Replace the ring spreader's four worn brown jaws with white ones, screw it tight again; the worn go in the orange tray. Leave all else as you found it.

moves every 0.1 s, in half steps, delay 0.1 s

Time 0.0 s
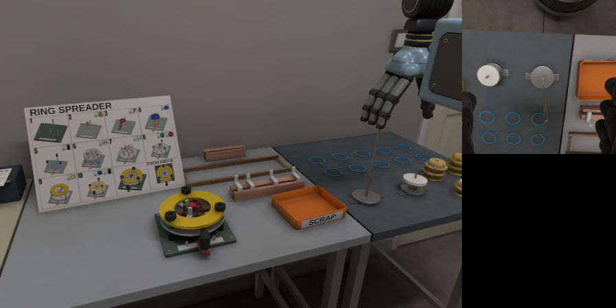C525 R617574468500600500406500467152t500408676i530590678m500590678r470590678e622398423

hold
Ri500503499r500503499
Ri500513494r500513494
Ri500520490r500520490
Ri500527483r500527483
Ri500521485r500521485
Ri500513489r500513489
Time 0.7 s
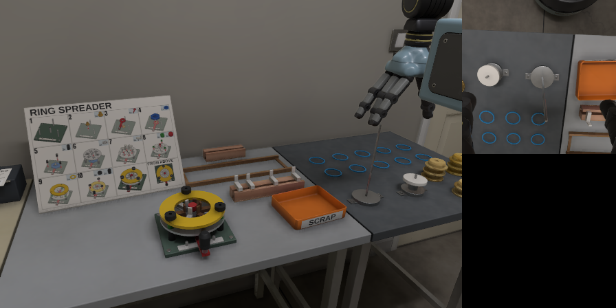C525 R617574468500600500406500467152t500407676i530618663m500590678r470618663e622398423

Ri500507494r500507494
hold
hold
R488500497t500504500m500497500
R468500493t500507500m500493500
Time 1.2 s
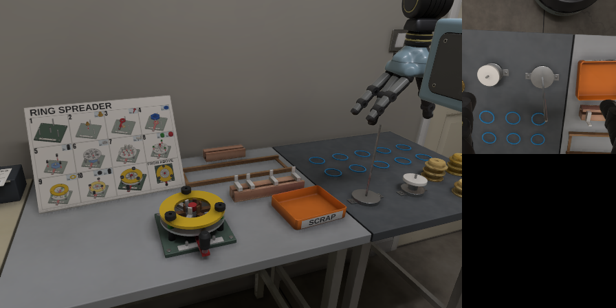C525 R616574468500600500406500467152t500408676i530625657m500589678r470625657e621398423

R446500487500524500500t500510500m500490500
R429500484500558500500t500510499m500490499
R419500482500578500500t500509499m500490499
R417500481500584500500t500508500m500490500
R418502480500584500500t500507500m500490500
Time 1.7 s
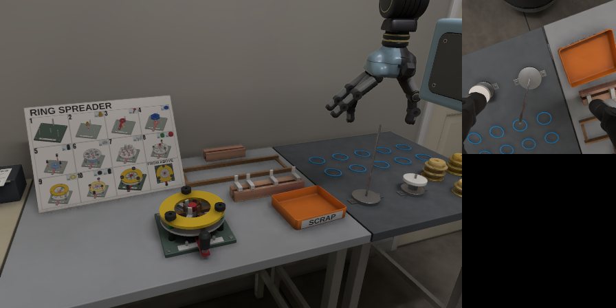C525 R599574465500600500401500512129t500422676i530625657m500574678r470625657e607397422

R416504479500586500500t500507500m500490500
R414508480500588500500t500507500m500489500
R414512480500586500500t500507500m500489500e395514471
R416514479500586500500t500508500m500489500
R416514479500588500500t500508500m500489500
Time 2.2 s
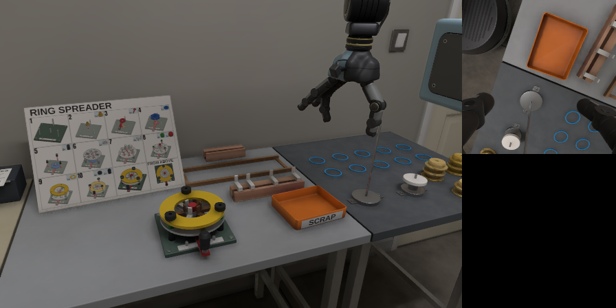C525 R576576459500600500442500582103t500432676i530625657m500558678r470625657e579399416

R416518479500588500500t500509499m500489500
R417520481500586500500t500509499m500488500
R418522480500586500500t500509500m500488500
R419522482501584502500t500509500m500488500e405536451
R421522481501582502500t500509500m500488500e408540448
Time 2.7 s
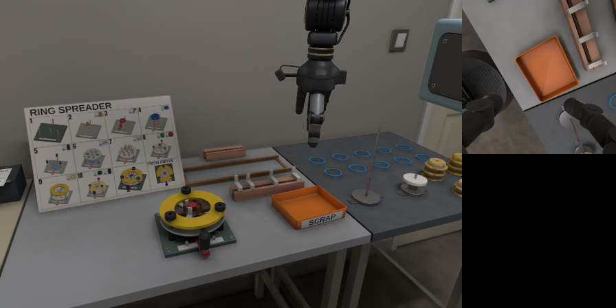C525 R551582454500600499530501595070t500445676i530625657m500539678r470625657e546409403

R424522482500580500500t500510500m500495500e416540446
R426522483502578499500t500511500m500495500
R431522483502576499500t500512500m500496500
R431522483500574500500t500512500
R433522482501572502500t500512500
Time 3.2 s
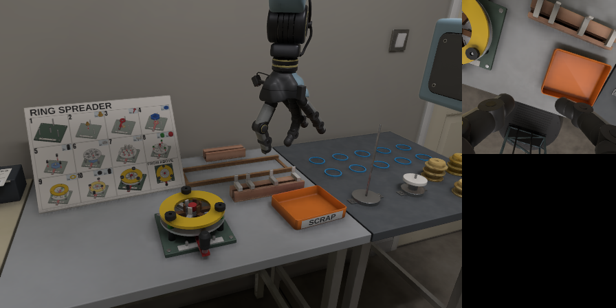C525 R531588449501600499587500549046t500460676i530625657m500530678r470625657e524421388

R433520484501572502500t500506499i500498502m500489498r500498502
R436518485500570500500t500501500i500500501m500499500r500500501e446548443
R436520485500568500500t500502500m500502500e447550443
R436520485501568502500t500503500m500505501e457546449
R443518486501562502500
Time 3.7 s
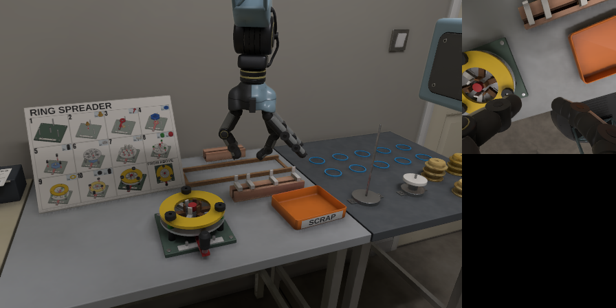C525 R515593446500600500600500490037t500466676i530624657m500527678r470624657e512431376

R456514489500550500500i500501499r500501499
R465510492500538500500
R483504497500520500500
hold
hold
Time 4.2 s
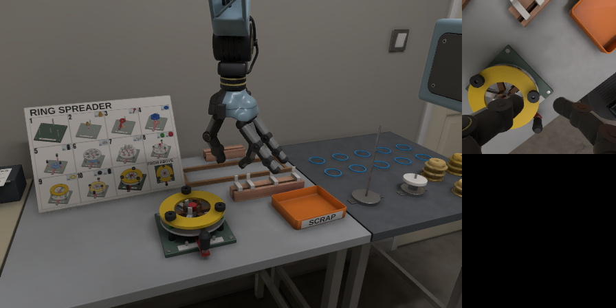C525 R505596444501600500590499456037t500468676i530623658m500528678r470623658e506440368

R500500500
R497506497501504502500
R492524486500516500500
R486542478500528500500
R479554472500536500500
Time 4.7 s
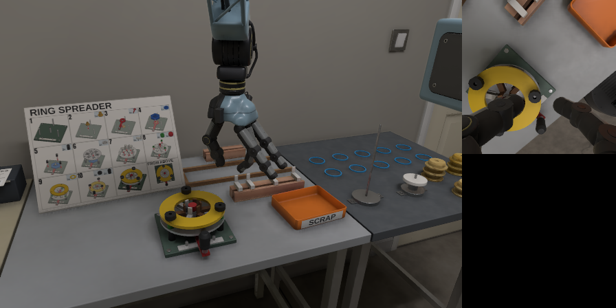C525 R504599442500600499586500449037t500469676i530623658m500528678r470623658e505441367

R478556471500538500500e478548477
R481550473500534500500e480546476
R483542477500528500500
R488532483501522502500
R493522490501514502500
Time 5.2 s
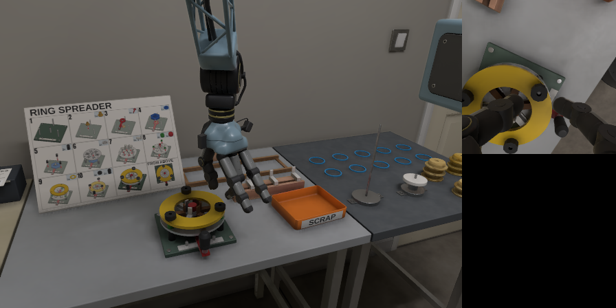C525 R499613435500600499566499425037t500469676i530623658m500528678r470623658e500453362

R498510495500506500500
hold
hold
hold
hold
R501516502
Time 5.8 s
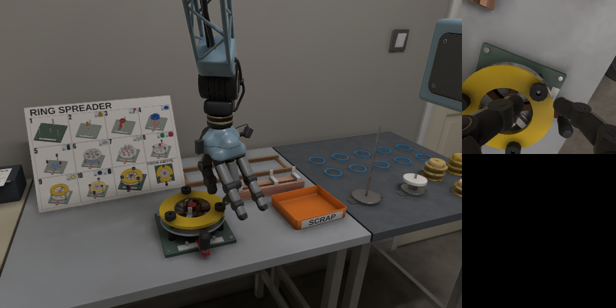C525 R498615434500600500562500422037t500469676i530623658m500528678r470623658e499455362

R503532503
R503534503
R503526501
R500514500
R500504500
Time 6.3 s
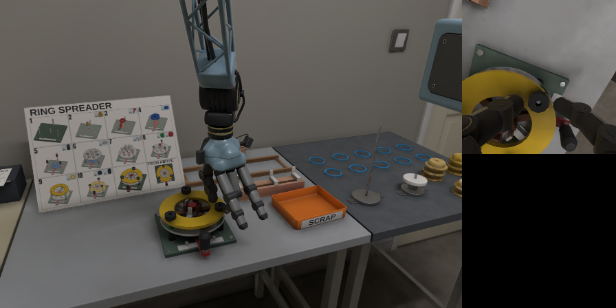C525 R498622434500600500562500422037t500469676i530623658m500528678r470623658e499461365

hold
hold
Rt500509500i500503497m500488500r500503497
Rm500487499
Rm500486498
Rm500485497
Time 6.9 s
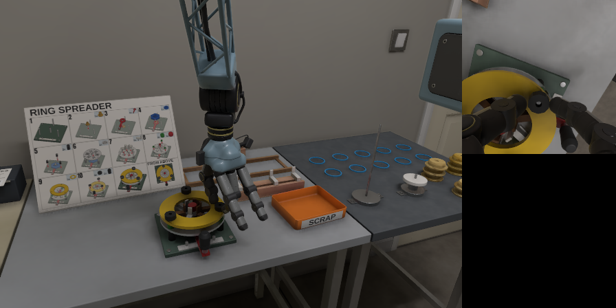C525 R498622434500600500562500422024t500474676i530624658m500522678r470624658e499460365

Rt500505500m500485496
Rt500507499m500485496
Rt500510499
Rt500511498
Rt500513497
Rt500513495
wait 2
R500502500501484502500e500500500
R500502500501464502500
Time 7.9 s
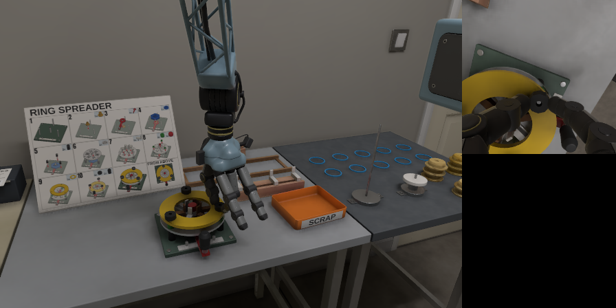C525 R498622434500600500562500422020t500477677i530624658m500521680r470624658e499460365

R500502500500444500500
R500502500500428500500
R500502500500420500500e507488516
R500502500500418500500
R500504500500418500500
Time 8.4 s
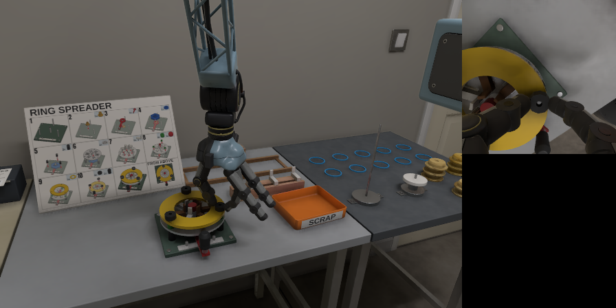C525 R498622434500600500594500466020t500478676i530624658m500521680r470624658e501458368

R502504499500416500500e512484527
R502502499500416500500
R500504500500414500500e515486533
R502504499498412501500e517488536
R502504499498412501500
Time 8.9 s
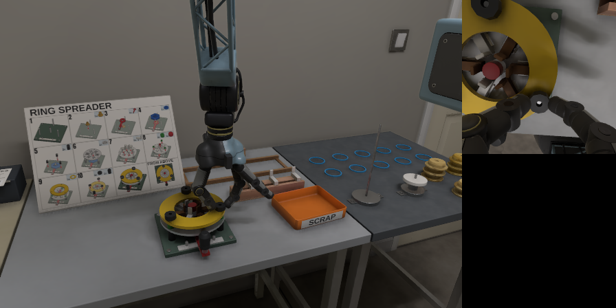C525 R498622434500600500590500544020t500478676i530624658m500521680r470624658e504453375

R502504499500410500500
R502504499501406502500e523484540
R502504499498402501500
R502502499500398500500
R502504499500396500500
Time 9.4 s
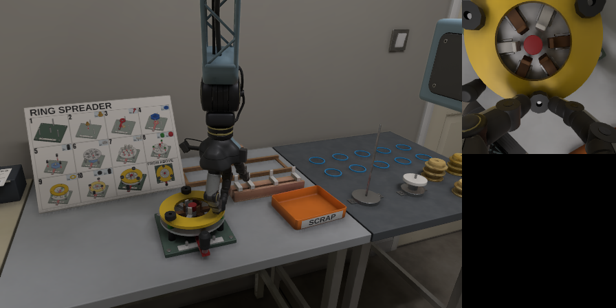C525 R498622434500600499523501597020t500477676i530624658m500521680r470624658e510449385

R502504499500392500500
R502504499499390498500
R504504500497388499500
R504504500497386499500
R504504500500384500500
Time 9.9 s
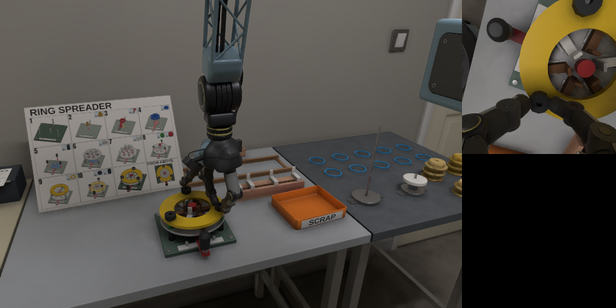C525 R498622434501600500428501570020t500478676i530624658m500521680r470624658e518445397

R504504500500384500500e524498533
R504504500499386498500
R504504500499386498500
R504504500500384500500
R504504500500384500500
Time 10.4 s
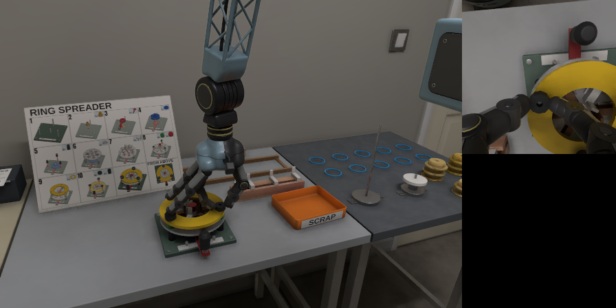C525 R498622434500600501409501458020t500478676i530624658m500522680r470624658e527443408

R504504500499386498500
R505504502501386497500
R505504502501384497500
R505504502499384498500e531506534
R505504502500386500500
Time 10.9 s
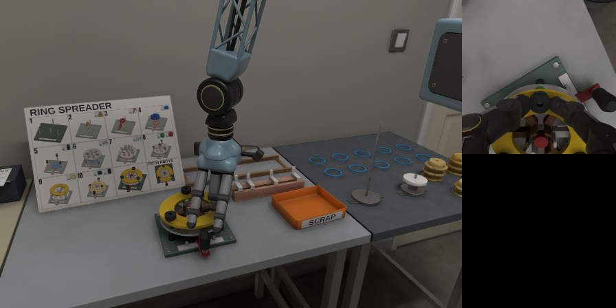C525 R498622434500600501486501401020t500478676i530624658m500522680r470624658e533443415

R505504502500386500500
R505504502502388499500
R505504502502400499500
R505504502499440498500
hold
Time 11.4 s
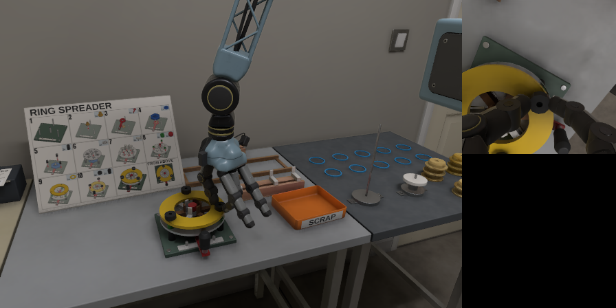C525 R498622434499600501578501438020t500478676i530624658m500522680r470624658e543446425

hold
Rt500500499m500485495
R505504502500498500500t500499500i500501499m500492498r500501499
R503504503500496500500t500501500i500501500m500501500r500501500
R502504504500500500500t500502500
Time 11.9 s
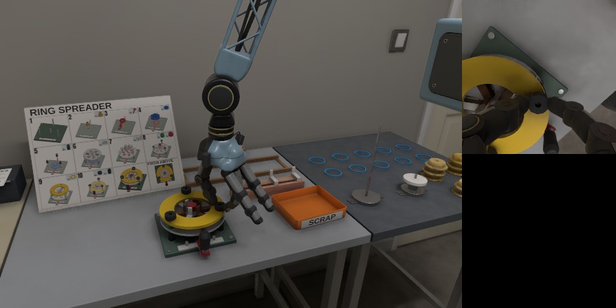C525 R498622434499600500584500446022t500475676i530624658m500520679r470624658e545446427

R501504502500506500500t500501499m500502500
R503502501500512500500i500499502m500501500r500499502
R502500499500522500500t500499500i500497503m500502500r500497503
R502500499500550500500t500496500i500498502m500505500r500498502
R502500499502582499500t500492500i500502498m500507499r500502498
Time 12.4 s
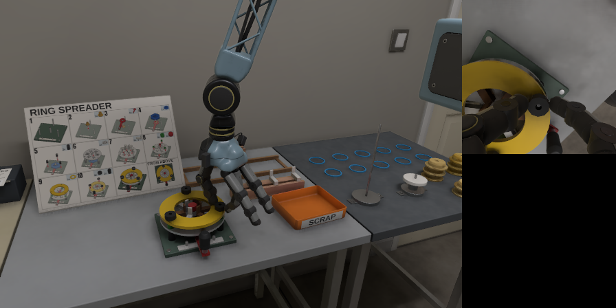C525 R498622434499600500579500439025t500474676i530622659m500523680r470622659e545447426

R499500498500604500500t500491499e453490455
R500498500500612500500t500496500m500503499
R501500502500614500500t500500499
R502500499500614500500t500502500m500500499
R501500497500614500500r500501500
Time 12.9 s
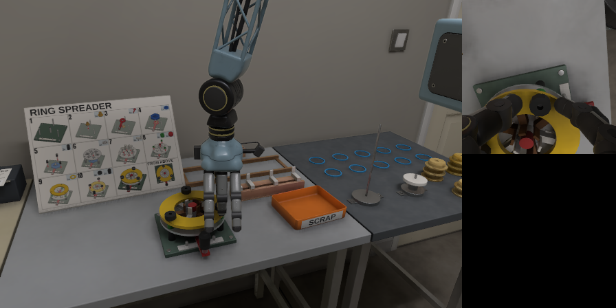C525 R499622434500600500495500400039t500467676i530624657m500530679r470624657e534444416

R499500498500612500500
R500500500500612500500
R500500500500614500500
R499500498500614500500
R501500497500614500500
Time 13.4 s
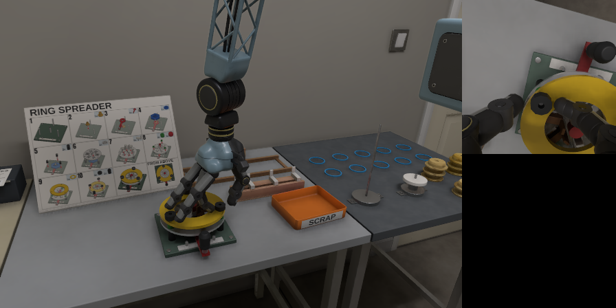C525 R499622434500600500409500459038t500469676i530624657m500530678r470625657e527444408

R502500499500614500500e469504461
R499500498500614500500
R497500499500612500500
R499500498500612500500
R500498500500612500500
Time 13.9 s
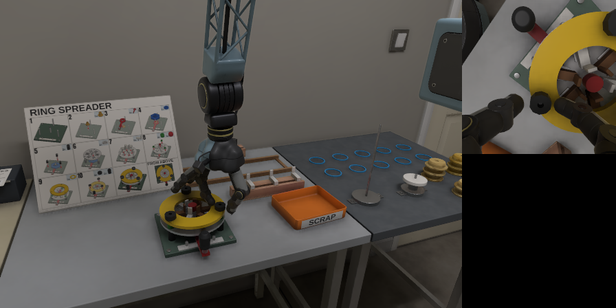C525 R498622434501600500422501562038t500469676i530624657m500530678r470625657e519445398

R500498500500610500500e472510458
R498500501500606500500e470514454
R498500501500604500500
R500500500500600500500
R500500500501596502500e475518459
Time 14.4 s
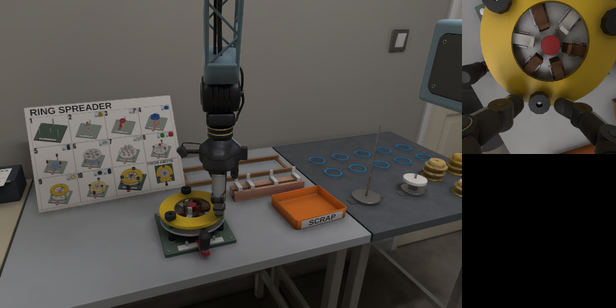C525 R498622434500600499515501599038t500469676i530624657m500530678r470625657e511448386

R500500500501594502500
R500500500500590500500
R500500500500588500500
R501500502500586500500
R500500500500584500500e482520464
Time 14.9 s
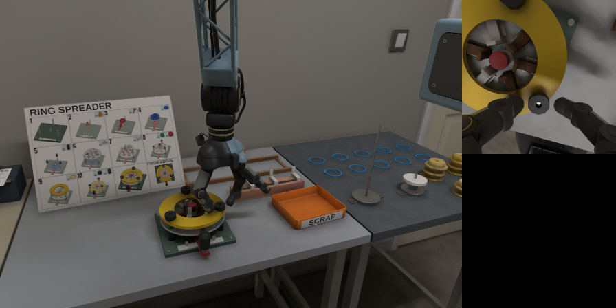C525 R498622434499600499591501542038t500469676i530624657m500530678r470625657e504454375

R500500500500584500500
R500500500500584500500
R503500501500582500500e483526464
R502500499500580500500
R499500498500580500500e487520466
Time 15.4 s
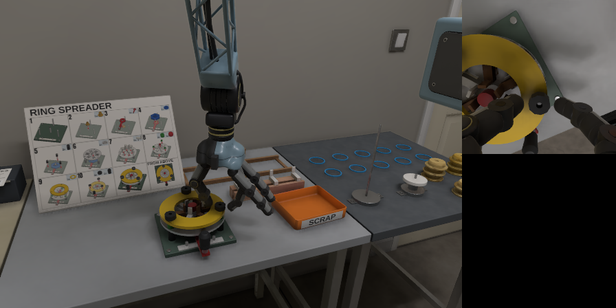C525 R498622434499600500596501471038t500469676i530624657m500530678r470625657e500458368

R501500502500582500500
R503500501500566500500
R503500501500532500500
R502500499500508500500
hold
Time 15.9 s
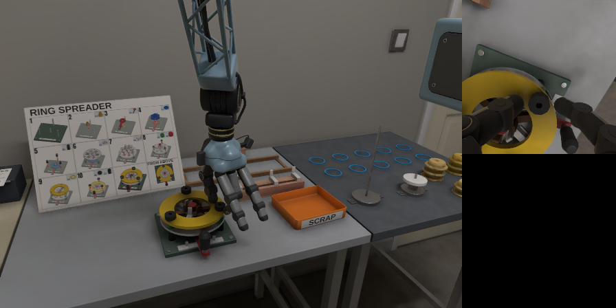C525 R499622434499600501562501421038t500469676i530624657m500530678r470625657e498462363

hold
R500500500t500509500i500502498m500489501r500501499
Rm500487500
Rt500507500m500486499
Rt500504500m500484496r500501499
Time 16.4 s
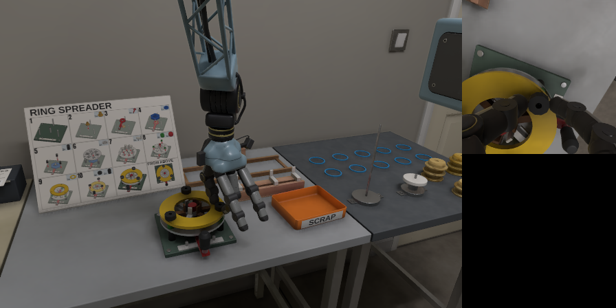C525 R499622434499600501562501421025t500474676i530626655m500522679r470626656e498462363

R500500500t500507499m500483495
Rt500510498
Rt500513497
Rt500515495
Rt500516494
Rt500517493
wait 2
R502500499500466500500e512480532
R501500497500430500500
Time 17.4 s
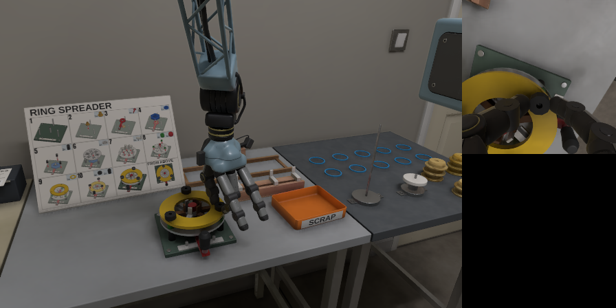C525 R498622434500600501565501424022t500477676i530626655m500522680r470626655e499460365

R502500499500418500500
R501500497500416500500
R501500497500414500500
R501500497500412500500
R501500497500412500500e516482530
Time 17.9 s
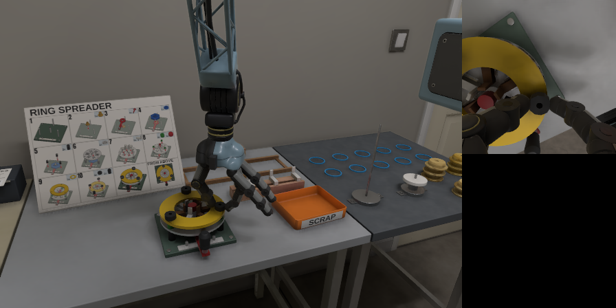C525 R498622434500600500599500483022t500477676i530626655m500522680r470626655e503455373

R501500497500410500500
R501500497500408500500
R502500499500408500500e522480538
R504500498498406501500e522482538
R504500498498402501500
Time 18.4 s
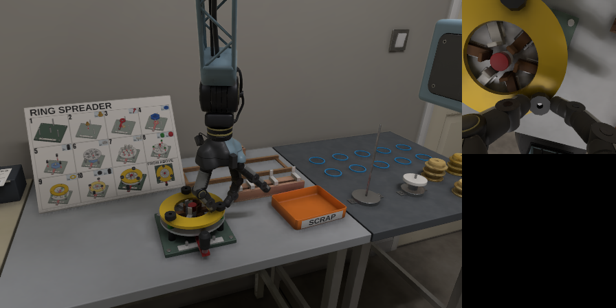C525 R498622434500600500577500563022t500477676i530626655m500523680r470626655e507450381

R504500498500400500500
R504498498500396500500
R504500498498390501500
R503500501498386501500
R503498501500386500500
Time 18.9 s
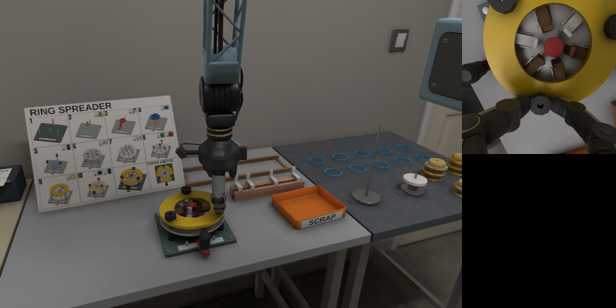C525 R498622434500600500491500600022t500478676i530626655m500523680r470626655e515446392

R503498501500384500500
R503500501499384498500
R501500502499386498500e523498531
R501498502499386498500
R501500502499386498500
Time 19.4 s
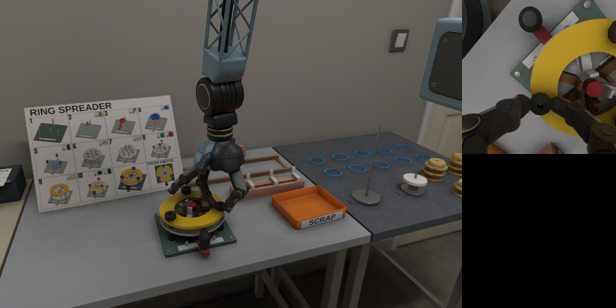C525 R498622434501600501404501526022t500478676i530626655m500523680r470626655e524444404

R501500502497386499500
R500498500500386500500
R500500500500386500500
R500500500499388498500e523502527
R500500500499388498500
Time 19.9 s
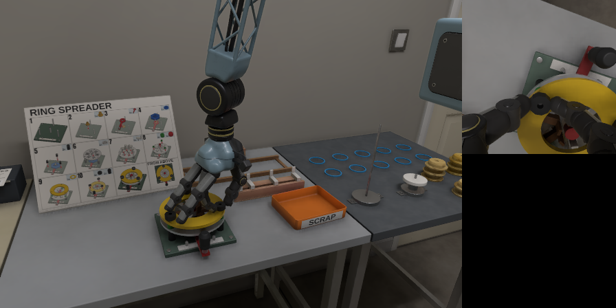C525 R498622434500600501433501426022t500478676i530626655m500523680r470626655e532443414

R499500498500386500500
R499500498500386500500
R501500497502386499500
R501500497502386499500
R501500497500390500500
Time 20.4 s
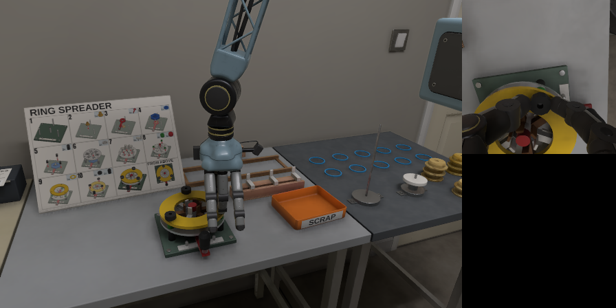C525 R498622434500600501525501403022t500478676i530626655m500523680r470626655e539445421

R501500497499398498500e538514535
R501500497500432500500
R503500497500474500500
hold
hold
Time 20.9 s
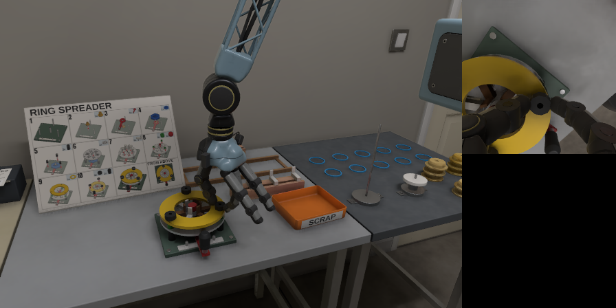C525 R498622434499600500584501446022t500478676i530626655m500523680r470626655e548448429

R503500497500500500500t500499500m500489497
R503500497500498500500t500499500m500498500
R504500498500502500500m500501500
R500500500500506500500
R500500500500512500500t500501500m500502500
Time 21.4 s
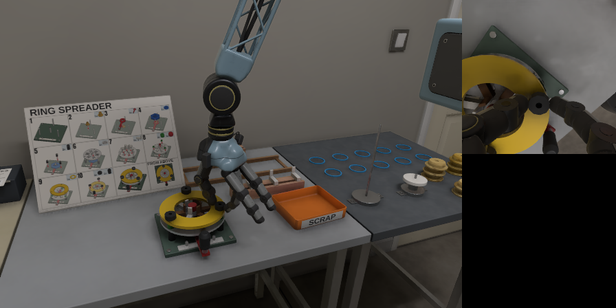C525 R498622434499600500584501446025t500475676i530626655m500524680r470626655e548448429

R502500499500522500500
R502500499500552500500t500497499m500504499
R503502501500584500500t500492499i500499501m500507499r500499501
R502500499500602500500t500491499m500505498
R503500501500610500500t500495500m500502499
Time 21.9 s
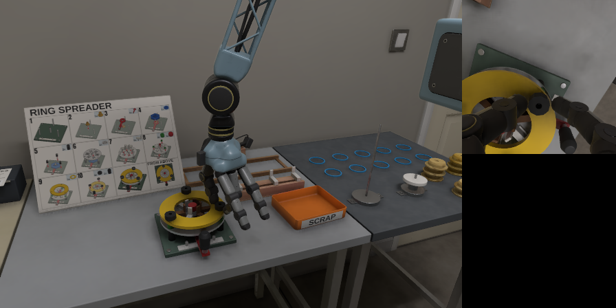C525 R498622434500600500557500418032t500472676i530626655m500528679r470626655e543446425

R503500501500614500500t500500501i500499501r500499501
R503500501500616500500m500499500
R500500500500614500500t500502500
R500500500500614500500
R502500499500614500500e464496459
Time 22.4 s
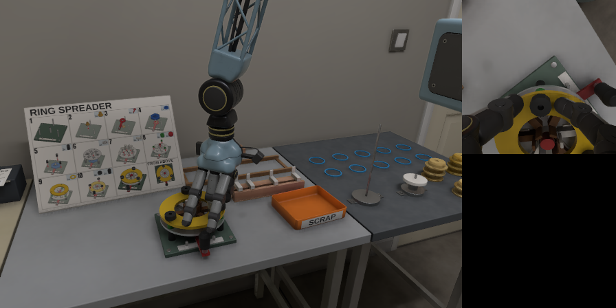C525 R499622434500600500453500412038t500468676i530625656m500529678r470625657e534444416

R502500499500612500500
R499498498500612500500
R499498498500614500500
R500500500500614500500
R499500498500614500500
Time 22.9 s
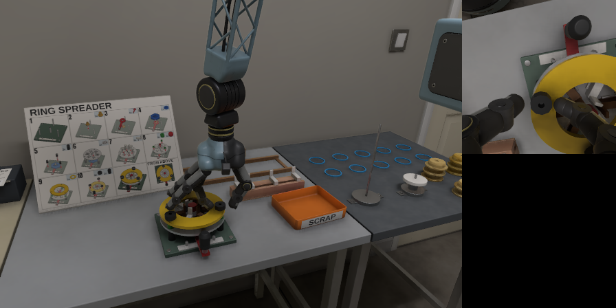C525 R499622434501600500400501501037t500469676i530625656m500529678r470625657e525444406

R499500498500614500500
R499500498500614500500
R500500500500612500500
R498500501500612500500
R497500499500612500500e469512457
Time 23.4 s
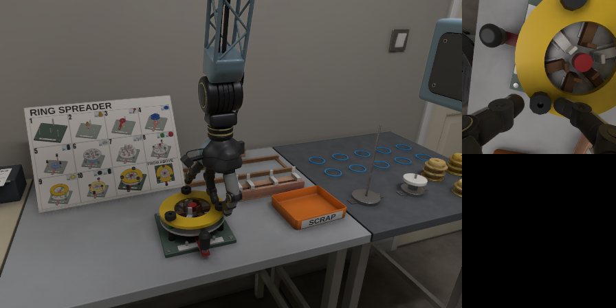C525 R499622434501600499466501594037t500469676i530625656m500529678r470625657e516446395

R499500498501608502500e470510454
R500500500501604502500
R501500502500600500500
R500500500500596500500
R499500498500594500500
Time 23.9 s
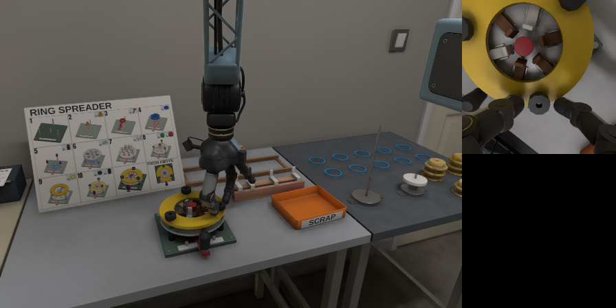C525 R498622434500600499562501579037t500469676i530625656m500529678r470625657e509450383

R500498500500592500500
R501500502500590500500e478520462
R500500500500588500500
R500500500500586500500
R502500499500584500500e485516467
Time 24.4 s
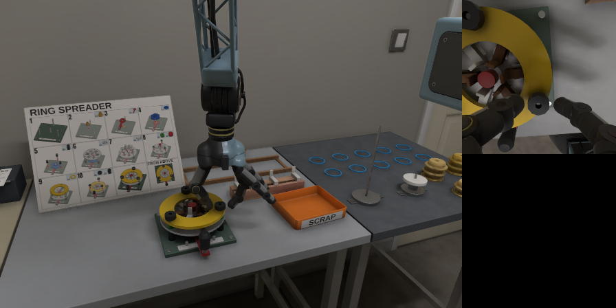C525 R498622434499600500599501511037t500469676i530625656m500529678r470625657e504453375

R503500501500584500500
R500500500500584500500e484522465
R500500500500582500500e481530458
R502500499500574500500
R500500500500546500500
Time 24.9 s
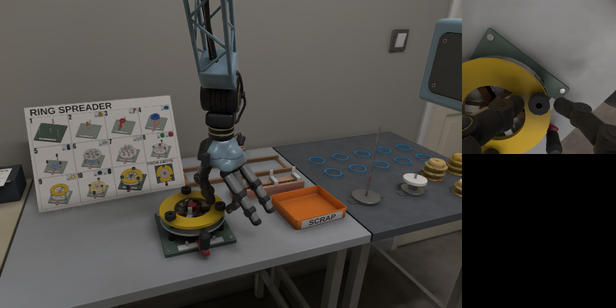C525 R498622434499600500577501436037t500469676i530625656m500529678r470625657e500459366

R501500502500516500500
hold
hold
Rt500508500i500502499m500489500r500501499
Rm500486499
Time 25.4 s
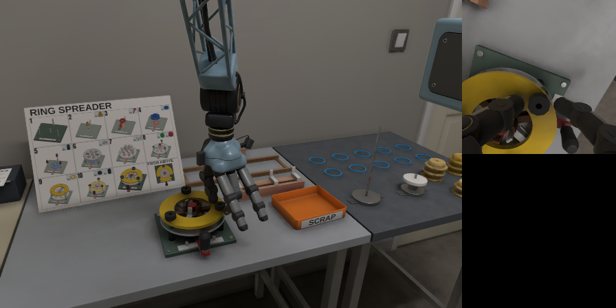C525 R498622434499600500562501421036t500469676i530625656m500529678r470625657e499460365

Rm500486498
Rm500484497r500501499
Rt500506500m500484496
Rt500508499
Rt500511498
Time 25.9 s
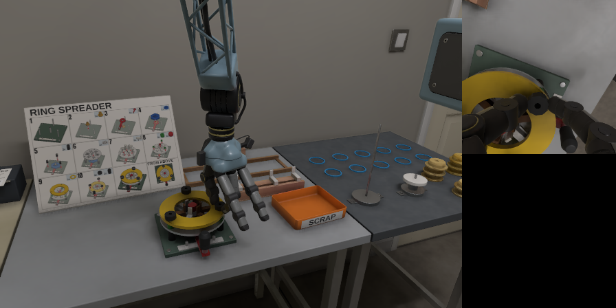C525 R499622434500600500562501421022t500474677i530627655m500520680r470626655e499460365

Rt500513496
Rt500514495
Rt500515494
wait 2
R502500499500464500500e515474533
R500500500500428500500
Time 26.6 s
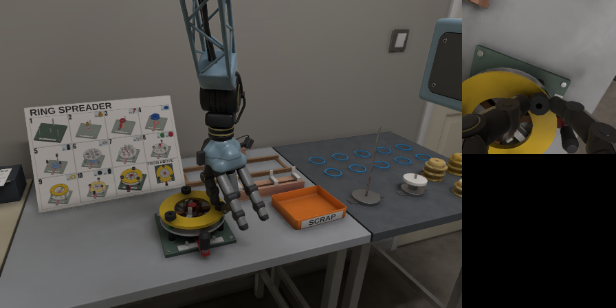C525 R498622434500600500565500424021t500477676i530627655m500521680r470626655e500458367

R500500500501414502500t500501499
R499500498501414502500
R499500498500414500500
R498500501500414500500t500505498e515484528
R497500499500412500500t500509497
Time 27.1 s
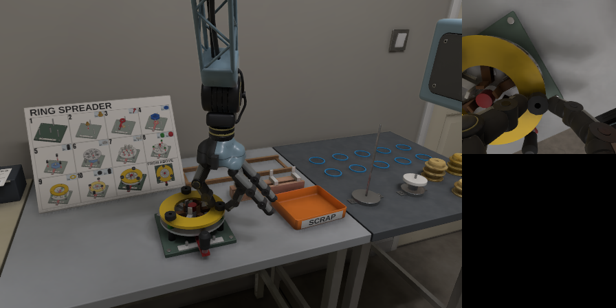C525 R499622434500600500600500494022t500474677i530627655m500520680r470626655e505453377

R497500497500412500500t500512496
R497500497500408500500
R498500496500406500500
R498500496498402501500e526482543
R498500496498398501500
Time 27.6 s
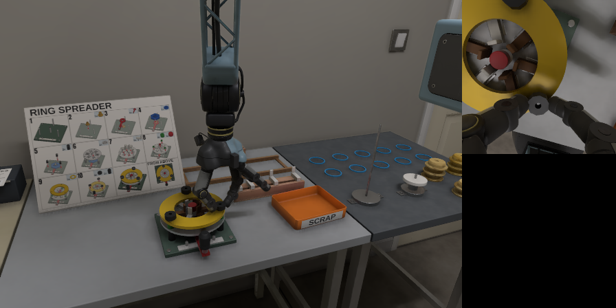C525 R498622434500600500569500573022t500476676i530627655m500521680r470626655e511448387

R501500497498394501500
R503498497498390501500
R503500497500386500500
R503500497500386500500
R503498497499386498500
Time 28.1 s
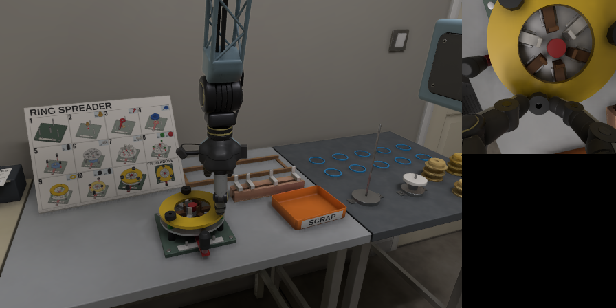C525 R498622434500600500482500598022t500476676i530627655m500521680r470626655e518445396

R504500498497384499500
R504500498497384499500e527496534
R504500498499386498500
R504500498499386498500
R504500500499386498500
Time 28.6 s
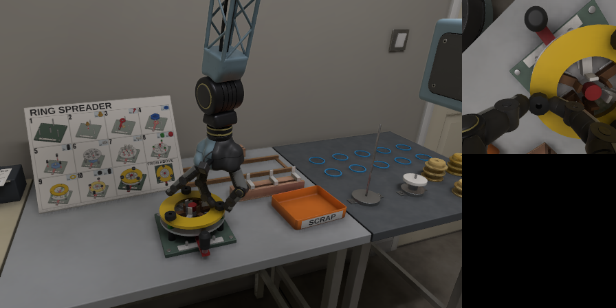C525 R498622434501600500404501529022t500476676i530627655m500521680r470626655e524444405

R504500500500386500500
R504500500500386500500
R503500501499386498500
R503500503501386497500
R502498504500386500500
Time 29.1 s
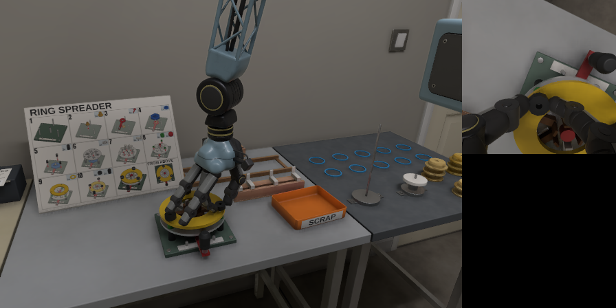C525 R498622434500600501439501420021t500477676i530627655m500521680r470626655e534444416

R501498502500386500500
R501498502500388500500e533506533
R501496502500390500500
R500496500500392500500
R500496500500396500500
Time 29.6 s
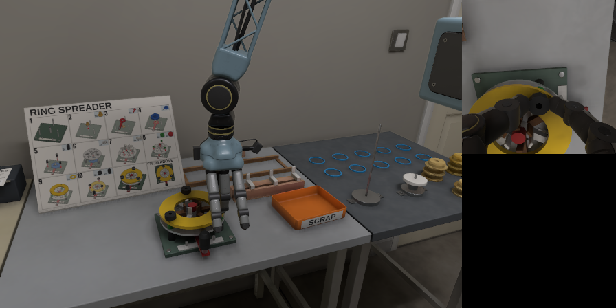C525 R498621434500600501532501405021t500477676i530627655m500521680r470626655e543445424

R500496500500408500500
R500498500500444500500
hold
hold
hold
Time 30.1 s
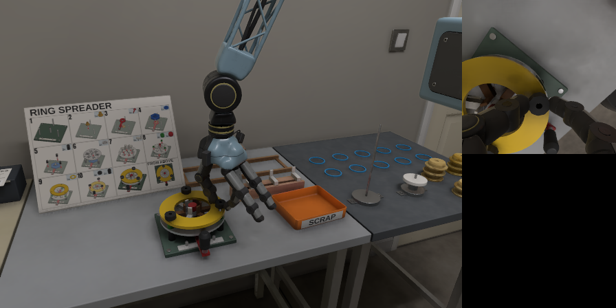C525 R498621434499600500584501445021t500477676i530627655m500521680r470626655e551448431

R499482498500506500500t500501500i500498502m500493497r500498502
R494464496500516500500t500503499i500496503m500488496r500496504
R476464487500546500500t500507498i500493506m500484494r500493506
R459476477500578500500t500509497i500493506m500483494r500492507
R447488471500594500500t500510497i500492506r500492506
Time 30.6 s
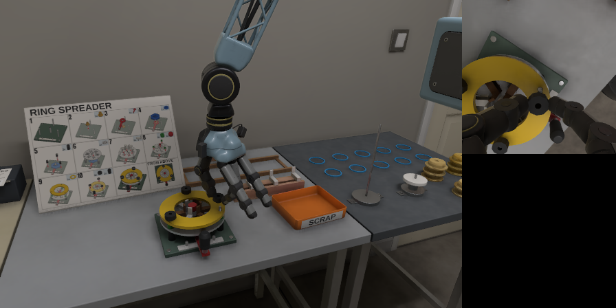C525 R496615433499600500573501431022t500475676i530622659m500520680r470623659e549443428

R444494468500598500500t500509497i500492506r500492506
R445498466500600500500i500492506r500492506
R443498467500602500500i500492505r500492505
R440500466500602500500i500492505r500492505e434502427
R440500466500602500500i500492505r500493504
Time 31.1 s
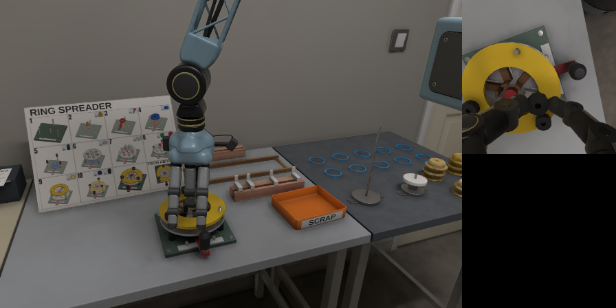C525 R479613424500600500477500403021t500475676i530609669m500520680r470608670e528441408

R442498465500602500500i500492505r500493504
R442498465500604500500i500492504r500493503
R442498465501604502500
R440500466503602501500i500496502r500495502
R443500467500602500500i500496502r500496502
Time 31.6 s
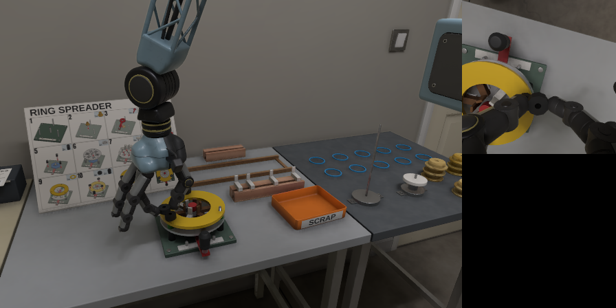C525 R465613415501600500410501457021t500475676i530598675m500520680r470599674e516443393

R445504466500600500500
R449518470501584502500
R458538475501560502500
R476558487500534500500
R491572495
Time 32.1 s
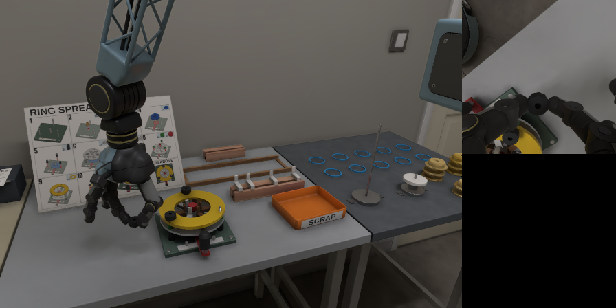C525 R450618407501600500407501538021t500475676i530595677m500520680r470595676e505452376

R500572500501502502500
R502564499
R500550500
R501538502
R501522502
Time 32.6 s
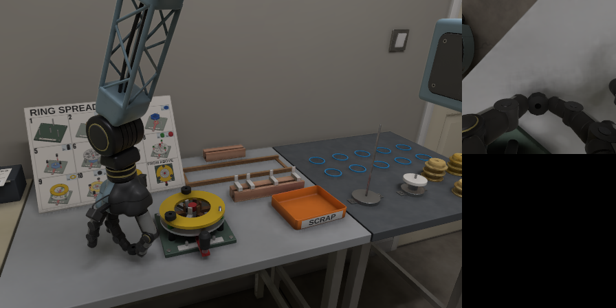C525 R449636406501600500410501543021t500475676i530595677m500520680r470595676e502468376

R502508499
hold
hold
hold
R500502500
R500506500
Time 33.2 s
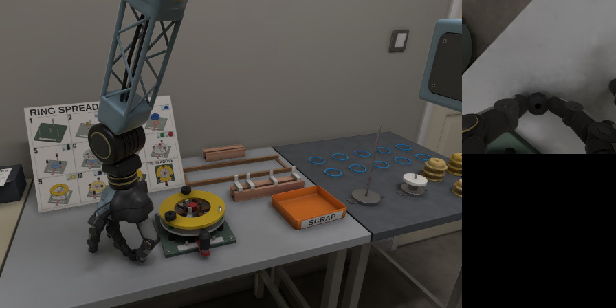C525 R449639406501600500410501543021t500475676i530595677m500520680r470595676e502471376

R502508499
R500508500t500510497m500485495
R500508500
R501508502
R500500500
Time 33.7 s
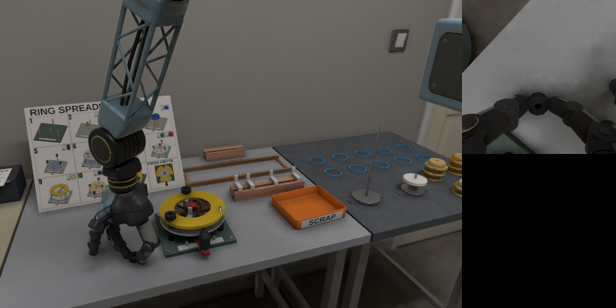C525 R449641406501600500410501543021t500475676i530595677m500520679r470595676e501473376

hold
hold
hold
R503500501
hold
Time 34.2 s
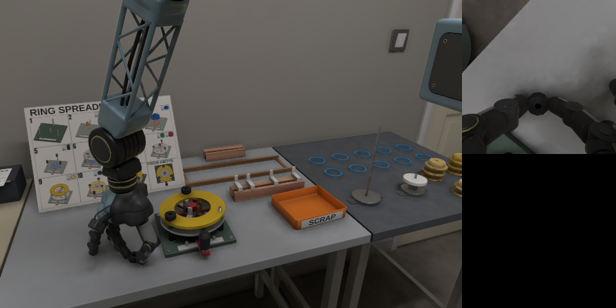C525 R449640406501600500410501543021t500475676i530595677m500520680r470595676e501473376

Rt500507497m500489496
Rt500502499m500496499
Rt500499500m500501500
R500500500500502500500
Rt500499500m500501500
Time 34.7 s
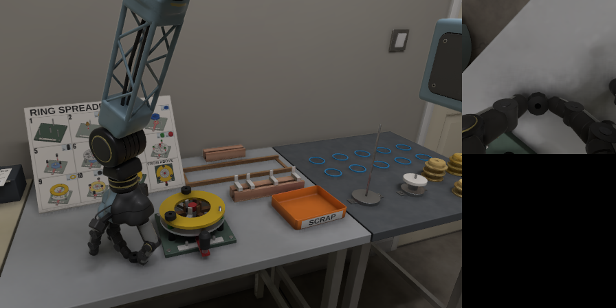C525 R449640406501600500410501544024t500474676i530595677m500522680r470595676e501472376

Rm500501500
Rt500497500m500503500
Rt500493500i500510495m500509499r500510495
Rt500492500i500517491m500511499r500517491
Rt500495500i500523486m500508499r500517490
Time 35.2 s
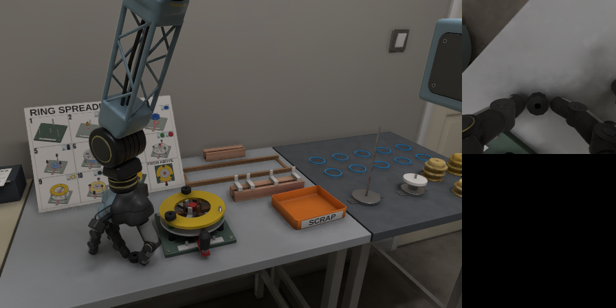C525 R449641406501600500410501544037t500468676i530603672m500529679r470604672e501473376

Rt500499499m500501499r500516489
Rt500502500i500510492r500514490
R500496500i500506494m500498500r500510492
R500480500t500502500i500505496r500506495
R500460500i500503497m500499500
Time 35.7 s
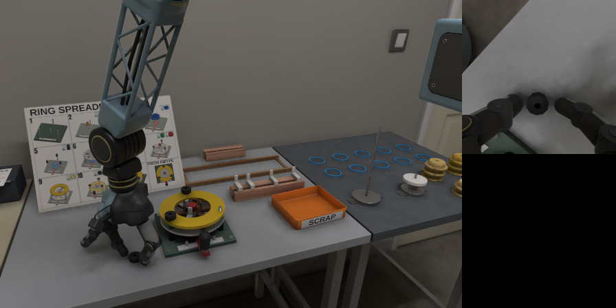C525 R449640406501600500410501544039t500468676i530618663m500530678r470622659e501472376

R502438499i500503497
R502428499i500505496
R500428500i500503497
R503436501i500503497
R503448503499510498500i500505496
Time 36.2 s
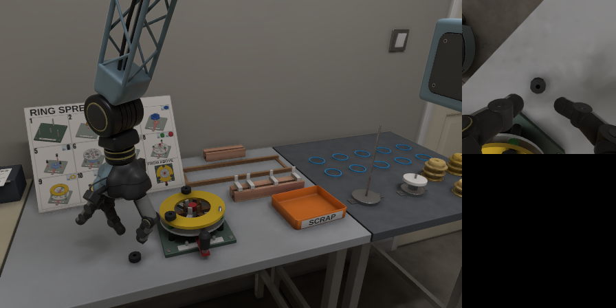C525 R449621406500600500410500544038t500468676i530617663m500530678r470625657e504455375

R507462506497526499500i500505496
R510474508498560501500
R516484515500590500500i500505496
R516488515500604500500
R518492516500606500500
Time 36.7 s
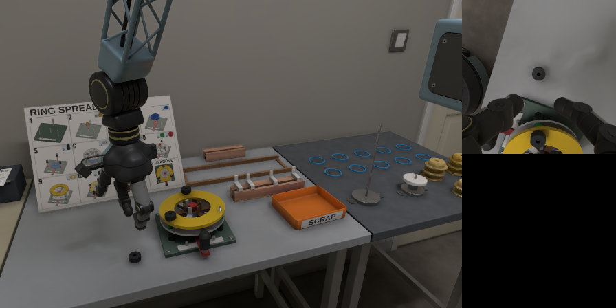C525 R452614409500600499454501589038t500468676i530622659m500530678r470625657e503449370

R522496519500606500500i500503497
R522498519500606500500e486508460
R520498519502606499500
R519498518502606499500
R522500519500604500500
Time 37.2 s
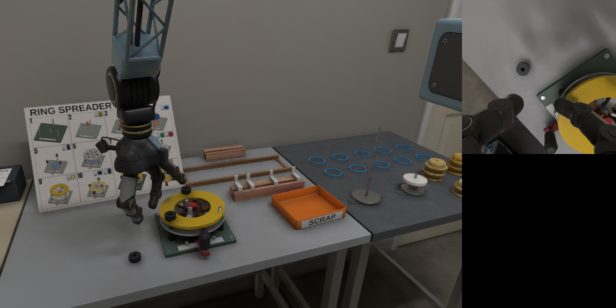C525 R457613414500600500543500590038t500468676i530622659m500530678r470625657e501450362

R522502519500602500500
R519500518500598500500
R518500516500596500500
R521502517502594499500e489522466
R521504517502594499500e485534458
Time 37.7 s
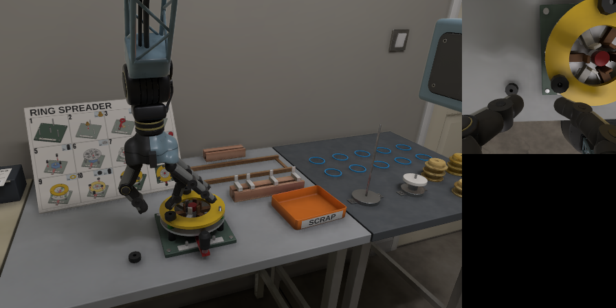C525 R463614419500600500600500508038t500468676i530622659m500529678r470625657e497455353

R517504514500592500500e489530466
R517506514500592500500e490534467
R518510516500584500500e486556454
R517522512500558500500e490552467
R510530508500528500500e495538494
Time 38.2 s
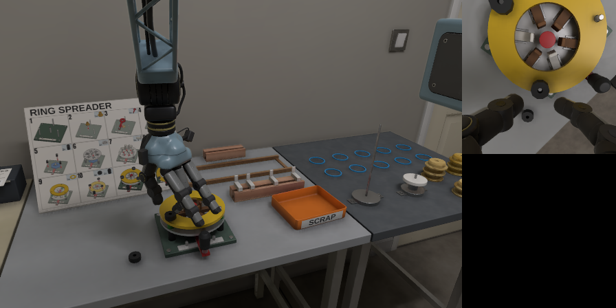C525 R468617423500600500576500435038t500468676i530622659m500530678r470625657e494467344

R506534508500510500500
R503530503
R501516497
hold
hold
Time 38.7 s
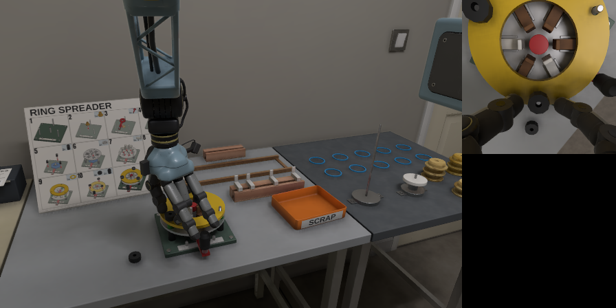C525 R469623423500600500573500432038t500468676i530622659m500529678r470625657e494472345

hold
Rt500509500i500504496m500488500r500502498
Rm500487499
Rm500486499
Rt500504500i500504496m500485497
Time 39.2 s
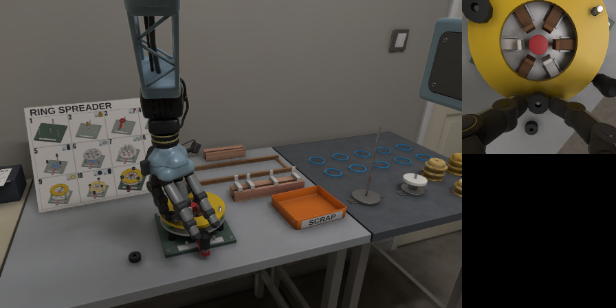C525 R469622423500600500573500432023t500475676i530622659m500520679r470626655e494472345

Rt500506499m500484496
Rt500509498
Rt500511497
Rt500514496
Rt500515495
Rt500516494
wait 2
R500502500500484500500
R500502500500464500500
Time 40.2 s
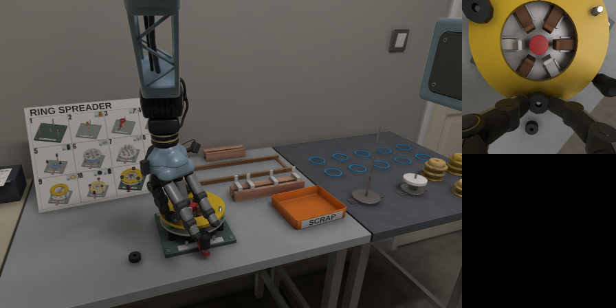C525 R469622424501600500574500433021t500477676i530622659m500521680r470627655e494472345

R501500502501444502500e503486512
R501500502501428502500
R503500501500418500500e513458558
R501500502500412500500e521444579
R501500502500410500500
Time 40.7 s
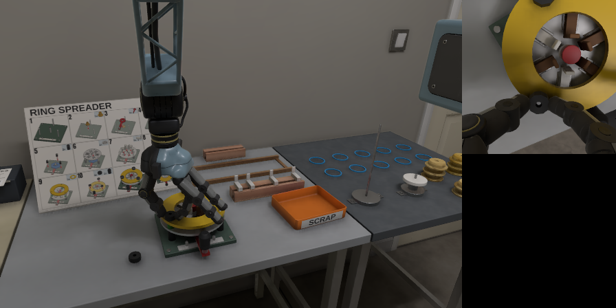C525 R469622424500600500600500498021t500477676i530622659m500521680r470627655e497463356

R500498500500410500500
R500500500500408500500
R501500502498406501500
R501500502498406501500
R500500500500406500500
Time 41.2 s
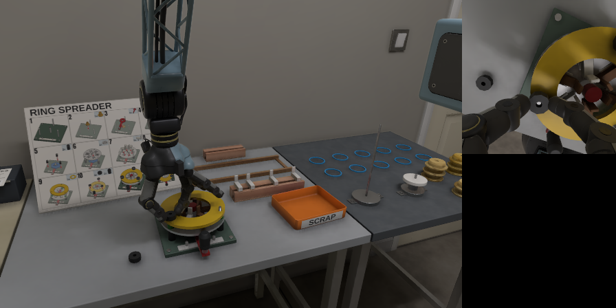C525 R468622423501600500571500570021t500477676i530622659m500521680r470627655e500458365

R500498500500402500500
R501500502498400501500
R501500502498398501500e521486545
R500498500498398501500
R502500499500394500500
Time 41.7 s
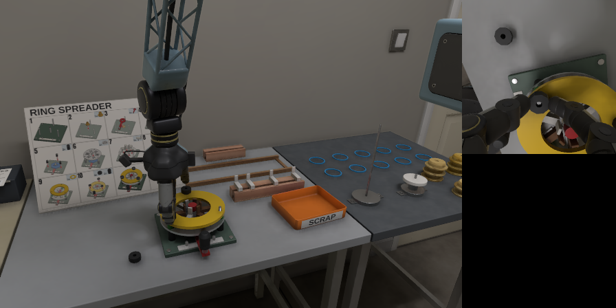C525 R468622423501600500474500597021t500477676i530622659m500521680r470627655e506453379

R503500501500392500500
R503500501497390499500
R503500501497388499500
R503500501499386498500
R503500501500386500500
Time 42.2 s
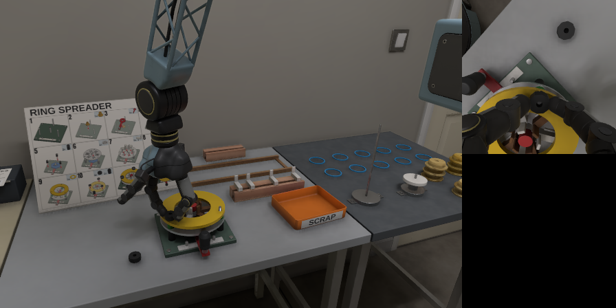C525 R468622423501600500406501534021t500478676i530622659m500521680r470627655e512451390

R503500501500386500500
R503500501499386498500
R503500501499386498500e524504538
R503500501499386498500
R503500501500388500500
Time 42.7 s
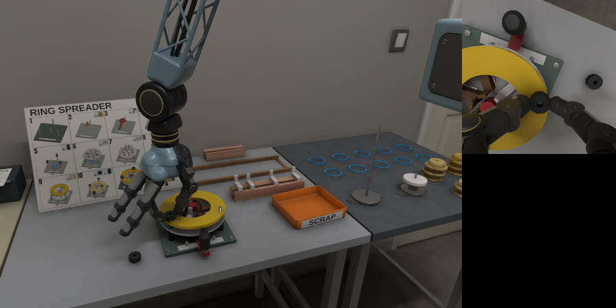C525 R468622423500600500427500431021t500478676i530622659m500522680r470627655e519451401

R503500501500392500500
R503500501502394499500
R503500501502396499500
R503500501499398498500
R503500501499400498500
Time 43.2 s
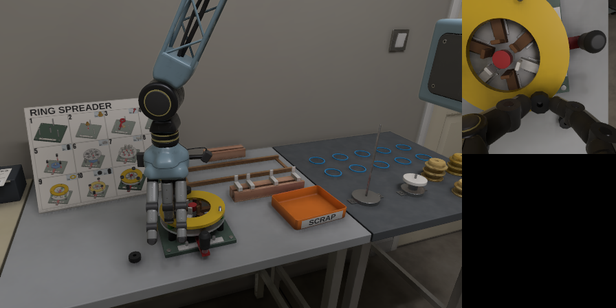C525 R468622423500600500531500405020t500478676i530622659m500522680r470627655e529454415

R503502501500402500500
R503502501500406500500
R503500501500410500500
R503502501500440500500
hold
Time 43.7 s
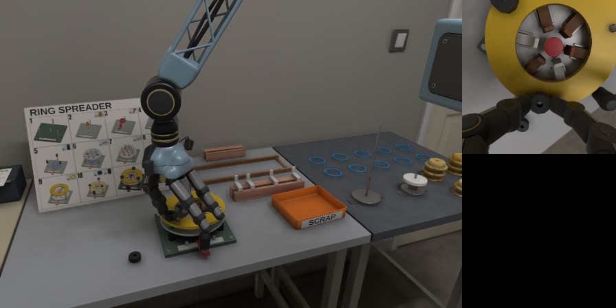C525 R468622423500600500591500458020t500478676i530623659m500522680r470627655e537459424

R503502501500498500500
hold
Rt500499500m500485495
R503502503502500499500i500502499m500494498
R503500503502498499500t500501500i500501500m500501500
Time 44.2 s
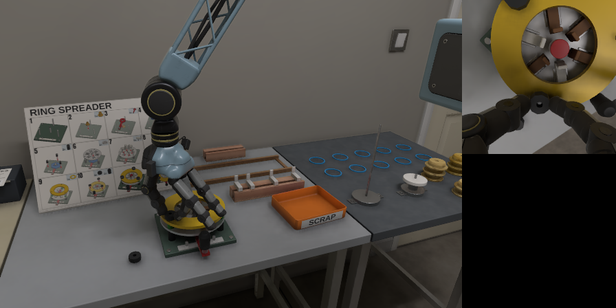C525 R468622423500600500592500460022t500476676i530623659m500521680r470627655e537459424

R501500502500500500500t500501499
R501502502500506500500m500501500
R502502499500512500500t500500499i500499501m500501500
R502500499500518500500t500498500m500502500
R502500499500542500500t500494500m500506499
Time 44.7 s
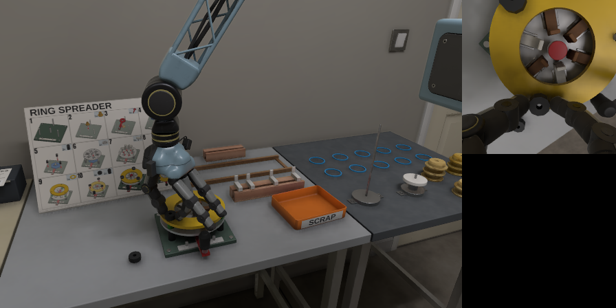C525 R468622424500600500589500454026t500475676i530623659m500524680r470627655e537459423

R502500499501574502500t500490500i500501499m500507498r500499501
R502500499501592502500t500493500m500504498
R502500499500598500500t500497500i500502498e466480460
R501500502500600500500t500501500r500499501
R501500502500602500500t500501500m500499500
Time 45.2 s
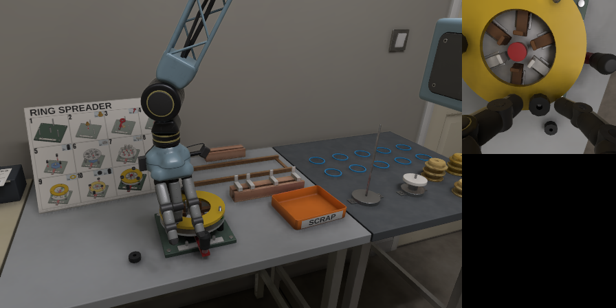C525 R469622424500600501534501406039t500468676i530622659m500530678r470626656e530455416

R502500499500604500500i500503497
R502500499500606500500
R502500499500608500500
R502500499500610500500i500504496
R499498498500612500500e469492452
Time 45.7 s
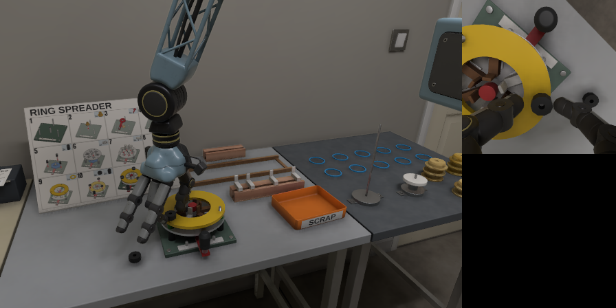C525 R469622424501600500437501422037t500468676i530622660m500529678r470625657e522452406

R499498498500614500500
R499500498500614500500
R500500500500614500500
R500500500500614500500
R499498498500614500500
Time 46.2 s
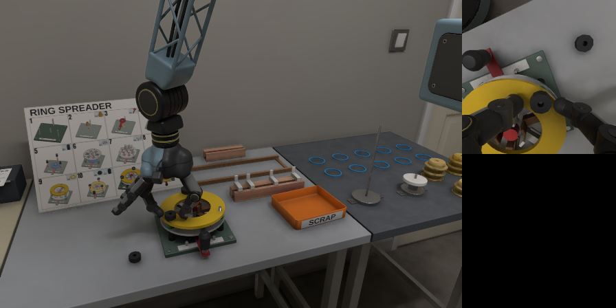C525 R469622424501600500405501531037t500468676i530622659m500529678r470625657e513451392

R499500498501612502500
R500500500501610502500e473506451
R500500500500608500500
R499500498500606500500
R500500500500604500500
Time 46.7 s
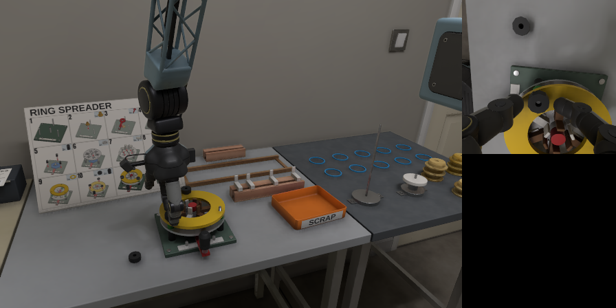C525 R469622423500600499481501598037t500468676i530622659m500529678r470625657e506453379

R501498502500602500500
R500498500500600500500
R499500498500598500500
R499502498500596500500
R501500502500594500500
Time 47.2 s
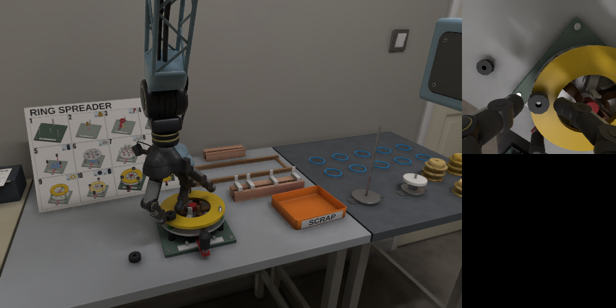C525 R469622424500600499563501578037t500468676i530622659m500529678r470625657e502456370

R501500502500592500500e485520456
R500500500500592500500
R502500499500590500500
R502498499500586500500e485528452
R502500499500584500500
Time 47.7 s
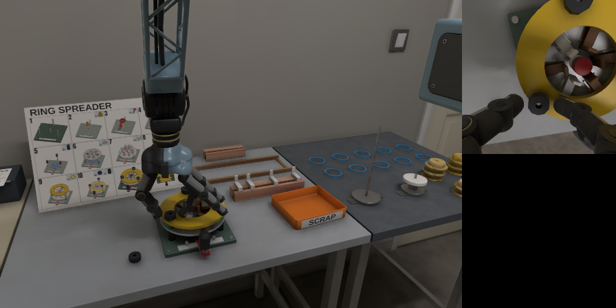C525 R469622424499600499600501501037t500468676i530622659m500529678r470625657e498461360

R501502497502584499500e486534456
R501500502502584499500e483552435
R502502499500574500500e484568422
R499500498500540500500
hold
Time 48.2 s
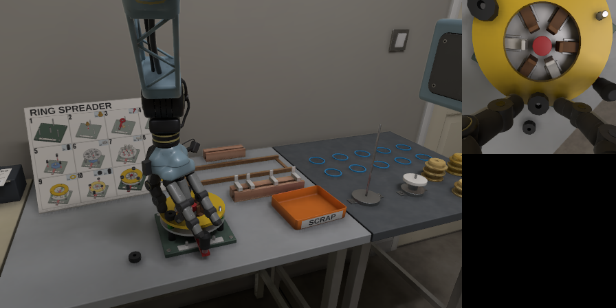C525 R469622423500600500574500433037t500468676i530622659m500529678r470625657e493473343

R502498505501500502500
hold
R499500498500500500500
hold
hold
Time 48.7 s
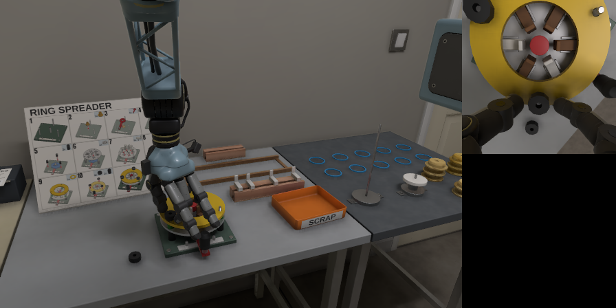C525 R469622424500600500574501432037t500468676i530622659m500529678r470625657e493474342

hold
Rt500503500i500505495m500496500r500501499
Rt500509500m500487499
Rm500487499
Rm500486498
Rt500505500m500486498
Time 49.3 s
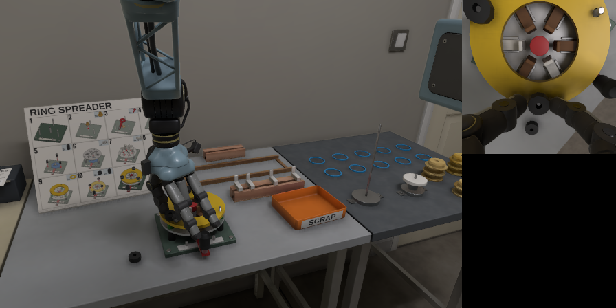C525 R469622424500600500574500432024t500474676i530623659m500522678r470626656e493474342

Rt500507499m500485497
Rt500510498
Rt500512497
Rt500514496
Rt500516494
hold
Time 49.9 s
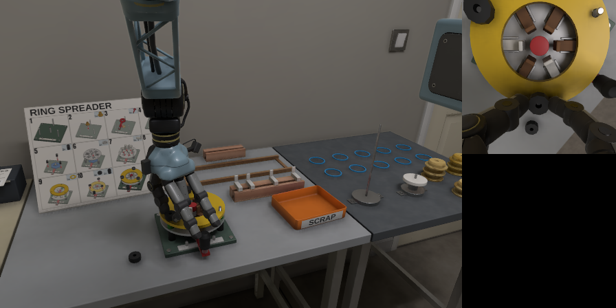C525 R469622424500600500574500432022t500476677i530623659m500521680r470626656e493474342

hold
R502502499500462500500e508462541
R503502501500422500500e519426590
R503502501500408500500e527424607
R502500499500408500500
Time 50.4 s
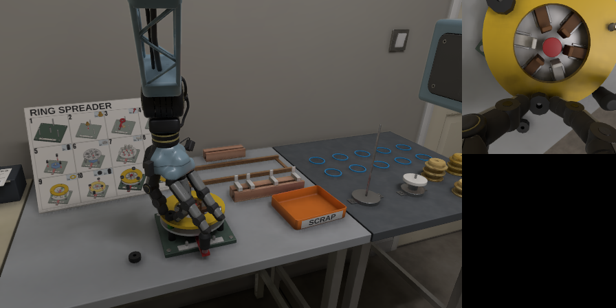C525 R469622424500600500593500464021t500477676i530623659m500521680r470626656e497463357

R501498497500406500500
R501500497500404500500
R502500499500404500500
R504498498500404500500
R504500498500402500500
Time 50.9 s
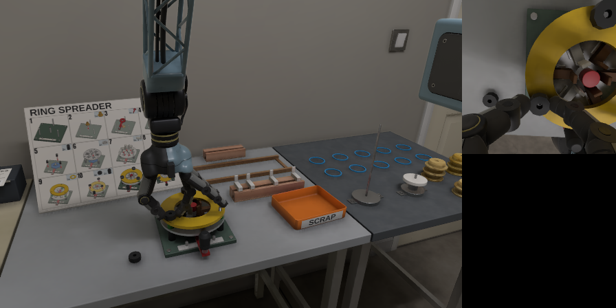C525 R468622424500600500586500551021t500477676i530623659m500522680r470626656e501456369

R504500498500398500500
R504500498500396500500
R504500500500396500500
R504498500499392498500
R504500500499390498500
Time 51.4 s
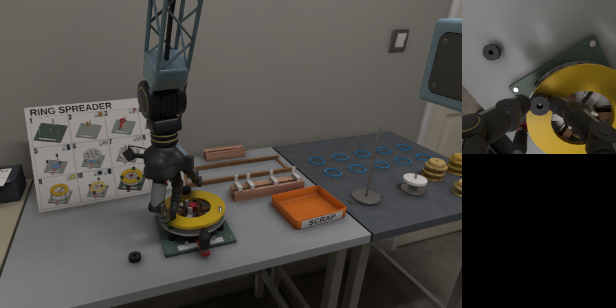C525 R468622423500600500517500599021t500478676i530623659m500522680r470626656e506453379

R505500502499388498500
R503500503500386500500
R503500503500384500500
R503498503499384498500
R503500503499384498500
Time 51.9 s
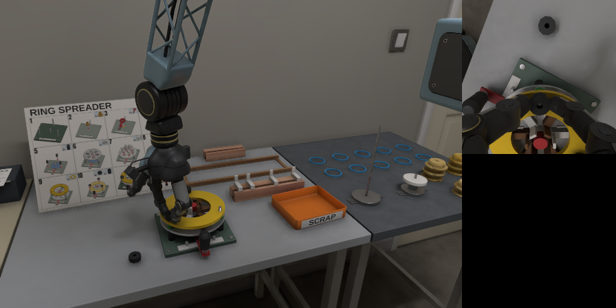C525 R468622423500600500421500562021t500478676i530623659m500522681r470626656e512450391

R502500504499384498500
R502500504499386498500
R502500504500386500500
R502500504500386500500
R501500502499388498500e526508537
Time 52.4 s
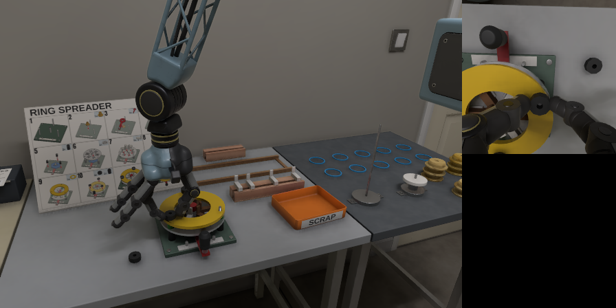C525 R469622423500600500409500458021t500478676i530623659m500522681r470626656e520451403

R499500503499392498500
R498500501500394500500
R500500500500396500500
R500500500502398499500
R500500500502400499500
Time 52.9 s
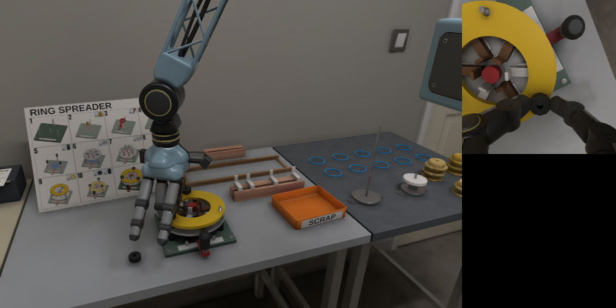C525 R469622423500600500499500400021t500478676i530623659m500522681r470626656e530454416

R500500500500404500500
R500500500500406500500
R501500497500408500500
R501500497500410500500
R501500497500428500500
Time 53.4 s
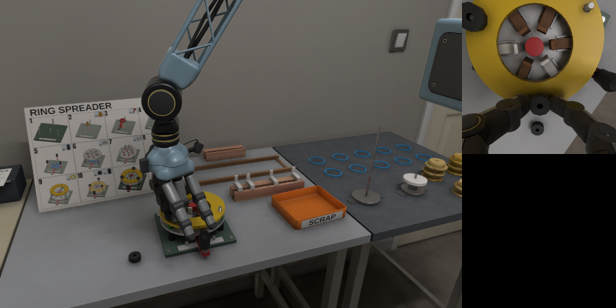C525 R468622423500600500578500438021t500478676i530623659m500522681r470626656e538460425

R502500499500464500500
hold
hold
R503500497500500500500t500499500i500503497m500487496
R503500497500498500500t500499500i500501499m500495499
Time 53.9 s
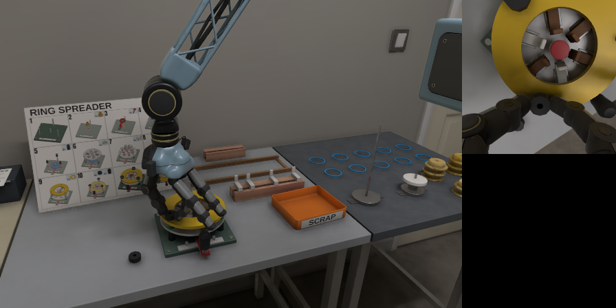C525 R468622424500600500591500459021t500478676i530623659m500522681r470626656e540461426

Rt500501500i500501500m500501500
R500500500500504500500t500502499
R500502500500512500500t500501499i500501499m500502500
R502500499500522500500i500499501m500502500
R503500501500548500500t500498500i500498502m500503500
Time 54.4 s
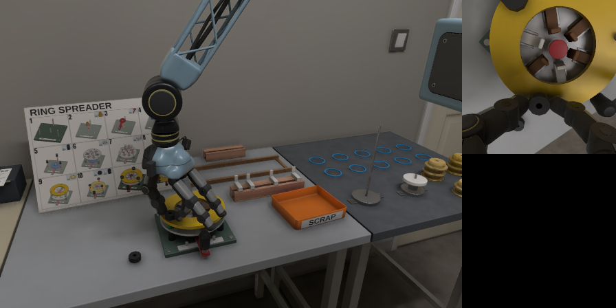C525 R468622423500600500590500457025t500475676i530623659m500523681r470626656e539461426

R503500501500574500500t500495500i500501500m500506499
R503500501500588500500t500491499i500502498m500507498r500499501
R502500499500594500500i500502498m500504498
R503500501500596500500t500497500i500502498m500501499
R501498502500598500500t500501500i500504496m500499499
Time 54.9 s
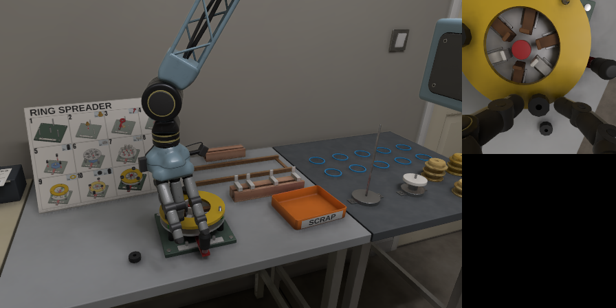C525 R469622423500600500542500409039t500468676i530621660m500530679r470625656e533457420

R501498502500600500500
R502500499500602500500
R500500500500602500500i500505496
R500500500500604500500
R500498500500608500500i500503497
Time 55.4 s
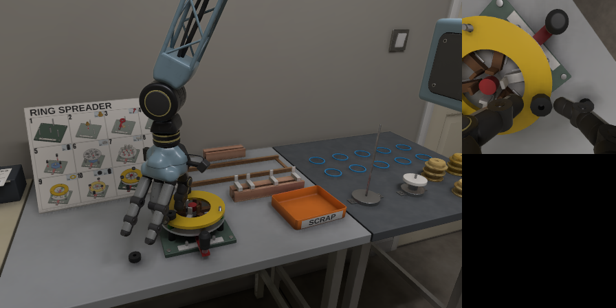C525 R469622424500600500441500419037t500468676i530624658m500529678r470625657e524452408

R501500497500610500500
R501500497500612500500i500499500
R499500498500614500500
R500498500500614500500
R500498500500612500500i500501500
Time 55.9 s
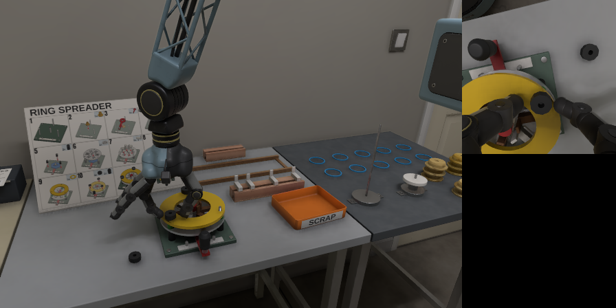C525 R469622423500600500401500514037t500468676i530624657m500529678r470625657e516451397

R499500498500612500500i500500501
R499500498500614500500i500500501
R500500500500614500500
R500498500500612500500
R500500500500608500500i500501499
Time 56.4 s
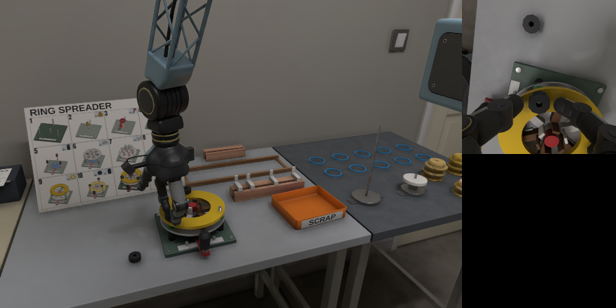C525 R469622423500600499457501590037t500468676i530624658m500529678r470625657e510451387

R500500500500606500500
R500500500500604500500e474514448
R500500500500602500500
R499500498500600500500
R500500500500598500500
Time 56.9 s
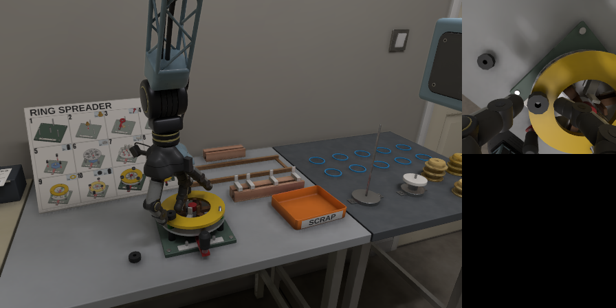C525 R469622424500600499555501584037t500468676i530623658m500529678r470625657e504454375

R500500500500596500500
R501500502502596499500
R500500500500592500500
R502500499500588500500
R503500501500588500500e485526456
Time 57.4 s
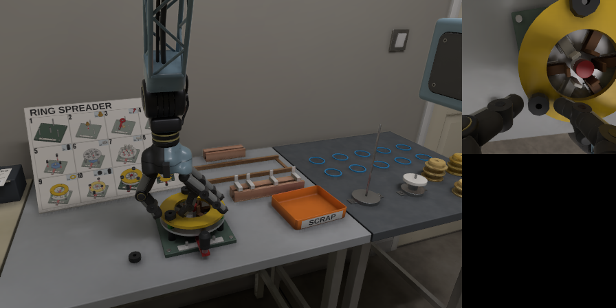C525 R468622424499600500600501506037t500468676i530623658m500529678r470625657e499459364

R502500499500588500500e478544429
R501500497500586500500e474570404
R499500498500564500500e482560422
R498500501502528499500
hold
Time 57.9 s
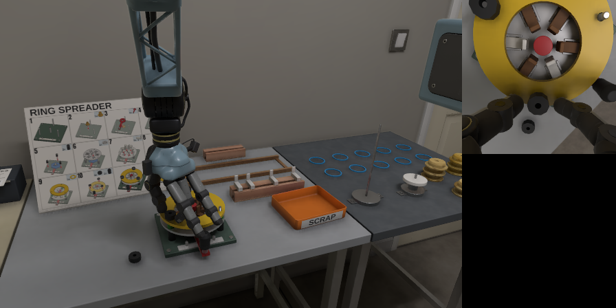C525 R469622423500600500575500434037t500468676i530623658m500529678r470625657e494471346

R503500501
hold
hold
Rt500509500i500503497m500488500r500501499
Rm500487499
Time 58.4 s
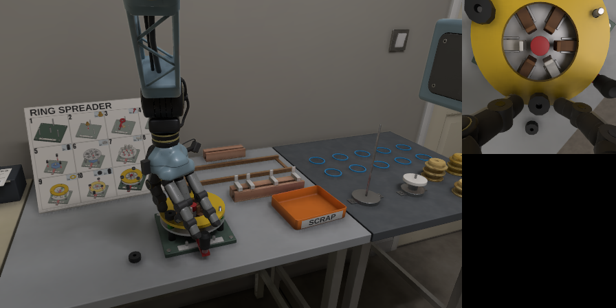C525 R469622424500600501574500433037t500468676i530623658m500529678r470625657e494472344

Rm500486499
Rt500504500m500485497
Rt500506500m500484497
Rt500509499m500485496
Rt500512498
Rt500514496
Rt500515495
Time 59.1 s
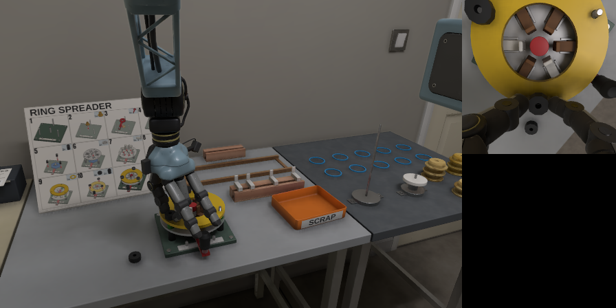C525 R469622424500600501574500433023t500476677i530623658m500521680r470626656e494472344

Rt500516493
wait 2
R502502499500462500500e510460546
R502502499500424500500e523428593
R500500500498412501500t500501499e525438588
R500500500500412500500
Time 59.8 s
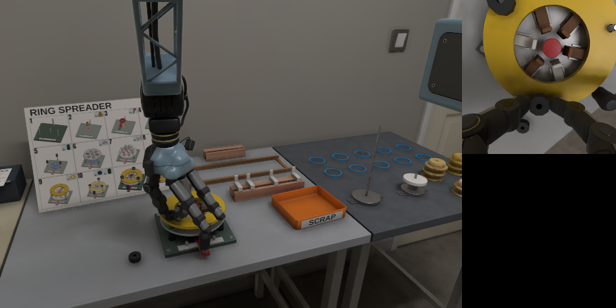C525 R469622424500600501590500455022t500477676i530623658m500522680r470626656e496464354

R499500498500410500500t500502499
R497500499500408500500t500506499
R497500499498406501500t500510498
R498500496498404501500t500513497
R498502496501402502500
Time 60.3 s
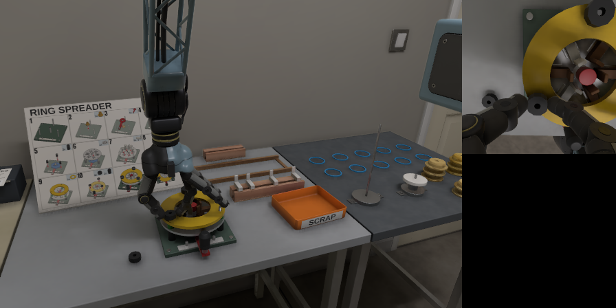C525 R469622424500600500592500540023t500474677i530623658m500520680r470626656e501457367

R501500497500400500500
R501500497500398500500t500503499
R502502499500396500500t500504498
R504500498497394499500t500506497
R503500497497392499500t500509496e522492543
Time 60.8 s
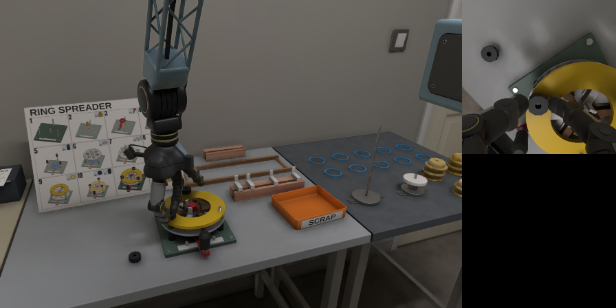C525 R468622424500600500520500598023t500474677i530623658m500521680r470626656e506452379

R503502497500388500500t500511496
R505500498500386500500t500514495
R506500499499386498500
R504500500499386498500
R505500502499386498500
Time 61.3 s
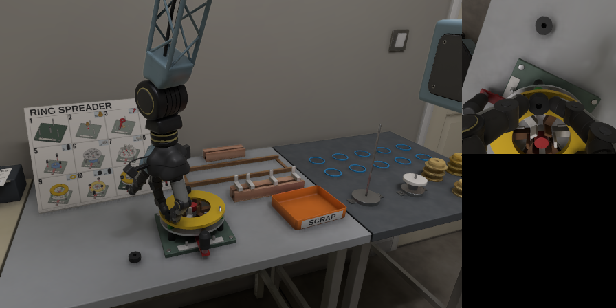C525 R468622423500600500417500556022t500476676i530623658m500522680r470626656e514450392

R505500502499384498500
R503500503499384498500
R503500503499386498500
R502500504500388500500
R502502504500390500500
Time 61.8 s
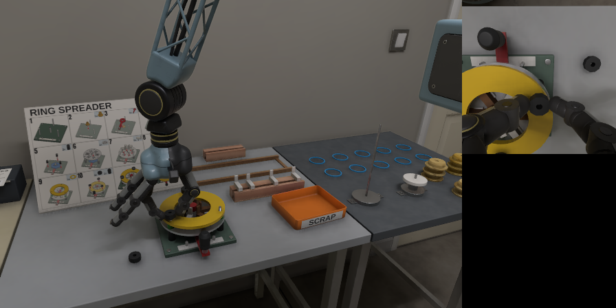C525 R468622423501600500408501461022t500477675i530623658m500523680r470626656e520451402

R502500504500394500500
R502500504499396498500
R501500502502396499500
R501498502500400500500
R501498502500402500500
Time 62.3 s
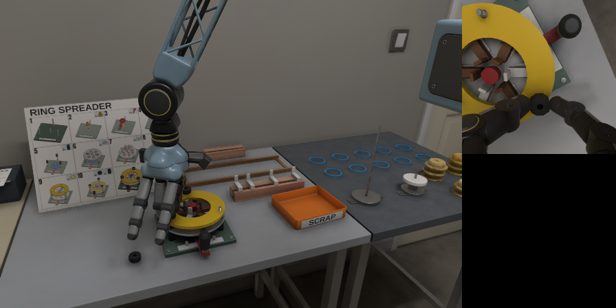C525 R469622423500600501486501401022t500478675i530623658m500523681r470626656e529453414

R499498503500404500500
R498498501500404500500
R500496500500408500500
R500496500500412500500
R499498498500424500500
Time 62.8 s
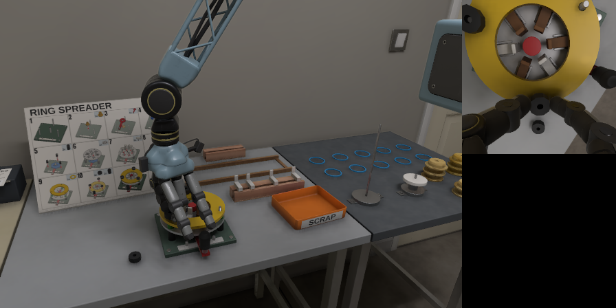C525 R468621423500600500576500435022t500478675i530623658m500523681r470626656e539459425

R500500500500456500500
hold
hold
R500484500t500498501i500501499m500492497r500499501
R500470500500508500500t500501500m500488496r500497503
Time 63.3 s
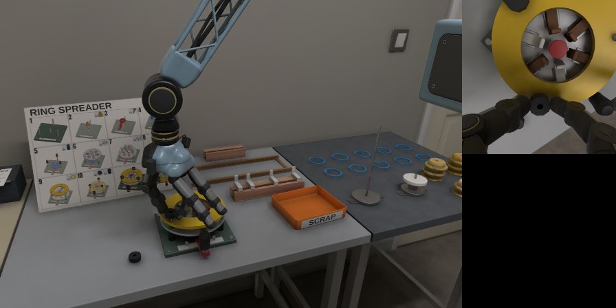C525 R468620423500600500591500459022t500478675i530623658m500523681r470626656e541459427

R493470499500540500500t500505499i500497502m500484494r500493506
R488480497500574500500t500510497i500493506m500483494r500493506
R479486498500590500500i500491507r500493506
R477490497500594500500i500493505r500492506
R477492497500596500500t500509497i500494504r500492506
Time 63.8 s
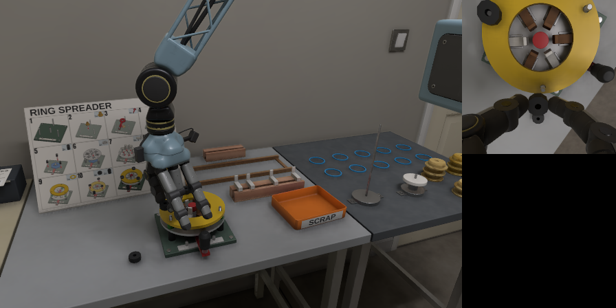C525 R465614423500600500555500416022t500475676i530614666m500521680r470618663e535453420

R475494498500598500500i500494504m500485495r500492506
R474498496500600500500i500493504r500492505
R474500496500600500500
R474498496501600502500i500495503
R474498496501602502500i500495503r500495503
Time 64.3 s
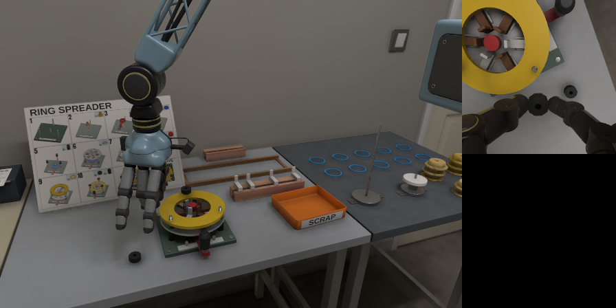C525 R459614422500600500473500404022t500475676i530604672m500521680r470606671e527451411

R472498497500604500500r500494503
R472500497500604500500
R472502497500604500500
R472502495500604500500r500496502
R472504497500604500500
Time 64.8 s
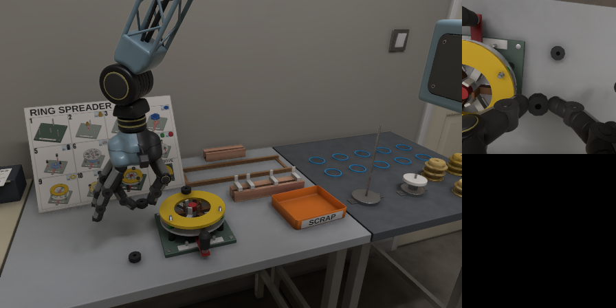C525 R451614422501600500404501470022t500475676i530600675m500521680r470599674e517452399

R475508498501602502500
R477516497501584502500
R481528498500546500500
R490544498
R496560500
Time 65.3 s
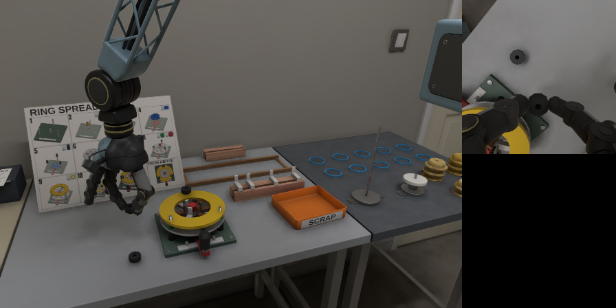C525 R444619421501600499413501549022t500475676i530600675m500521680r470596676e509461389

R500568500
R500566500
R500556500
R502542499
R500526500
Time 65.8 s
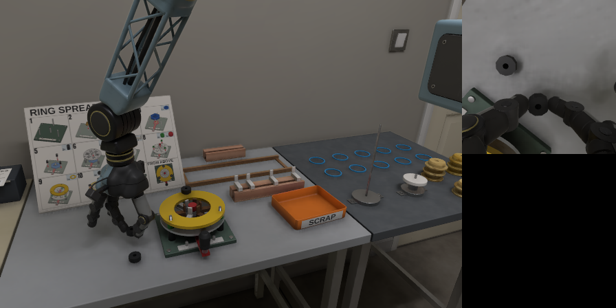C525 R444636421501600499412501548022t500475676i530600675m500521680r470596676e507476389

R500512500
R500502500
R502500499501502502500t500510496m500486495r500499500
hold
hold
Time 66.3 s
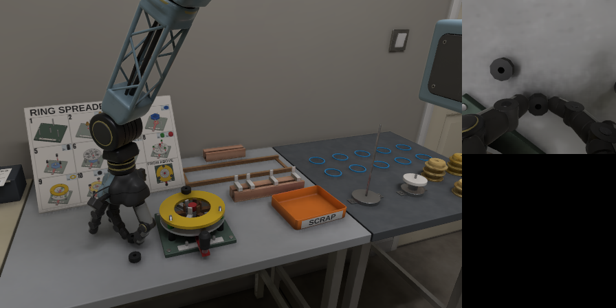C525 R444638421500600500413500549022t500476676i530600675m500521680r470595676e507478389

hold
R500504500
R500506500
R500508500
R500508500
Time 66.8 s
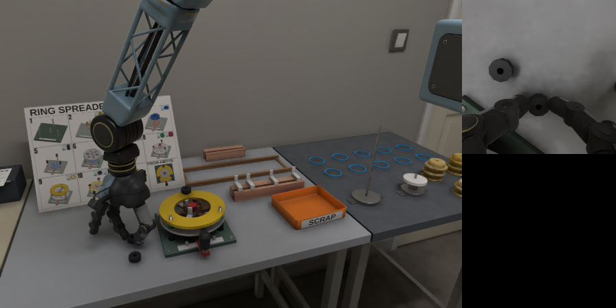C525 R444639421500600500413500549022t500476675i530600675m500522680r470595676e507478389

R502510499
R503510501
R500498500
hold
hold
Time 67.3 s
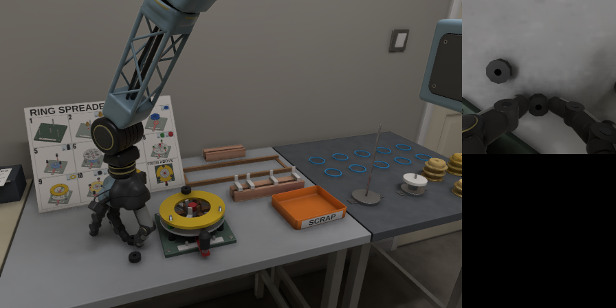C525 R443640421500600500413500549022t500476675i530600675m500521679r470595676e507479389

hold
hold
hold
R503500501t500507498m500490497
Rt500502499m500497499
Rt500499500m500501500
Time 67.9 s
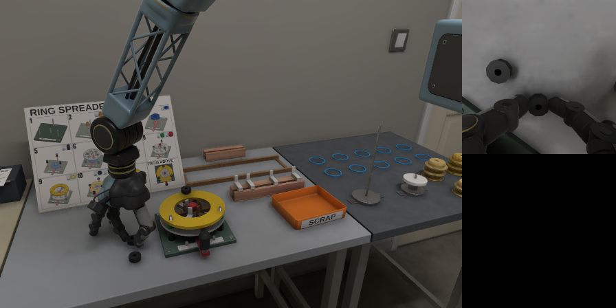C525 R444640421500600500413500549023t500476675i530600675m500522680r470595676e507479390

R500500500
Rt500499500
Rt500499500m500500499
Rt500496500m500503500
Rt500492500i500509494m500509499r500511494
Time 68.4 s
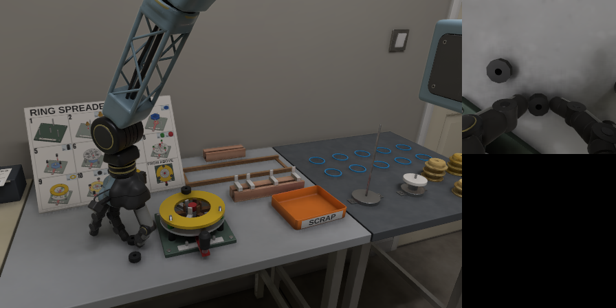C525 R444640421500600500413500549027t500474675i530600675m500524679r470595676e507479390

Ri500514491m500507499r500517491
Rt500496500i500519487m500503499r500517490
R500494500t500499500i500515489r500516489
R500476500t500502500i500510492r500513490
R502454499i500506495r500510492
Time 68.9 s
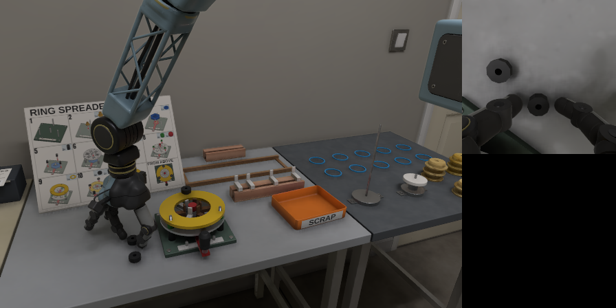C525 R444640421500600500413500549040t500467676i530618662m500530678r470614665e507479389

R500430500
R500420500i500502498
R500420500m500499500
R503430503499508498500r500501499
R513446514499542498500
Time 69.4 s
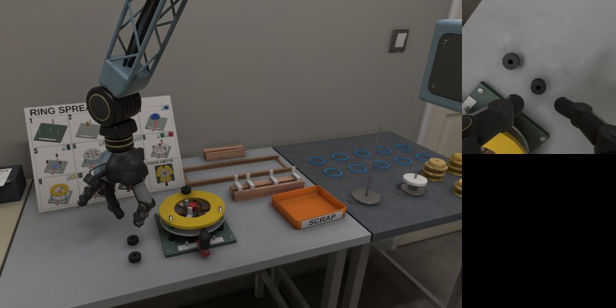C525 R444622421500600500413500549038t500469675i530624657m500530678r470624658e509462389

R522464523499578498500
R528482531500600500500
R532492536500608500500
R534496537500612500500
R532498536500612500500
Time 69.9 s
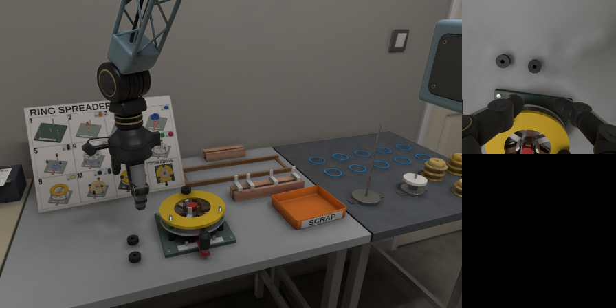C525 R450614428500600500467500594037t500469675i530624657m500529678r470625657e508454385

R532500536500608500500
R532500536500606500500
R532500536500606500500
R534500535500606500500
R534500535500604500500
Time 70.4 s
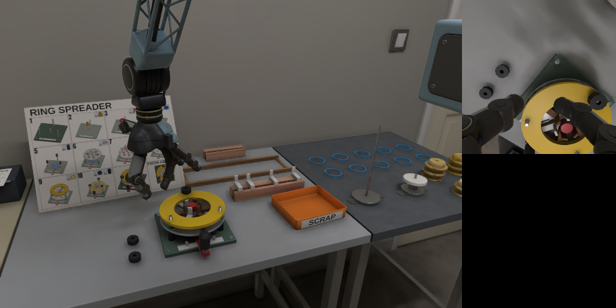C525 R458613438500600499565500576037t500469675i530624657m500529678r470625657e506455381

R531500534500602500500
R531500534502602499500
R531500534502600499500
R530502532500600500500e489524485
R532504532500598500500
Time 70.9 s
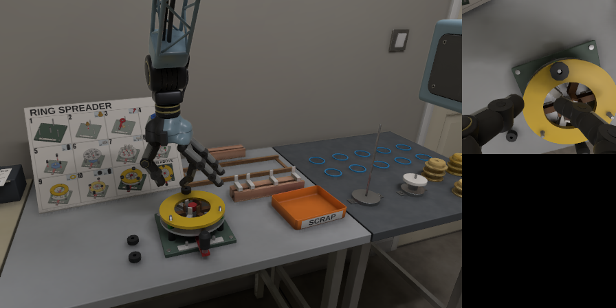C525 R467613447500600500599500487037t500469675i530624657m500529678r470625657e504459378

R529510531500590500500
R525522526500570500500
R520534519500546500500
R509536511500522500500
R503532503
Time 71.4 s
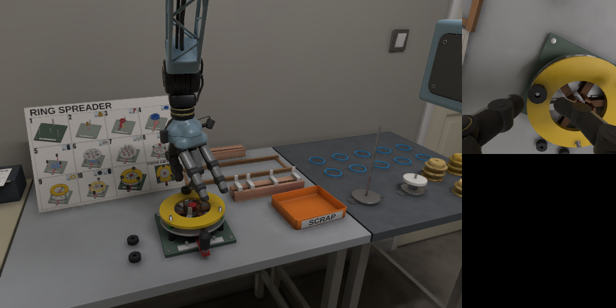C525 R475619455500600500563500422037t500469675i530624657m500529678r470625657e503468379

R500516500
hold
hold
hold
Rt500508500i500502498m500488500r500502499
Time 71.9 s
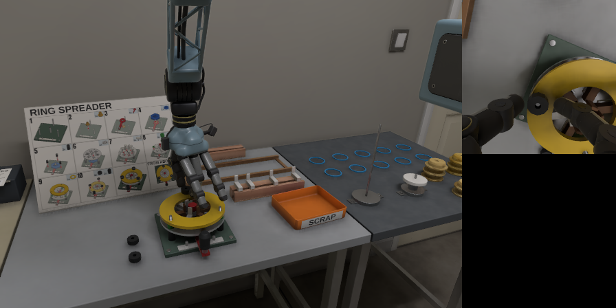C525 R475622455500600500562500422037t500469675i530624657m500529678r470625657e503470379

Rm500486499
Rm500485498
Rt500505500m500484496
Rt500507500m500483495
Rt500510499
Rt500513498m500485495
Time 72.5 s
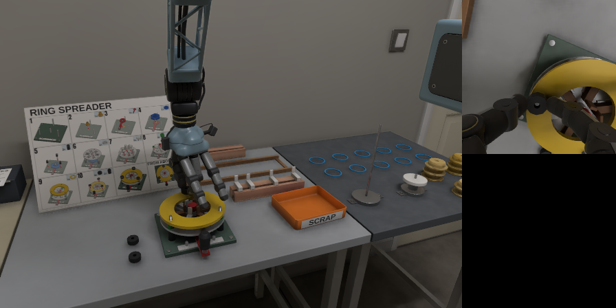C525 R475622455500600500562500422021t500475677i530626655m500519679r470625656e503470379

Rt500515497
Rt500516495
Rt500516493
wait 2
R502502499500484500500
R502502499500464500500
R502502499500444500500
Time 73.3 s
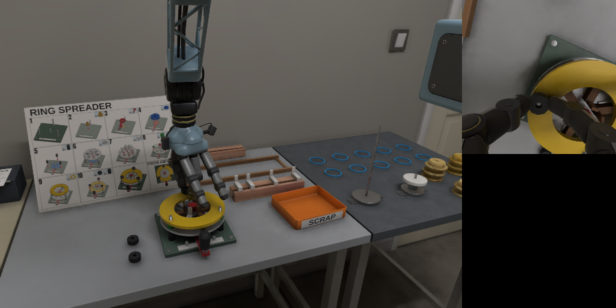C525 R474622455500600500566500425020t500477676i530626655m500521680r470625656e503470380

R501502497500428500500e508488514
R501502497500416500500
R501502497500410500500
R501502497500408500500
R501502497500408500500
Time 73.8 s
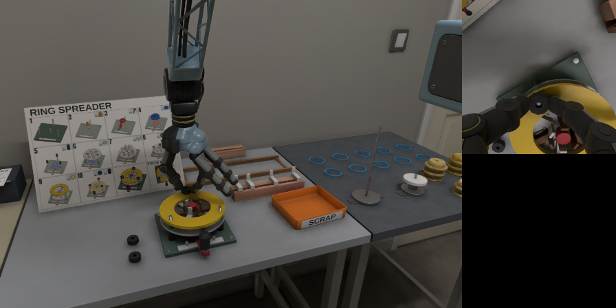C525 R474622455500600500599500484020t500477676i530626655m500521680r470625656e506466385

R501500497500408500500
R501500497500406500500
R503502497500404500500
R503502497500402500500
R504502498500402500500
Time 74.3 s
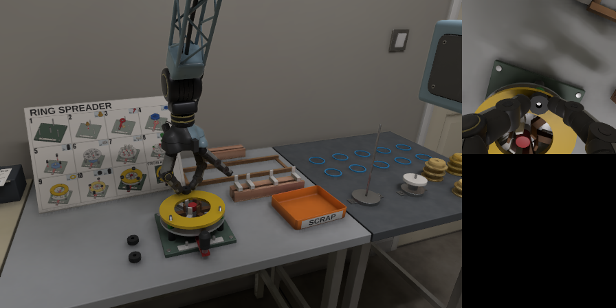C525 R474622455500600500568500573020t500477676i530626655m500521680r470625656e513461396

R504500498500400500500
R504500498499396498500
R504502498497396499500
R504500500497396499500
R504500500500394500500
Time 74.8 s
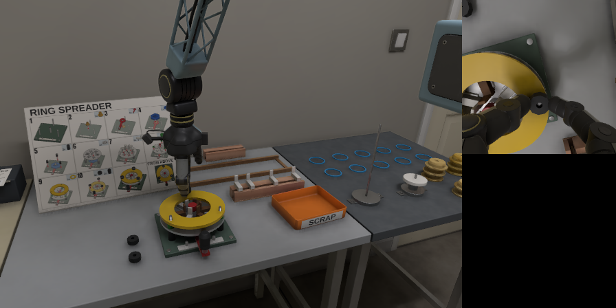C525 R473622454500600500488500599020t500478676i530626655m500521680r470625656e519459404

R504502500500392500500
R504500500500392500500
R505500502499390498500
R503502503499390498500
R503502503499392498500
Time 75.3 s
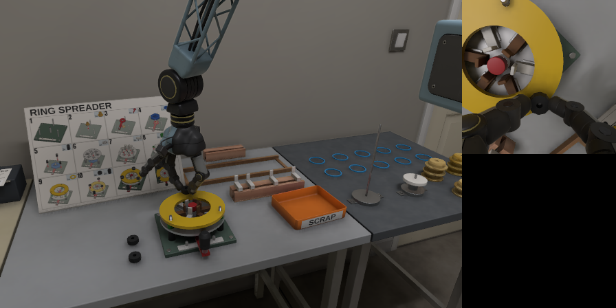C525 R474622454501600500405500531020t500478676i530626655m500522680r470625656e529458415

R503500503500394500500
R502502504500396500500
R501502502499396498500
R501500502499396498500
R501502502500396500500
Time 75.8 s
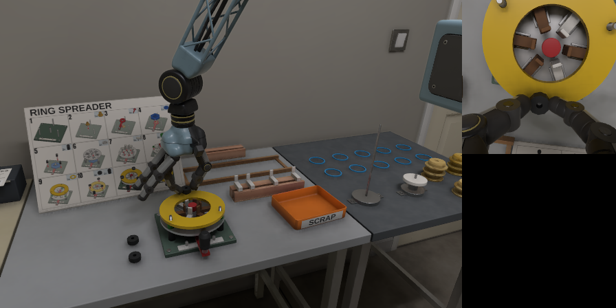C525 R474622454501600500417501445020t500478676i530626655m500521680r470625656e536460423

R501502502500400500500
R500502500500402500500
R500502500500404500500
R500502500500406500500
R499502498500406500500
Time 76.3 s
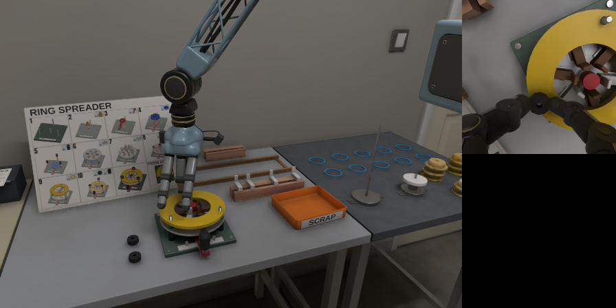C525 R474622454500600500497500400020t500478676i530626655m500521680r470625656e545464431

R499502498500408500500
R501502497500410500500
R500502496500412500500e542540534
R500502496500432500500e552544536
R501502497500468500500
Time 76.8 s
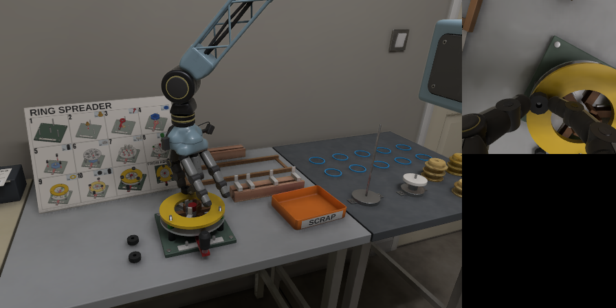C525 R474622455500600500575500434020t500478676i530626655m500521680r470625656e554470438

hold
hold
hold
R503502497500498500500t500499500m500491497
R501502497500496500500t500501500m500499500r500501500
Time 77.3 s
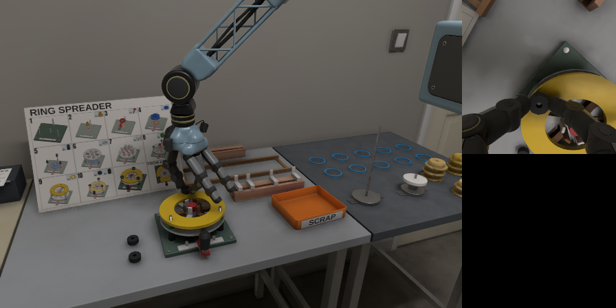C525 R474622455500600500584500445020t500478676i530626655m500521680r470625656e557473440

R501502497500500500500t500501500m500501500
R501502497500506500500t500501499
R501502497500512500500t500500499m500501500
R501502497500520500500m500502500
R501502497498546501500t500496500m500505500e465472476
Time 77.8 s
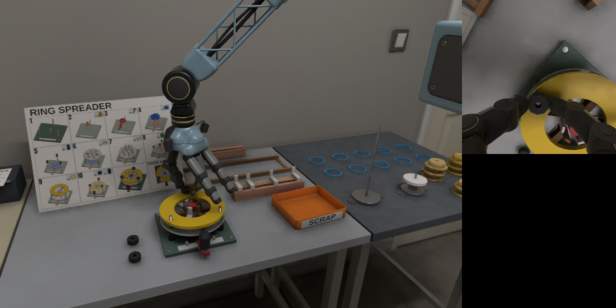C525 R474622454500600501582500443024t500475676i530626655m500522680r470626656e557473440

R500502500498574501500t500492500i500499501m500508499r500499501e448458462
R501498502500590500500t500491500
R502498504502592499500t500495500m500503499
R502498505500592500500t500499500i500499501m500500499
R500500500500594500500t500502500
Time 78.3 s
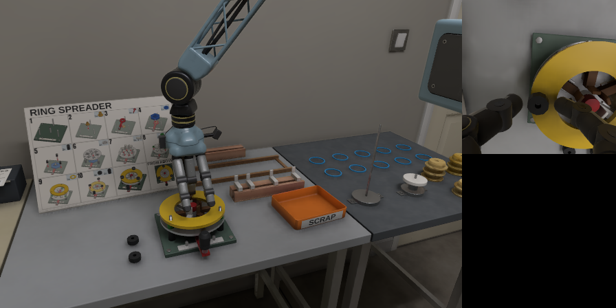C525 R474622454500600501529501404040t500466676i530626656m500530679r470625657e547465433

R500500500500594500500t500503500
R502500499500596500500
R502500499500598500500
R502500499500598500500
R500498500500598500500
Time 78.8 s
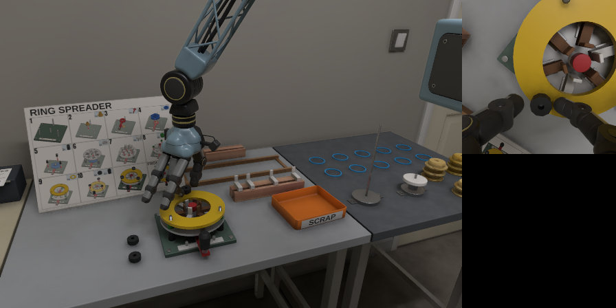C525 R474622454500600500434500425037t500469676i530625656m500529678r470625657e537461424

R500498500500600500500
R500498500500602500500
R499500498500602500500
R499500498500604500500
R500500500500604500500
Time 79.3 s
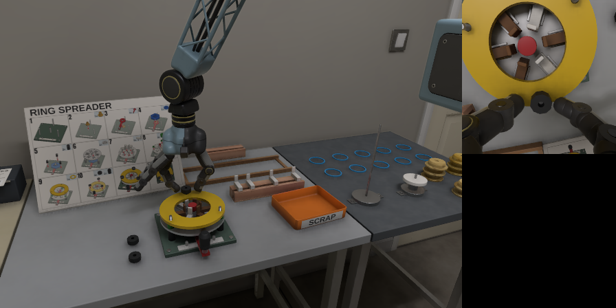C525 R474622454500600500400500503037t500469676i530625656m500529678r470625657e531459418

R500498500500604500500
R500498500500606500500
R500500500500606500500
R500500500500606500500
R500500500500604500500
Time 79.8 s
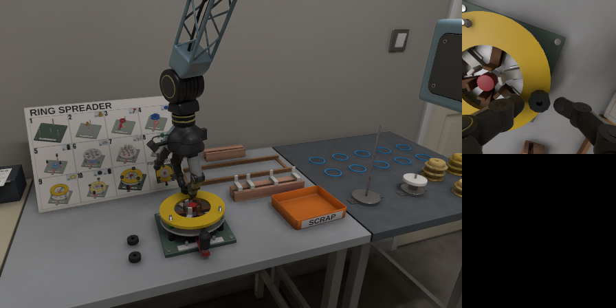C525 R474622455500600499450501587037t500469676i530625656m500529678r470625657e522458409

R499500498500602500500
R499500498500602500500
R500500500502600499500
R500500500502598499500
R500500500500598500500
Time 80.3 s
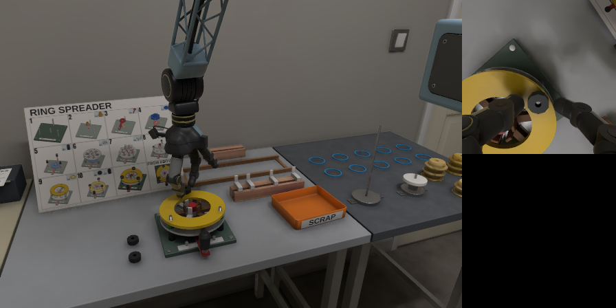C525 R474622455500600499546501589037t500469676i530625656m500529678r470625657e515460399

R500500500500596500500
R501500502500594500500
R502500499500592500500
R502500499500590500500
R502500499500590500500e477520460
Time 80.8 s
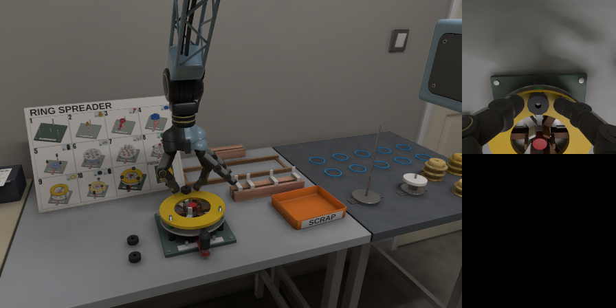C525 R474622455500600499600500509037t500469676i530625656m500529678r470625657e508465388

R500500500502590499500
R499500498502590499500e477526454
R502500499500590500500e467550434
R502500499500580500500e466564425
R497500499500544500500e481542449
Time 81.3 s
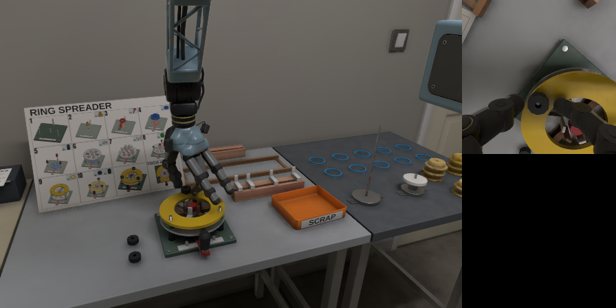C525 R475622455500600500571500430037t500469676i530625656m500529678r470625657e500475372

R498500501500512500500
hold
hold
Rt500508500i500501499m500488500r500502498
Rm500486499
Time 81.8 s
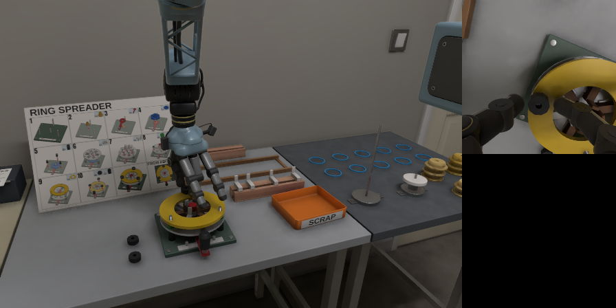C525 R474622455500600500562500422036t500469676i530625656m500529678r470625657e499478370

Rm500486498r500501499
Rt500505500m500484497
Rt500508499m500484496
Rt500511498
Rt500513496
Rt500515494
Rt500517493
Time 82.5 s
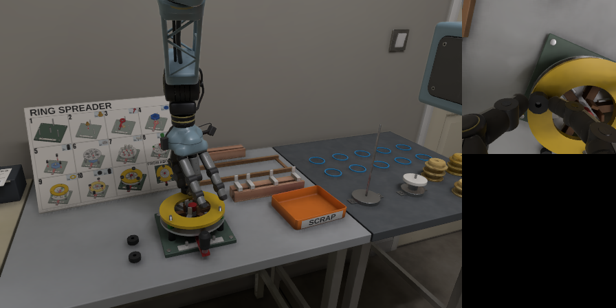C525 R474622455500600500563500422023t500475677i530626656m500521680r470625657e499477370

hold
hold
hold
R504502498500464500500e516464539
R504502498500426500500e533432573
R503500501501412502500e534440570
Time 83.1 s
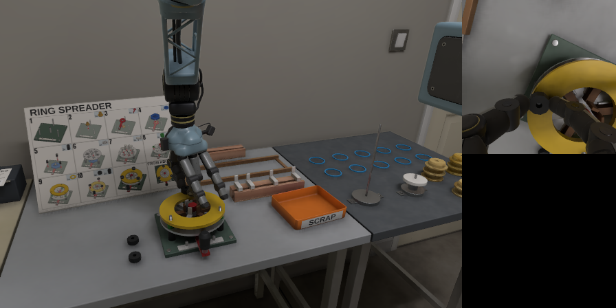C525 R474622455500600500571500429022t500476676i530626656m500522680r470625657e500475374

R502498499500410500500
R501498497500410500500
R501500497500410500500
R502500499500408500500
R502498499500406500500
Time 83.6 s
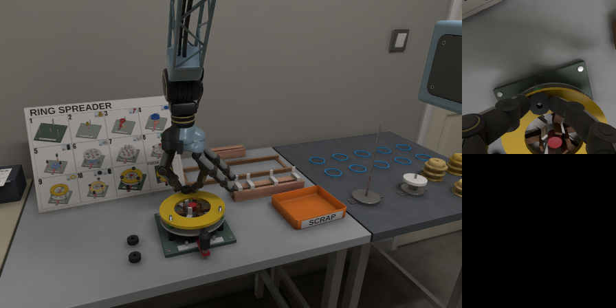C525 R474622455500600500600500505021t500477676i530626656m500522680r470625657e507465387

R502498499500404500500
R504500498500404500500
R504498498500402500500
R503498501500400500500
R503500501498398501500
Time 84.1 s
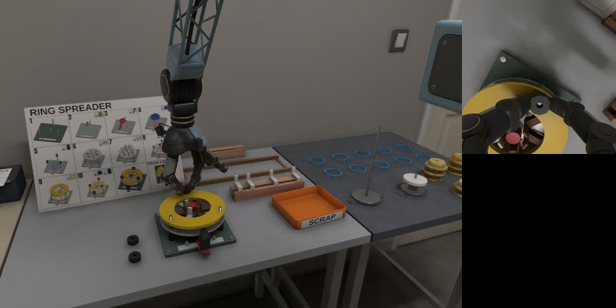C525 R473622454500600500557500582021t500478676i530626656m500522680r470625657e513461396

R503498501498396501500
R503498501500394500500
R503500501500394500500
R503498501499394498500
R501498502499392498500
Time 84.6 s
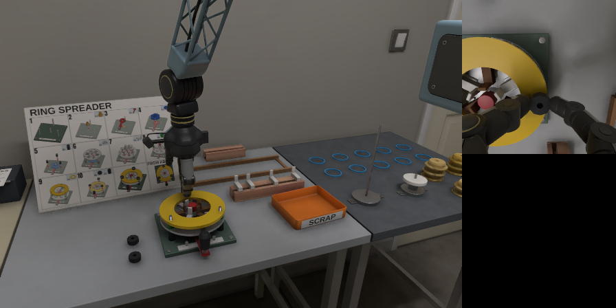C525 R474622454500600500454500589021t500478676i530626656m500522680r470625657e522458408

R501500502500392500500
R501498502498392501500
R501498502500394500500
R501500502500396500500
R501500502499396498500
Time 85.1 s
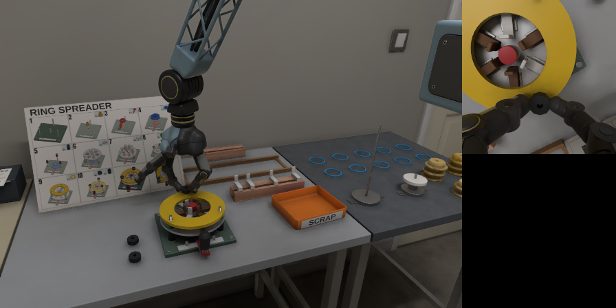C525 R474622454500600500401500517021t500478676i530626656m500522680r470625657e529458416

R499500503499398498500
R501500502500400500500
R500500500500400500500
R500500500499400498500
R500500500499402498500
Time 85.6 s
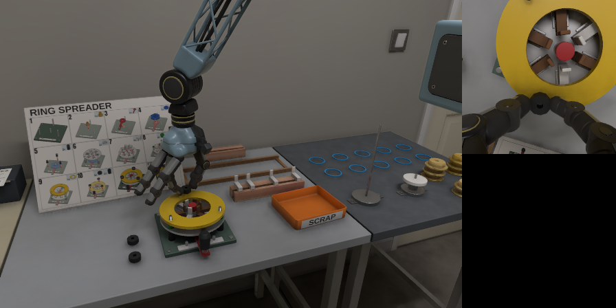C525 R474622454500600500431500427021t500478676i530626656m500522680r470625657e538461425

R500500500500404500500
R499500498500404500500
R499500498500406500500
R499500498500408500500
R501500497500408500500
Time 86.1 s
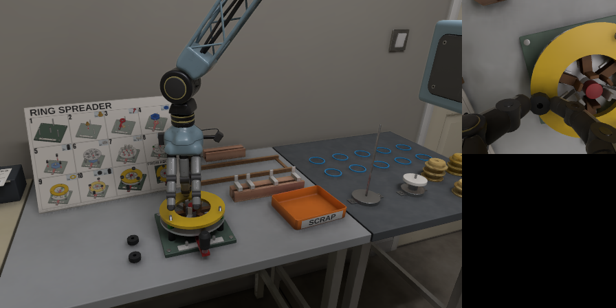C525 R474622455500600500517500401021t500478676i530626656m500522680r470625657e547465432

R501502497500410500500
R501502497500412500500e549538535
R501500497500436500500e552542536
R502500499500472500500
hold
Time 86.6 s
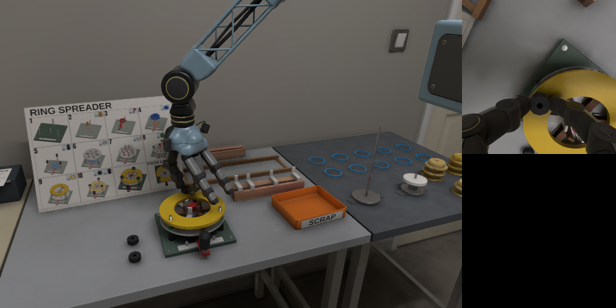C525 R473622455500600500584500445021t500478676i530626656m500522680r470625657e557474440

hold
Rt500499500m500484495
R504500498500500500500m500492498
R502500499500496500500t500501500m500501500r500501500
R500502500501500502500t500502499
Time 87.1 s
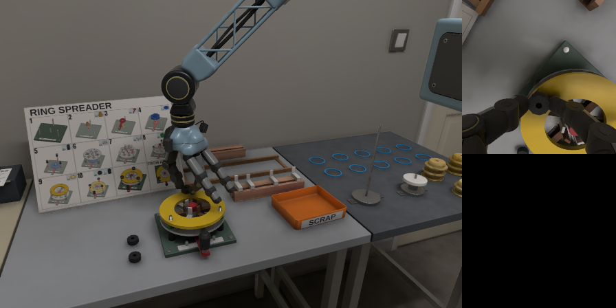C525 R474622454500600500584500446023t500475676i530626656m500521680r470625657e558474440

R500502500500506500500t500502499m500502500
R502500499500510500500t500500499m500501500
R502500499500520500500t500499500m500502500
R502500499500548500500t500496500m500505499e464468475
R502500499500574500500t500491500i500499501m500507499e444454460
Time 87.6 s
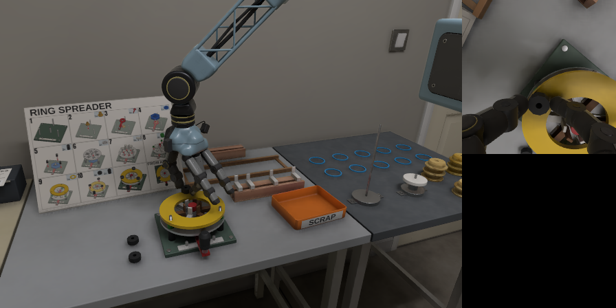C525 R474622454500600500577500436028t500474676i530626656m500525680r470625656e554471438

R500498500500588500500t500491499m500505498r500499500
R501498502500592500500t500495500m500502499
R503500503500592500500t500500501m500500499
R502500499500592500500t500503500
R500498500500594500500r500501500
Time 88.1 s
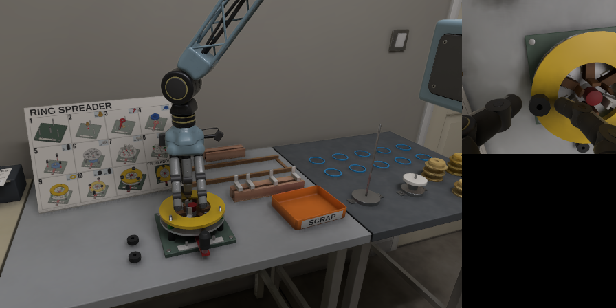C525 R474622455500600500502500400040t500467676i530625656m500530678r470624657e544464431

R501498502500596500500m500499500
R503500501500598500500
R502500499500600500500
R499498498500600500500
R499498498500600500500
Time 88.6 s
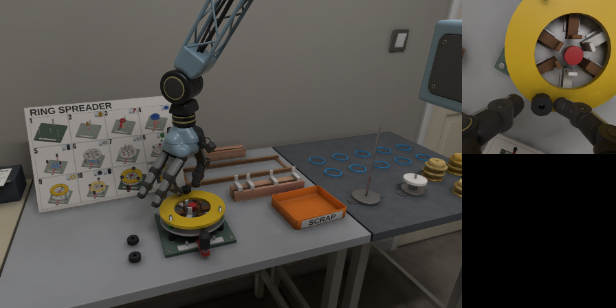C525 R474622455501600500427500432037t500469676i530625656m500529678r470625657e538461425

R500500500500600500500
R499500498500602500500
R499500498500604500500
R500500500500604500500
R500500500500604500500
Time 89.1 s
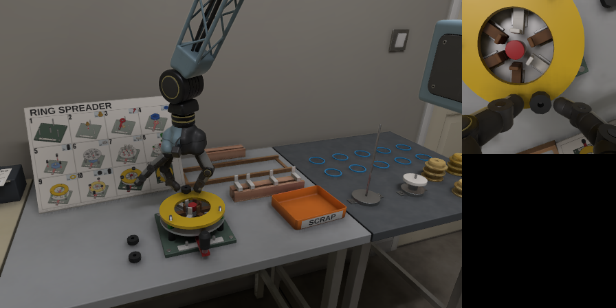C525 R474622454500600499403501524037t500469676i530625656m500529678r470625657e529459416

R500498500500606500500
R500498500500606500500
R500500500500604500500
R500500500500604500500
R499500498500604500500
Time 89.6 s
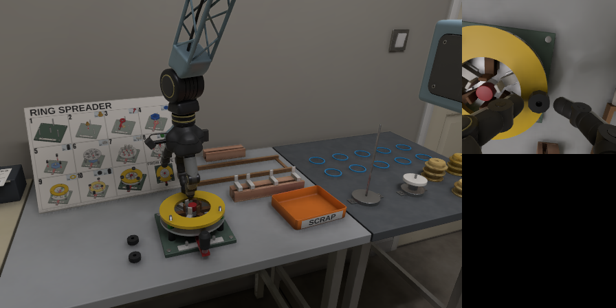C525 R474622455500600499469501595037t500469676i530625656m500529678r470625657e521459407

R499500498502602499500
R500500500502600499500
R500500500500598500500
R502500499500596500500
R500500500500596500500
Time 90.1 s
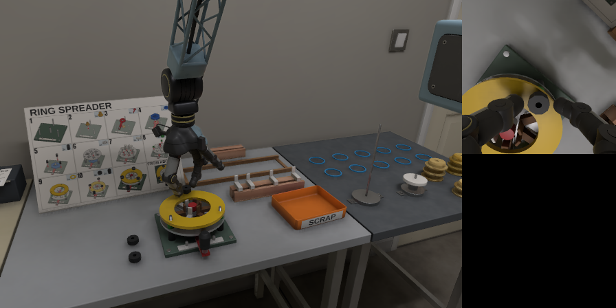C525 R474622455500600499562501579037t500469676i530625656m500529678r470625657e514461397

R500498500500594500500
R500500500500592500500
R502500499500590500500
R502500499500590500500e477520460
R500500500502592499500
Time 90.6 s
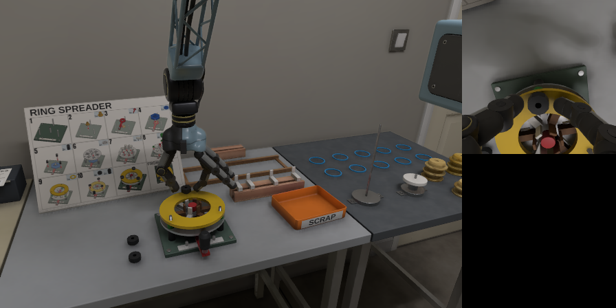C525 R474622455499600499600501492037t500469676i530625656m500529678r470625657e506466386

R500500500502590499500
R502502499500588500500e472540444
R502500499500580500500e467558432
R497500497500546500500e479540450
hold
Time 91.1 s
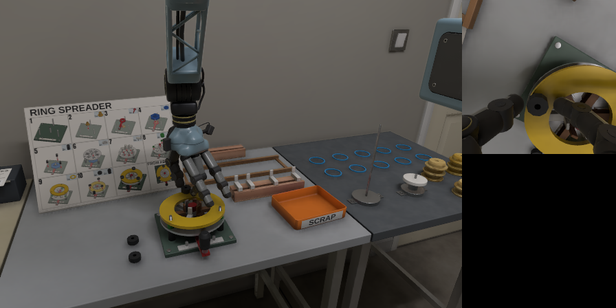C525 R474622455500600500567500426037t500469676i530625656m500529678r470625657e500474374

R504500505
hold
hold
Ri500501499m500498500r500501499
Rt500509500m500486499
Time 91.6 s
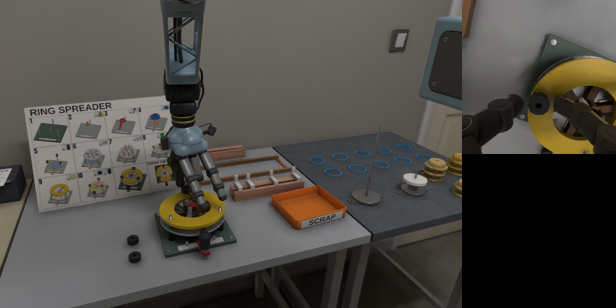C525 R474622455500600500562500422037t500469676i530625656m500529678r470625657e500476372

Rr500501499
Rt500507500m500486498
Rt500505500m500484497
Rt500508499m500484496
Rt500511499
Rt500514497
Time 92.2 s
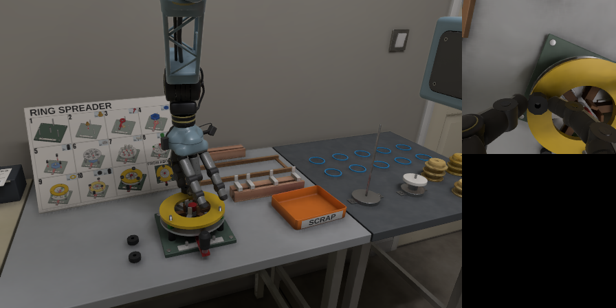C525 R474622455500600500563500422023t500474677i530626656m500521680r470625657e500476372

Rt500516495
Rt500517494
hold
hold
hold
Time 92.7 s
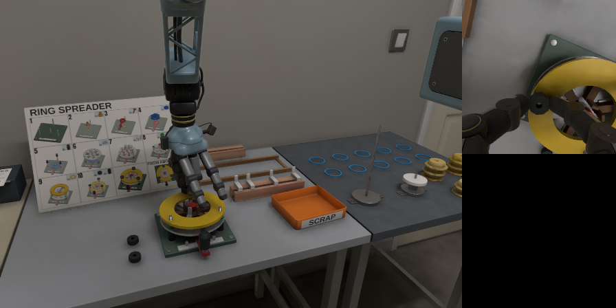C525 R474622455500600500562500422022t500477677i530626656m500522680r470625657e500476372

R502504499500464500500e517468536
R502502499500426500500e532444569
R502500499500410500500
R502502499500408500500
R501502497500408500500
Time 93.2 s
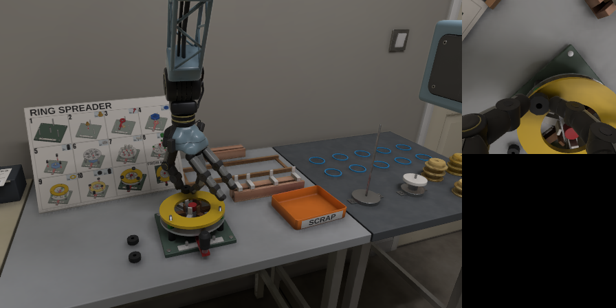C525 R474622455500600500593500464022t500477677i530626656m500522680r470625657e504468381

R502502499500406500500
R502502499500406500500
R501502497500406500500
R502502499500406500500
R502502499500404500500
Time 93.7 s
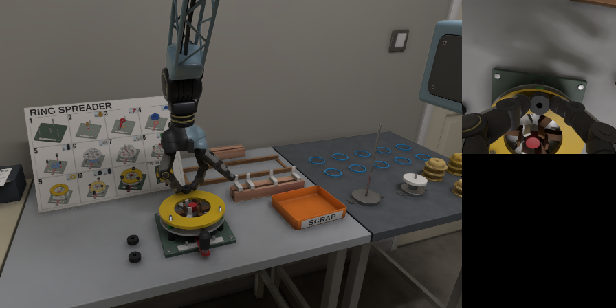C525 R474622455500600500587500550022t500477677i530626656m500523680r470625657e509463390

R504502498500402500500
R502502499498400501500
R503502501497398499500
R503502501499396498500
R503502501500396500500
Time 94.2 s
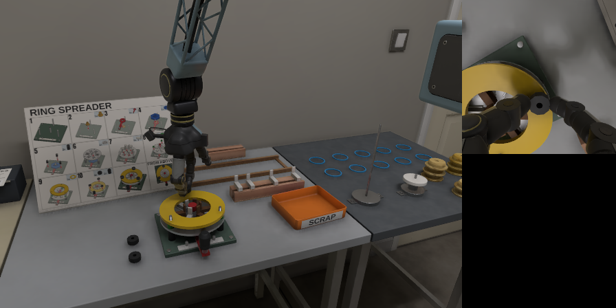C525 R473622454500600500510500599022t500477677i530626656m500523680r470625657e516459400

R503502501500394500500
R503500501500394500500
R503500501497392499500
R503502501497392499500
R502502504500394500500
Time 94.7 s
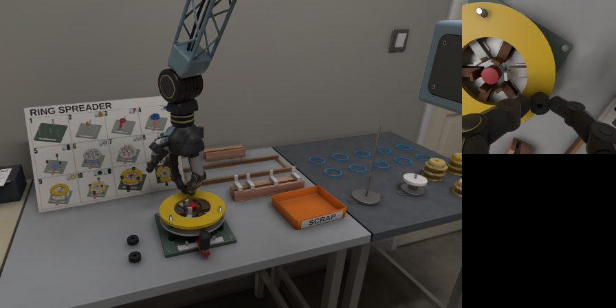C525 R474622454500600500415501553022t500478677i530626656m500523680r470625657e526458412

R501502502500394500500
R501502502499394498500
R501502502499396498500
R501502502500398500500
R500502500500398500500
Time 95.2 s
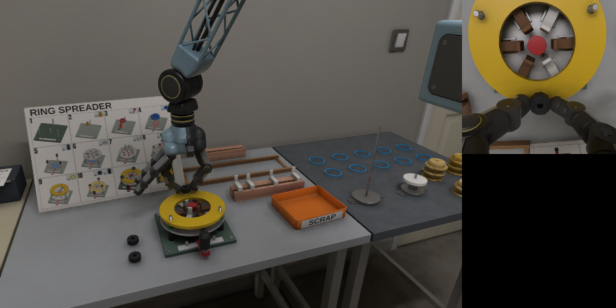C525 R474622454501600500406501466022t500478676i530626656m500523681r470625657e533459420

R500502500500398500500
R500502500499400498500
R500502500499402498500
R500500500500402500500
R500500500500404500500
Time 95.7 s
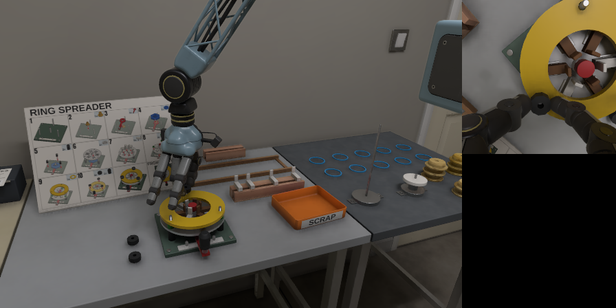C525 R474621454500600500483500402022t500479676i530626656m500524681r470625657e543463430

R499500498500406500500
R499498498500408500500
R501498497500408500500
R501498497500408500500e553536539
R501498497499412498500e577562553
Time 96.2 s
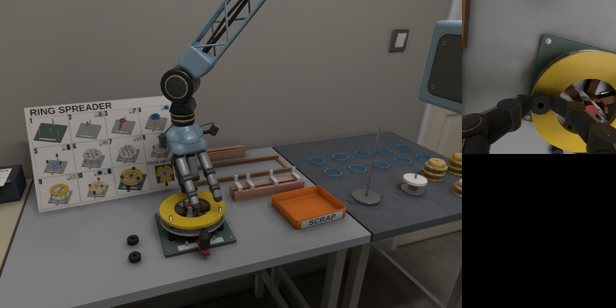C525 R473621454500600501566501425021t500479676i530626656m500523681r470625657e553469437

R503498501500440500500t500498499e558554540
Rt500497499
Rt500497498
R498498501500502500500t500502497
Rt500506497
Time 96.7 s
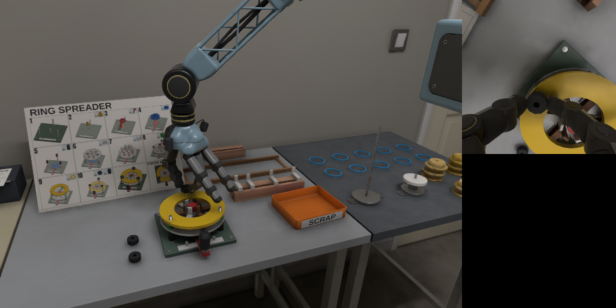C525 R474621454500600501584500445022t500473676i530626656m500519680r470625657e561475442

Rt500500501i500499501m500495498r500499500
R496484500500506500500t500502500i500497503m500491496r500499501
R495468498500512500500t500505499i500494505m500486494r500496503
R486464493501538502500t500507498i500493506m500484494r500494505e466450478
R474474486498572501500t500505499i500492506m500491497r500492506e425430446
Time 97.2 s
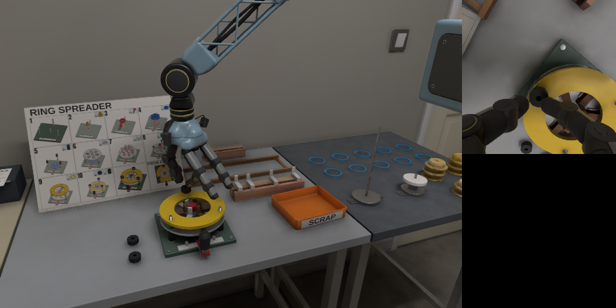C525 R473616454500600501579500439010t500476675i530622659m500509675r470621661e561473442

R463482482500588500500t500504499i500492506m500495499r500492506e414442436
R461490483500588500500t500499502i500506495m500506504r500508493e432470447
R466494483500588500500t500501502i500509493m500504504e448486458
R466498483500588500500m500502503
R460498481500588500500t500504500
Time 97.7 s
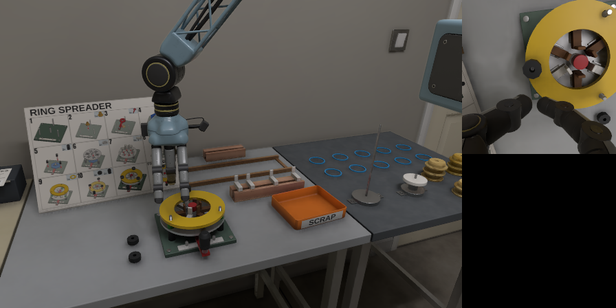C525 R463613449500600500501500400004t500480676i530624658m500508678r470624658e540461427

R461500478500590500500t500505500
R462498480501590502500t500505500
R461498478501592502500t500504500
R461498478500592500500t500505500
R461500478500594500500t500505500
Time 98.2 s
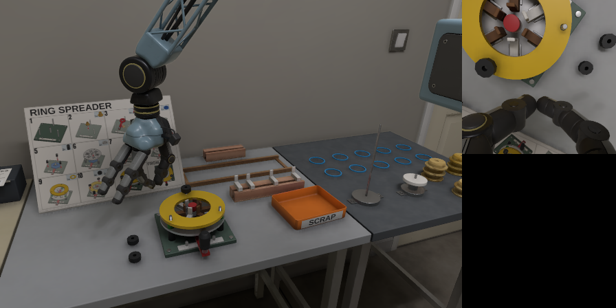C525 R453613444500600500430500429000t500485676i530624657m500507678r470625657e530460417

R460500479500594500500t500505500
R460500479500594500500t500501499m500497499
R461504478500592500500t500503499i500495504m500494498r500495504
R464508479500588500500i500493506r500493506
R468522484501570502500t500503499i500492506r500493506
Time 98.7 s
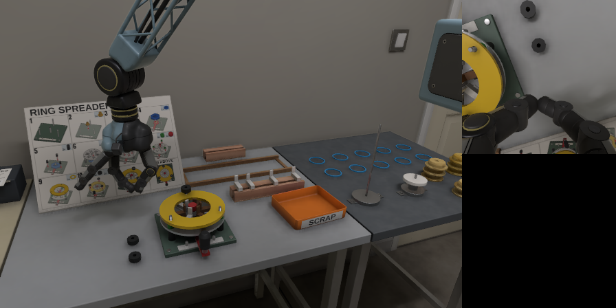C525 R442614438501600499401501510000t500487676i530622659m500507678r470622659e518464404

R474538486501546502500i500492506r500493506
R485556491500522500500i500493505r500493505
R495570498r500496503
R500570500501500502500i500497502r500498501
R502560499r500498501
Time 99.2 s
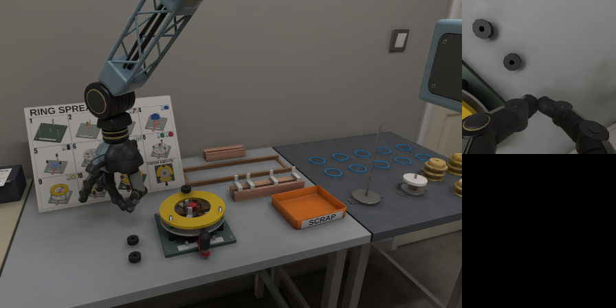C525 R437628436501600499408501540000t500487676i530612667m500507678r470613666e512478398

R502546499i500499501m500496498
R500536500
R500520500t500502498
R502508499
hold
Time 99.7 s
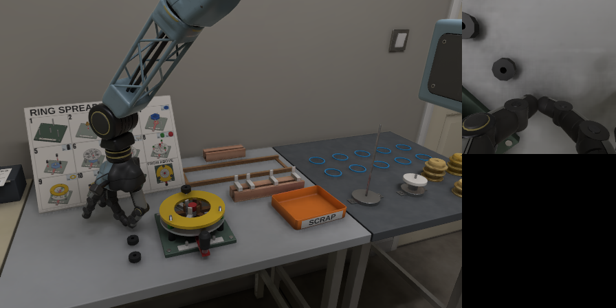C525 R437638436500600500408500539000t500487676i530611668m500507678r470611667e512489398

hold
hold
R500502500
R500506500
R500508500
R500508500
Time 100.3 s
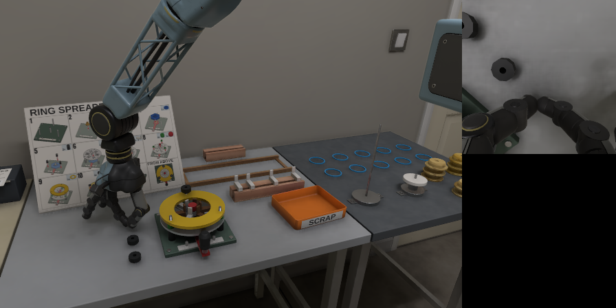C525 R437639436500600500408500539000t500487675i530611668m500507678r470611667e512490398

R500508500
R502510499t500502499
R502510499
R500508500
R500500500t500503499m500495498
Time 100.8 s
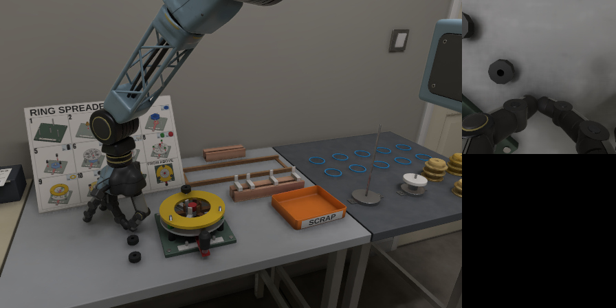C525 R437641436500600500408500539000t500487675i530611668m500507678r470611667e512492398

Rt500502500m500497499r500499500
hold
Rt500502499
Rr500501500
hold
R500494500t500501500m500498499
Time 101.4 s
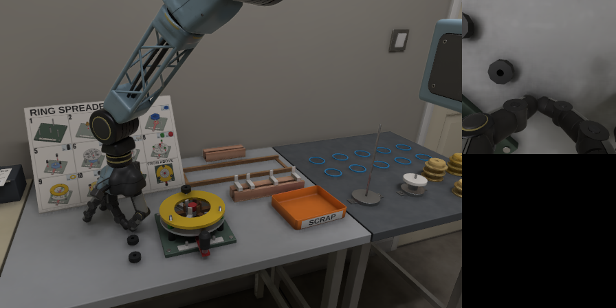C525 R437641436500600500408500539000t500487675i530611668m500507678r470611667e512492398

R500478500t500495500i500504497m500506500r500504497
R500458500t500486501i500511492m500518501r500510492
R501438502t500482500i500513490m500523500r500513490
R503422501r500509493
R503408501i500504496m500509500r500505496
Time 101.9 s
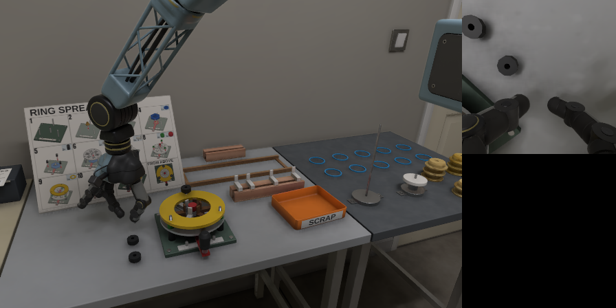C525 R437631436500600500408500539028t500473676i530622659m500525678r470622659e512483398

R514408507
R549434526t500499500i500502498
R581466542i500504496
R593488550t500501500m500499500
R590496547
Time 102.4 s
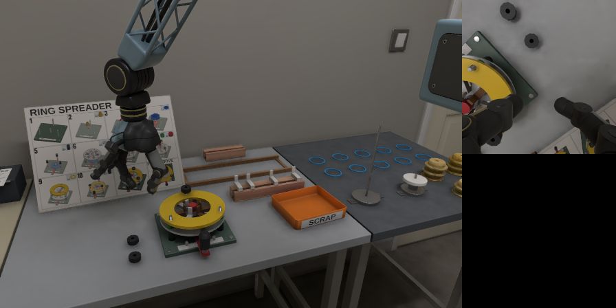C525 R450614442500600500408499539038t500468676i530622659m500530678r470624657e517460403

R581500542i500503497
R572500537
R562502531i500503497
R549502526
R535506519
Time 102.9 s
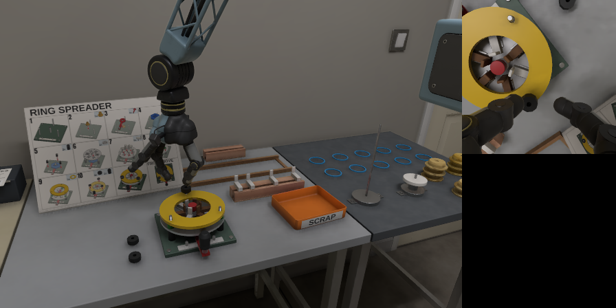C525 R471614453500600500408500539037t500469676i530621660m500529678r470624657e529452414

R524510513i500503497
R511508506
hold
Ri500503497
hold
R500504500i500503497
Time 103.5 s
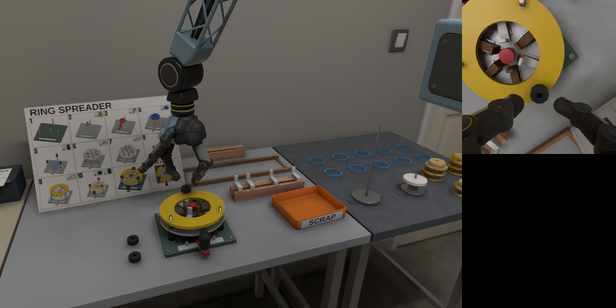C525 R474615454500600500408500539037t500469676i530619662m500529678r470624657e530452415

R499518498i500503497
R499530498i500506494
R500530500
R500522500
hold
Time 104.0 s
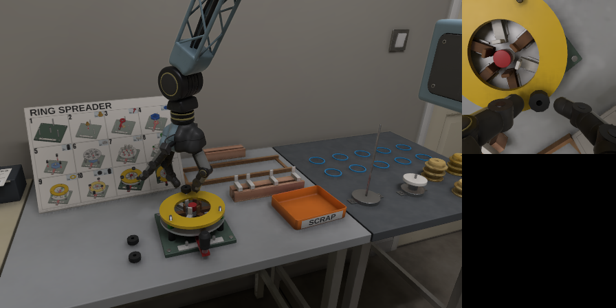C525 R474621454500600500408500539037t500469676i530619662m500529678r470624657e529457416

R500502500
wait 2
Rt500502500m500497500
Rt500504500m500495500
Rt500504500m500495500
Rt500504500m500495500
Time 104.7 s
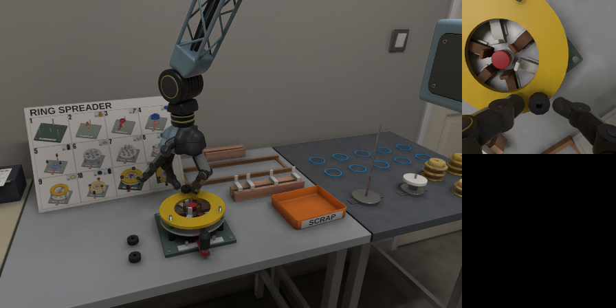C525 R474622454500600500408500539033t500470676i530619662m500527678r470624657e529458416

Rt500504500m500495500
Rt500504501m500495500
Rt500501501m500500499
Rt500502499i500505496m500495498r500499501
Rt500505498i500502498m500490497r500494505
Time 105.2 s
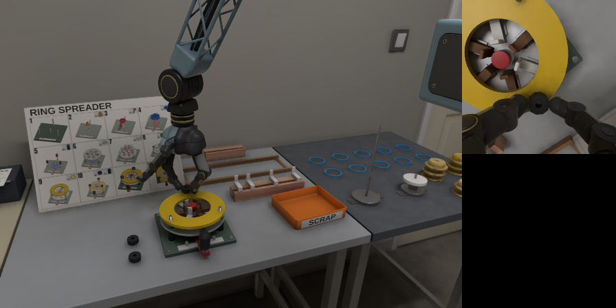C525 R474622454500600500408500539025t500474676i530619662m500523679r470624657e529458416

Rt500507497i500497502m500487496r500493506
Ri500493506r500492506
Rt500507498i500494505m500488496r500492506
Ri500496503r500492506
Ri500496503r500492505
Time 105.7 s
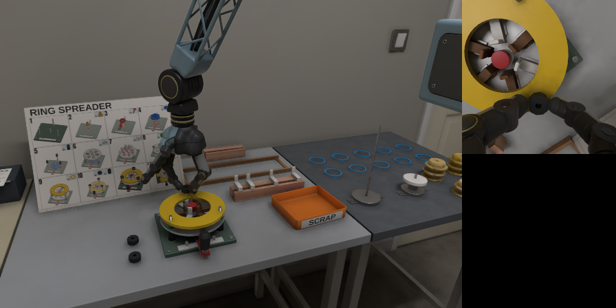C525 R474622454500600500408500539023t500475675i530613667m500521678r470615664e529458416

Rr500492505
R502500499500496500500i500498501r500492505
R502500499500484500500r500492505
R502500499500468500500r500492504
R503500501500448500500i500497502
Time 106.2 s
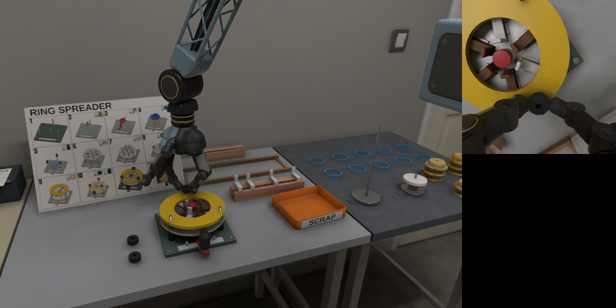C525 R474622454500600500405500531022t500476676i530607670m500521678r470602673e530458417

R503500501500434500500i500496502r500496502
R502498499500426500500r500496501
R503498501500426500500
R501498502500434500500i500496502
R501496502500448500500
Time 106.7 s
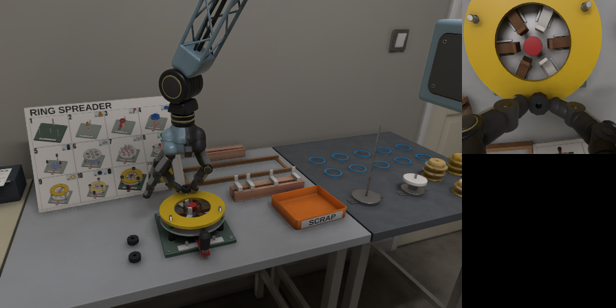C525 R474622454500600500405500468022t500476676i530603673m500522678r470594676e536460423

R503494501500462500500i500495502
R502490499500474500500
R500488500500488500500i500497501
R500486500i500497501
R500486500
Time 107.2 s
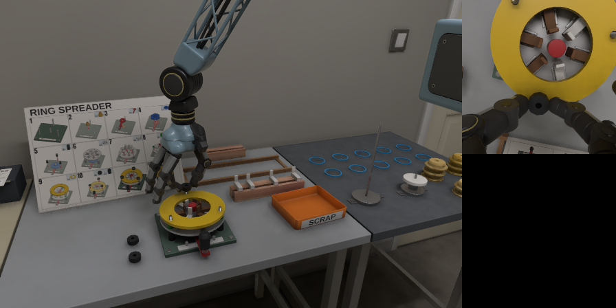C525 R474620454500600500417500444022t500476676i530597675m500521678r470594676e539459425

R500488500
hold
R500498500
hold
hold
R494486496500510500500
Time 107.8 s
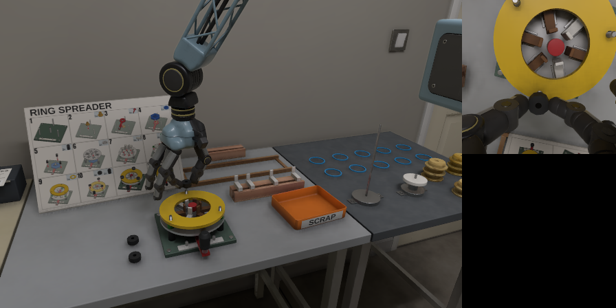C525 R474618454500600500417500444022t500476676i530595676m500521678r470594676e539457425

R482474490500522500500
R460476479500534500500
R440490466500548500500
R422496459502562499500
R410498451500570500500
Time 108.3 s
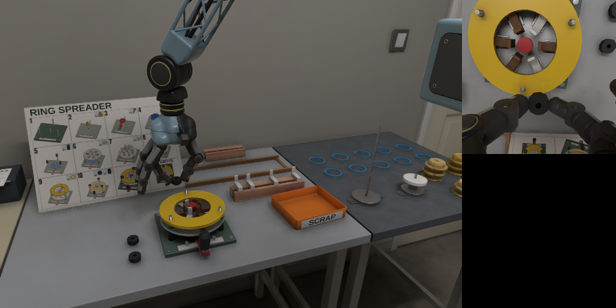C525 R464614449500600500404500473022t500476676i530595676m500521678r470594676e529456415

R403500447500574500500
R405506451501572502500
R419528458501558502500
R444552468500540500500
R473570484500520500500
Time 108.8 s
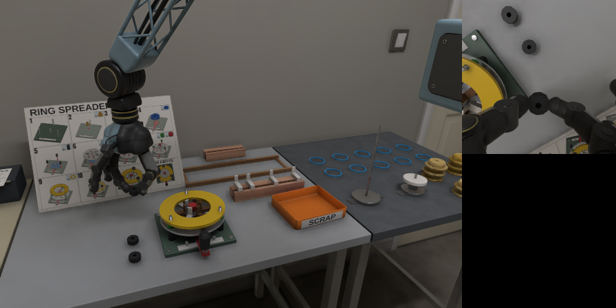C525 R441616437500600500405500531022t500476676i530595676m500521678r470594676e515466401

R492574497
R501566502
R503556501
R503544501
R502532499
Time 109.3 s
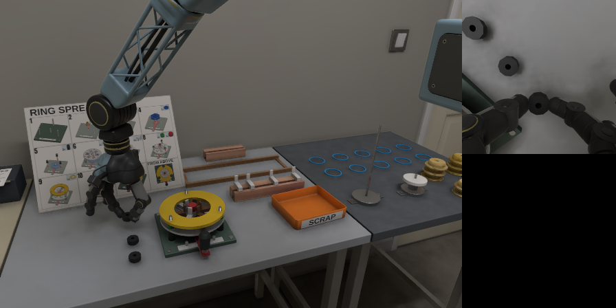C525 R437635435501600500408501540022t500476676i530595676m500521678r470594676e512487398

R500516500
R500504500501500502500
hold
hold
hold
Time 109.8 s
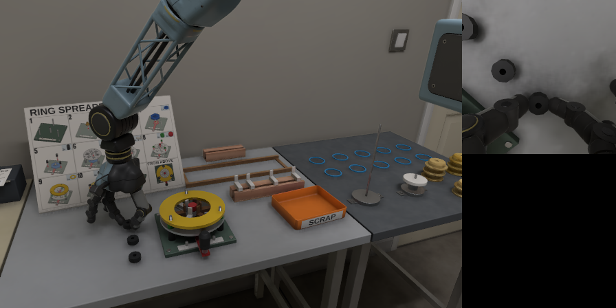C525 R437638435500600500408500540022t500476676i530595676m500521678r470594676e512489398

hold
R501502502
R501506502
R502508499
R501508497
R500508500
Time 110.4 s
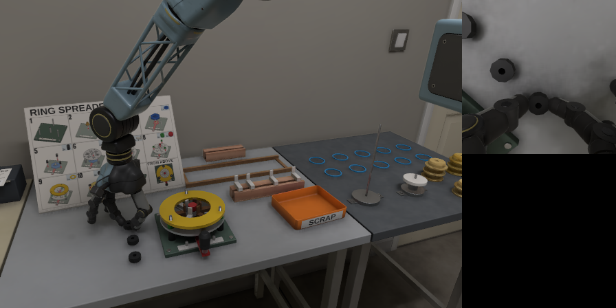C525 R437640436500600500408500540022t500476676i530595676m500521678r470594676e512490398

R500508500
R500510500
R502498499
hold
Rt500508497m500489497
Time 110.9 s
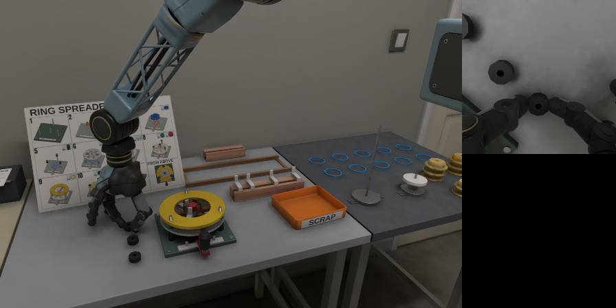C525 R437640435500600500408500540022t500475676i530595676m500521678r470594676e512491398

hold
hold
hold
Rt500503499m500494498
Rt500499500m500499500
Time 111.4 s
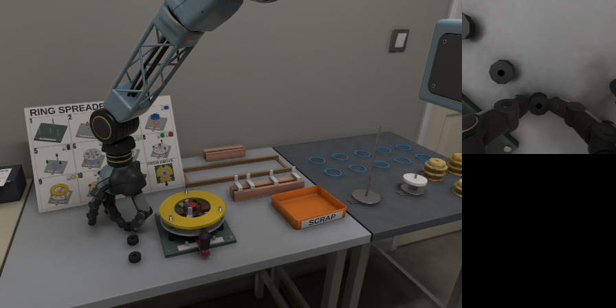C525 R437640435500600500408500539022t500476675i530595676m500522678r470594676e512491398

Rm500501500
Rt500499500
Rt500499500m500501500
Rt500499500i500502499m500501500r500502499
Rt500495500i500505498m500506499r500506498
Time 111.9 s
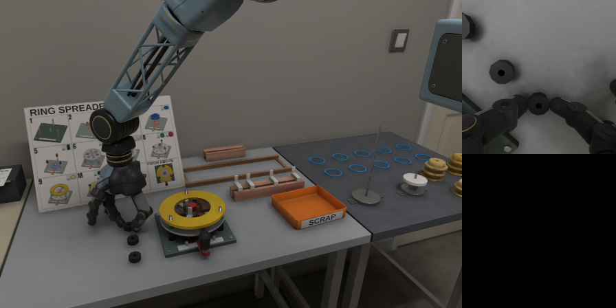C525 R437640435500600500408500539026t500474675i530595676m500524679r470594676e512491398

Rt500494500i500517491r500517491
Rt500496501i500520488m500504500r500520489
Rt500498500i500518488r500519488
R500490500i500513490r500513490
R500472500i500509493r500508493
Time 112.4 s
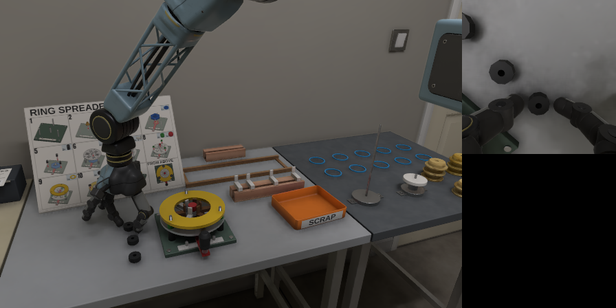C525 R437640435500600500408500539037t500469676i530617663m500529678r470618663e512490398

R501452502
R501434502r500503497
R502420499i500501499
R504406500r500501499
R529414502499486498500
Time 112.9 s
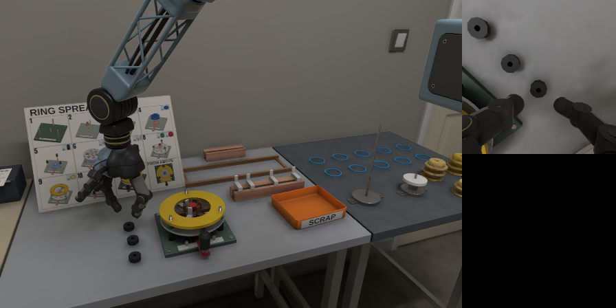C525 R437626436499600500408499539037t500469676i530624657m500529678r470624657e513476399

R568440504499464498500
R596470507499452498500
R604488507499448498500
R601498504499450498500
R593500506499456498500
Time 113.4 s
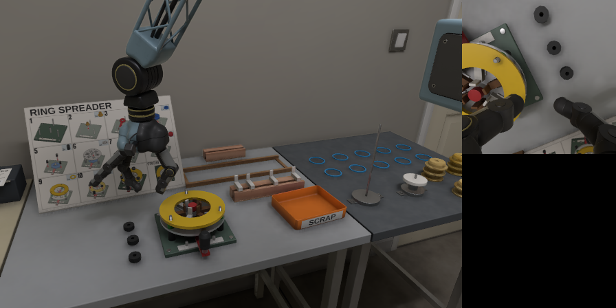C525 R458612436499600501400499503037t500469676i530625657m500529678r470624657e524450408

R581500505499462498500
R569502506499468498500
R557502505499472498500
R547500501499478498500
R531500501499486498500
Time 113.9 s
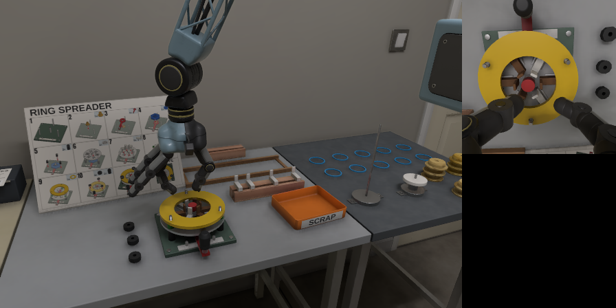C525 R478613437500600500405500470037t500469676i530625657m500529678r470624657e533443415

hold
R503500501
R500500500500500500500
hold
hold
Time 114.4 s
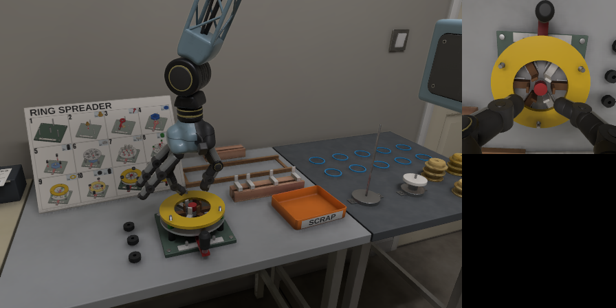C525 R481613437500600500406500466037t500469676i530625657m500529678r470624657e534443415

Rt500495502m500504501
Rt500473504i500498501m500527503r500499501
Rt500441498i500496502m500559497r500497502
Rt500427485i500495502m500566489r500495503
Rt500437476m500553483
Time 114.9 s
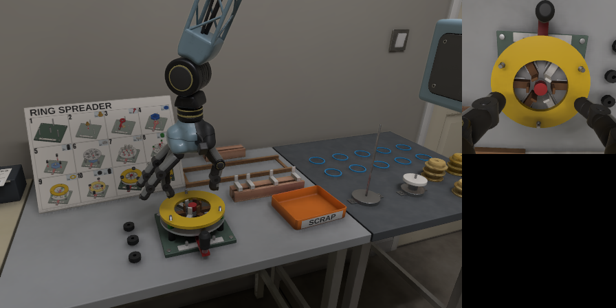C525 R481613437500600500406500466115t500432679i530621659m500570681r470622659e534443415

Rt500461479i500498501m500537482
hold
hold
hold
Rt500495496
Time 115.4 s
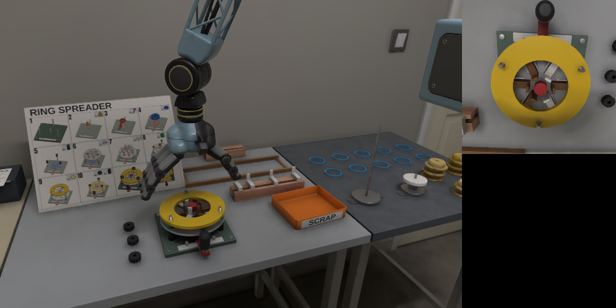C525 R480613437500600500406500466152t500384659i530618660m500618661r470619660e534443415

Rt500497498
R500510500t500504504i500496502m500496502r500495502
R499530498t500509508i500492504m500492504r500492504
R499548498t500512510i500490507m500490507r500490507
R499558498t500508506i500489507m500490507r500489507
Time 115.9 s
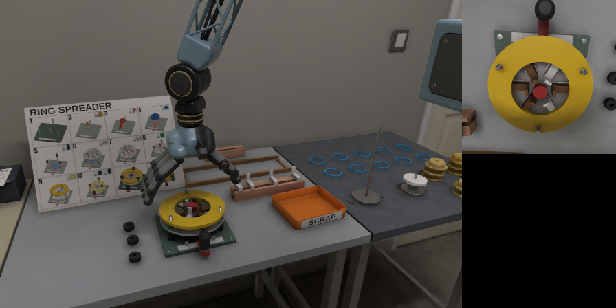C525 R480619437500600500406500466152t500387662i530611664m500611664r470612664e533448416

R497552499t500506505i500496503m500496503r500492506
R499540498t500505503i500496503m500495503
R500524500t500503502i500498501r500498501
Rt500512506i500492504m500491505r500493503
Rt500499499i500499500m500501500r500499500
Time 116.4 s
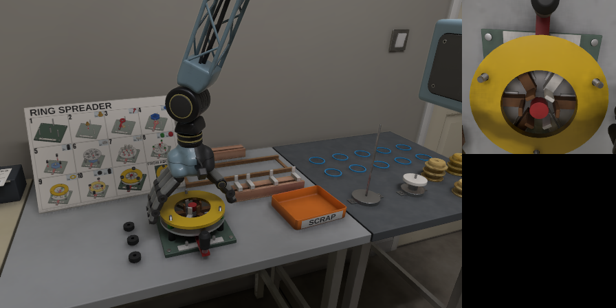C525 R480628437500600500406500466152t500394667i530604669m500604669r470603670e530456417

Rt500506503i500497502m500497501r500496502
Rt500513506i500493504m500493503r500492504
Rt500497499i500501500m500498502r500501500
Rt500495498i500499501m500500501r500501501
Rt500489494i500500501m500500501r500501500
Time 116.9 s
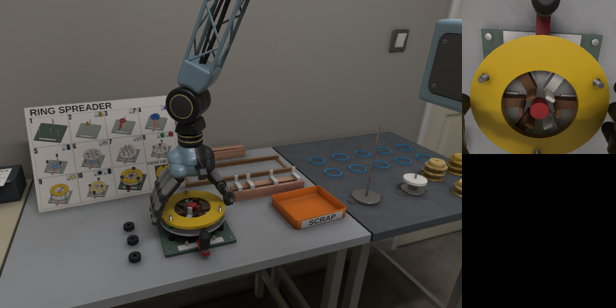C525 R480628437500600500406500466152t500401671i530600672m500599673r470598673e530456417

Ri500498502m500496503r500497502
Ri500497502r500496503
Ri500496503m500495503
Ri500496502m500494503r500496502
Ri500495503m500499501r500494503
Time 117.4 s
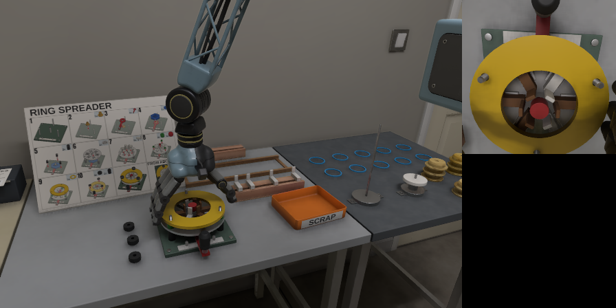C525 R480628437500600500406500466152t500393666i530596675m500595676r470595676e530456417

Ri500495503r500494503
Rr500496502
Rt500499500i500495502m500499500r500496501
Ri500494501r500495500
Ri500495500r500501500
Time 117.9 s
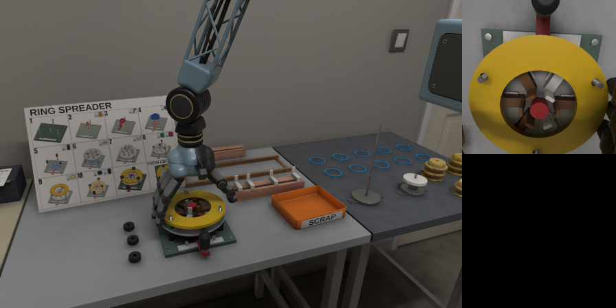C525 R480628437500600500406500466152t500392666i530590678m500595676r470589678e530456417

Rt500505503i500499501m500496502r500498501
Rt500513507i500496503m500491504r500494503
Rt500521510i500490504m500487505r500488504
Rt500522509i500487504m500485505r500486504
Rt500519508i500487503m500485505r500486503
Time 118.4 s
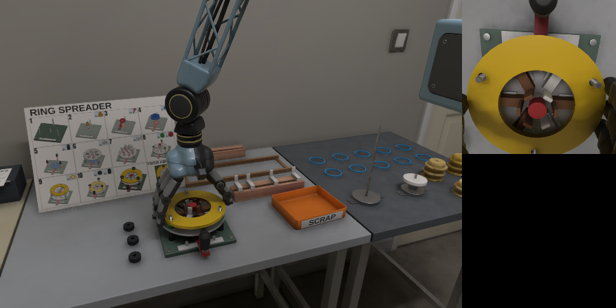C525 R480628437500600500406500466152t500402672i530586680m500591678r470586679e530456416

hold
Rm500485505
Rt500519507
Rm500486505
hold
R505500502
R505492502
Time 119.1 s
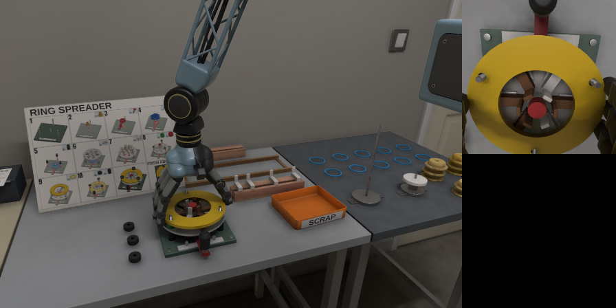C525 R479627437500600500406500466152t500403672i530585680m500591678r470585679e530456416

R505484502
R505476502
R505472502
R505472502
R505480502
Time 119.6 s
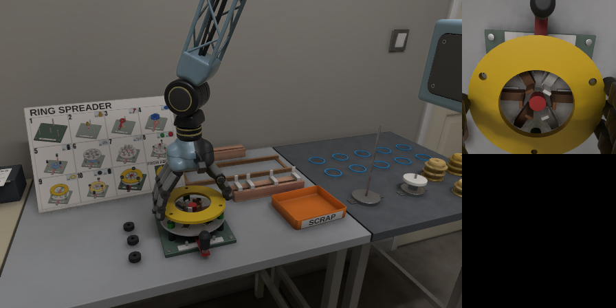C525 R480622437500600500406500466152t500403672i530585680m500590678r470585679e531451416

hold
R500496500
hold
hold
hold
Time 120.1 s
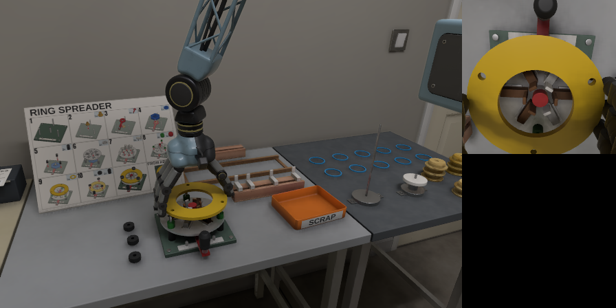C525 R480621437500600500406500466152t500402672i530584680m500590678r470584679e532450416

hold
R497496499
hold
hold
hold
R502478504
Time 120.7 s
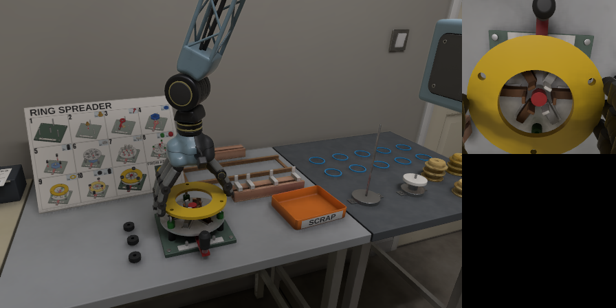C525 R480621437500600500406500466152t500402672i530584680m500590678r470584679e532450416

R505460511
R515462537
R525478570
R533490597
R539496610
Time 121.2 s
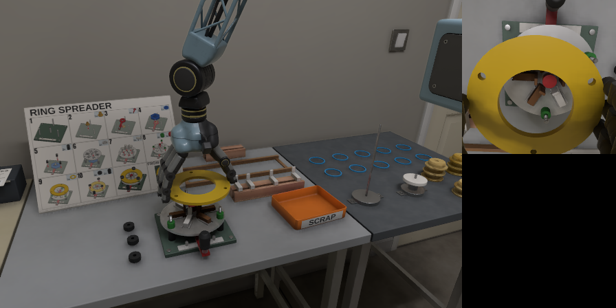C525 R483614445500600500406500466152t500402672i530584680m500590678r470584679e538445420

R541498613
R541500613
R540500616
R539498614t500518507m500488504r500487503
R541498613
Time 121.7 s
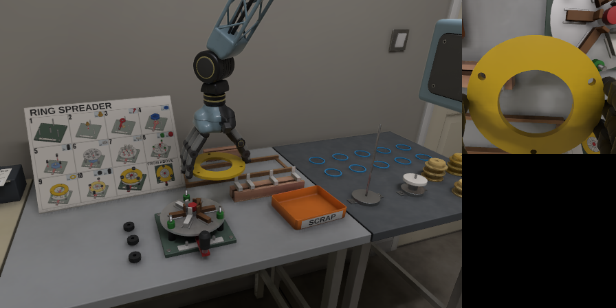C525 R494614476500600500406500466152t500402672i530584680m500590678r470584679e553454434

R541500613
R539498614
R539500614
R536508609
R533524597
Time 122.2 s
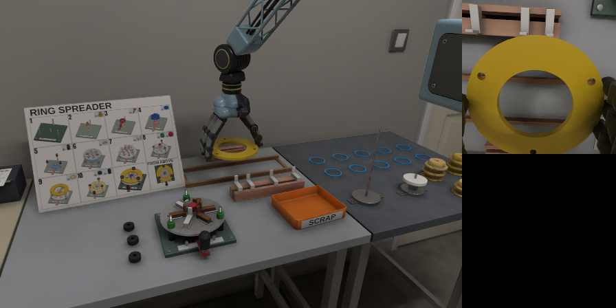C525 R505614507500600499406500466152t500401672i530583680m500589678r470583679e566469444

R521552561
R509574524
R499576503
R497566499
R497552499
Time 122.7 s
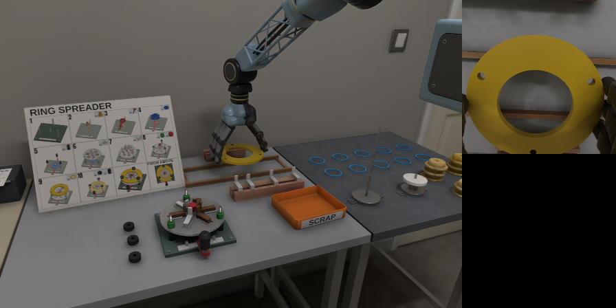C525 R510630521500600499406499466152t500401672i530583680m500589678r470583679e567497444

R499536498
R499518498
hold
hold
hold
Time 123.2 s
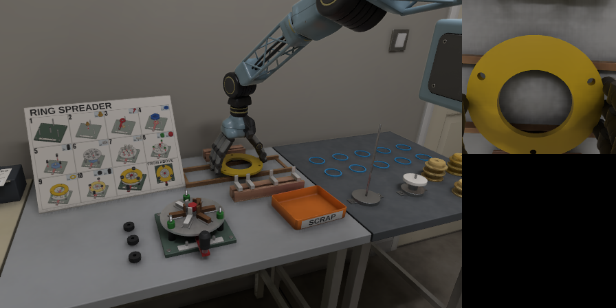C525 R510637521500600500406500466152t500401672i530583680m500589678r470583679e566503443

R500502500
R500506500
R499510498
R500508500
R500508500
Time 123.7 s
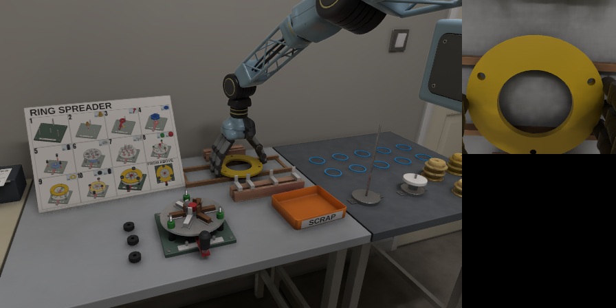C525 R510638521500600500406500466152t500401672i530583680m500589678r470583679e566504443

R500510500
R500512500m500490503
R500498500
hold
hold
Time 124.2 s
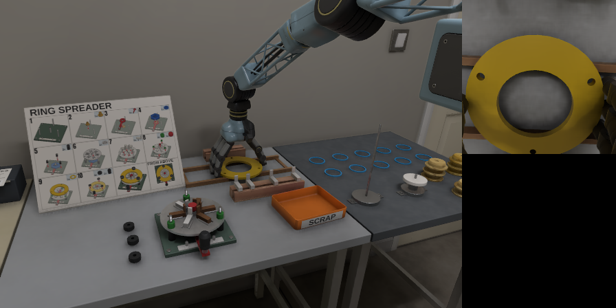C525 R509640521500600500406500466152t500401672i530583680m500589678r470583679e565507442

hold
hold
hold
Rt500517507i500491502m500491503r500489503
R500500500t500508504i500496501m500496502r500495502
Rt500500501i500501500m500501500r500501500
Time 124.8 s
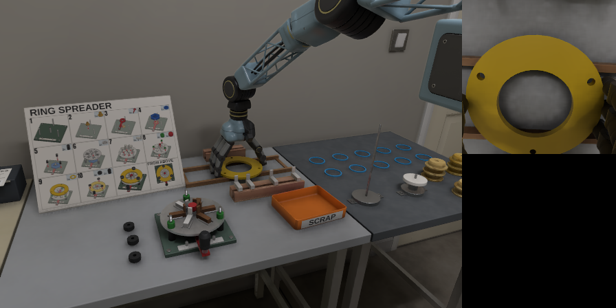C525 R510640521500600500406500466152t500401672i530583680m500589678r470583679e565507442

Rt500499500
Ri500501500r500501500
Ri500501500m500501499r500501500
Rt500499500i500502500m500502499r500502500
Rt500497498i500505498m500506497r500506499
Rt500497497i500510495m500508495r500511495
Rt500496497i500514493m500510494r500513493
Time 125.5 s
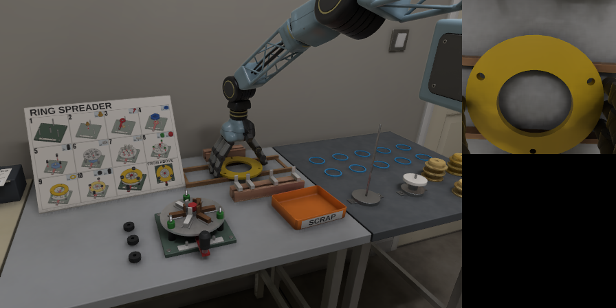C525 R510640521500600500406500466152t500397670i530588679m500594676r470589678e565507442

Ri500513493m500508495r500511493
Rt500498499r500508495
Ri500504497
Rt500501500
hold
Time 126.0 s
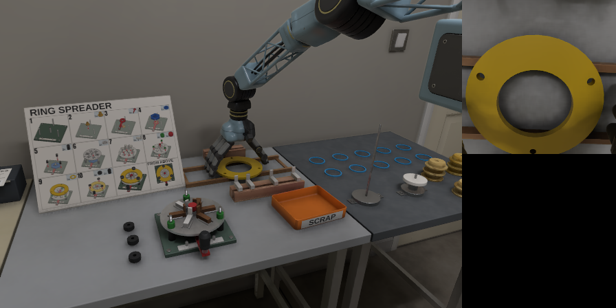C525 R510640521500600500406500466152t500394668i530602671m500603670r470603671e565507442

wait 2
R502492499
R502482499
R500470500
R500458500
R500458500
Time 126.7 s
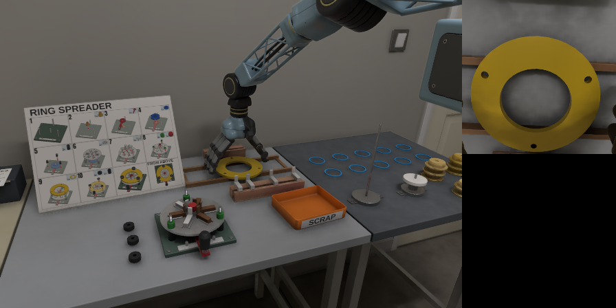C525 R510636521500600500406500466152t500395668i530603670m500603670r470603670e566502443

R500464500
R500478500
hold
hold
hold
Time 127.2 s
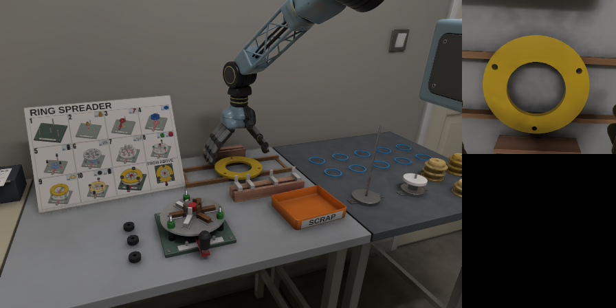C525 R510628521500600500406500466152t500395668i530603670m500603670r470603670e567493445

hold
Rt500501501i500502499m500499501r500502499
Rt500504503i500508496m500496503r500508496
Rt500509505i500514492m500492505r500515492
Rt500511507i500517490m500489506r500518489
Rt500509506i500511493m500491505
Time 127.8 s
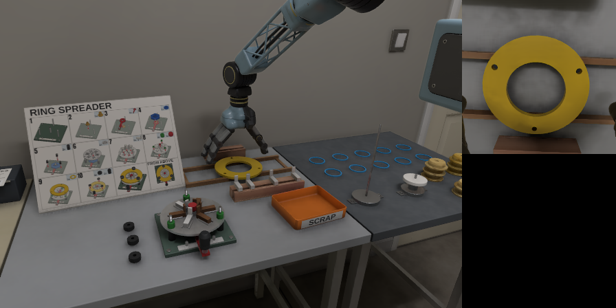C525 R510628521500600500406500466152t500400671i530614665m500598674r470615664e567493445

Ri500507494r500506495
Rr500502498
Ri500503497
Rt500502500m500499500
R502490499t500505500m500496500
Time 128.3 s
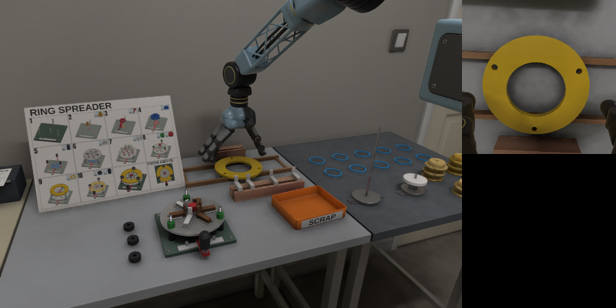C525 R510628521500600500406500466152t500407676i530624657m500591678r470622659e567493445

R502476499t500507500m500493500
R500460500t500509500m500491500
R500448500t500510500m500490500
R497446484499496498500t500509499m500490500
R493452461497492499500t500508499m500490500
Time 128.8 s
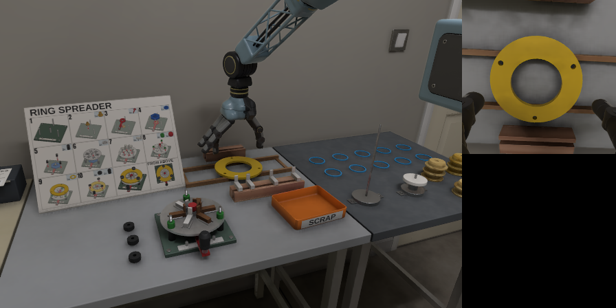C525 R509618520500600500406500465132t500421677i530624657m500576678r470622660e568481446

R485466439498490501500t500507499m500489499
R481484421500486500500t500506500m500489500
R479496411499484498500t500507500m500489500
R478500409499486498500t500507500m500489500
R478500409498486501500t500508500m500489500
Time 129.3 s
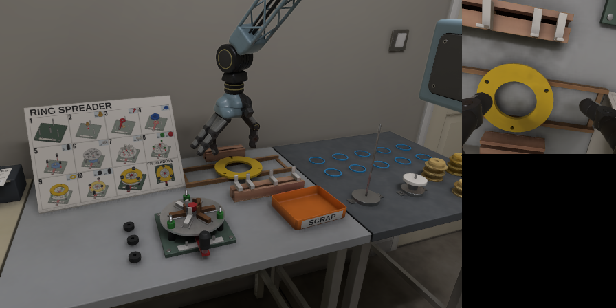C525 R504613499500600501411500454105t500430676i530624657m500559678r470622660e564462442

R481500410498486501500t500509500m500489500
R481498410499484498500t500509500m500489500
R481500410499484498500t500509500m500488500
R478500409498486501500t500509500m500488500
R479500411498486501500t500509500m500488500
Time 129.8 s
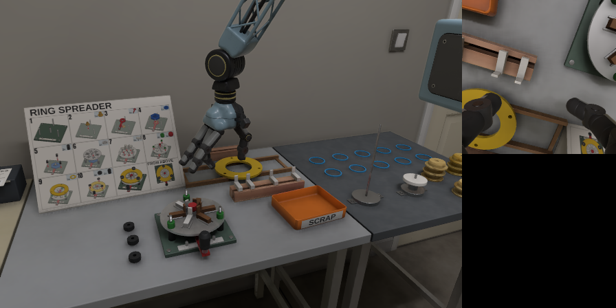C525 R498613474500600500419500442076t500442676i530624657m500542678r470622660e557451436

R479500411499484498500t500509500m500489500
R478500409499484498500t500509500m500489500
R478500409498486501500t500510500m500489500
R482500412498486501500t500511500m500495500
R481498414499486498500t500512500m500495500
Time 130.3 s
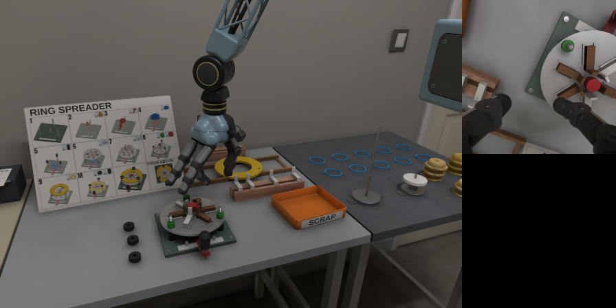C525 R493613452500600500427500431049t500454676i530624657m500527678r470622660e549445428

R481500414499486498500t500512500m500496500
R482508422500488500500t500512500m500497500
R487520438500490500500t500513500
R492534458t500505498i500499501m500492497r500502498
R495544480t500515494i500497503m500475490r500499501
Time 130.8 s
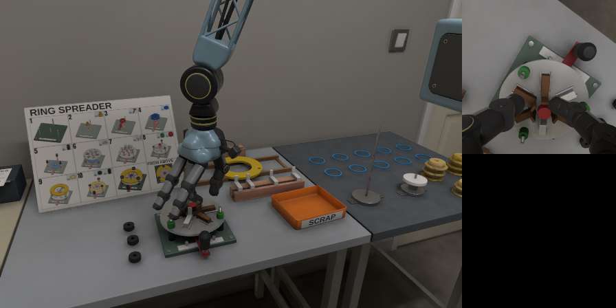C525 R488616432500600500435500424028t500471676i530624657m500523678r470622660e538442418

R498544496t500503500i500501500m500501501r500503497
R500540500498498501500t500507499i500499501m500497499r500502498
R500530500t500497503i500501499m500514505r500504496
R502524499r500505496
R500514500
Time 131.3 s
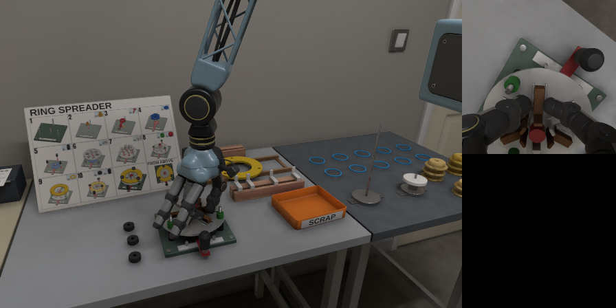C525 R488627430500600499436500423016t500478675i530623658m500517677r470621661e534451419

hold
Rt500499500r500501499
hold
Rt500501500m500499500
Rt500505500m500496500
Rm500495500
Rt500506500m500495500
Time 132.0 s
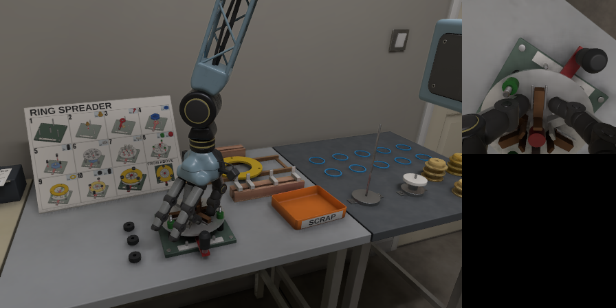C525 R488628430500600499436500423021t500477676i530624657m500521678r470625657e533453419

Rt500506500m500495500
Rt500505500m500495500
Rt500503500m500498500
Rt500503499i500499501m500495498r500498502
Rt500505497i500493506m500492496r500493506
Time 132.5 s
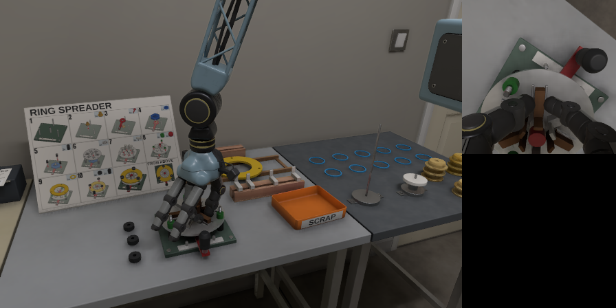C525 R488628430500600499436500423010t500483677i530624657m500516679r470625657e533453419

Rr500493506
Rt500506498i500492506m500491497r500493506
Ri500492506r500492506
Ri500492506r500492506
Ri500492505
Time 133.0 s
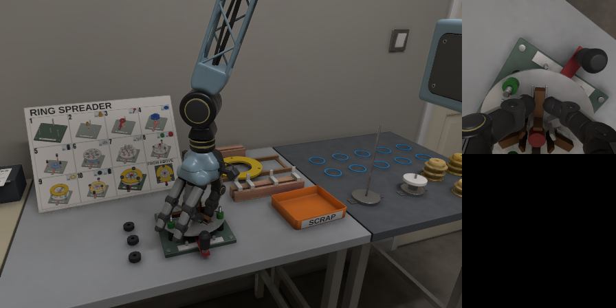C525 R488628430500600499436500423009t500483676i530612667m500515678r470613667e533453419

R500490500i500492505r500495503
R500476500i500493504
R500458500i500493504r500497502
R502440499r500495503
R519432509500506500500
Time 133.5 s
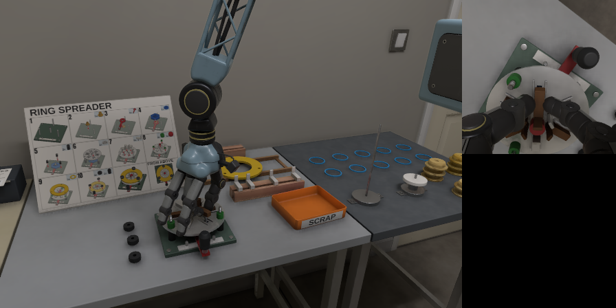C525 R488622430500600500436500423009t500483676i530602673m500515678r470608670e535448418

R547436525500512500500
R574456541500518500500
R593480550500522500500
R604498554499524498500
R603500556499524498500
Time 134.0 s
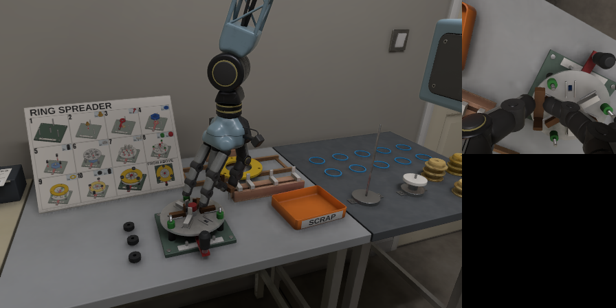C525 R506610439500600500425500434009t500483676i530601673m500515678r470604672e546434421

R605500556499524498500
R605500556500524500500
R605500556500524500500
R603500556500524500500
R596514551500522500500
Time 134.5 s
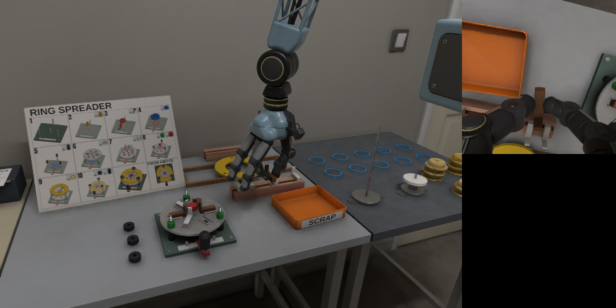C525 R534610454500600500412500453009t500483676i530601673m500515678r470604672e563431431

R584534545500518500500
R555554530499510498500
R523570512
R503570501
R497560499503500501500
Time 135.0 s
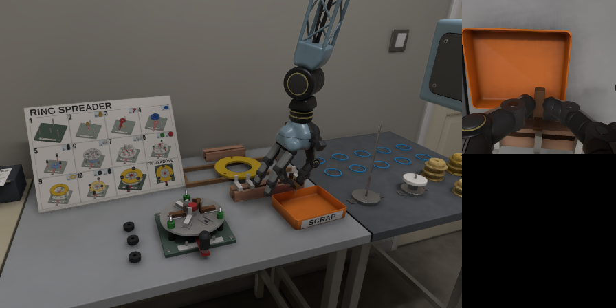C525 R549623462500600499407500463009t500483676i530601674m500515678r470604672e574441441

R500544500
R502532499
R499520498500500500500
hold
R500500500
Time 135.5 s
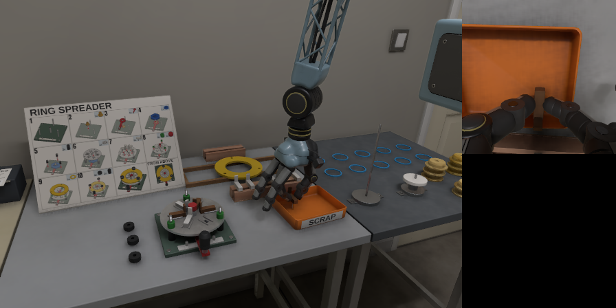C525 R549633462500600500407500463009t500483676i530601674m500515678r470604672e571451442

hold
R500500500m500492497r500499500
Rt500503499m500496499
Rt500499500m500500501r500501500
Rm500501500
Rt500499500
Rt500499500m500501499r500499500
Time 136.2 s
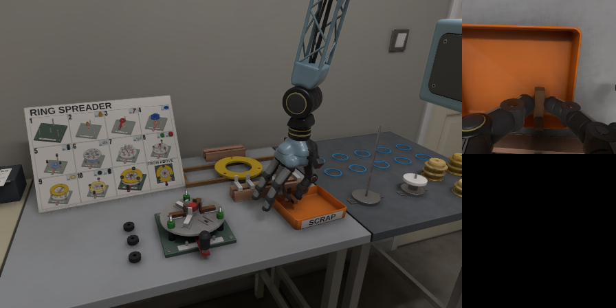C525 R549633462500600500407500463011t500482676i530601674m500517679r470604672e570451442

Rt500498500
Rt500494500i500503498m500505500r500503498
Ri500513492r500512492
Ri500516490r500515489
Ri500515490r500514489
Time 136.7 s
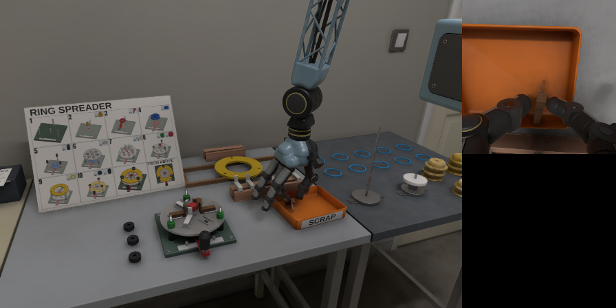C525 R549633462500600500407500463019t500478676i530605671m500520678r470607670e570451442

Ri500512491r500510492
Rr500506495
R500488500i500505496r500504497
R500468500
R500444500i500501499
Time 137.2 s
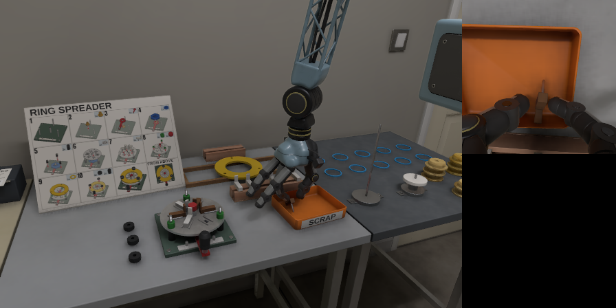C525 R549632462500600500407500463023t500476676i530623658m500522678r470623658e571450442

R497428499
R470434492500508500500
R429454484500518500500i500502498
R396476475499524498500i500503497
R385492474499526498500
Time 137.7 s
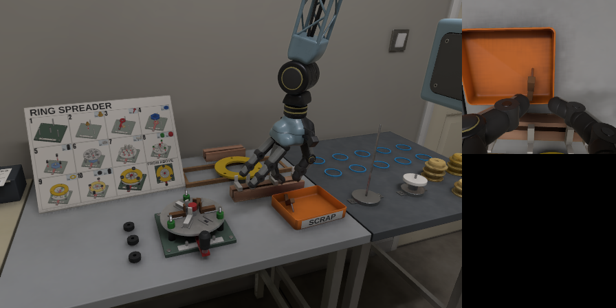C525 R542616461500600500405500469023t500476676i530622659m500522678r470624657e569437437

R386500473500528500500
R386500473498528501500
R386498471498526501500
R386498473501526502500
R388500472501526502500
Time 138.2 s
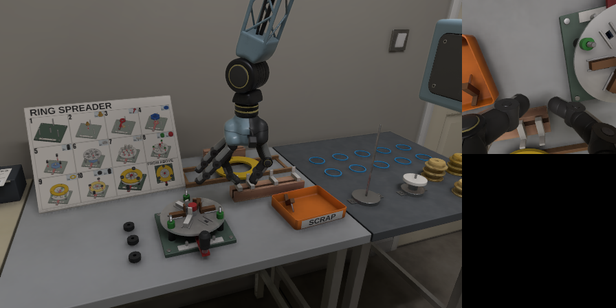C525 R511615454500600499400500494023t500476676i530622659m500522678r470624657e549440426

R394502474501524502500
R409512480500520500500
R428524482500516500500
R455538488501510502500
R480546496
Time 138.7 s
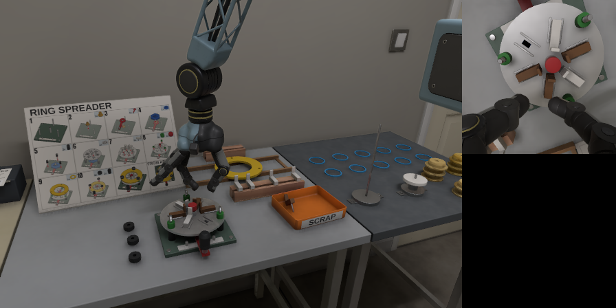C525 R483619447501600499401501517023t500476676i530622659m500522678r470624657e531451415

R498544501
R503534501
R502520499
R502508499
hold
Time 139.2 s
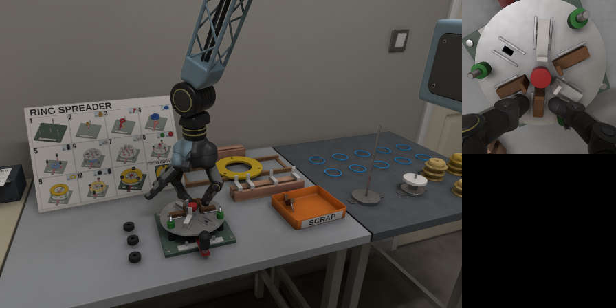C525 R482628447500600499402500517023t500476676i530622659m500522678r470624657e529458416

hold
hold
hold
Rt500504500i500503497m500497500
Rt500507500m500494500
hold
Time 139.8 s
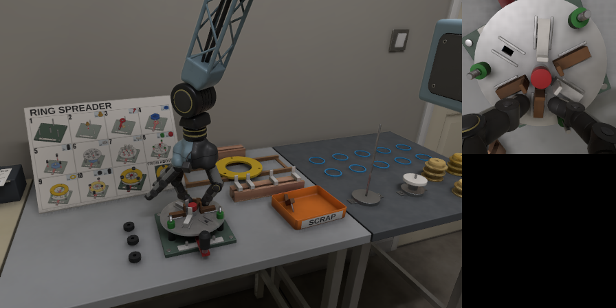C525 R482628447500600500401500517017t500479676i530622660m500519679r470624657e529458416

Rt500507499i500503497m500494499
Rt500506499m500494499
Rt500502499m500497499
Rt500504498i500501499m500493497r500497503
Rt500505498i500497502m500491497r500493506
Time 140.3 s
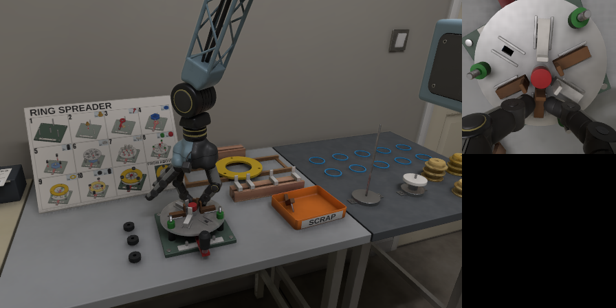C525 R482628447500600500401500517010t500483676i530621660m500516679r470624657e529458416

Ri500495504r500493506
Ri500495504m500492497r500492506
Ri500498502r500492506
Ri500499501r500492506
Rr500492505
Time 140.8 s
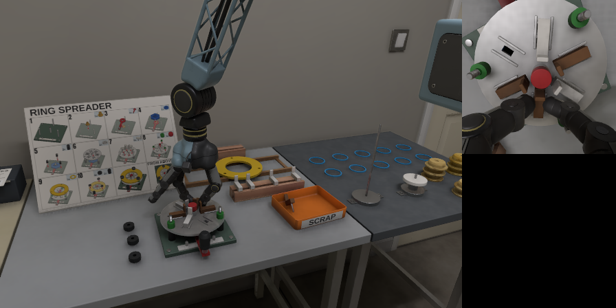C525 R482628447500600500401500517009t500483676i530612667m500515678r470613666e529458416

R500496500
R500484500i500499501r500496503
R500468500r500495503
R500450500
R509438500r500499500
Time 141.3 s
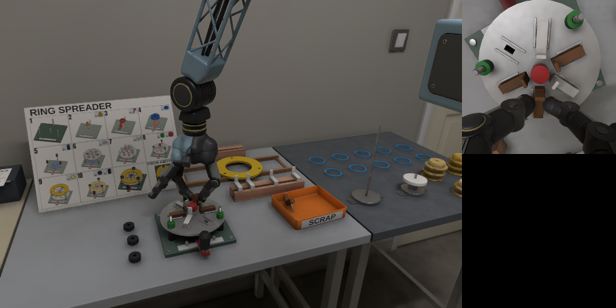C525 R482622447500600500401500517009t500483676i530611669m500515678r470603673e531452415

R533434505r500499500
R563442508499498498500
R590466514499496498500r500497501
R606488515500496500500
R615500516500496500500
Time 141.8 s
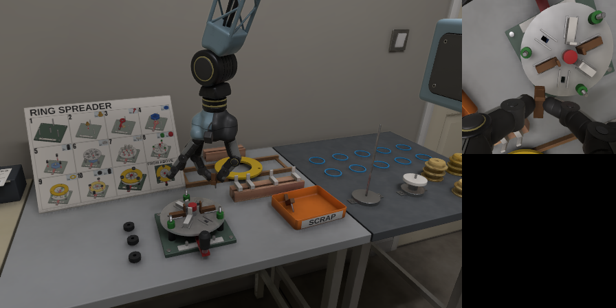C525 R497610449500600500401500515009t500483676i530611668m500515678r470600673e538438417

R615500516499496498500
R615500516499496498500
R616500517499496498500
R616500517497496499500
R615500516499496498500
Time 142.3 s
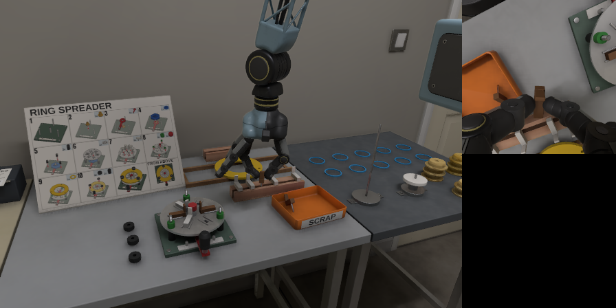C525 R531610453500600500401500511009t500483676i530611668m500515678r470600674e559431428

R615500516500496500500
R612500515500496500500
R613500516499496498500
R611506517499496498500
R596526513
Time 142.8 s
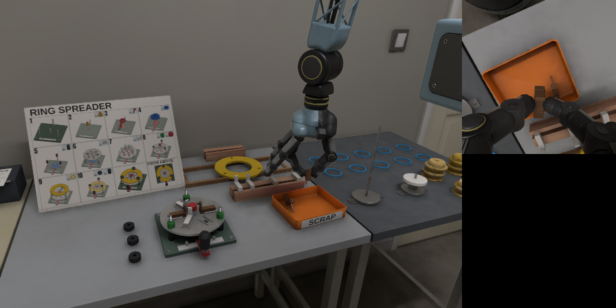C525 R563610457500600500400500507009t500483676i530611668m500515678r470600674e579428437

R573548511500498500500
R540564506
R512570501
R499564498
R497552499
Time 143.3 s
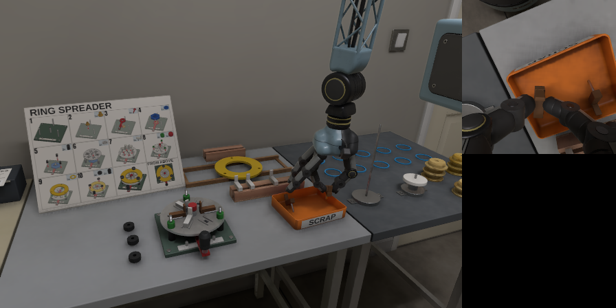C525 R573625458500600499400500506009t500483676i530611668m500515678r470600674e583440443

R500536500
R500524500
R500512500
hold
hold
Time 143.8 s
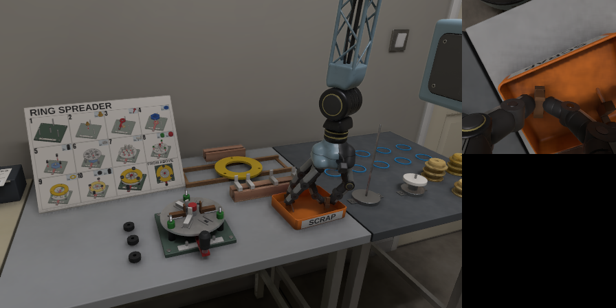C525 R573633459500600499400500506009t500483676i530611668m500515678r470600674e580448445

hold
Rt500502499m500496499
Rt500499500m500500501
Rm500501500
Rt500499500
Rt500499500m500501499
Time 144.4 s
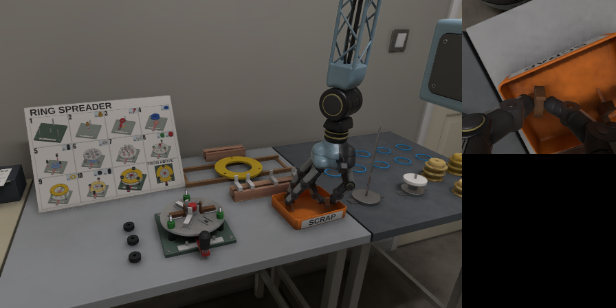C525 R573633459500600500400500506011t500482676i530611668m500517679r470600674e580448445

Rt500498500m500502500
Rt500495500i500502499m500505500r500503498
Ri500508494r500513492
Rr500518489
Ri500505496r500517489
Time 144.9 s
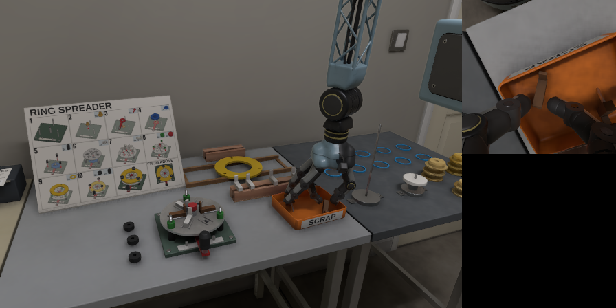C525 R573633459500600500400500506021t500477676i530616664m500521678r470611667e580448445

Ri500505495r500512491
Ri500506495r500507494
R500488500i500507494
R500468500r500502498
R500446500
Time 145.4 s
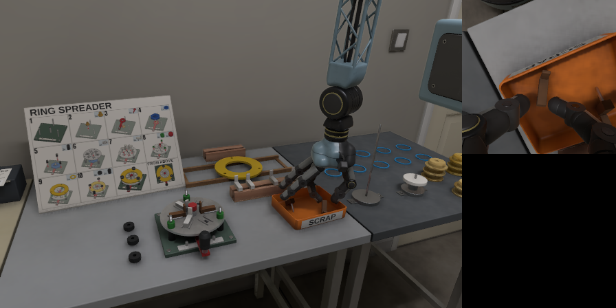C525 R573630458500600500400500506022t500477676i530624657m500522678r470624658e581445445

R497430499r500501499
R470434492500510500500
R431452483500524500500
R401476475498532501500
R388492472498536501500
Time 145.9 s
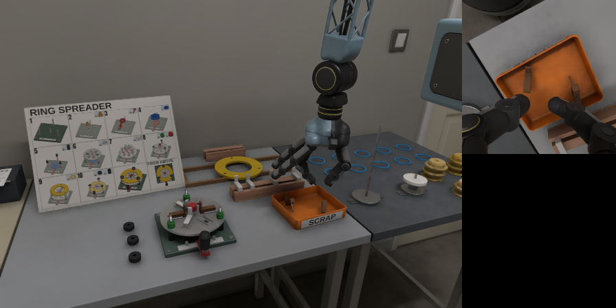C525 R563616456500600500402500518022t500476676i530624658m500522678r470624657e578433439

R388498472500536500500
R387500470500536500500
R385500469500536500500
R387500470500536500500
R388500472500536500500
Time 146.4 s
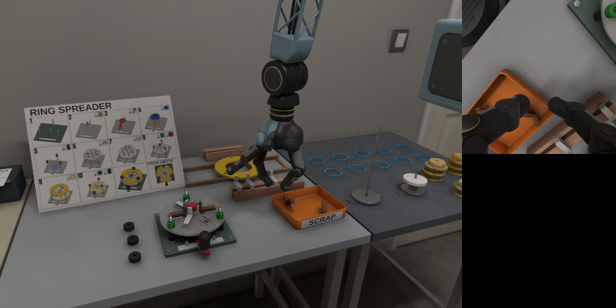C525 R532615449500600500414500551022t500476676i530624658m500522678r470624657e554434427

R388498472500536500500
R386498473501536502500
R388500472501536502500
R390500471501536502500
R387500470500536500500
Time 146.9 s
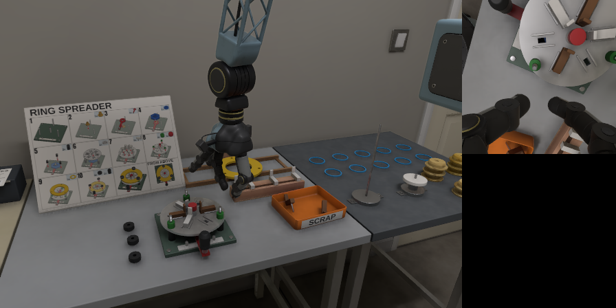C525 R501615441500600499437500577022t500476676i530624658m500522678r470624657e533438412

R391498473500534500500
R398500474501532502500
R413510478501526502500
R432526481501520502500e457548458
R457542489501512502500
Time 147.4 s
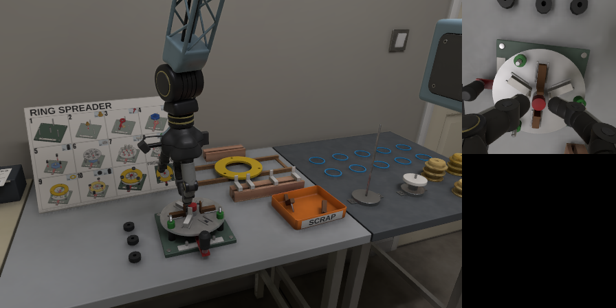C525 R472618434500600499464501593022t500476676i530624658m500522678r470624657e514449393

R482548495
R498542501
R503532501
R502520499
hold
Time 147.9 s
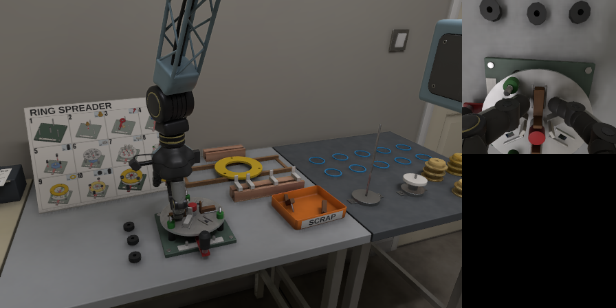C525 R470628434500600499466500594022t500476676i530624658m500522678r470624657e512458393

hold
R501498502
hold
Rt500503500m500497500
Rt500506500m500494500
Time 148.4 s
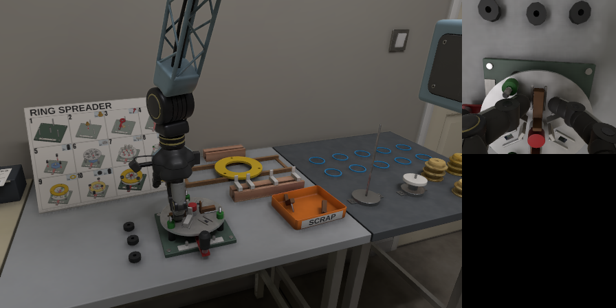C525 R470628434499600500466500594021t500477676i530624658m500521678r470624657e512458393

hold
Rt500506500m500494500
Rt500506500m500494500
Rt500502499m500498499
Rt500504498i500499500m500494497r500498502
Rt500505497i500495504m500491496r500495505
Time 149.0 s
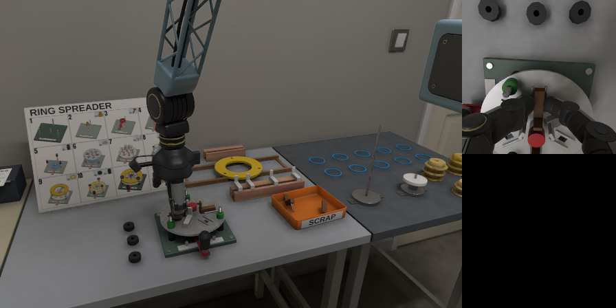C525 R470628434499600500466500594010t500483677i530624658m500516679r470624657e512458393

Ri500493506r500493506
Rt500506498i500495504r500492506
Ri500496503r500492506
Rr500492506
Ri500497502r500492505
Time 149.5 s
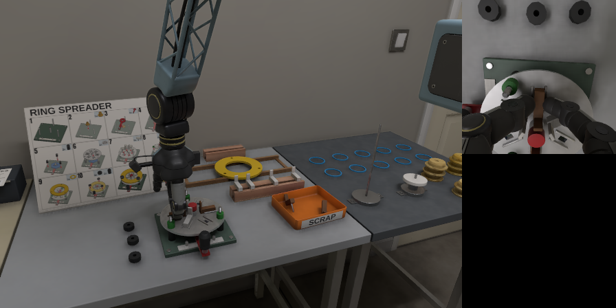C525 R470628434499600500466500594009t500483676i530614666m500515678r470615664e512458393

R502496499r500492505
R500484500i500497502r500492505
R500466500i500497502r500493504
R500444500
R510432502499502498500
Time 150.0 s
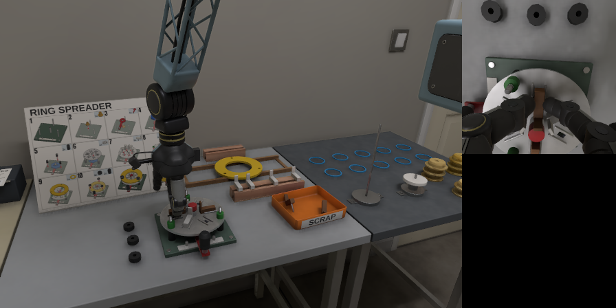C525 R470623434499600500466500594008t500483676i530609669m500515678r470602673e513452392

R538434516499512498500
R570448528500520500500
R594470538500526500500
R609490542499530498500
R612500543499532498500
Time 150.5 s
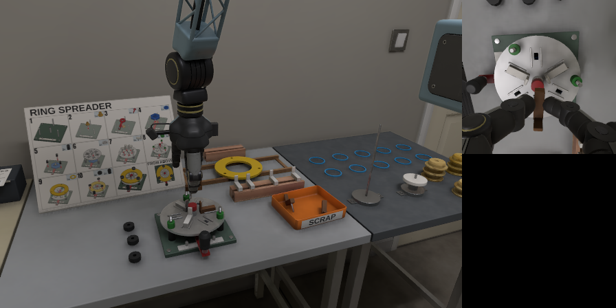C525 R487610440499600500482500598008t500483676i530608670m500515678r470601673e522438398

R613500545500532500500
R615500544500532500500
R613500545499532498500
R612500543499530498500
R612500543500530500500
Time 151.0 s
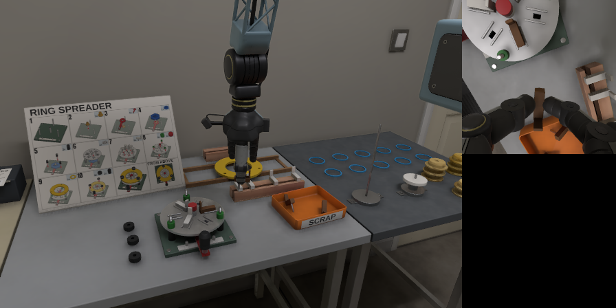C525 R517610452500600500512500599008t500483676i530608670m500515678r470601673e538433413

R613500545500532500500
R615500544500532500500
R612500543500532500500
R610504544499530498500
R602520539499526498500
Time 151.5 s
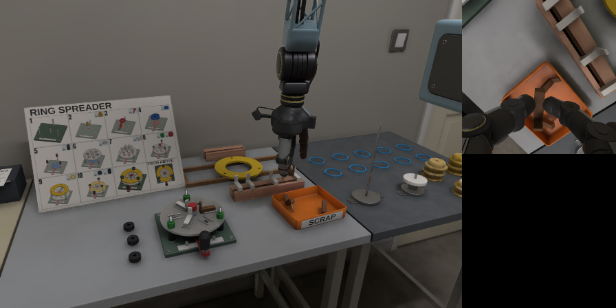C525 R545610462499600501538500592008t500483676i530608670m500515678r470601673e554431425

R583540532500520500500
R548560518500512500500
R516572506
R497568499
R497556499
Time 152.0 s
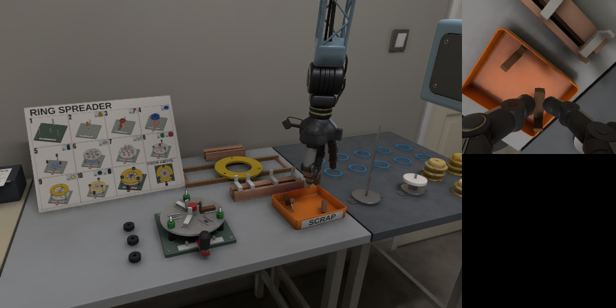C525 R563622469500600500552500585008t500483676i530608670m500515678r470601673e566442437

R502542499
R502528499
R499514498
hold
hold
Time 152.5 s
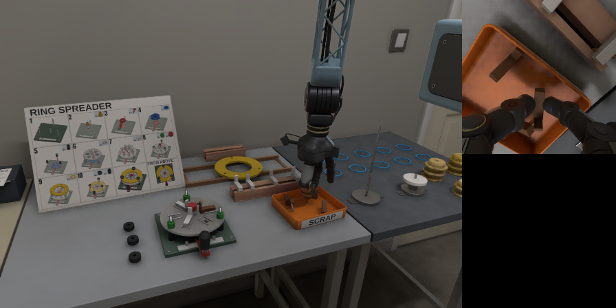C525 R563633469500600500552500585008t500483676i530608670m500515678r470601673e566451440

Rt500505498i500499501
Rt500502499i500499500m500496499
Rt500499500i500500499m500500501
Ri500501499m500501500
Ri500502498
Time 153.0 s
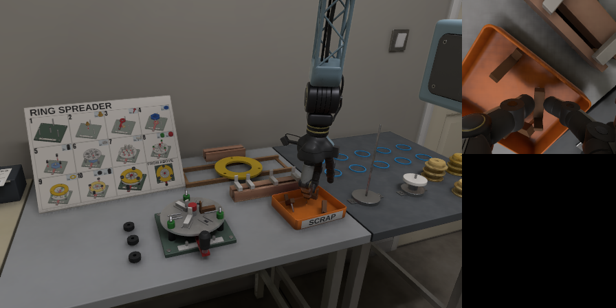C525 R563633469500600500552500585011t500482676i530604673m500517679r470601673e566451440

Rt500499500i500502498m500501499
Rt500498500m500502500
Rt500494500i500503498m500505500r500503498
Ri500515490r500513492
Ri500515490r500516490
Ri500520485r500514490
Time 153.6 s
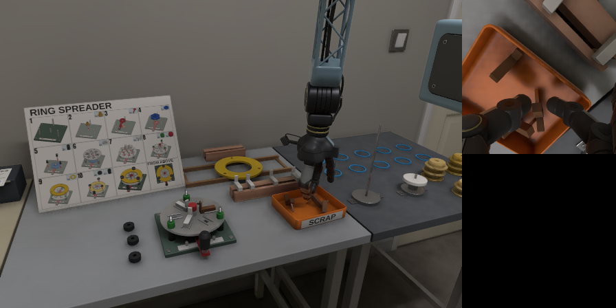C525 R563633469500600500552500585020t500478676i530603674m500521679r470605671e566451440

Ri500513490r500511491
Rr500508494
R500488500i500508493m500500499
R500468500i500505496r500502498
R500446500
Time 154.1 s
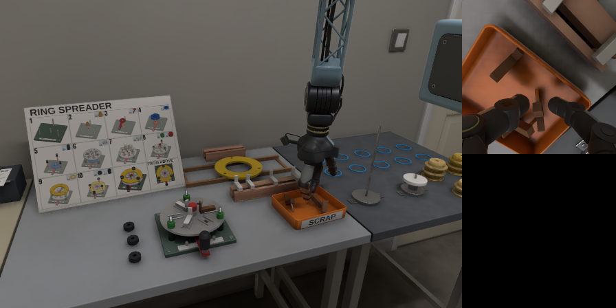C525 R563631469500600500552500585022t500476676i530623659m500522678r470624657e566448439

R498430501r500501499
R473434490500490500500r500505496
R436452474500476500500r500505496
R406474464500466500500
R395492458499462498500
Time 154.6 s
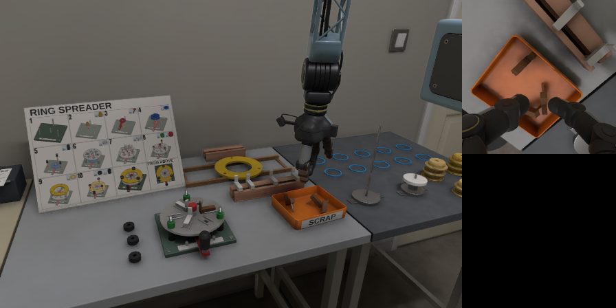C525 R556616467499600501545500589022t500476676i530625657m500522678r470624657e562436433

R392498457499462498500
R392500457500464500500
R392500457500462500500
R393500459500462500500
R395500458498462501500
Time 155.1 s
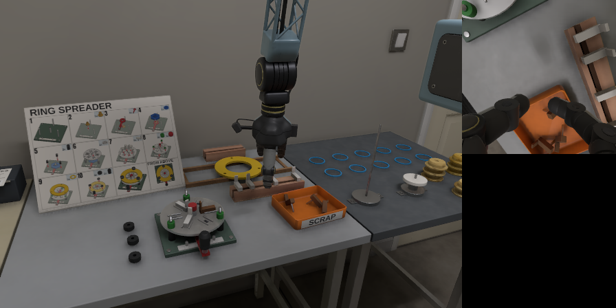C525 R527615455500600500510500599022t500476676i530625657m500522678r470623658e542437419

R395500458498464501500
R398500459500464500500
R403500461501466502500e448516449
R416512466501472502500e458522460
R436528474500480500500
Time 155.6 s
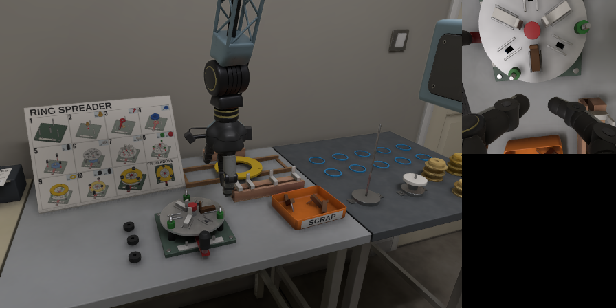C525 R499615444500600500476500597022t500476676i530625657m500522678r470623658e526440406

R462540484500488500500
R484546494
R499542498
R503532501
R501518502
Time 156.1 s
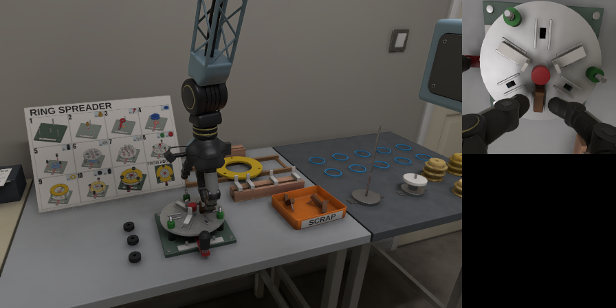C525 R489626441500600500466500594022t500476676i530625657m500522678r470623658e520452403

R500508500
hold
hold
Rt500503499m500499500
Rt500506499m500496500
Rt500506500
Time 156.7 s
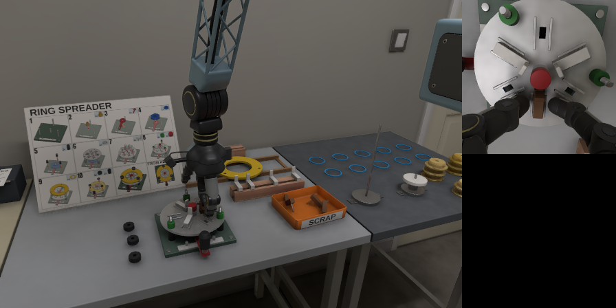C525 R489628441500600500466500594021t500477676i530625657m500521678r470623658e520453404

Rt500505500m500496500
Rt500505500m500496500
Rt500505500m500496500
Rt500500499m500496500
Rt500502499i500499501m500497499r500501499
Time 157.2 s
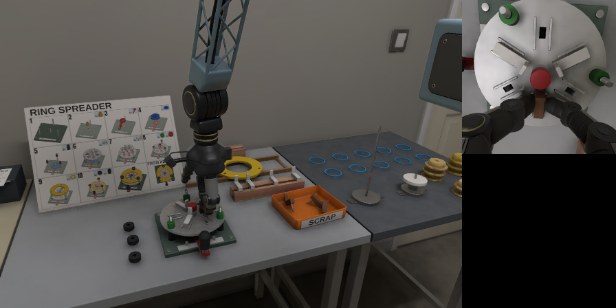C525 R489628441500600500466500594010t500483676i530625657m500517678r470623658e520453404

Rt500505498i500494505m500493497r500497503
Ri500493506r500493506
Rt500506498i500492506r500492507
Ri500492506r500492506
Ri500492506
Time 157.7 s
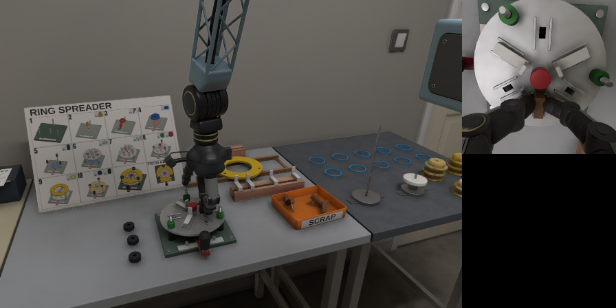C525 R489628441500600500466500594009t500484676i530616664m500516678r470616664e520453404

Ri500492505r500496503
Ri500492505r500495503
R503496501i500493504
R503484501i500493504
R500468500m500493497r500496502
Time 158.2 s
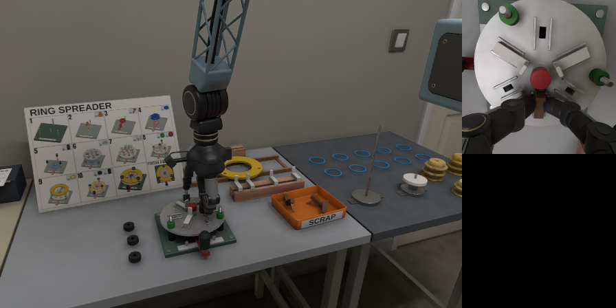C525 R489628441500600500466500594009t500484676i530606671m500516678r470608670e520453404

R500450500i500496502r500495503
R506438499500496500500
R531434506500484500500r500496502
R562444511500472500500
R589466517500460500500
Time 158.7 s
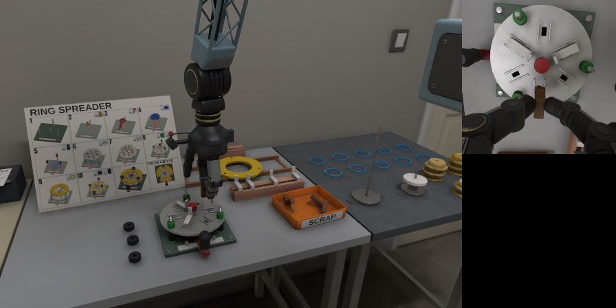C525 R492614441500600500461500592009t500484676i530600674m500516678r470603673e524440403

R607488517499452498500
R614498518499450498500
R614500518497450499500
R615500520497450499500
R615500520499450498500
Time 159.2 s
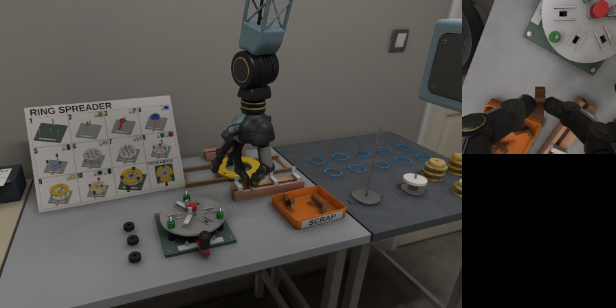C525 R520610445500600500425500567009t500484676i530600674m500516678r470601673e544430418

R612502519499450498500
R609508518499452498500
R595528516500462500500
R571548511500474500500
R536564508499486498500
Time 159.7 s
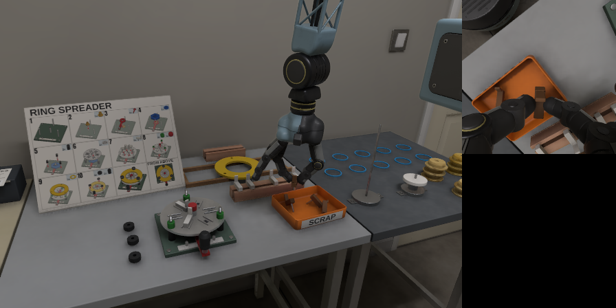C525 R549612450500600500404500527009t500484676i530600674m500516678r470601673e565430431

R510568502
R500562500
R500550500503500501500
R500538500
R500526500
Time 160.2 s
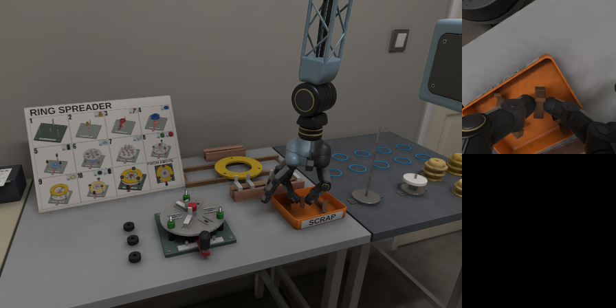C525 R554629451500600499402500521009t500484676i530600674m500516678r470601673e564445438

R500512500
hold
hold
Rt500503499m500495499r500499500
Rt500501500m500499500r500499500
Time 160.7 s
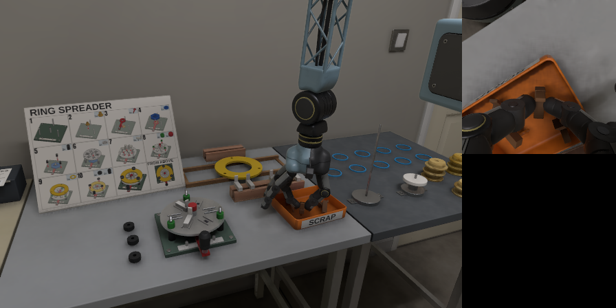C525 R554633451500600500402500521009t500484676i530600674m500516678r470601673e563448438

Rt500499500m500501500r500501500
Rr500501500
Rt500499500
Rt500499500m500501500
Rt500496500m500503500
Rt500494500i500509495m500505500r500509495
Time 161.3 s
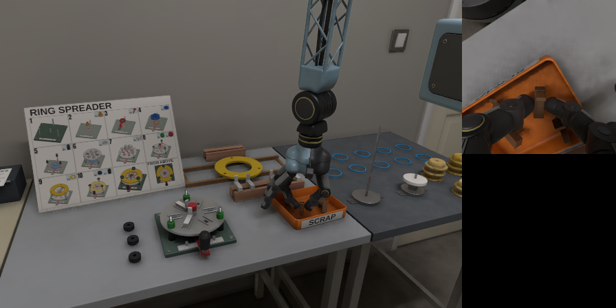C525 R554633451500600500402500521013t500482676i530600674m500518678r470601673e563448438

Ri500516490m500504500r500516490
Ri500518488m500502500r500516489
R500496500i500514490r500512491
R500480500i500509493r500509493
R500460500i500506495r500506495
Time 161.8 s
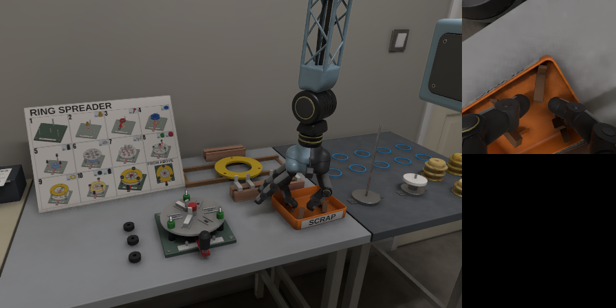C525 R554631451500600500402500521022t500476676i530621660m500522678r470621660e563447438

R500440500r500503497
R491430504500498500500
R463440521499486498500r500503497
R433460542499474498500
R412482553497466499500
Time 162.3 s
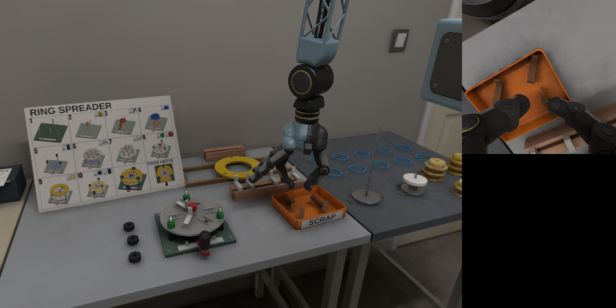C525 R546616455500600500401500511022t500476676i530624657m500522678r470622660e565434434

R407494556498464501500
R407500556500466500500r500504496
R408500553500468500500
R415500550501470502500
R429502546501472502500
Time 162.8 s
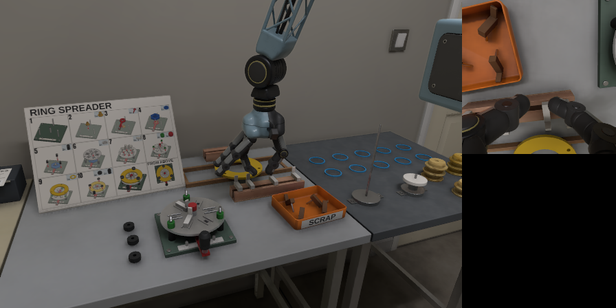C525 R524615469501600499402501481022t500476676i530624657m500522678r470622659e564441436

R440506538501476502500
R449512528501482502500
R468524517503490501500
R488528508503496501500
R498520501
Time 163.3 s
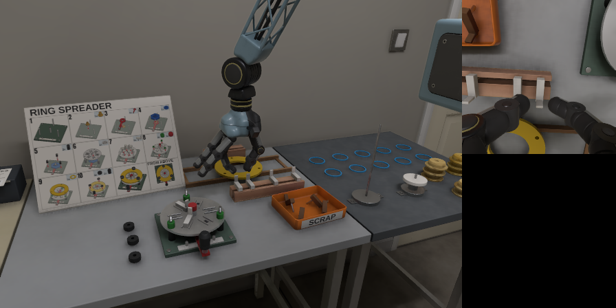C525 R511619477501600499406500465022t500476676i530624657m500522678r470622659e561452438

hold
hold
R500502500t500501500r500503497
R498516501m500499500
R496530502500502500500t500506498i500498502m500491497r500501499
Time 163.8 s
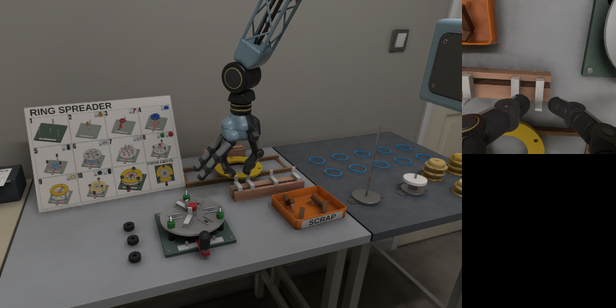C525 R510621477500600500406500465022t500477676i530624657m500522678r470622660e561455439

R496538502t500502500i500501499m500499500r500503497
R498538501t500504499i500499500m500495499r500503497
R500532500t500499501i500501499m500502502r500505496
R500522500m500502501r500503497
R500510500r500504496
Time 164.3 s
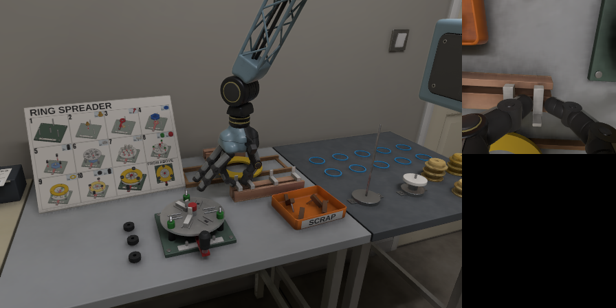C525 R510631478500600500406500466015t500480676i530624657m500518678r470622659e559463440

Rt500499500m500501500r500502498
R500500500
R500500500
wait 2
Rt500504500m500496500
Rt500505500m500495500
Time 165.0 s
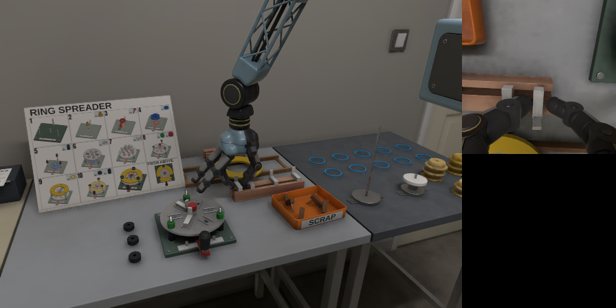C525 R510632478500600500406500466017t500479676i530625657m500519678r470625656e558464440

Rt500505500m500495500
Rt500505500m500495500
Rt500502499i500499501m500497498r500499501
Rt500504498i500495505m500492497r500494505
Ri500493506r500493506
Rt500505498i500492507m500492497r500492506
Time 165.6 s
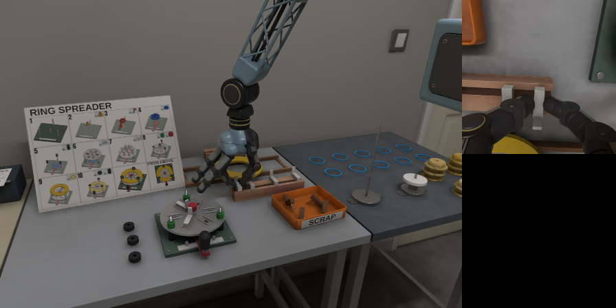C525 R510632478500600500406500466009t500483676i530624658m500515678r470623658e558464440

Ri500493506r500492506
Ri500496503r500492506
Ri500496502r500492505
R500492500i500498501r500492505
R500478500i500496503r500492505
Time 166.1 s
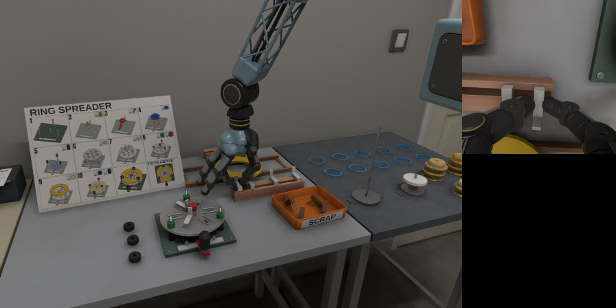C525 R510632478500600500406500466008t500483676i530611668m500514678r470609668e559464440

R500460500i500493504r500493504
R502442499i500495503r500494503
R497428493500498500500i500499500
R491420476500492500500i500497501
R479432448501484497500
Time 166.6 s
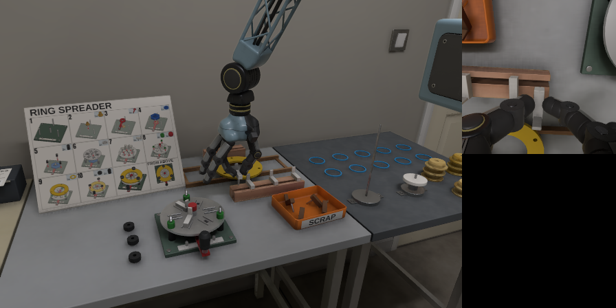C525 R509619477500600500406500465008t500483676i530606671m500514678r470601673e560453438

R465462419501474497500i500495502
R454488400499468498500
R452500394498466496500
R454500395499466498500
R456500399499468498500
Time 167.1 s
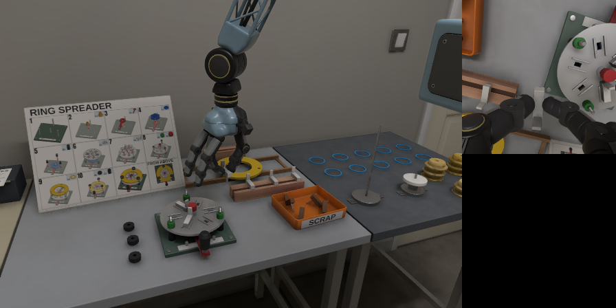C525 R500610456501600501418501443008t500483676i530600673m500514678r470600673e551440428

R461502410499472498500
R464508422499476498500
R473518440499482498500
R483532462499488498500
R492538482
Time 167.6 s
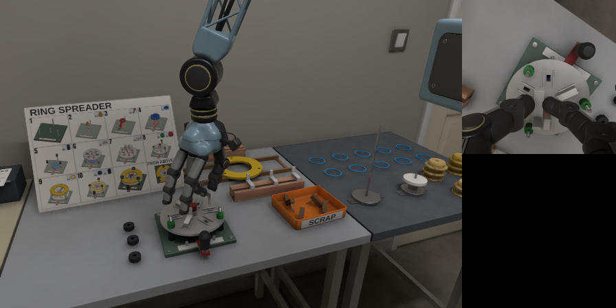C525 R489613432503600501435503424008t500483676i530600673m500514678r470600673e537441417

R498534495
R499520498501500502500
R501508497
hold
hold
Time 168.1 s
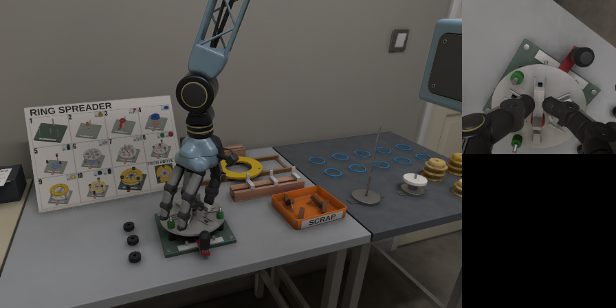C525 R488619430502600501436503423008t500483676i530600673m500514678r470600673e534445416

hold
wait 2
R501504502502498499500
R501510502
R500512500
R500510500
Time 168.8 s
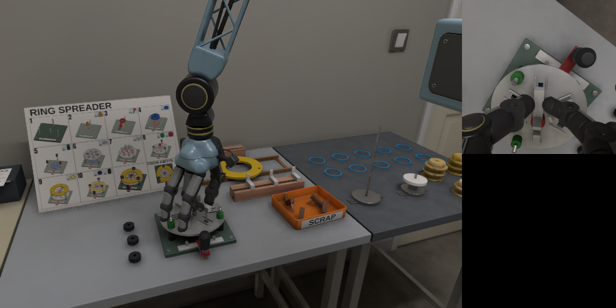C525 R488620430503600502437503423008t500483676i530600673m500514678r470600673e533446416

R500510500
R500510500
R500510500
R502510499
R502510499
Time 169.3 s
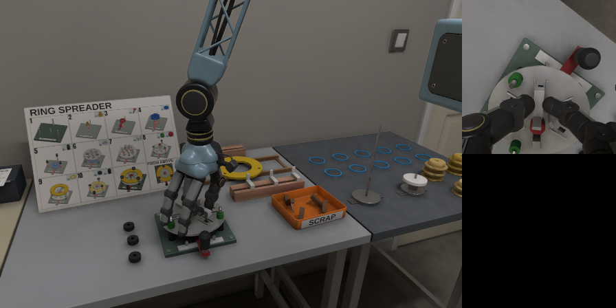C525 R488623430503600502437503423008t500483676i530600673m500514678r470600673e532448416

R500510500
R500510500
R500510500
R500510500
R500512500
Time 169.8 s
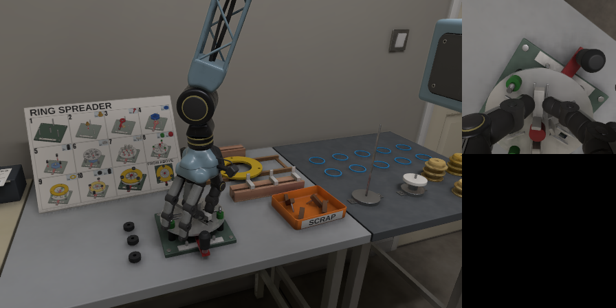C525 R488626430503600502437503423008t500483676i530600673m500514678r470600673e531451416

R500510500
R500498500
hold
hold
hold
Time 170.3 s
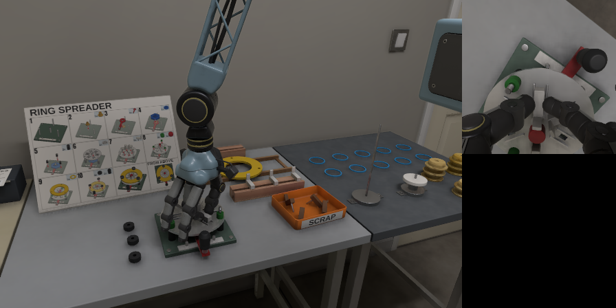C525 R488627430503600502437503423008t500483676i530600673m500515678r470600673e531451416

hold
hold
R503500501
hold
hold
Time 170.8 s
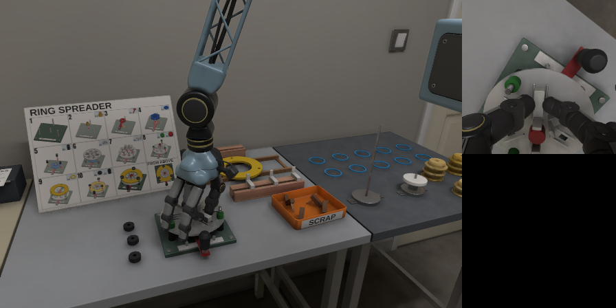C525 R488627430503600502437503423008t500483676i530600673m500515678r470600673e531451416

R499500498
R498500496
R498502495498500501500
R499502498
R502502504
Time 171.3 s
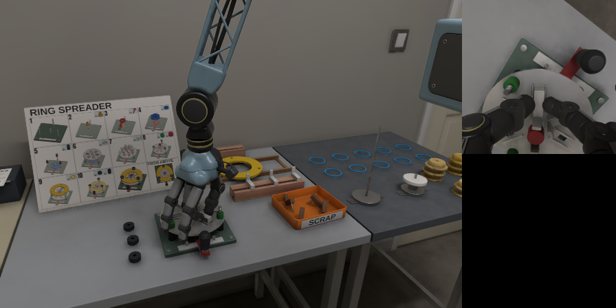C525 R488627430503600502437503423008t500483676i530600673m500514678r470600673e531452416

hold
R503502501
hold
R500500500
hold
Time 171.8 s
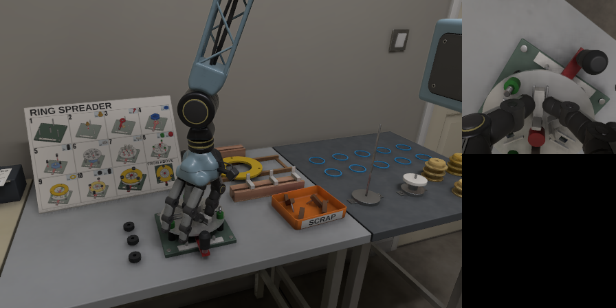C525 R488628430502600501437502423008t500483676i530600673m500514678r470600673e532452417

hold
Rt500504499m500495499
Rt500501500m500498500
Rt500499500m500500499
Rm500500499
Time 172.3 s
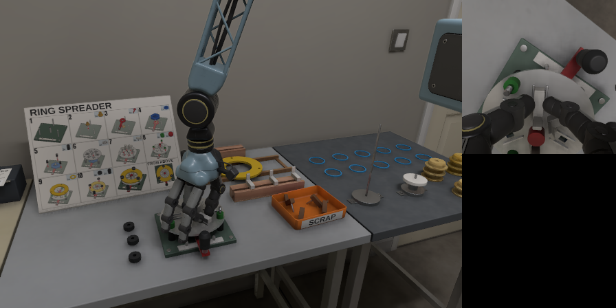C525 R488628430502600501437502423009t500482676i530600673m500515678r470600673e532452417

Rt500499500m500501500
Rt500499500m500501500
Rt500497500m500503500
Rt500495500i500508496m500505500r500508496
Ri500514492r500516491
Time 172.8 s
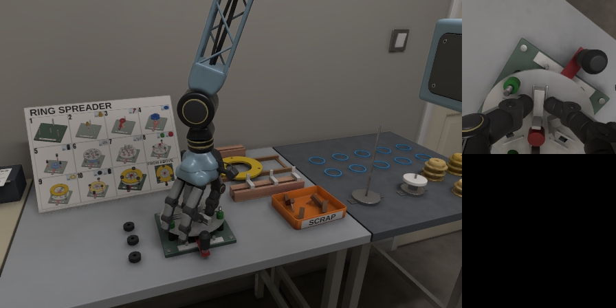C525 R488628430502600501437502423013t500480676i530600673m500517678r470600673e532452417

Ri500515490r500518488
Ri500514490r500514490
Ri500511492m500501500r500509493
R500496500i500507494r500505495
R502480499i500503497r500502498
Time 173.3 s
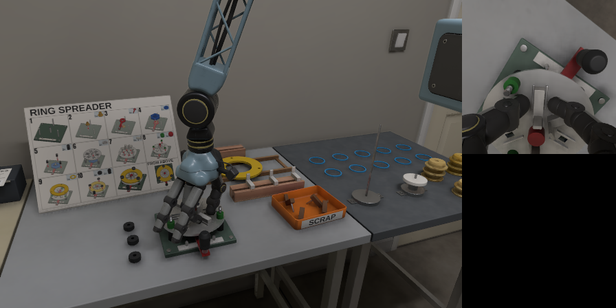C525 R488628430502600501437502423021t500476676i530621660m500521678r470622659e532452417

R503462503i500501499r500503497
R509448516498504501500i500503497
R521444532498510501500i500503497
R539462561500520500500i500505496
R552484586500526500500i500503497
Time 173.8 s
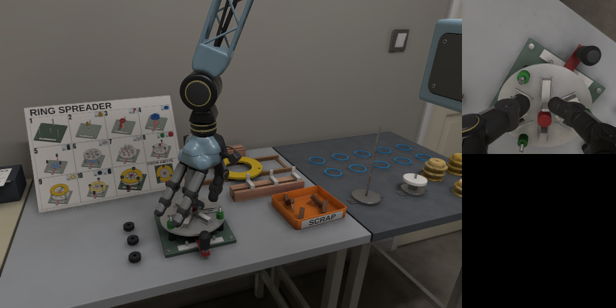C525 R490617434502600501434502425022t500476676i530620661m500522678r470622659e537443419

R558498599498528501500
R561500600498530501500i500505496
R560500598501530502500i500503497
R557500597501528502500
R554500590500526500500i500505496
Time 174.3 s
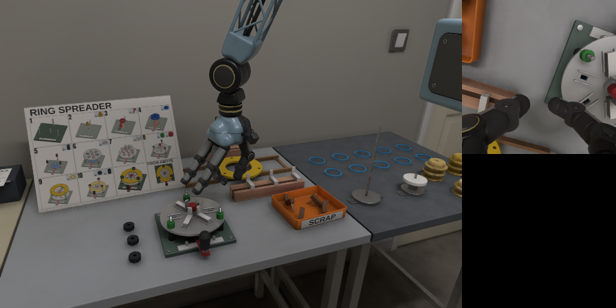C525 R507615461501600500415501447022t500476676i530620661m500522678r470622659e557445434

R551500582500524500500i500505496
R541504569501520502500
R534512555501516502500
R522524534500510500500
R509530516
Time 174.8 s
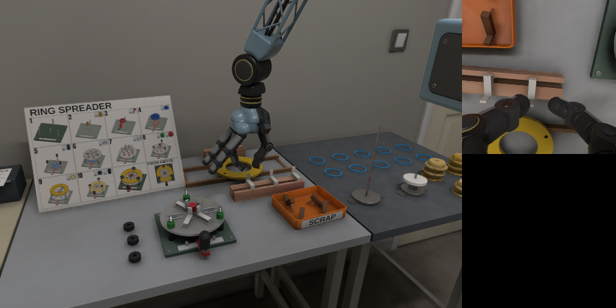C525 R518617479500600500407500464022t500476676i530624658m500522678r470622659e566450440

R502520504
R501506502
hold
hold
R497516499
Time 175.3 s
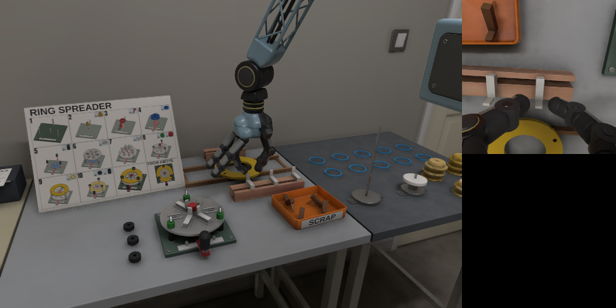C525 R520621482500600500406500465022t500476676i530624657m500522678r470622659e567454442

R497532497
R498542496501502502500
R499540498
R499530498
R499522498
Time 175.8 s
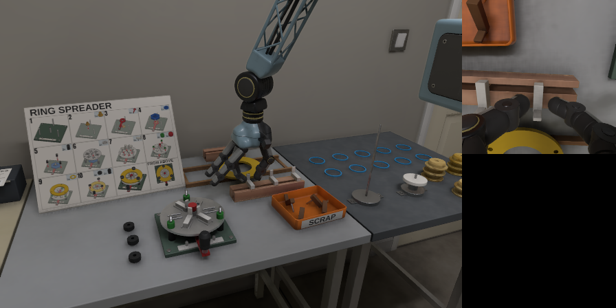C525 R519629481500600500406500466022t500476676i530624657m500522678r470622659e565460442

R500512500
hold
hold
hold
Rt500504500m500497500r500502498
Rt500506500m500495500
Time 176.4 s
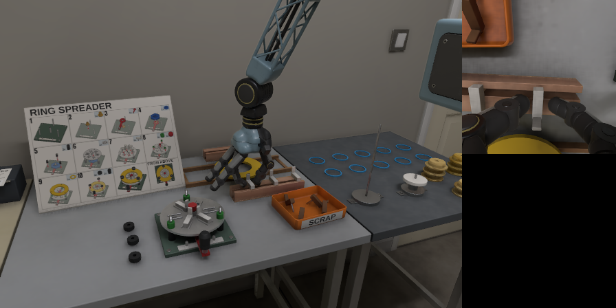C525 R519632481500600500406500466022t500476676i530624657m500522678r470622659e565463443

Rm500495500
Rt500506500m500495500
Rt500506500m500495500
Rt500501500m500499500
Rt500503498i500499501m500495497r500502498
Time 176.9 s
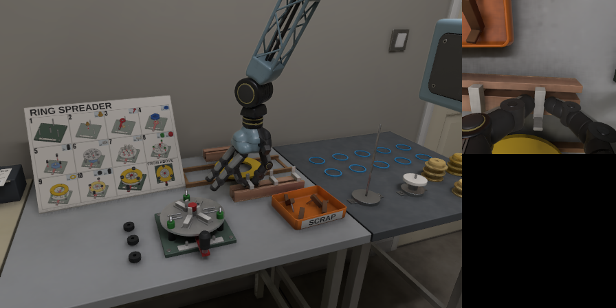C525 R519632481500600500406500466010t500483677i530624657m500516679r470621660e565463443

Rt500505497i500495504m500492496r500498502
Ri500492507r500495504
Ri500493506r500494505
Ri500492506r500494504
Rr500495504
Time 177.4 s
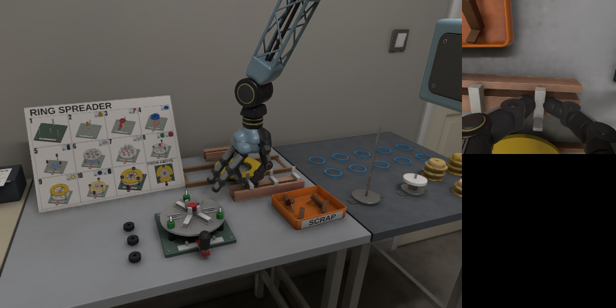C525 R519632481500600500406500466009t500483676i530618663m500516678r470616664e565463443

Ri500496503r500496503
R500492500i500494504r500495503
R500478500r500499501
R500458500i500497502r500499500
R500438500i500498501r500498501
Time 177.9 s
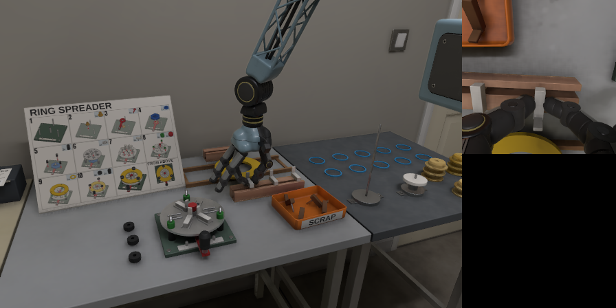C525 R519630481500600500406500466009t500483676i530608670m500516678r470609669e565461442

R492424493500508500500
R478418477500522500500i500498501r500496502
R455434455499542498500i500497501r500496502
R432466432499562498500r500496502
R417490419497574499500i500497502r500496502
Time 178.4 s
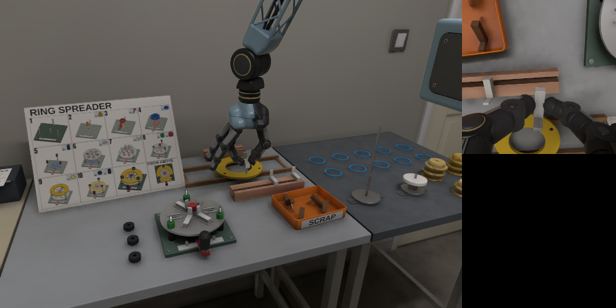C525 R512610474500600500401500489009t500483676i530604672m500516678r470604672e557442432

R413498416498578501500i500496502r500496502
R413498416500578500500
R415500416499578498500
R416500417499576498500
R420500420500572500500
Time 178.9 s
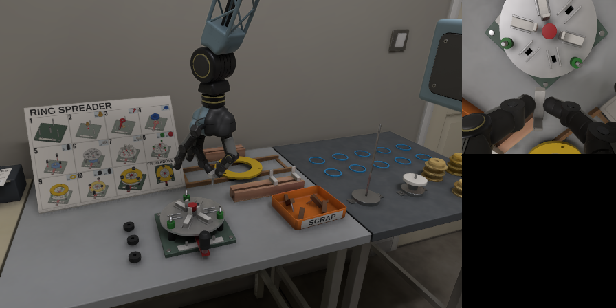C525 R488610452501600499420501559009t500483676i530599674m500516678r470600674e531441411

R427502426500568500500
R435508435500560500500
R449520451500544500500
R469532470500524500500
R485538487501510502500
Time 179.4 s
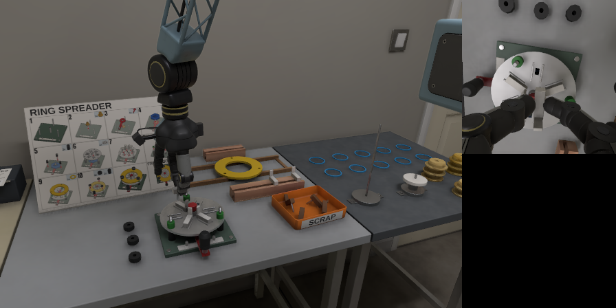C525 R472612435501600499460501592009t500483676i530599674m500516678r470600674e518444396

R496534495
R499524498
R500510500500500500500
hold
hold
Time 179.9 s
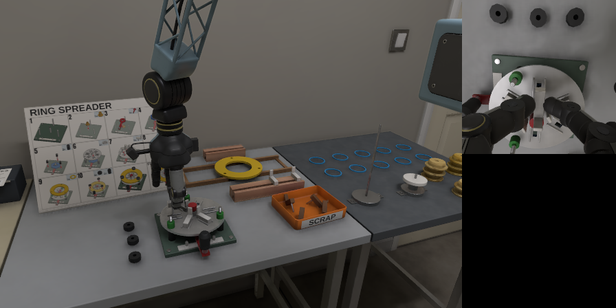C525 R469620434501600499464501593009t500483676i530599674m500516678r470600674e515451395

hold
hold
hold
R502500499
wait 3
R501502502
R503504501499502503500
R504508498500502504500
R503510501
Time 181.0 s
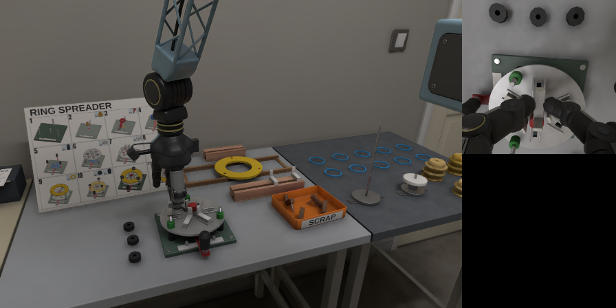C525 R470620434500600499465501594009t500483676i530599674m500516678r470600674e515451396

R502510499
R500510500
R500510500
R501510502
R501510502
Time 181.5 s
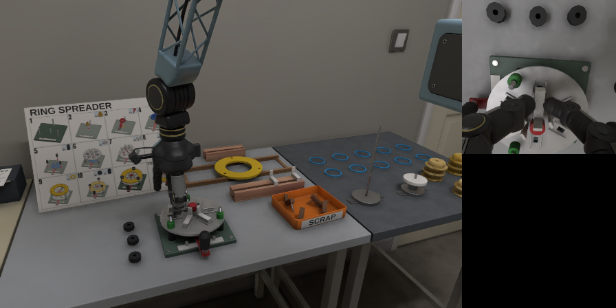C525 R470624433499600499465500594009t500483676i530599674m500516678r470600674e515454397

R500510500
R502510499
R502510499
R500512500
R500512500
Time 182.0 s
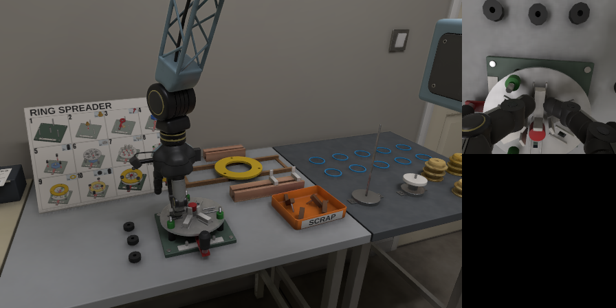C525 R470626434499600499465500594009t500483676i530599674m500516678r470600674e515457398

R500510500
R500504500
hold
R500500500
hold
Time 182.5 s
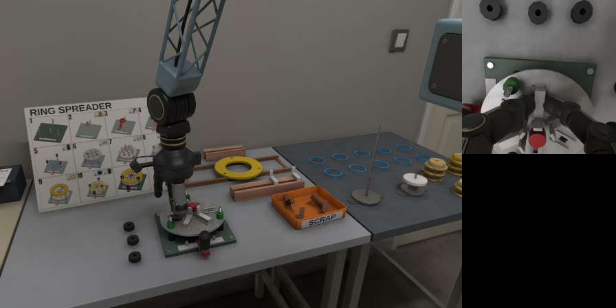C525 R470628433499600499465500594009t500483676i530599674m500516678r470600674e515458398

Rt500504499m500494499
Rt500502500m500498500
Rt500499500m500500499
Rm500500499
Rt500499499m500501499
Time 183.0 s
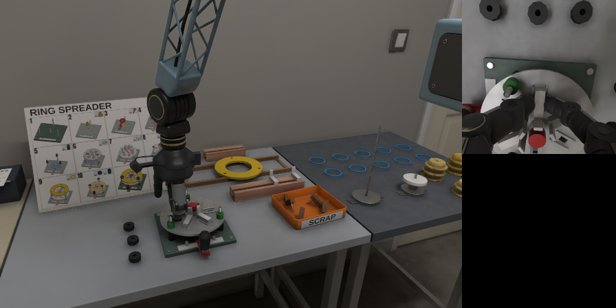C525 R470628433499600499465500594011t500482676i530599674m500517678r470600674e515458398

Rt500499500m500501500
Rt500497500m500503500
Rt500496500m500504500
Rt500495500i500506497r500506497
Ri500515491r500515491
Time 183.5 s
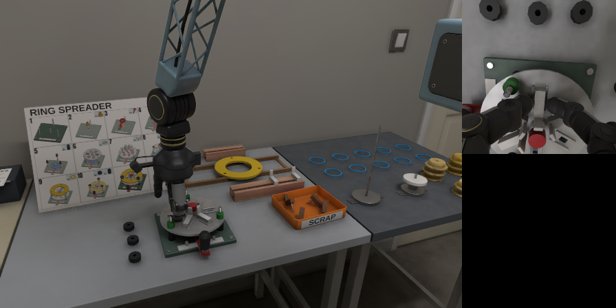C525 R470628433499600499465500594019t500478676i530601673m500521677r470602673e515458398

R500496500i500518489r500516490
R502480499i500516489r500515489
R503460501500502500500i500510492r500510492
R516444510500508500500i500506495m500500501r500507494
R533442524499518498500i500504496
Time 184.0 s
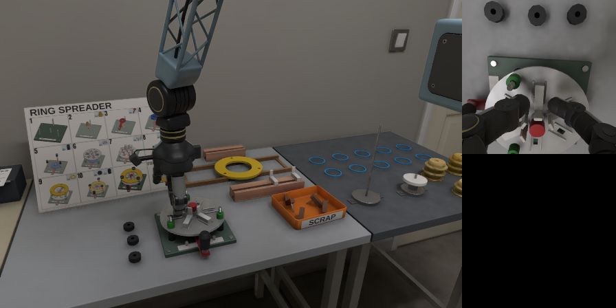C525 R471623434499600500466500594022t500476676i530621661m500521678r470621660e515454397

R561458547499532498500
R586482562500544500500r500502499
R599498571498552501500i500503497
R600500575497552499500
R600500575499552498500i500503497
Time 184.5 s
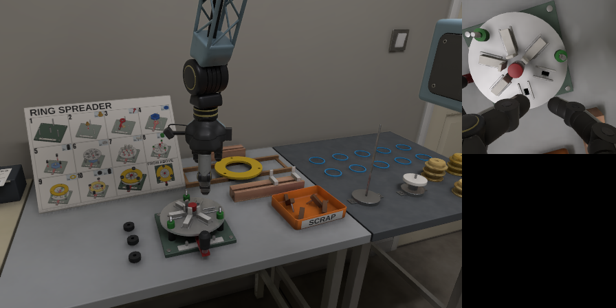C525 R494615451499600499508501600022t500476676i530621661m500521678r470624658e527443407

R599500573500552500500r500501499
R599500573500552500500
R600500575500552500500i500503497
R599500573500552500500
R599500573500552500500i500503497
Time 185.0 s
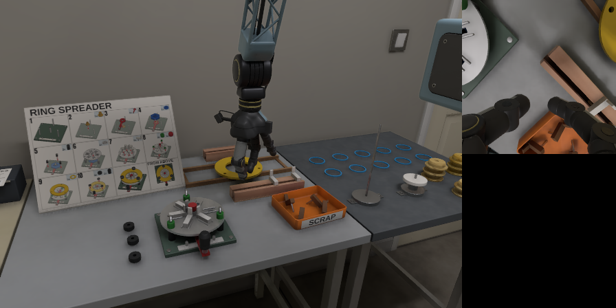C525 R518615469499600500551501586022t500476676i530619662m500521678r470623658e537443418

R599500573499550498500i500506495
R599500571501550497500
R592500566502548499500i500505496
R584500563500544500500i500503497
R573502554500538500500
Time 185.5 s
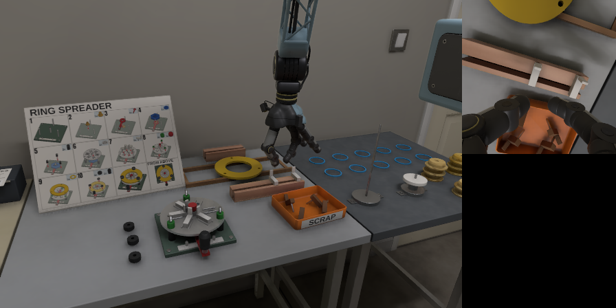C525 R547615489499600500587501549022t500476676i530623658m500521678r470623658e552446431

R560508545502532499500
R539520528502520499500
R519532513500508500500
R506524504
hold
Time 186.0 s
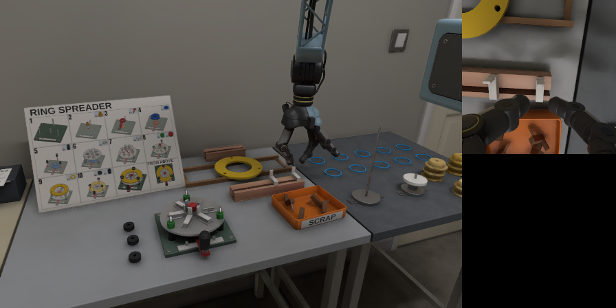C525 R557621496499600500594501534022t500476676i530625657m500521678r470623658e556453436

R499498498502500499500
hold
R500502500
R504516498
R505530496
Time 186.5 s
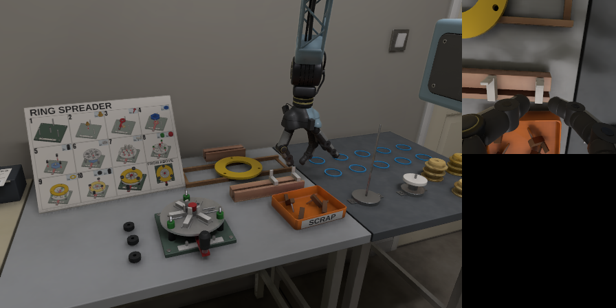C525 R557621496500600500594500534022t500476676i530625657m500521678r470623658e556453436

R505538496
R504540498
R502534499
R500524500
R499514498
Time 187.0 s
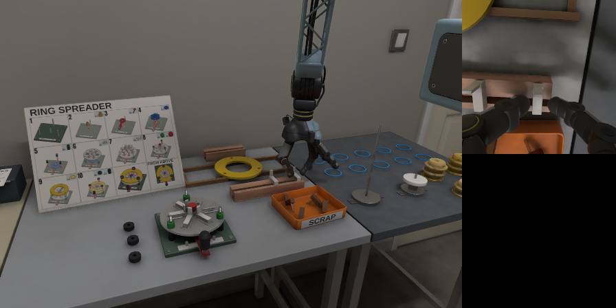C525 R558632495500600500594500534022t500476676i530625657m500521678r470623658e557461438

hold
hold
Rt500501500m500498500
Rt500505500m500494500
hold
Rt500505500m500494499
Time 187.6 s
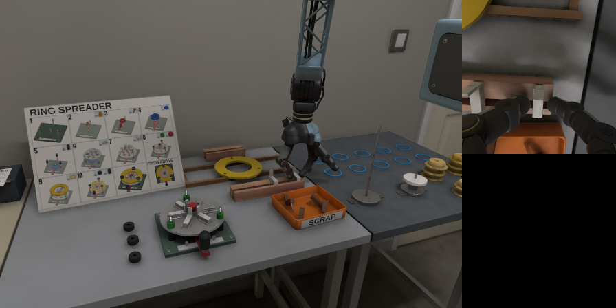C525 R557632495500600500594500534018t500478676i530625657m500519679r470623658e557462438

Rt500505500m500494499
Rt500505500m500494500
Rt500502499i500499501m500496498r500501499
Rt500504498i500493506m500492496r500497503
Rr500493506
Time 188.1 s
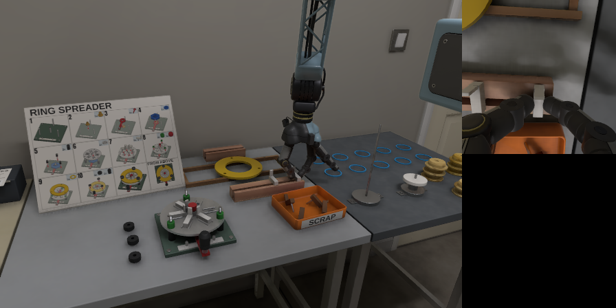C525 R557632495500600500594500534010t500482676i530624657m500515678r470623659e557462438

Rt500506498i500492506m500491497r500492507
Ri500492506m500492498r500492506
Ri500492506
Ri500492505m500492497r500496503
R500498500i500492505r500495503
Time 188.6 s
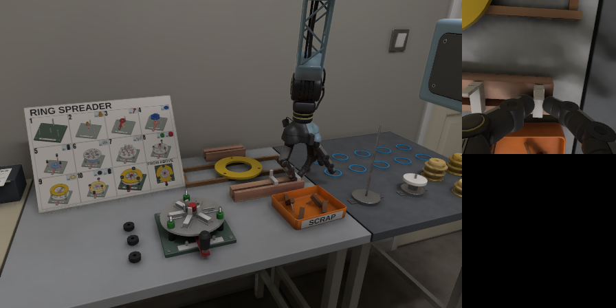C525 R557632495500600500594500534009t500482676i530612667m500514678r470613667e557462438

R500486500i500492505
R500472500i500493504
R500454500r500496502
R501440497i500497501r500495503
R490424493499494498500
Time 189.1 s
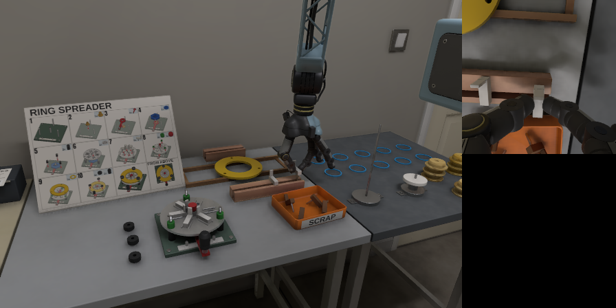C525 R557625495500600501594500534009t500482676i530601673m500514678r470606671e557457437

R478420481499484498500r500496502
R450442459499466498500
R426472439497448499500
R411492431497440499500
R408498430500440500500
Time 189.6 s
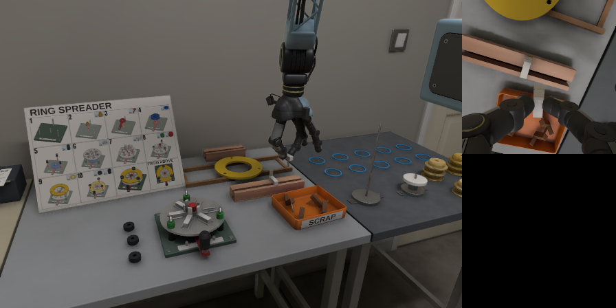C525 R545610485500600500579500561009t500482676i530600673m500514678r470601673e552441429

R409500427498442501500
R412500428498442501500
R412500428498442501500
R411500426498442501500
R412500428500442500500
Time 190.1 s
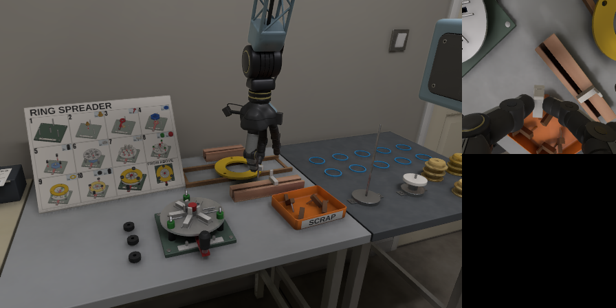C525 R520610466500600499534501594009t500482676i530600673m500514678r470601673e542437420

R412500428500442500500
R416500431498444501500
R420502435498448501500
R432508443498454501500
R440516450500460500500
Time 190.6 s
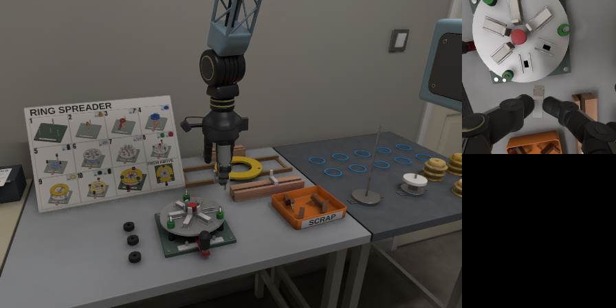C525 R495611446500600499478501597009t500482676i530600673m500514678r470601673e529438408

R462528469500474500500
R479538483
R494538496
R500530500
R500516500501500502500
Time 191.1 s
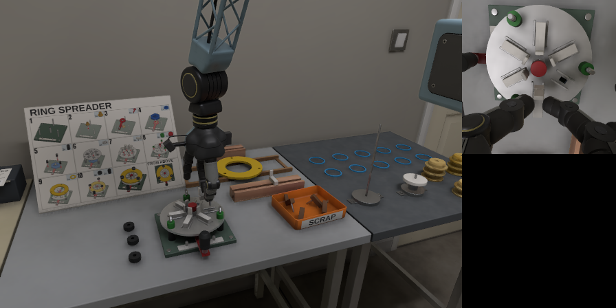C525 R489620441501600499467502594009t500482676i530600673m500514678r470601673e525446407

R500504500
hold
hold
hold
R504502498
R505506498500498500500
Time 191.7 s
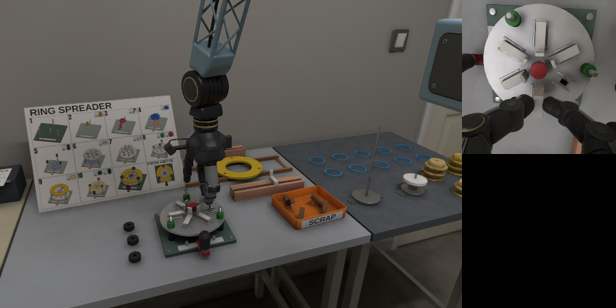C525 R489620441500600499466501594009t500482676i530600673m500514678r470601673e525446407

R504510500
R503510501
R500510500
R500510500
R502512499
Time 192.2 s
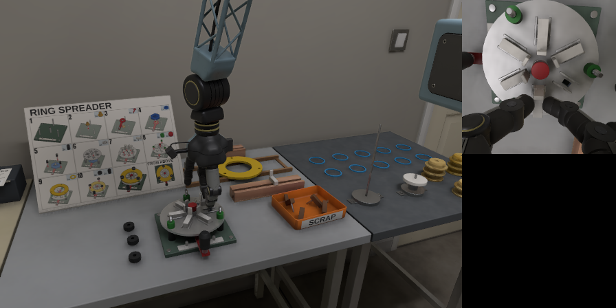C525 R490623441500600499465501594009t500482676i530600673m500514678r470601673e525449408

R502512499
R500510500
R500508500
R502510499
R502510499
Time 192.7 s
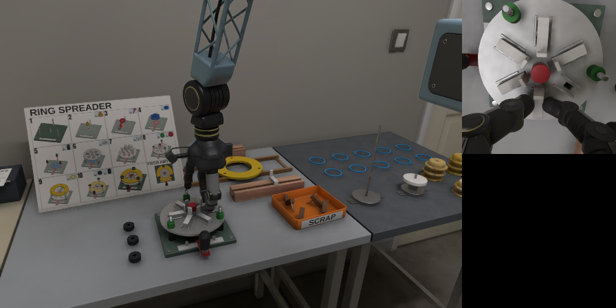C525 R490626441500600499465501594009t500482676i530600673m500514678r470601673e524451408

R500510500
R500512500
R500510500
R500500500
R502498499
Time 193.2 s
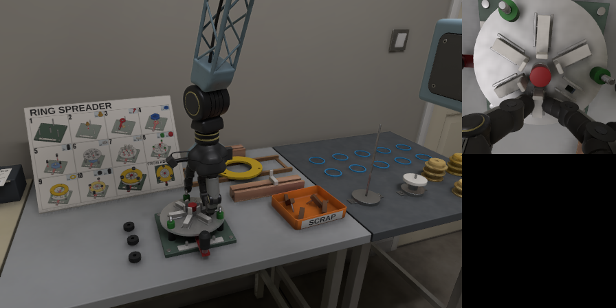C525 R490628441500600499466501594008t500482676i530600673m500514678r470601673e524453408

hold
hold
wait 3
R501498497
R499498498
R498500501
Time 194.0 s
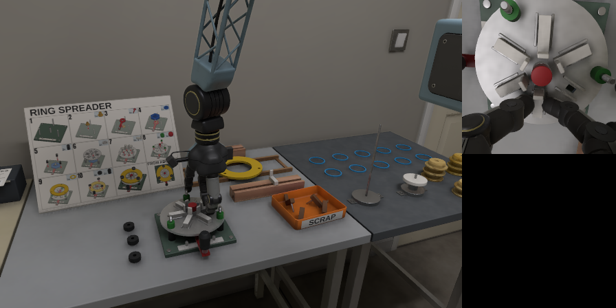C525 R490628441500600499466501594009t500482676i530600673m500514678r470601673e524453408

R500502504
R500502504503500501500
hold
R501500497
R501502497
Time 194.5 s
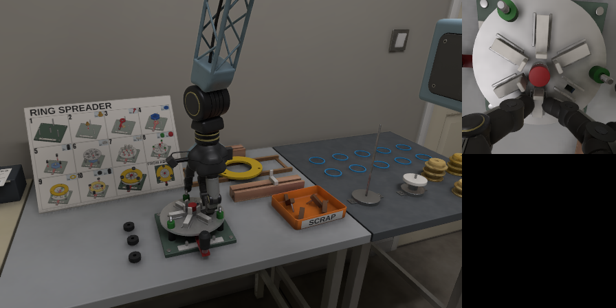C525 R490628441500600500466500594009t500482676i530600673m500514678r470601673e523453408

hold
hold
hold
Rt500503499m500496499r500499500
Rt500499500m500499500r500501500
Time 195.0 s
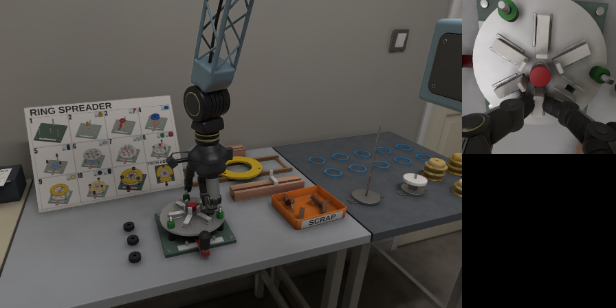C525 R490628441500600500466500594009t500482676i530600673m500514678r470601673e523453408

Rm500501500r500501500
R500502500t500499500
Rt500499500m500501500r500499500
R500502500t500498500m500501500
Rt500494500i500502499m500505500r500501499
Rt500493500i500512493m500507500r500513493
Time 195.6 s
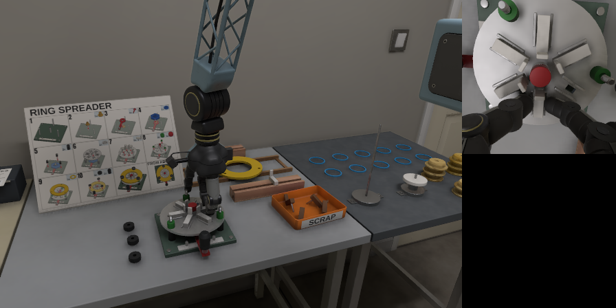C525 R490629441500600500465500594013t500481676i530600673m500517678r470601673e523453408

Rt500492500i500515491r500516490
Ri500515490m500502500r500515490
R500492500i500512491r500506495
R500474500t500498501i500510492r500510491
R504452505500504500500t500502499m500495498r500508493
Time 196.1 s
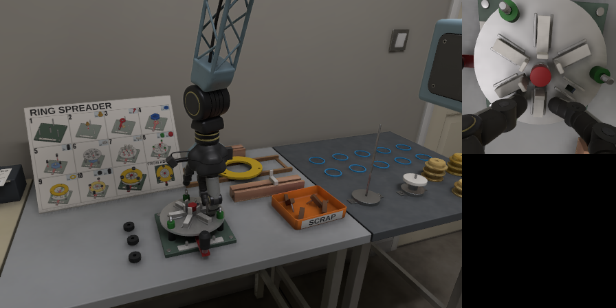C525 R490626441500600500465500594026t500473676i530621660m500522678r470617664e524451407

R514440511500512500500t500510497i500498502m500485494r500505496
R531446530500530500500t500503500i500502499m500501500r500506494
R556468556500552500500t500503500i500501500m500498500r500504496
R572488577498566501500t500498501i500503498m500508503r500505496
R579498581497572499500t500499501
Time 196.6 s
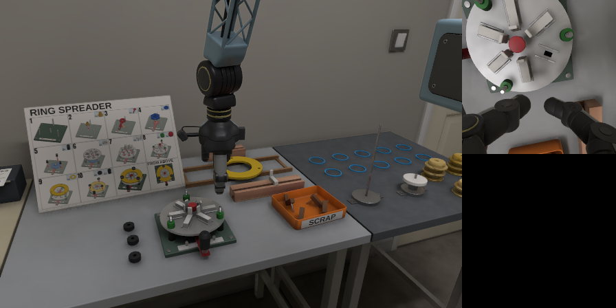C525 R501615452499600500501500600016t500477675i530624657m500517677r470621661e530442411

R581500582499574498500
R579500581500574500500r500501499
R579500581500572500500
R580500580502572499500
R573500574502568499500
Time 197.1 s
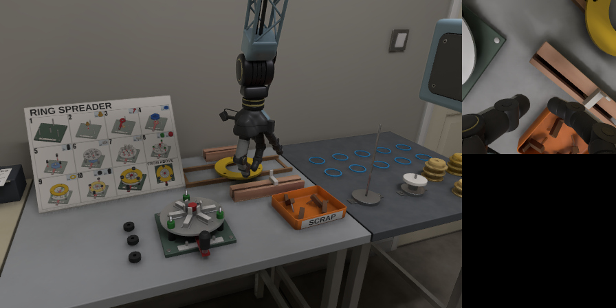C525 R521616472500600499561500579021t500476676i530625657m500521678r470625657e537444419

R566500567502560499500
R560502558500552500500
R549508550500546500500
R535518534502534499500
R517528519502516499500
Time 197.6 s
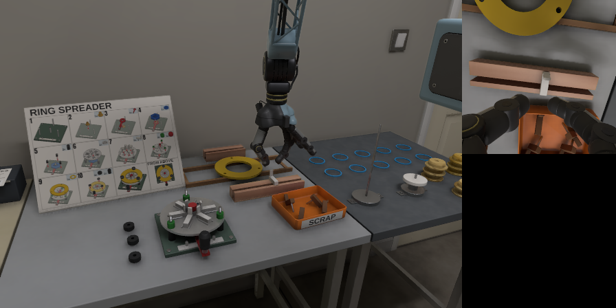C525 R538618489500600500593500536022t500476676i530625657m500521678r470625657e543451426

R508524507
R503514501
hold
hold
hold
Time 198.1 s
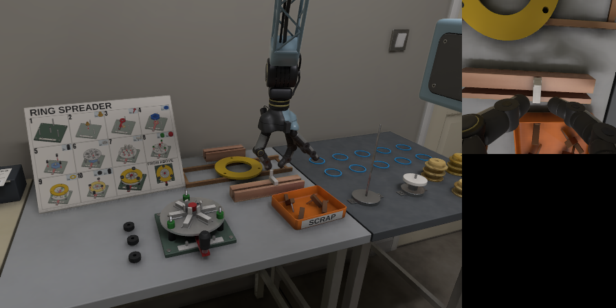C525 R539621490501600500594499535022t500476676i530625657m500521678r470625657e543454428

hold
R501514497
R502530495501500502500
R502540495
R501540497
R501532497
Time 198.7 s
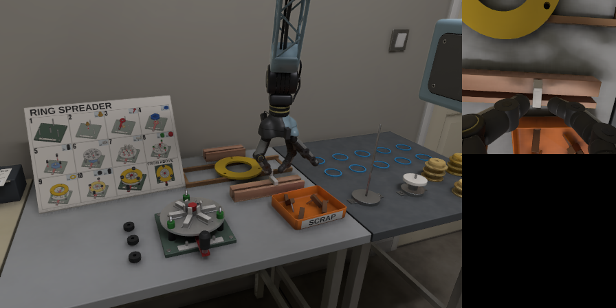C525 R539627489500600500594500535022t500476676i530625657m500521678r470625657e544458429

R502522499
R501510502
hold
hold
Rt500502500m500499500
Rt500505500m500496500
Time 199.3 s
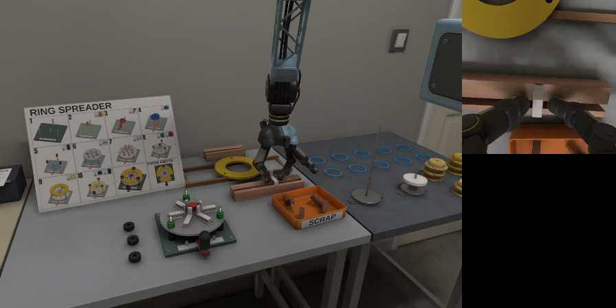C525 R539632489500600501594500535022t500476676i530625657m500521678r470625657e544462430

hold
Rt500505500m500495500
Rt500505500m500495500
Rt500505500m500495500
Rt500501500m500499500
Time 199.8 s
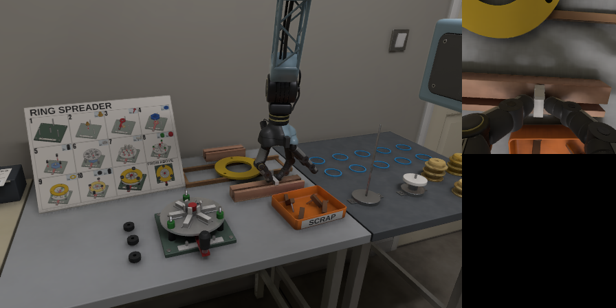C525 R539632489500600501594500535011t500482676i530625657m500516678r470625657e544462430

Rt500503498i500497502m500495497r500497503
R500500500498502501500t500504498i500493506m500493497r500493506
Rt500505498i500493506m500492497r500493506
R500500500500500500500i500492506r500492506
Rt500505498i500492506r500492506
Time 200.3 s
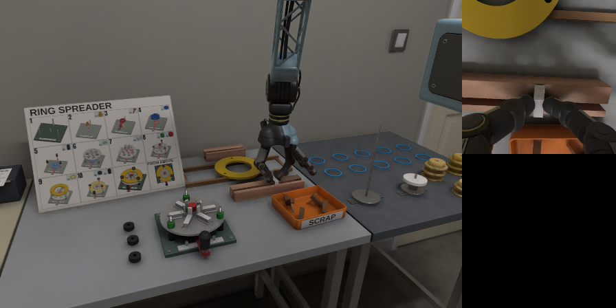C525 R539632489500600500594500534008t500483676i530618662m500515678r470618663e545462430

Ri500492506r500492506
R502498499i500492505r500492505
R502484499i500493505
R500468500
R498448501i500496502r500495503
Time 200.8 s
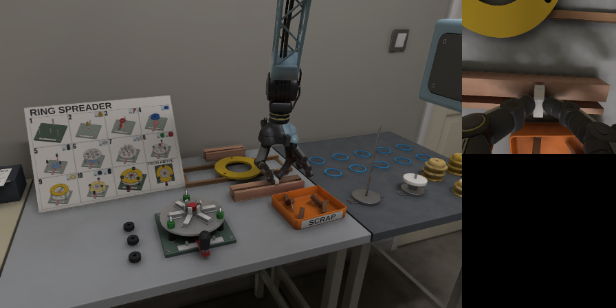C525 R539630488500600500594500534008t500483676i530607671m500515678r470607670e545461430

R497434499500496500500i500499500r500495503
R487424491500480500500
R472424478499460498500i500497501r500497501
R447448461499430498500
R428478447497404499500
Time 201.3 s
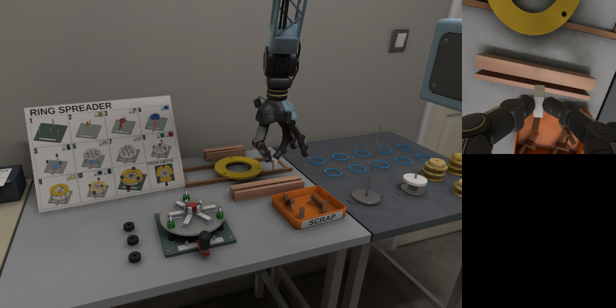C525 R534611485500600501584500554008t500483676i530603672m500515678r470601673e544445425

R419496443497394499500
R418498441499392498500
R417500439497394499500
R417500439497394499500
R421500442498394501500
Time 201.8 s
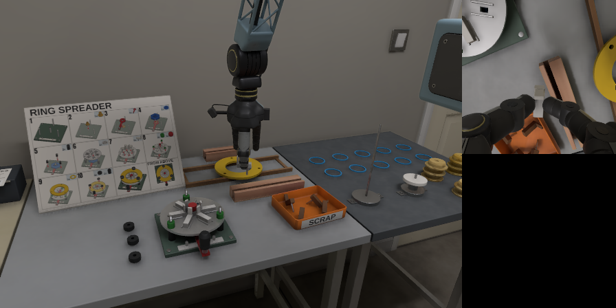C525 R512610469501600499498501600008t500483676i530601673m500515678r470600673e541440420

R420500440498394501500
R420500440498394501500
R421502442498396501500
R429506447497402499500
R439514453497416499500
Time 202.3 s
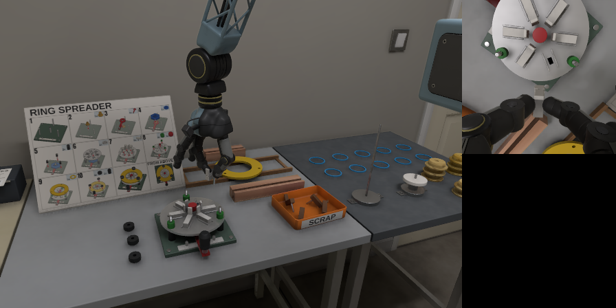C525 R490610453502600499414502551008t500483676i530601673m500515678r470600673e536441417

R456526467498446501500
R476538480498476501500
R490538493499492503500
R497530499
R500516500
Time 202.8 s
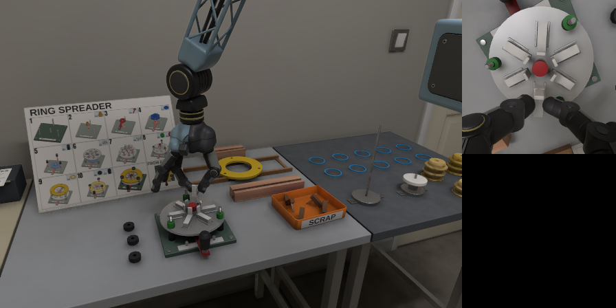C525 R481619447502600498402502517008t500483676i530601673m500515678r470600673e532450417

R502504499500502500500
hold
hold
hold
R502504499501498502500
R502508499
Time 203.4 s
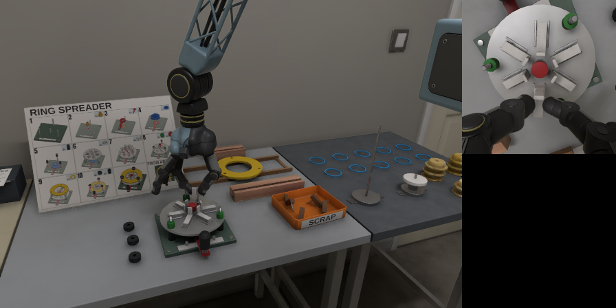C525 R481620447502600498402502518008t500483676i530601673m500515678r470600673e532452417

R503510501499500503500
R501510502
R502510499
R500510500
R500510500
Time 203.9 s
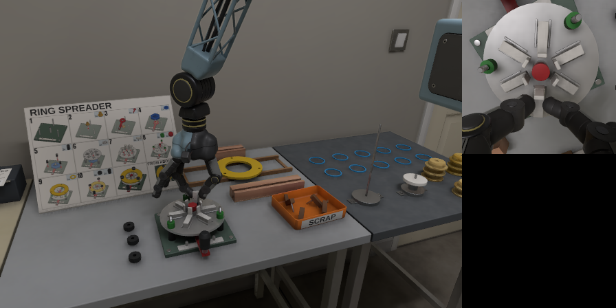C525 R482623447501600498402501518008t500483676i530601673m500515678r470600673e533454418

R501510502
R501510502
R500510500
R502512499
R502510499
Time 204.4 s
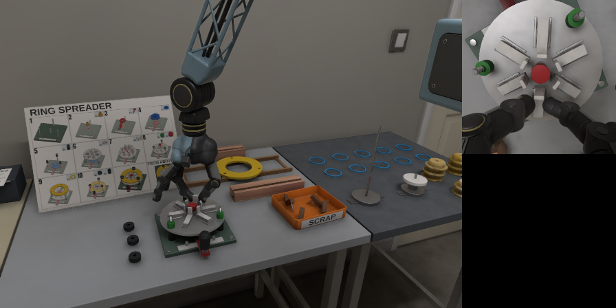C525 R482626447501600498402501518008t500483676i530601673m500515678r470600673e532457419

R500510500
R498510501
R500498500
hold
hold
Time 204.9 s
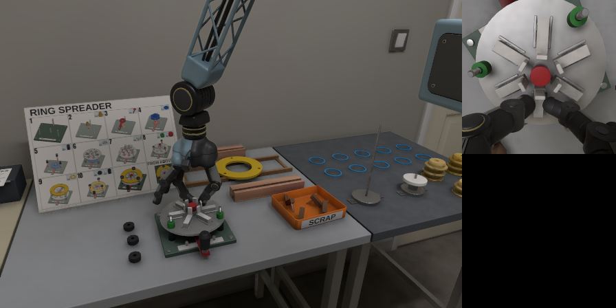C525 R481627447501600498402501518008t500483675i530601673m500515678r470600673e532458419

R502500499
hold
hold
R502500499
R503502501
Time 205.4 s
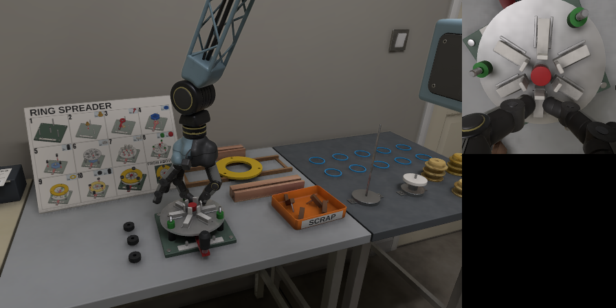C525 R482627447500600498402501518008t500483675i530601673m500515678r470600673e532458419

R501502502
R498502501
R496500500
R496502500
R498502501503500501500
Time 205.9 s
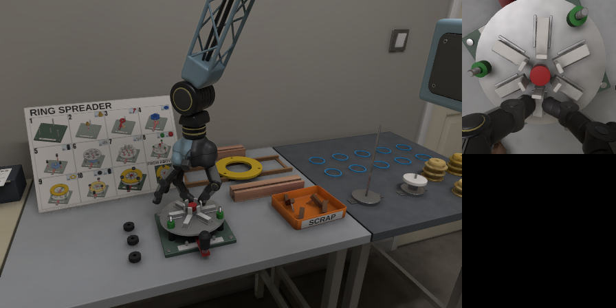C525 R481628447501600498402501518007t500484675i530601673m500514677r470600673e532459419

R502502499
R504504498
hold
hold
hold
R502494499
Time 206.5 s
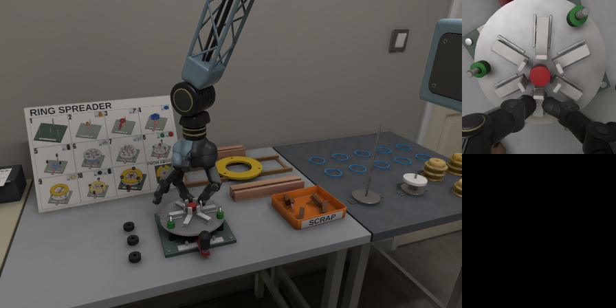C525 R481628447500600499402500518007t500484675i530601673m500514678r470600673e531458418

R502484499
R500474500
R500470500497500499500i500499501
R500472500t500502500
R501478502t500498502i500524484m500504503r500524483
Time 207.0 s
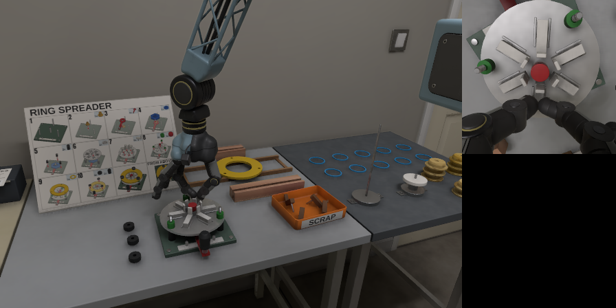C525 R481622447500600498402501518000t500487674i530601673m500509676r470600673e533453418

Rt500501502m500500503
Rt500502501m500499502
R500500500t500504500m500496500r500507495
Rt500501500m500498499r500502499
R502488505500498500500t500498500i500502498m500501499
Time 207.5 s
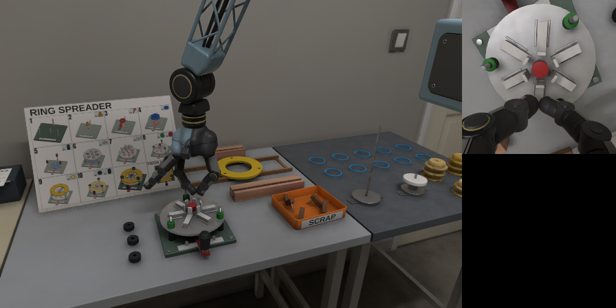C525 R482620447500600498402501518000t500488676i530623659m500509679r470624657e533452418

R507474515500496500500t500493500m500506500
R516474539500490500500t500490500m500511500
R526484567500486500500t500490500i500503497m500511500
R535494592500482500500i500503497
R541498604501480502500
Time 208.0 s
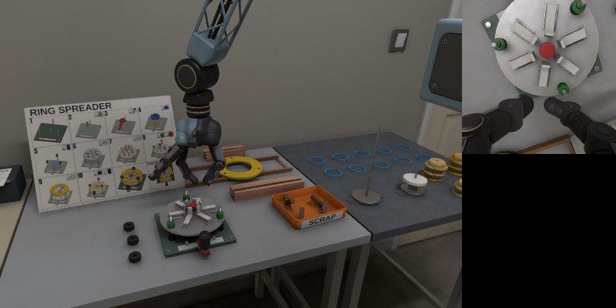C525 R485616456501600498401501511015t500480676i530623659m500518678r470624657e539450422

R544500612501478502500
R545500613500478500500
R543500614500478500500
R544500612501476502500
R545500613503476501500
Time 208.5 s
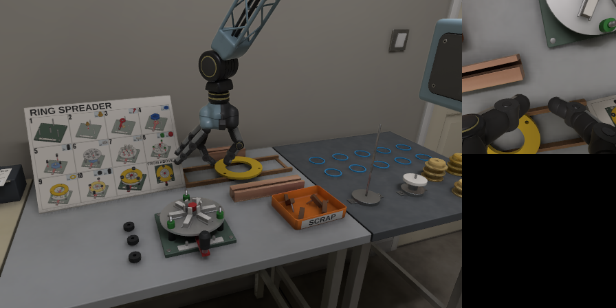C525 R496615486501600498401500490022t500476676i530622659m500522678r470624657e555460437

R543500614503478501500
R542504606503480501500
R538506597503482501500
R529522573503486501500
R516542545503492501500
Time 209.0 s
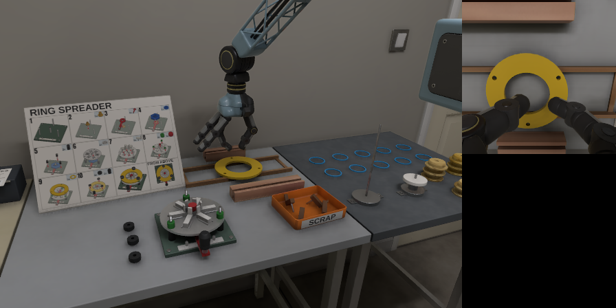C525 R508616515500600499405500469022t500476676i530622659m500522678r470624657e568476445

R508552523
R501548506
R500530500502500499500
R499512498
R500500500
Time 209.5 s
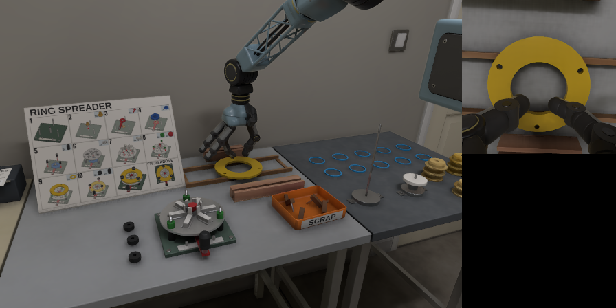C525 R511627522500600500406500466022t500476676i530622659m500522678r470624657e568492445

hold
hold
Rt500492502m500508502
Rt500464505i500501498m500536504r500498501
Rt500431496i500499500m500563498r500496502
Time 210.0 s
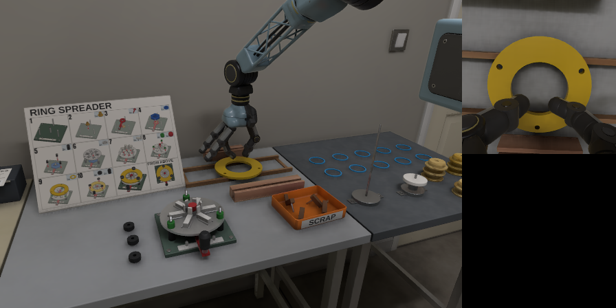C525 R511627522500600500406500466025t500475676i530622659m500523678r470624657e568492445

Rt500422484i500502497m500579484r500496502
Rt500436475i500500498m500555483r500497501
Rt500462479i500501497m500536482
R500500500t500482488
hold
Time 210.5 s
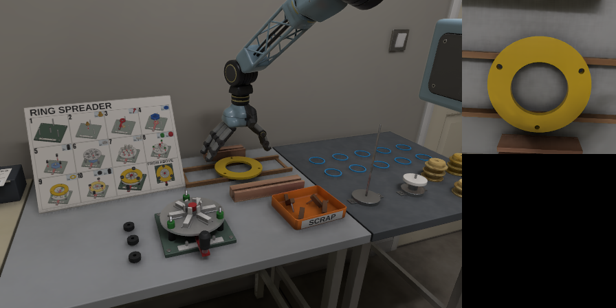C525 R511627522500600500406500466152t500386660i530618662m500614664r470618660e568492445

Rt500496497
Rt500496497m500501499
Rt500504503i500499500m500500499r500499500
R500512500t500509508i500495503m500495502r500495503
R500530500t500513511i500492505m500492505r500492505
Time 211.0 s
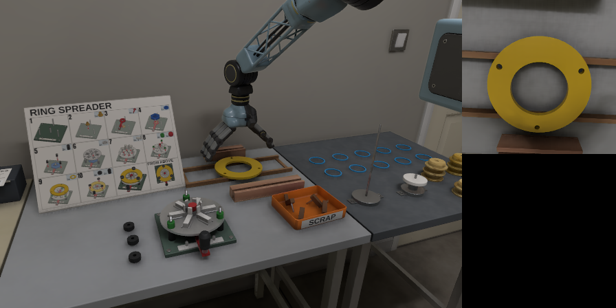C525 R511627522500600500406500466152t500381657i530618660m500618660r470618660e567492445

R499544498t500507506i500490507m500490507r500490507
R499548498t500507505i500489508m500489508r500489508
R500540500t500509505i500496501m500496502r500496502
R500530500t500503502i500498501m500498501r500498501
R500518500t500499500i500498501m500498501r500498501
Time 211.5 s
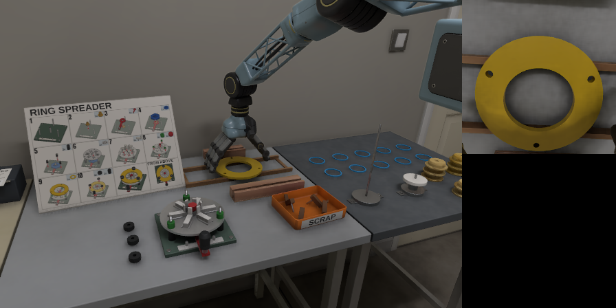C525 R511638522500600500406500466152t500396669i530605668m500605668r470605669e566506442

Rt500498499i500497502m500497502
Rm500498502r500498502
Ri500499501
Rt500502501i500502499r500500501
Rt500506504i500498502m500497502r500497502
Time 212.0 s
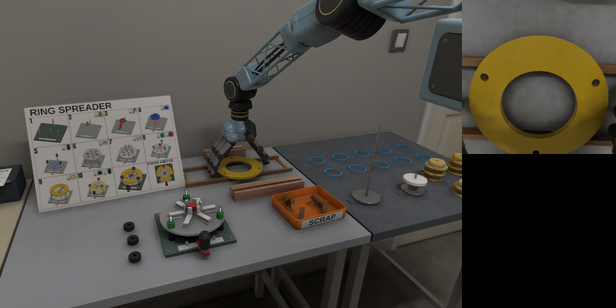C525 R511640522500600500406500466152t500395668i530603670m500604670r470603670e566507442

Ri500496503m500494504r500493504
Rt500505503r500493504
Rt500506503i500495503m500494503r500494503
Rt500505503i500495503m500494503r500495503
Rt500503502i500496503m500495503
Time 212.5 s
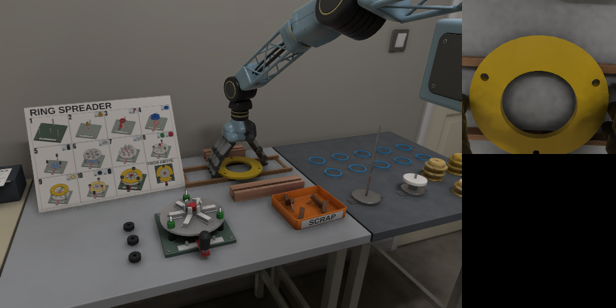C525 R511640522500600500406500466152t500403673i530598674m500596675r470595675e566507442

Rt500499500i500496502r500497502
Rt500498499i500496503m500502499r500496502
Ri500495503r500495502
hold
Ri500493501r500496500
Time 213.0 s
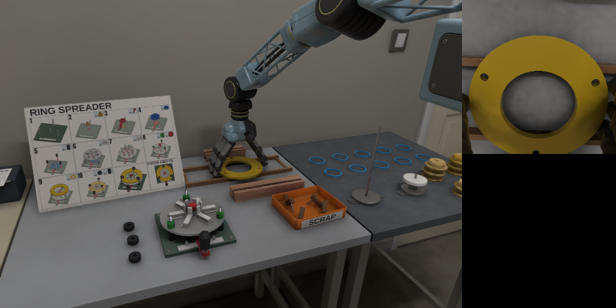C525 R511640522500600500406500466152t500401673i530592677m500596675r470590678e566507442

Ri500494500r500494500
Ri500495500r500501500
Ri500495500r500502500
Rt500511505i500497501m500496501r500495501
Rt500520509i500493503m500492504r500488503
Rt500529510i500487504m500488505r500485503
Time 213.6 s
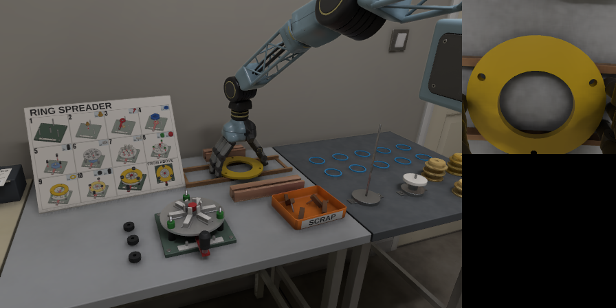C525 R511640522500600500406500466152t500402673i530586678m500595675r470587678e566507442

Ri500484504m500489504r500484504
Rt500527509i500483504m500489504r500483504
hold
Rr500483504
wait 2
R500492500
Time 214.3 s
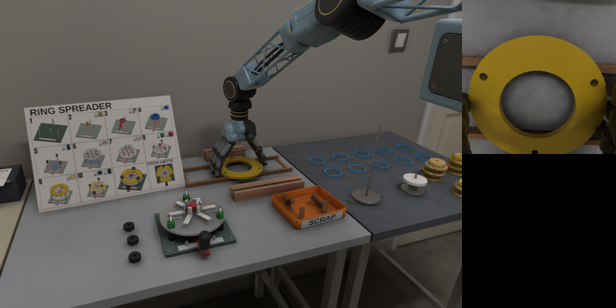C525 R511640522501600500406501466152t500404674i530585678m500592677r470586678e565507442

R500476500
R501454502
R500434500
R499414498
R497400493
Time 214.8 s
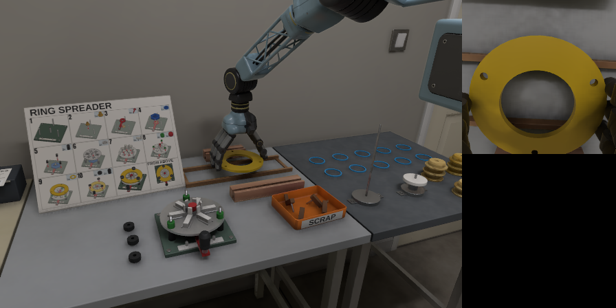C525 R511631522500600500406500466152t500404674i530585678m500592677r470586678e567496444

R487416462
R473450422498500501500
R462480397
R458492389
R459498387
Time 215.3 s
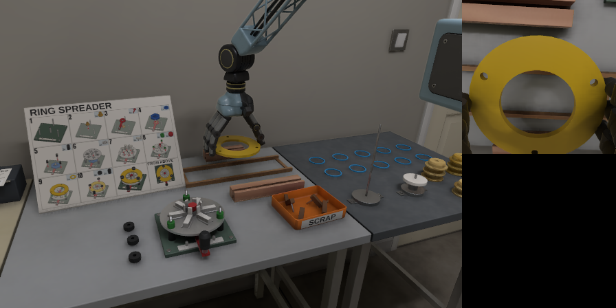C525 R505614507499600500406499466152t500404674i530585678m500592677r470586678e565468444

R462498388
R462498388t500526509i500483504m500491503r500482504
R460498389
R460498389
R460500389
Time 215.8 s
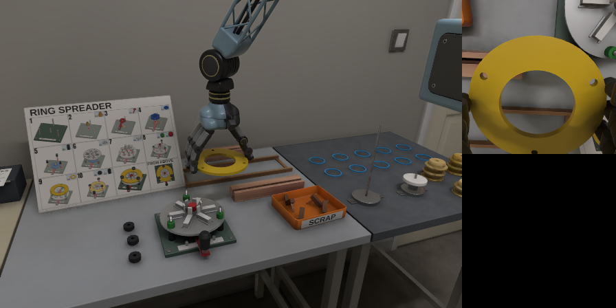C525 R494614476499600500406500466152t500403674i530585678m500591677r470585678e553453434

R461500390
R463498394
R466498406
R471502417
R477512436
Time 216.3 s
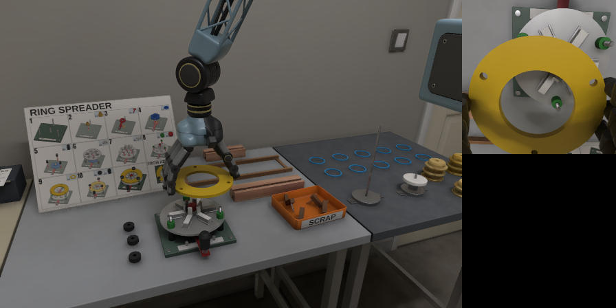C525 R484614447500600500406500466152t500403674i530585678m500591677r470585678e538446421

R483524453
R492530473
R498528492t500526509m500493503
R500518500
hold
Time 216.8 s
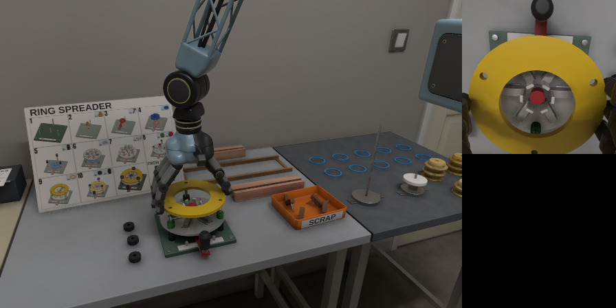C525 R480620437500600500406500466152t500403674i530585678m500591677r470585678e531449415

hold
hold
hold
R500500500499500498500
R500504500500502496500
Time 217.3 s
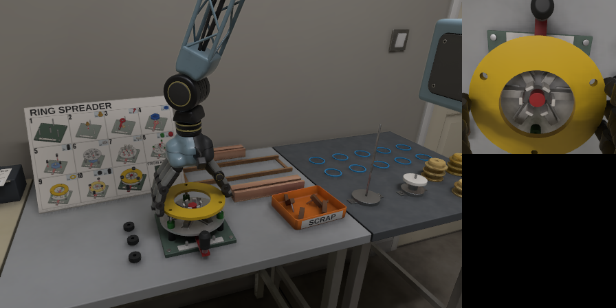C525 R479621437500600500406500466152t500403674i530585678m500592677r470585678e531450415

R500506500500502496500t500525509r500482505
R500508500
R502508499
R502510499
R500510500
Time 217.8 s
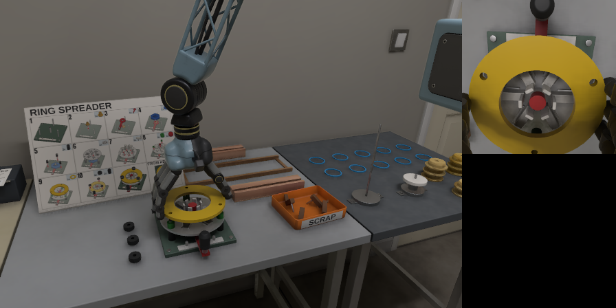C525 R479623437502600499406502467152t500403674i530585678m500591677r470585678e530452415

R500508500
R501508502
R500508500
R502508499
R502508499
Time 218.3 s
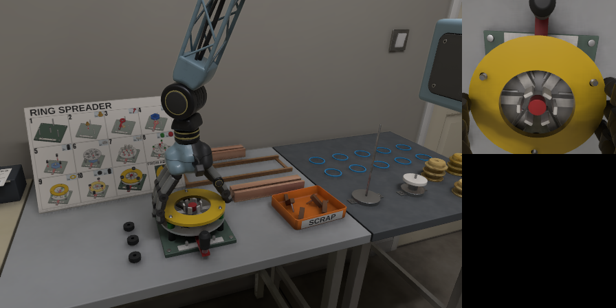C525 R479626437502600500406502467152t500403674i530584678m500591677r470585678e529455415

R500508500t500524508i500482504m500494502r500481504
R500506500
R502506499
R502508499
R500498500500500500500
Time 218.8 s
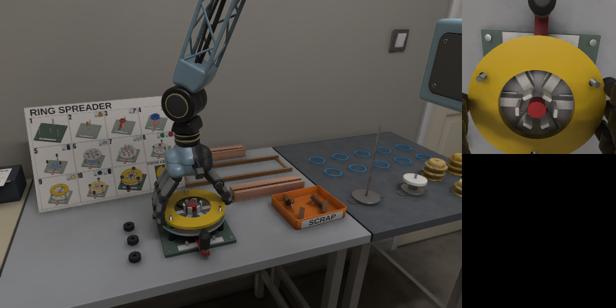C525 R479627437502600500406502467152t500402673i530584678m500591677r470585678e529456415

hold
hold
R502500499
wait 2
Rt500521508i500486504m500496502r500484504
R502500499497500499500t500508504i500494502m500498501r500494502
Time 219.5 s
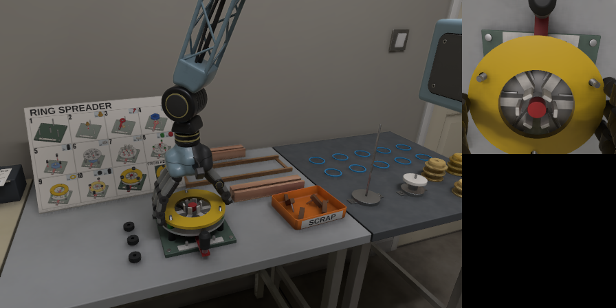C525 R479627437502600500406502466152t500403673i530584678m500591677r470584678e529456415

Rt500499500i500501500m500500501r500501500
Rm500501500
Ri500501500
Rt500500499m500501500r500500501
Rt500499498i500502500m500502499r500502500
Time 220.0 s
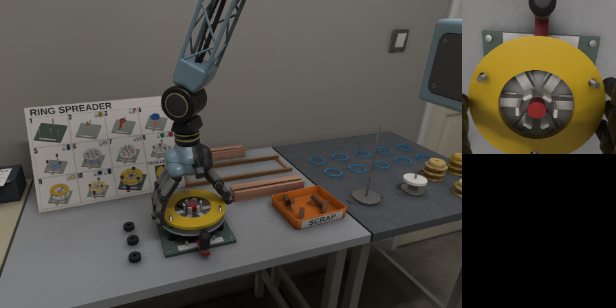C525 R479627436502600499406502466152t500400673i530586678m500593677r470587678e529456415

Rt500495497i500507499m500505498r500507499
Rt500493495i500513495m500507496r500513495
Rt500493495i500513493m500508494r500513493
Rt500496497i500510494m500506495
Rt500499499
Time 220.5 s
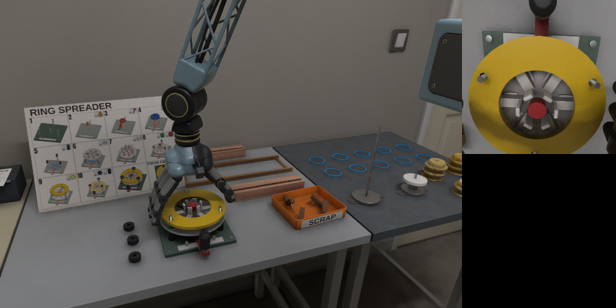C525 R480627436502600499406502466152t500394668i530599673m500600672r470600673e529456415

Rt500501501m500502499
R500490500
R501476502501500502500
R501458502
R500446500
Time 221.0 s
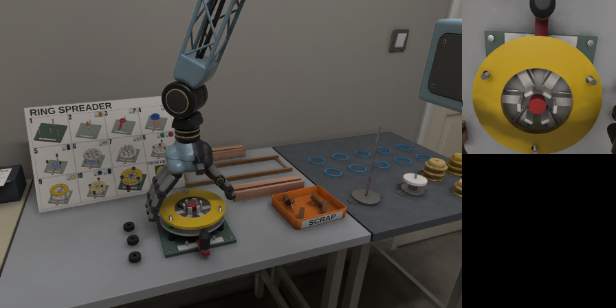C525 R480624437502600500406501466152t500395668i530603671m500603670r470603671e530454415

R502450499498500501500
R500460500499500503500
R503478501
R500490500
R499500498
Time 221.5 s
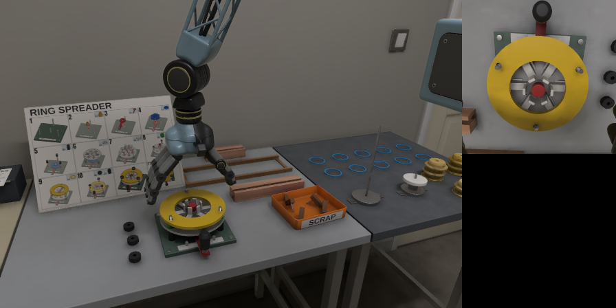C525 R480613437500600499406500466152t500395668i530603671m500603670r470603671e533444415

hold
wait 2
Rm500499500r500501500
Rt500503502i500505497m500497502r500506497
Rt500507505i500513493m500493505r500510495
Rt500510506i500518489m500490506r500514492
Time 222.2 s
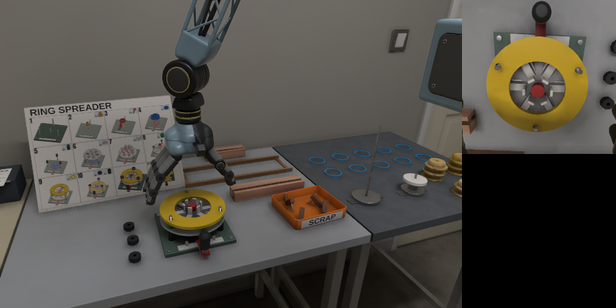C525 R480614437500600499406500466152t500396669i530606669m500602671r470607669e533444415

Rt500510506i500513492m500490506r500516489
Ri500509493
hold
hold
Ri500503497
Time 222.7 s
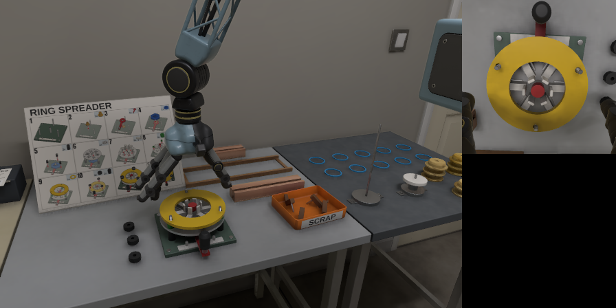C525 R480614437500600499406500466152t500406676i530622659m500591678r470624657e533444415

R501500502t500503500i500503497m500497500
R499500507t500507500m500494500
R498500510t500509500m500491500
R497502512t500510500m500490500
R496502515t500510499m500490499
R495502518t500508499m500490499
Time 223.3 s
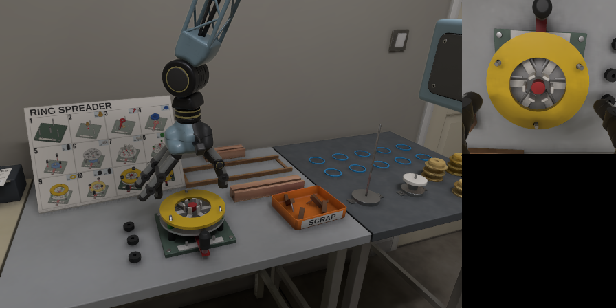C525 R479614439500600499406500466140t500417676i530621660m500580679r470624657e534445416

R494502520t500507500m500490500
R493504523t500506500m500490500
R496504524t500507500m500489500
R496504524t500507500m500489500
R495504522t500508500m500489500
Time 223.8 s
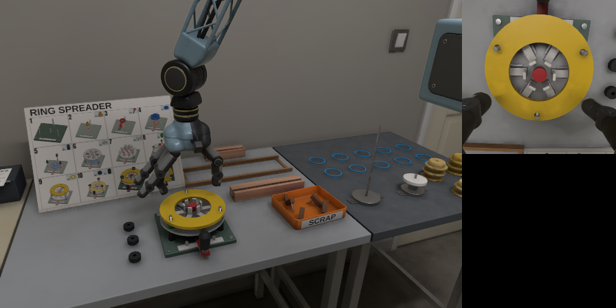C525 R477615445500600499406500466110t500429676i530621660m500562678r470624657e535449419

R494504520t500508500m500489500
R493506519t500509500m500489500
R495508518t500509499m500488500
R496508515t500509499m500488500
R496508511t500509500m500488500
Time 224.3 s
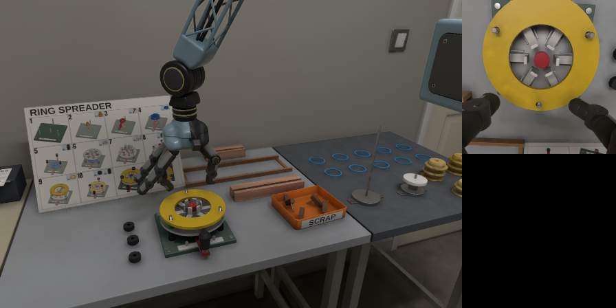C525 R476617450500600499406500466081t500441676i530621660m500545678r470624657e536453421

R497510508t500509500m500489500
R499512503t500510500m500489500
R500512500t500511500m500495500
R500510500t500512500m500496500
R500508500503500501500t500512500
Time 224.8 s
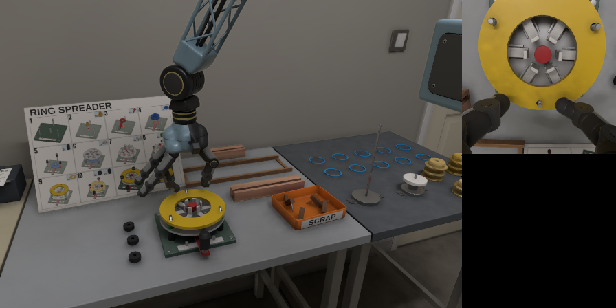C525 R475620451500600499406500466053t500454676i530621660m500531678r470624657e535457422

R500506500t500512500
R500504500t500502500i500503497m500495499
Rt500511497i500501499m500480494r500496504
Rt500502500i500504497m500501500r500500499
Rt500503500m500501501r500501499
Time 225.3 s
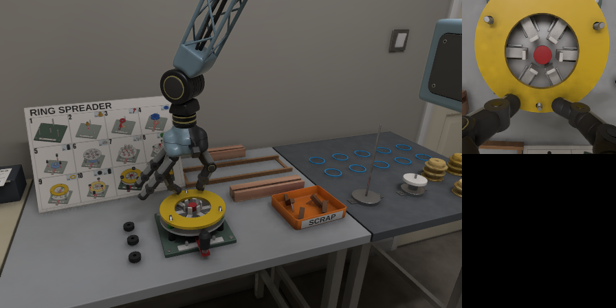C525 R475621452500600500406500466034t500465675i530620661m500523676r470624658e535457421

Rm500511503
hold
R502504499
R502506499
R500508500
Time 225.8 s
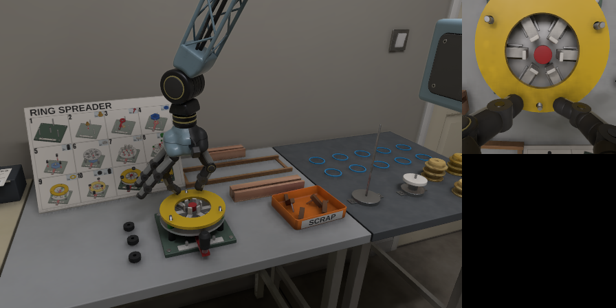C525 R475622451500600500406500466037t500468675i530625657m500529678r470625657e535458421

hold
R497502499
R497504499
R497504499
R500504500
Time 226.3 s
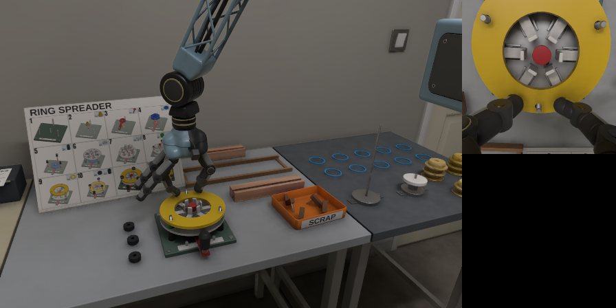C525 R475623451500600500406500466037t500468675i530625657m500529678r470625657e534459421

R502506499
hold
Rt500499500
Rt500504499i500498502m500493498r500498502
Rt500508498i500493506m500487496r500493506
Rt500511497m500482494r500493506
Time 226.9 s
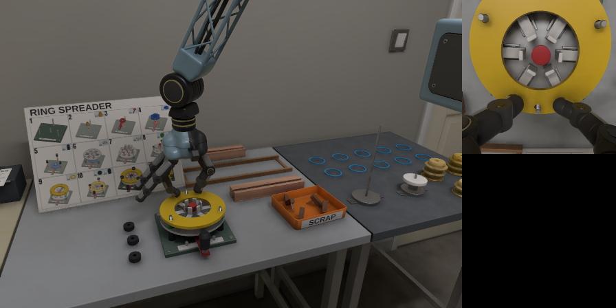C525 R475623452500600500406500466029t500471675i530622659m500523676r470623659e534459421

R499496498t500498501i500502498m500506502r500502498
R499476498t500494503
R491458495500506500500t500493503
R467452486498520501500t500497501
R437462474498538501500
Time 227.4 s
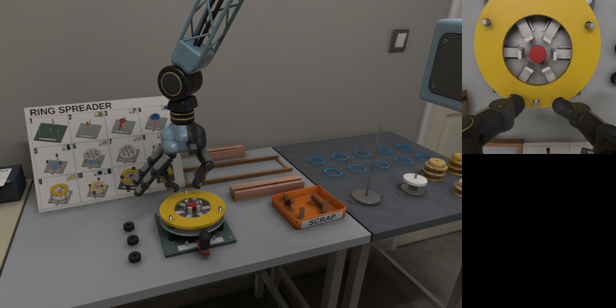C525 R473618451500600500405500470035t500469676i530624658m500528678r470624657e534455420

R409482460500552500500
R397496453500560500500
R392500451500562500500
R400508454500558500500
R417528463500544500500
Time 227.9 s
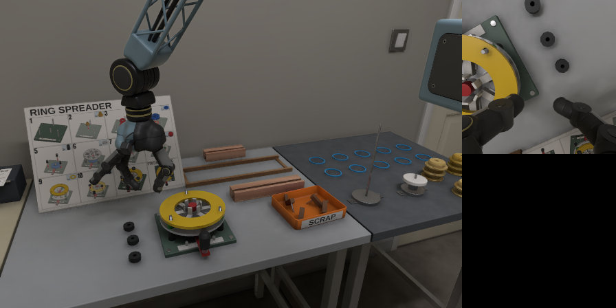C525 R447614440500600500402500522036t500469676i530624657m500529678r470625657e520459406

R444548473501528502500
R474562487501512502500
R495562498
R503554503501500502500
R503540503
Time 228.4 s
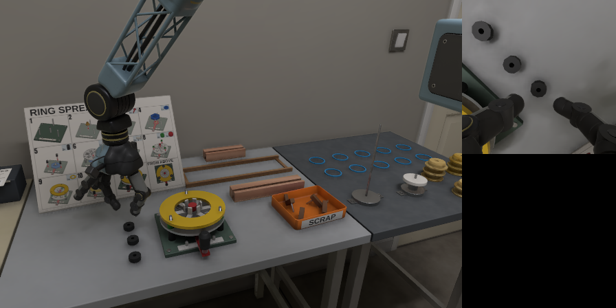C525 R437628435501600499408501539036t500469676i530624657m500529678r470625657e512478398

R503520501
hold
R500498500
hold
R500504500
R503516501
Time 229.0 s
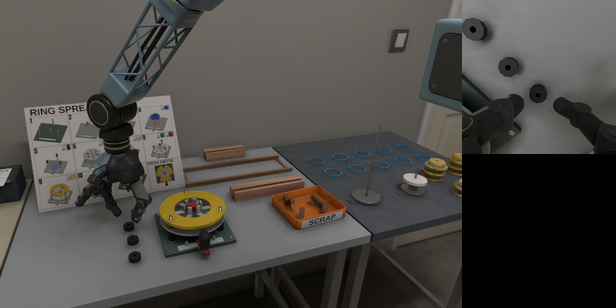C525 R437632435500600500408500539036t500469676i530624657m500529678r470625657e512483398

R505526502
R503530503
R501526502
R502522499
R500514500
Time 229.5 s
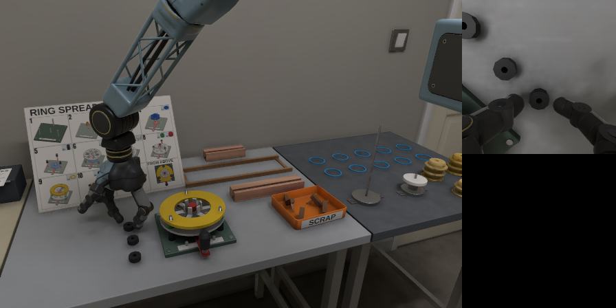C525 R438638436500600500408500539036t500469676i530624657m500529678r470625657e512489398

R500506500
hold
hold
Rt500503500m500497500
Rt500506500m500495500
hold
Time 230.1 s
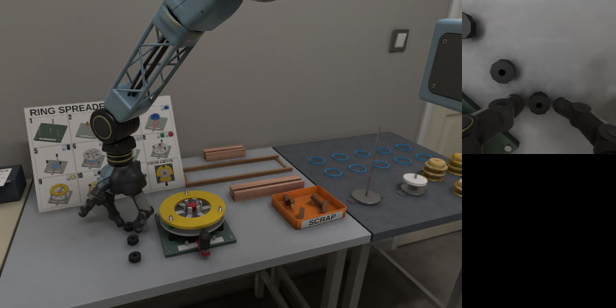C525 R438640435500600500408500539032t500471676i530624657m500526678r470625657e512491398

Rt500505500m500495500
Rt500505500m500495500
Rt500505500m500495500
Rt500502499m500497499r500499501
Rt500505498i500496504m500492497r500495504
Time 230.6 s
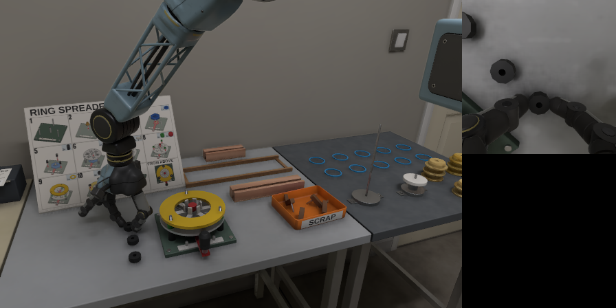C525 R438640435500600500408500539024t500476676i530624657m500523679r470625657e512491398

Rt500507497i500493506m500488495r500493506
Ri500493506r500492506
Rt500508497i500492506m500488496r500492506
Ri500492506r500492506
Ri500492506r500492505
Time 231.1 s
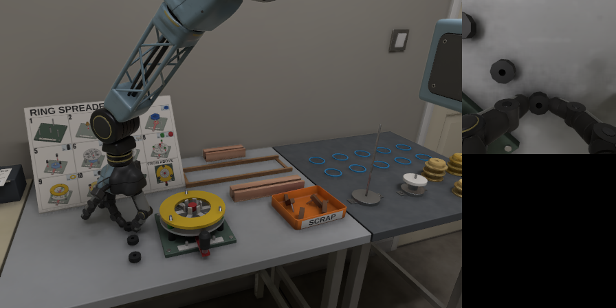C525 R438640435500600500408500539022t500476676i530615665m500522678r470614665e512491398

Ri500492505r500492505
Ri500492505r500492505
Ri500504497r500505496
Ri500505497r500505497
Ri500505496
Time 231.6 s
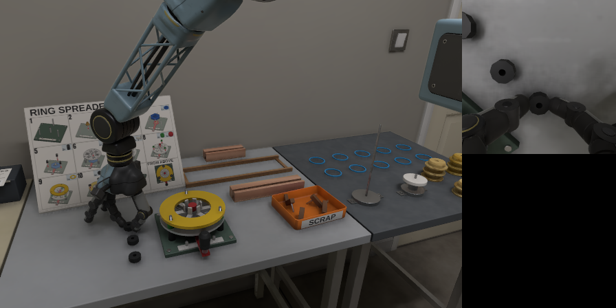C525 R438640435500600500408500539022t500477676i530609669m500522678r470608669e512491398

Ri500505496r500505496
Ri500505496r500505496
Ri500505496r500505496
Ri500505496r500505496
hold
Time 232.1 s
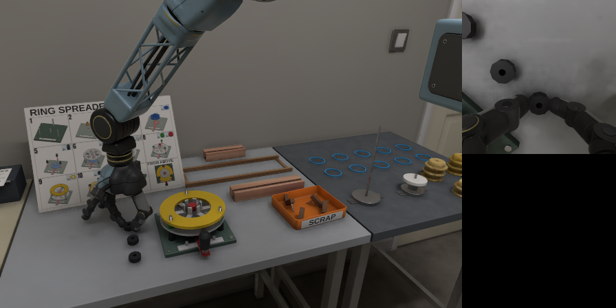C525 R438640435500600500408500539022t500477676i530617663m500522678r470616663e512491398

hold
hold
R500482500
R500462500
R500442500
R502430499
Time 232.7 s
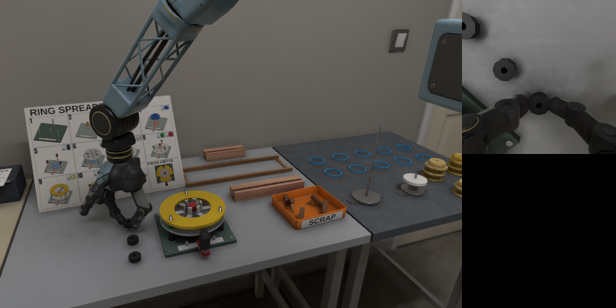C525 R437636435500600500408500539022t500477676i530619662m500522678r470618661e512486398

R500422500
R501424502500496500500
R509436505500476500500
R519452509499452498500
R529470515499430498500
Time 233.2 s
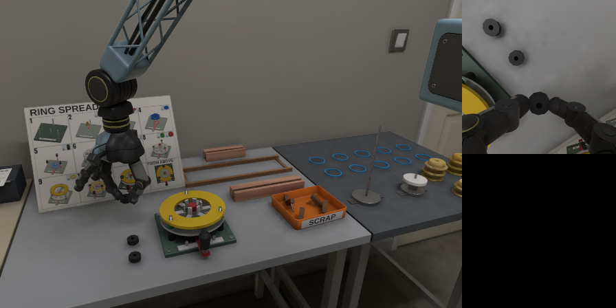C525 R439616436499600500404499527022t500477676i530619662m500522678r470618661e515465400

R536484521499416498500
R540494521499410498500
R542498520500408500500
R540498521500408500500
R540498521499408498500
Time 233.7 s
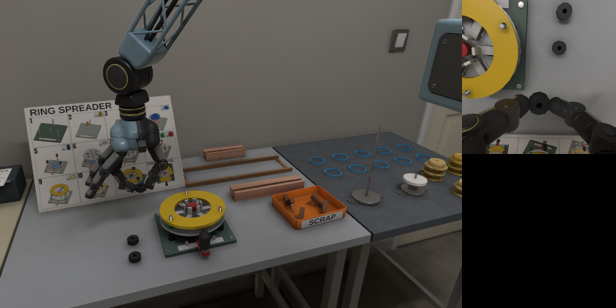C525 R449613441499600500415499448022t500477676i530619662m500522678r470619661e526460413

R540500521499408498500
R540502521500408500500
R540500521500408500500
R540500521499408498500
R539500522499410498500
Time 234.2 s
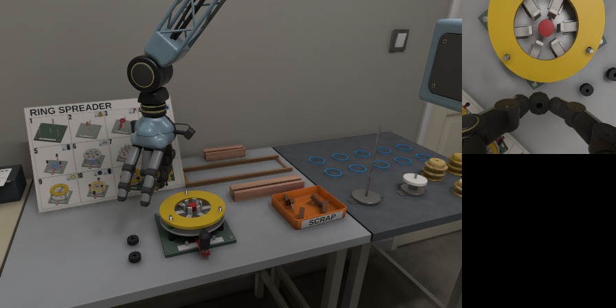C525 R460613447500600500487500401022t500477676i530619662m500522678r470619661e538460425

R537500523500412500500
R538502520500412500500
R538504520500414500500
R535510519500418500500
R532518518500426500500
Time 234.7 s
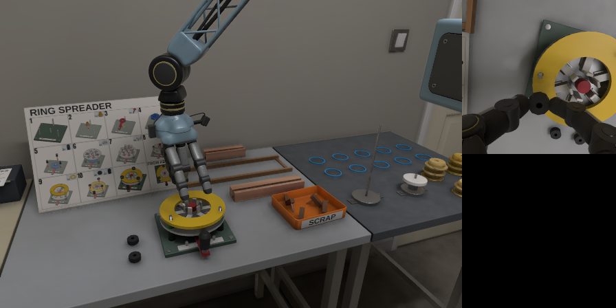C525 R470614452500600500565500424022t500477676i530619662m500522678r470619661e551463435

R520522511500454500500
R506522504
R499514498
hold
hold
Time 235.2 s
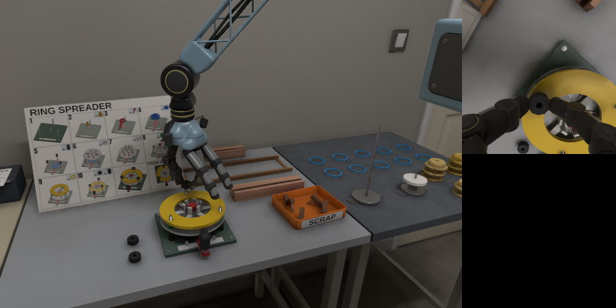C525 R473618454500600500584500445022t500477676i530619662m500522678r470619661e553467437

R501498502500500500500
R500502500
R500504500
R500506500
R501506502
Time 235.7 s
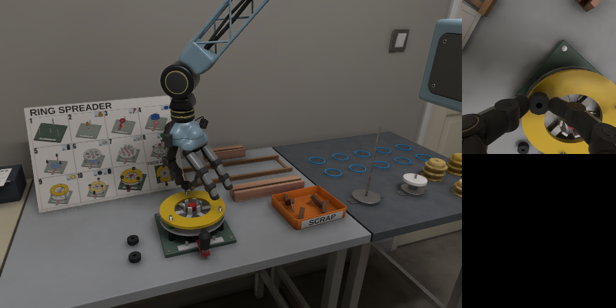C525 R474619454500600500584500445022t500477676i530619662m500522678r470619661e553467437

R501508502
R500508500
R500508500
R500508500
R502508499
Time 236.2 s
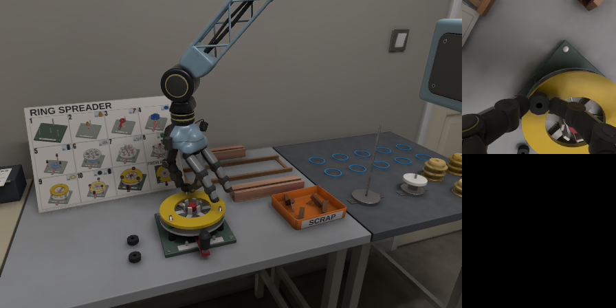C525 R473621455500600500584500445022t500477676i530619662m500522678r470619661e553469437

R502508499
hold
R500498500
hold
hold
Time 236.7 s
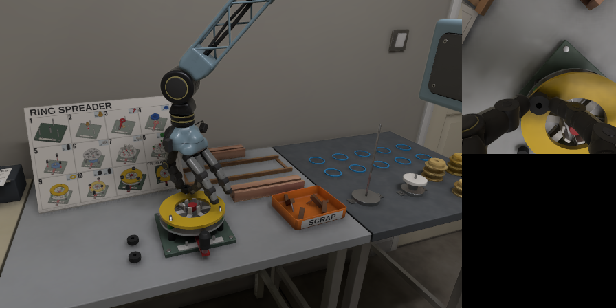C525 R473622454500600500584500445022t500477675i530619662m500522678r470619661e553470437

hold
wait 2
R502500499500536500500
R502500499500574500500
R502498499500588500500
R502498499500590500500
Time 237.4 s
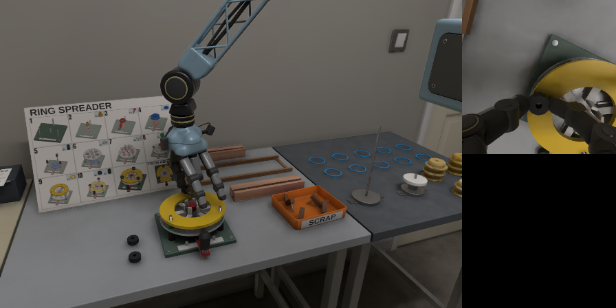C525 R473622454500600500559500419022t500476676i530619662m500521678r470619661e550468435

R502498499500592500500
R501498497502594499500
R501498497502594499500
R501498497500596500500
R501498497500598500500
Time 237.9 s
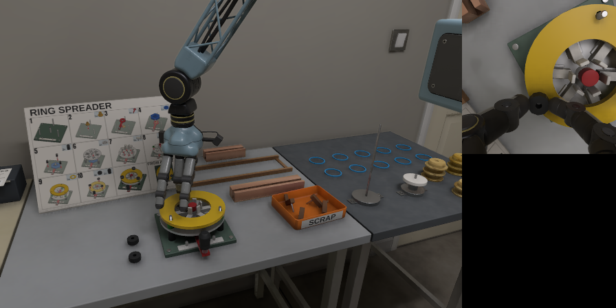C525 R474622454501600500474500403022t500476676i530619662m500521678r470619661e542463429

R501498497500600500500
R499498498500600500500
R499498498500600500500
R499498498500600500500
R499498498500602500500
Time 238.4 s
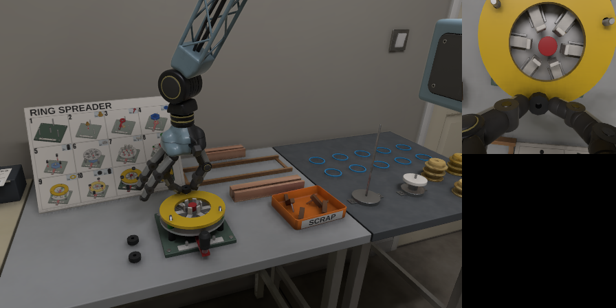C525 R474622454500600499403500475022t500476676i530619662m500521678r470619661e532459419

R499498498500604500500
R499498498500604500500
R500498500500604500500
R500498500500606500500
R498498501502608499500
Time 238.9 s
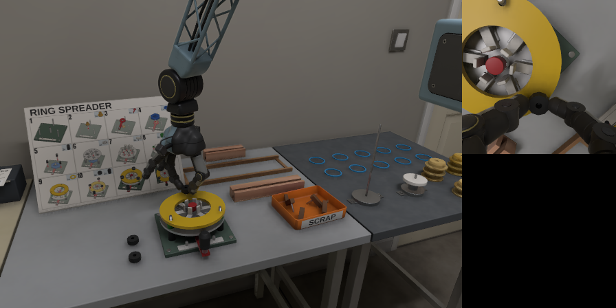C525 R474622454500600499421501561022t500476676i530619662m500521678r470619661e526458412

R500498500502606499500
R500498500501604502500
R501498502501604502500
R501498502500604500500
R501498502500602500500
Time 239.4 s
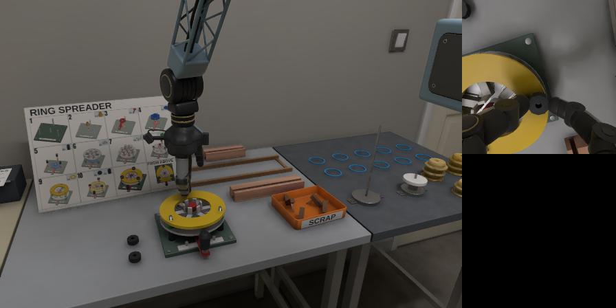C525 R474622455500600500510500599022t500476676i530619662m500521678r470619661e518459403

R501498502500600500500
R503498501500598500500
R503498501500596500500
R503498501500594500500
R503498501500592500500
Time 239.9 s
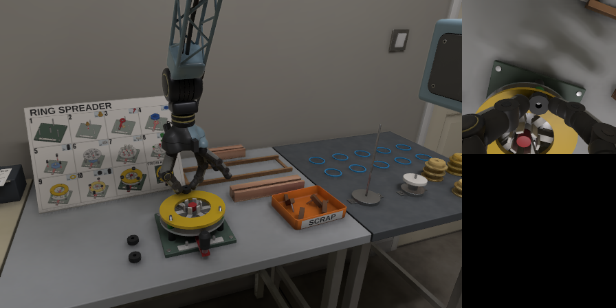C525 R474622455500600499587501550022t500476676i530619662m500521678r470619661e511462393

R503498501500592500500
R503498501500592500500
R503498501500590500500e477522460
R504498500500590500500
R504500498502590499500e474534453
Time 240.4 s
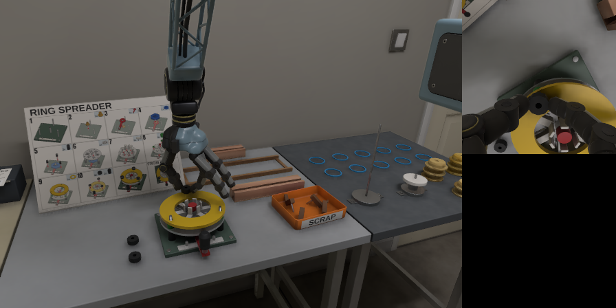C525 R474622455499600500594501465022t500476676i530619662m500521678r470619661e505467384

R504500498499588498500e468554429
R504500498500560500500e474550437
R502500499500524500500
hold
hold
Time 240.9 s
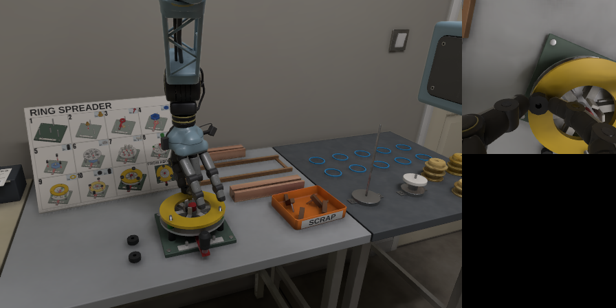C525 R474622455499600500562500421021t500476676i530619662m500521678r470619661e499476372

R504498498502500499500t500507498i500503497m500490497r500501500
R504498500502504499500t500503499i500502499m500495499
R503500501500500500500t500500499i500499501m500501500r500499500
R502500499499494498500t500499500i500498502
R502500499499488498500m500501500
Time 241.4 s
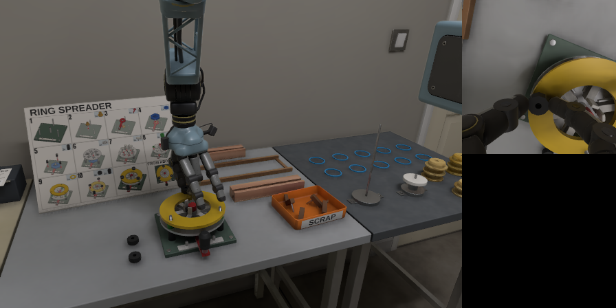C525 R474622455500600501562501421024t500475676i530620661m500522678r470618661e499476371

R502500499500480500500t500499500
R502500499500454500500t500498500m500502500r500501500e516464541
R500500500500426500500t500494500i500501499m500506500r500502499e527450565
R496498502498412501500t500495500i500503497r500503499
R496498500500410500500i500504497r500503498
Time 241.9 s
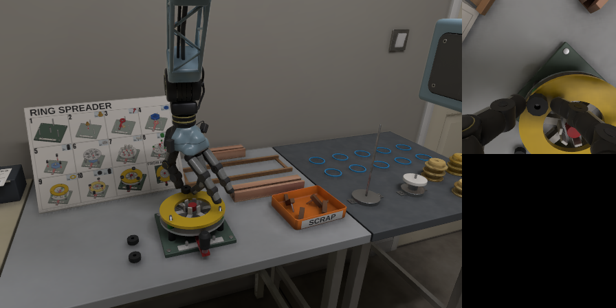C525 R475622455500600500593500463034t500470676i530620661m500527678r470621660e504469381

R495498498500412500500t500499500i500504497r500503498
R497498499500410500500m500501500r500503498
R498498501500410500500i500501499
R499498498500408500500
R497500499500406500500
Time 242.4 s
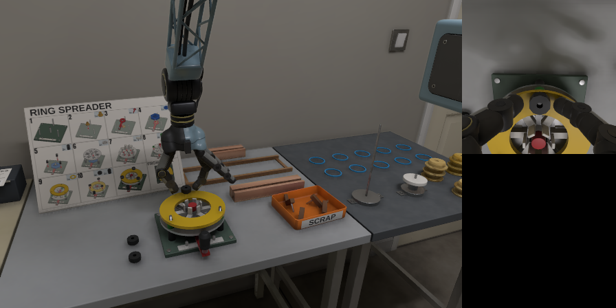C525 R473622455500600500592500539037t500468676i530624658m500529678r470625657e507465388

R497500499500404500500
R500500500500404500500
R499498498500402500500
R500498500500400500500e521490532
R500498500500402500500
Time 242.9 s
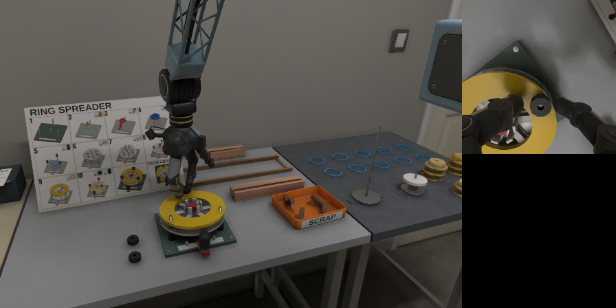C525 R473622454500600500513500599037t500468676i530624657m500529678r470625657e515460398

R501500497499400498500
R502500499499398498500
R502500499500398500500
R502500499500396500500
R502500499500396500500
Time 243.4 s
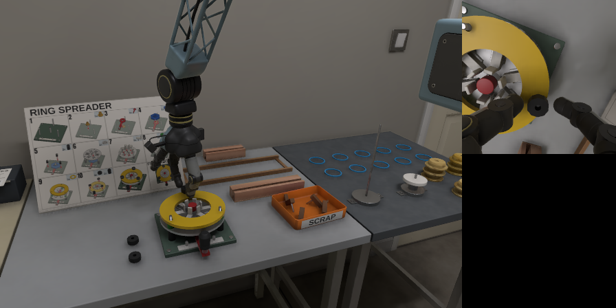C525 R473622454500600500432500573037t500468676i530624657m500529678r470625657e520459406

R502500499499394498500
R502498499499392498500
R502498499498394501500
R504500500498396501500
R504502500500398500500
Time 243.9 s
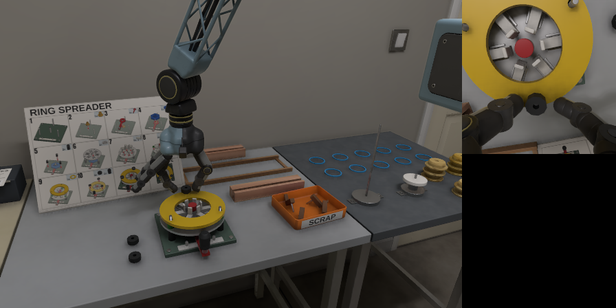C525 R473622454500600500405500470037t500468676i530624657m500529678r470625657e531459418

R502500499500398500500
R503500501500398500500
R503500503500400500500
R503500501500402500500
R500500500500404500500
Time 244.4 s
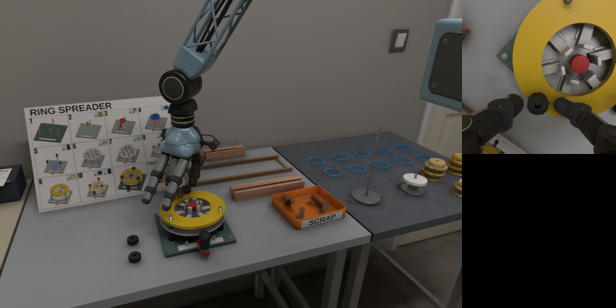C525 R474622454500600500471500404037t500468676i530624657m500529678r470625657e540461427

R501500502500406500500
R501500502500408500500
R501500502500408500500
R501500502500410500500
R501500502500412500500
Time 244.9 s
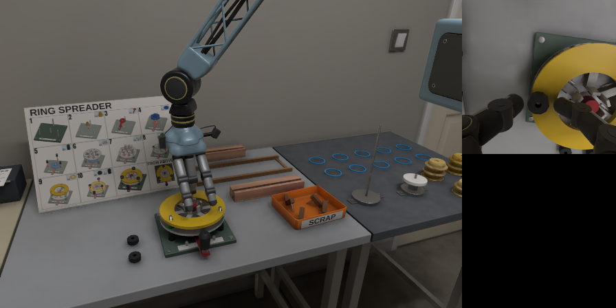C525 R474622454500600500556500417037t500468676i530624657m500529678r470625657e549466434

R500502500500418500500e531528525
R501500502500450500500e527522521
R501500502500484500500
hold
R498500496
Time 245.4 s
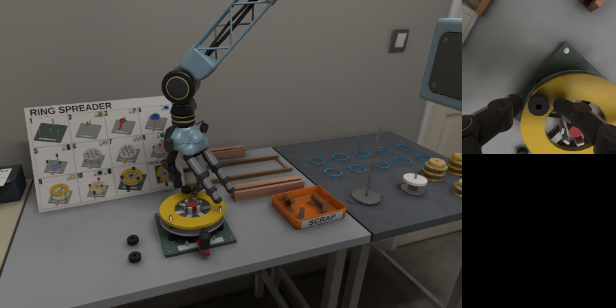C525 R474622454500600500584500446037t500468676i530624657m500529678r470625657e554470438

hold
hold
Rt500509500i500502498m500486499r500502498
hold
Rm500486499
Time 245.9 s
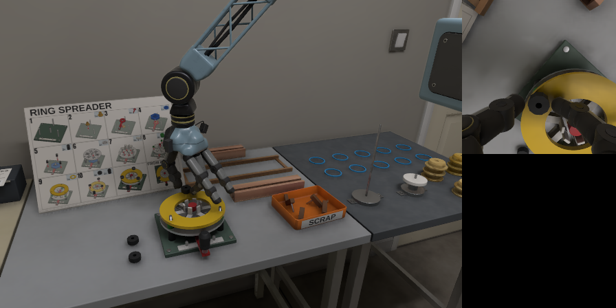C525 R474622454500600500584500445028t500472676i530625656m500523678r470625656e553470438

Rt500505499m500485497
Rt500508499m500484496
Rt500511498
Rt500513497
Rt500516495
Rt500517493
Rt500518492
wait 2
R504502498501538502500e483484488
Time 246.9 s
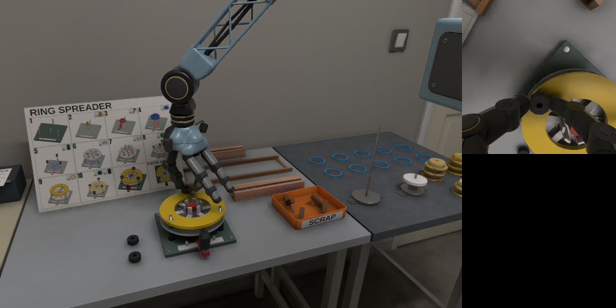C525 R473622454500600500584500445022t500477676i530626655m500523680r470627655e553470438

R504502498501574502500
R503500497500588500500
R503500497500592500500
R503500497500594500500
R501500497500594500500
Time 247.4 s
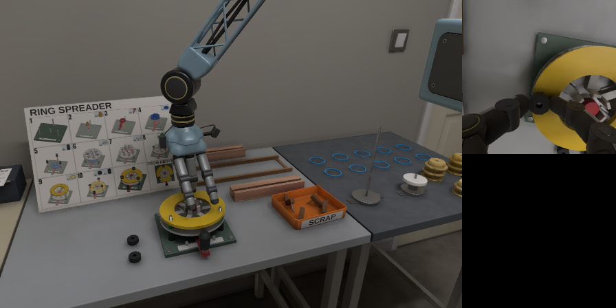C525 R474622454500600500536500407022t500477676i530626655m500523680r470627655e548465433

R501500497500596500500
R500500496500598500500
R500500496502600499500
R498500496502600499500
R498500496500600500500
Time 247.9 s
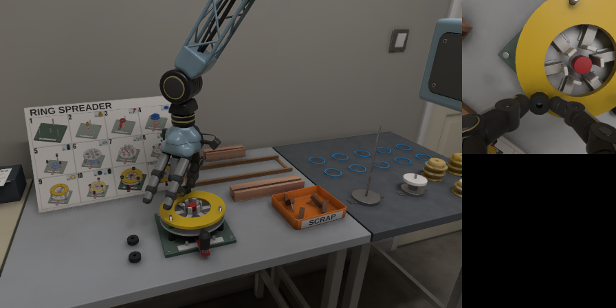C525 R474622454500600500448500415022t500477676i530626655m500523680r470627655e539461426

R498500496500600500500
R498500496500602500500
R497500499502604499500
R497500499502606499500
R497500499500606500500
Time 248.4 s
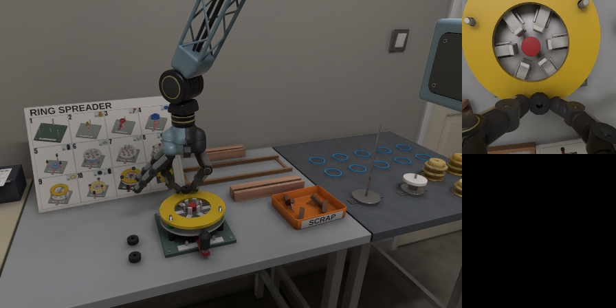C525 R474622454500600500400500494022t500477676i530626655m500523680r470627655e531459418

R496500500500606500500
R496500502500608500500
R496500502500608500500
R499500503500606500500
R499500503500606500500
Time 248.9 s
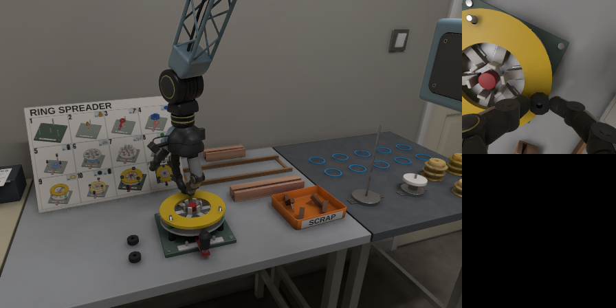C525 R474622454500600500451500587022t500477676i530626655m500523680r470627655e521458406

R499500503500606500500
R499500503500606500500
R502500504500604500500
R502500504500600500500
R502500504500598500500
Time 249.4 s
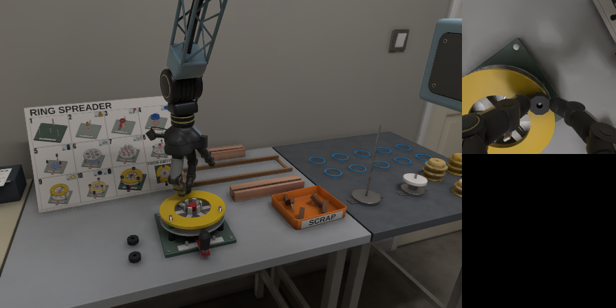C525 R473622454500600500538500592022t500477676i530626655m500523680r470627655e515460398

R503500503498598501500
R503500503498596501500
R505500502500592500500
R505500502500592500500
R505500502500592500500e480520465
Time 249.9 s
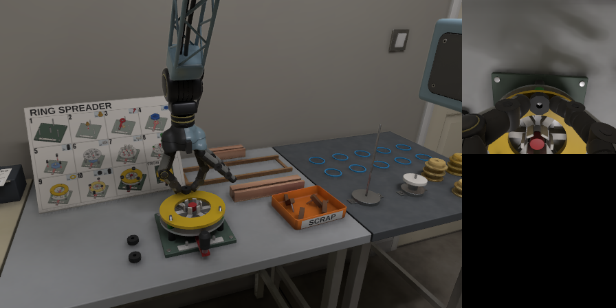C525 R474622455500600500597500525022t500477676i530626655m500523680r470627655e508464389

R504500500500592500500
R506500499500592500500e477526455
R508502498500594500500e467550432
R507502497500590500500e463570414
R505500498500558500500e476554438
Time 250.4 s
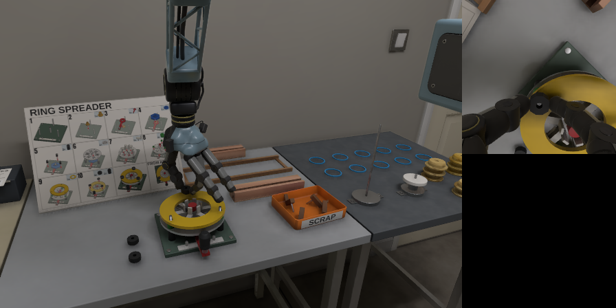C525 R474622455500600500575500434022t500477676i530626655m500522680r470627655e500476372

R504500498
hold
hold
R504500498500502500500t500501500m500487496
R504500498500504500500t500501500m500495499
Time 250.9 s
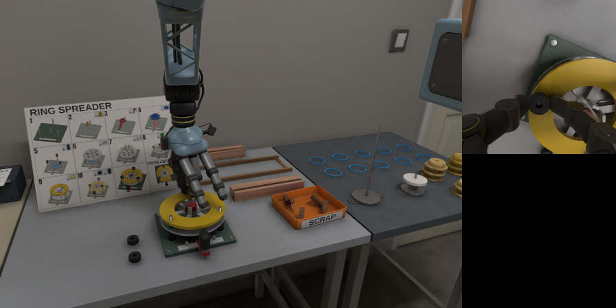C525 R474622455500600500562500422022t500477676i530626655m500522680r470627655e498479369

R504500498500500500500t500501500m500501500
R502502499500494500500t500501499
R503502501500488500500t500501499m500502500
R503500501500480500500t500500499
R502500499500452500500t500499500m500503500e515462537
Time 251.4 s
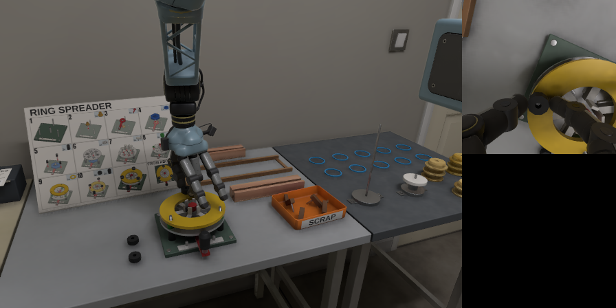C525 R474622455500600500565500424026t500474676i530626655m500524680r470627655e499479369

R500500500500422500500t500495499m500506499e531434574
R498498501500410500500t500492499i500499501m500507498r500499501e532442571
R496496500500410500500m500504498
R494498496500412500500t500497500m500501499r500498501
R496498500500410500500t500501501i500499501r500499501
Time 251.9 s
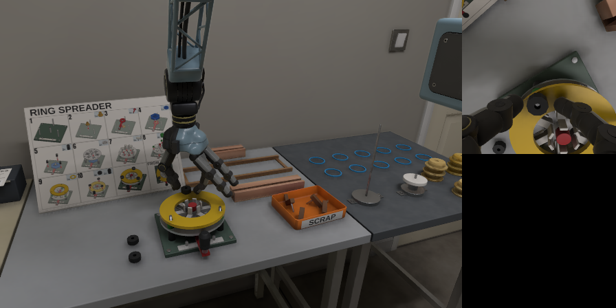C525 R474622455500600500599500490040t500466675i530626656m500530678r470626656e506466384

R499498503500410500500t500503501
R500500500500408500500m500499500
R497500499500406500500t500502500
R497498499500404500500
R500498500500404500500e518490529
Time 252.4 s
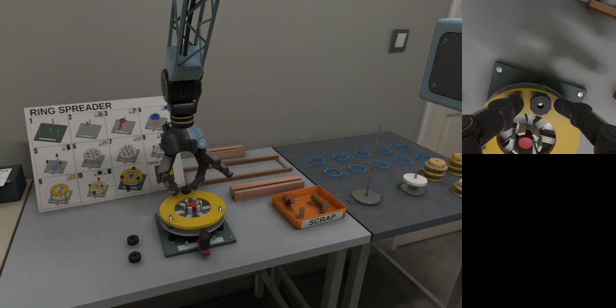C525 R473622455500600500570500571037t500469676i530625657m500529678r470625657e511462393

R499500498500402500500
R499500498500400500500
R500498500500400500500
R502498499499400498500
R502500499499398498500
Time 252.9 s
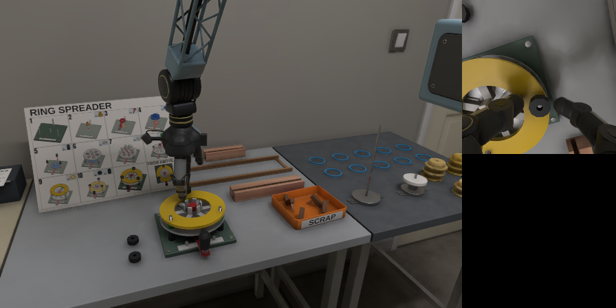C525 R473622454500600500483500598037t500469676i530625657m500529678r470625657e517459402

R502500499500398500500
R502500499500398500500
R502500499500396500500
R502500499500394500500
R502500499499392498500
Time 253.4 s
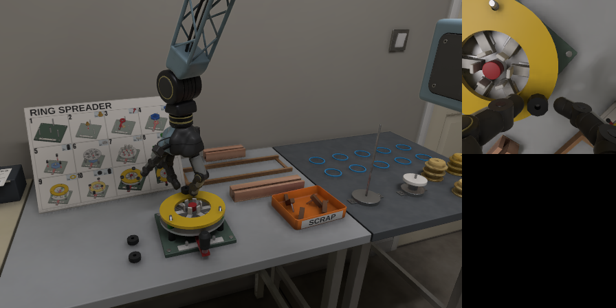C525 R473622454500600500412500548037t500469676i530625657m500529678r470625657e524458410

R504500498499394498500
R504500498500396500500
R503500501498398501500
R503500501499398498500
R503500503500398500500
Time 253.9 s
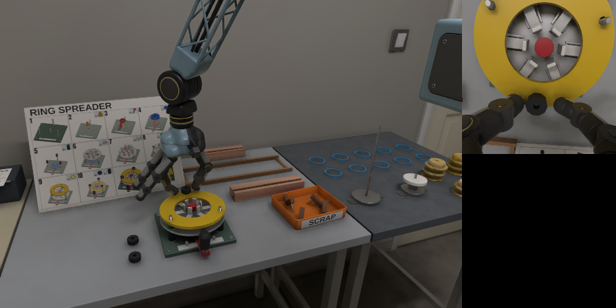C525 R473622453500600500413500450037t500469676i530625657m500529678r470625657e533459420

R503500501500400500500
R503500501500402500500
R501500502500404500500
R501500502500406500500
R500500500500408500500
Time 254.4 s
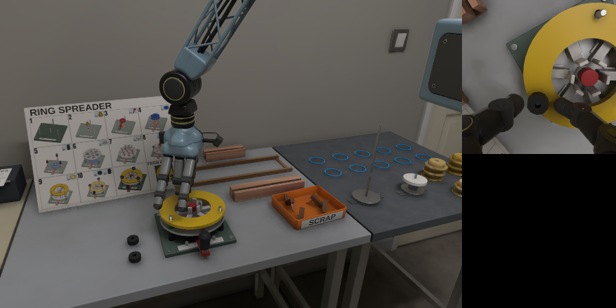C525 R474622454500600501491501400037t500469676i530625657m500529678r470625657e542463428

R500500500499408498500
R501500502499410498500
R501500502500412500500
R503502501500422500500e537526527
R500500500500454500500
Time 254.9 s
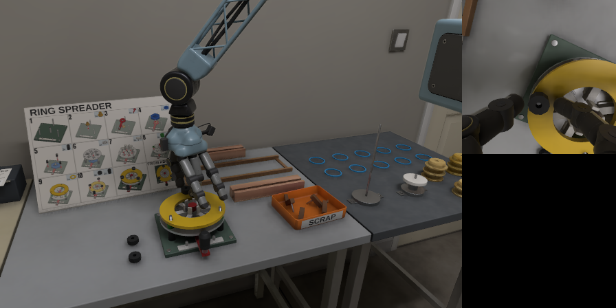C525 R474622454500600500571500429037t500469676i530625657m500529678r470625657e550468435

hold
hold
hold
R503500501t500509500i500501499m500488500r500501499
Rm500486499
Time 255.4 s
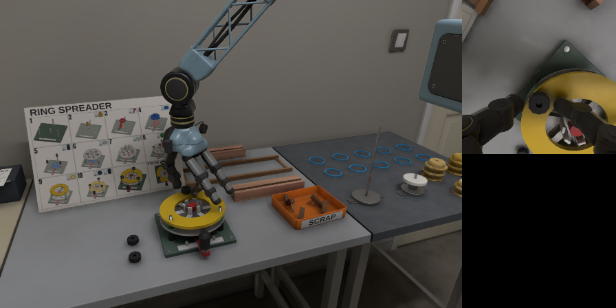C525 R473622454500600500584500445037t500469676i530625657m500529678r470625657e553470437

Rt500507500m500486499
Ri500501499m500484497
Rt500505499m500484496
Rt500508497
Rt500511496
Rt500513495
Rt500514495
Rt500516494
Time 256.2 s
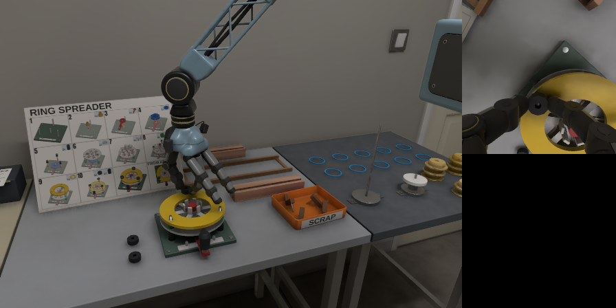C525 R474622454500600500584500445021t500476676i530626655m500520680r470626656e553470437

hold
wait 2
R502500499501536502500
R501500497501574502500
R501500497500588500500
R501500497500590500500
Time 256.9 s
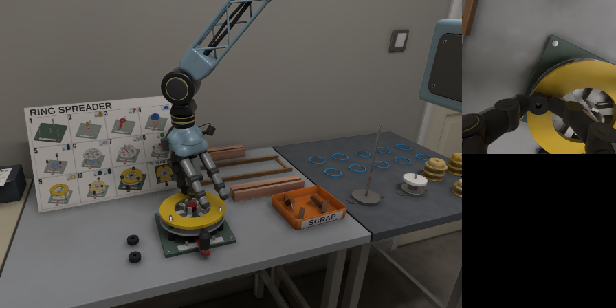C525 R474622454500600500552500414021t500476676i530626655m500520680r470626656e549467435

R501500497501592502500
R501500497501592502500
R499500498500590500500t500501500
R499500498500588500500t500502500
R500500500500582500500t500504499
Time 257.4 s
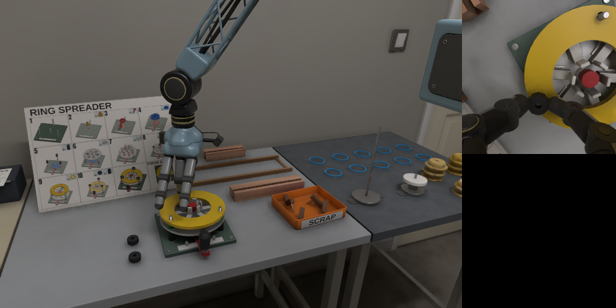C525 R474622454500600500476500403022t500475676i530626655m500520680r470626656e543463430

R501500502500574500500t500507498
R501500502500568500500t500511497
R501500502500566500500t500514496
R500500500502566499500
R500500500500568500500
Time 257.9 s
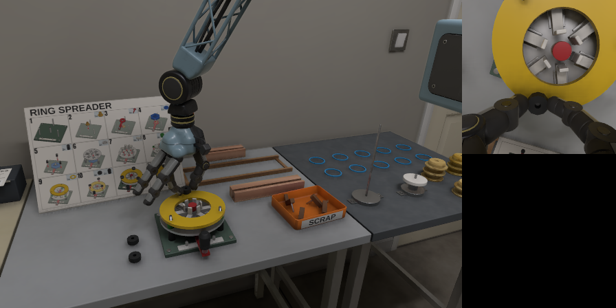C525 R474622454500600500419500441021t500475677i530626655m500520680r470626656e537461424

R500500500500568500500
R500500500500566500500t500503499
R500500500500566500500t500504498
R500500500500566500500t500505497
R502500499500568500500t500508496
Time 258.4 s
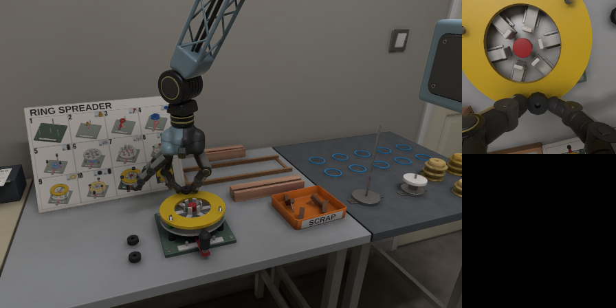C525 R473622454500600500400500502022t500475677i530626655m500520680r470626656e531459418

R502500499500568500500t500511495
R502498499500566500500t500513495
R500498500499566498500
R500498500499568498500
R500498500500568500500
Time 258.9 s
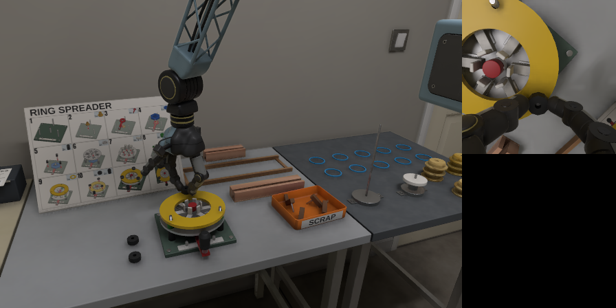C525 R473623454500600500421500562021t500476675i530626655m500520680r470626656e526459412

R500498500500566500500
R500498500500566500500
R500498500500566500500
R502498499500566500500
R502498499500568500500
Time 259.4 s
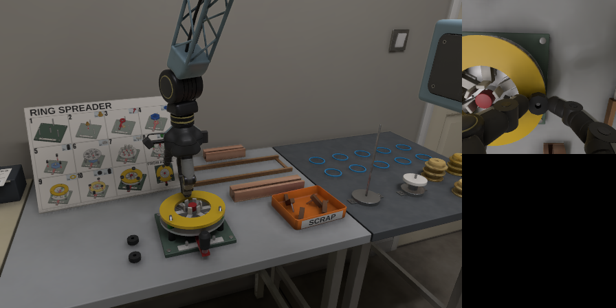C525 R473622455500600500481500598021t500476675i530626655m500520680r470626656e520459405

R500498500500568500500
R501498502500566500500
R503498501500566500500
R503498501500568500500
R500498500498568501500t500503501
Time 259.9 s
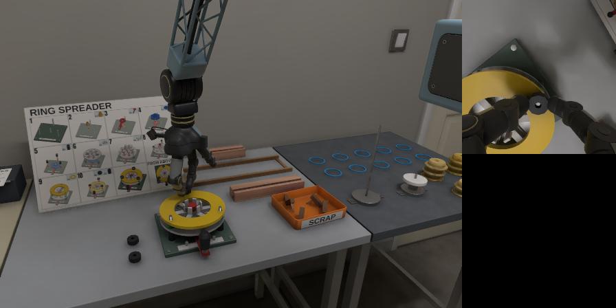C525 R474622455500600500538500592021t500476675i530626655m500520680r470626656e516460400

R502498499498566501500t500504501
R502498499500566500500t500506501
R502500499500568500500t500510499
R500500500500568500500t500513497
R502500499500568500500t500515495
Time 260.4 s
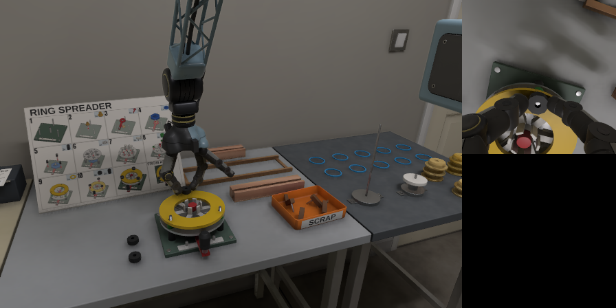C525 R474622455499600500586501550022t500475678i530626655m500520680r470626656e511462394

R502500499500568500500
R504502498499568498500
R505502496499568498500
R505502491500568500500
R504502494500568500500
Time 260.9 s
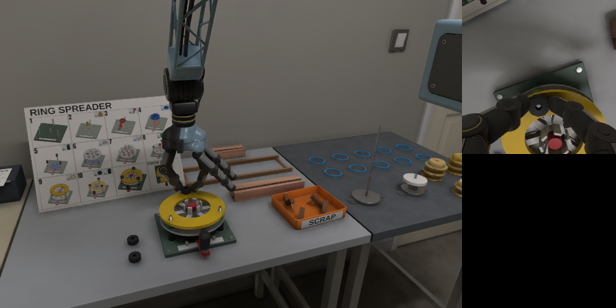C525 R474622456500600500599500488021t500477677i530626655m500521681r470626656e507465387

R504502498499568498500
R504502498499568498500
R505502498500568500500t500500498
R501500502500480500500t500500496
Rt500502495
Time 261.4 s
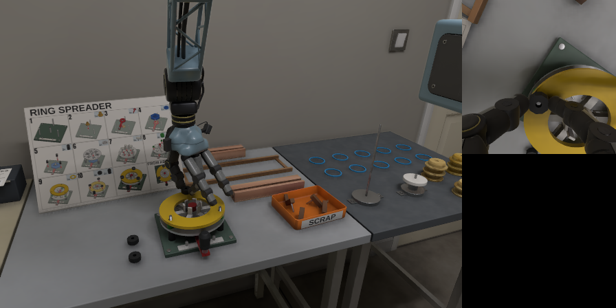C525 R475622455500600500583500444022t500474676i530626655m500520680r470626656e504468382

Rt500507495
Rt500509497
Rt500511499
R499498503
Rt500501503
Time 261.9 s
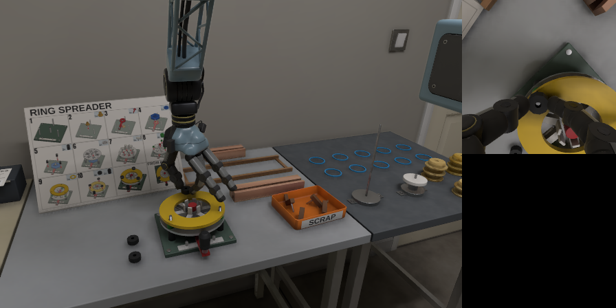C525 R474622455500600500588500453020t500477675i530626655m500521680r470626656e505467383

Rt500501503
Rm500486495
Rt500501500m500494498
Rt500501498m500501500
R498486501
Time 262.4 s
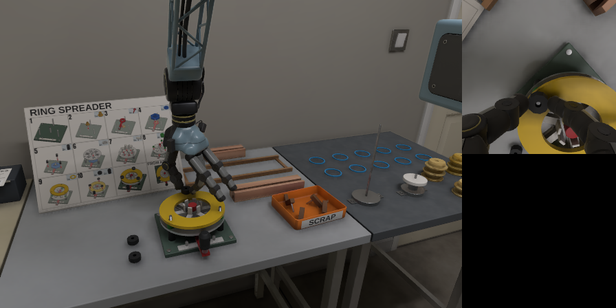C525 R474622455500600500588500453023t500475678i530626655m500521681r470626656e505467383

R498466501500498500500t500500498
R491458491500468500500t500499499m500500499
R480464476500428500500t500496500i500499501m500503499
R471478469500406500500t500492500m500507498r500499501
R465488467500400500500t500491500m500508498
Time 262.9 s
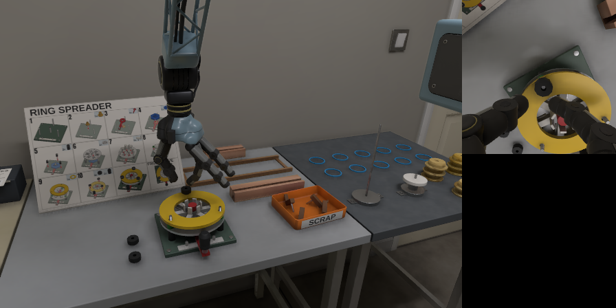C525 R471614452499600500599501487026t500474676i530626656m500523680r470626656e506459383

R466496463499398498500t500494500i500499501m500505499e503490501
R466498463500396500500
R464500459500394500500t500501500
R463498462500392500500
R464500459500392500500t500502500
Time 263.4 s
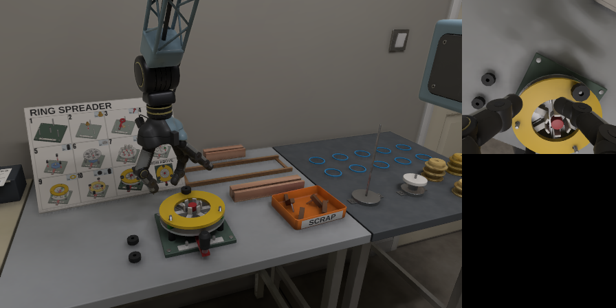C525 R460613441500600500556500583038t500468676i530625657m500529678r470625657e508455385

R463500458500390500500
R463500458500390500500
R464498459498390501500
R464500459498390501500
R465502461500392500500
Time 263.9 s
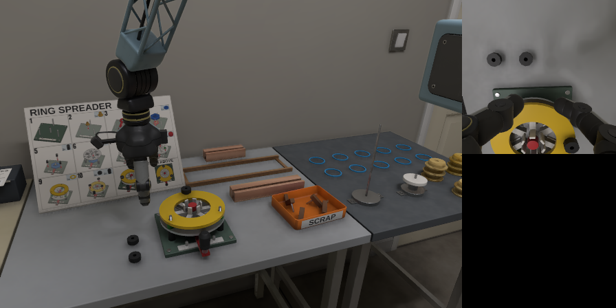C525 R450613430500600500464500593037t500469676i530625657m500529678r470625657e510454387

R466512460500402500500
R472528467500426500500
R483546477500454500500
R493560490500480500500
R499562498
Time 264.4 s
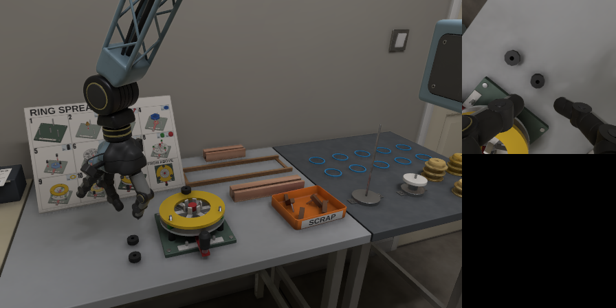C525 R443621422501600500412501548037t500469676i530625657m500529678r470625657e509461390

R500554500
R500536500
R502516499
hold
hold
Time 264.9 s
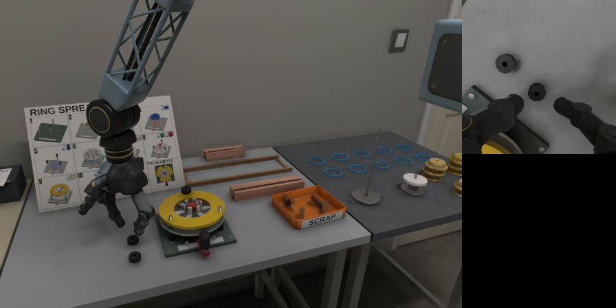C525 R443631422501600500412501548037t500469676i530625657m500529678r470625657e508471390

R504514500
R506528499
R506534499
R503530501499500503500
R503526501
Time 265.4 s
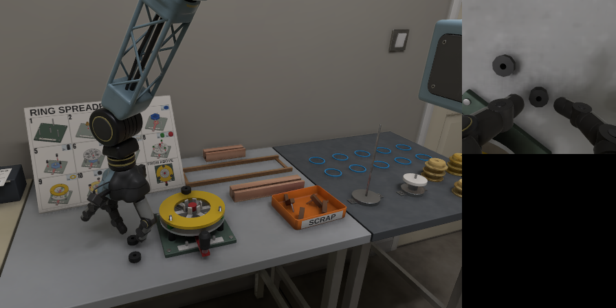C525 R444637422501600500412501548037t500469676i530625657m500529678r470625657e508475390

R501520502
R499508498501500502500
R501502497
hold
hold
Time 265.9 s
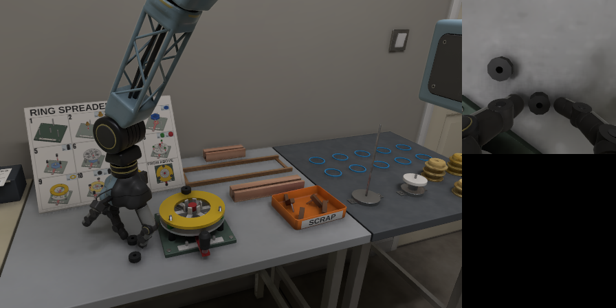C525 R444640422499600500412500548037t500469676i530625657m500529678r470625657e508479391

Rt500501500m500498500
Rt500505500m500495500
Rm500494500
Rt500504500m500494500
R500500500t500504500m500494500
Rt500504500m500494500
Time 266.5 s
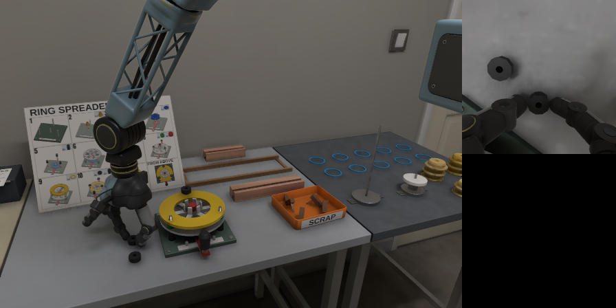C525 R444640422499600500412499548026t500473676i530625657m500523679r470625657e508479391

Rt500502499i500499501m500496498r500499501
Rt500504499i500495504m500492497r500497503
Rt500507497i500493506m500488495r500492507
Ri500492506m500489496r500491507
Rt500508497i500492506m500489496r500491507
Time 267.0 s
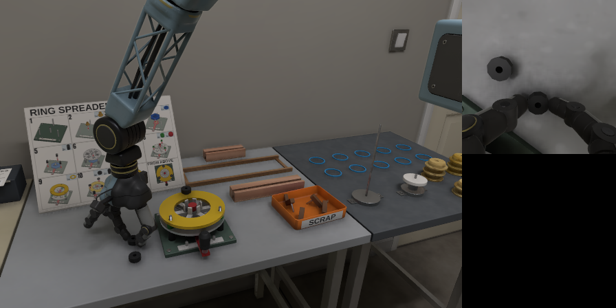C525 R444640422499600500412500548023t500474675i530620661m500521678r470620661e508479391

Rt500508498i500492506r500492506
Ri500492505r500492505
Ri500492505r500492505
Ri500492505m500488496r500492505
Ri500505497r500505497
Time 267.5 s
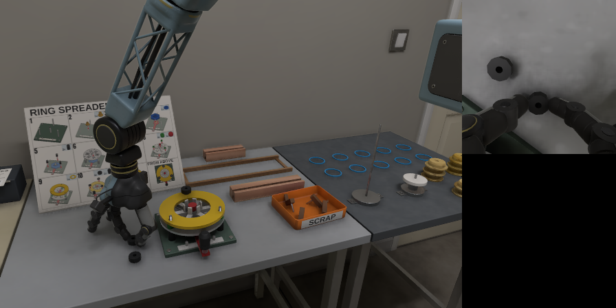C525 R444640422499600500412500548023t500475675i530607669m500521678r470607670e508479391

Ri500505497r500505497
Ri500505497r500505496
Ri500505496r500505496
Ri500505496r500505496
Ri500505496r500505496
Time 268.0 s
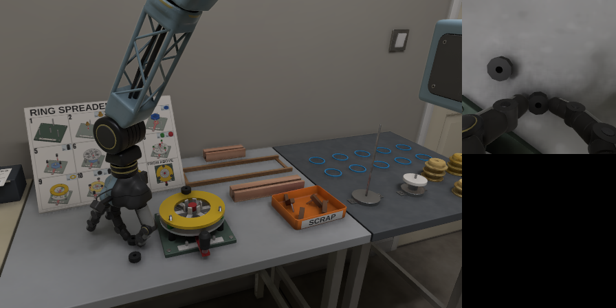C525 R444640422499600500412500548023t500475675i530613666m500521678r470613666e508479391

Ri500505496r500505496
hold
hold
hold
R500482500
R500462500
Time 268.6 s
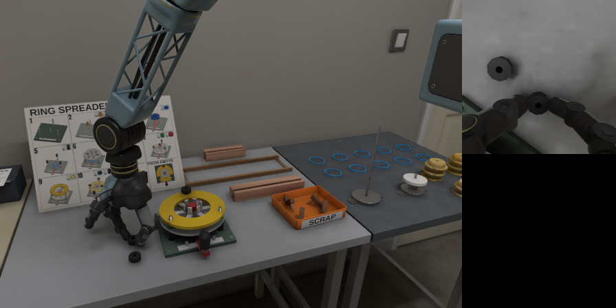C525 R444640422499600500412500548023t500475675i530619661m500521678r470618662e508479391

R500440500
R502430499
R500428500
R502434499
R503444501499496498500
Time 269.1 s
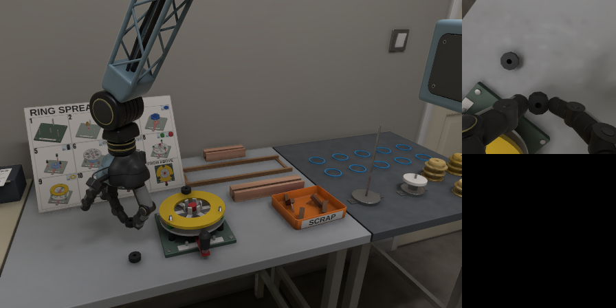C525 R444625422499600500412499548023t500475675i530619661m500521678r470618662e509464391

R507456501499486498500
R513470500499452498500
R518480501500416500500
R526488504500400500500
R528492503500396500500
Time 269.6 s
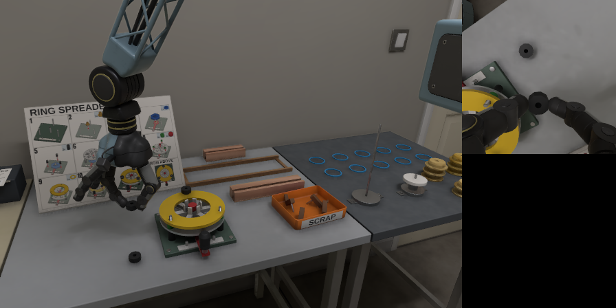C525 R447614421499600500401499514023t500475675i530619661m500521678r470618662e514454395

R527494501499398498500
R527498501499398498500
R529500502500398500500
R530500504500398500500
R528498503500400500500
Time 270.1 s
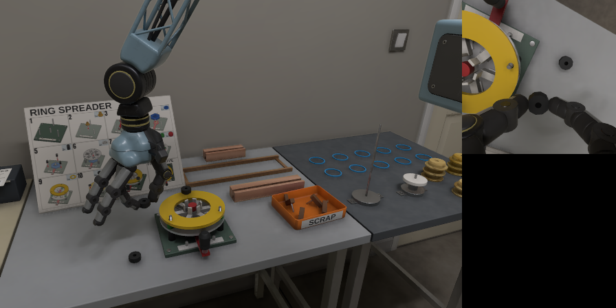C525 R454613422500600499434499425023t500475675i530619661m500521678r470618662e523452407

R528500503499402498500
R526502504499402498500
R526502504500402500500
R526500504500404500500
R525502502500406500500
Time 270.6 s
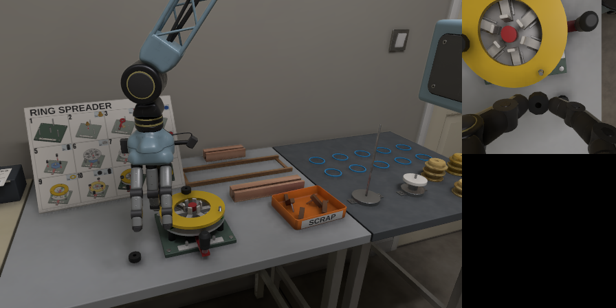C525 R461613423501600500523499403023t500475675i530619661m500521678r470618662e533453419

R525504502500408500500
R523510503500414500500
R521516502500426500500
R513520500500454500500
R504520500
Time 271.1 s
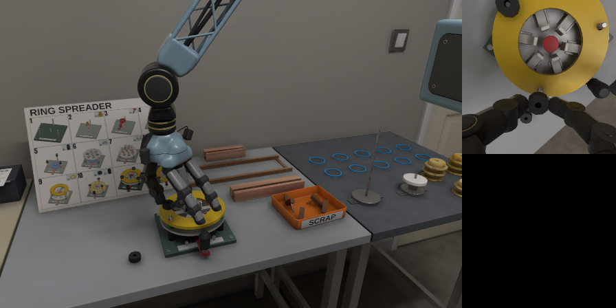C525 R468615423500600500588500452023t500475675i530619661m500521678r470618662e542457427

R501514497
R500506500500500500500
hold
hold
hold
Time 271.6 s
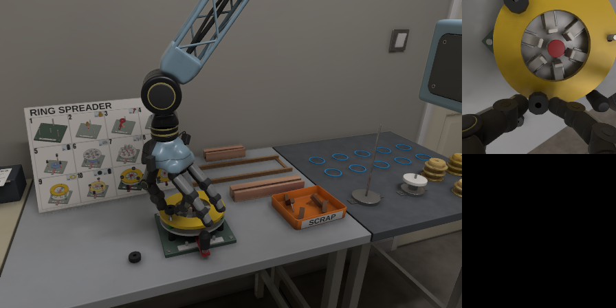C525 R468618423500600500591500459023t500475675i530619661m500521678r470618662e542460428

R499502498
R501504497
R501506497
R500506500
R500506500
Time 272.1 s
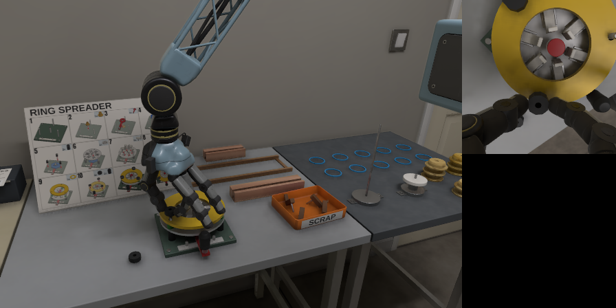C525 R468619423500600500591500459023t500475675i530619661m500521678r470618662e541460428

R500508500
R500510500
R500508500
R502508499
R502508499
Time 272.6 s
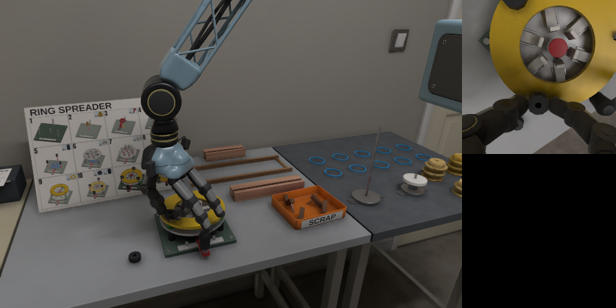C525 R468622423500600500591500459023t500475675i530619661m500521678r470618662e541462427

hold
R500498500
hold
hold
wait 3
R502500499501536502500
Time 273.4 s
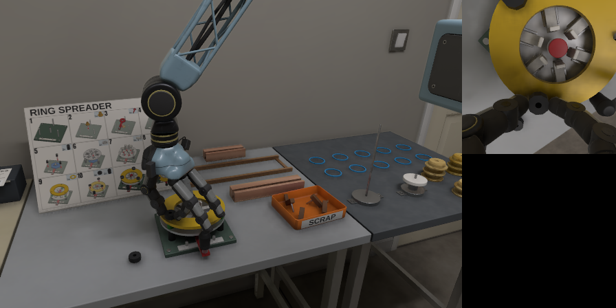C525 R468622423500600500591500459023t500475675i530619661m500521678r470618662e541462427

R502500499501574502500
R502498499500588500500
R502498499500590500500
R502498499500592500500
R502498499500594500500
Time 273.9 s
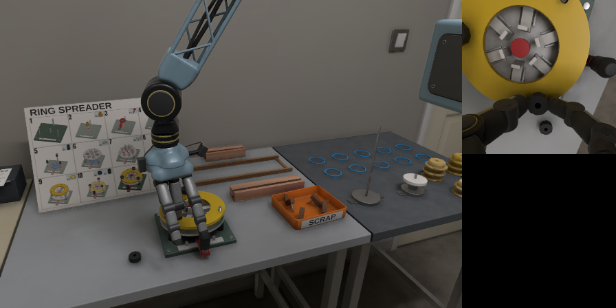C525 R468622423500600500542500409022t500475676i530619661m500520678r470618662e535458422

R502498499500596500500
R502498499500598500500
R500498500500600500500
R499498498502602499500
R499498498502606499500
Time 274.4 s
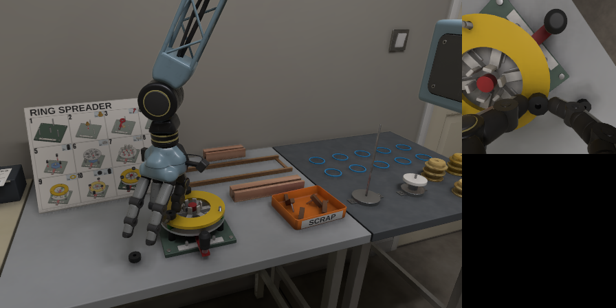C525 R468622423500600500452500413022t500475676i530619661m500521678r470618662e527453413

R499498498501610502500
R500498500501612502500
R500498500500612500500
R500498500500614500500
R500498500500614500500
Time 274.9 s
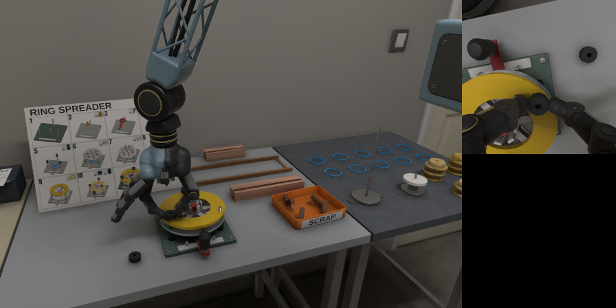C525 R468622423501600500401501511022t500475676i530619661m500521678r470618662e517451399

R500498500500614500500
R500498500501614502500
R500498500501614502500
R503498501500614500500
R503498501500614500500
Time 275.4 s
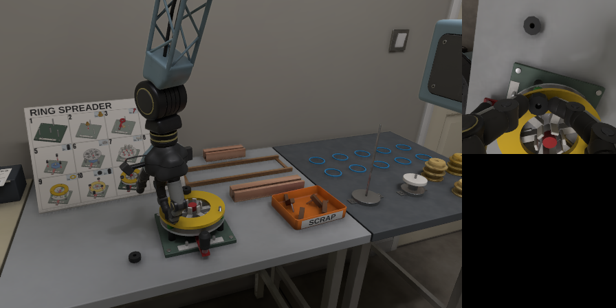C525 R468622423500600500455501589022t500476676i530619661m500521678r470618662e512451390

R503498501500612500500
R503498501500610500500
R503498501500610500500
R502498499500606500500
R502498499500604500500
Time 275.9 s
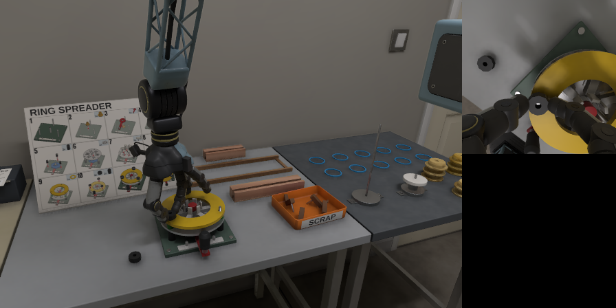C525 R468622424500600499557501582022t500476676i530619661m500521678r470618662e506453378

R503498501500600500500
R504498498500596500500
R504498498502594499500e479520450
R502498499502592499500
R502498499500592500500
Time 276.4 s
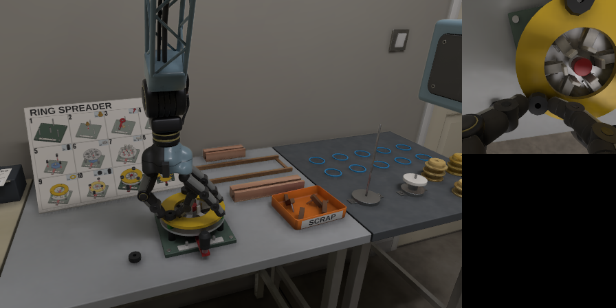C525 R469622424500600500600500502022t500475676i530619661m500521678r470618662e500457367

R504498498500590500500
R504498498500588500500e485524452
R502498499500570500500e483534444
R502498499500534500500
R503498501500508500500
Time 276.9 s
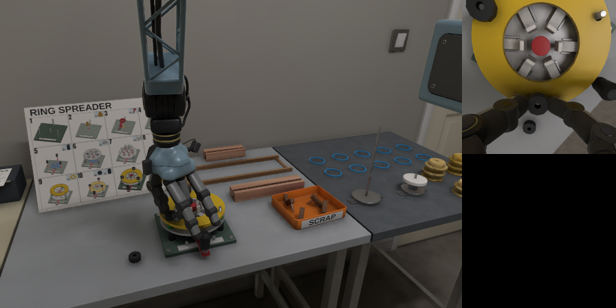C525 R469622424500600500574500433022t500475676i530619661m500520678r470618662e496464354

hold
hold
R502498499502502499500t500504499i500501499m500494498r500502498
R502498499500504500500t500501500i500501500m500499500r500501500
R502498499500500500500t500499500i500499500m500501500r500499500
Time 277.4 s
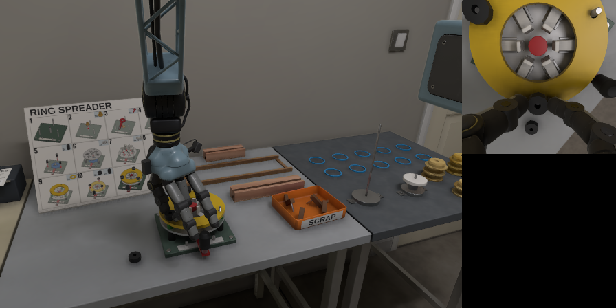C525 R469622423499600500573501431023t500474676i530620661m500520678r470620661e496465353

R501500502500496500500i500499501r500498501
R500500500500490500500t500499500m500501500
R500500500500480500500m500501500
R500498500500452500500t500495500m500505500e511476539
R498498501500424500500t500493500i500503498m500508500r500504498
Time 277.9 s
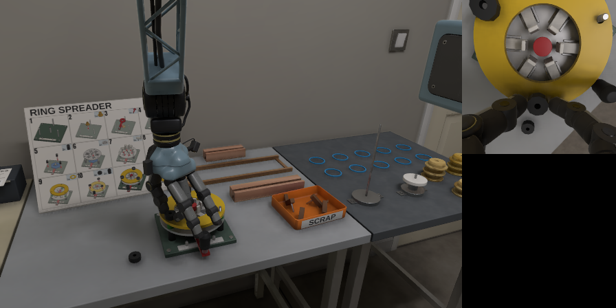C525 R469622424500600500581500441026t500473676i530619661m500523678r470618662e496464354

R499498503500412500500t500493500i500504497m500506500r500504497
R497500499500410500500t500498500i500504497m500503500r500504497
R497498497500408500500t500501500r500502498
R500498500500406500500i500501499
R498498501500406500500i500501499r500505496
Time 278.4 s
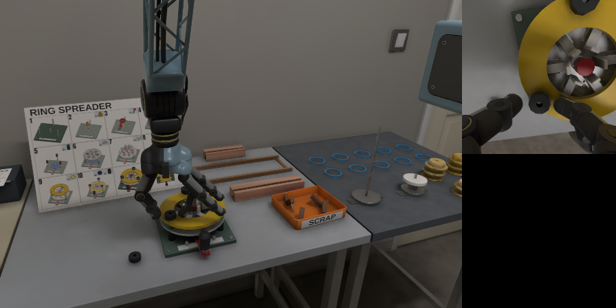C525 R468622423500600500597500523038t500467676i530624658m500529678r470621661e500457366

R497500497500402500500i500501499r500505496
R497500497500398500500r500503497
R499498498500396500500
R500498500500394500500
R502500499500392500500r500503497
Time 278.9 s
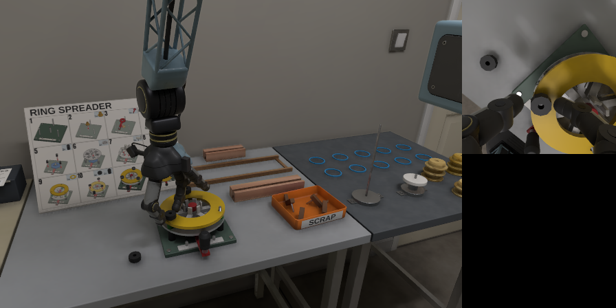C525 R467622423500600500536500593037t500468676i530625657m500529678r470623659e505453377

R500500500500392500500
R502500499499390498500
R502500499499388498500
R501500497500388500500
R502498499500386500500
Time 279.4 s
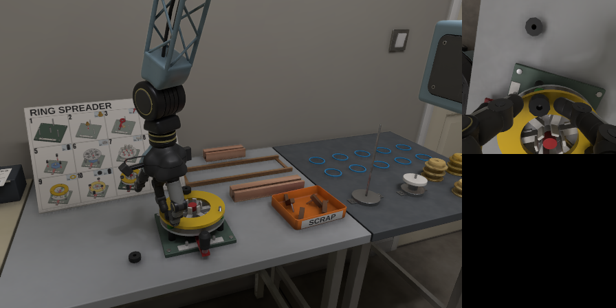C525 R467622422501600500436501577037t500468676i530625657m500529678r470622659e511451389

R502498499500386500500
R502500499500386500500
R503500501499386498500
R504500500499386498500
R503500501500388500500e526504539
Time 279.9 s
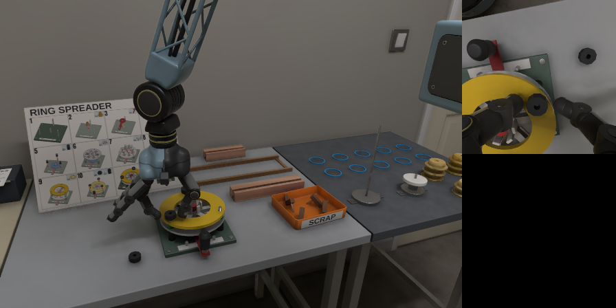C525 R468622422501600501403501477037t500468676i530625657m500529678r470622659e519451401

R503500501500390500500
R503500501500392500500
R503500501500396500500
R503500501500398500500
R501500502499402498500
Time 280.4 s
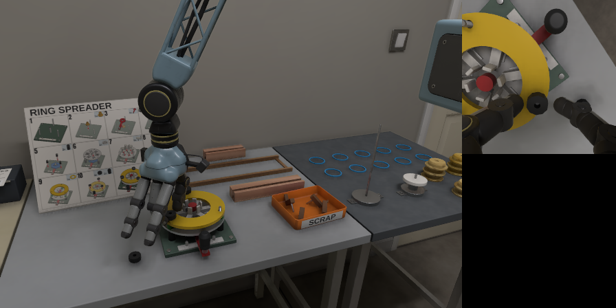C525 R468622422500600501471501404037t500468676i530625657m500529678r470622659e527453412

R501500502499404498500
R501500502500406500500
R503500501500408500500
R501500502500410500500
R499500503500412500500
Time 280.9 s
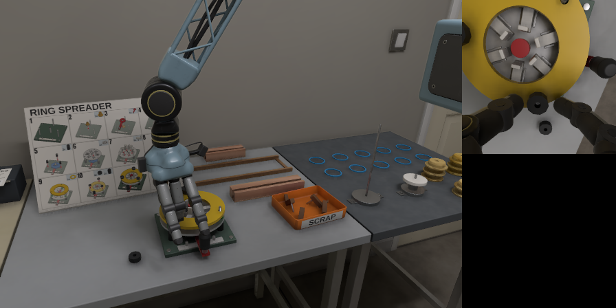C525 R468622423500600501558501419037t500468676i530625657m500529678r470622659e536458422

R500502500498414501500e537530538
R500500500500440500500e537534538
R501500502500476500500
hold
hold
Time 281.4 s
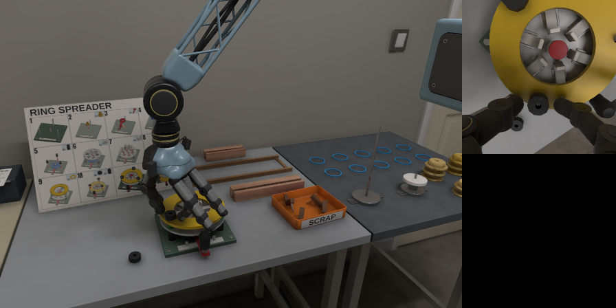C525 R468622423500600500591500459037t500468676i530625657m500529678r470622659e544465430

hold
hold
Rt500509500i500502498m500489501r500504496
Rm500486499
Rm500485498
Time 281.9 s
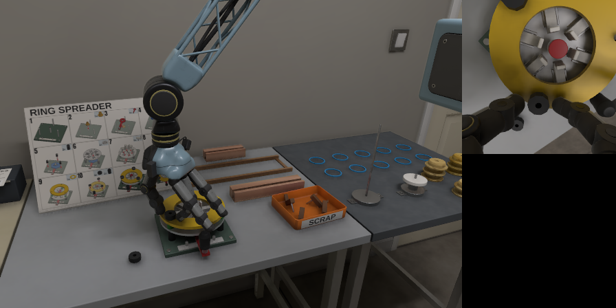C525 R468622423500600500591500459029t500472676i530625656m500524679r470622659e544465430

Rt500505499m500483495r500504496
Rt500508499m500482495
Rt500511497
Rt500514496
Rt500516494
Rt500518493m500483494
Rt500519492
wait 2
R503500497501536502500e471472471
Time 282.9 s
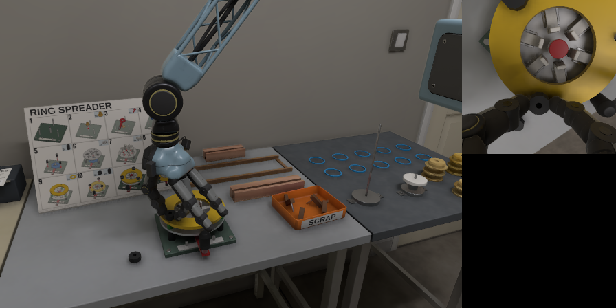C525 R468622423500600500591500459022t500476676i530626655m500522680r470623659e544465430

R503500497501574502500
R503500497500590500500t500501500e462468460
R504500498500592500500t500502500
R502500499500592500500t500504499
R500500500500594500500t500509498
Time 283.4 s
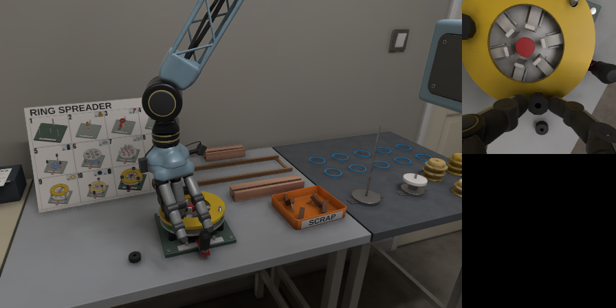C525 R469622423500600500550500413023t500474677i530626655m500520680r470623659e535458422

R500500500500596500500t500513496
R500500500500598500500t500516495
R500500500500600500500
R500500500500604500500
R499500498500606500500
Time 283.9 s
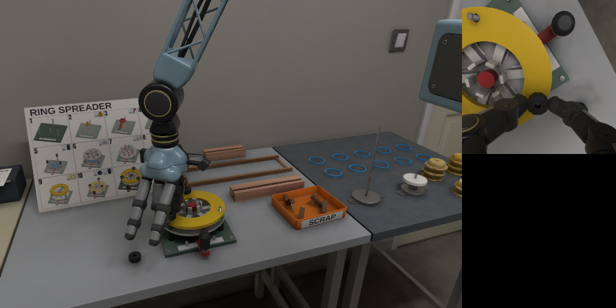C525 R468622423500600500460500408023t500475677i530626655m500521680r470623659e527453412

R499500498500608500500
R499500498500612500500
R499500498500614500500
R500500500500614500500
R500500500500614500500
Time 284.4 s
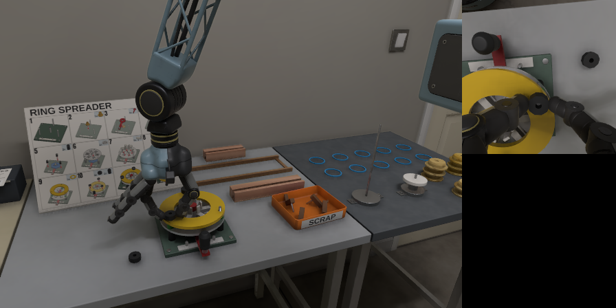C525 R468622423500600500401500490023t500475677i530626655m500521680r470623659e519451401

R500500500500614500500
R500500500500612500500
R500500500500612500500
R501500502500614500500
R501500502500614500500
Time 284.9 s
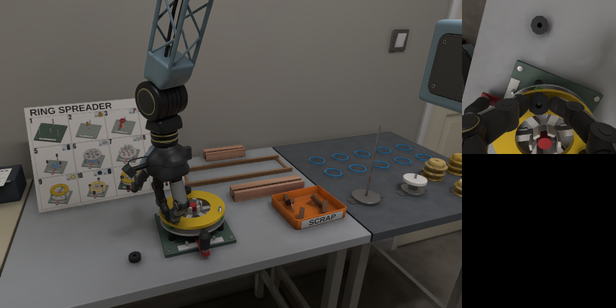C525 R468622423500600500455500589023t500476677i530627655m500522680r470623659e510451388

R501500502500614500500
R503500501500612500500
R503500501500608500500
R503500501500606500500
R503500501500604500500
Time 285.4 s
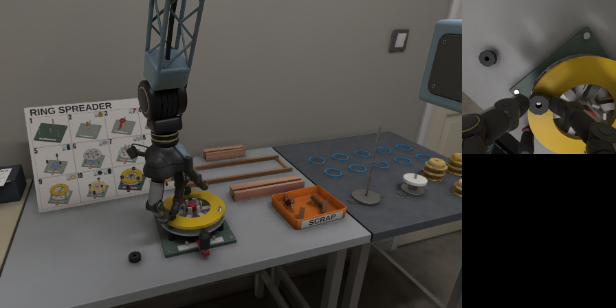C525 R468622424500600500548500588023t500476677i530626655m500522680r470623659e505453378

R503500501500600500500
R504500500500596500500
R504500500500594500500
R504500500500592500500t500502499
R504500498500590500500t500504498e485520458
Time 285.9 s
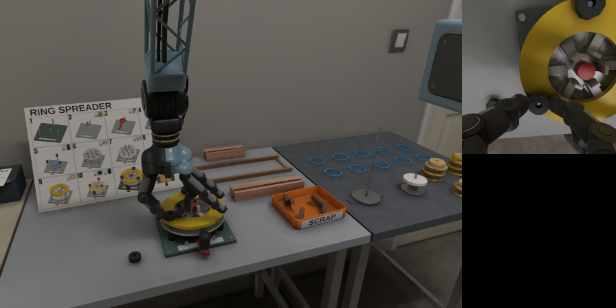C525 R469622424500600500599500511023t500476677i530627655m500521680r470623659e500457366

R504500498500590500500t500506497
R502500499500588500500t500511496e481536445
R500500500500570500500t500515495e480544432
R500498500500536500500t500518494
hold
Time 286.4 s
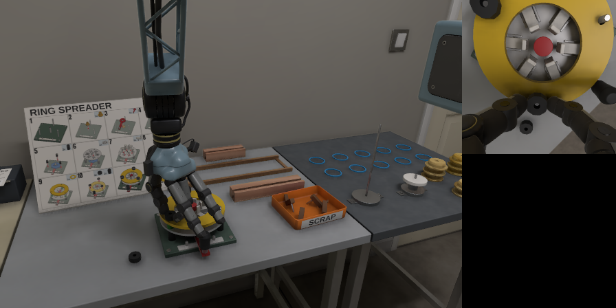C525 R469622423500600500576500435023t500473676i530627655m500520680r470623659e496465352

hold
hold
R502500499501502502500t500501500m500490497r500503498
Rt500501500m500499500r500501500
R502498499500500500500t500499500m500501500
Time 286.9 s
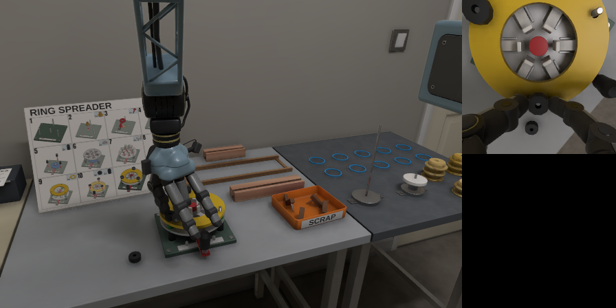C525 R469622424499600500573500431023t500475676i530626655m500521680r470623658e495466352

R500500500502496499500
R500500500500488500500t500500499r500499501
R502500499500478500500t500499500m500501500
R500500500500452500500t500496499m500504499e510476535
R498500501500426500500t500492499i500499501m500509499r500502499
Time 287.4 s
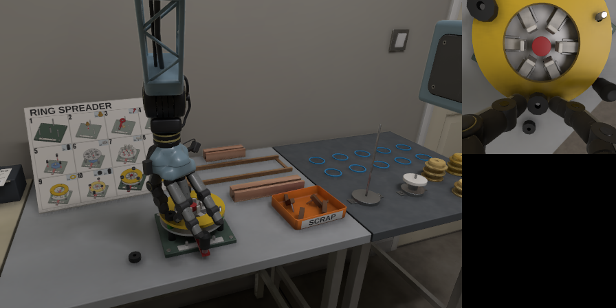C525 R469622424499600500581501442028t500472677i530626655m500523680r470622659e496464355

R498498501500414500500t500492499m500507499r500502498
R499498498500410500500t500497500m500503499
R497498499500408500500t500501500i500499501
R496498500500406500500t500503500r500503497
R498500501500406500500t500503500
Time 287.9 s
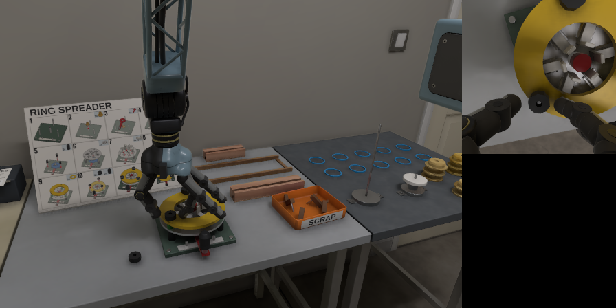C525 R468622423500600500597500522040t500466676i530625656m500529678r470622660e500458366

R499500498500404500500
R497498499500402500500r500504496
R497498499500400500500
R499500498500398500500
R500500500500396500500
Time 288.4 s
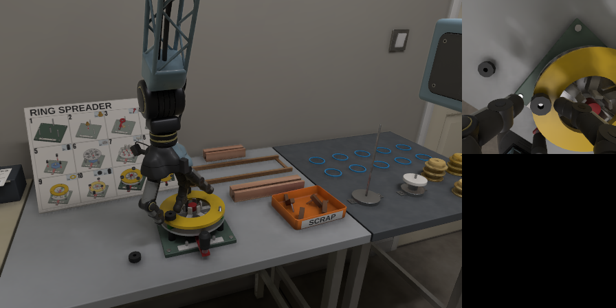C525 R468622423500600500548500588037t500469676i530625657m500529678r470622659e504454375

R500498500500394500500
R502498499500390500500
R502500499500388500500
R502500499499388498500
R502500499499386498500
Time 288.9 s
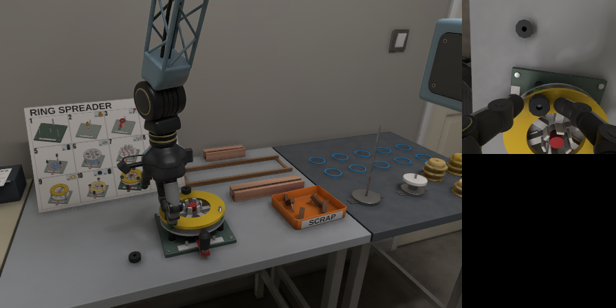C525 R467622423500600500439500579037t500469676i530625657m500529678r470622659e511451389

R501500497500386500500
R502500499500388500500
R504498500500386500500e524500538
R504500500499386498500
R504500498499388498500
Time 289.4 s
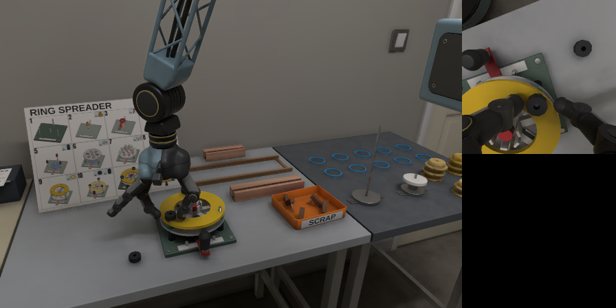C525 R468622422500600501402501481037t500469676i530625657m500529678r470622659e518451400

R503500501500390500500
R503500503500392500500
R503500501500394500500
R503500501500396500500
R501500502500398500500
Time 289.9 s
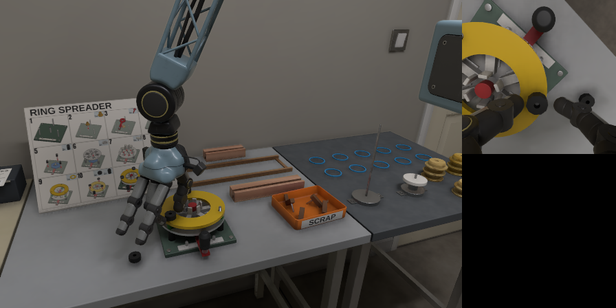C525 R468622422500600501458501409037t500469676i530625657m500529678r470622659e525452409

R501500502500402500500
R501500502499404498500
R501500502499404498500
R501500502500406500500
R501500502500410500500
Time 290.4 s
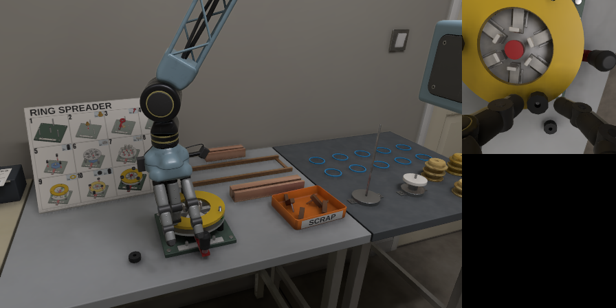C525 R468622423500600500550500413037t500469676i530625657m500529678r470622659e534457420

R500500500500414500500
R498500501498440501500
R501500502498474501500
hold
hold
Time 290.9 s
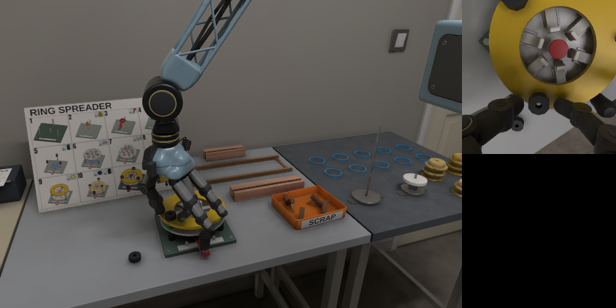C525 R468622423500600500592500460037t500469676i530625657m500529678r470622659e540462427

Rt500502500i500501499m500497500r500505495
Rt500508500m500486499
Rt500508500m500486499
Rm500486498
Rt500504500m500485497
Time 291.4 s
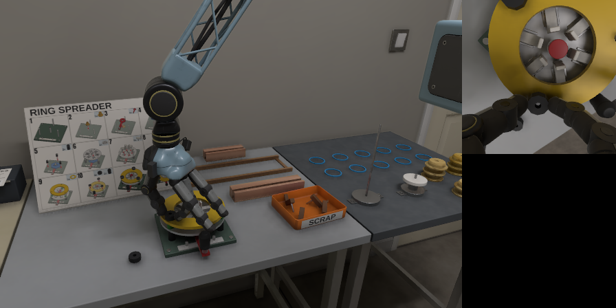C525 R468622423499600500591500459023t500474676i530626656m500520679r470623659e540461427

Rt500507500m500484496
Rt500510499
Rt500512498
Rt500514496
Rt500515494
Rt500516493
hold
R502502499500508500500
R502502499500538500500
R501502497500572500500
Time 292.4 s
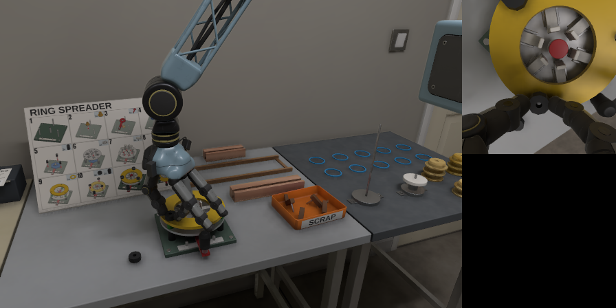C525 R468622423500600500589500454020t500477676i530626656m500521680r470623659e539461426

R503500497500588500500
R503500497501592502500
R503502497502594499500
R501500497500596500500
R501500497500598500500
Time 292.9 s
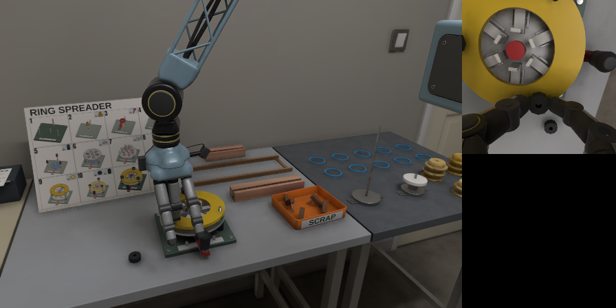C525 R468622423500600500534500406021t500477676i530626656m500521680r470623659e533456419

R501500497500600500500
R501500497500604500500
R501500497500608500500
R500500496500610500500
R498500496502612499500
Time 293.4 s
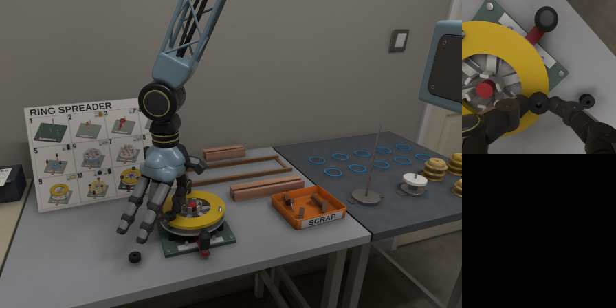C525 R468622423500600500441500419020t500477676i530626656m500521680r470623659e525452409

R498500496502612499500
R499500498500612500500
R499500498500612500500
R499500498500612500500
R497500499500612500500
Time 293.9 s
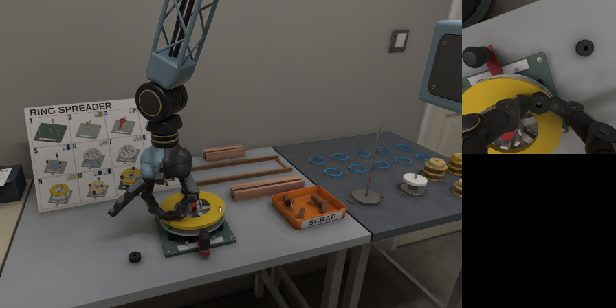C525 R468622423500600500401500513021t500477676i530626656m500521680r470623659e516451397

R498500501500612500500
R498500501500610500500
R500500500498610501500e474506453
R500500500498610501500
R501500502500610500500
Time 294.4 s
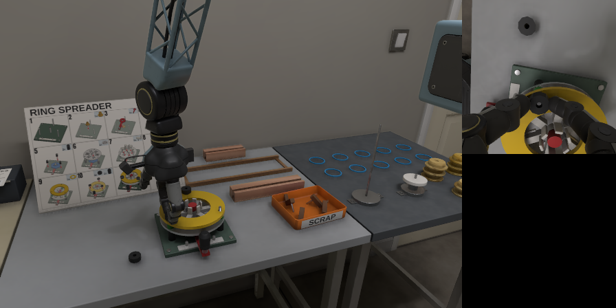C525 R468622423500600499474501596021t500477676i530626656m500521680r470623659e508452383

R501500502500608500500
R501500502500592500500
R501500502500570500500
R501500502500558500500
R503500501500554500500
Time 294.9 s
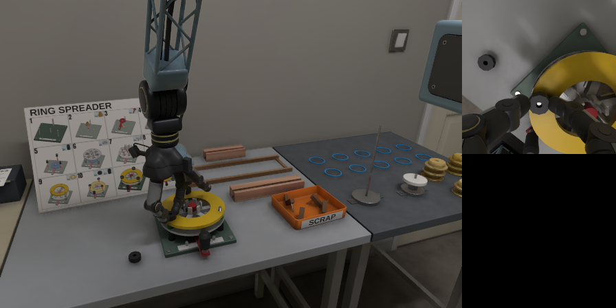C525 R468622423500600500556500583021t500477676i530626656m500521680r470623659e503455373

R503500501498554501500
R503500501498556501500
R503500501500556500500
R503500501500554500500
R503500501500556500500
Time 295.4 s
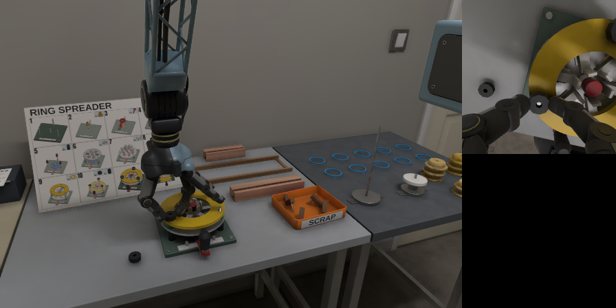C525 R468622424500600500590500544021t500477676i530626656m500521680r470623659e501457367

R503500501500556500500
R501500502500482500500t500501500
hold
R501500502t500501499
Rt500505498
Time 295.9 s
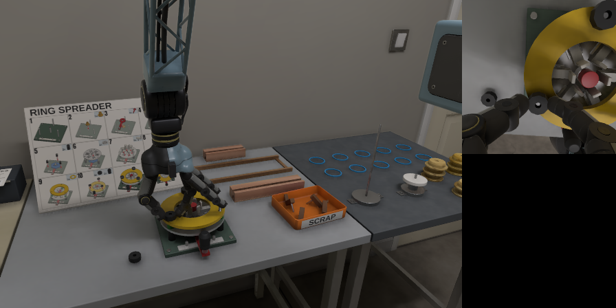C525 R469622424500600500593500537021t500474677i530626656m500519680r470623659e501457367

Rt500509497
Rt500506498m500491497r500503498
Rt500501500m500498500r500501499
R497492499t500499500m500501500r500499500
R499476498t500498500r500499501
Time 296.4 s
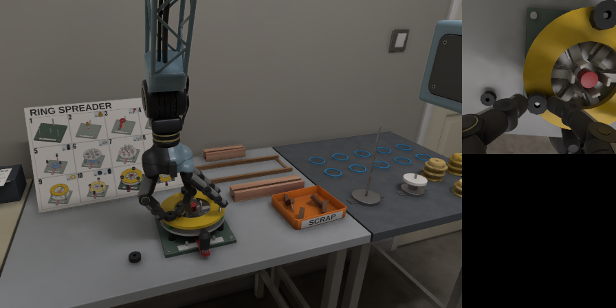C525 R469622424500600500593500536022t500474676i530626656m500520680r470624658e501457367

R497464497500488500500t500498500r500497503
R489464490500458500500t500497500m500501499
R479472483500428500500t500496500i500499501m500506499r500501499
R475484479500408500500t500493500m500509499
R473492475500400500500m500508499r500503497
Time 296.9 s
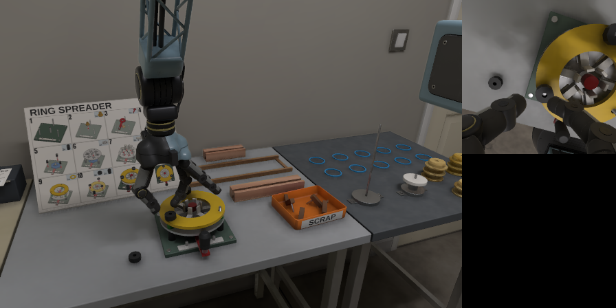C525 R466615422500600500578500562028t500471677i530626656m500522679r470622660e503450368

R470494474500398500500t500497499m500504499
R468496473500398500500t500500499r500504496e507494516
R470500474500398500500t500502500e505500515
R470500472500398500500t500502500
R471502471500400500500t500502500r500505496
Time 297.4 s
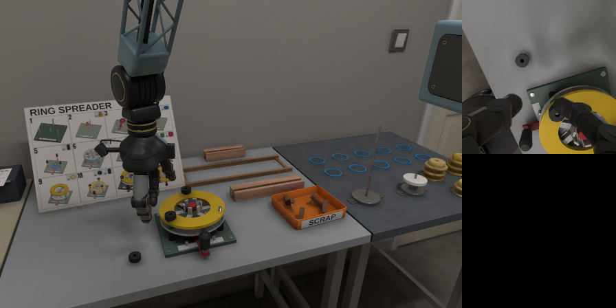C525 R457614414500600500482500598038t500467676i530625657m500529678r470621660e505447373

R472504473500400500500
R473508475500398500500r500503498
R476516476500412500500
R483530481500448500500
R486544489498478501500
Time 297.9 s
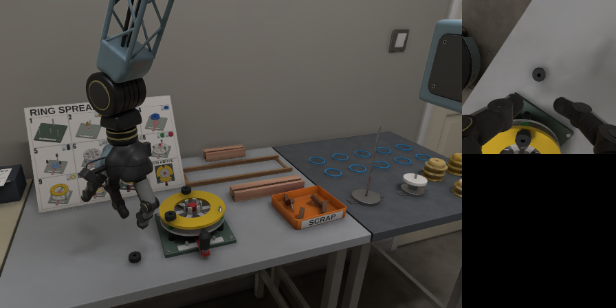C525 R450616407500600500415500552037t500468676i530625657m500529678r470625656e506450377

R493556494
R500558500
R503548501
R502534499
R500516500
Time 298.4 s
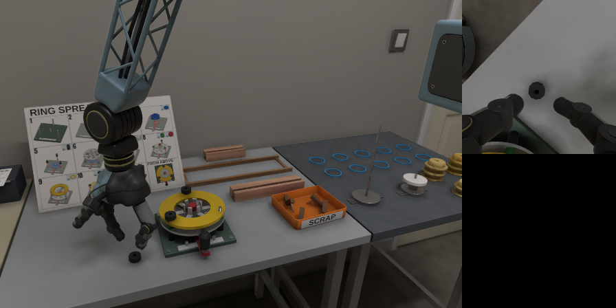C525 R448630406501600499410501543037t500468676i530625657m500529678r470624658e504464380

hold
hold
R505512502
R508524503502500499500
R508532503
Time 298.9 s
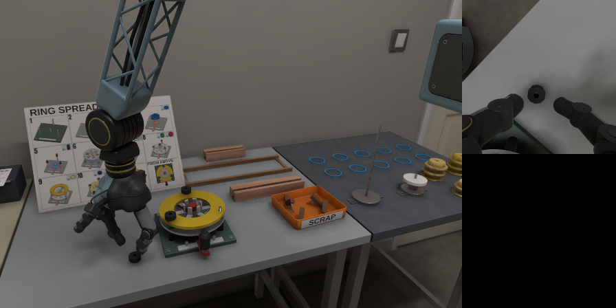C525 R448632406500600499410500544037t500468676i530625657m500529678r470624658e504465380

R504530500
R504524500501500502500
R500516500
R500508500
hold
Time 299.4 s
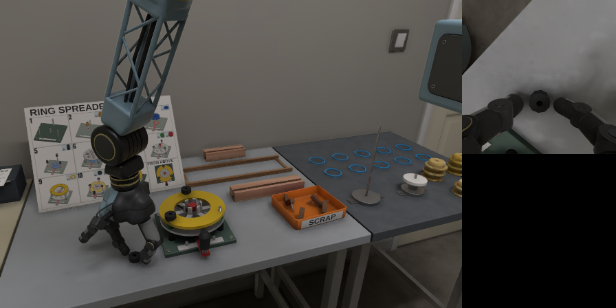C525 R449640406500600500410500544037t500468676i530625657m500529678r470624658e503471380

hold
Rt500502500m500498500r500501499
Rt500505500m500495500
Rt500505500
Rt500505500m500495500
Rt500505500m500495500
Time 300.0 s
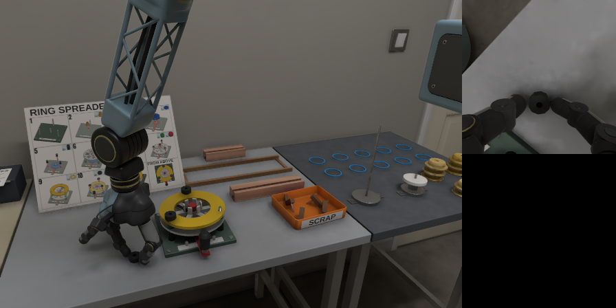C525 R449640406500600500410500544028t500473676i530625657m500524678r470623659e503471380

Rt500505500m500495500
Rt500501500m500499500
Rt500503499i500498502m500495498r500501499
Rt500505498i500494505m500490497r500498502
Rt500508497i500493506m500488495r500493506
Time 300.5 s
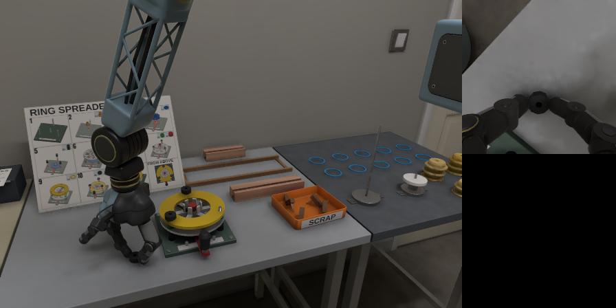C525 R450640406500600500410500544023t500475676i530624657m500522678r470622659e503471380

Ri500493506r500491507
Rt500508497i500492506m500488496r500491507
Ri500492506r500493505
Ri500492506r500494504
Ri500492505
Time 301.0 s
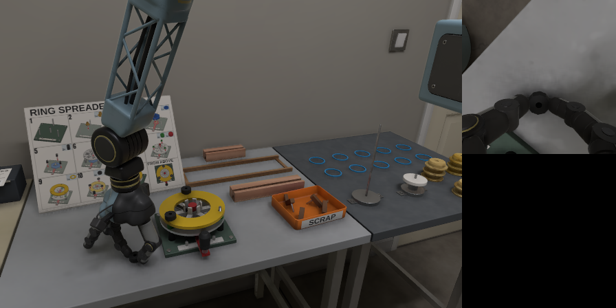C525 R449640406500600500410500544022t500476675i530612668m500521678r470610669e503471380

R500498500r500495503
R500482500i500497502r500495503
R500464500i500495502r500495503
R500442500
R502428499
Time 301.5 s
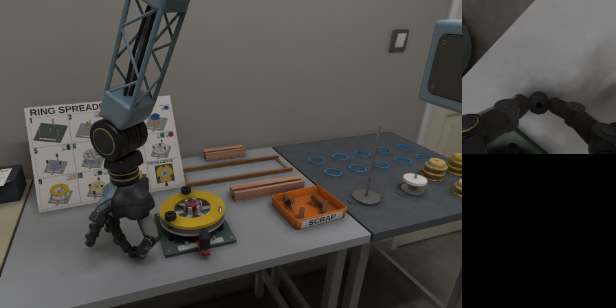C525 R449635406500600500410500544022t500476675i530603673m500521678r470604673e503468380

R500418500i500495502r500498501
R503416503500494500500i500494503
R518432511499464498500
R538454520499432498500r500498501
R551476530499412498500
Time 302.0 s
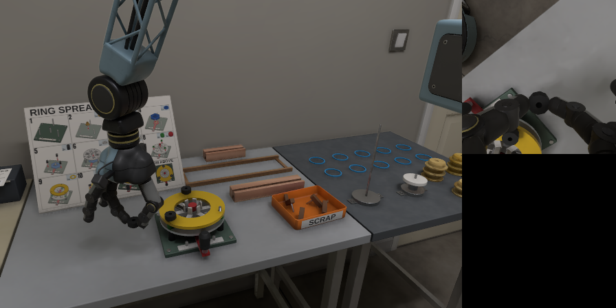C525 R452615408499600501403499526022t500476675i530595676m500521678r470601674e508449381

R557490533499402498500
R559498532500398500500
R560500534500396500500
R562500535502394499500
R562500535501394497500e554492565
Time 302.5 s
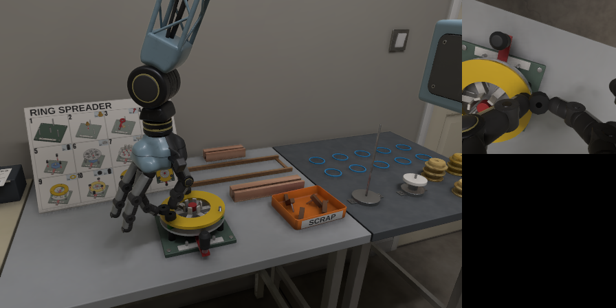C525 R470613417499600500430500428022t500476675i530595676m500521678r470600674e524442403

R560500536499396498500e558498568
R559500537499398498500
R558500535499400498500
R556500532500402500500
R554502532500406500500
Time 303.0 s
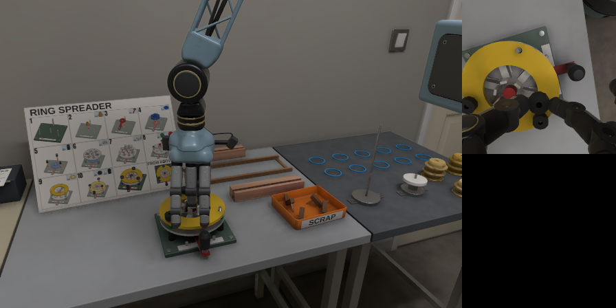C525 R484613426500600500512500401022t500476675i530595676m500521678r470600674e537441417

R552502531499408498500
R549504530500414500500
R543512527500426500500
R532520518500444500500
R516524510500472500500
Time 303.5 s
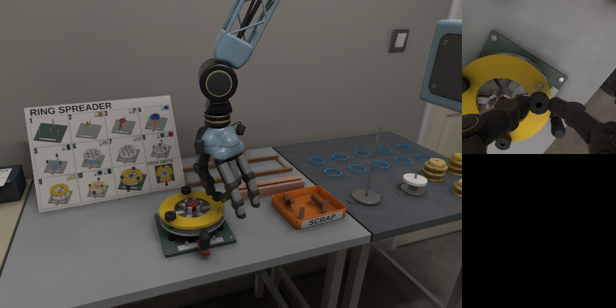C525 R497615433500600500579500439022t500476675i530595676m500521678r470600674e554444432

R503518503
R499510498
hold
R502500499500500500500
hold
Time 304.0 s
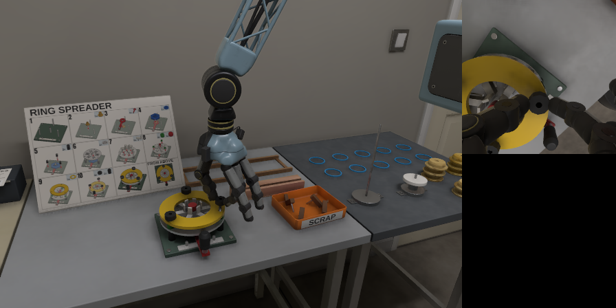C525 R498618434500600500584500445022t500476675i530595676m500521678r470600674e556448434

hold
R500500500
R500502500
R499506498
R499508498
R500508500
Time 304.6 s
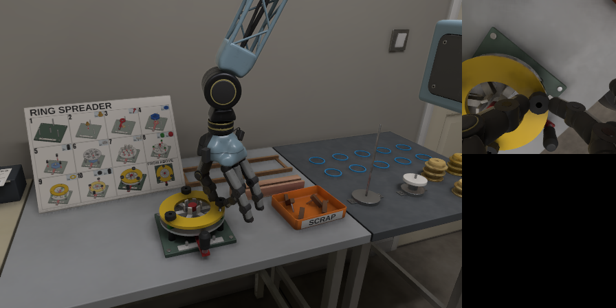C525 R498619434500600500583500445022t500476675i530595676m500521678r470600674e555448434

R501508502
R500508500
R500508500
R500508500
R500508500
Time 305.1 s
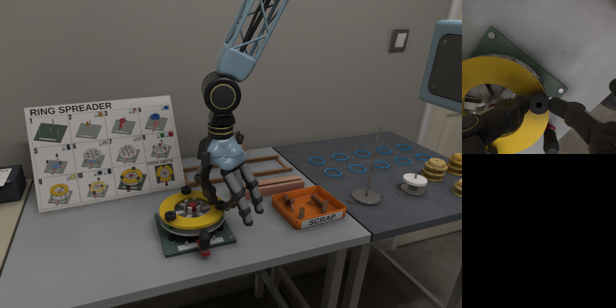C525 R498622434500600500583500445022t500476675i530595676m500521678r470600674e554451434

R500506500
R500498500
hold
hold
hold
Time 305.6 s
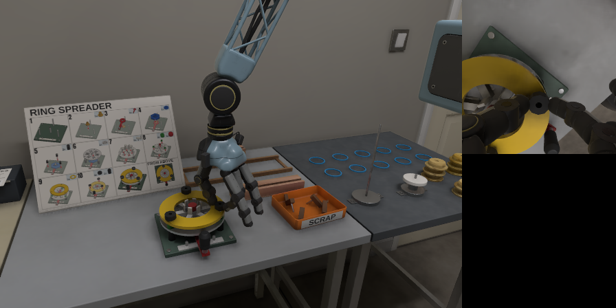C525 R498622434500600500583500445022t500476675i530595676m500521678r470600674e554451434

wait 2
Ri500506497r500504498
Rr500506497
Ri500506497
Ri500506497r500505497
Ri500506497r500504497
Ri500506497
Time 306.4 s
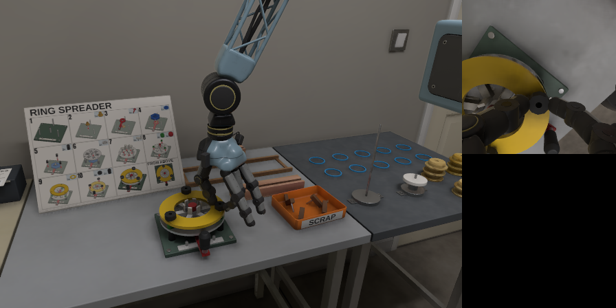C525 R498622434500600500583500445022t500476675i530602673m500521678r470606671e554451434

Ri500505497r500504497
Ri500505497r500505496
hold
hold
R502500499500538500500
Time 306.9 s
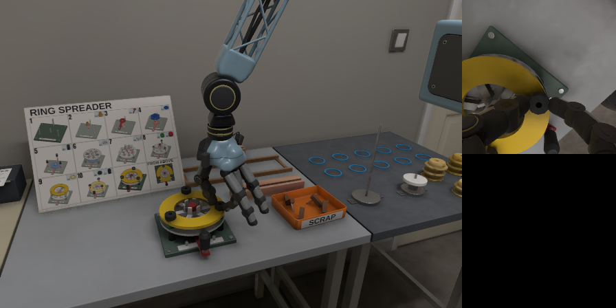C525 R498622434500600500583500445022t500476675i530610668m500521678r470613666e554451434

R502500499500578500500
R502500499500594500500
R502500499500596500500
R502498499500600500500
R502498499500604500500
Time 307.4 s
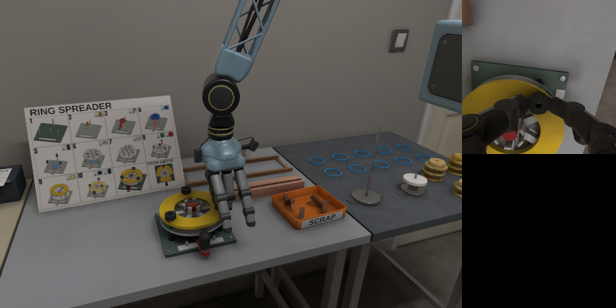C525 R498622434500600500532500405021t500476675i530610668m500521678r470614666e547447428

R501498497500608500500
R501498497499612498500
R501500497499614498500
R501500497500614500500
R501498497500614500500
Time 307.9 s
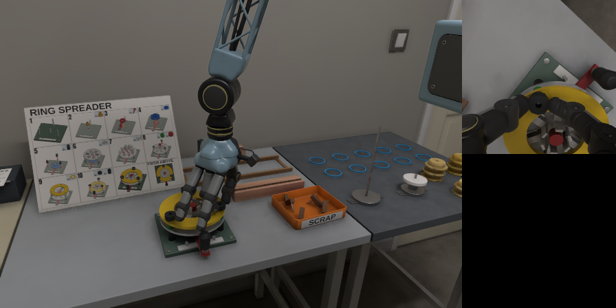C525 R498622434500600500426500432021t500476675i530610668m500521678r470614666e535444417

R501498497500614500500
R499500498500614500500
R499500498500614500500
R499500498500614500500
R499500498498614501500
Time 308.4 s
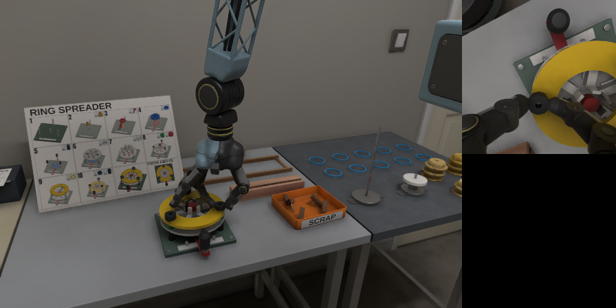C525 R498622434500600500403500524021t500476675i530610668m500521678r470614666e528443409

R499500498498614501500
R500500500500614500500e465506457
R500500500500614500500
R500500500500614500500
R500500500500614500500
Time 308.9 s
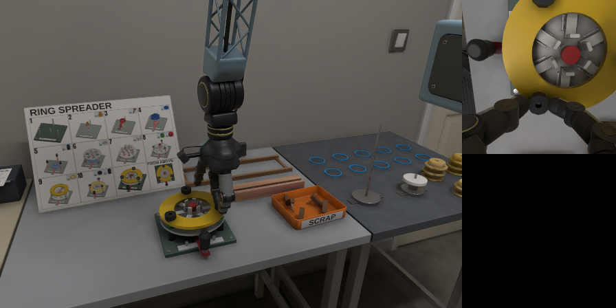C525 R498622434500600500489500599021t500476675i530610668m500521678r470614666e519445398

R500500500500612500500
R500500500500608500500
R501500502500604500500
R503500501500600500500
R503500501500596500500
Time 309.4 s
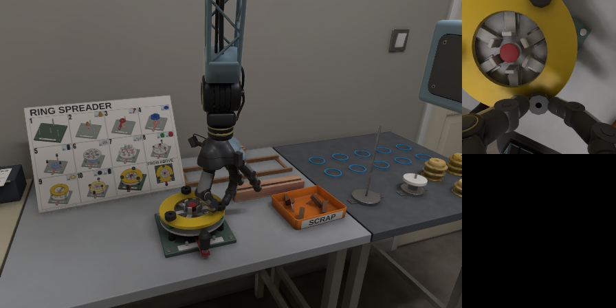C525 R498622434500600500574500567021t500476675i530610668m500521678r470614666e512447389

R503500501500594500500
R503500501500592500500
R503500501500590500500
R503500501500588500500e477524460
R503500501500586500500
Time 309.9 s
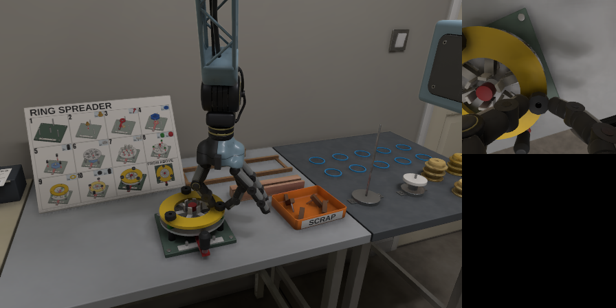C525 R498622434500600500599500483021t500476675i530610668m500521678r470614666e506452378

R504500498500584500500
R504500500500580500500
R504500500500552500500
R504500500502520499500
hold
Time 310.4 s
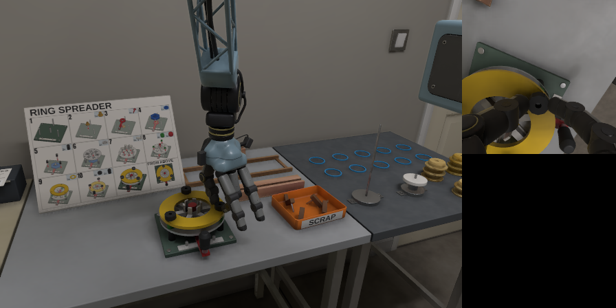C525 R499622434499600500562501422021t500476675i530610668m500521678r470614666e502456370

R504500500499498498500
hold
hold
R504500500500502500500t500506498i500504497m500491497r500504497
Rt500502499i500502499m500496499r500502499
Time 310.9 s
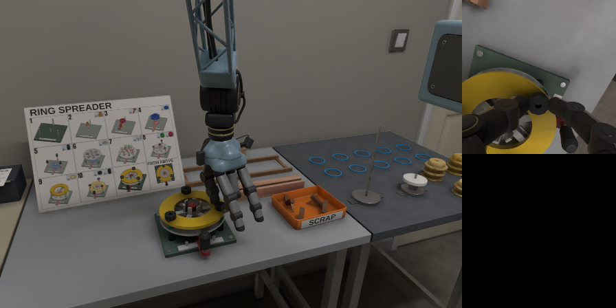C525 R499622434500600500562500421021t500476675i530610668m500521678r470614666e502456370

Rt500499500i500499501m500501500r500499501
R503500501500494500500
R503500501500488500500m500501500r500498501e500500500
R502500499500478500500t500499500m500501500
R499500498500454500500t500497500m500502500
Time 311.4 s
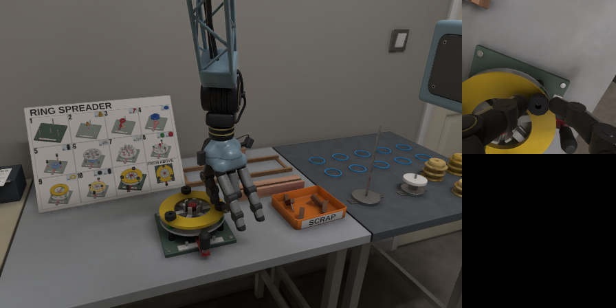C525 R499622434500600500565500424025t500474676i530611668m500523678r470613666e502456370

R500500500500428500500t500494500i500504497m500506500r500503498
R500500500500414500500t500493500i500509493r500507495e513482525
R498498501500412500500t500496500i500509493r500508494
R496498500500412500500t500499500i500509493r500507494
R498498501500410500500t500501500i500506495r500505496
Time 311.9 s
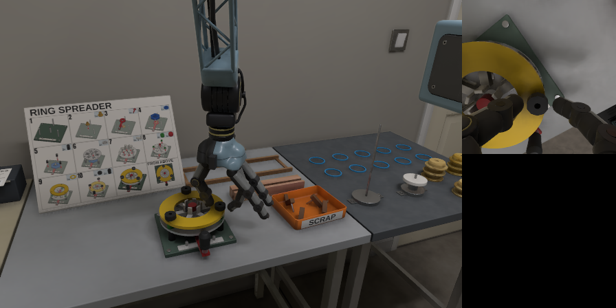C525 R499622434500600500597500478037t500468676i530618663m500528678r470619661e505453376

R499500498500410500500i500504496
R497498499500408500500
R496498500500404500500i500502498
R497500499500400500500
R500500500500396500500i500503497
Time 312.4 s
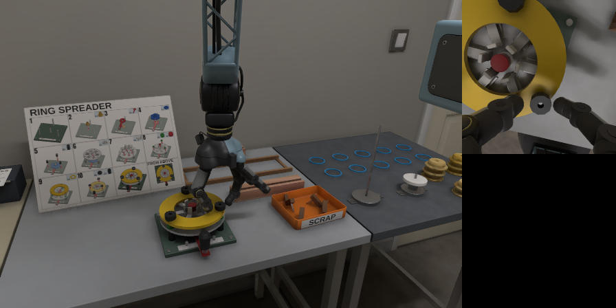C525 R498622434500600500579500562037t500468676i530621660m500529678r470625657e511447387

R500498500500392500500i500504496
R499498498500388500500
R501500497500386500500
R502500499500386500500
R502500499500388500500
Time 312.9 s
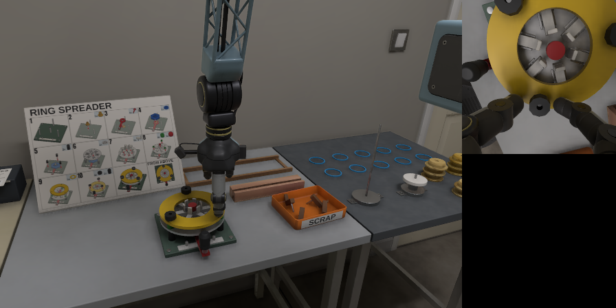C525 R497622434500600500485500599037t500469676i530621660m500529678r470624657e520444399

R502500499499388498500
R502500499499386498500
R502500499500386500500
R503500501500386500500e523498527
R503498501500386500500
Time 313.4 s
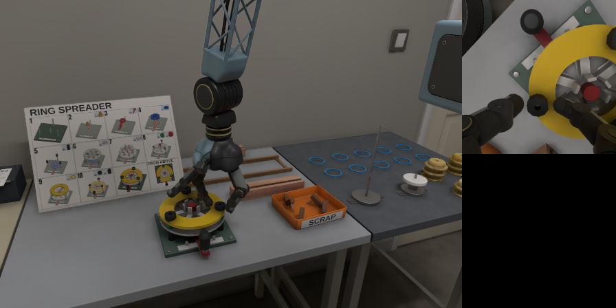C525 R497622433500600500402500521037t500469676i530621660m500529678r470624657e528443409

R502498499500386500500
R503500501500388500500
R505500502500388500500
R503500501500386500500
R503500501499386498500
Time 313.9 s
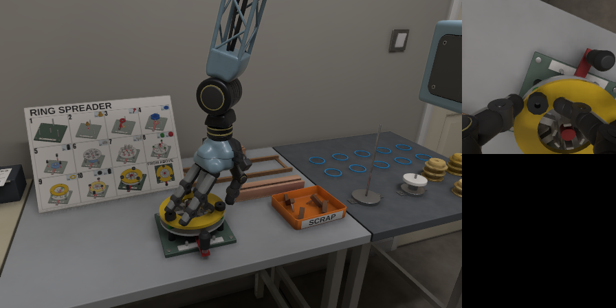C525 R498622433500600500437500423037t500469676i530621660m500529678r470624657e537444418

R503502501499386498500
R501502502500388500500
R501500502501392502500
R501498502500396500500e534512531
R501500502500400500500
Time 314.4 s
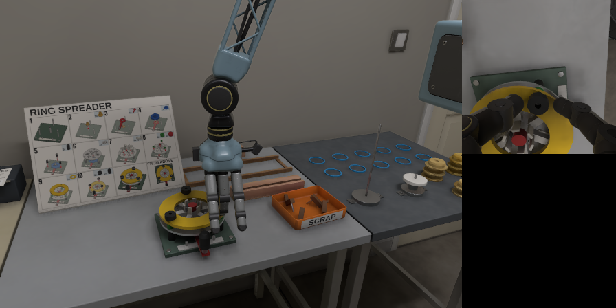C525 R498622434500600500528500404037t500469676i530621660m500529678r470624657e546447427

R501500502500404500500
R501500502500432500500
R500500500500470500500
R499500498
hold
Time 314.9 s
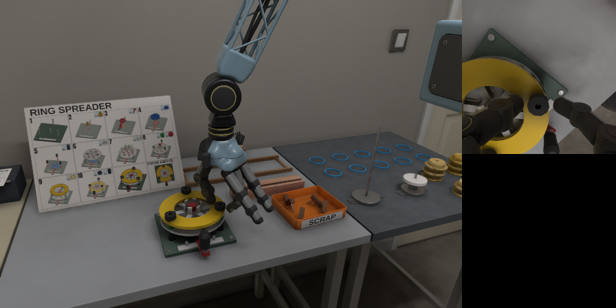C525 R498622434500600500584500446037t500469676i530621660m500529678r470624657e553450433

Rt500501500m500498500r500502498
Rt500509500i500506494m500486499
hold
Rm500486498
Rt500506500m500485497
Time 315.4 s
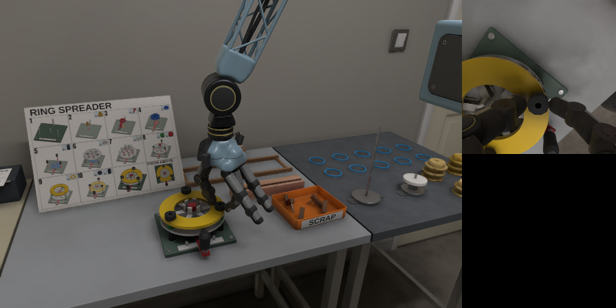C525 R498622434500600500584500445025t500474676i530622660m500522678r470625657e553450433

Rt500508499m500484496
Rt500512498
Rt500514497
Rt500516495
Rt500518493
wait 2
R502502499500508500500
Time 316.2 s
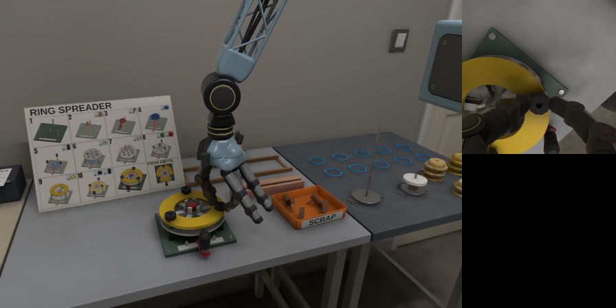C525 R498621434500600500584500445022t500477677i530622660m500522680r470625657e553450433

R504502498500542500500
R503502497500576500500
R503502497501594502500
R503502497501600502500
R501502497500604500500
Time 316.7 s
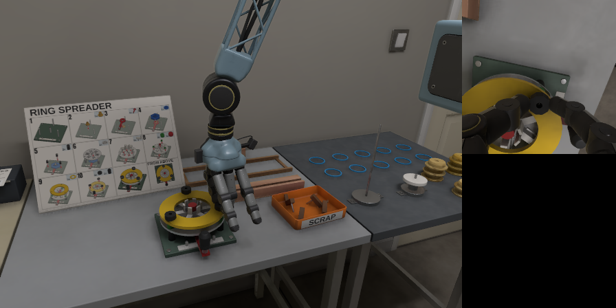C525 R498622434500600500531501405022t500477677i530622660m500522680r470625657e546447427

R500502496500610500500
R500502496500614500500
R500502496500616500500
R498502496500616500500
R498502496500616500500
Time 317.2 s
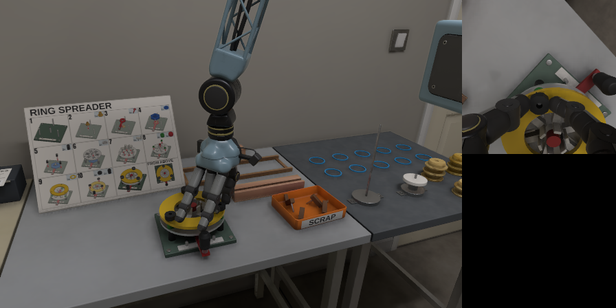C525 R498622434500600500440500420022t500477677i530622660m500522680r470625657e538444419

R498502496500616500500
R497502499500616500500
R497502499500616500500
R497502499500616500500
R498502501500616500500
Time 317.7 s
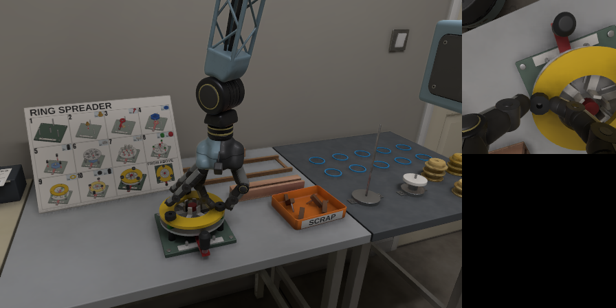C525 R498622433500600499404500528022t500477676i530622660m500522680r470625657e528443409

R498502501500616500500
R499502503500616500500
R499502503500616500500e466508459
R499502503500616500500
R502502504500616500500
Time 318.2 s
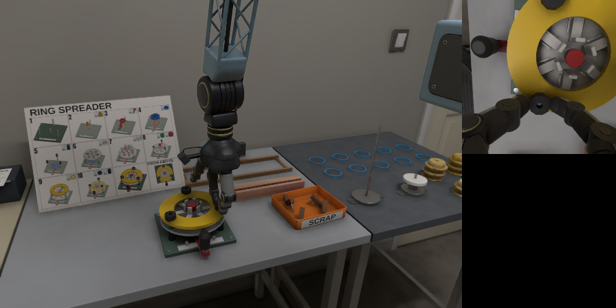C525 R498622434500600500471500596022t500477676i530622660m500523680r470625657e522444402

R502502504500614500500
R503502503500612500500
R503502503500610500500
R503502503500606500500
R505502502498602501500
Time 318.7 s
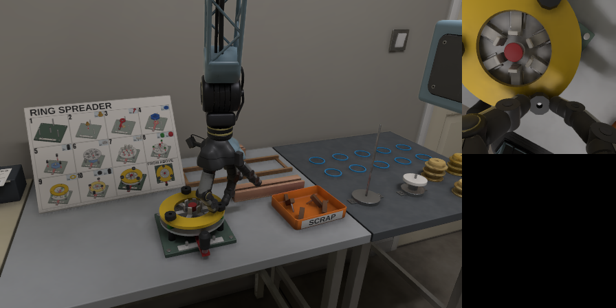C525 R498622434500600500576500564022t500477676i530622660m500523680r470625657e512447388

R505504502498598501500
R504504500500594500500
R506502499500590500500e471524452
R506502499500590500500
R505504498499590498500
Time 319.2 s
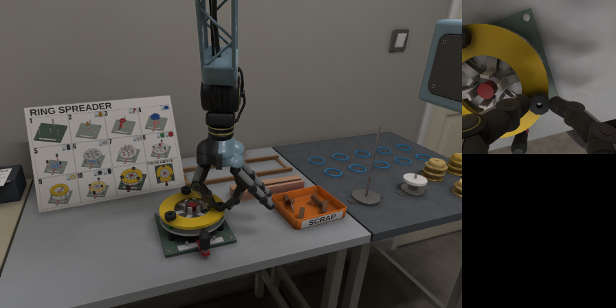C525 R498622435499600500599501489022t500477676i530622660m500522680r470625657e506451379

R505504498500588500500
R505504498500586500500
R505502498500576500500
R505502496500544500500
R503504497500514500500
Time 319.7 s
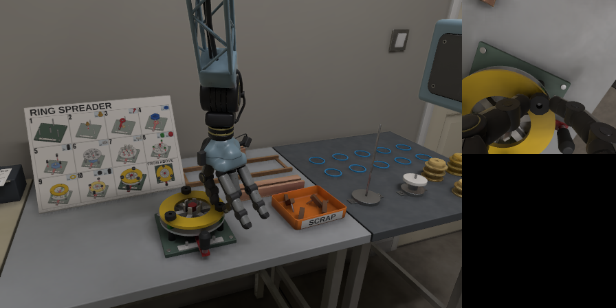C525 R499622435500600501563501422022t500477676i530622660m500522680r470625657e502456370

hold
hold
R503502497500502500500t500500499i500504496m500488497r500501499
R504502498498504501500t500500499i500501499m500496499
R504502498498500501500t500501500i500501500m500501500r500501500
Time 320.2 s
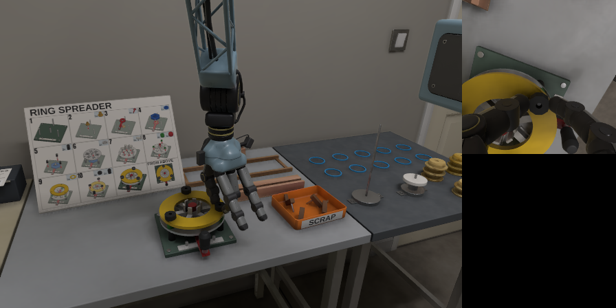C525 R499622434500600500561500421024t500474677i530621660m500521680r470624658e502456370

R502502499500494500500t500502500
R502502499500490500500t500501500m500502500
R501502497500480500500i500499501m500502500e500502500
R499502498500454500500t500498500i500497502m500504500
R499500498500428500500t500494499i500501499m500506499
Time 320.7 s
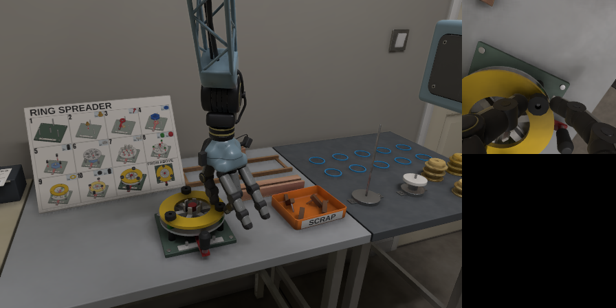C525 R499622434500600500575500434029t500473677i530620661m500525680r470625657e502456371

R498498501500414500500t500492499i500503497m500506499
R498498501500412500500t500495499i500504496m500503498
R498500501500412500500t500499500i500503498e515484528
R498498501500410500500
R497500499500410500500t500502500
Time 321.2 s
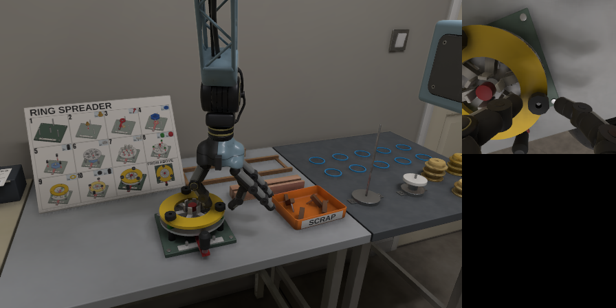C525 R498622434500600500600500503039t500467676i530625657m500530678r470625657e506452378

R498500501500408500500m500499500
R497498499500404500500
R497498499500400500500
R500500500500396500500
R500500500500392500500
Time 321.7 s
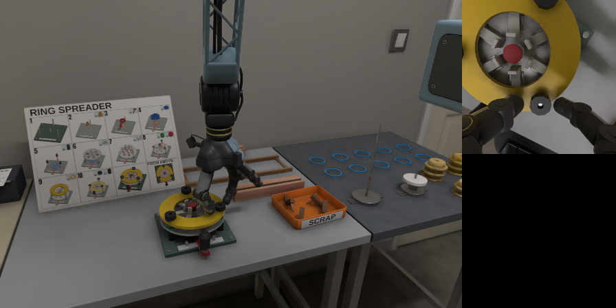C525 R497622434500600500557500582037t500469676i530625657m500529678r470625657e512447389

R499498498500388500500
R499498498500386500500
R501500497500386500500
R502500499500388500500
R504500498499388498500
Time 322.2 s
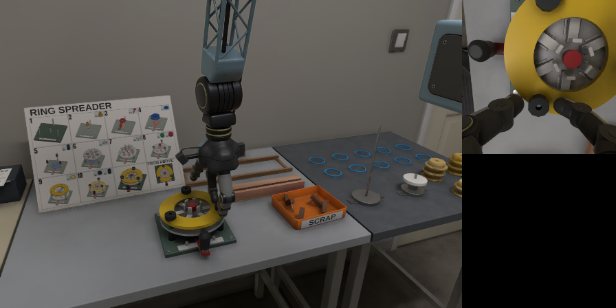C525 R497622433500600500445500583037t500469676i530625657m500529678r470625657e522444402

R502500499499386498500
R502500499500386500500
R503500501500386500500
R503500501500386500500e524500529
R502500499499388498500
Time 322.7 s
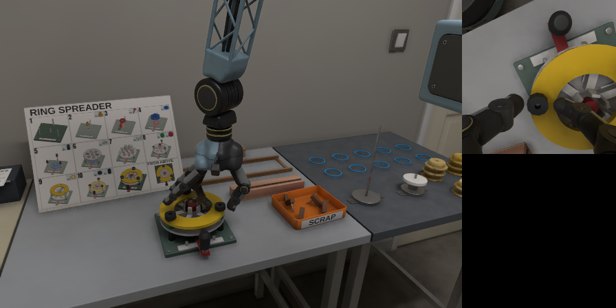C525 R498622433500600500401500488037t500469676i530625657m500529678r470625657e529444411

R502500499499388498500
R503500501500386500500
R503500503500386500500
R503500501500386500500
R503500501500386500500
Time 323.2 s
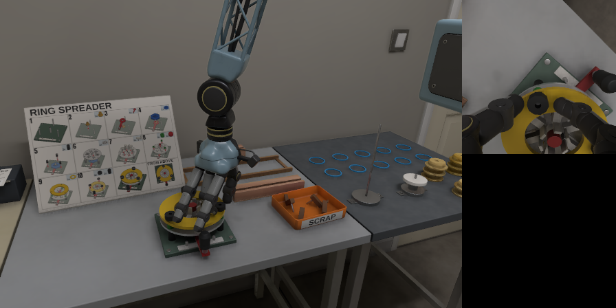C525 R498622433500600500455501411037t500469676i530625657m500529678r470625657e536444418

R503500501500388500500
R501500502499392498500
R501500502500396500500
R501500502500400500500e536514532
R501500502500404500500
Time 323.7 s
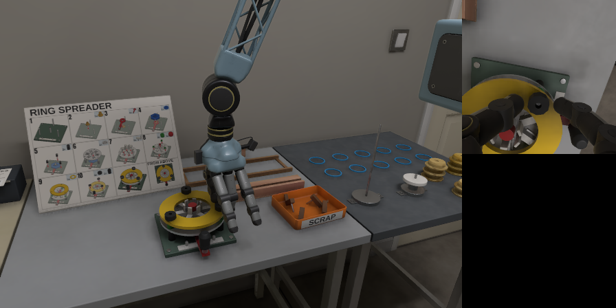C525 R498622434500600500555500417037t500469676i530625657m500529678r470625657e547448428

R498500501500432500500
R501500502500472500500
R500500500500494500500
hold
Rt500503500i500502498m500498500r500501499
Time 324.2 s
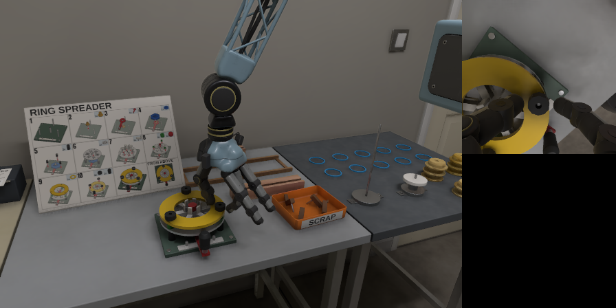C525 R498622434500600501584500446037t500469676i530625657m500529678r470625657e553450433

Rt500509500m500487500
Rt500508500
Rm500486499r500501499
Rt500504499m500484496
Rt500506498m500484495
Rt500508498
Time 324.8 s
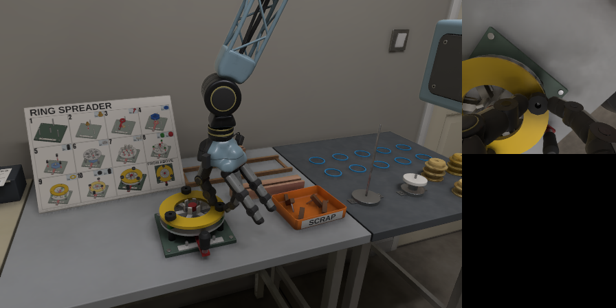C525 R498622434500600500584500445021t500476676i530626655m500520679r470626655e553450433

Rt500511497
Rt500513496
Rt500514495
Rt500515495
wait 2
R502500499500540500500
R502500499500582500500
R501500497500598500500
R501500497501602502500
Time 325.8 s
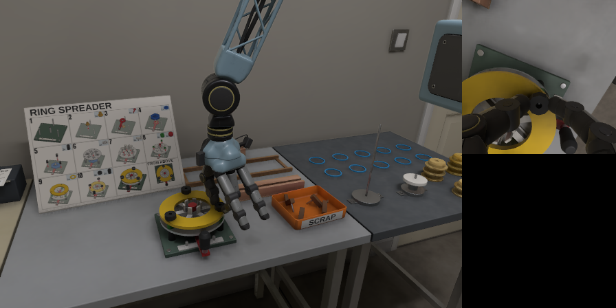C525 R498622434500600500556500417021t500477676i530626655m500521680r470626655e550449430

R501500497501604502500
R501500497500604500500
R501500497500602500500
R501500497500602500500t500501500
R501500497500604500500t500501499
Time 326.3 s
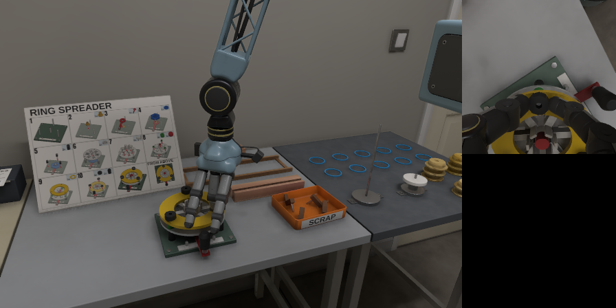C525 R498622434500600500462500408021t500477676i530626655m500521680r470626655e540445421

R499500498500604500500t500502499
R500500500500602500500t500506497
R503500501500602500500t500510496
R503500501500604500500t500513495
R502500499500604500500
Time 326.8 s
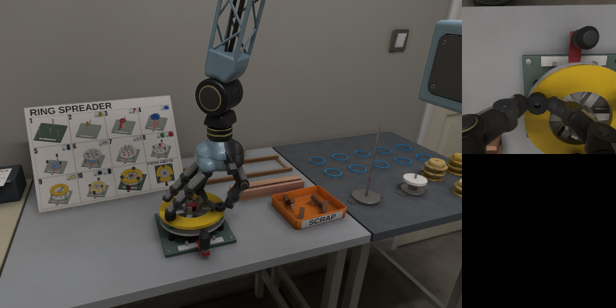C525 R498622433500600500402500482021t500475676i530626655m500519679r470626655e531444413

R502500499500602500500
R502500499500602500500e472502467
R502500499498604501500
R500500500498604501500
R500500500499602498500
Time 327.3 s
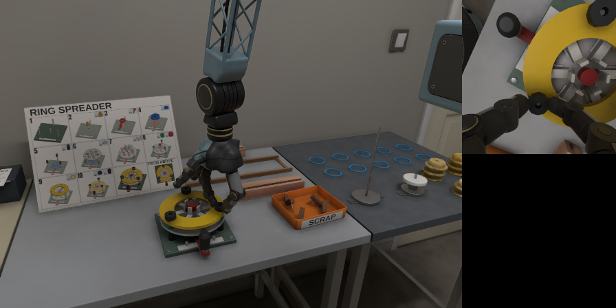C525 R498622434499600500432500573021t500476676i530626655m500520679r470626655e525444405

R502500499499600498500
R502500499500586500500
R502500499500568500500
R502500499500558500500
R500500500500556500500e483506477
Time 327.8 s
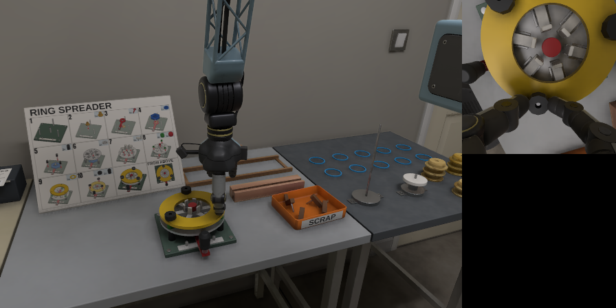C525 R498622434500600500512500599021t500476675i530626655m500520679r470626655e518445396

R502500499500556500500
R502500499498556501500
R502500499498556501500t500503501
R502500499500556500500t500504501
R502500499500556500500t500506501e480510470
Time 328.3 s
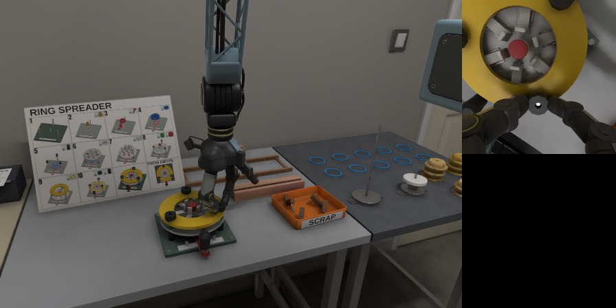C525 R498622435500600500562500578022t500474677i530626655m500519679r470626655e514447391

R501500497500556500500t500509499
R500502500500556500500t500512497
R502502499500556500500t500513495
R502502499500556500500
R502502499500556500500
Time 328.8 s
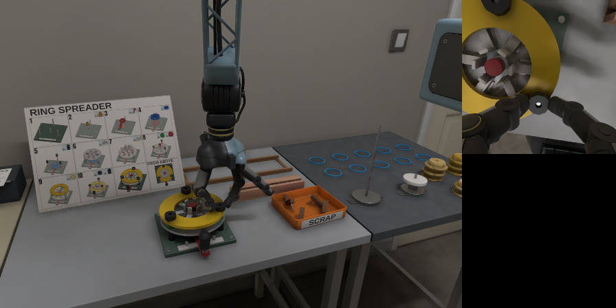C525 R498622434499600500591501541021t500476677i530626655m500521680r470626655e510449385

R502500499500558500500t500503497
R500500500500486500500t500503496
Rt500505495
Rt500509495
Rt500512496
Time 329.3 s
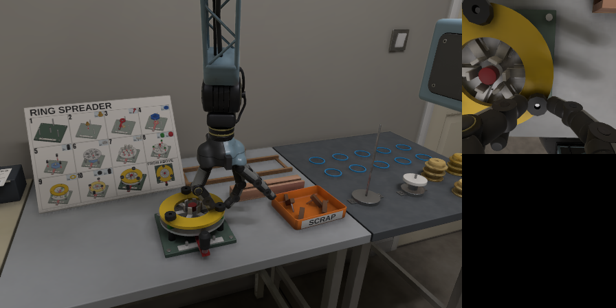C525 R499622435499600500595501531022t500474675i530627655m500519679r470626655e509450384

Rt500515497
Rt500506500m500490497
Rt500500499m500497499
Rt500498499m500499499
Rt500498499m500499499
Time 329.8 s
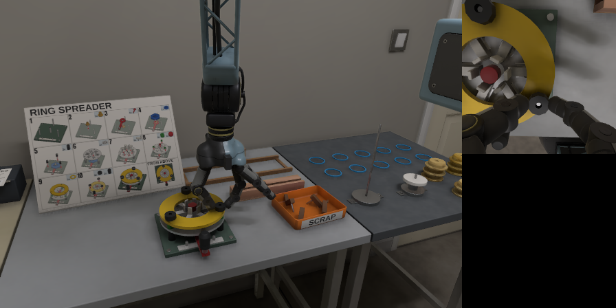C525 R498622435499600500595501531023t500475675i530627655m500521680r470626655e509449383

Rt500498500m500499500
Rt500498500m500499500
Rt500496500m500502500
Rt500491501i500499501m500508499r500499501
Rm500511498
Rm500508499
Rt500498500i500499501m500502499r500499501
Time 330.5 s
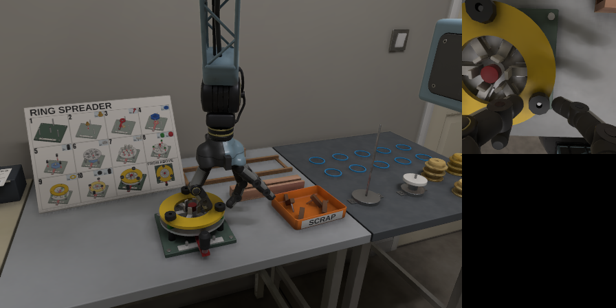C525 R498622434499600500595501531041t500466675i530626656m500530678r470626656e509449383

Rt500500501
R503494501t500501500
R503480501t500502500
R500464500t500502500
R495446502
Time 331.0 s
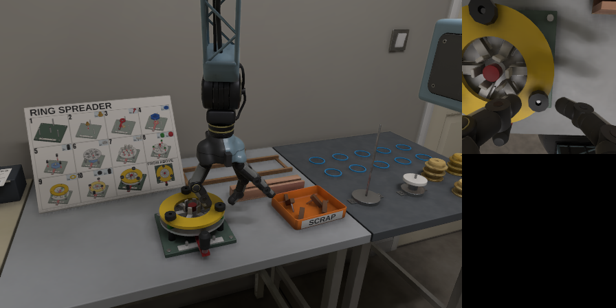C525 R498618435499600500595501531042t500466676i530625657m500531678r470625657e510446382

R486432508
R465426520
R448428530e488484455
R439438535e485500463
R440450532e489504476
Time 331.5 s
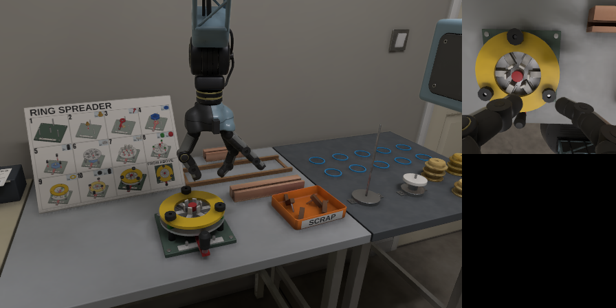C525 R488600441499600500595501531041t500467676i530625657m500531678r470625657e508438373

R450458530
R459466525
R467476519
R477484513
R490492507
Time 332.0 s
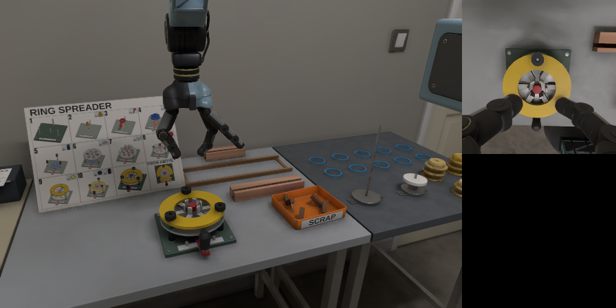C525 R478592447500600500595500531041t500467676i530625657m500531678r470625657e507439371

R496496502
hold
hold
hold
hold
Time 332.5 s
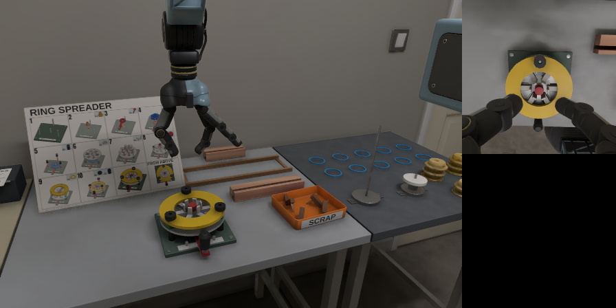C525 R476591447499600500595501531041t500467676i530625657m500531678r470625657e507439371

hold
hold
hold
hold
hold
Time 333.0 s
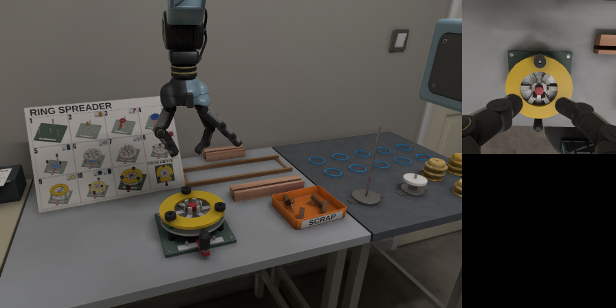C525 R477591447499600500595501531041t500467676i530625657m500531678r470625657e507439371

done
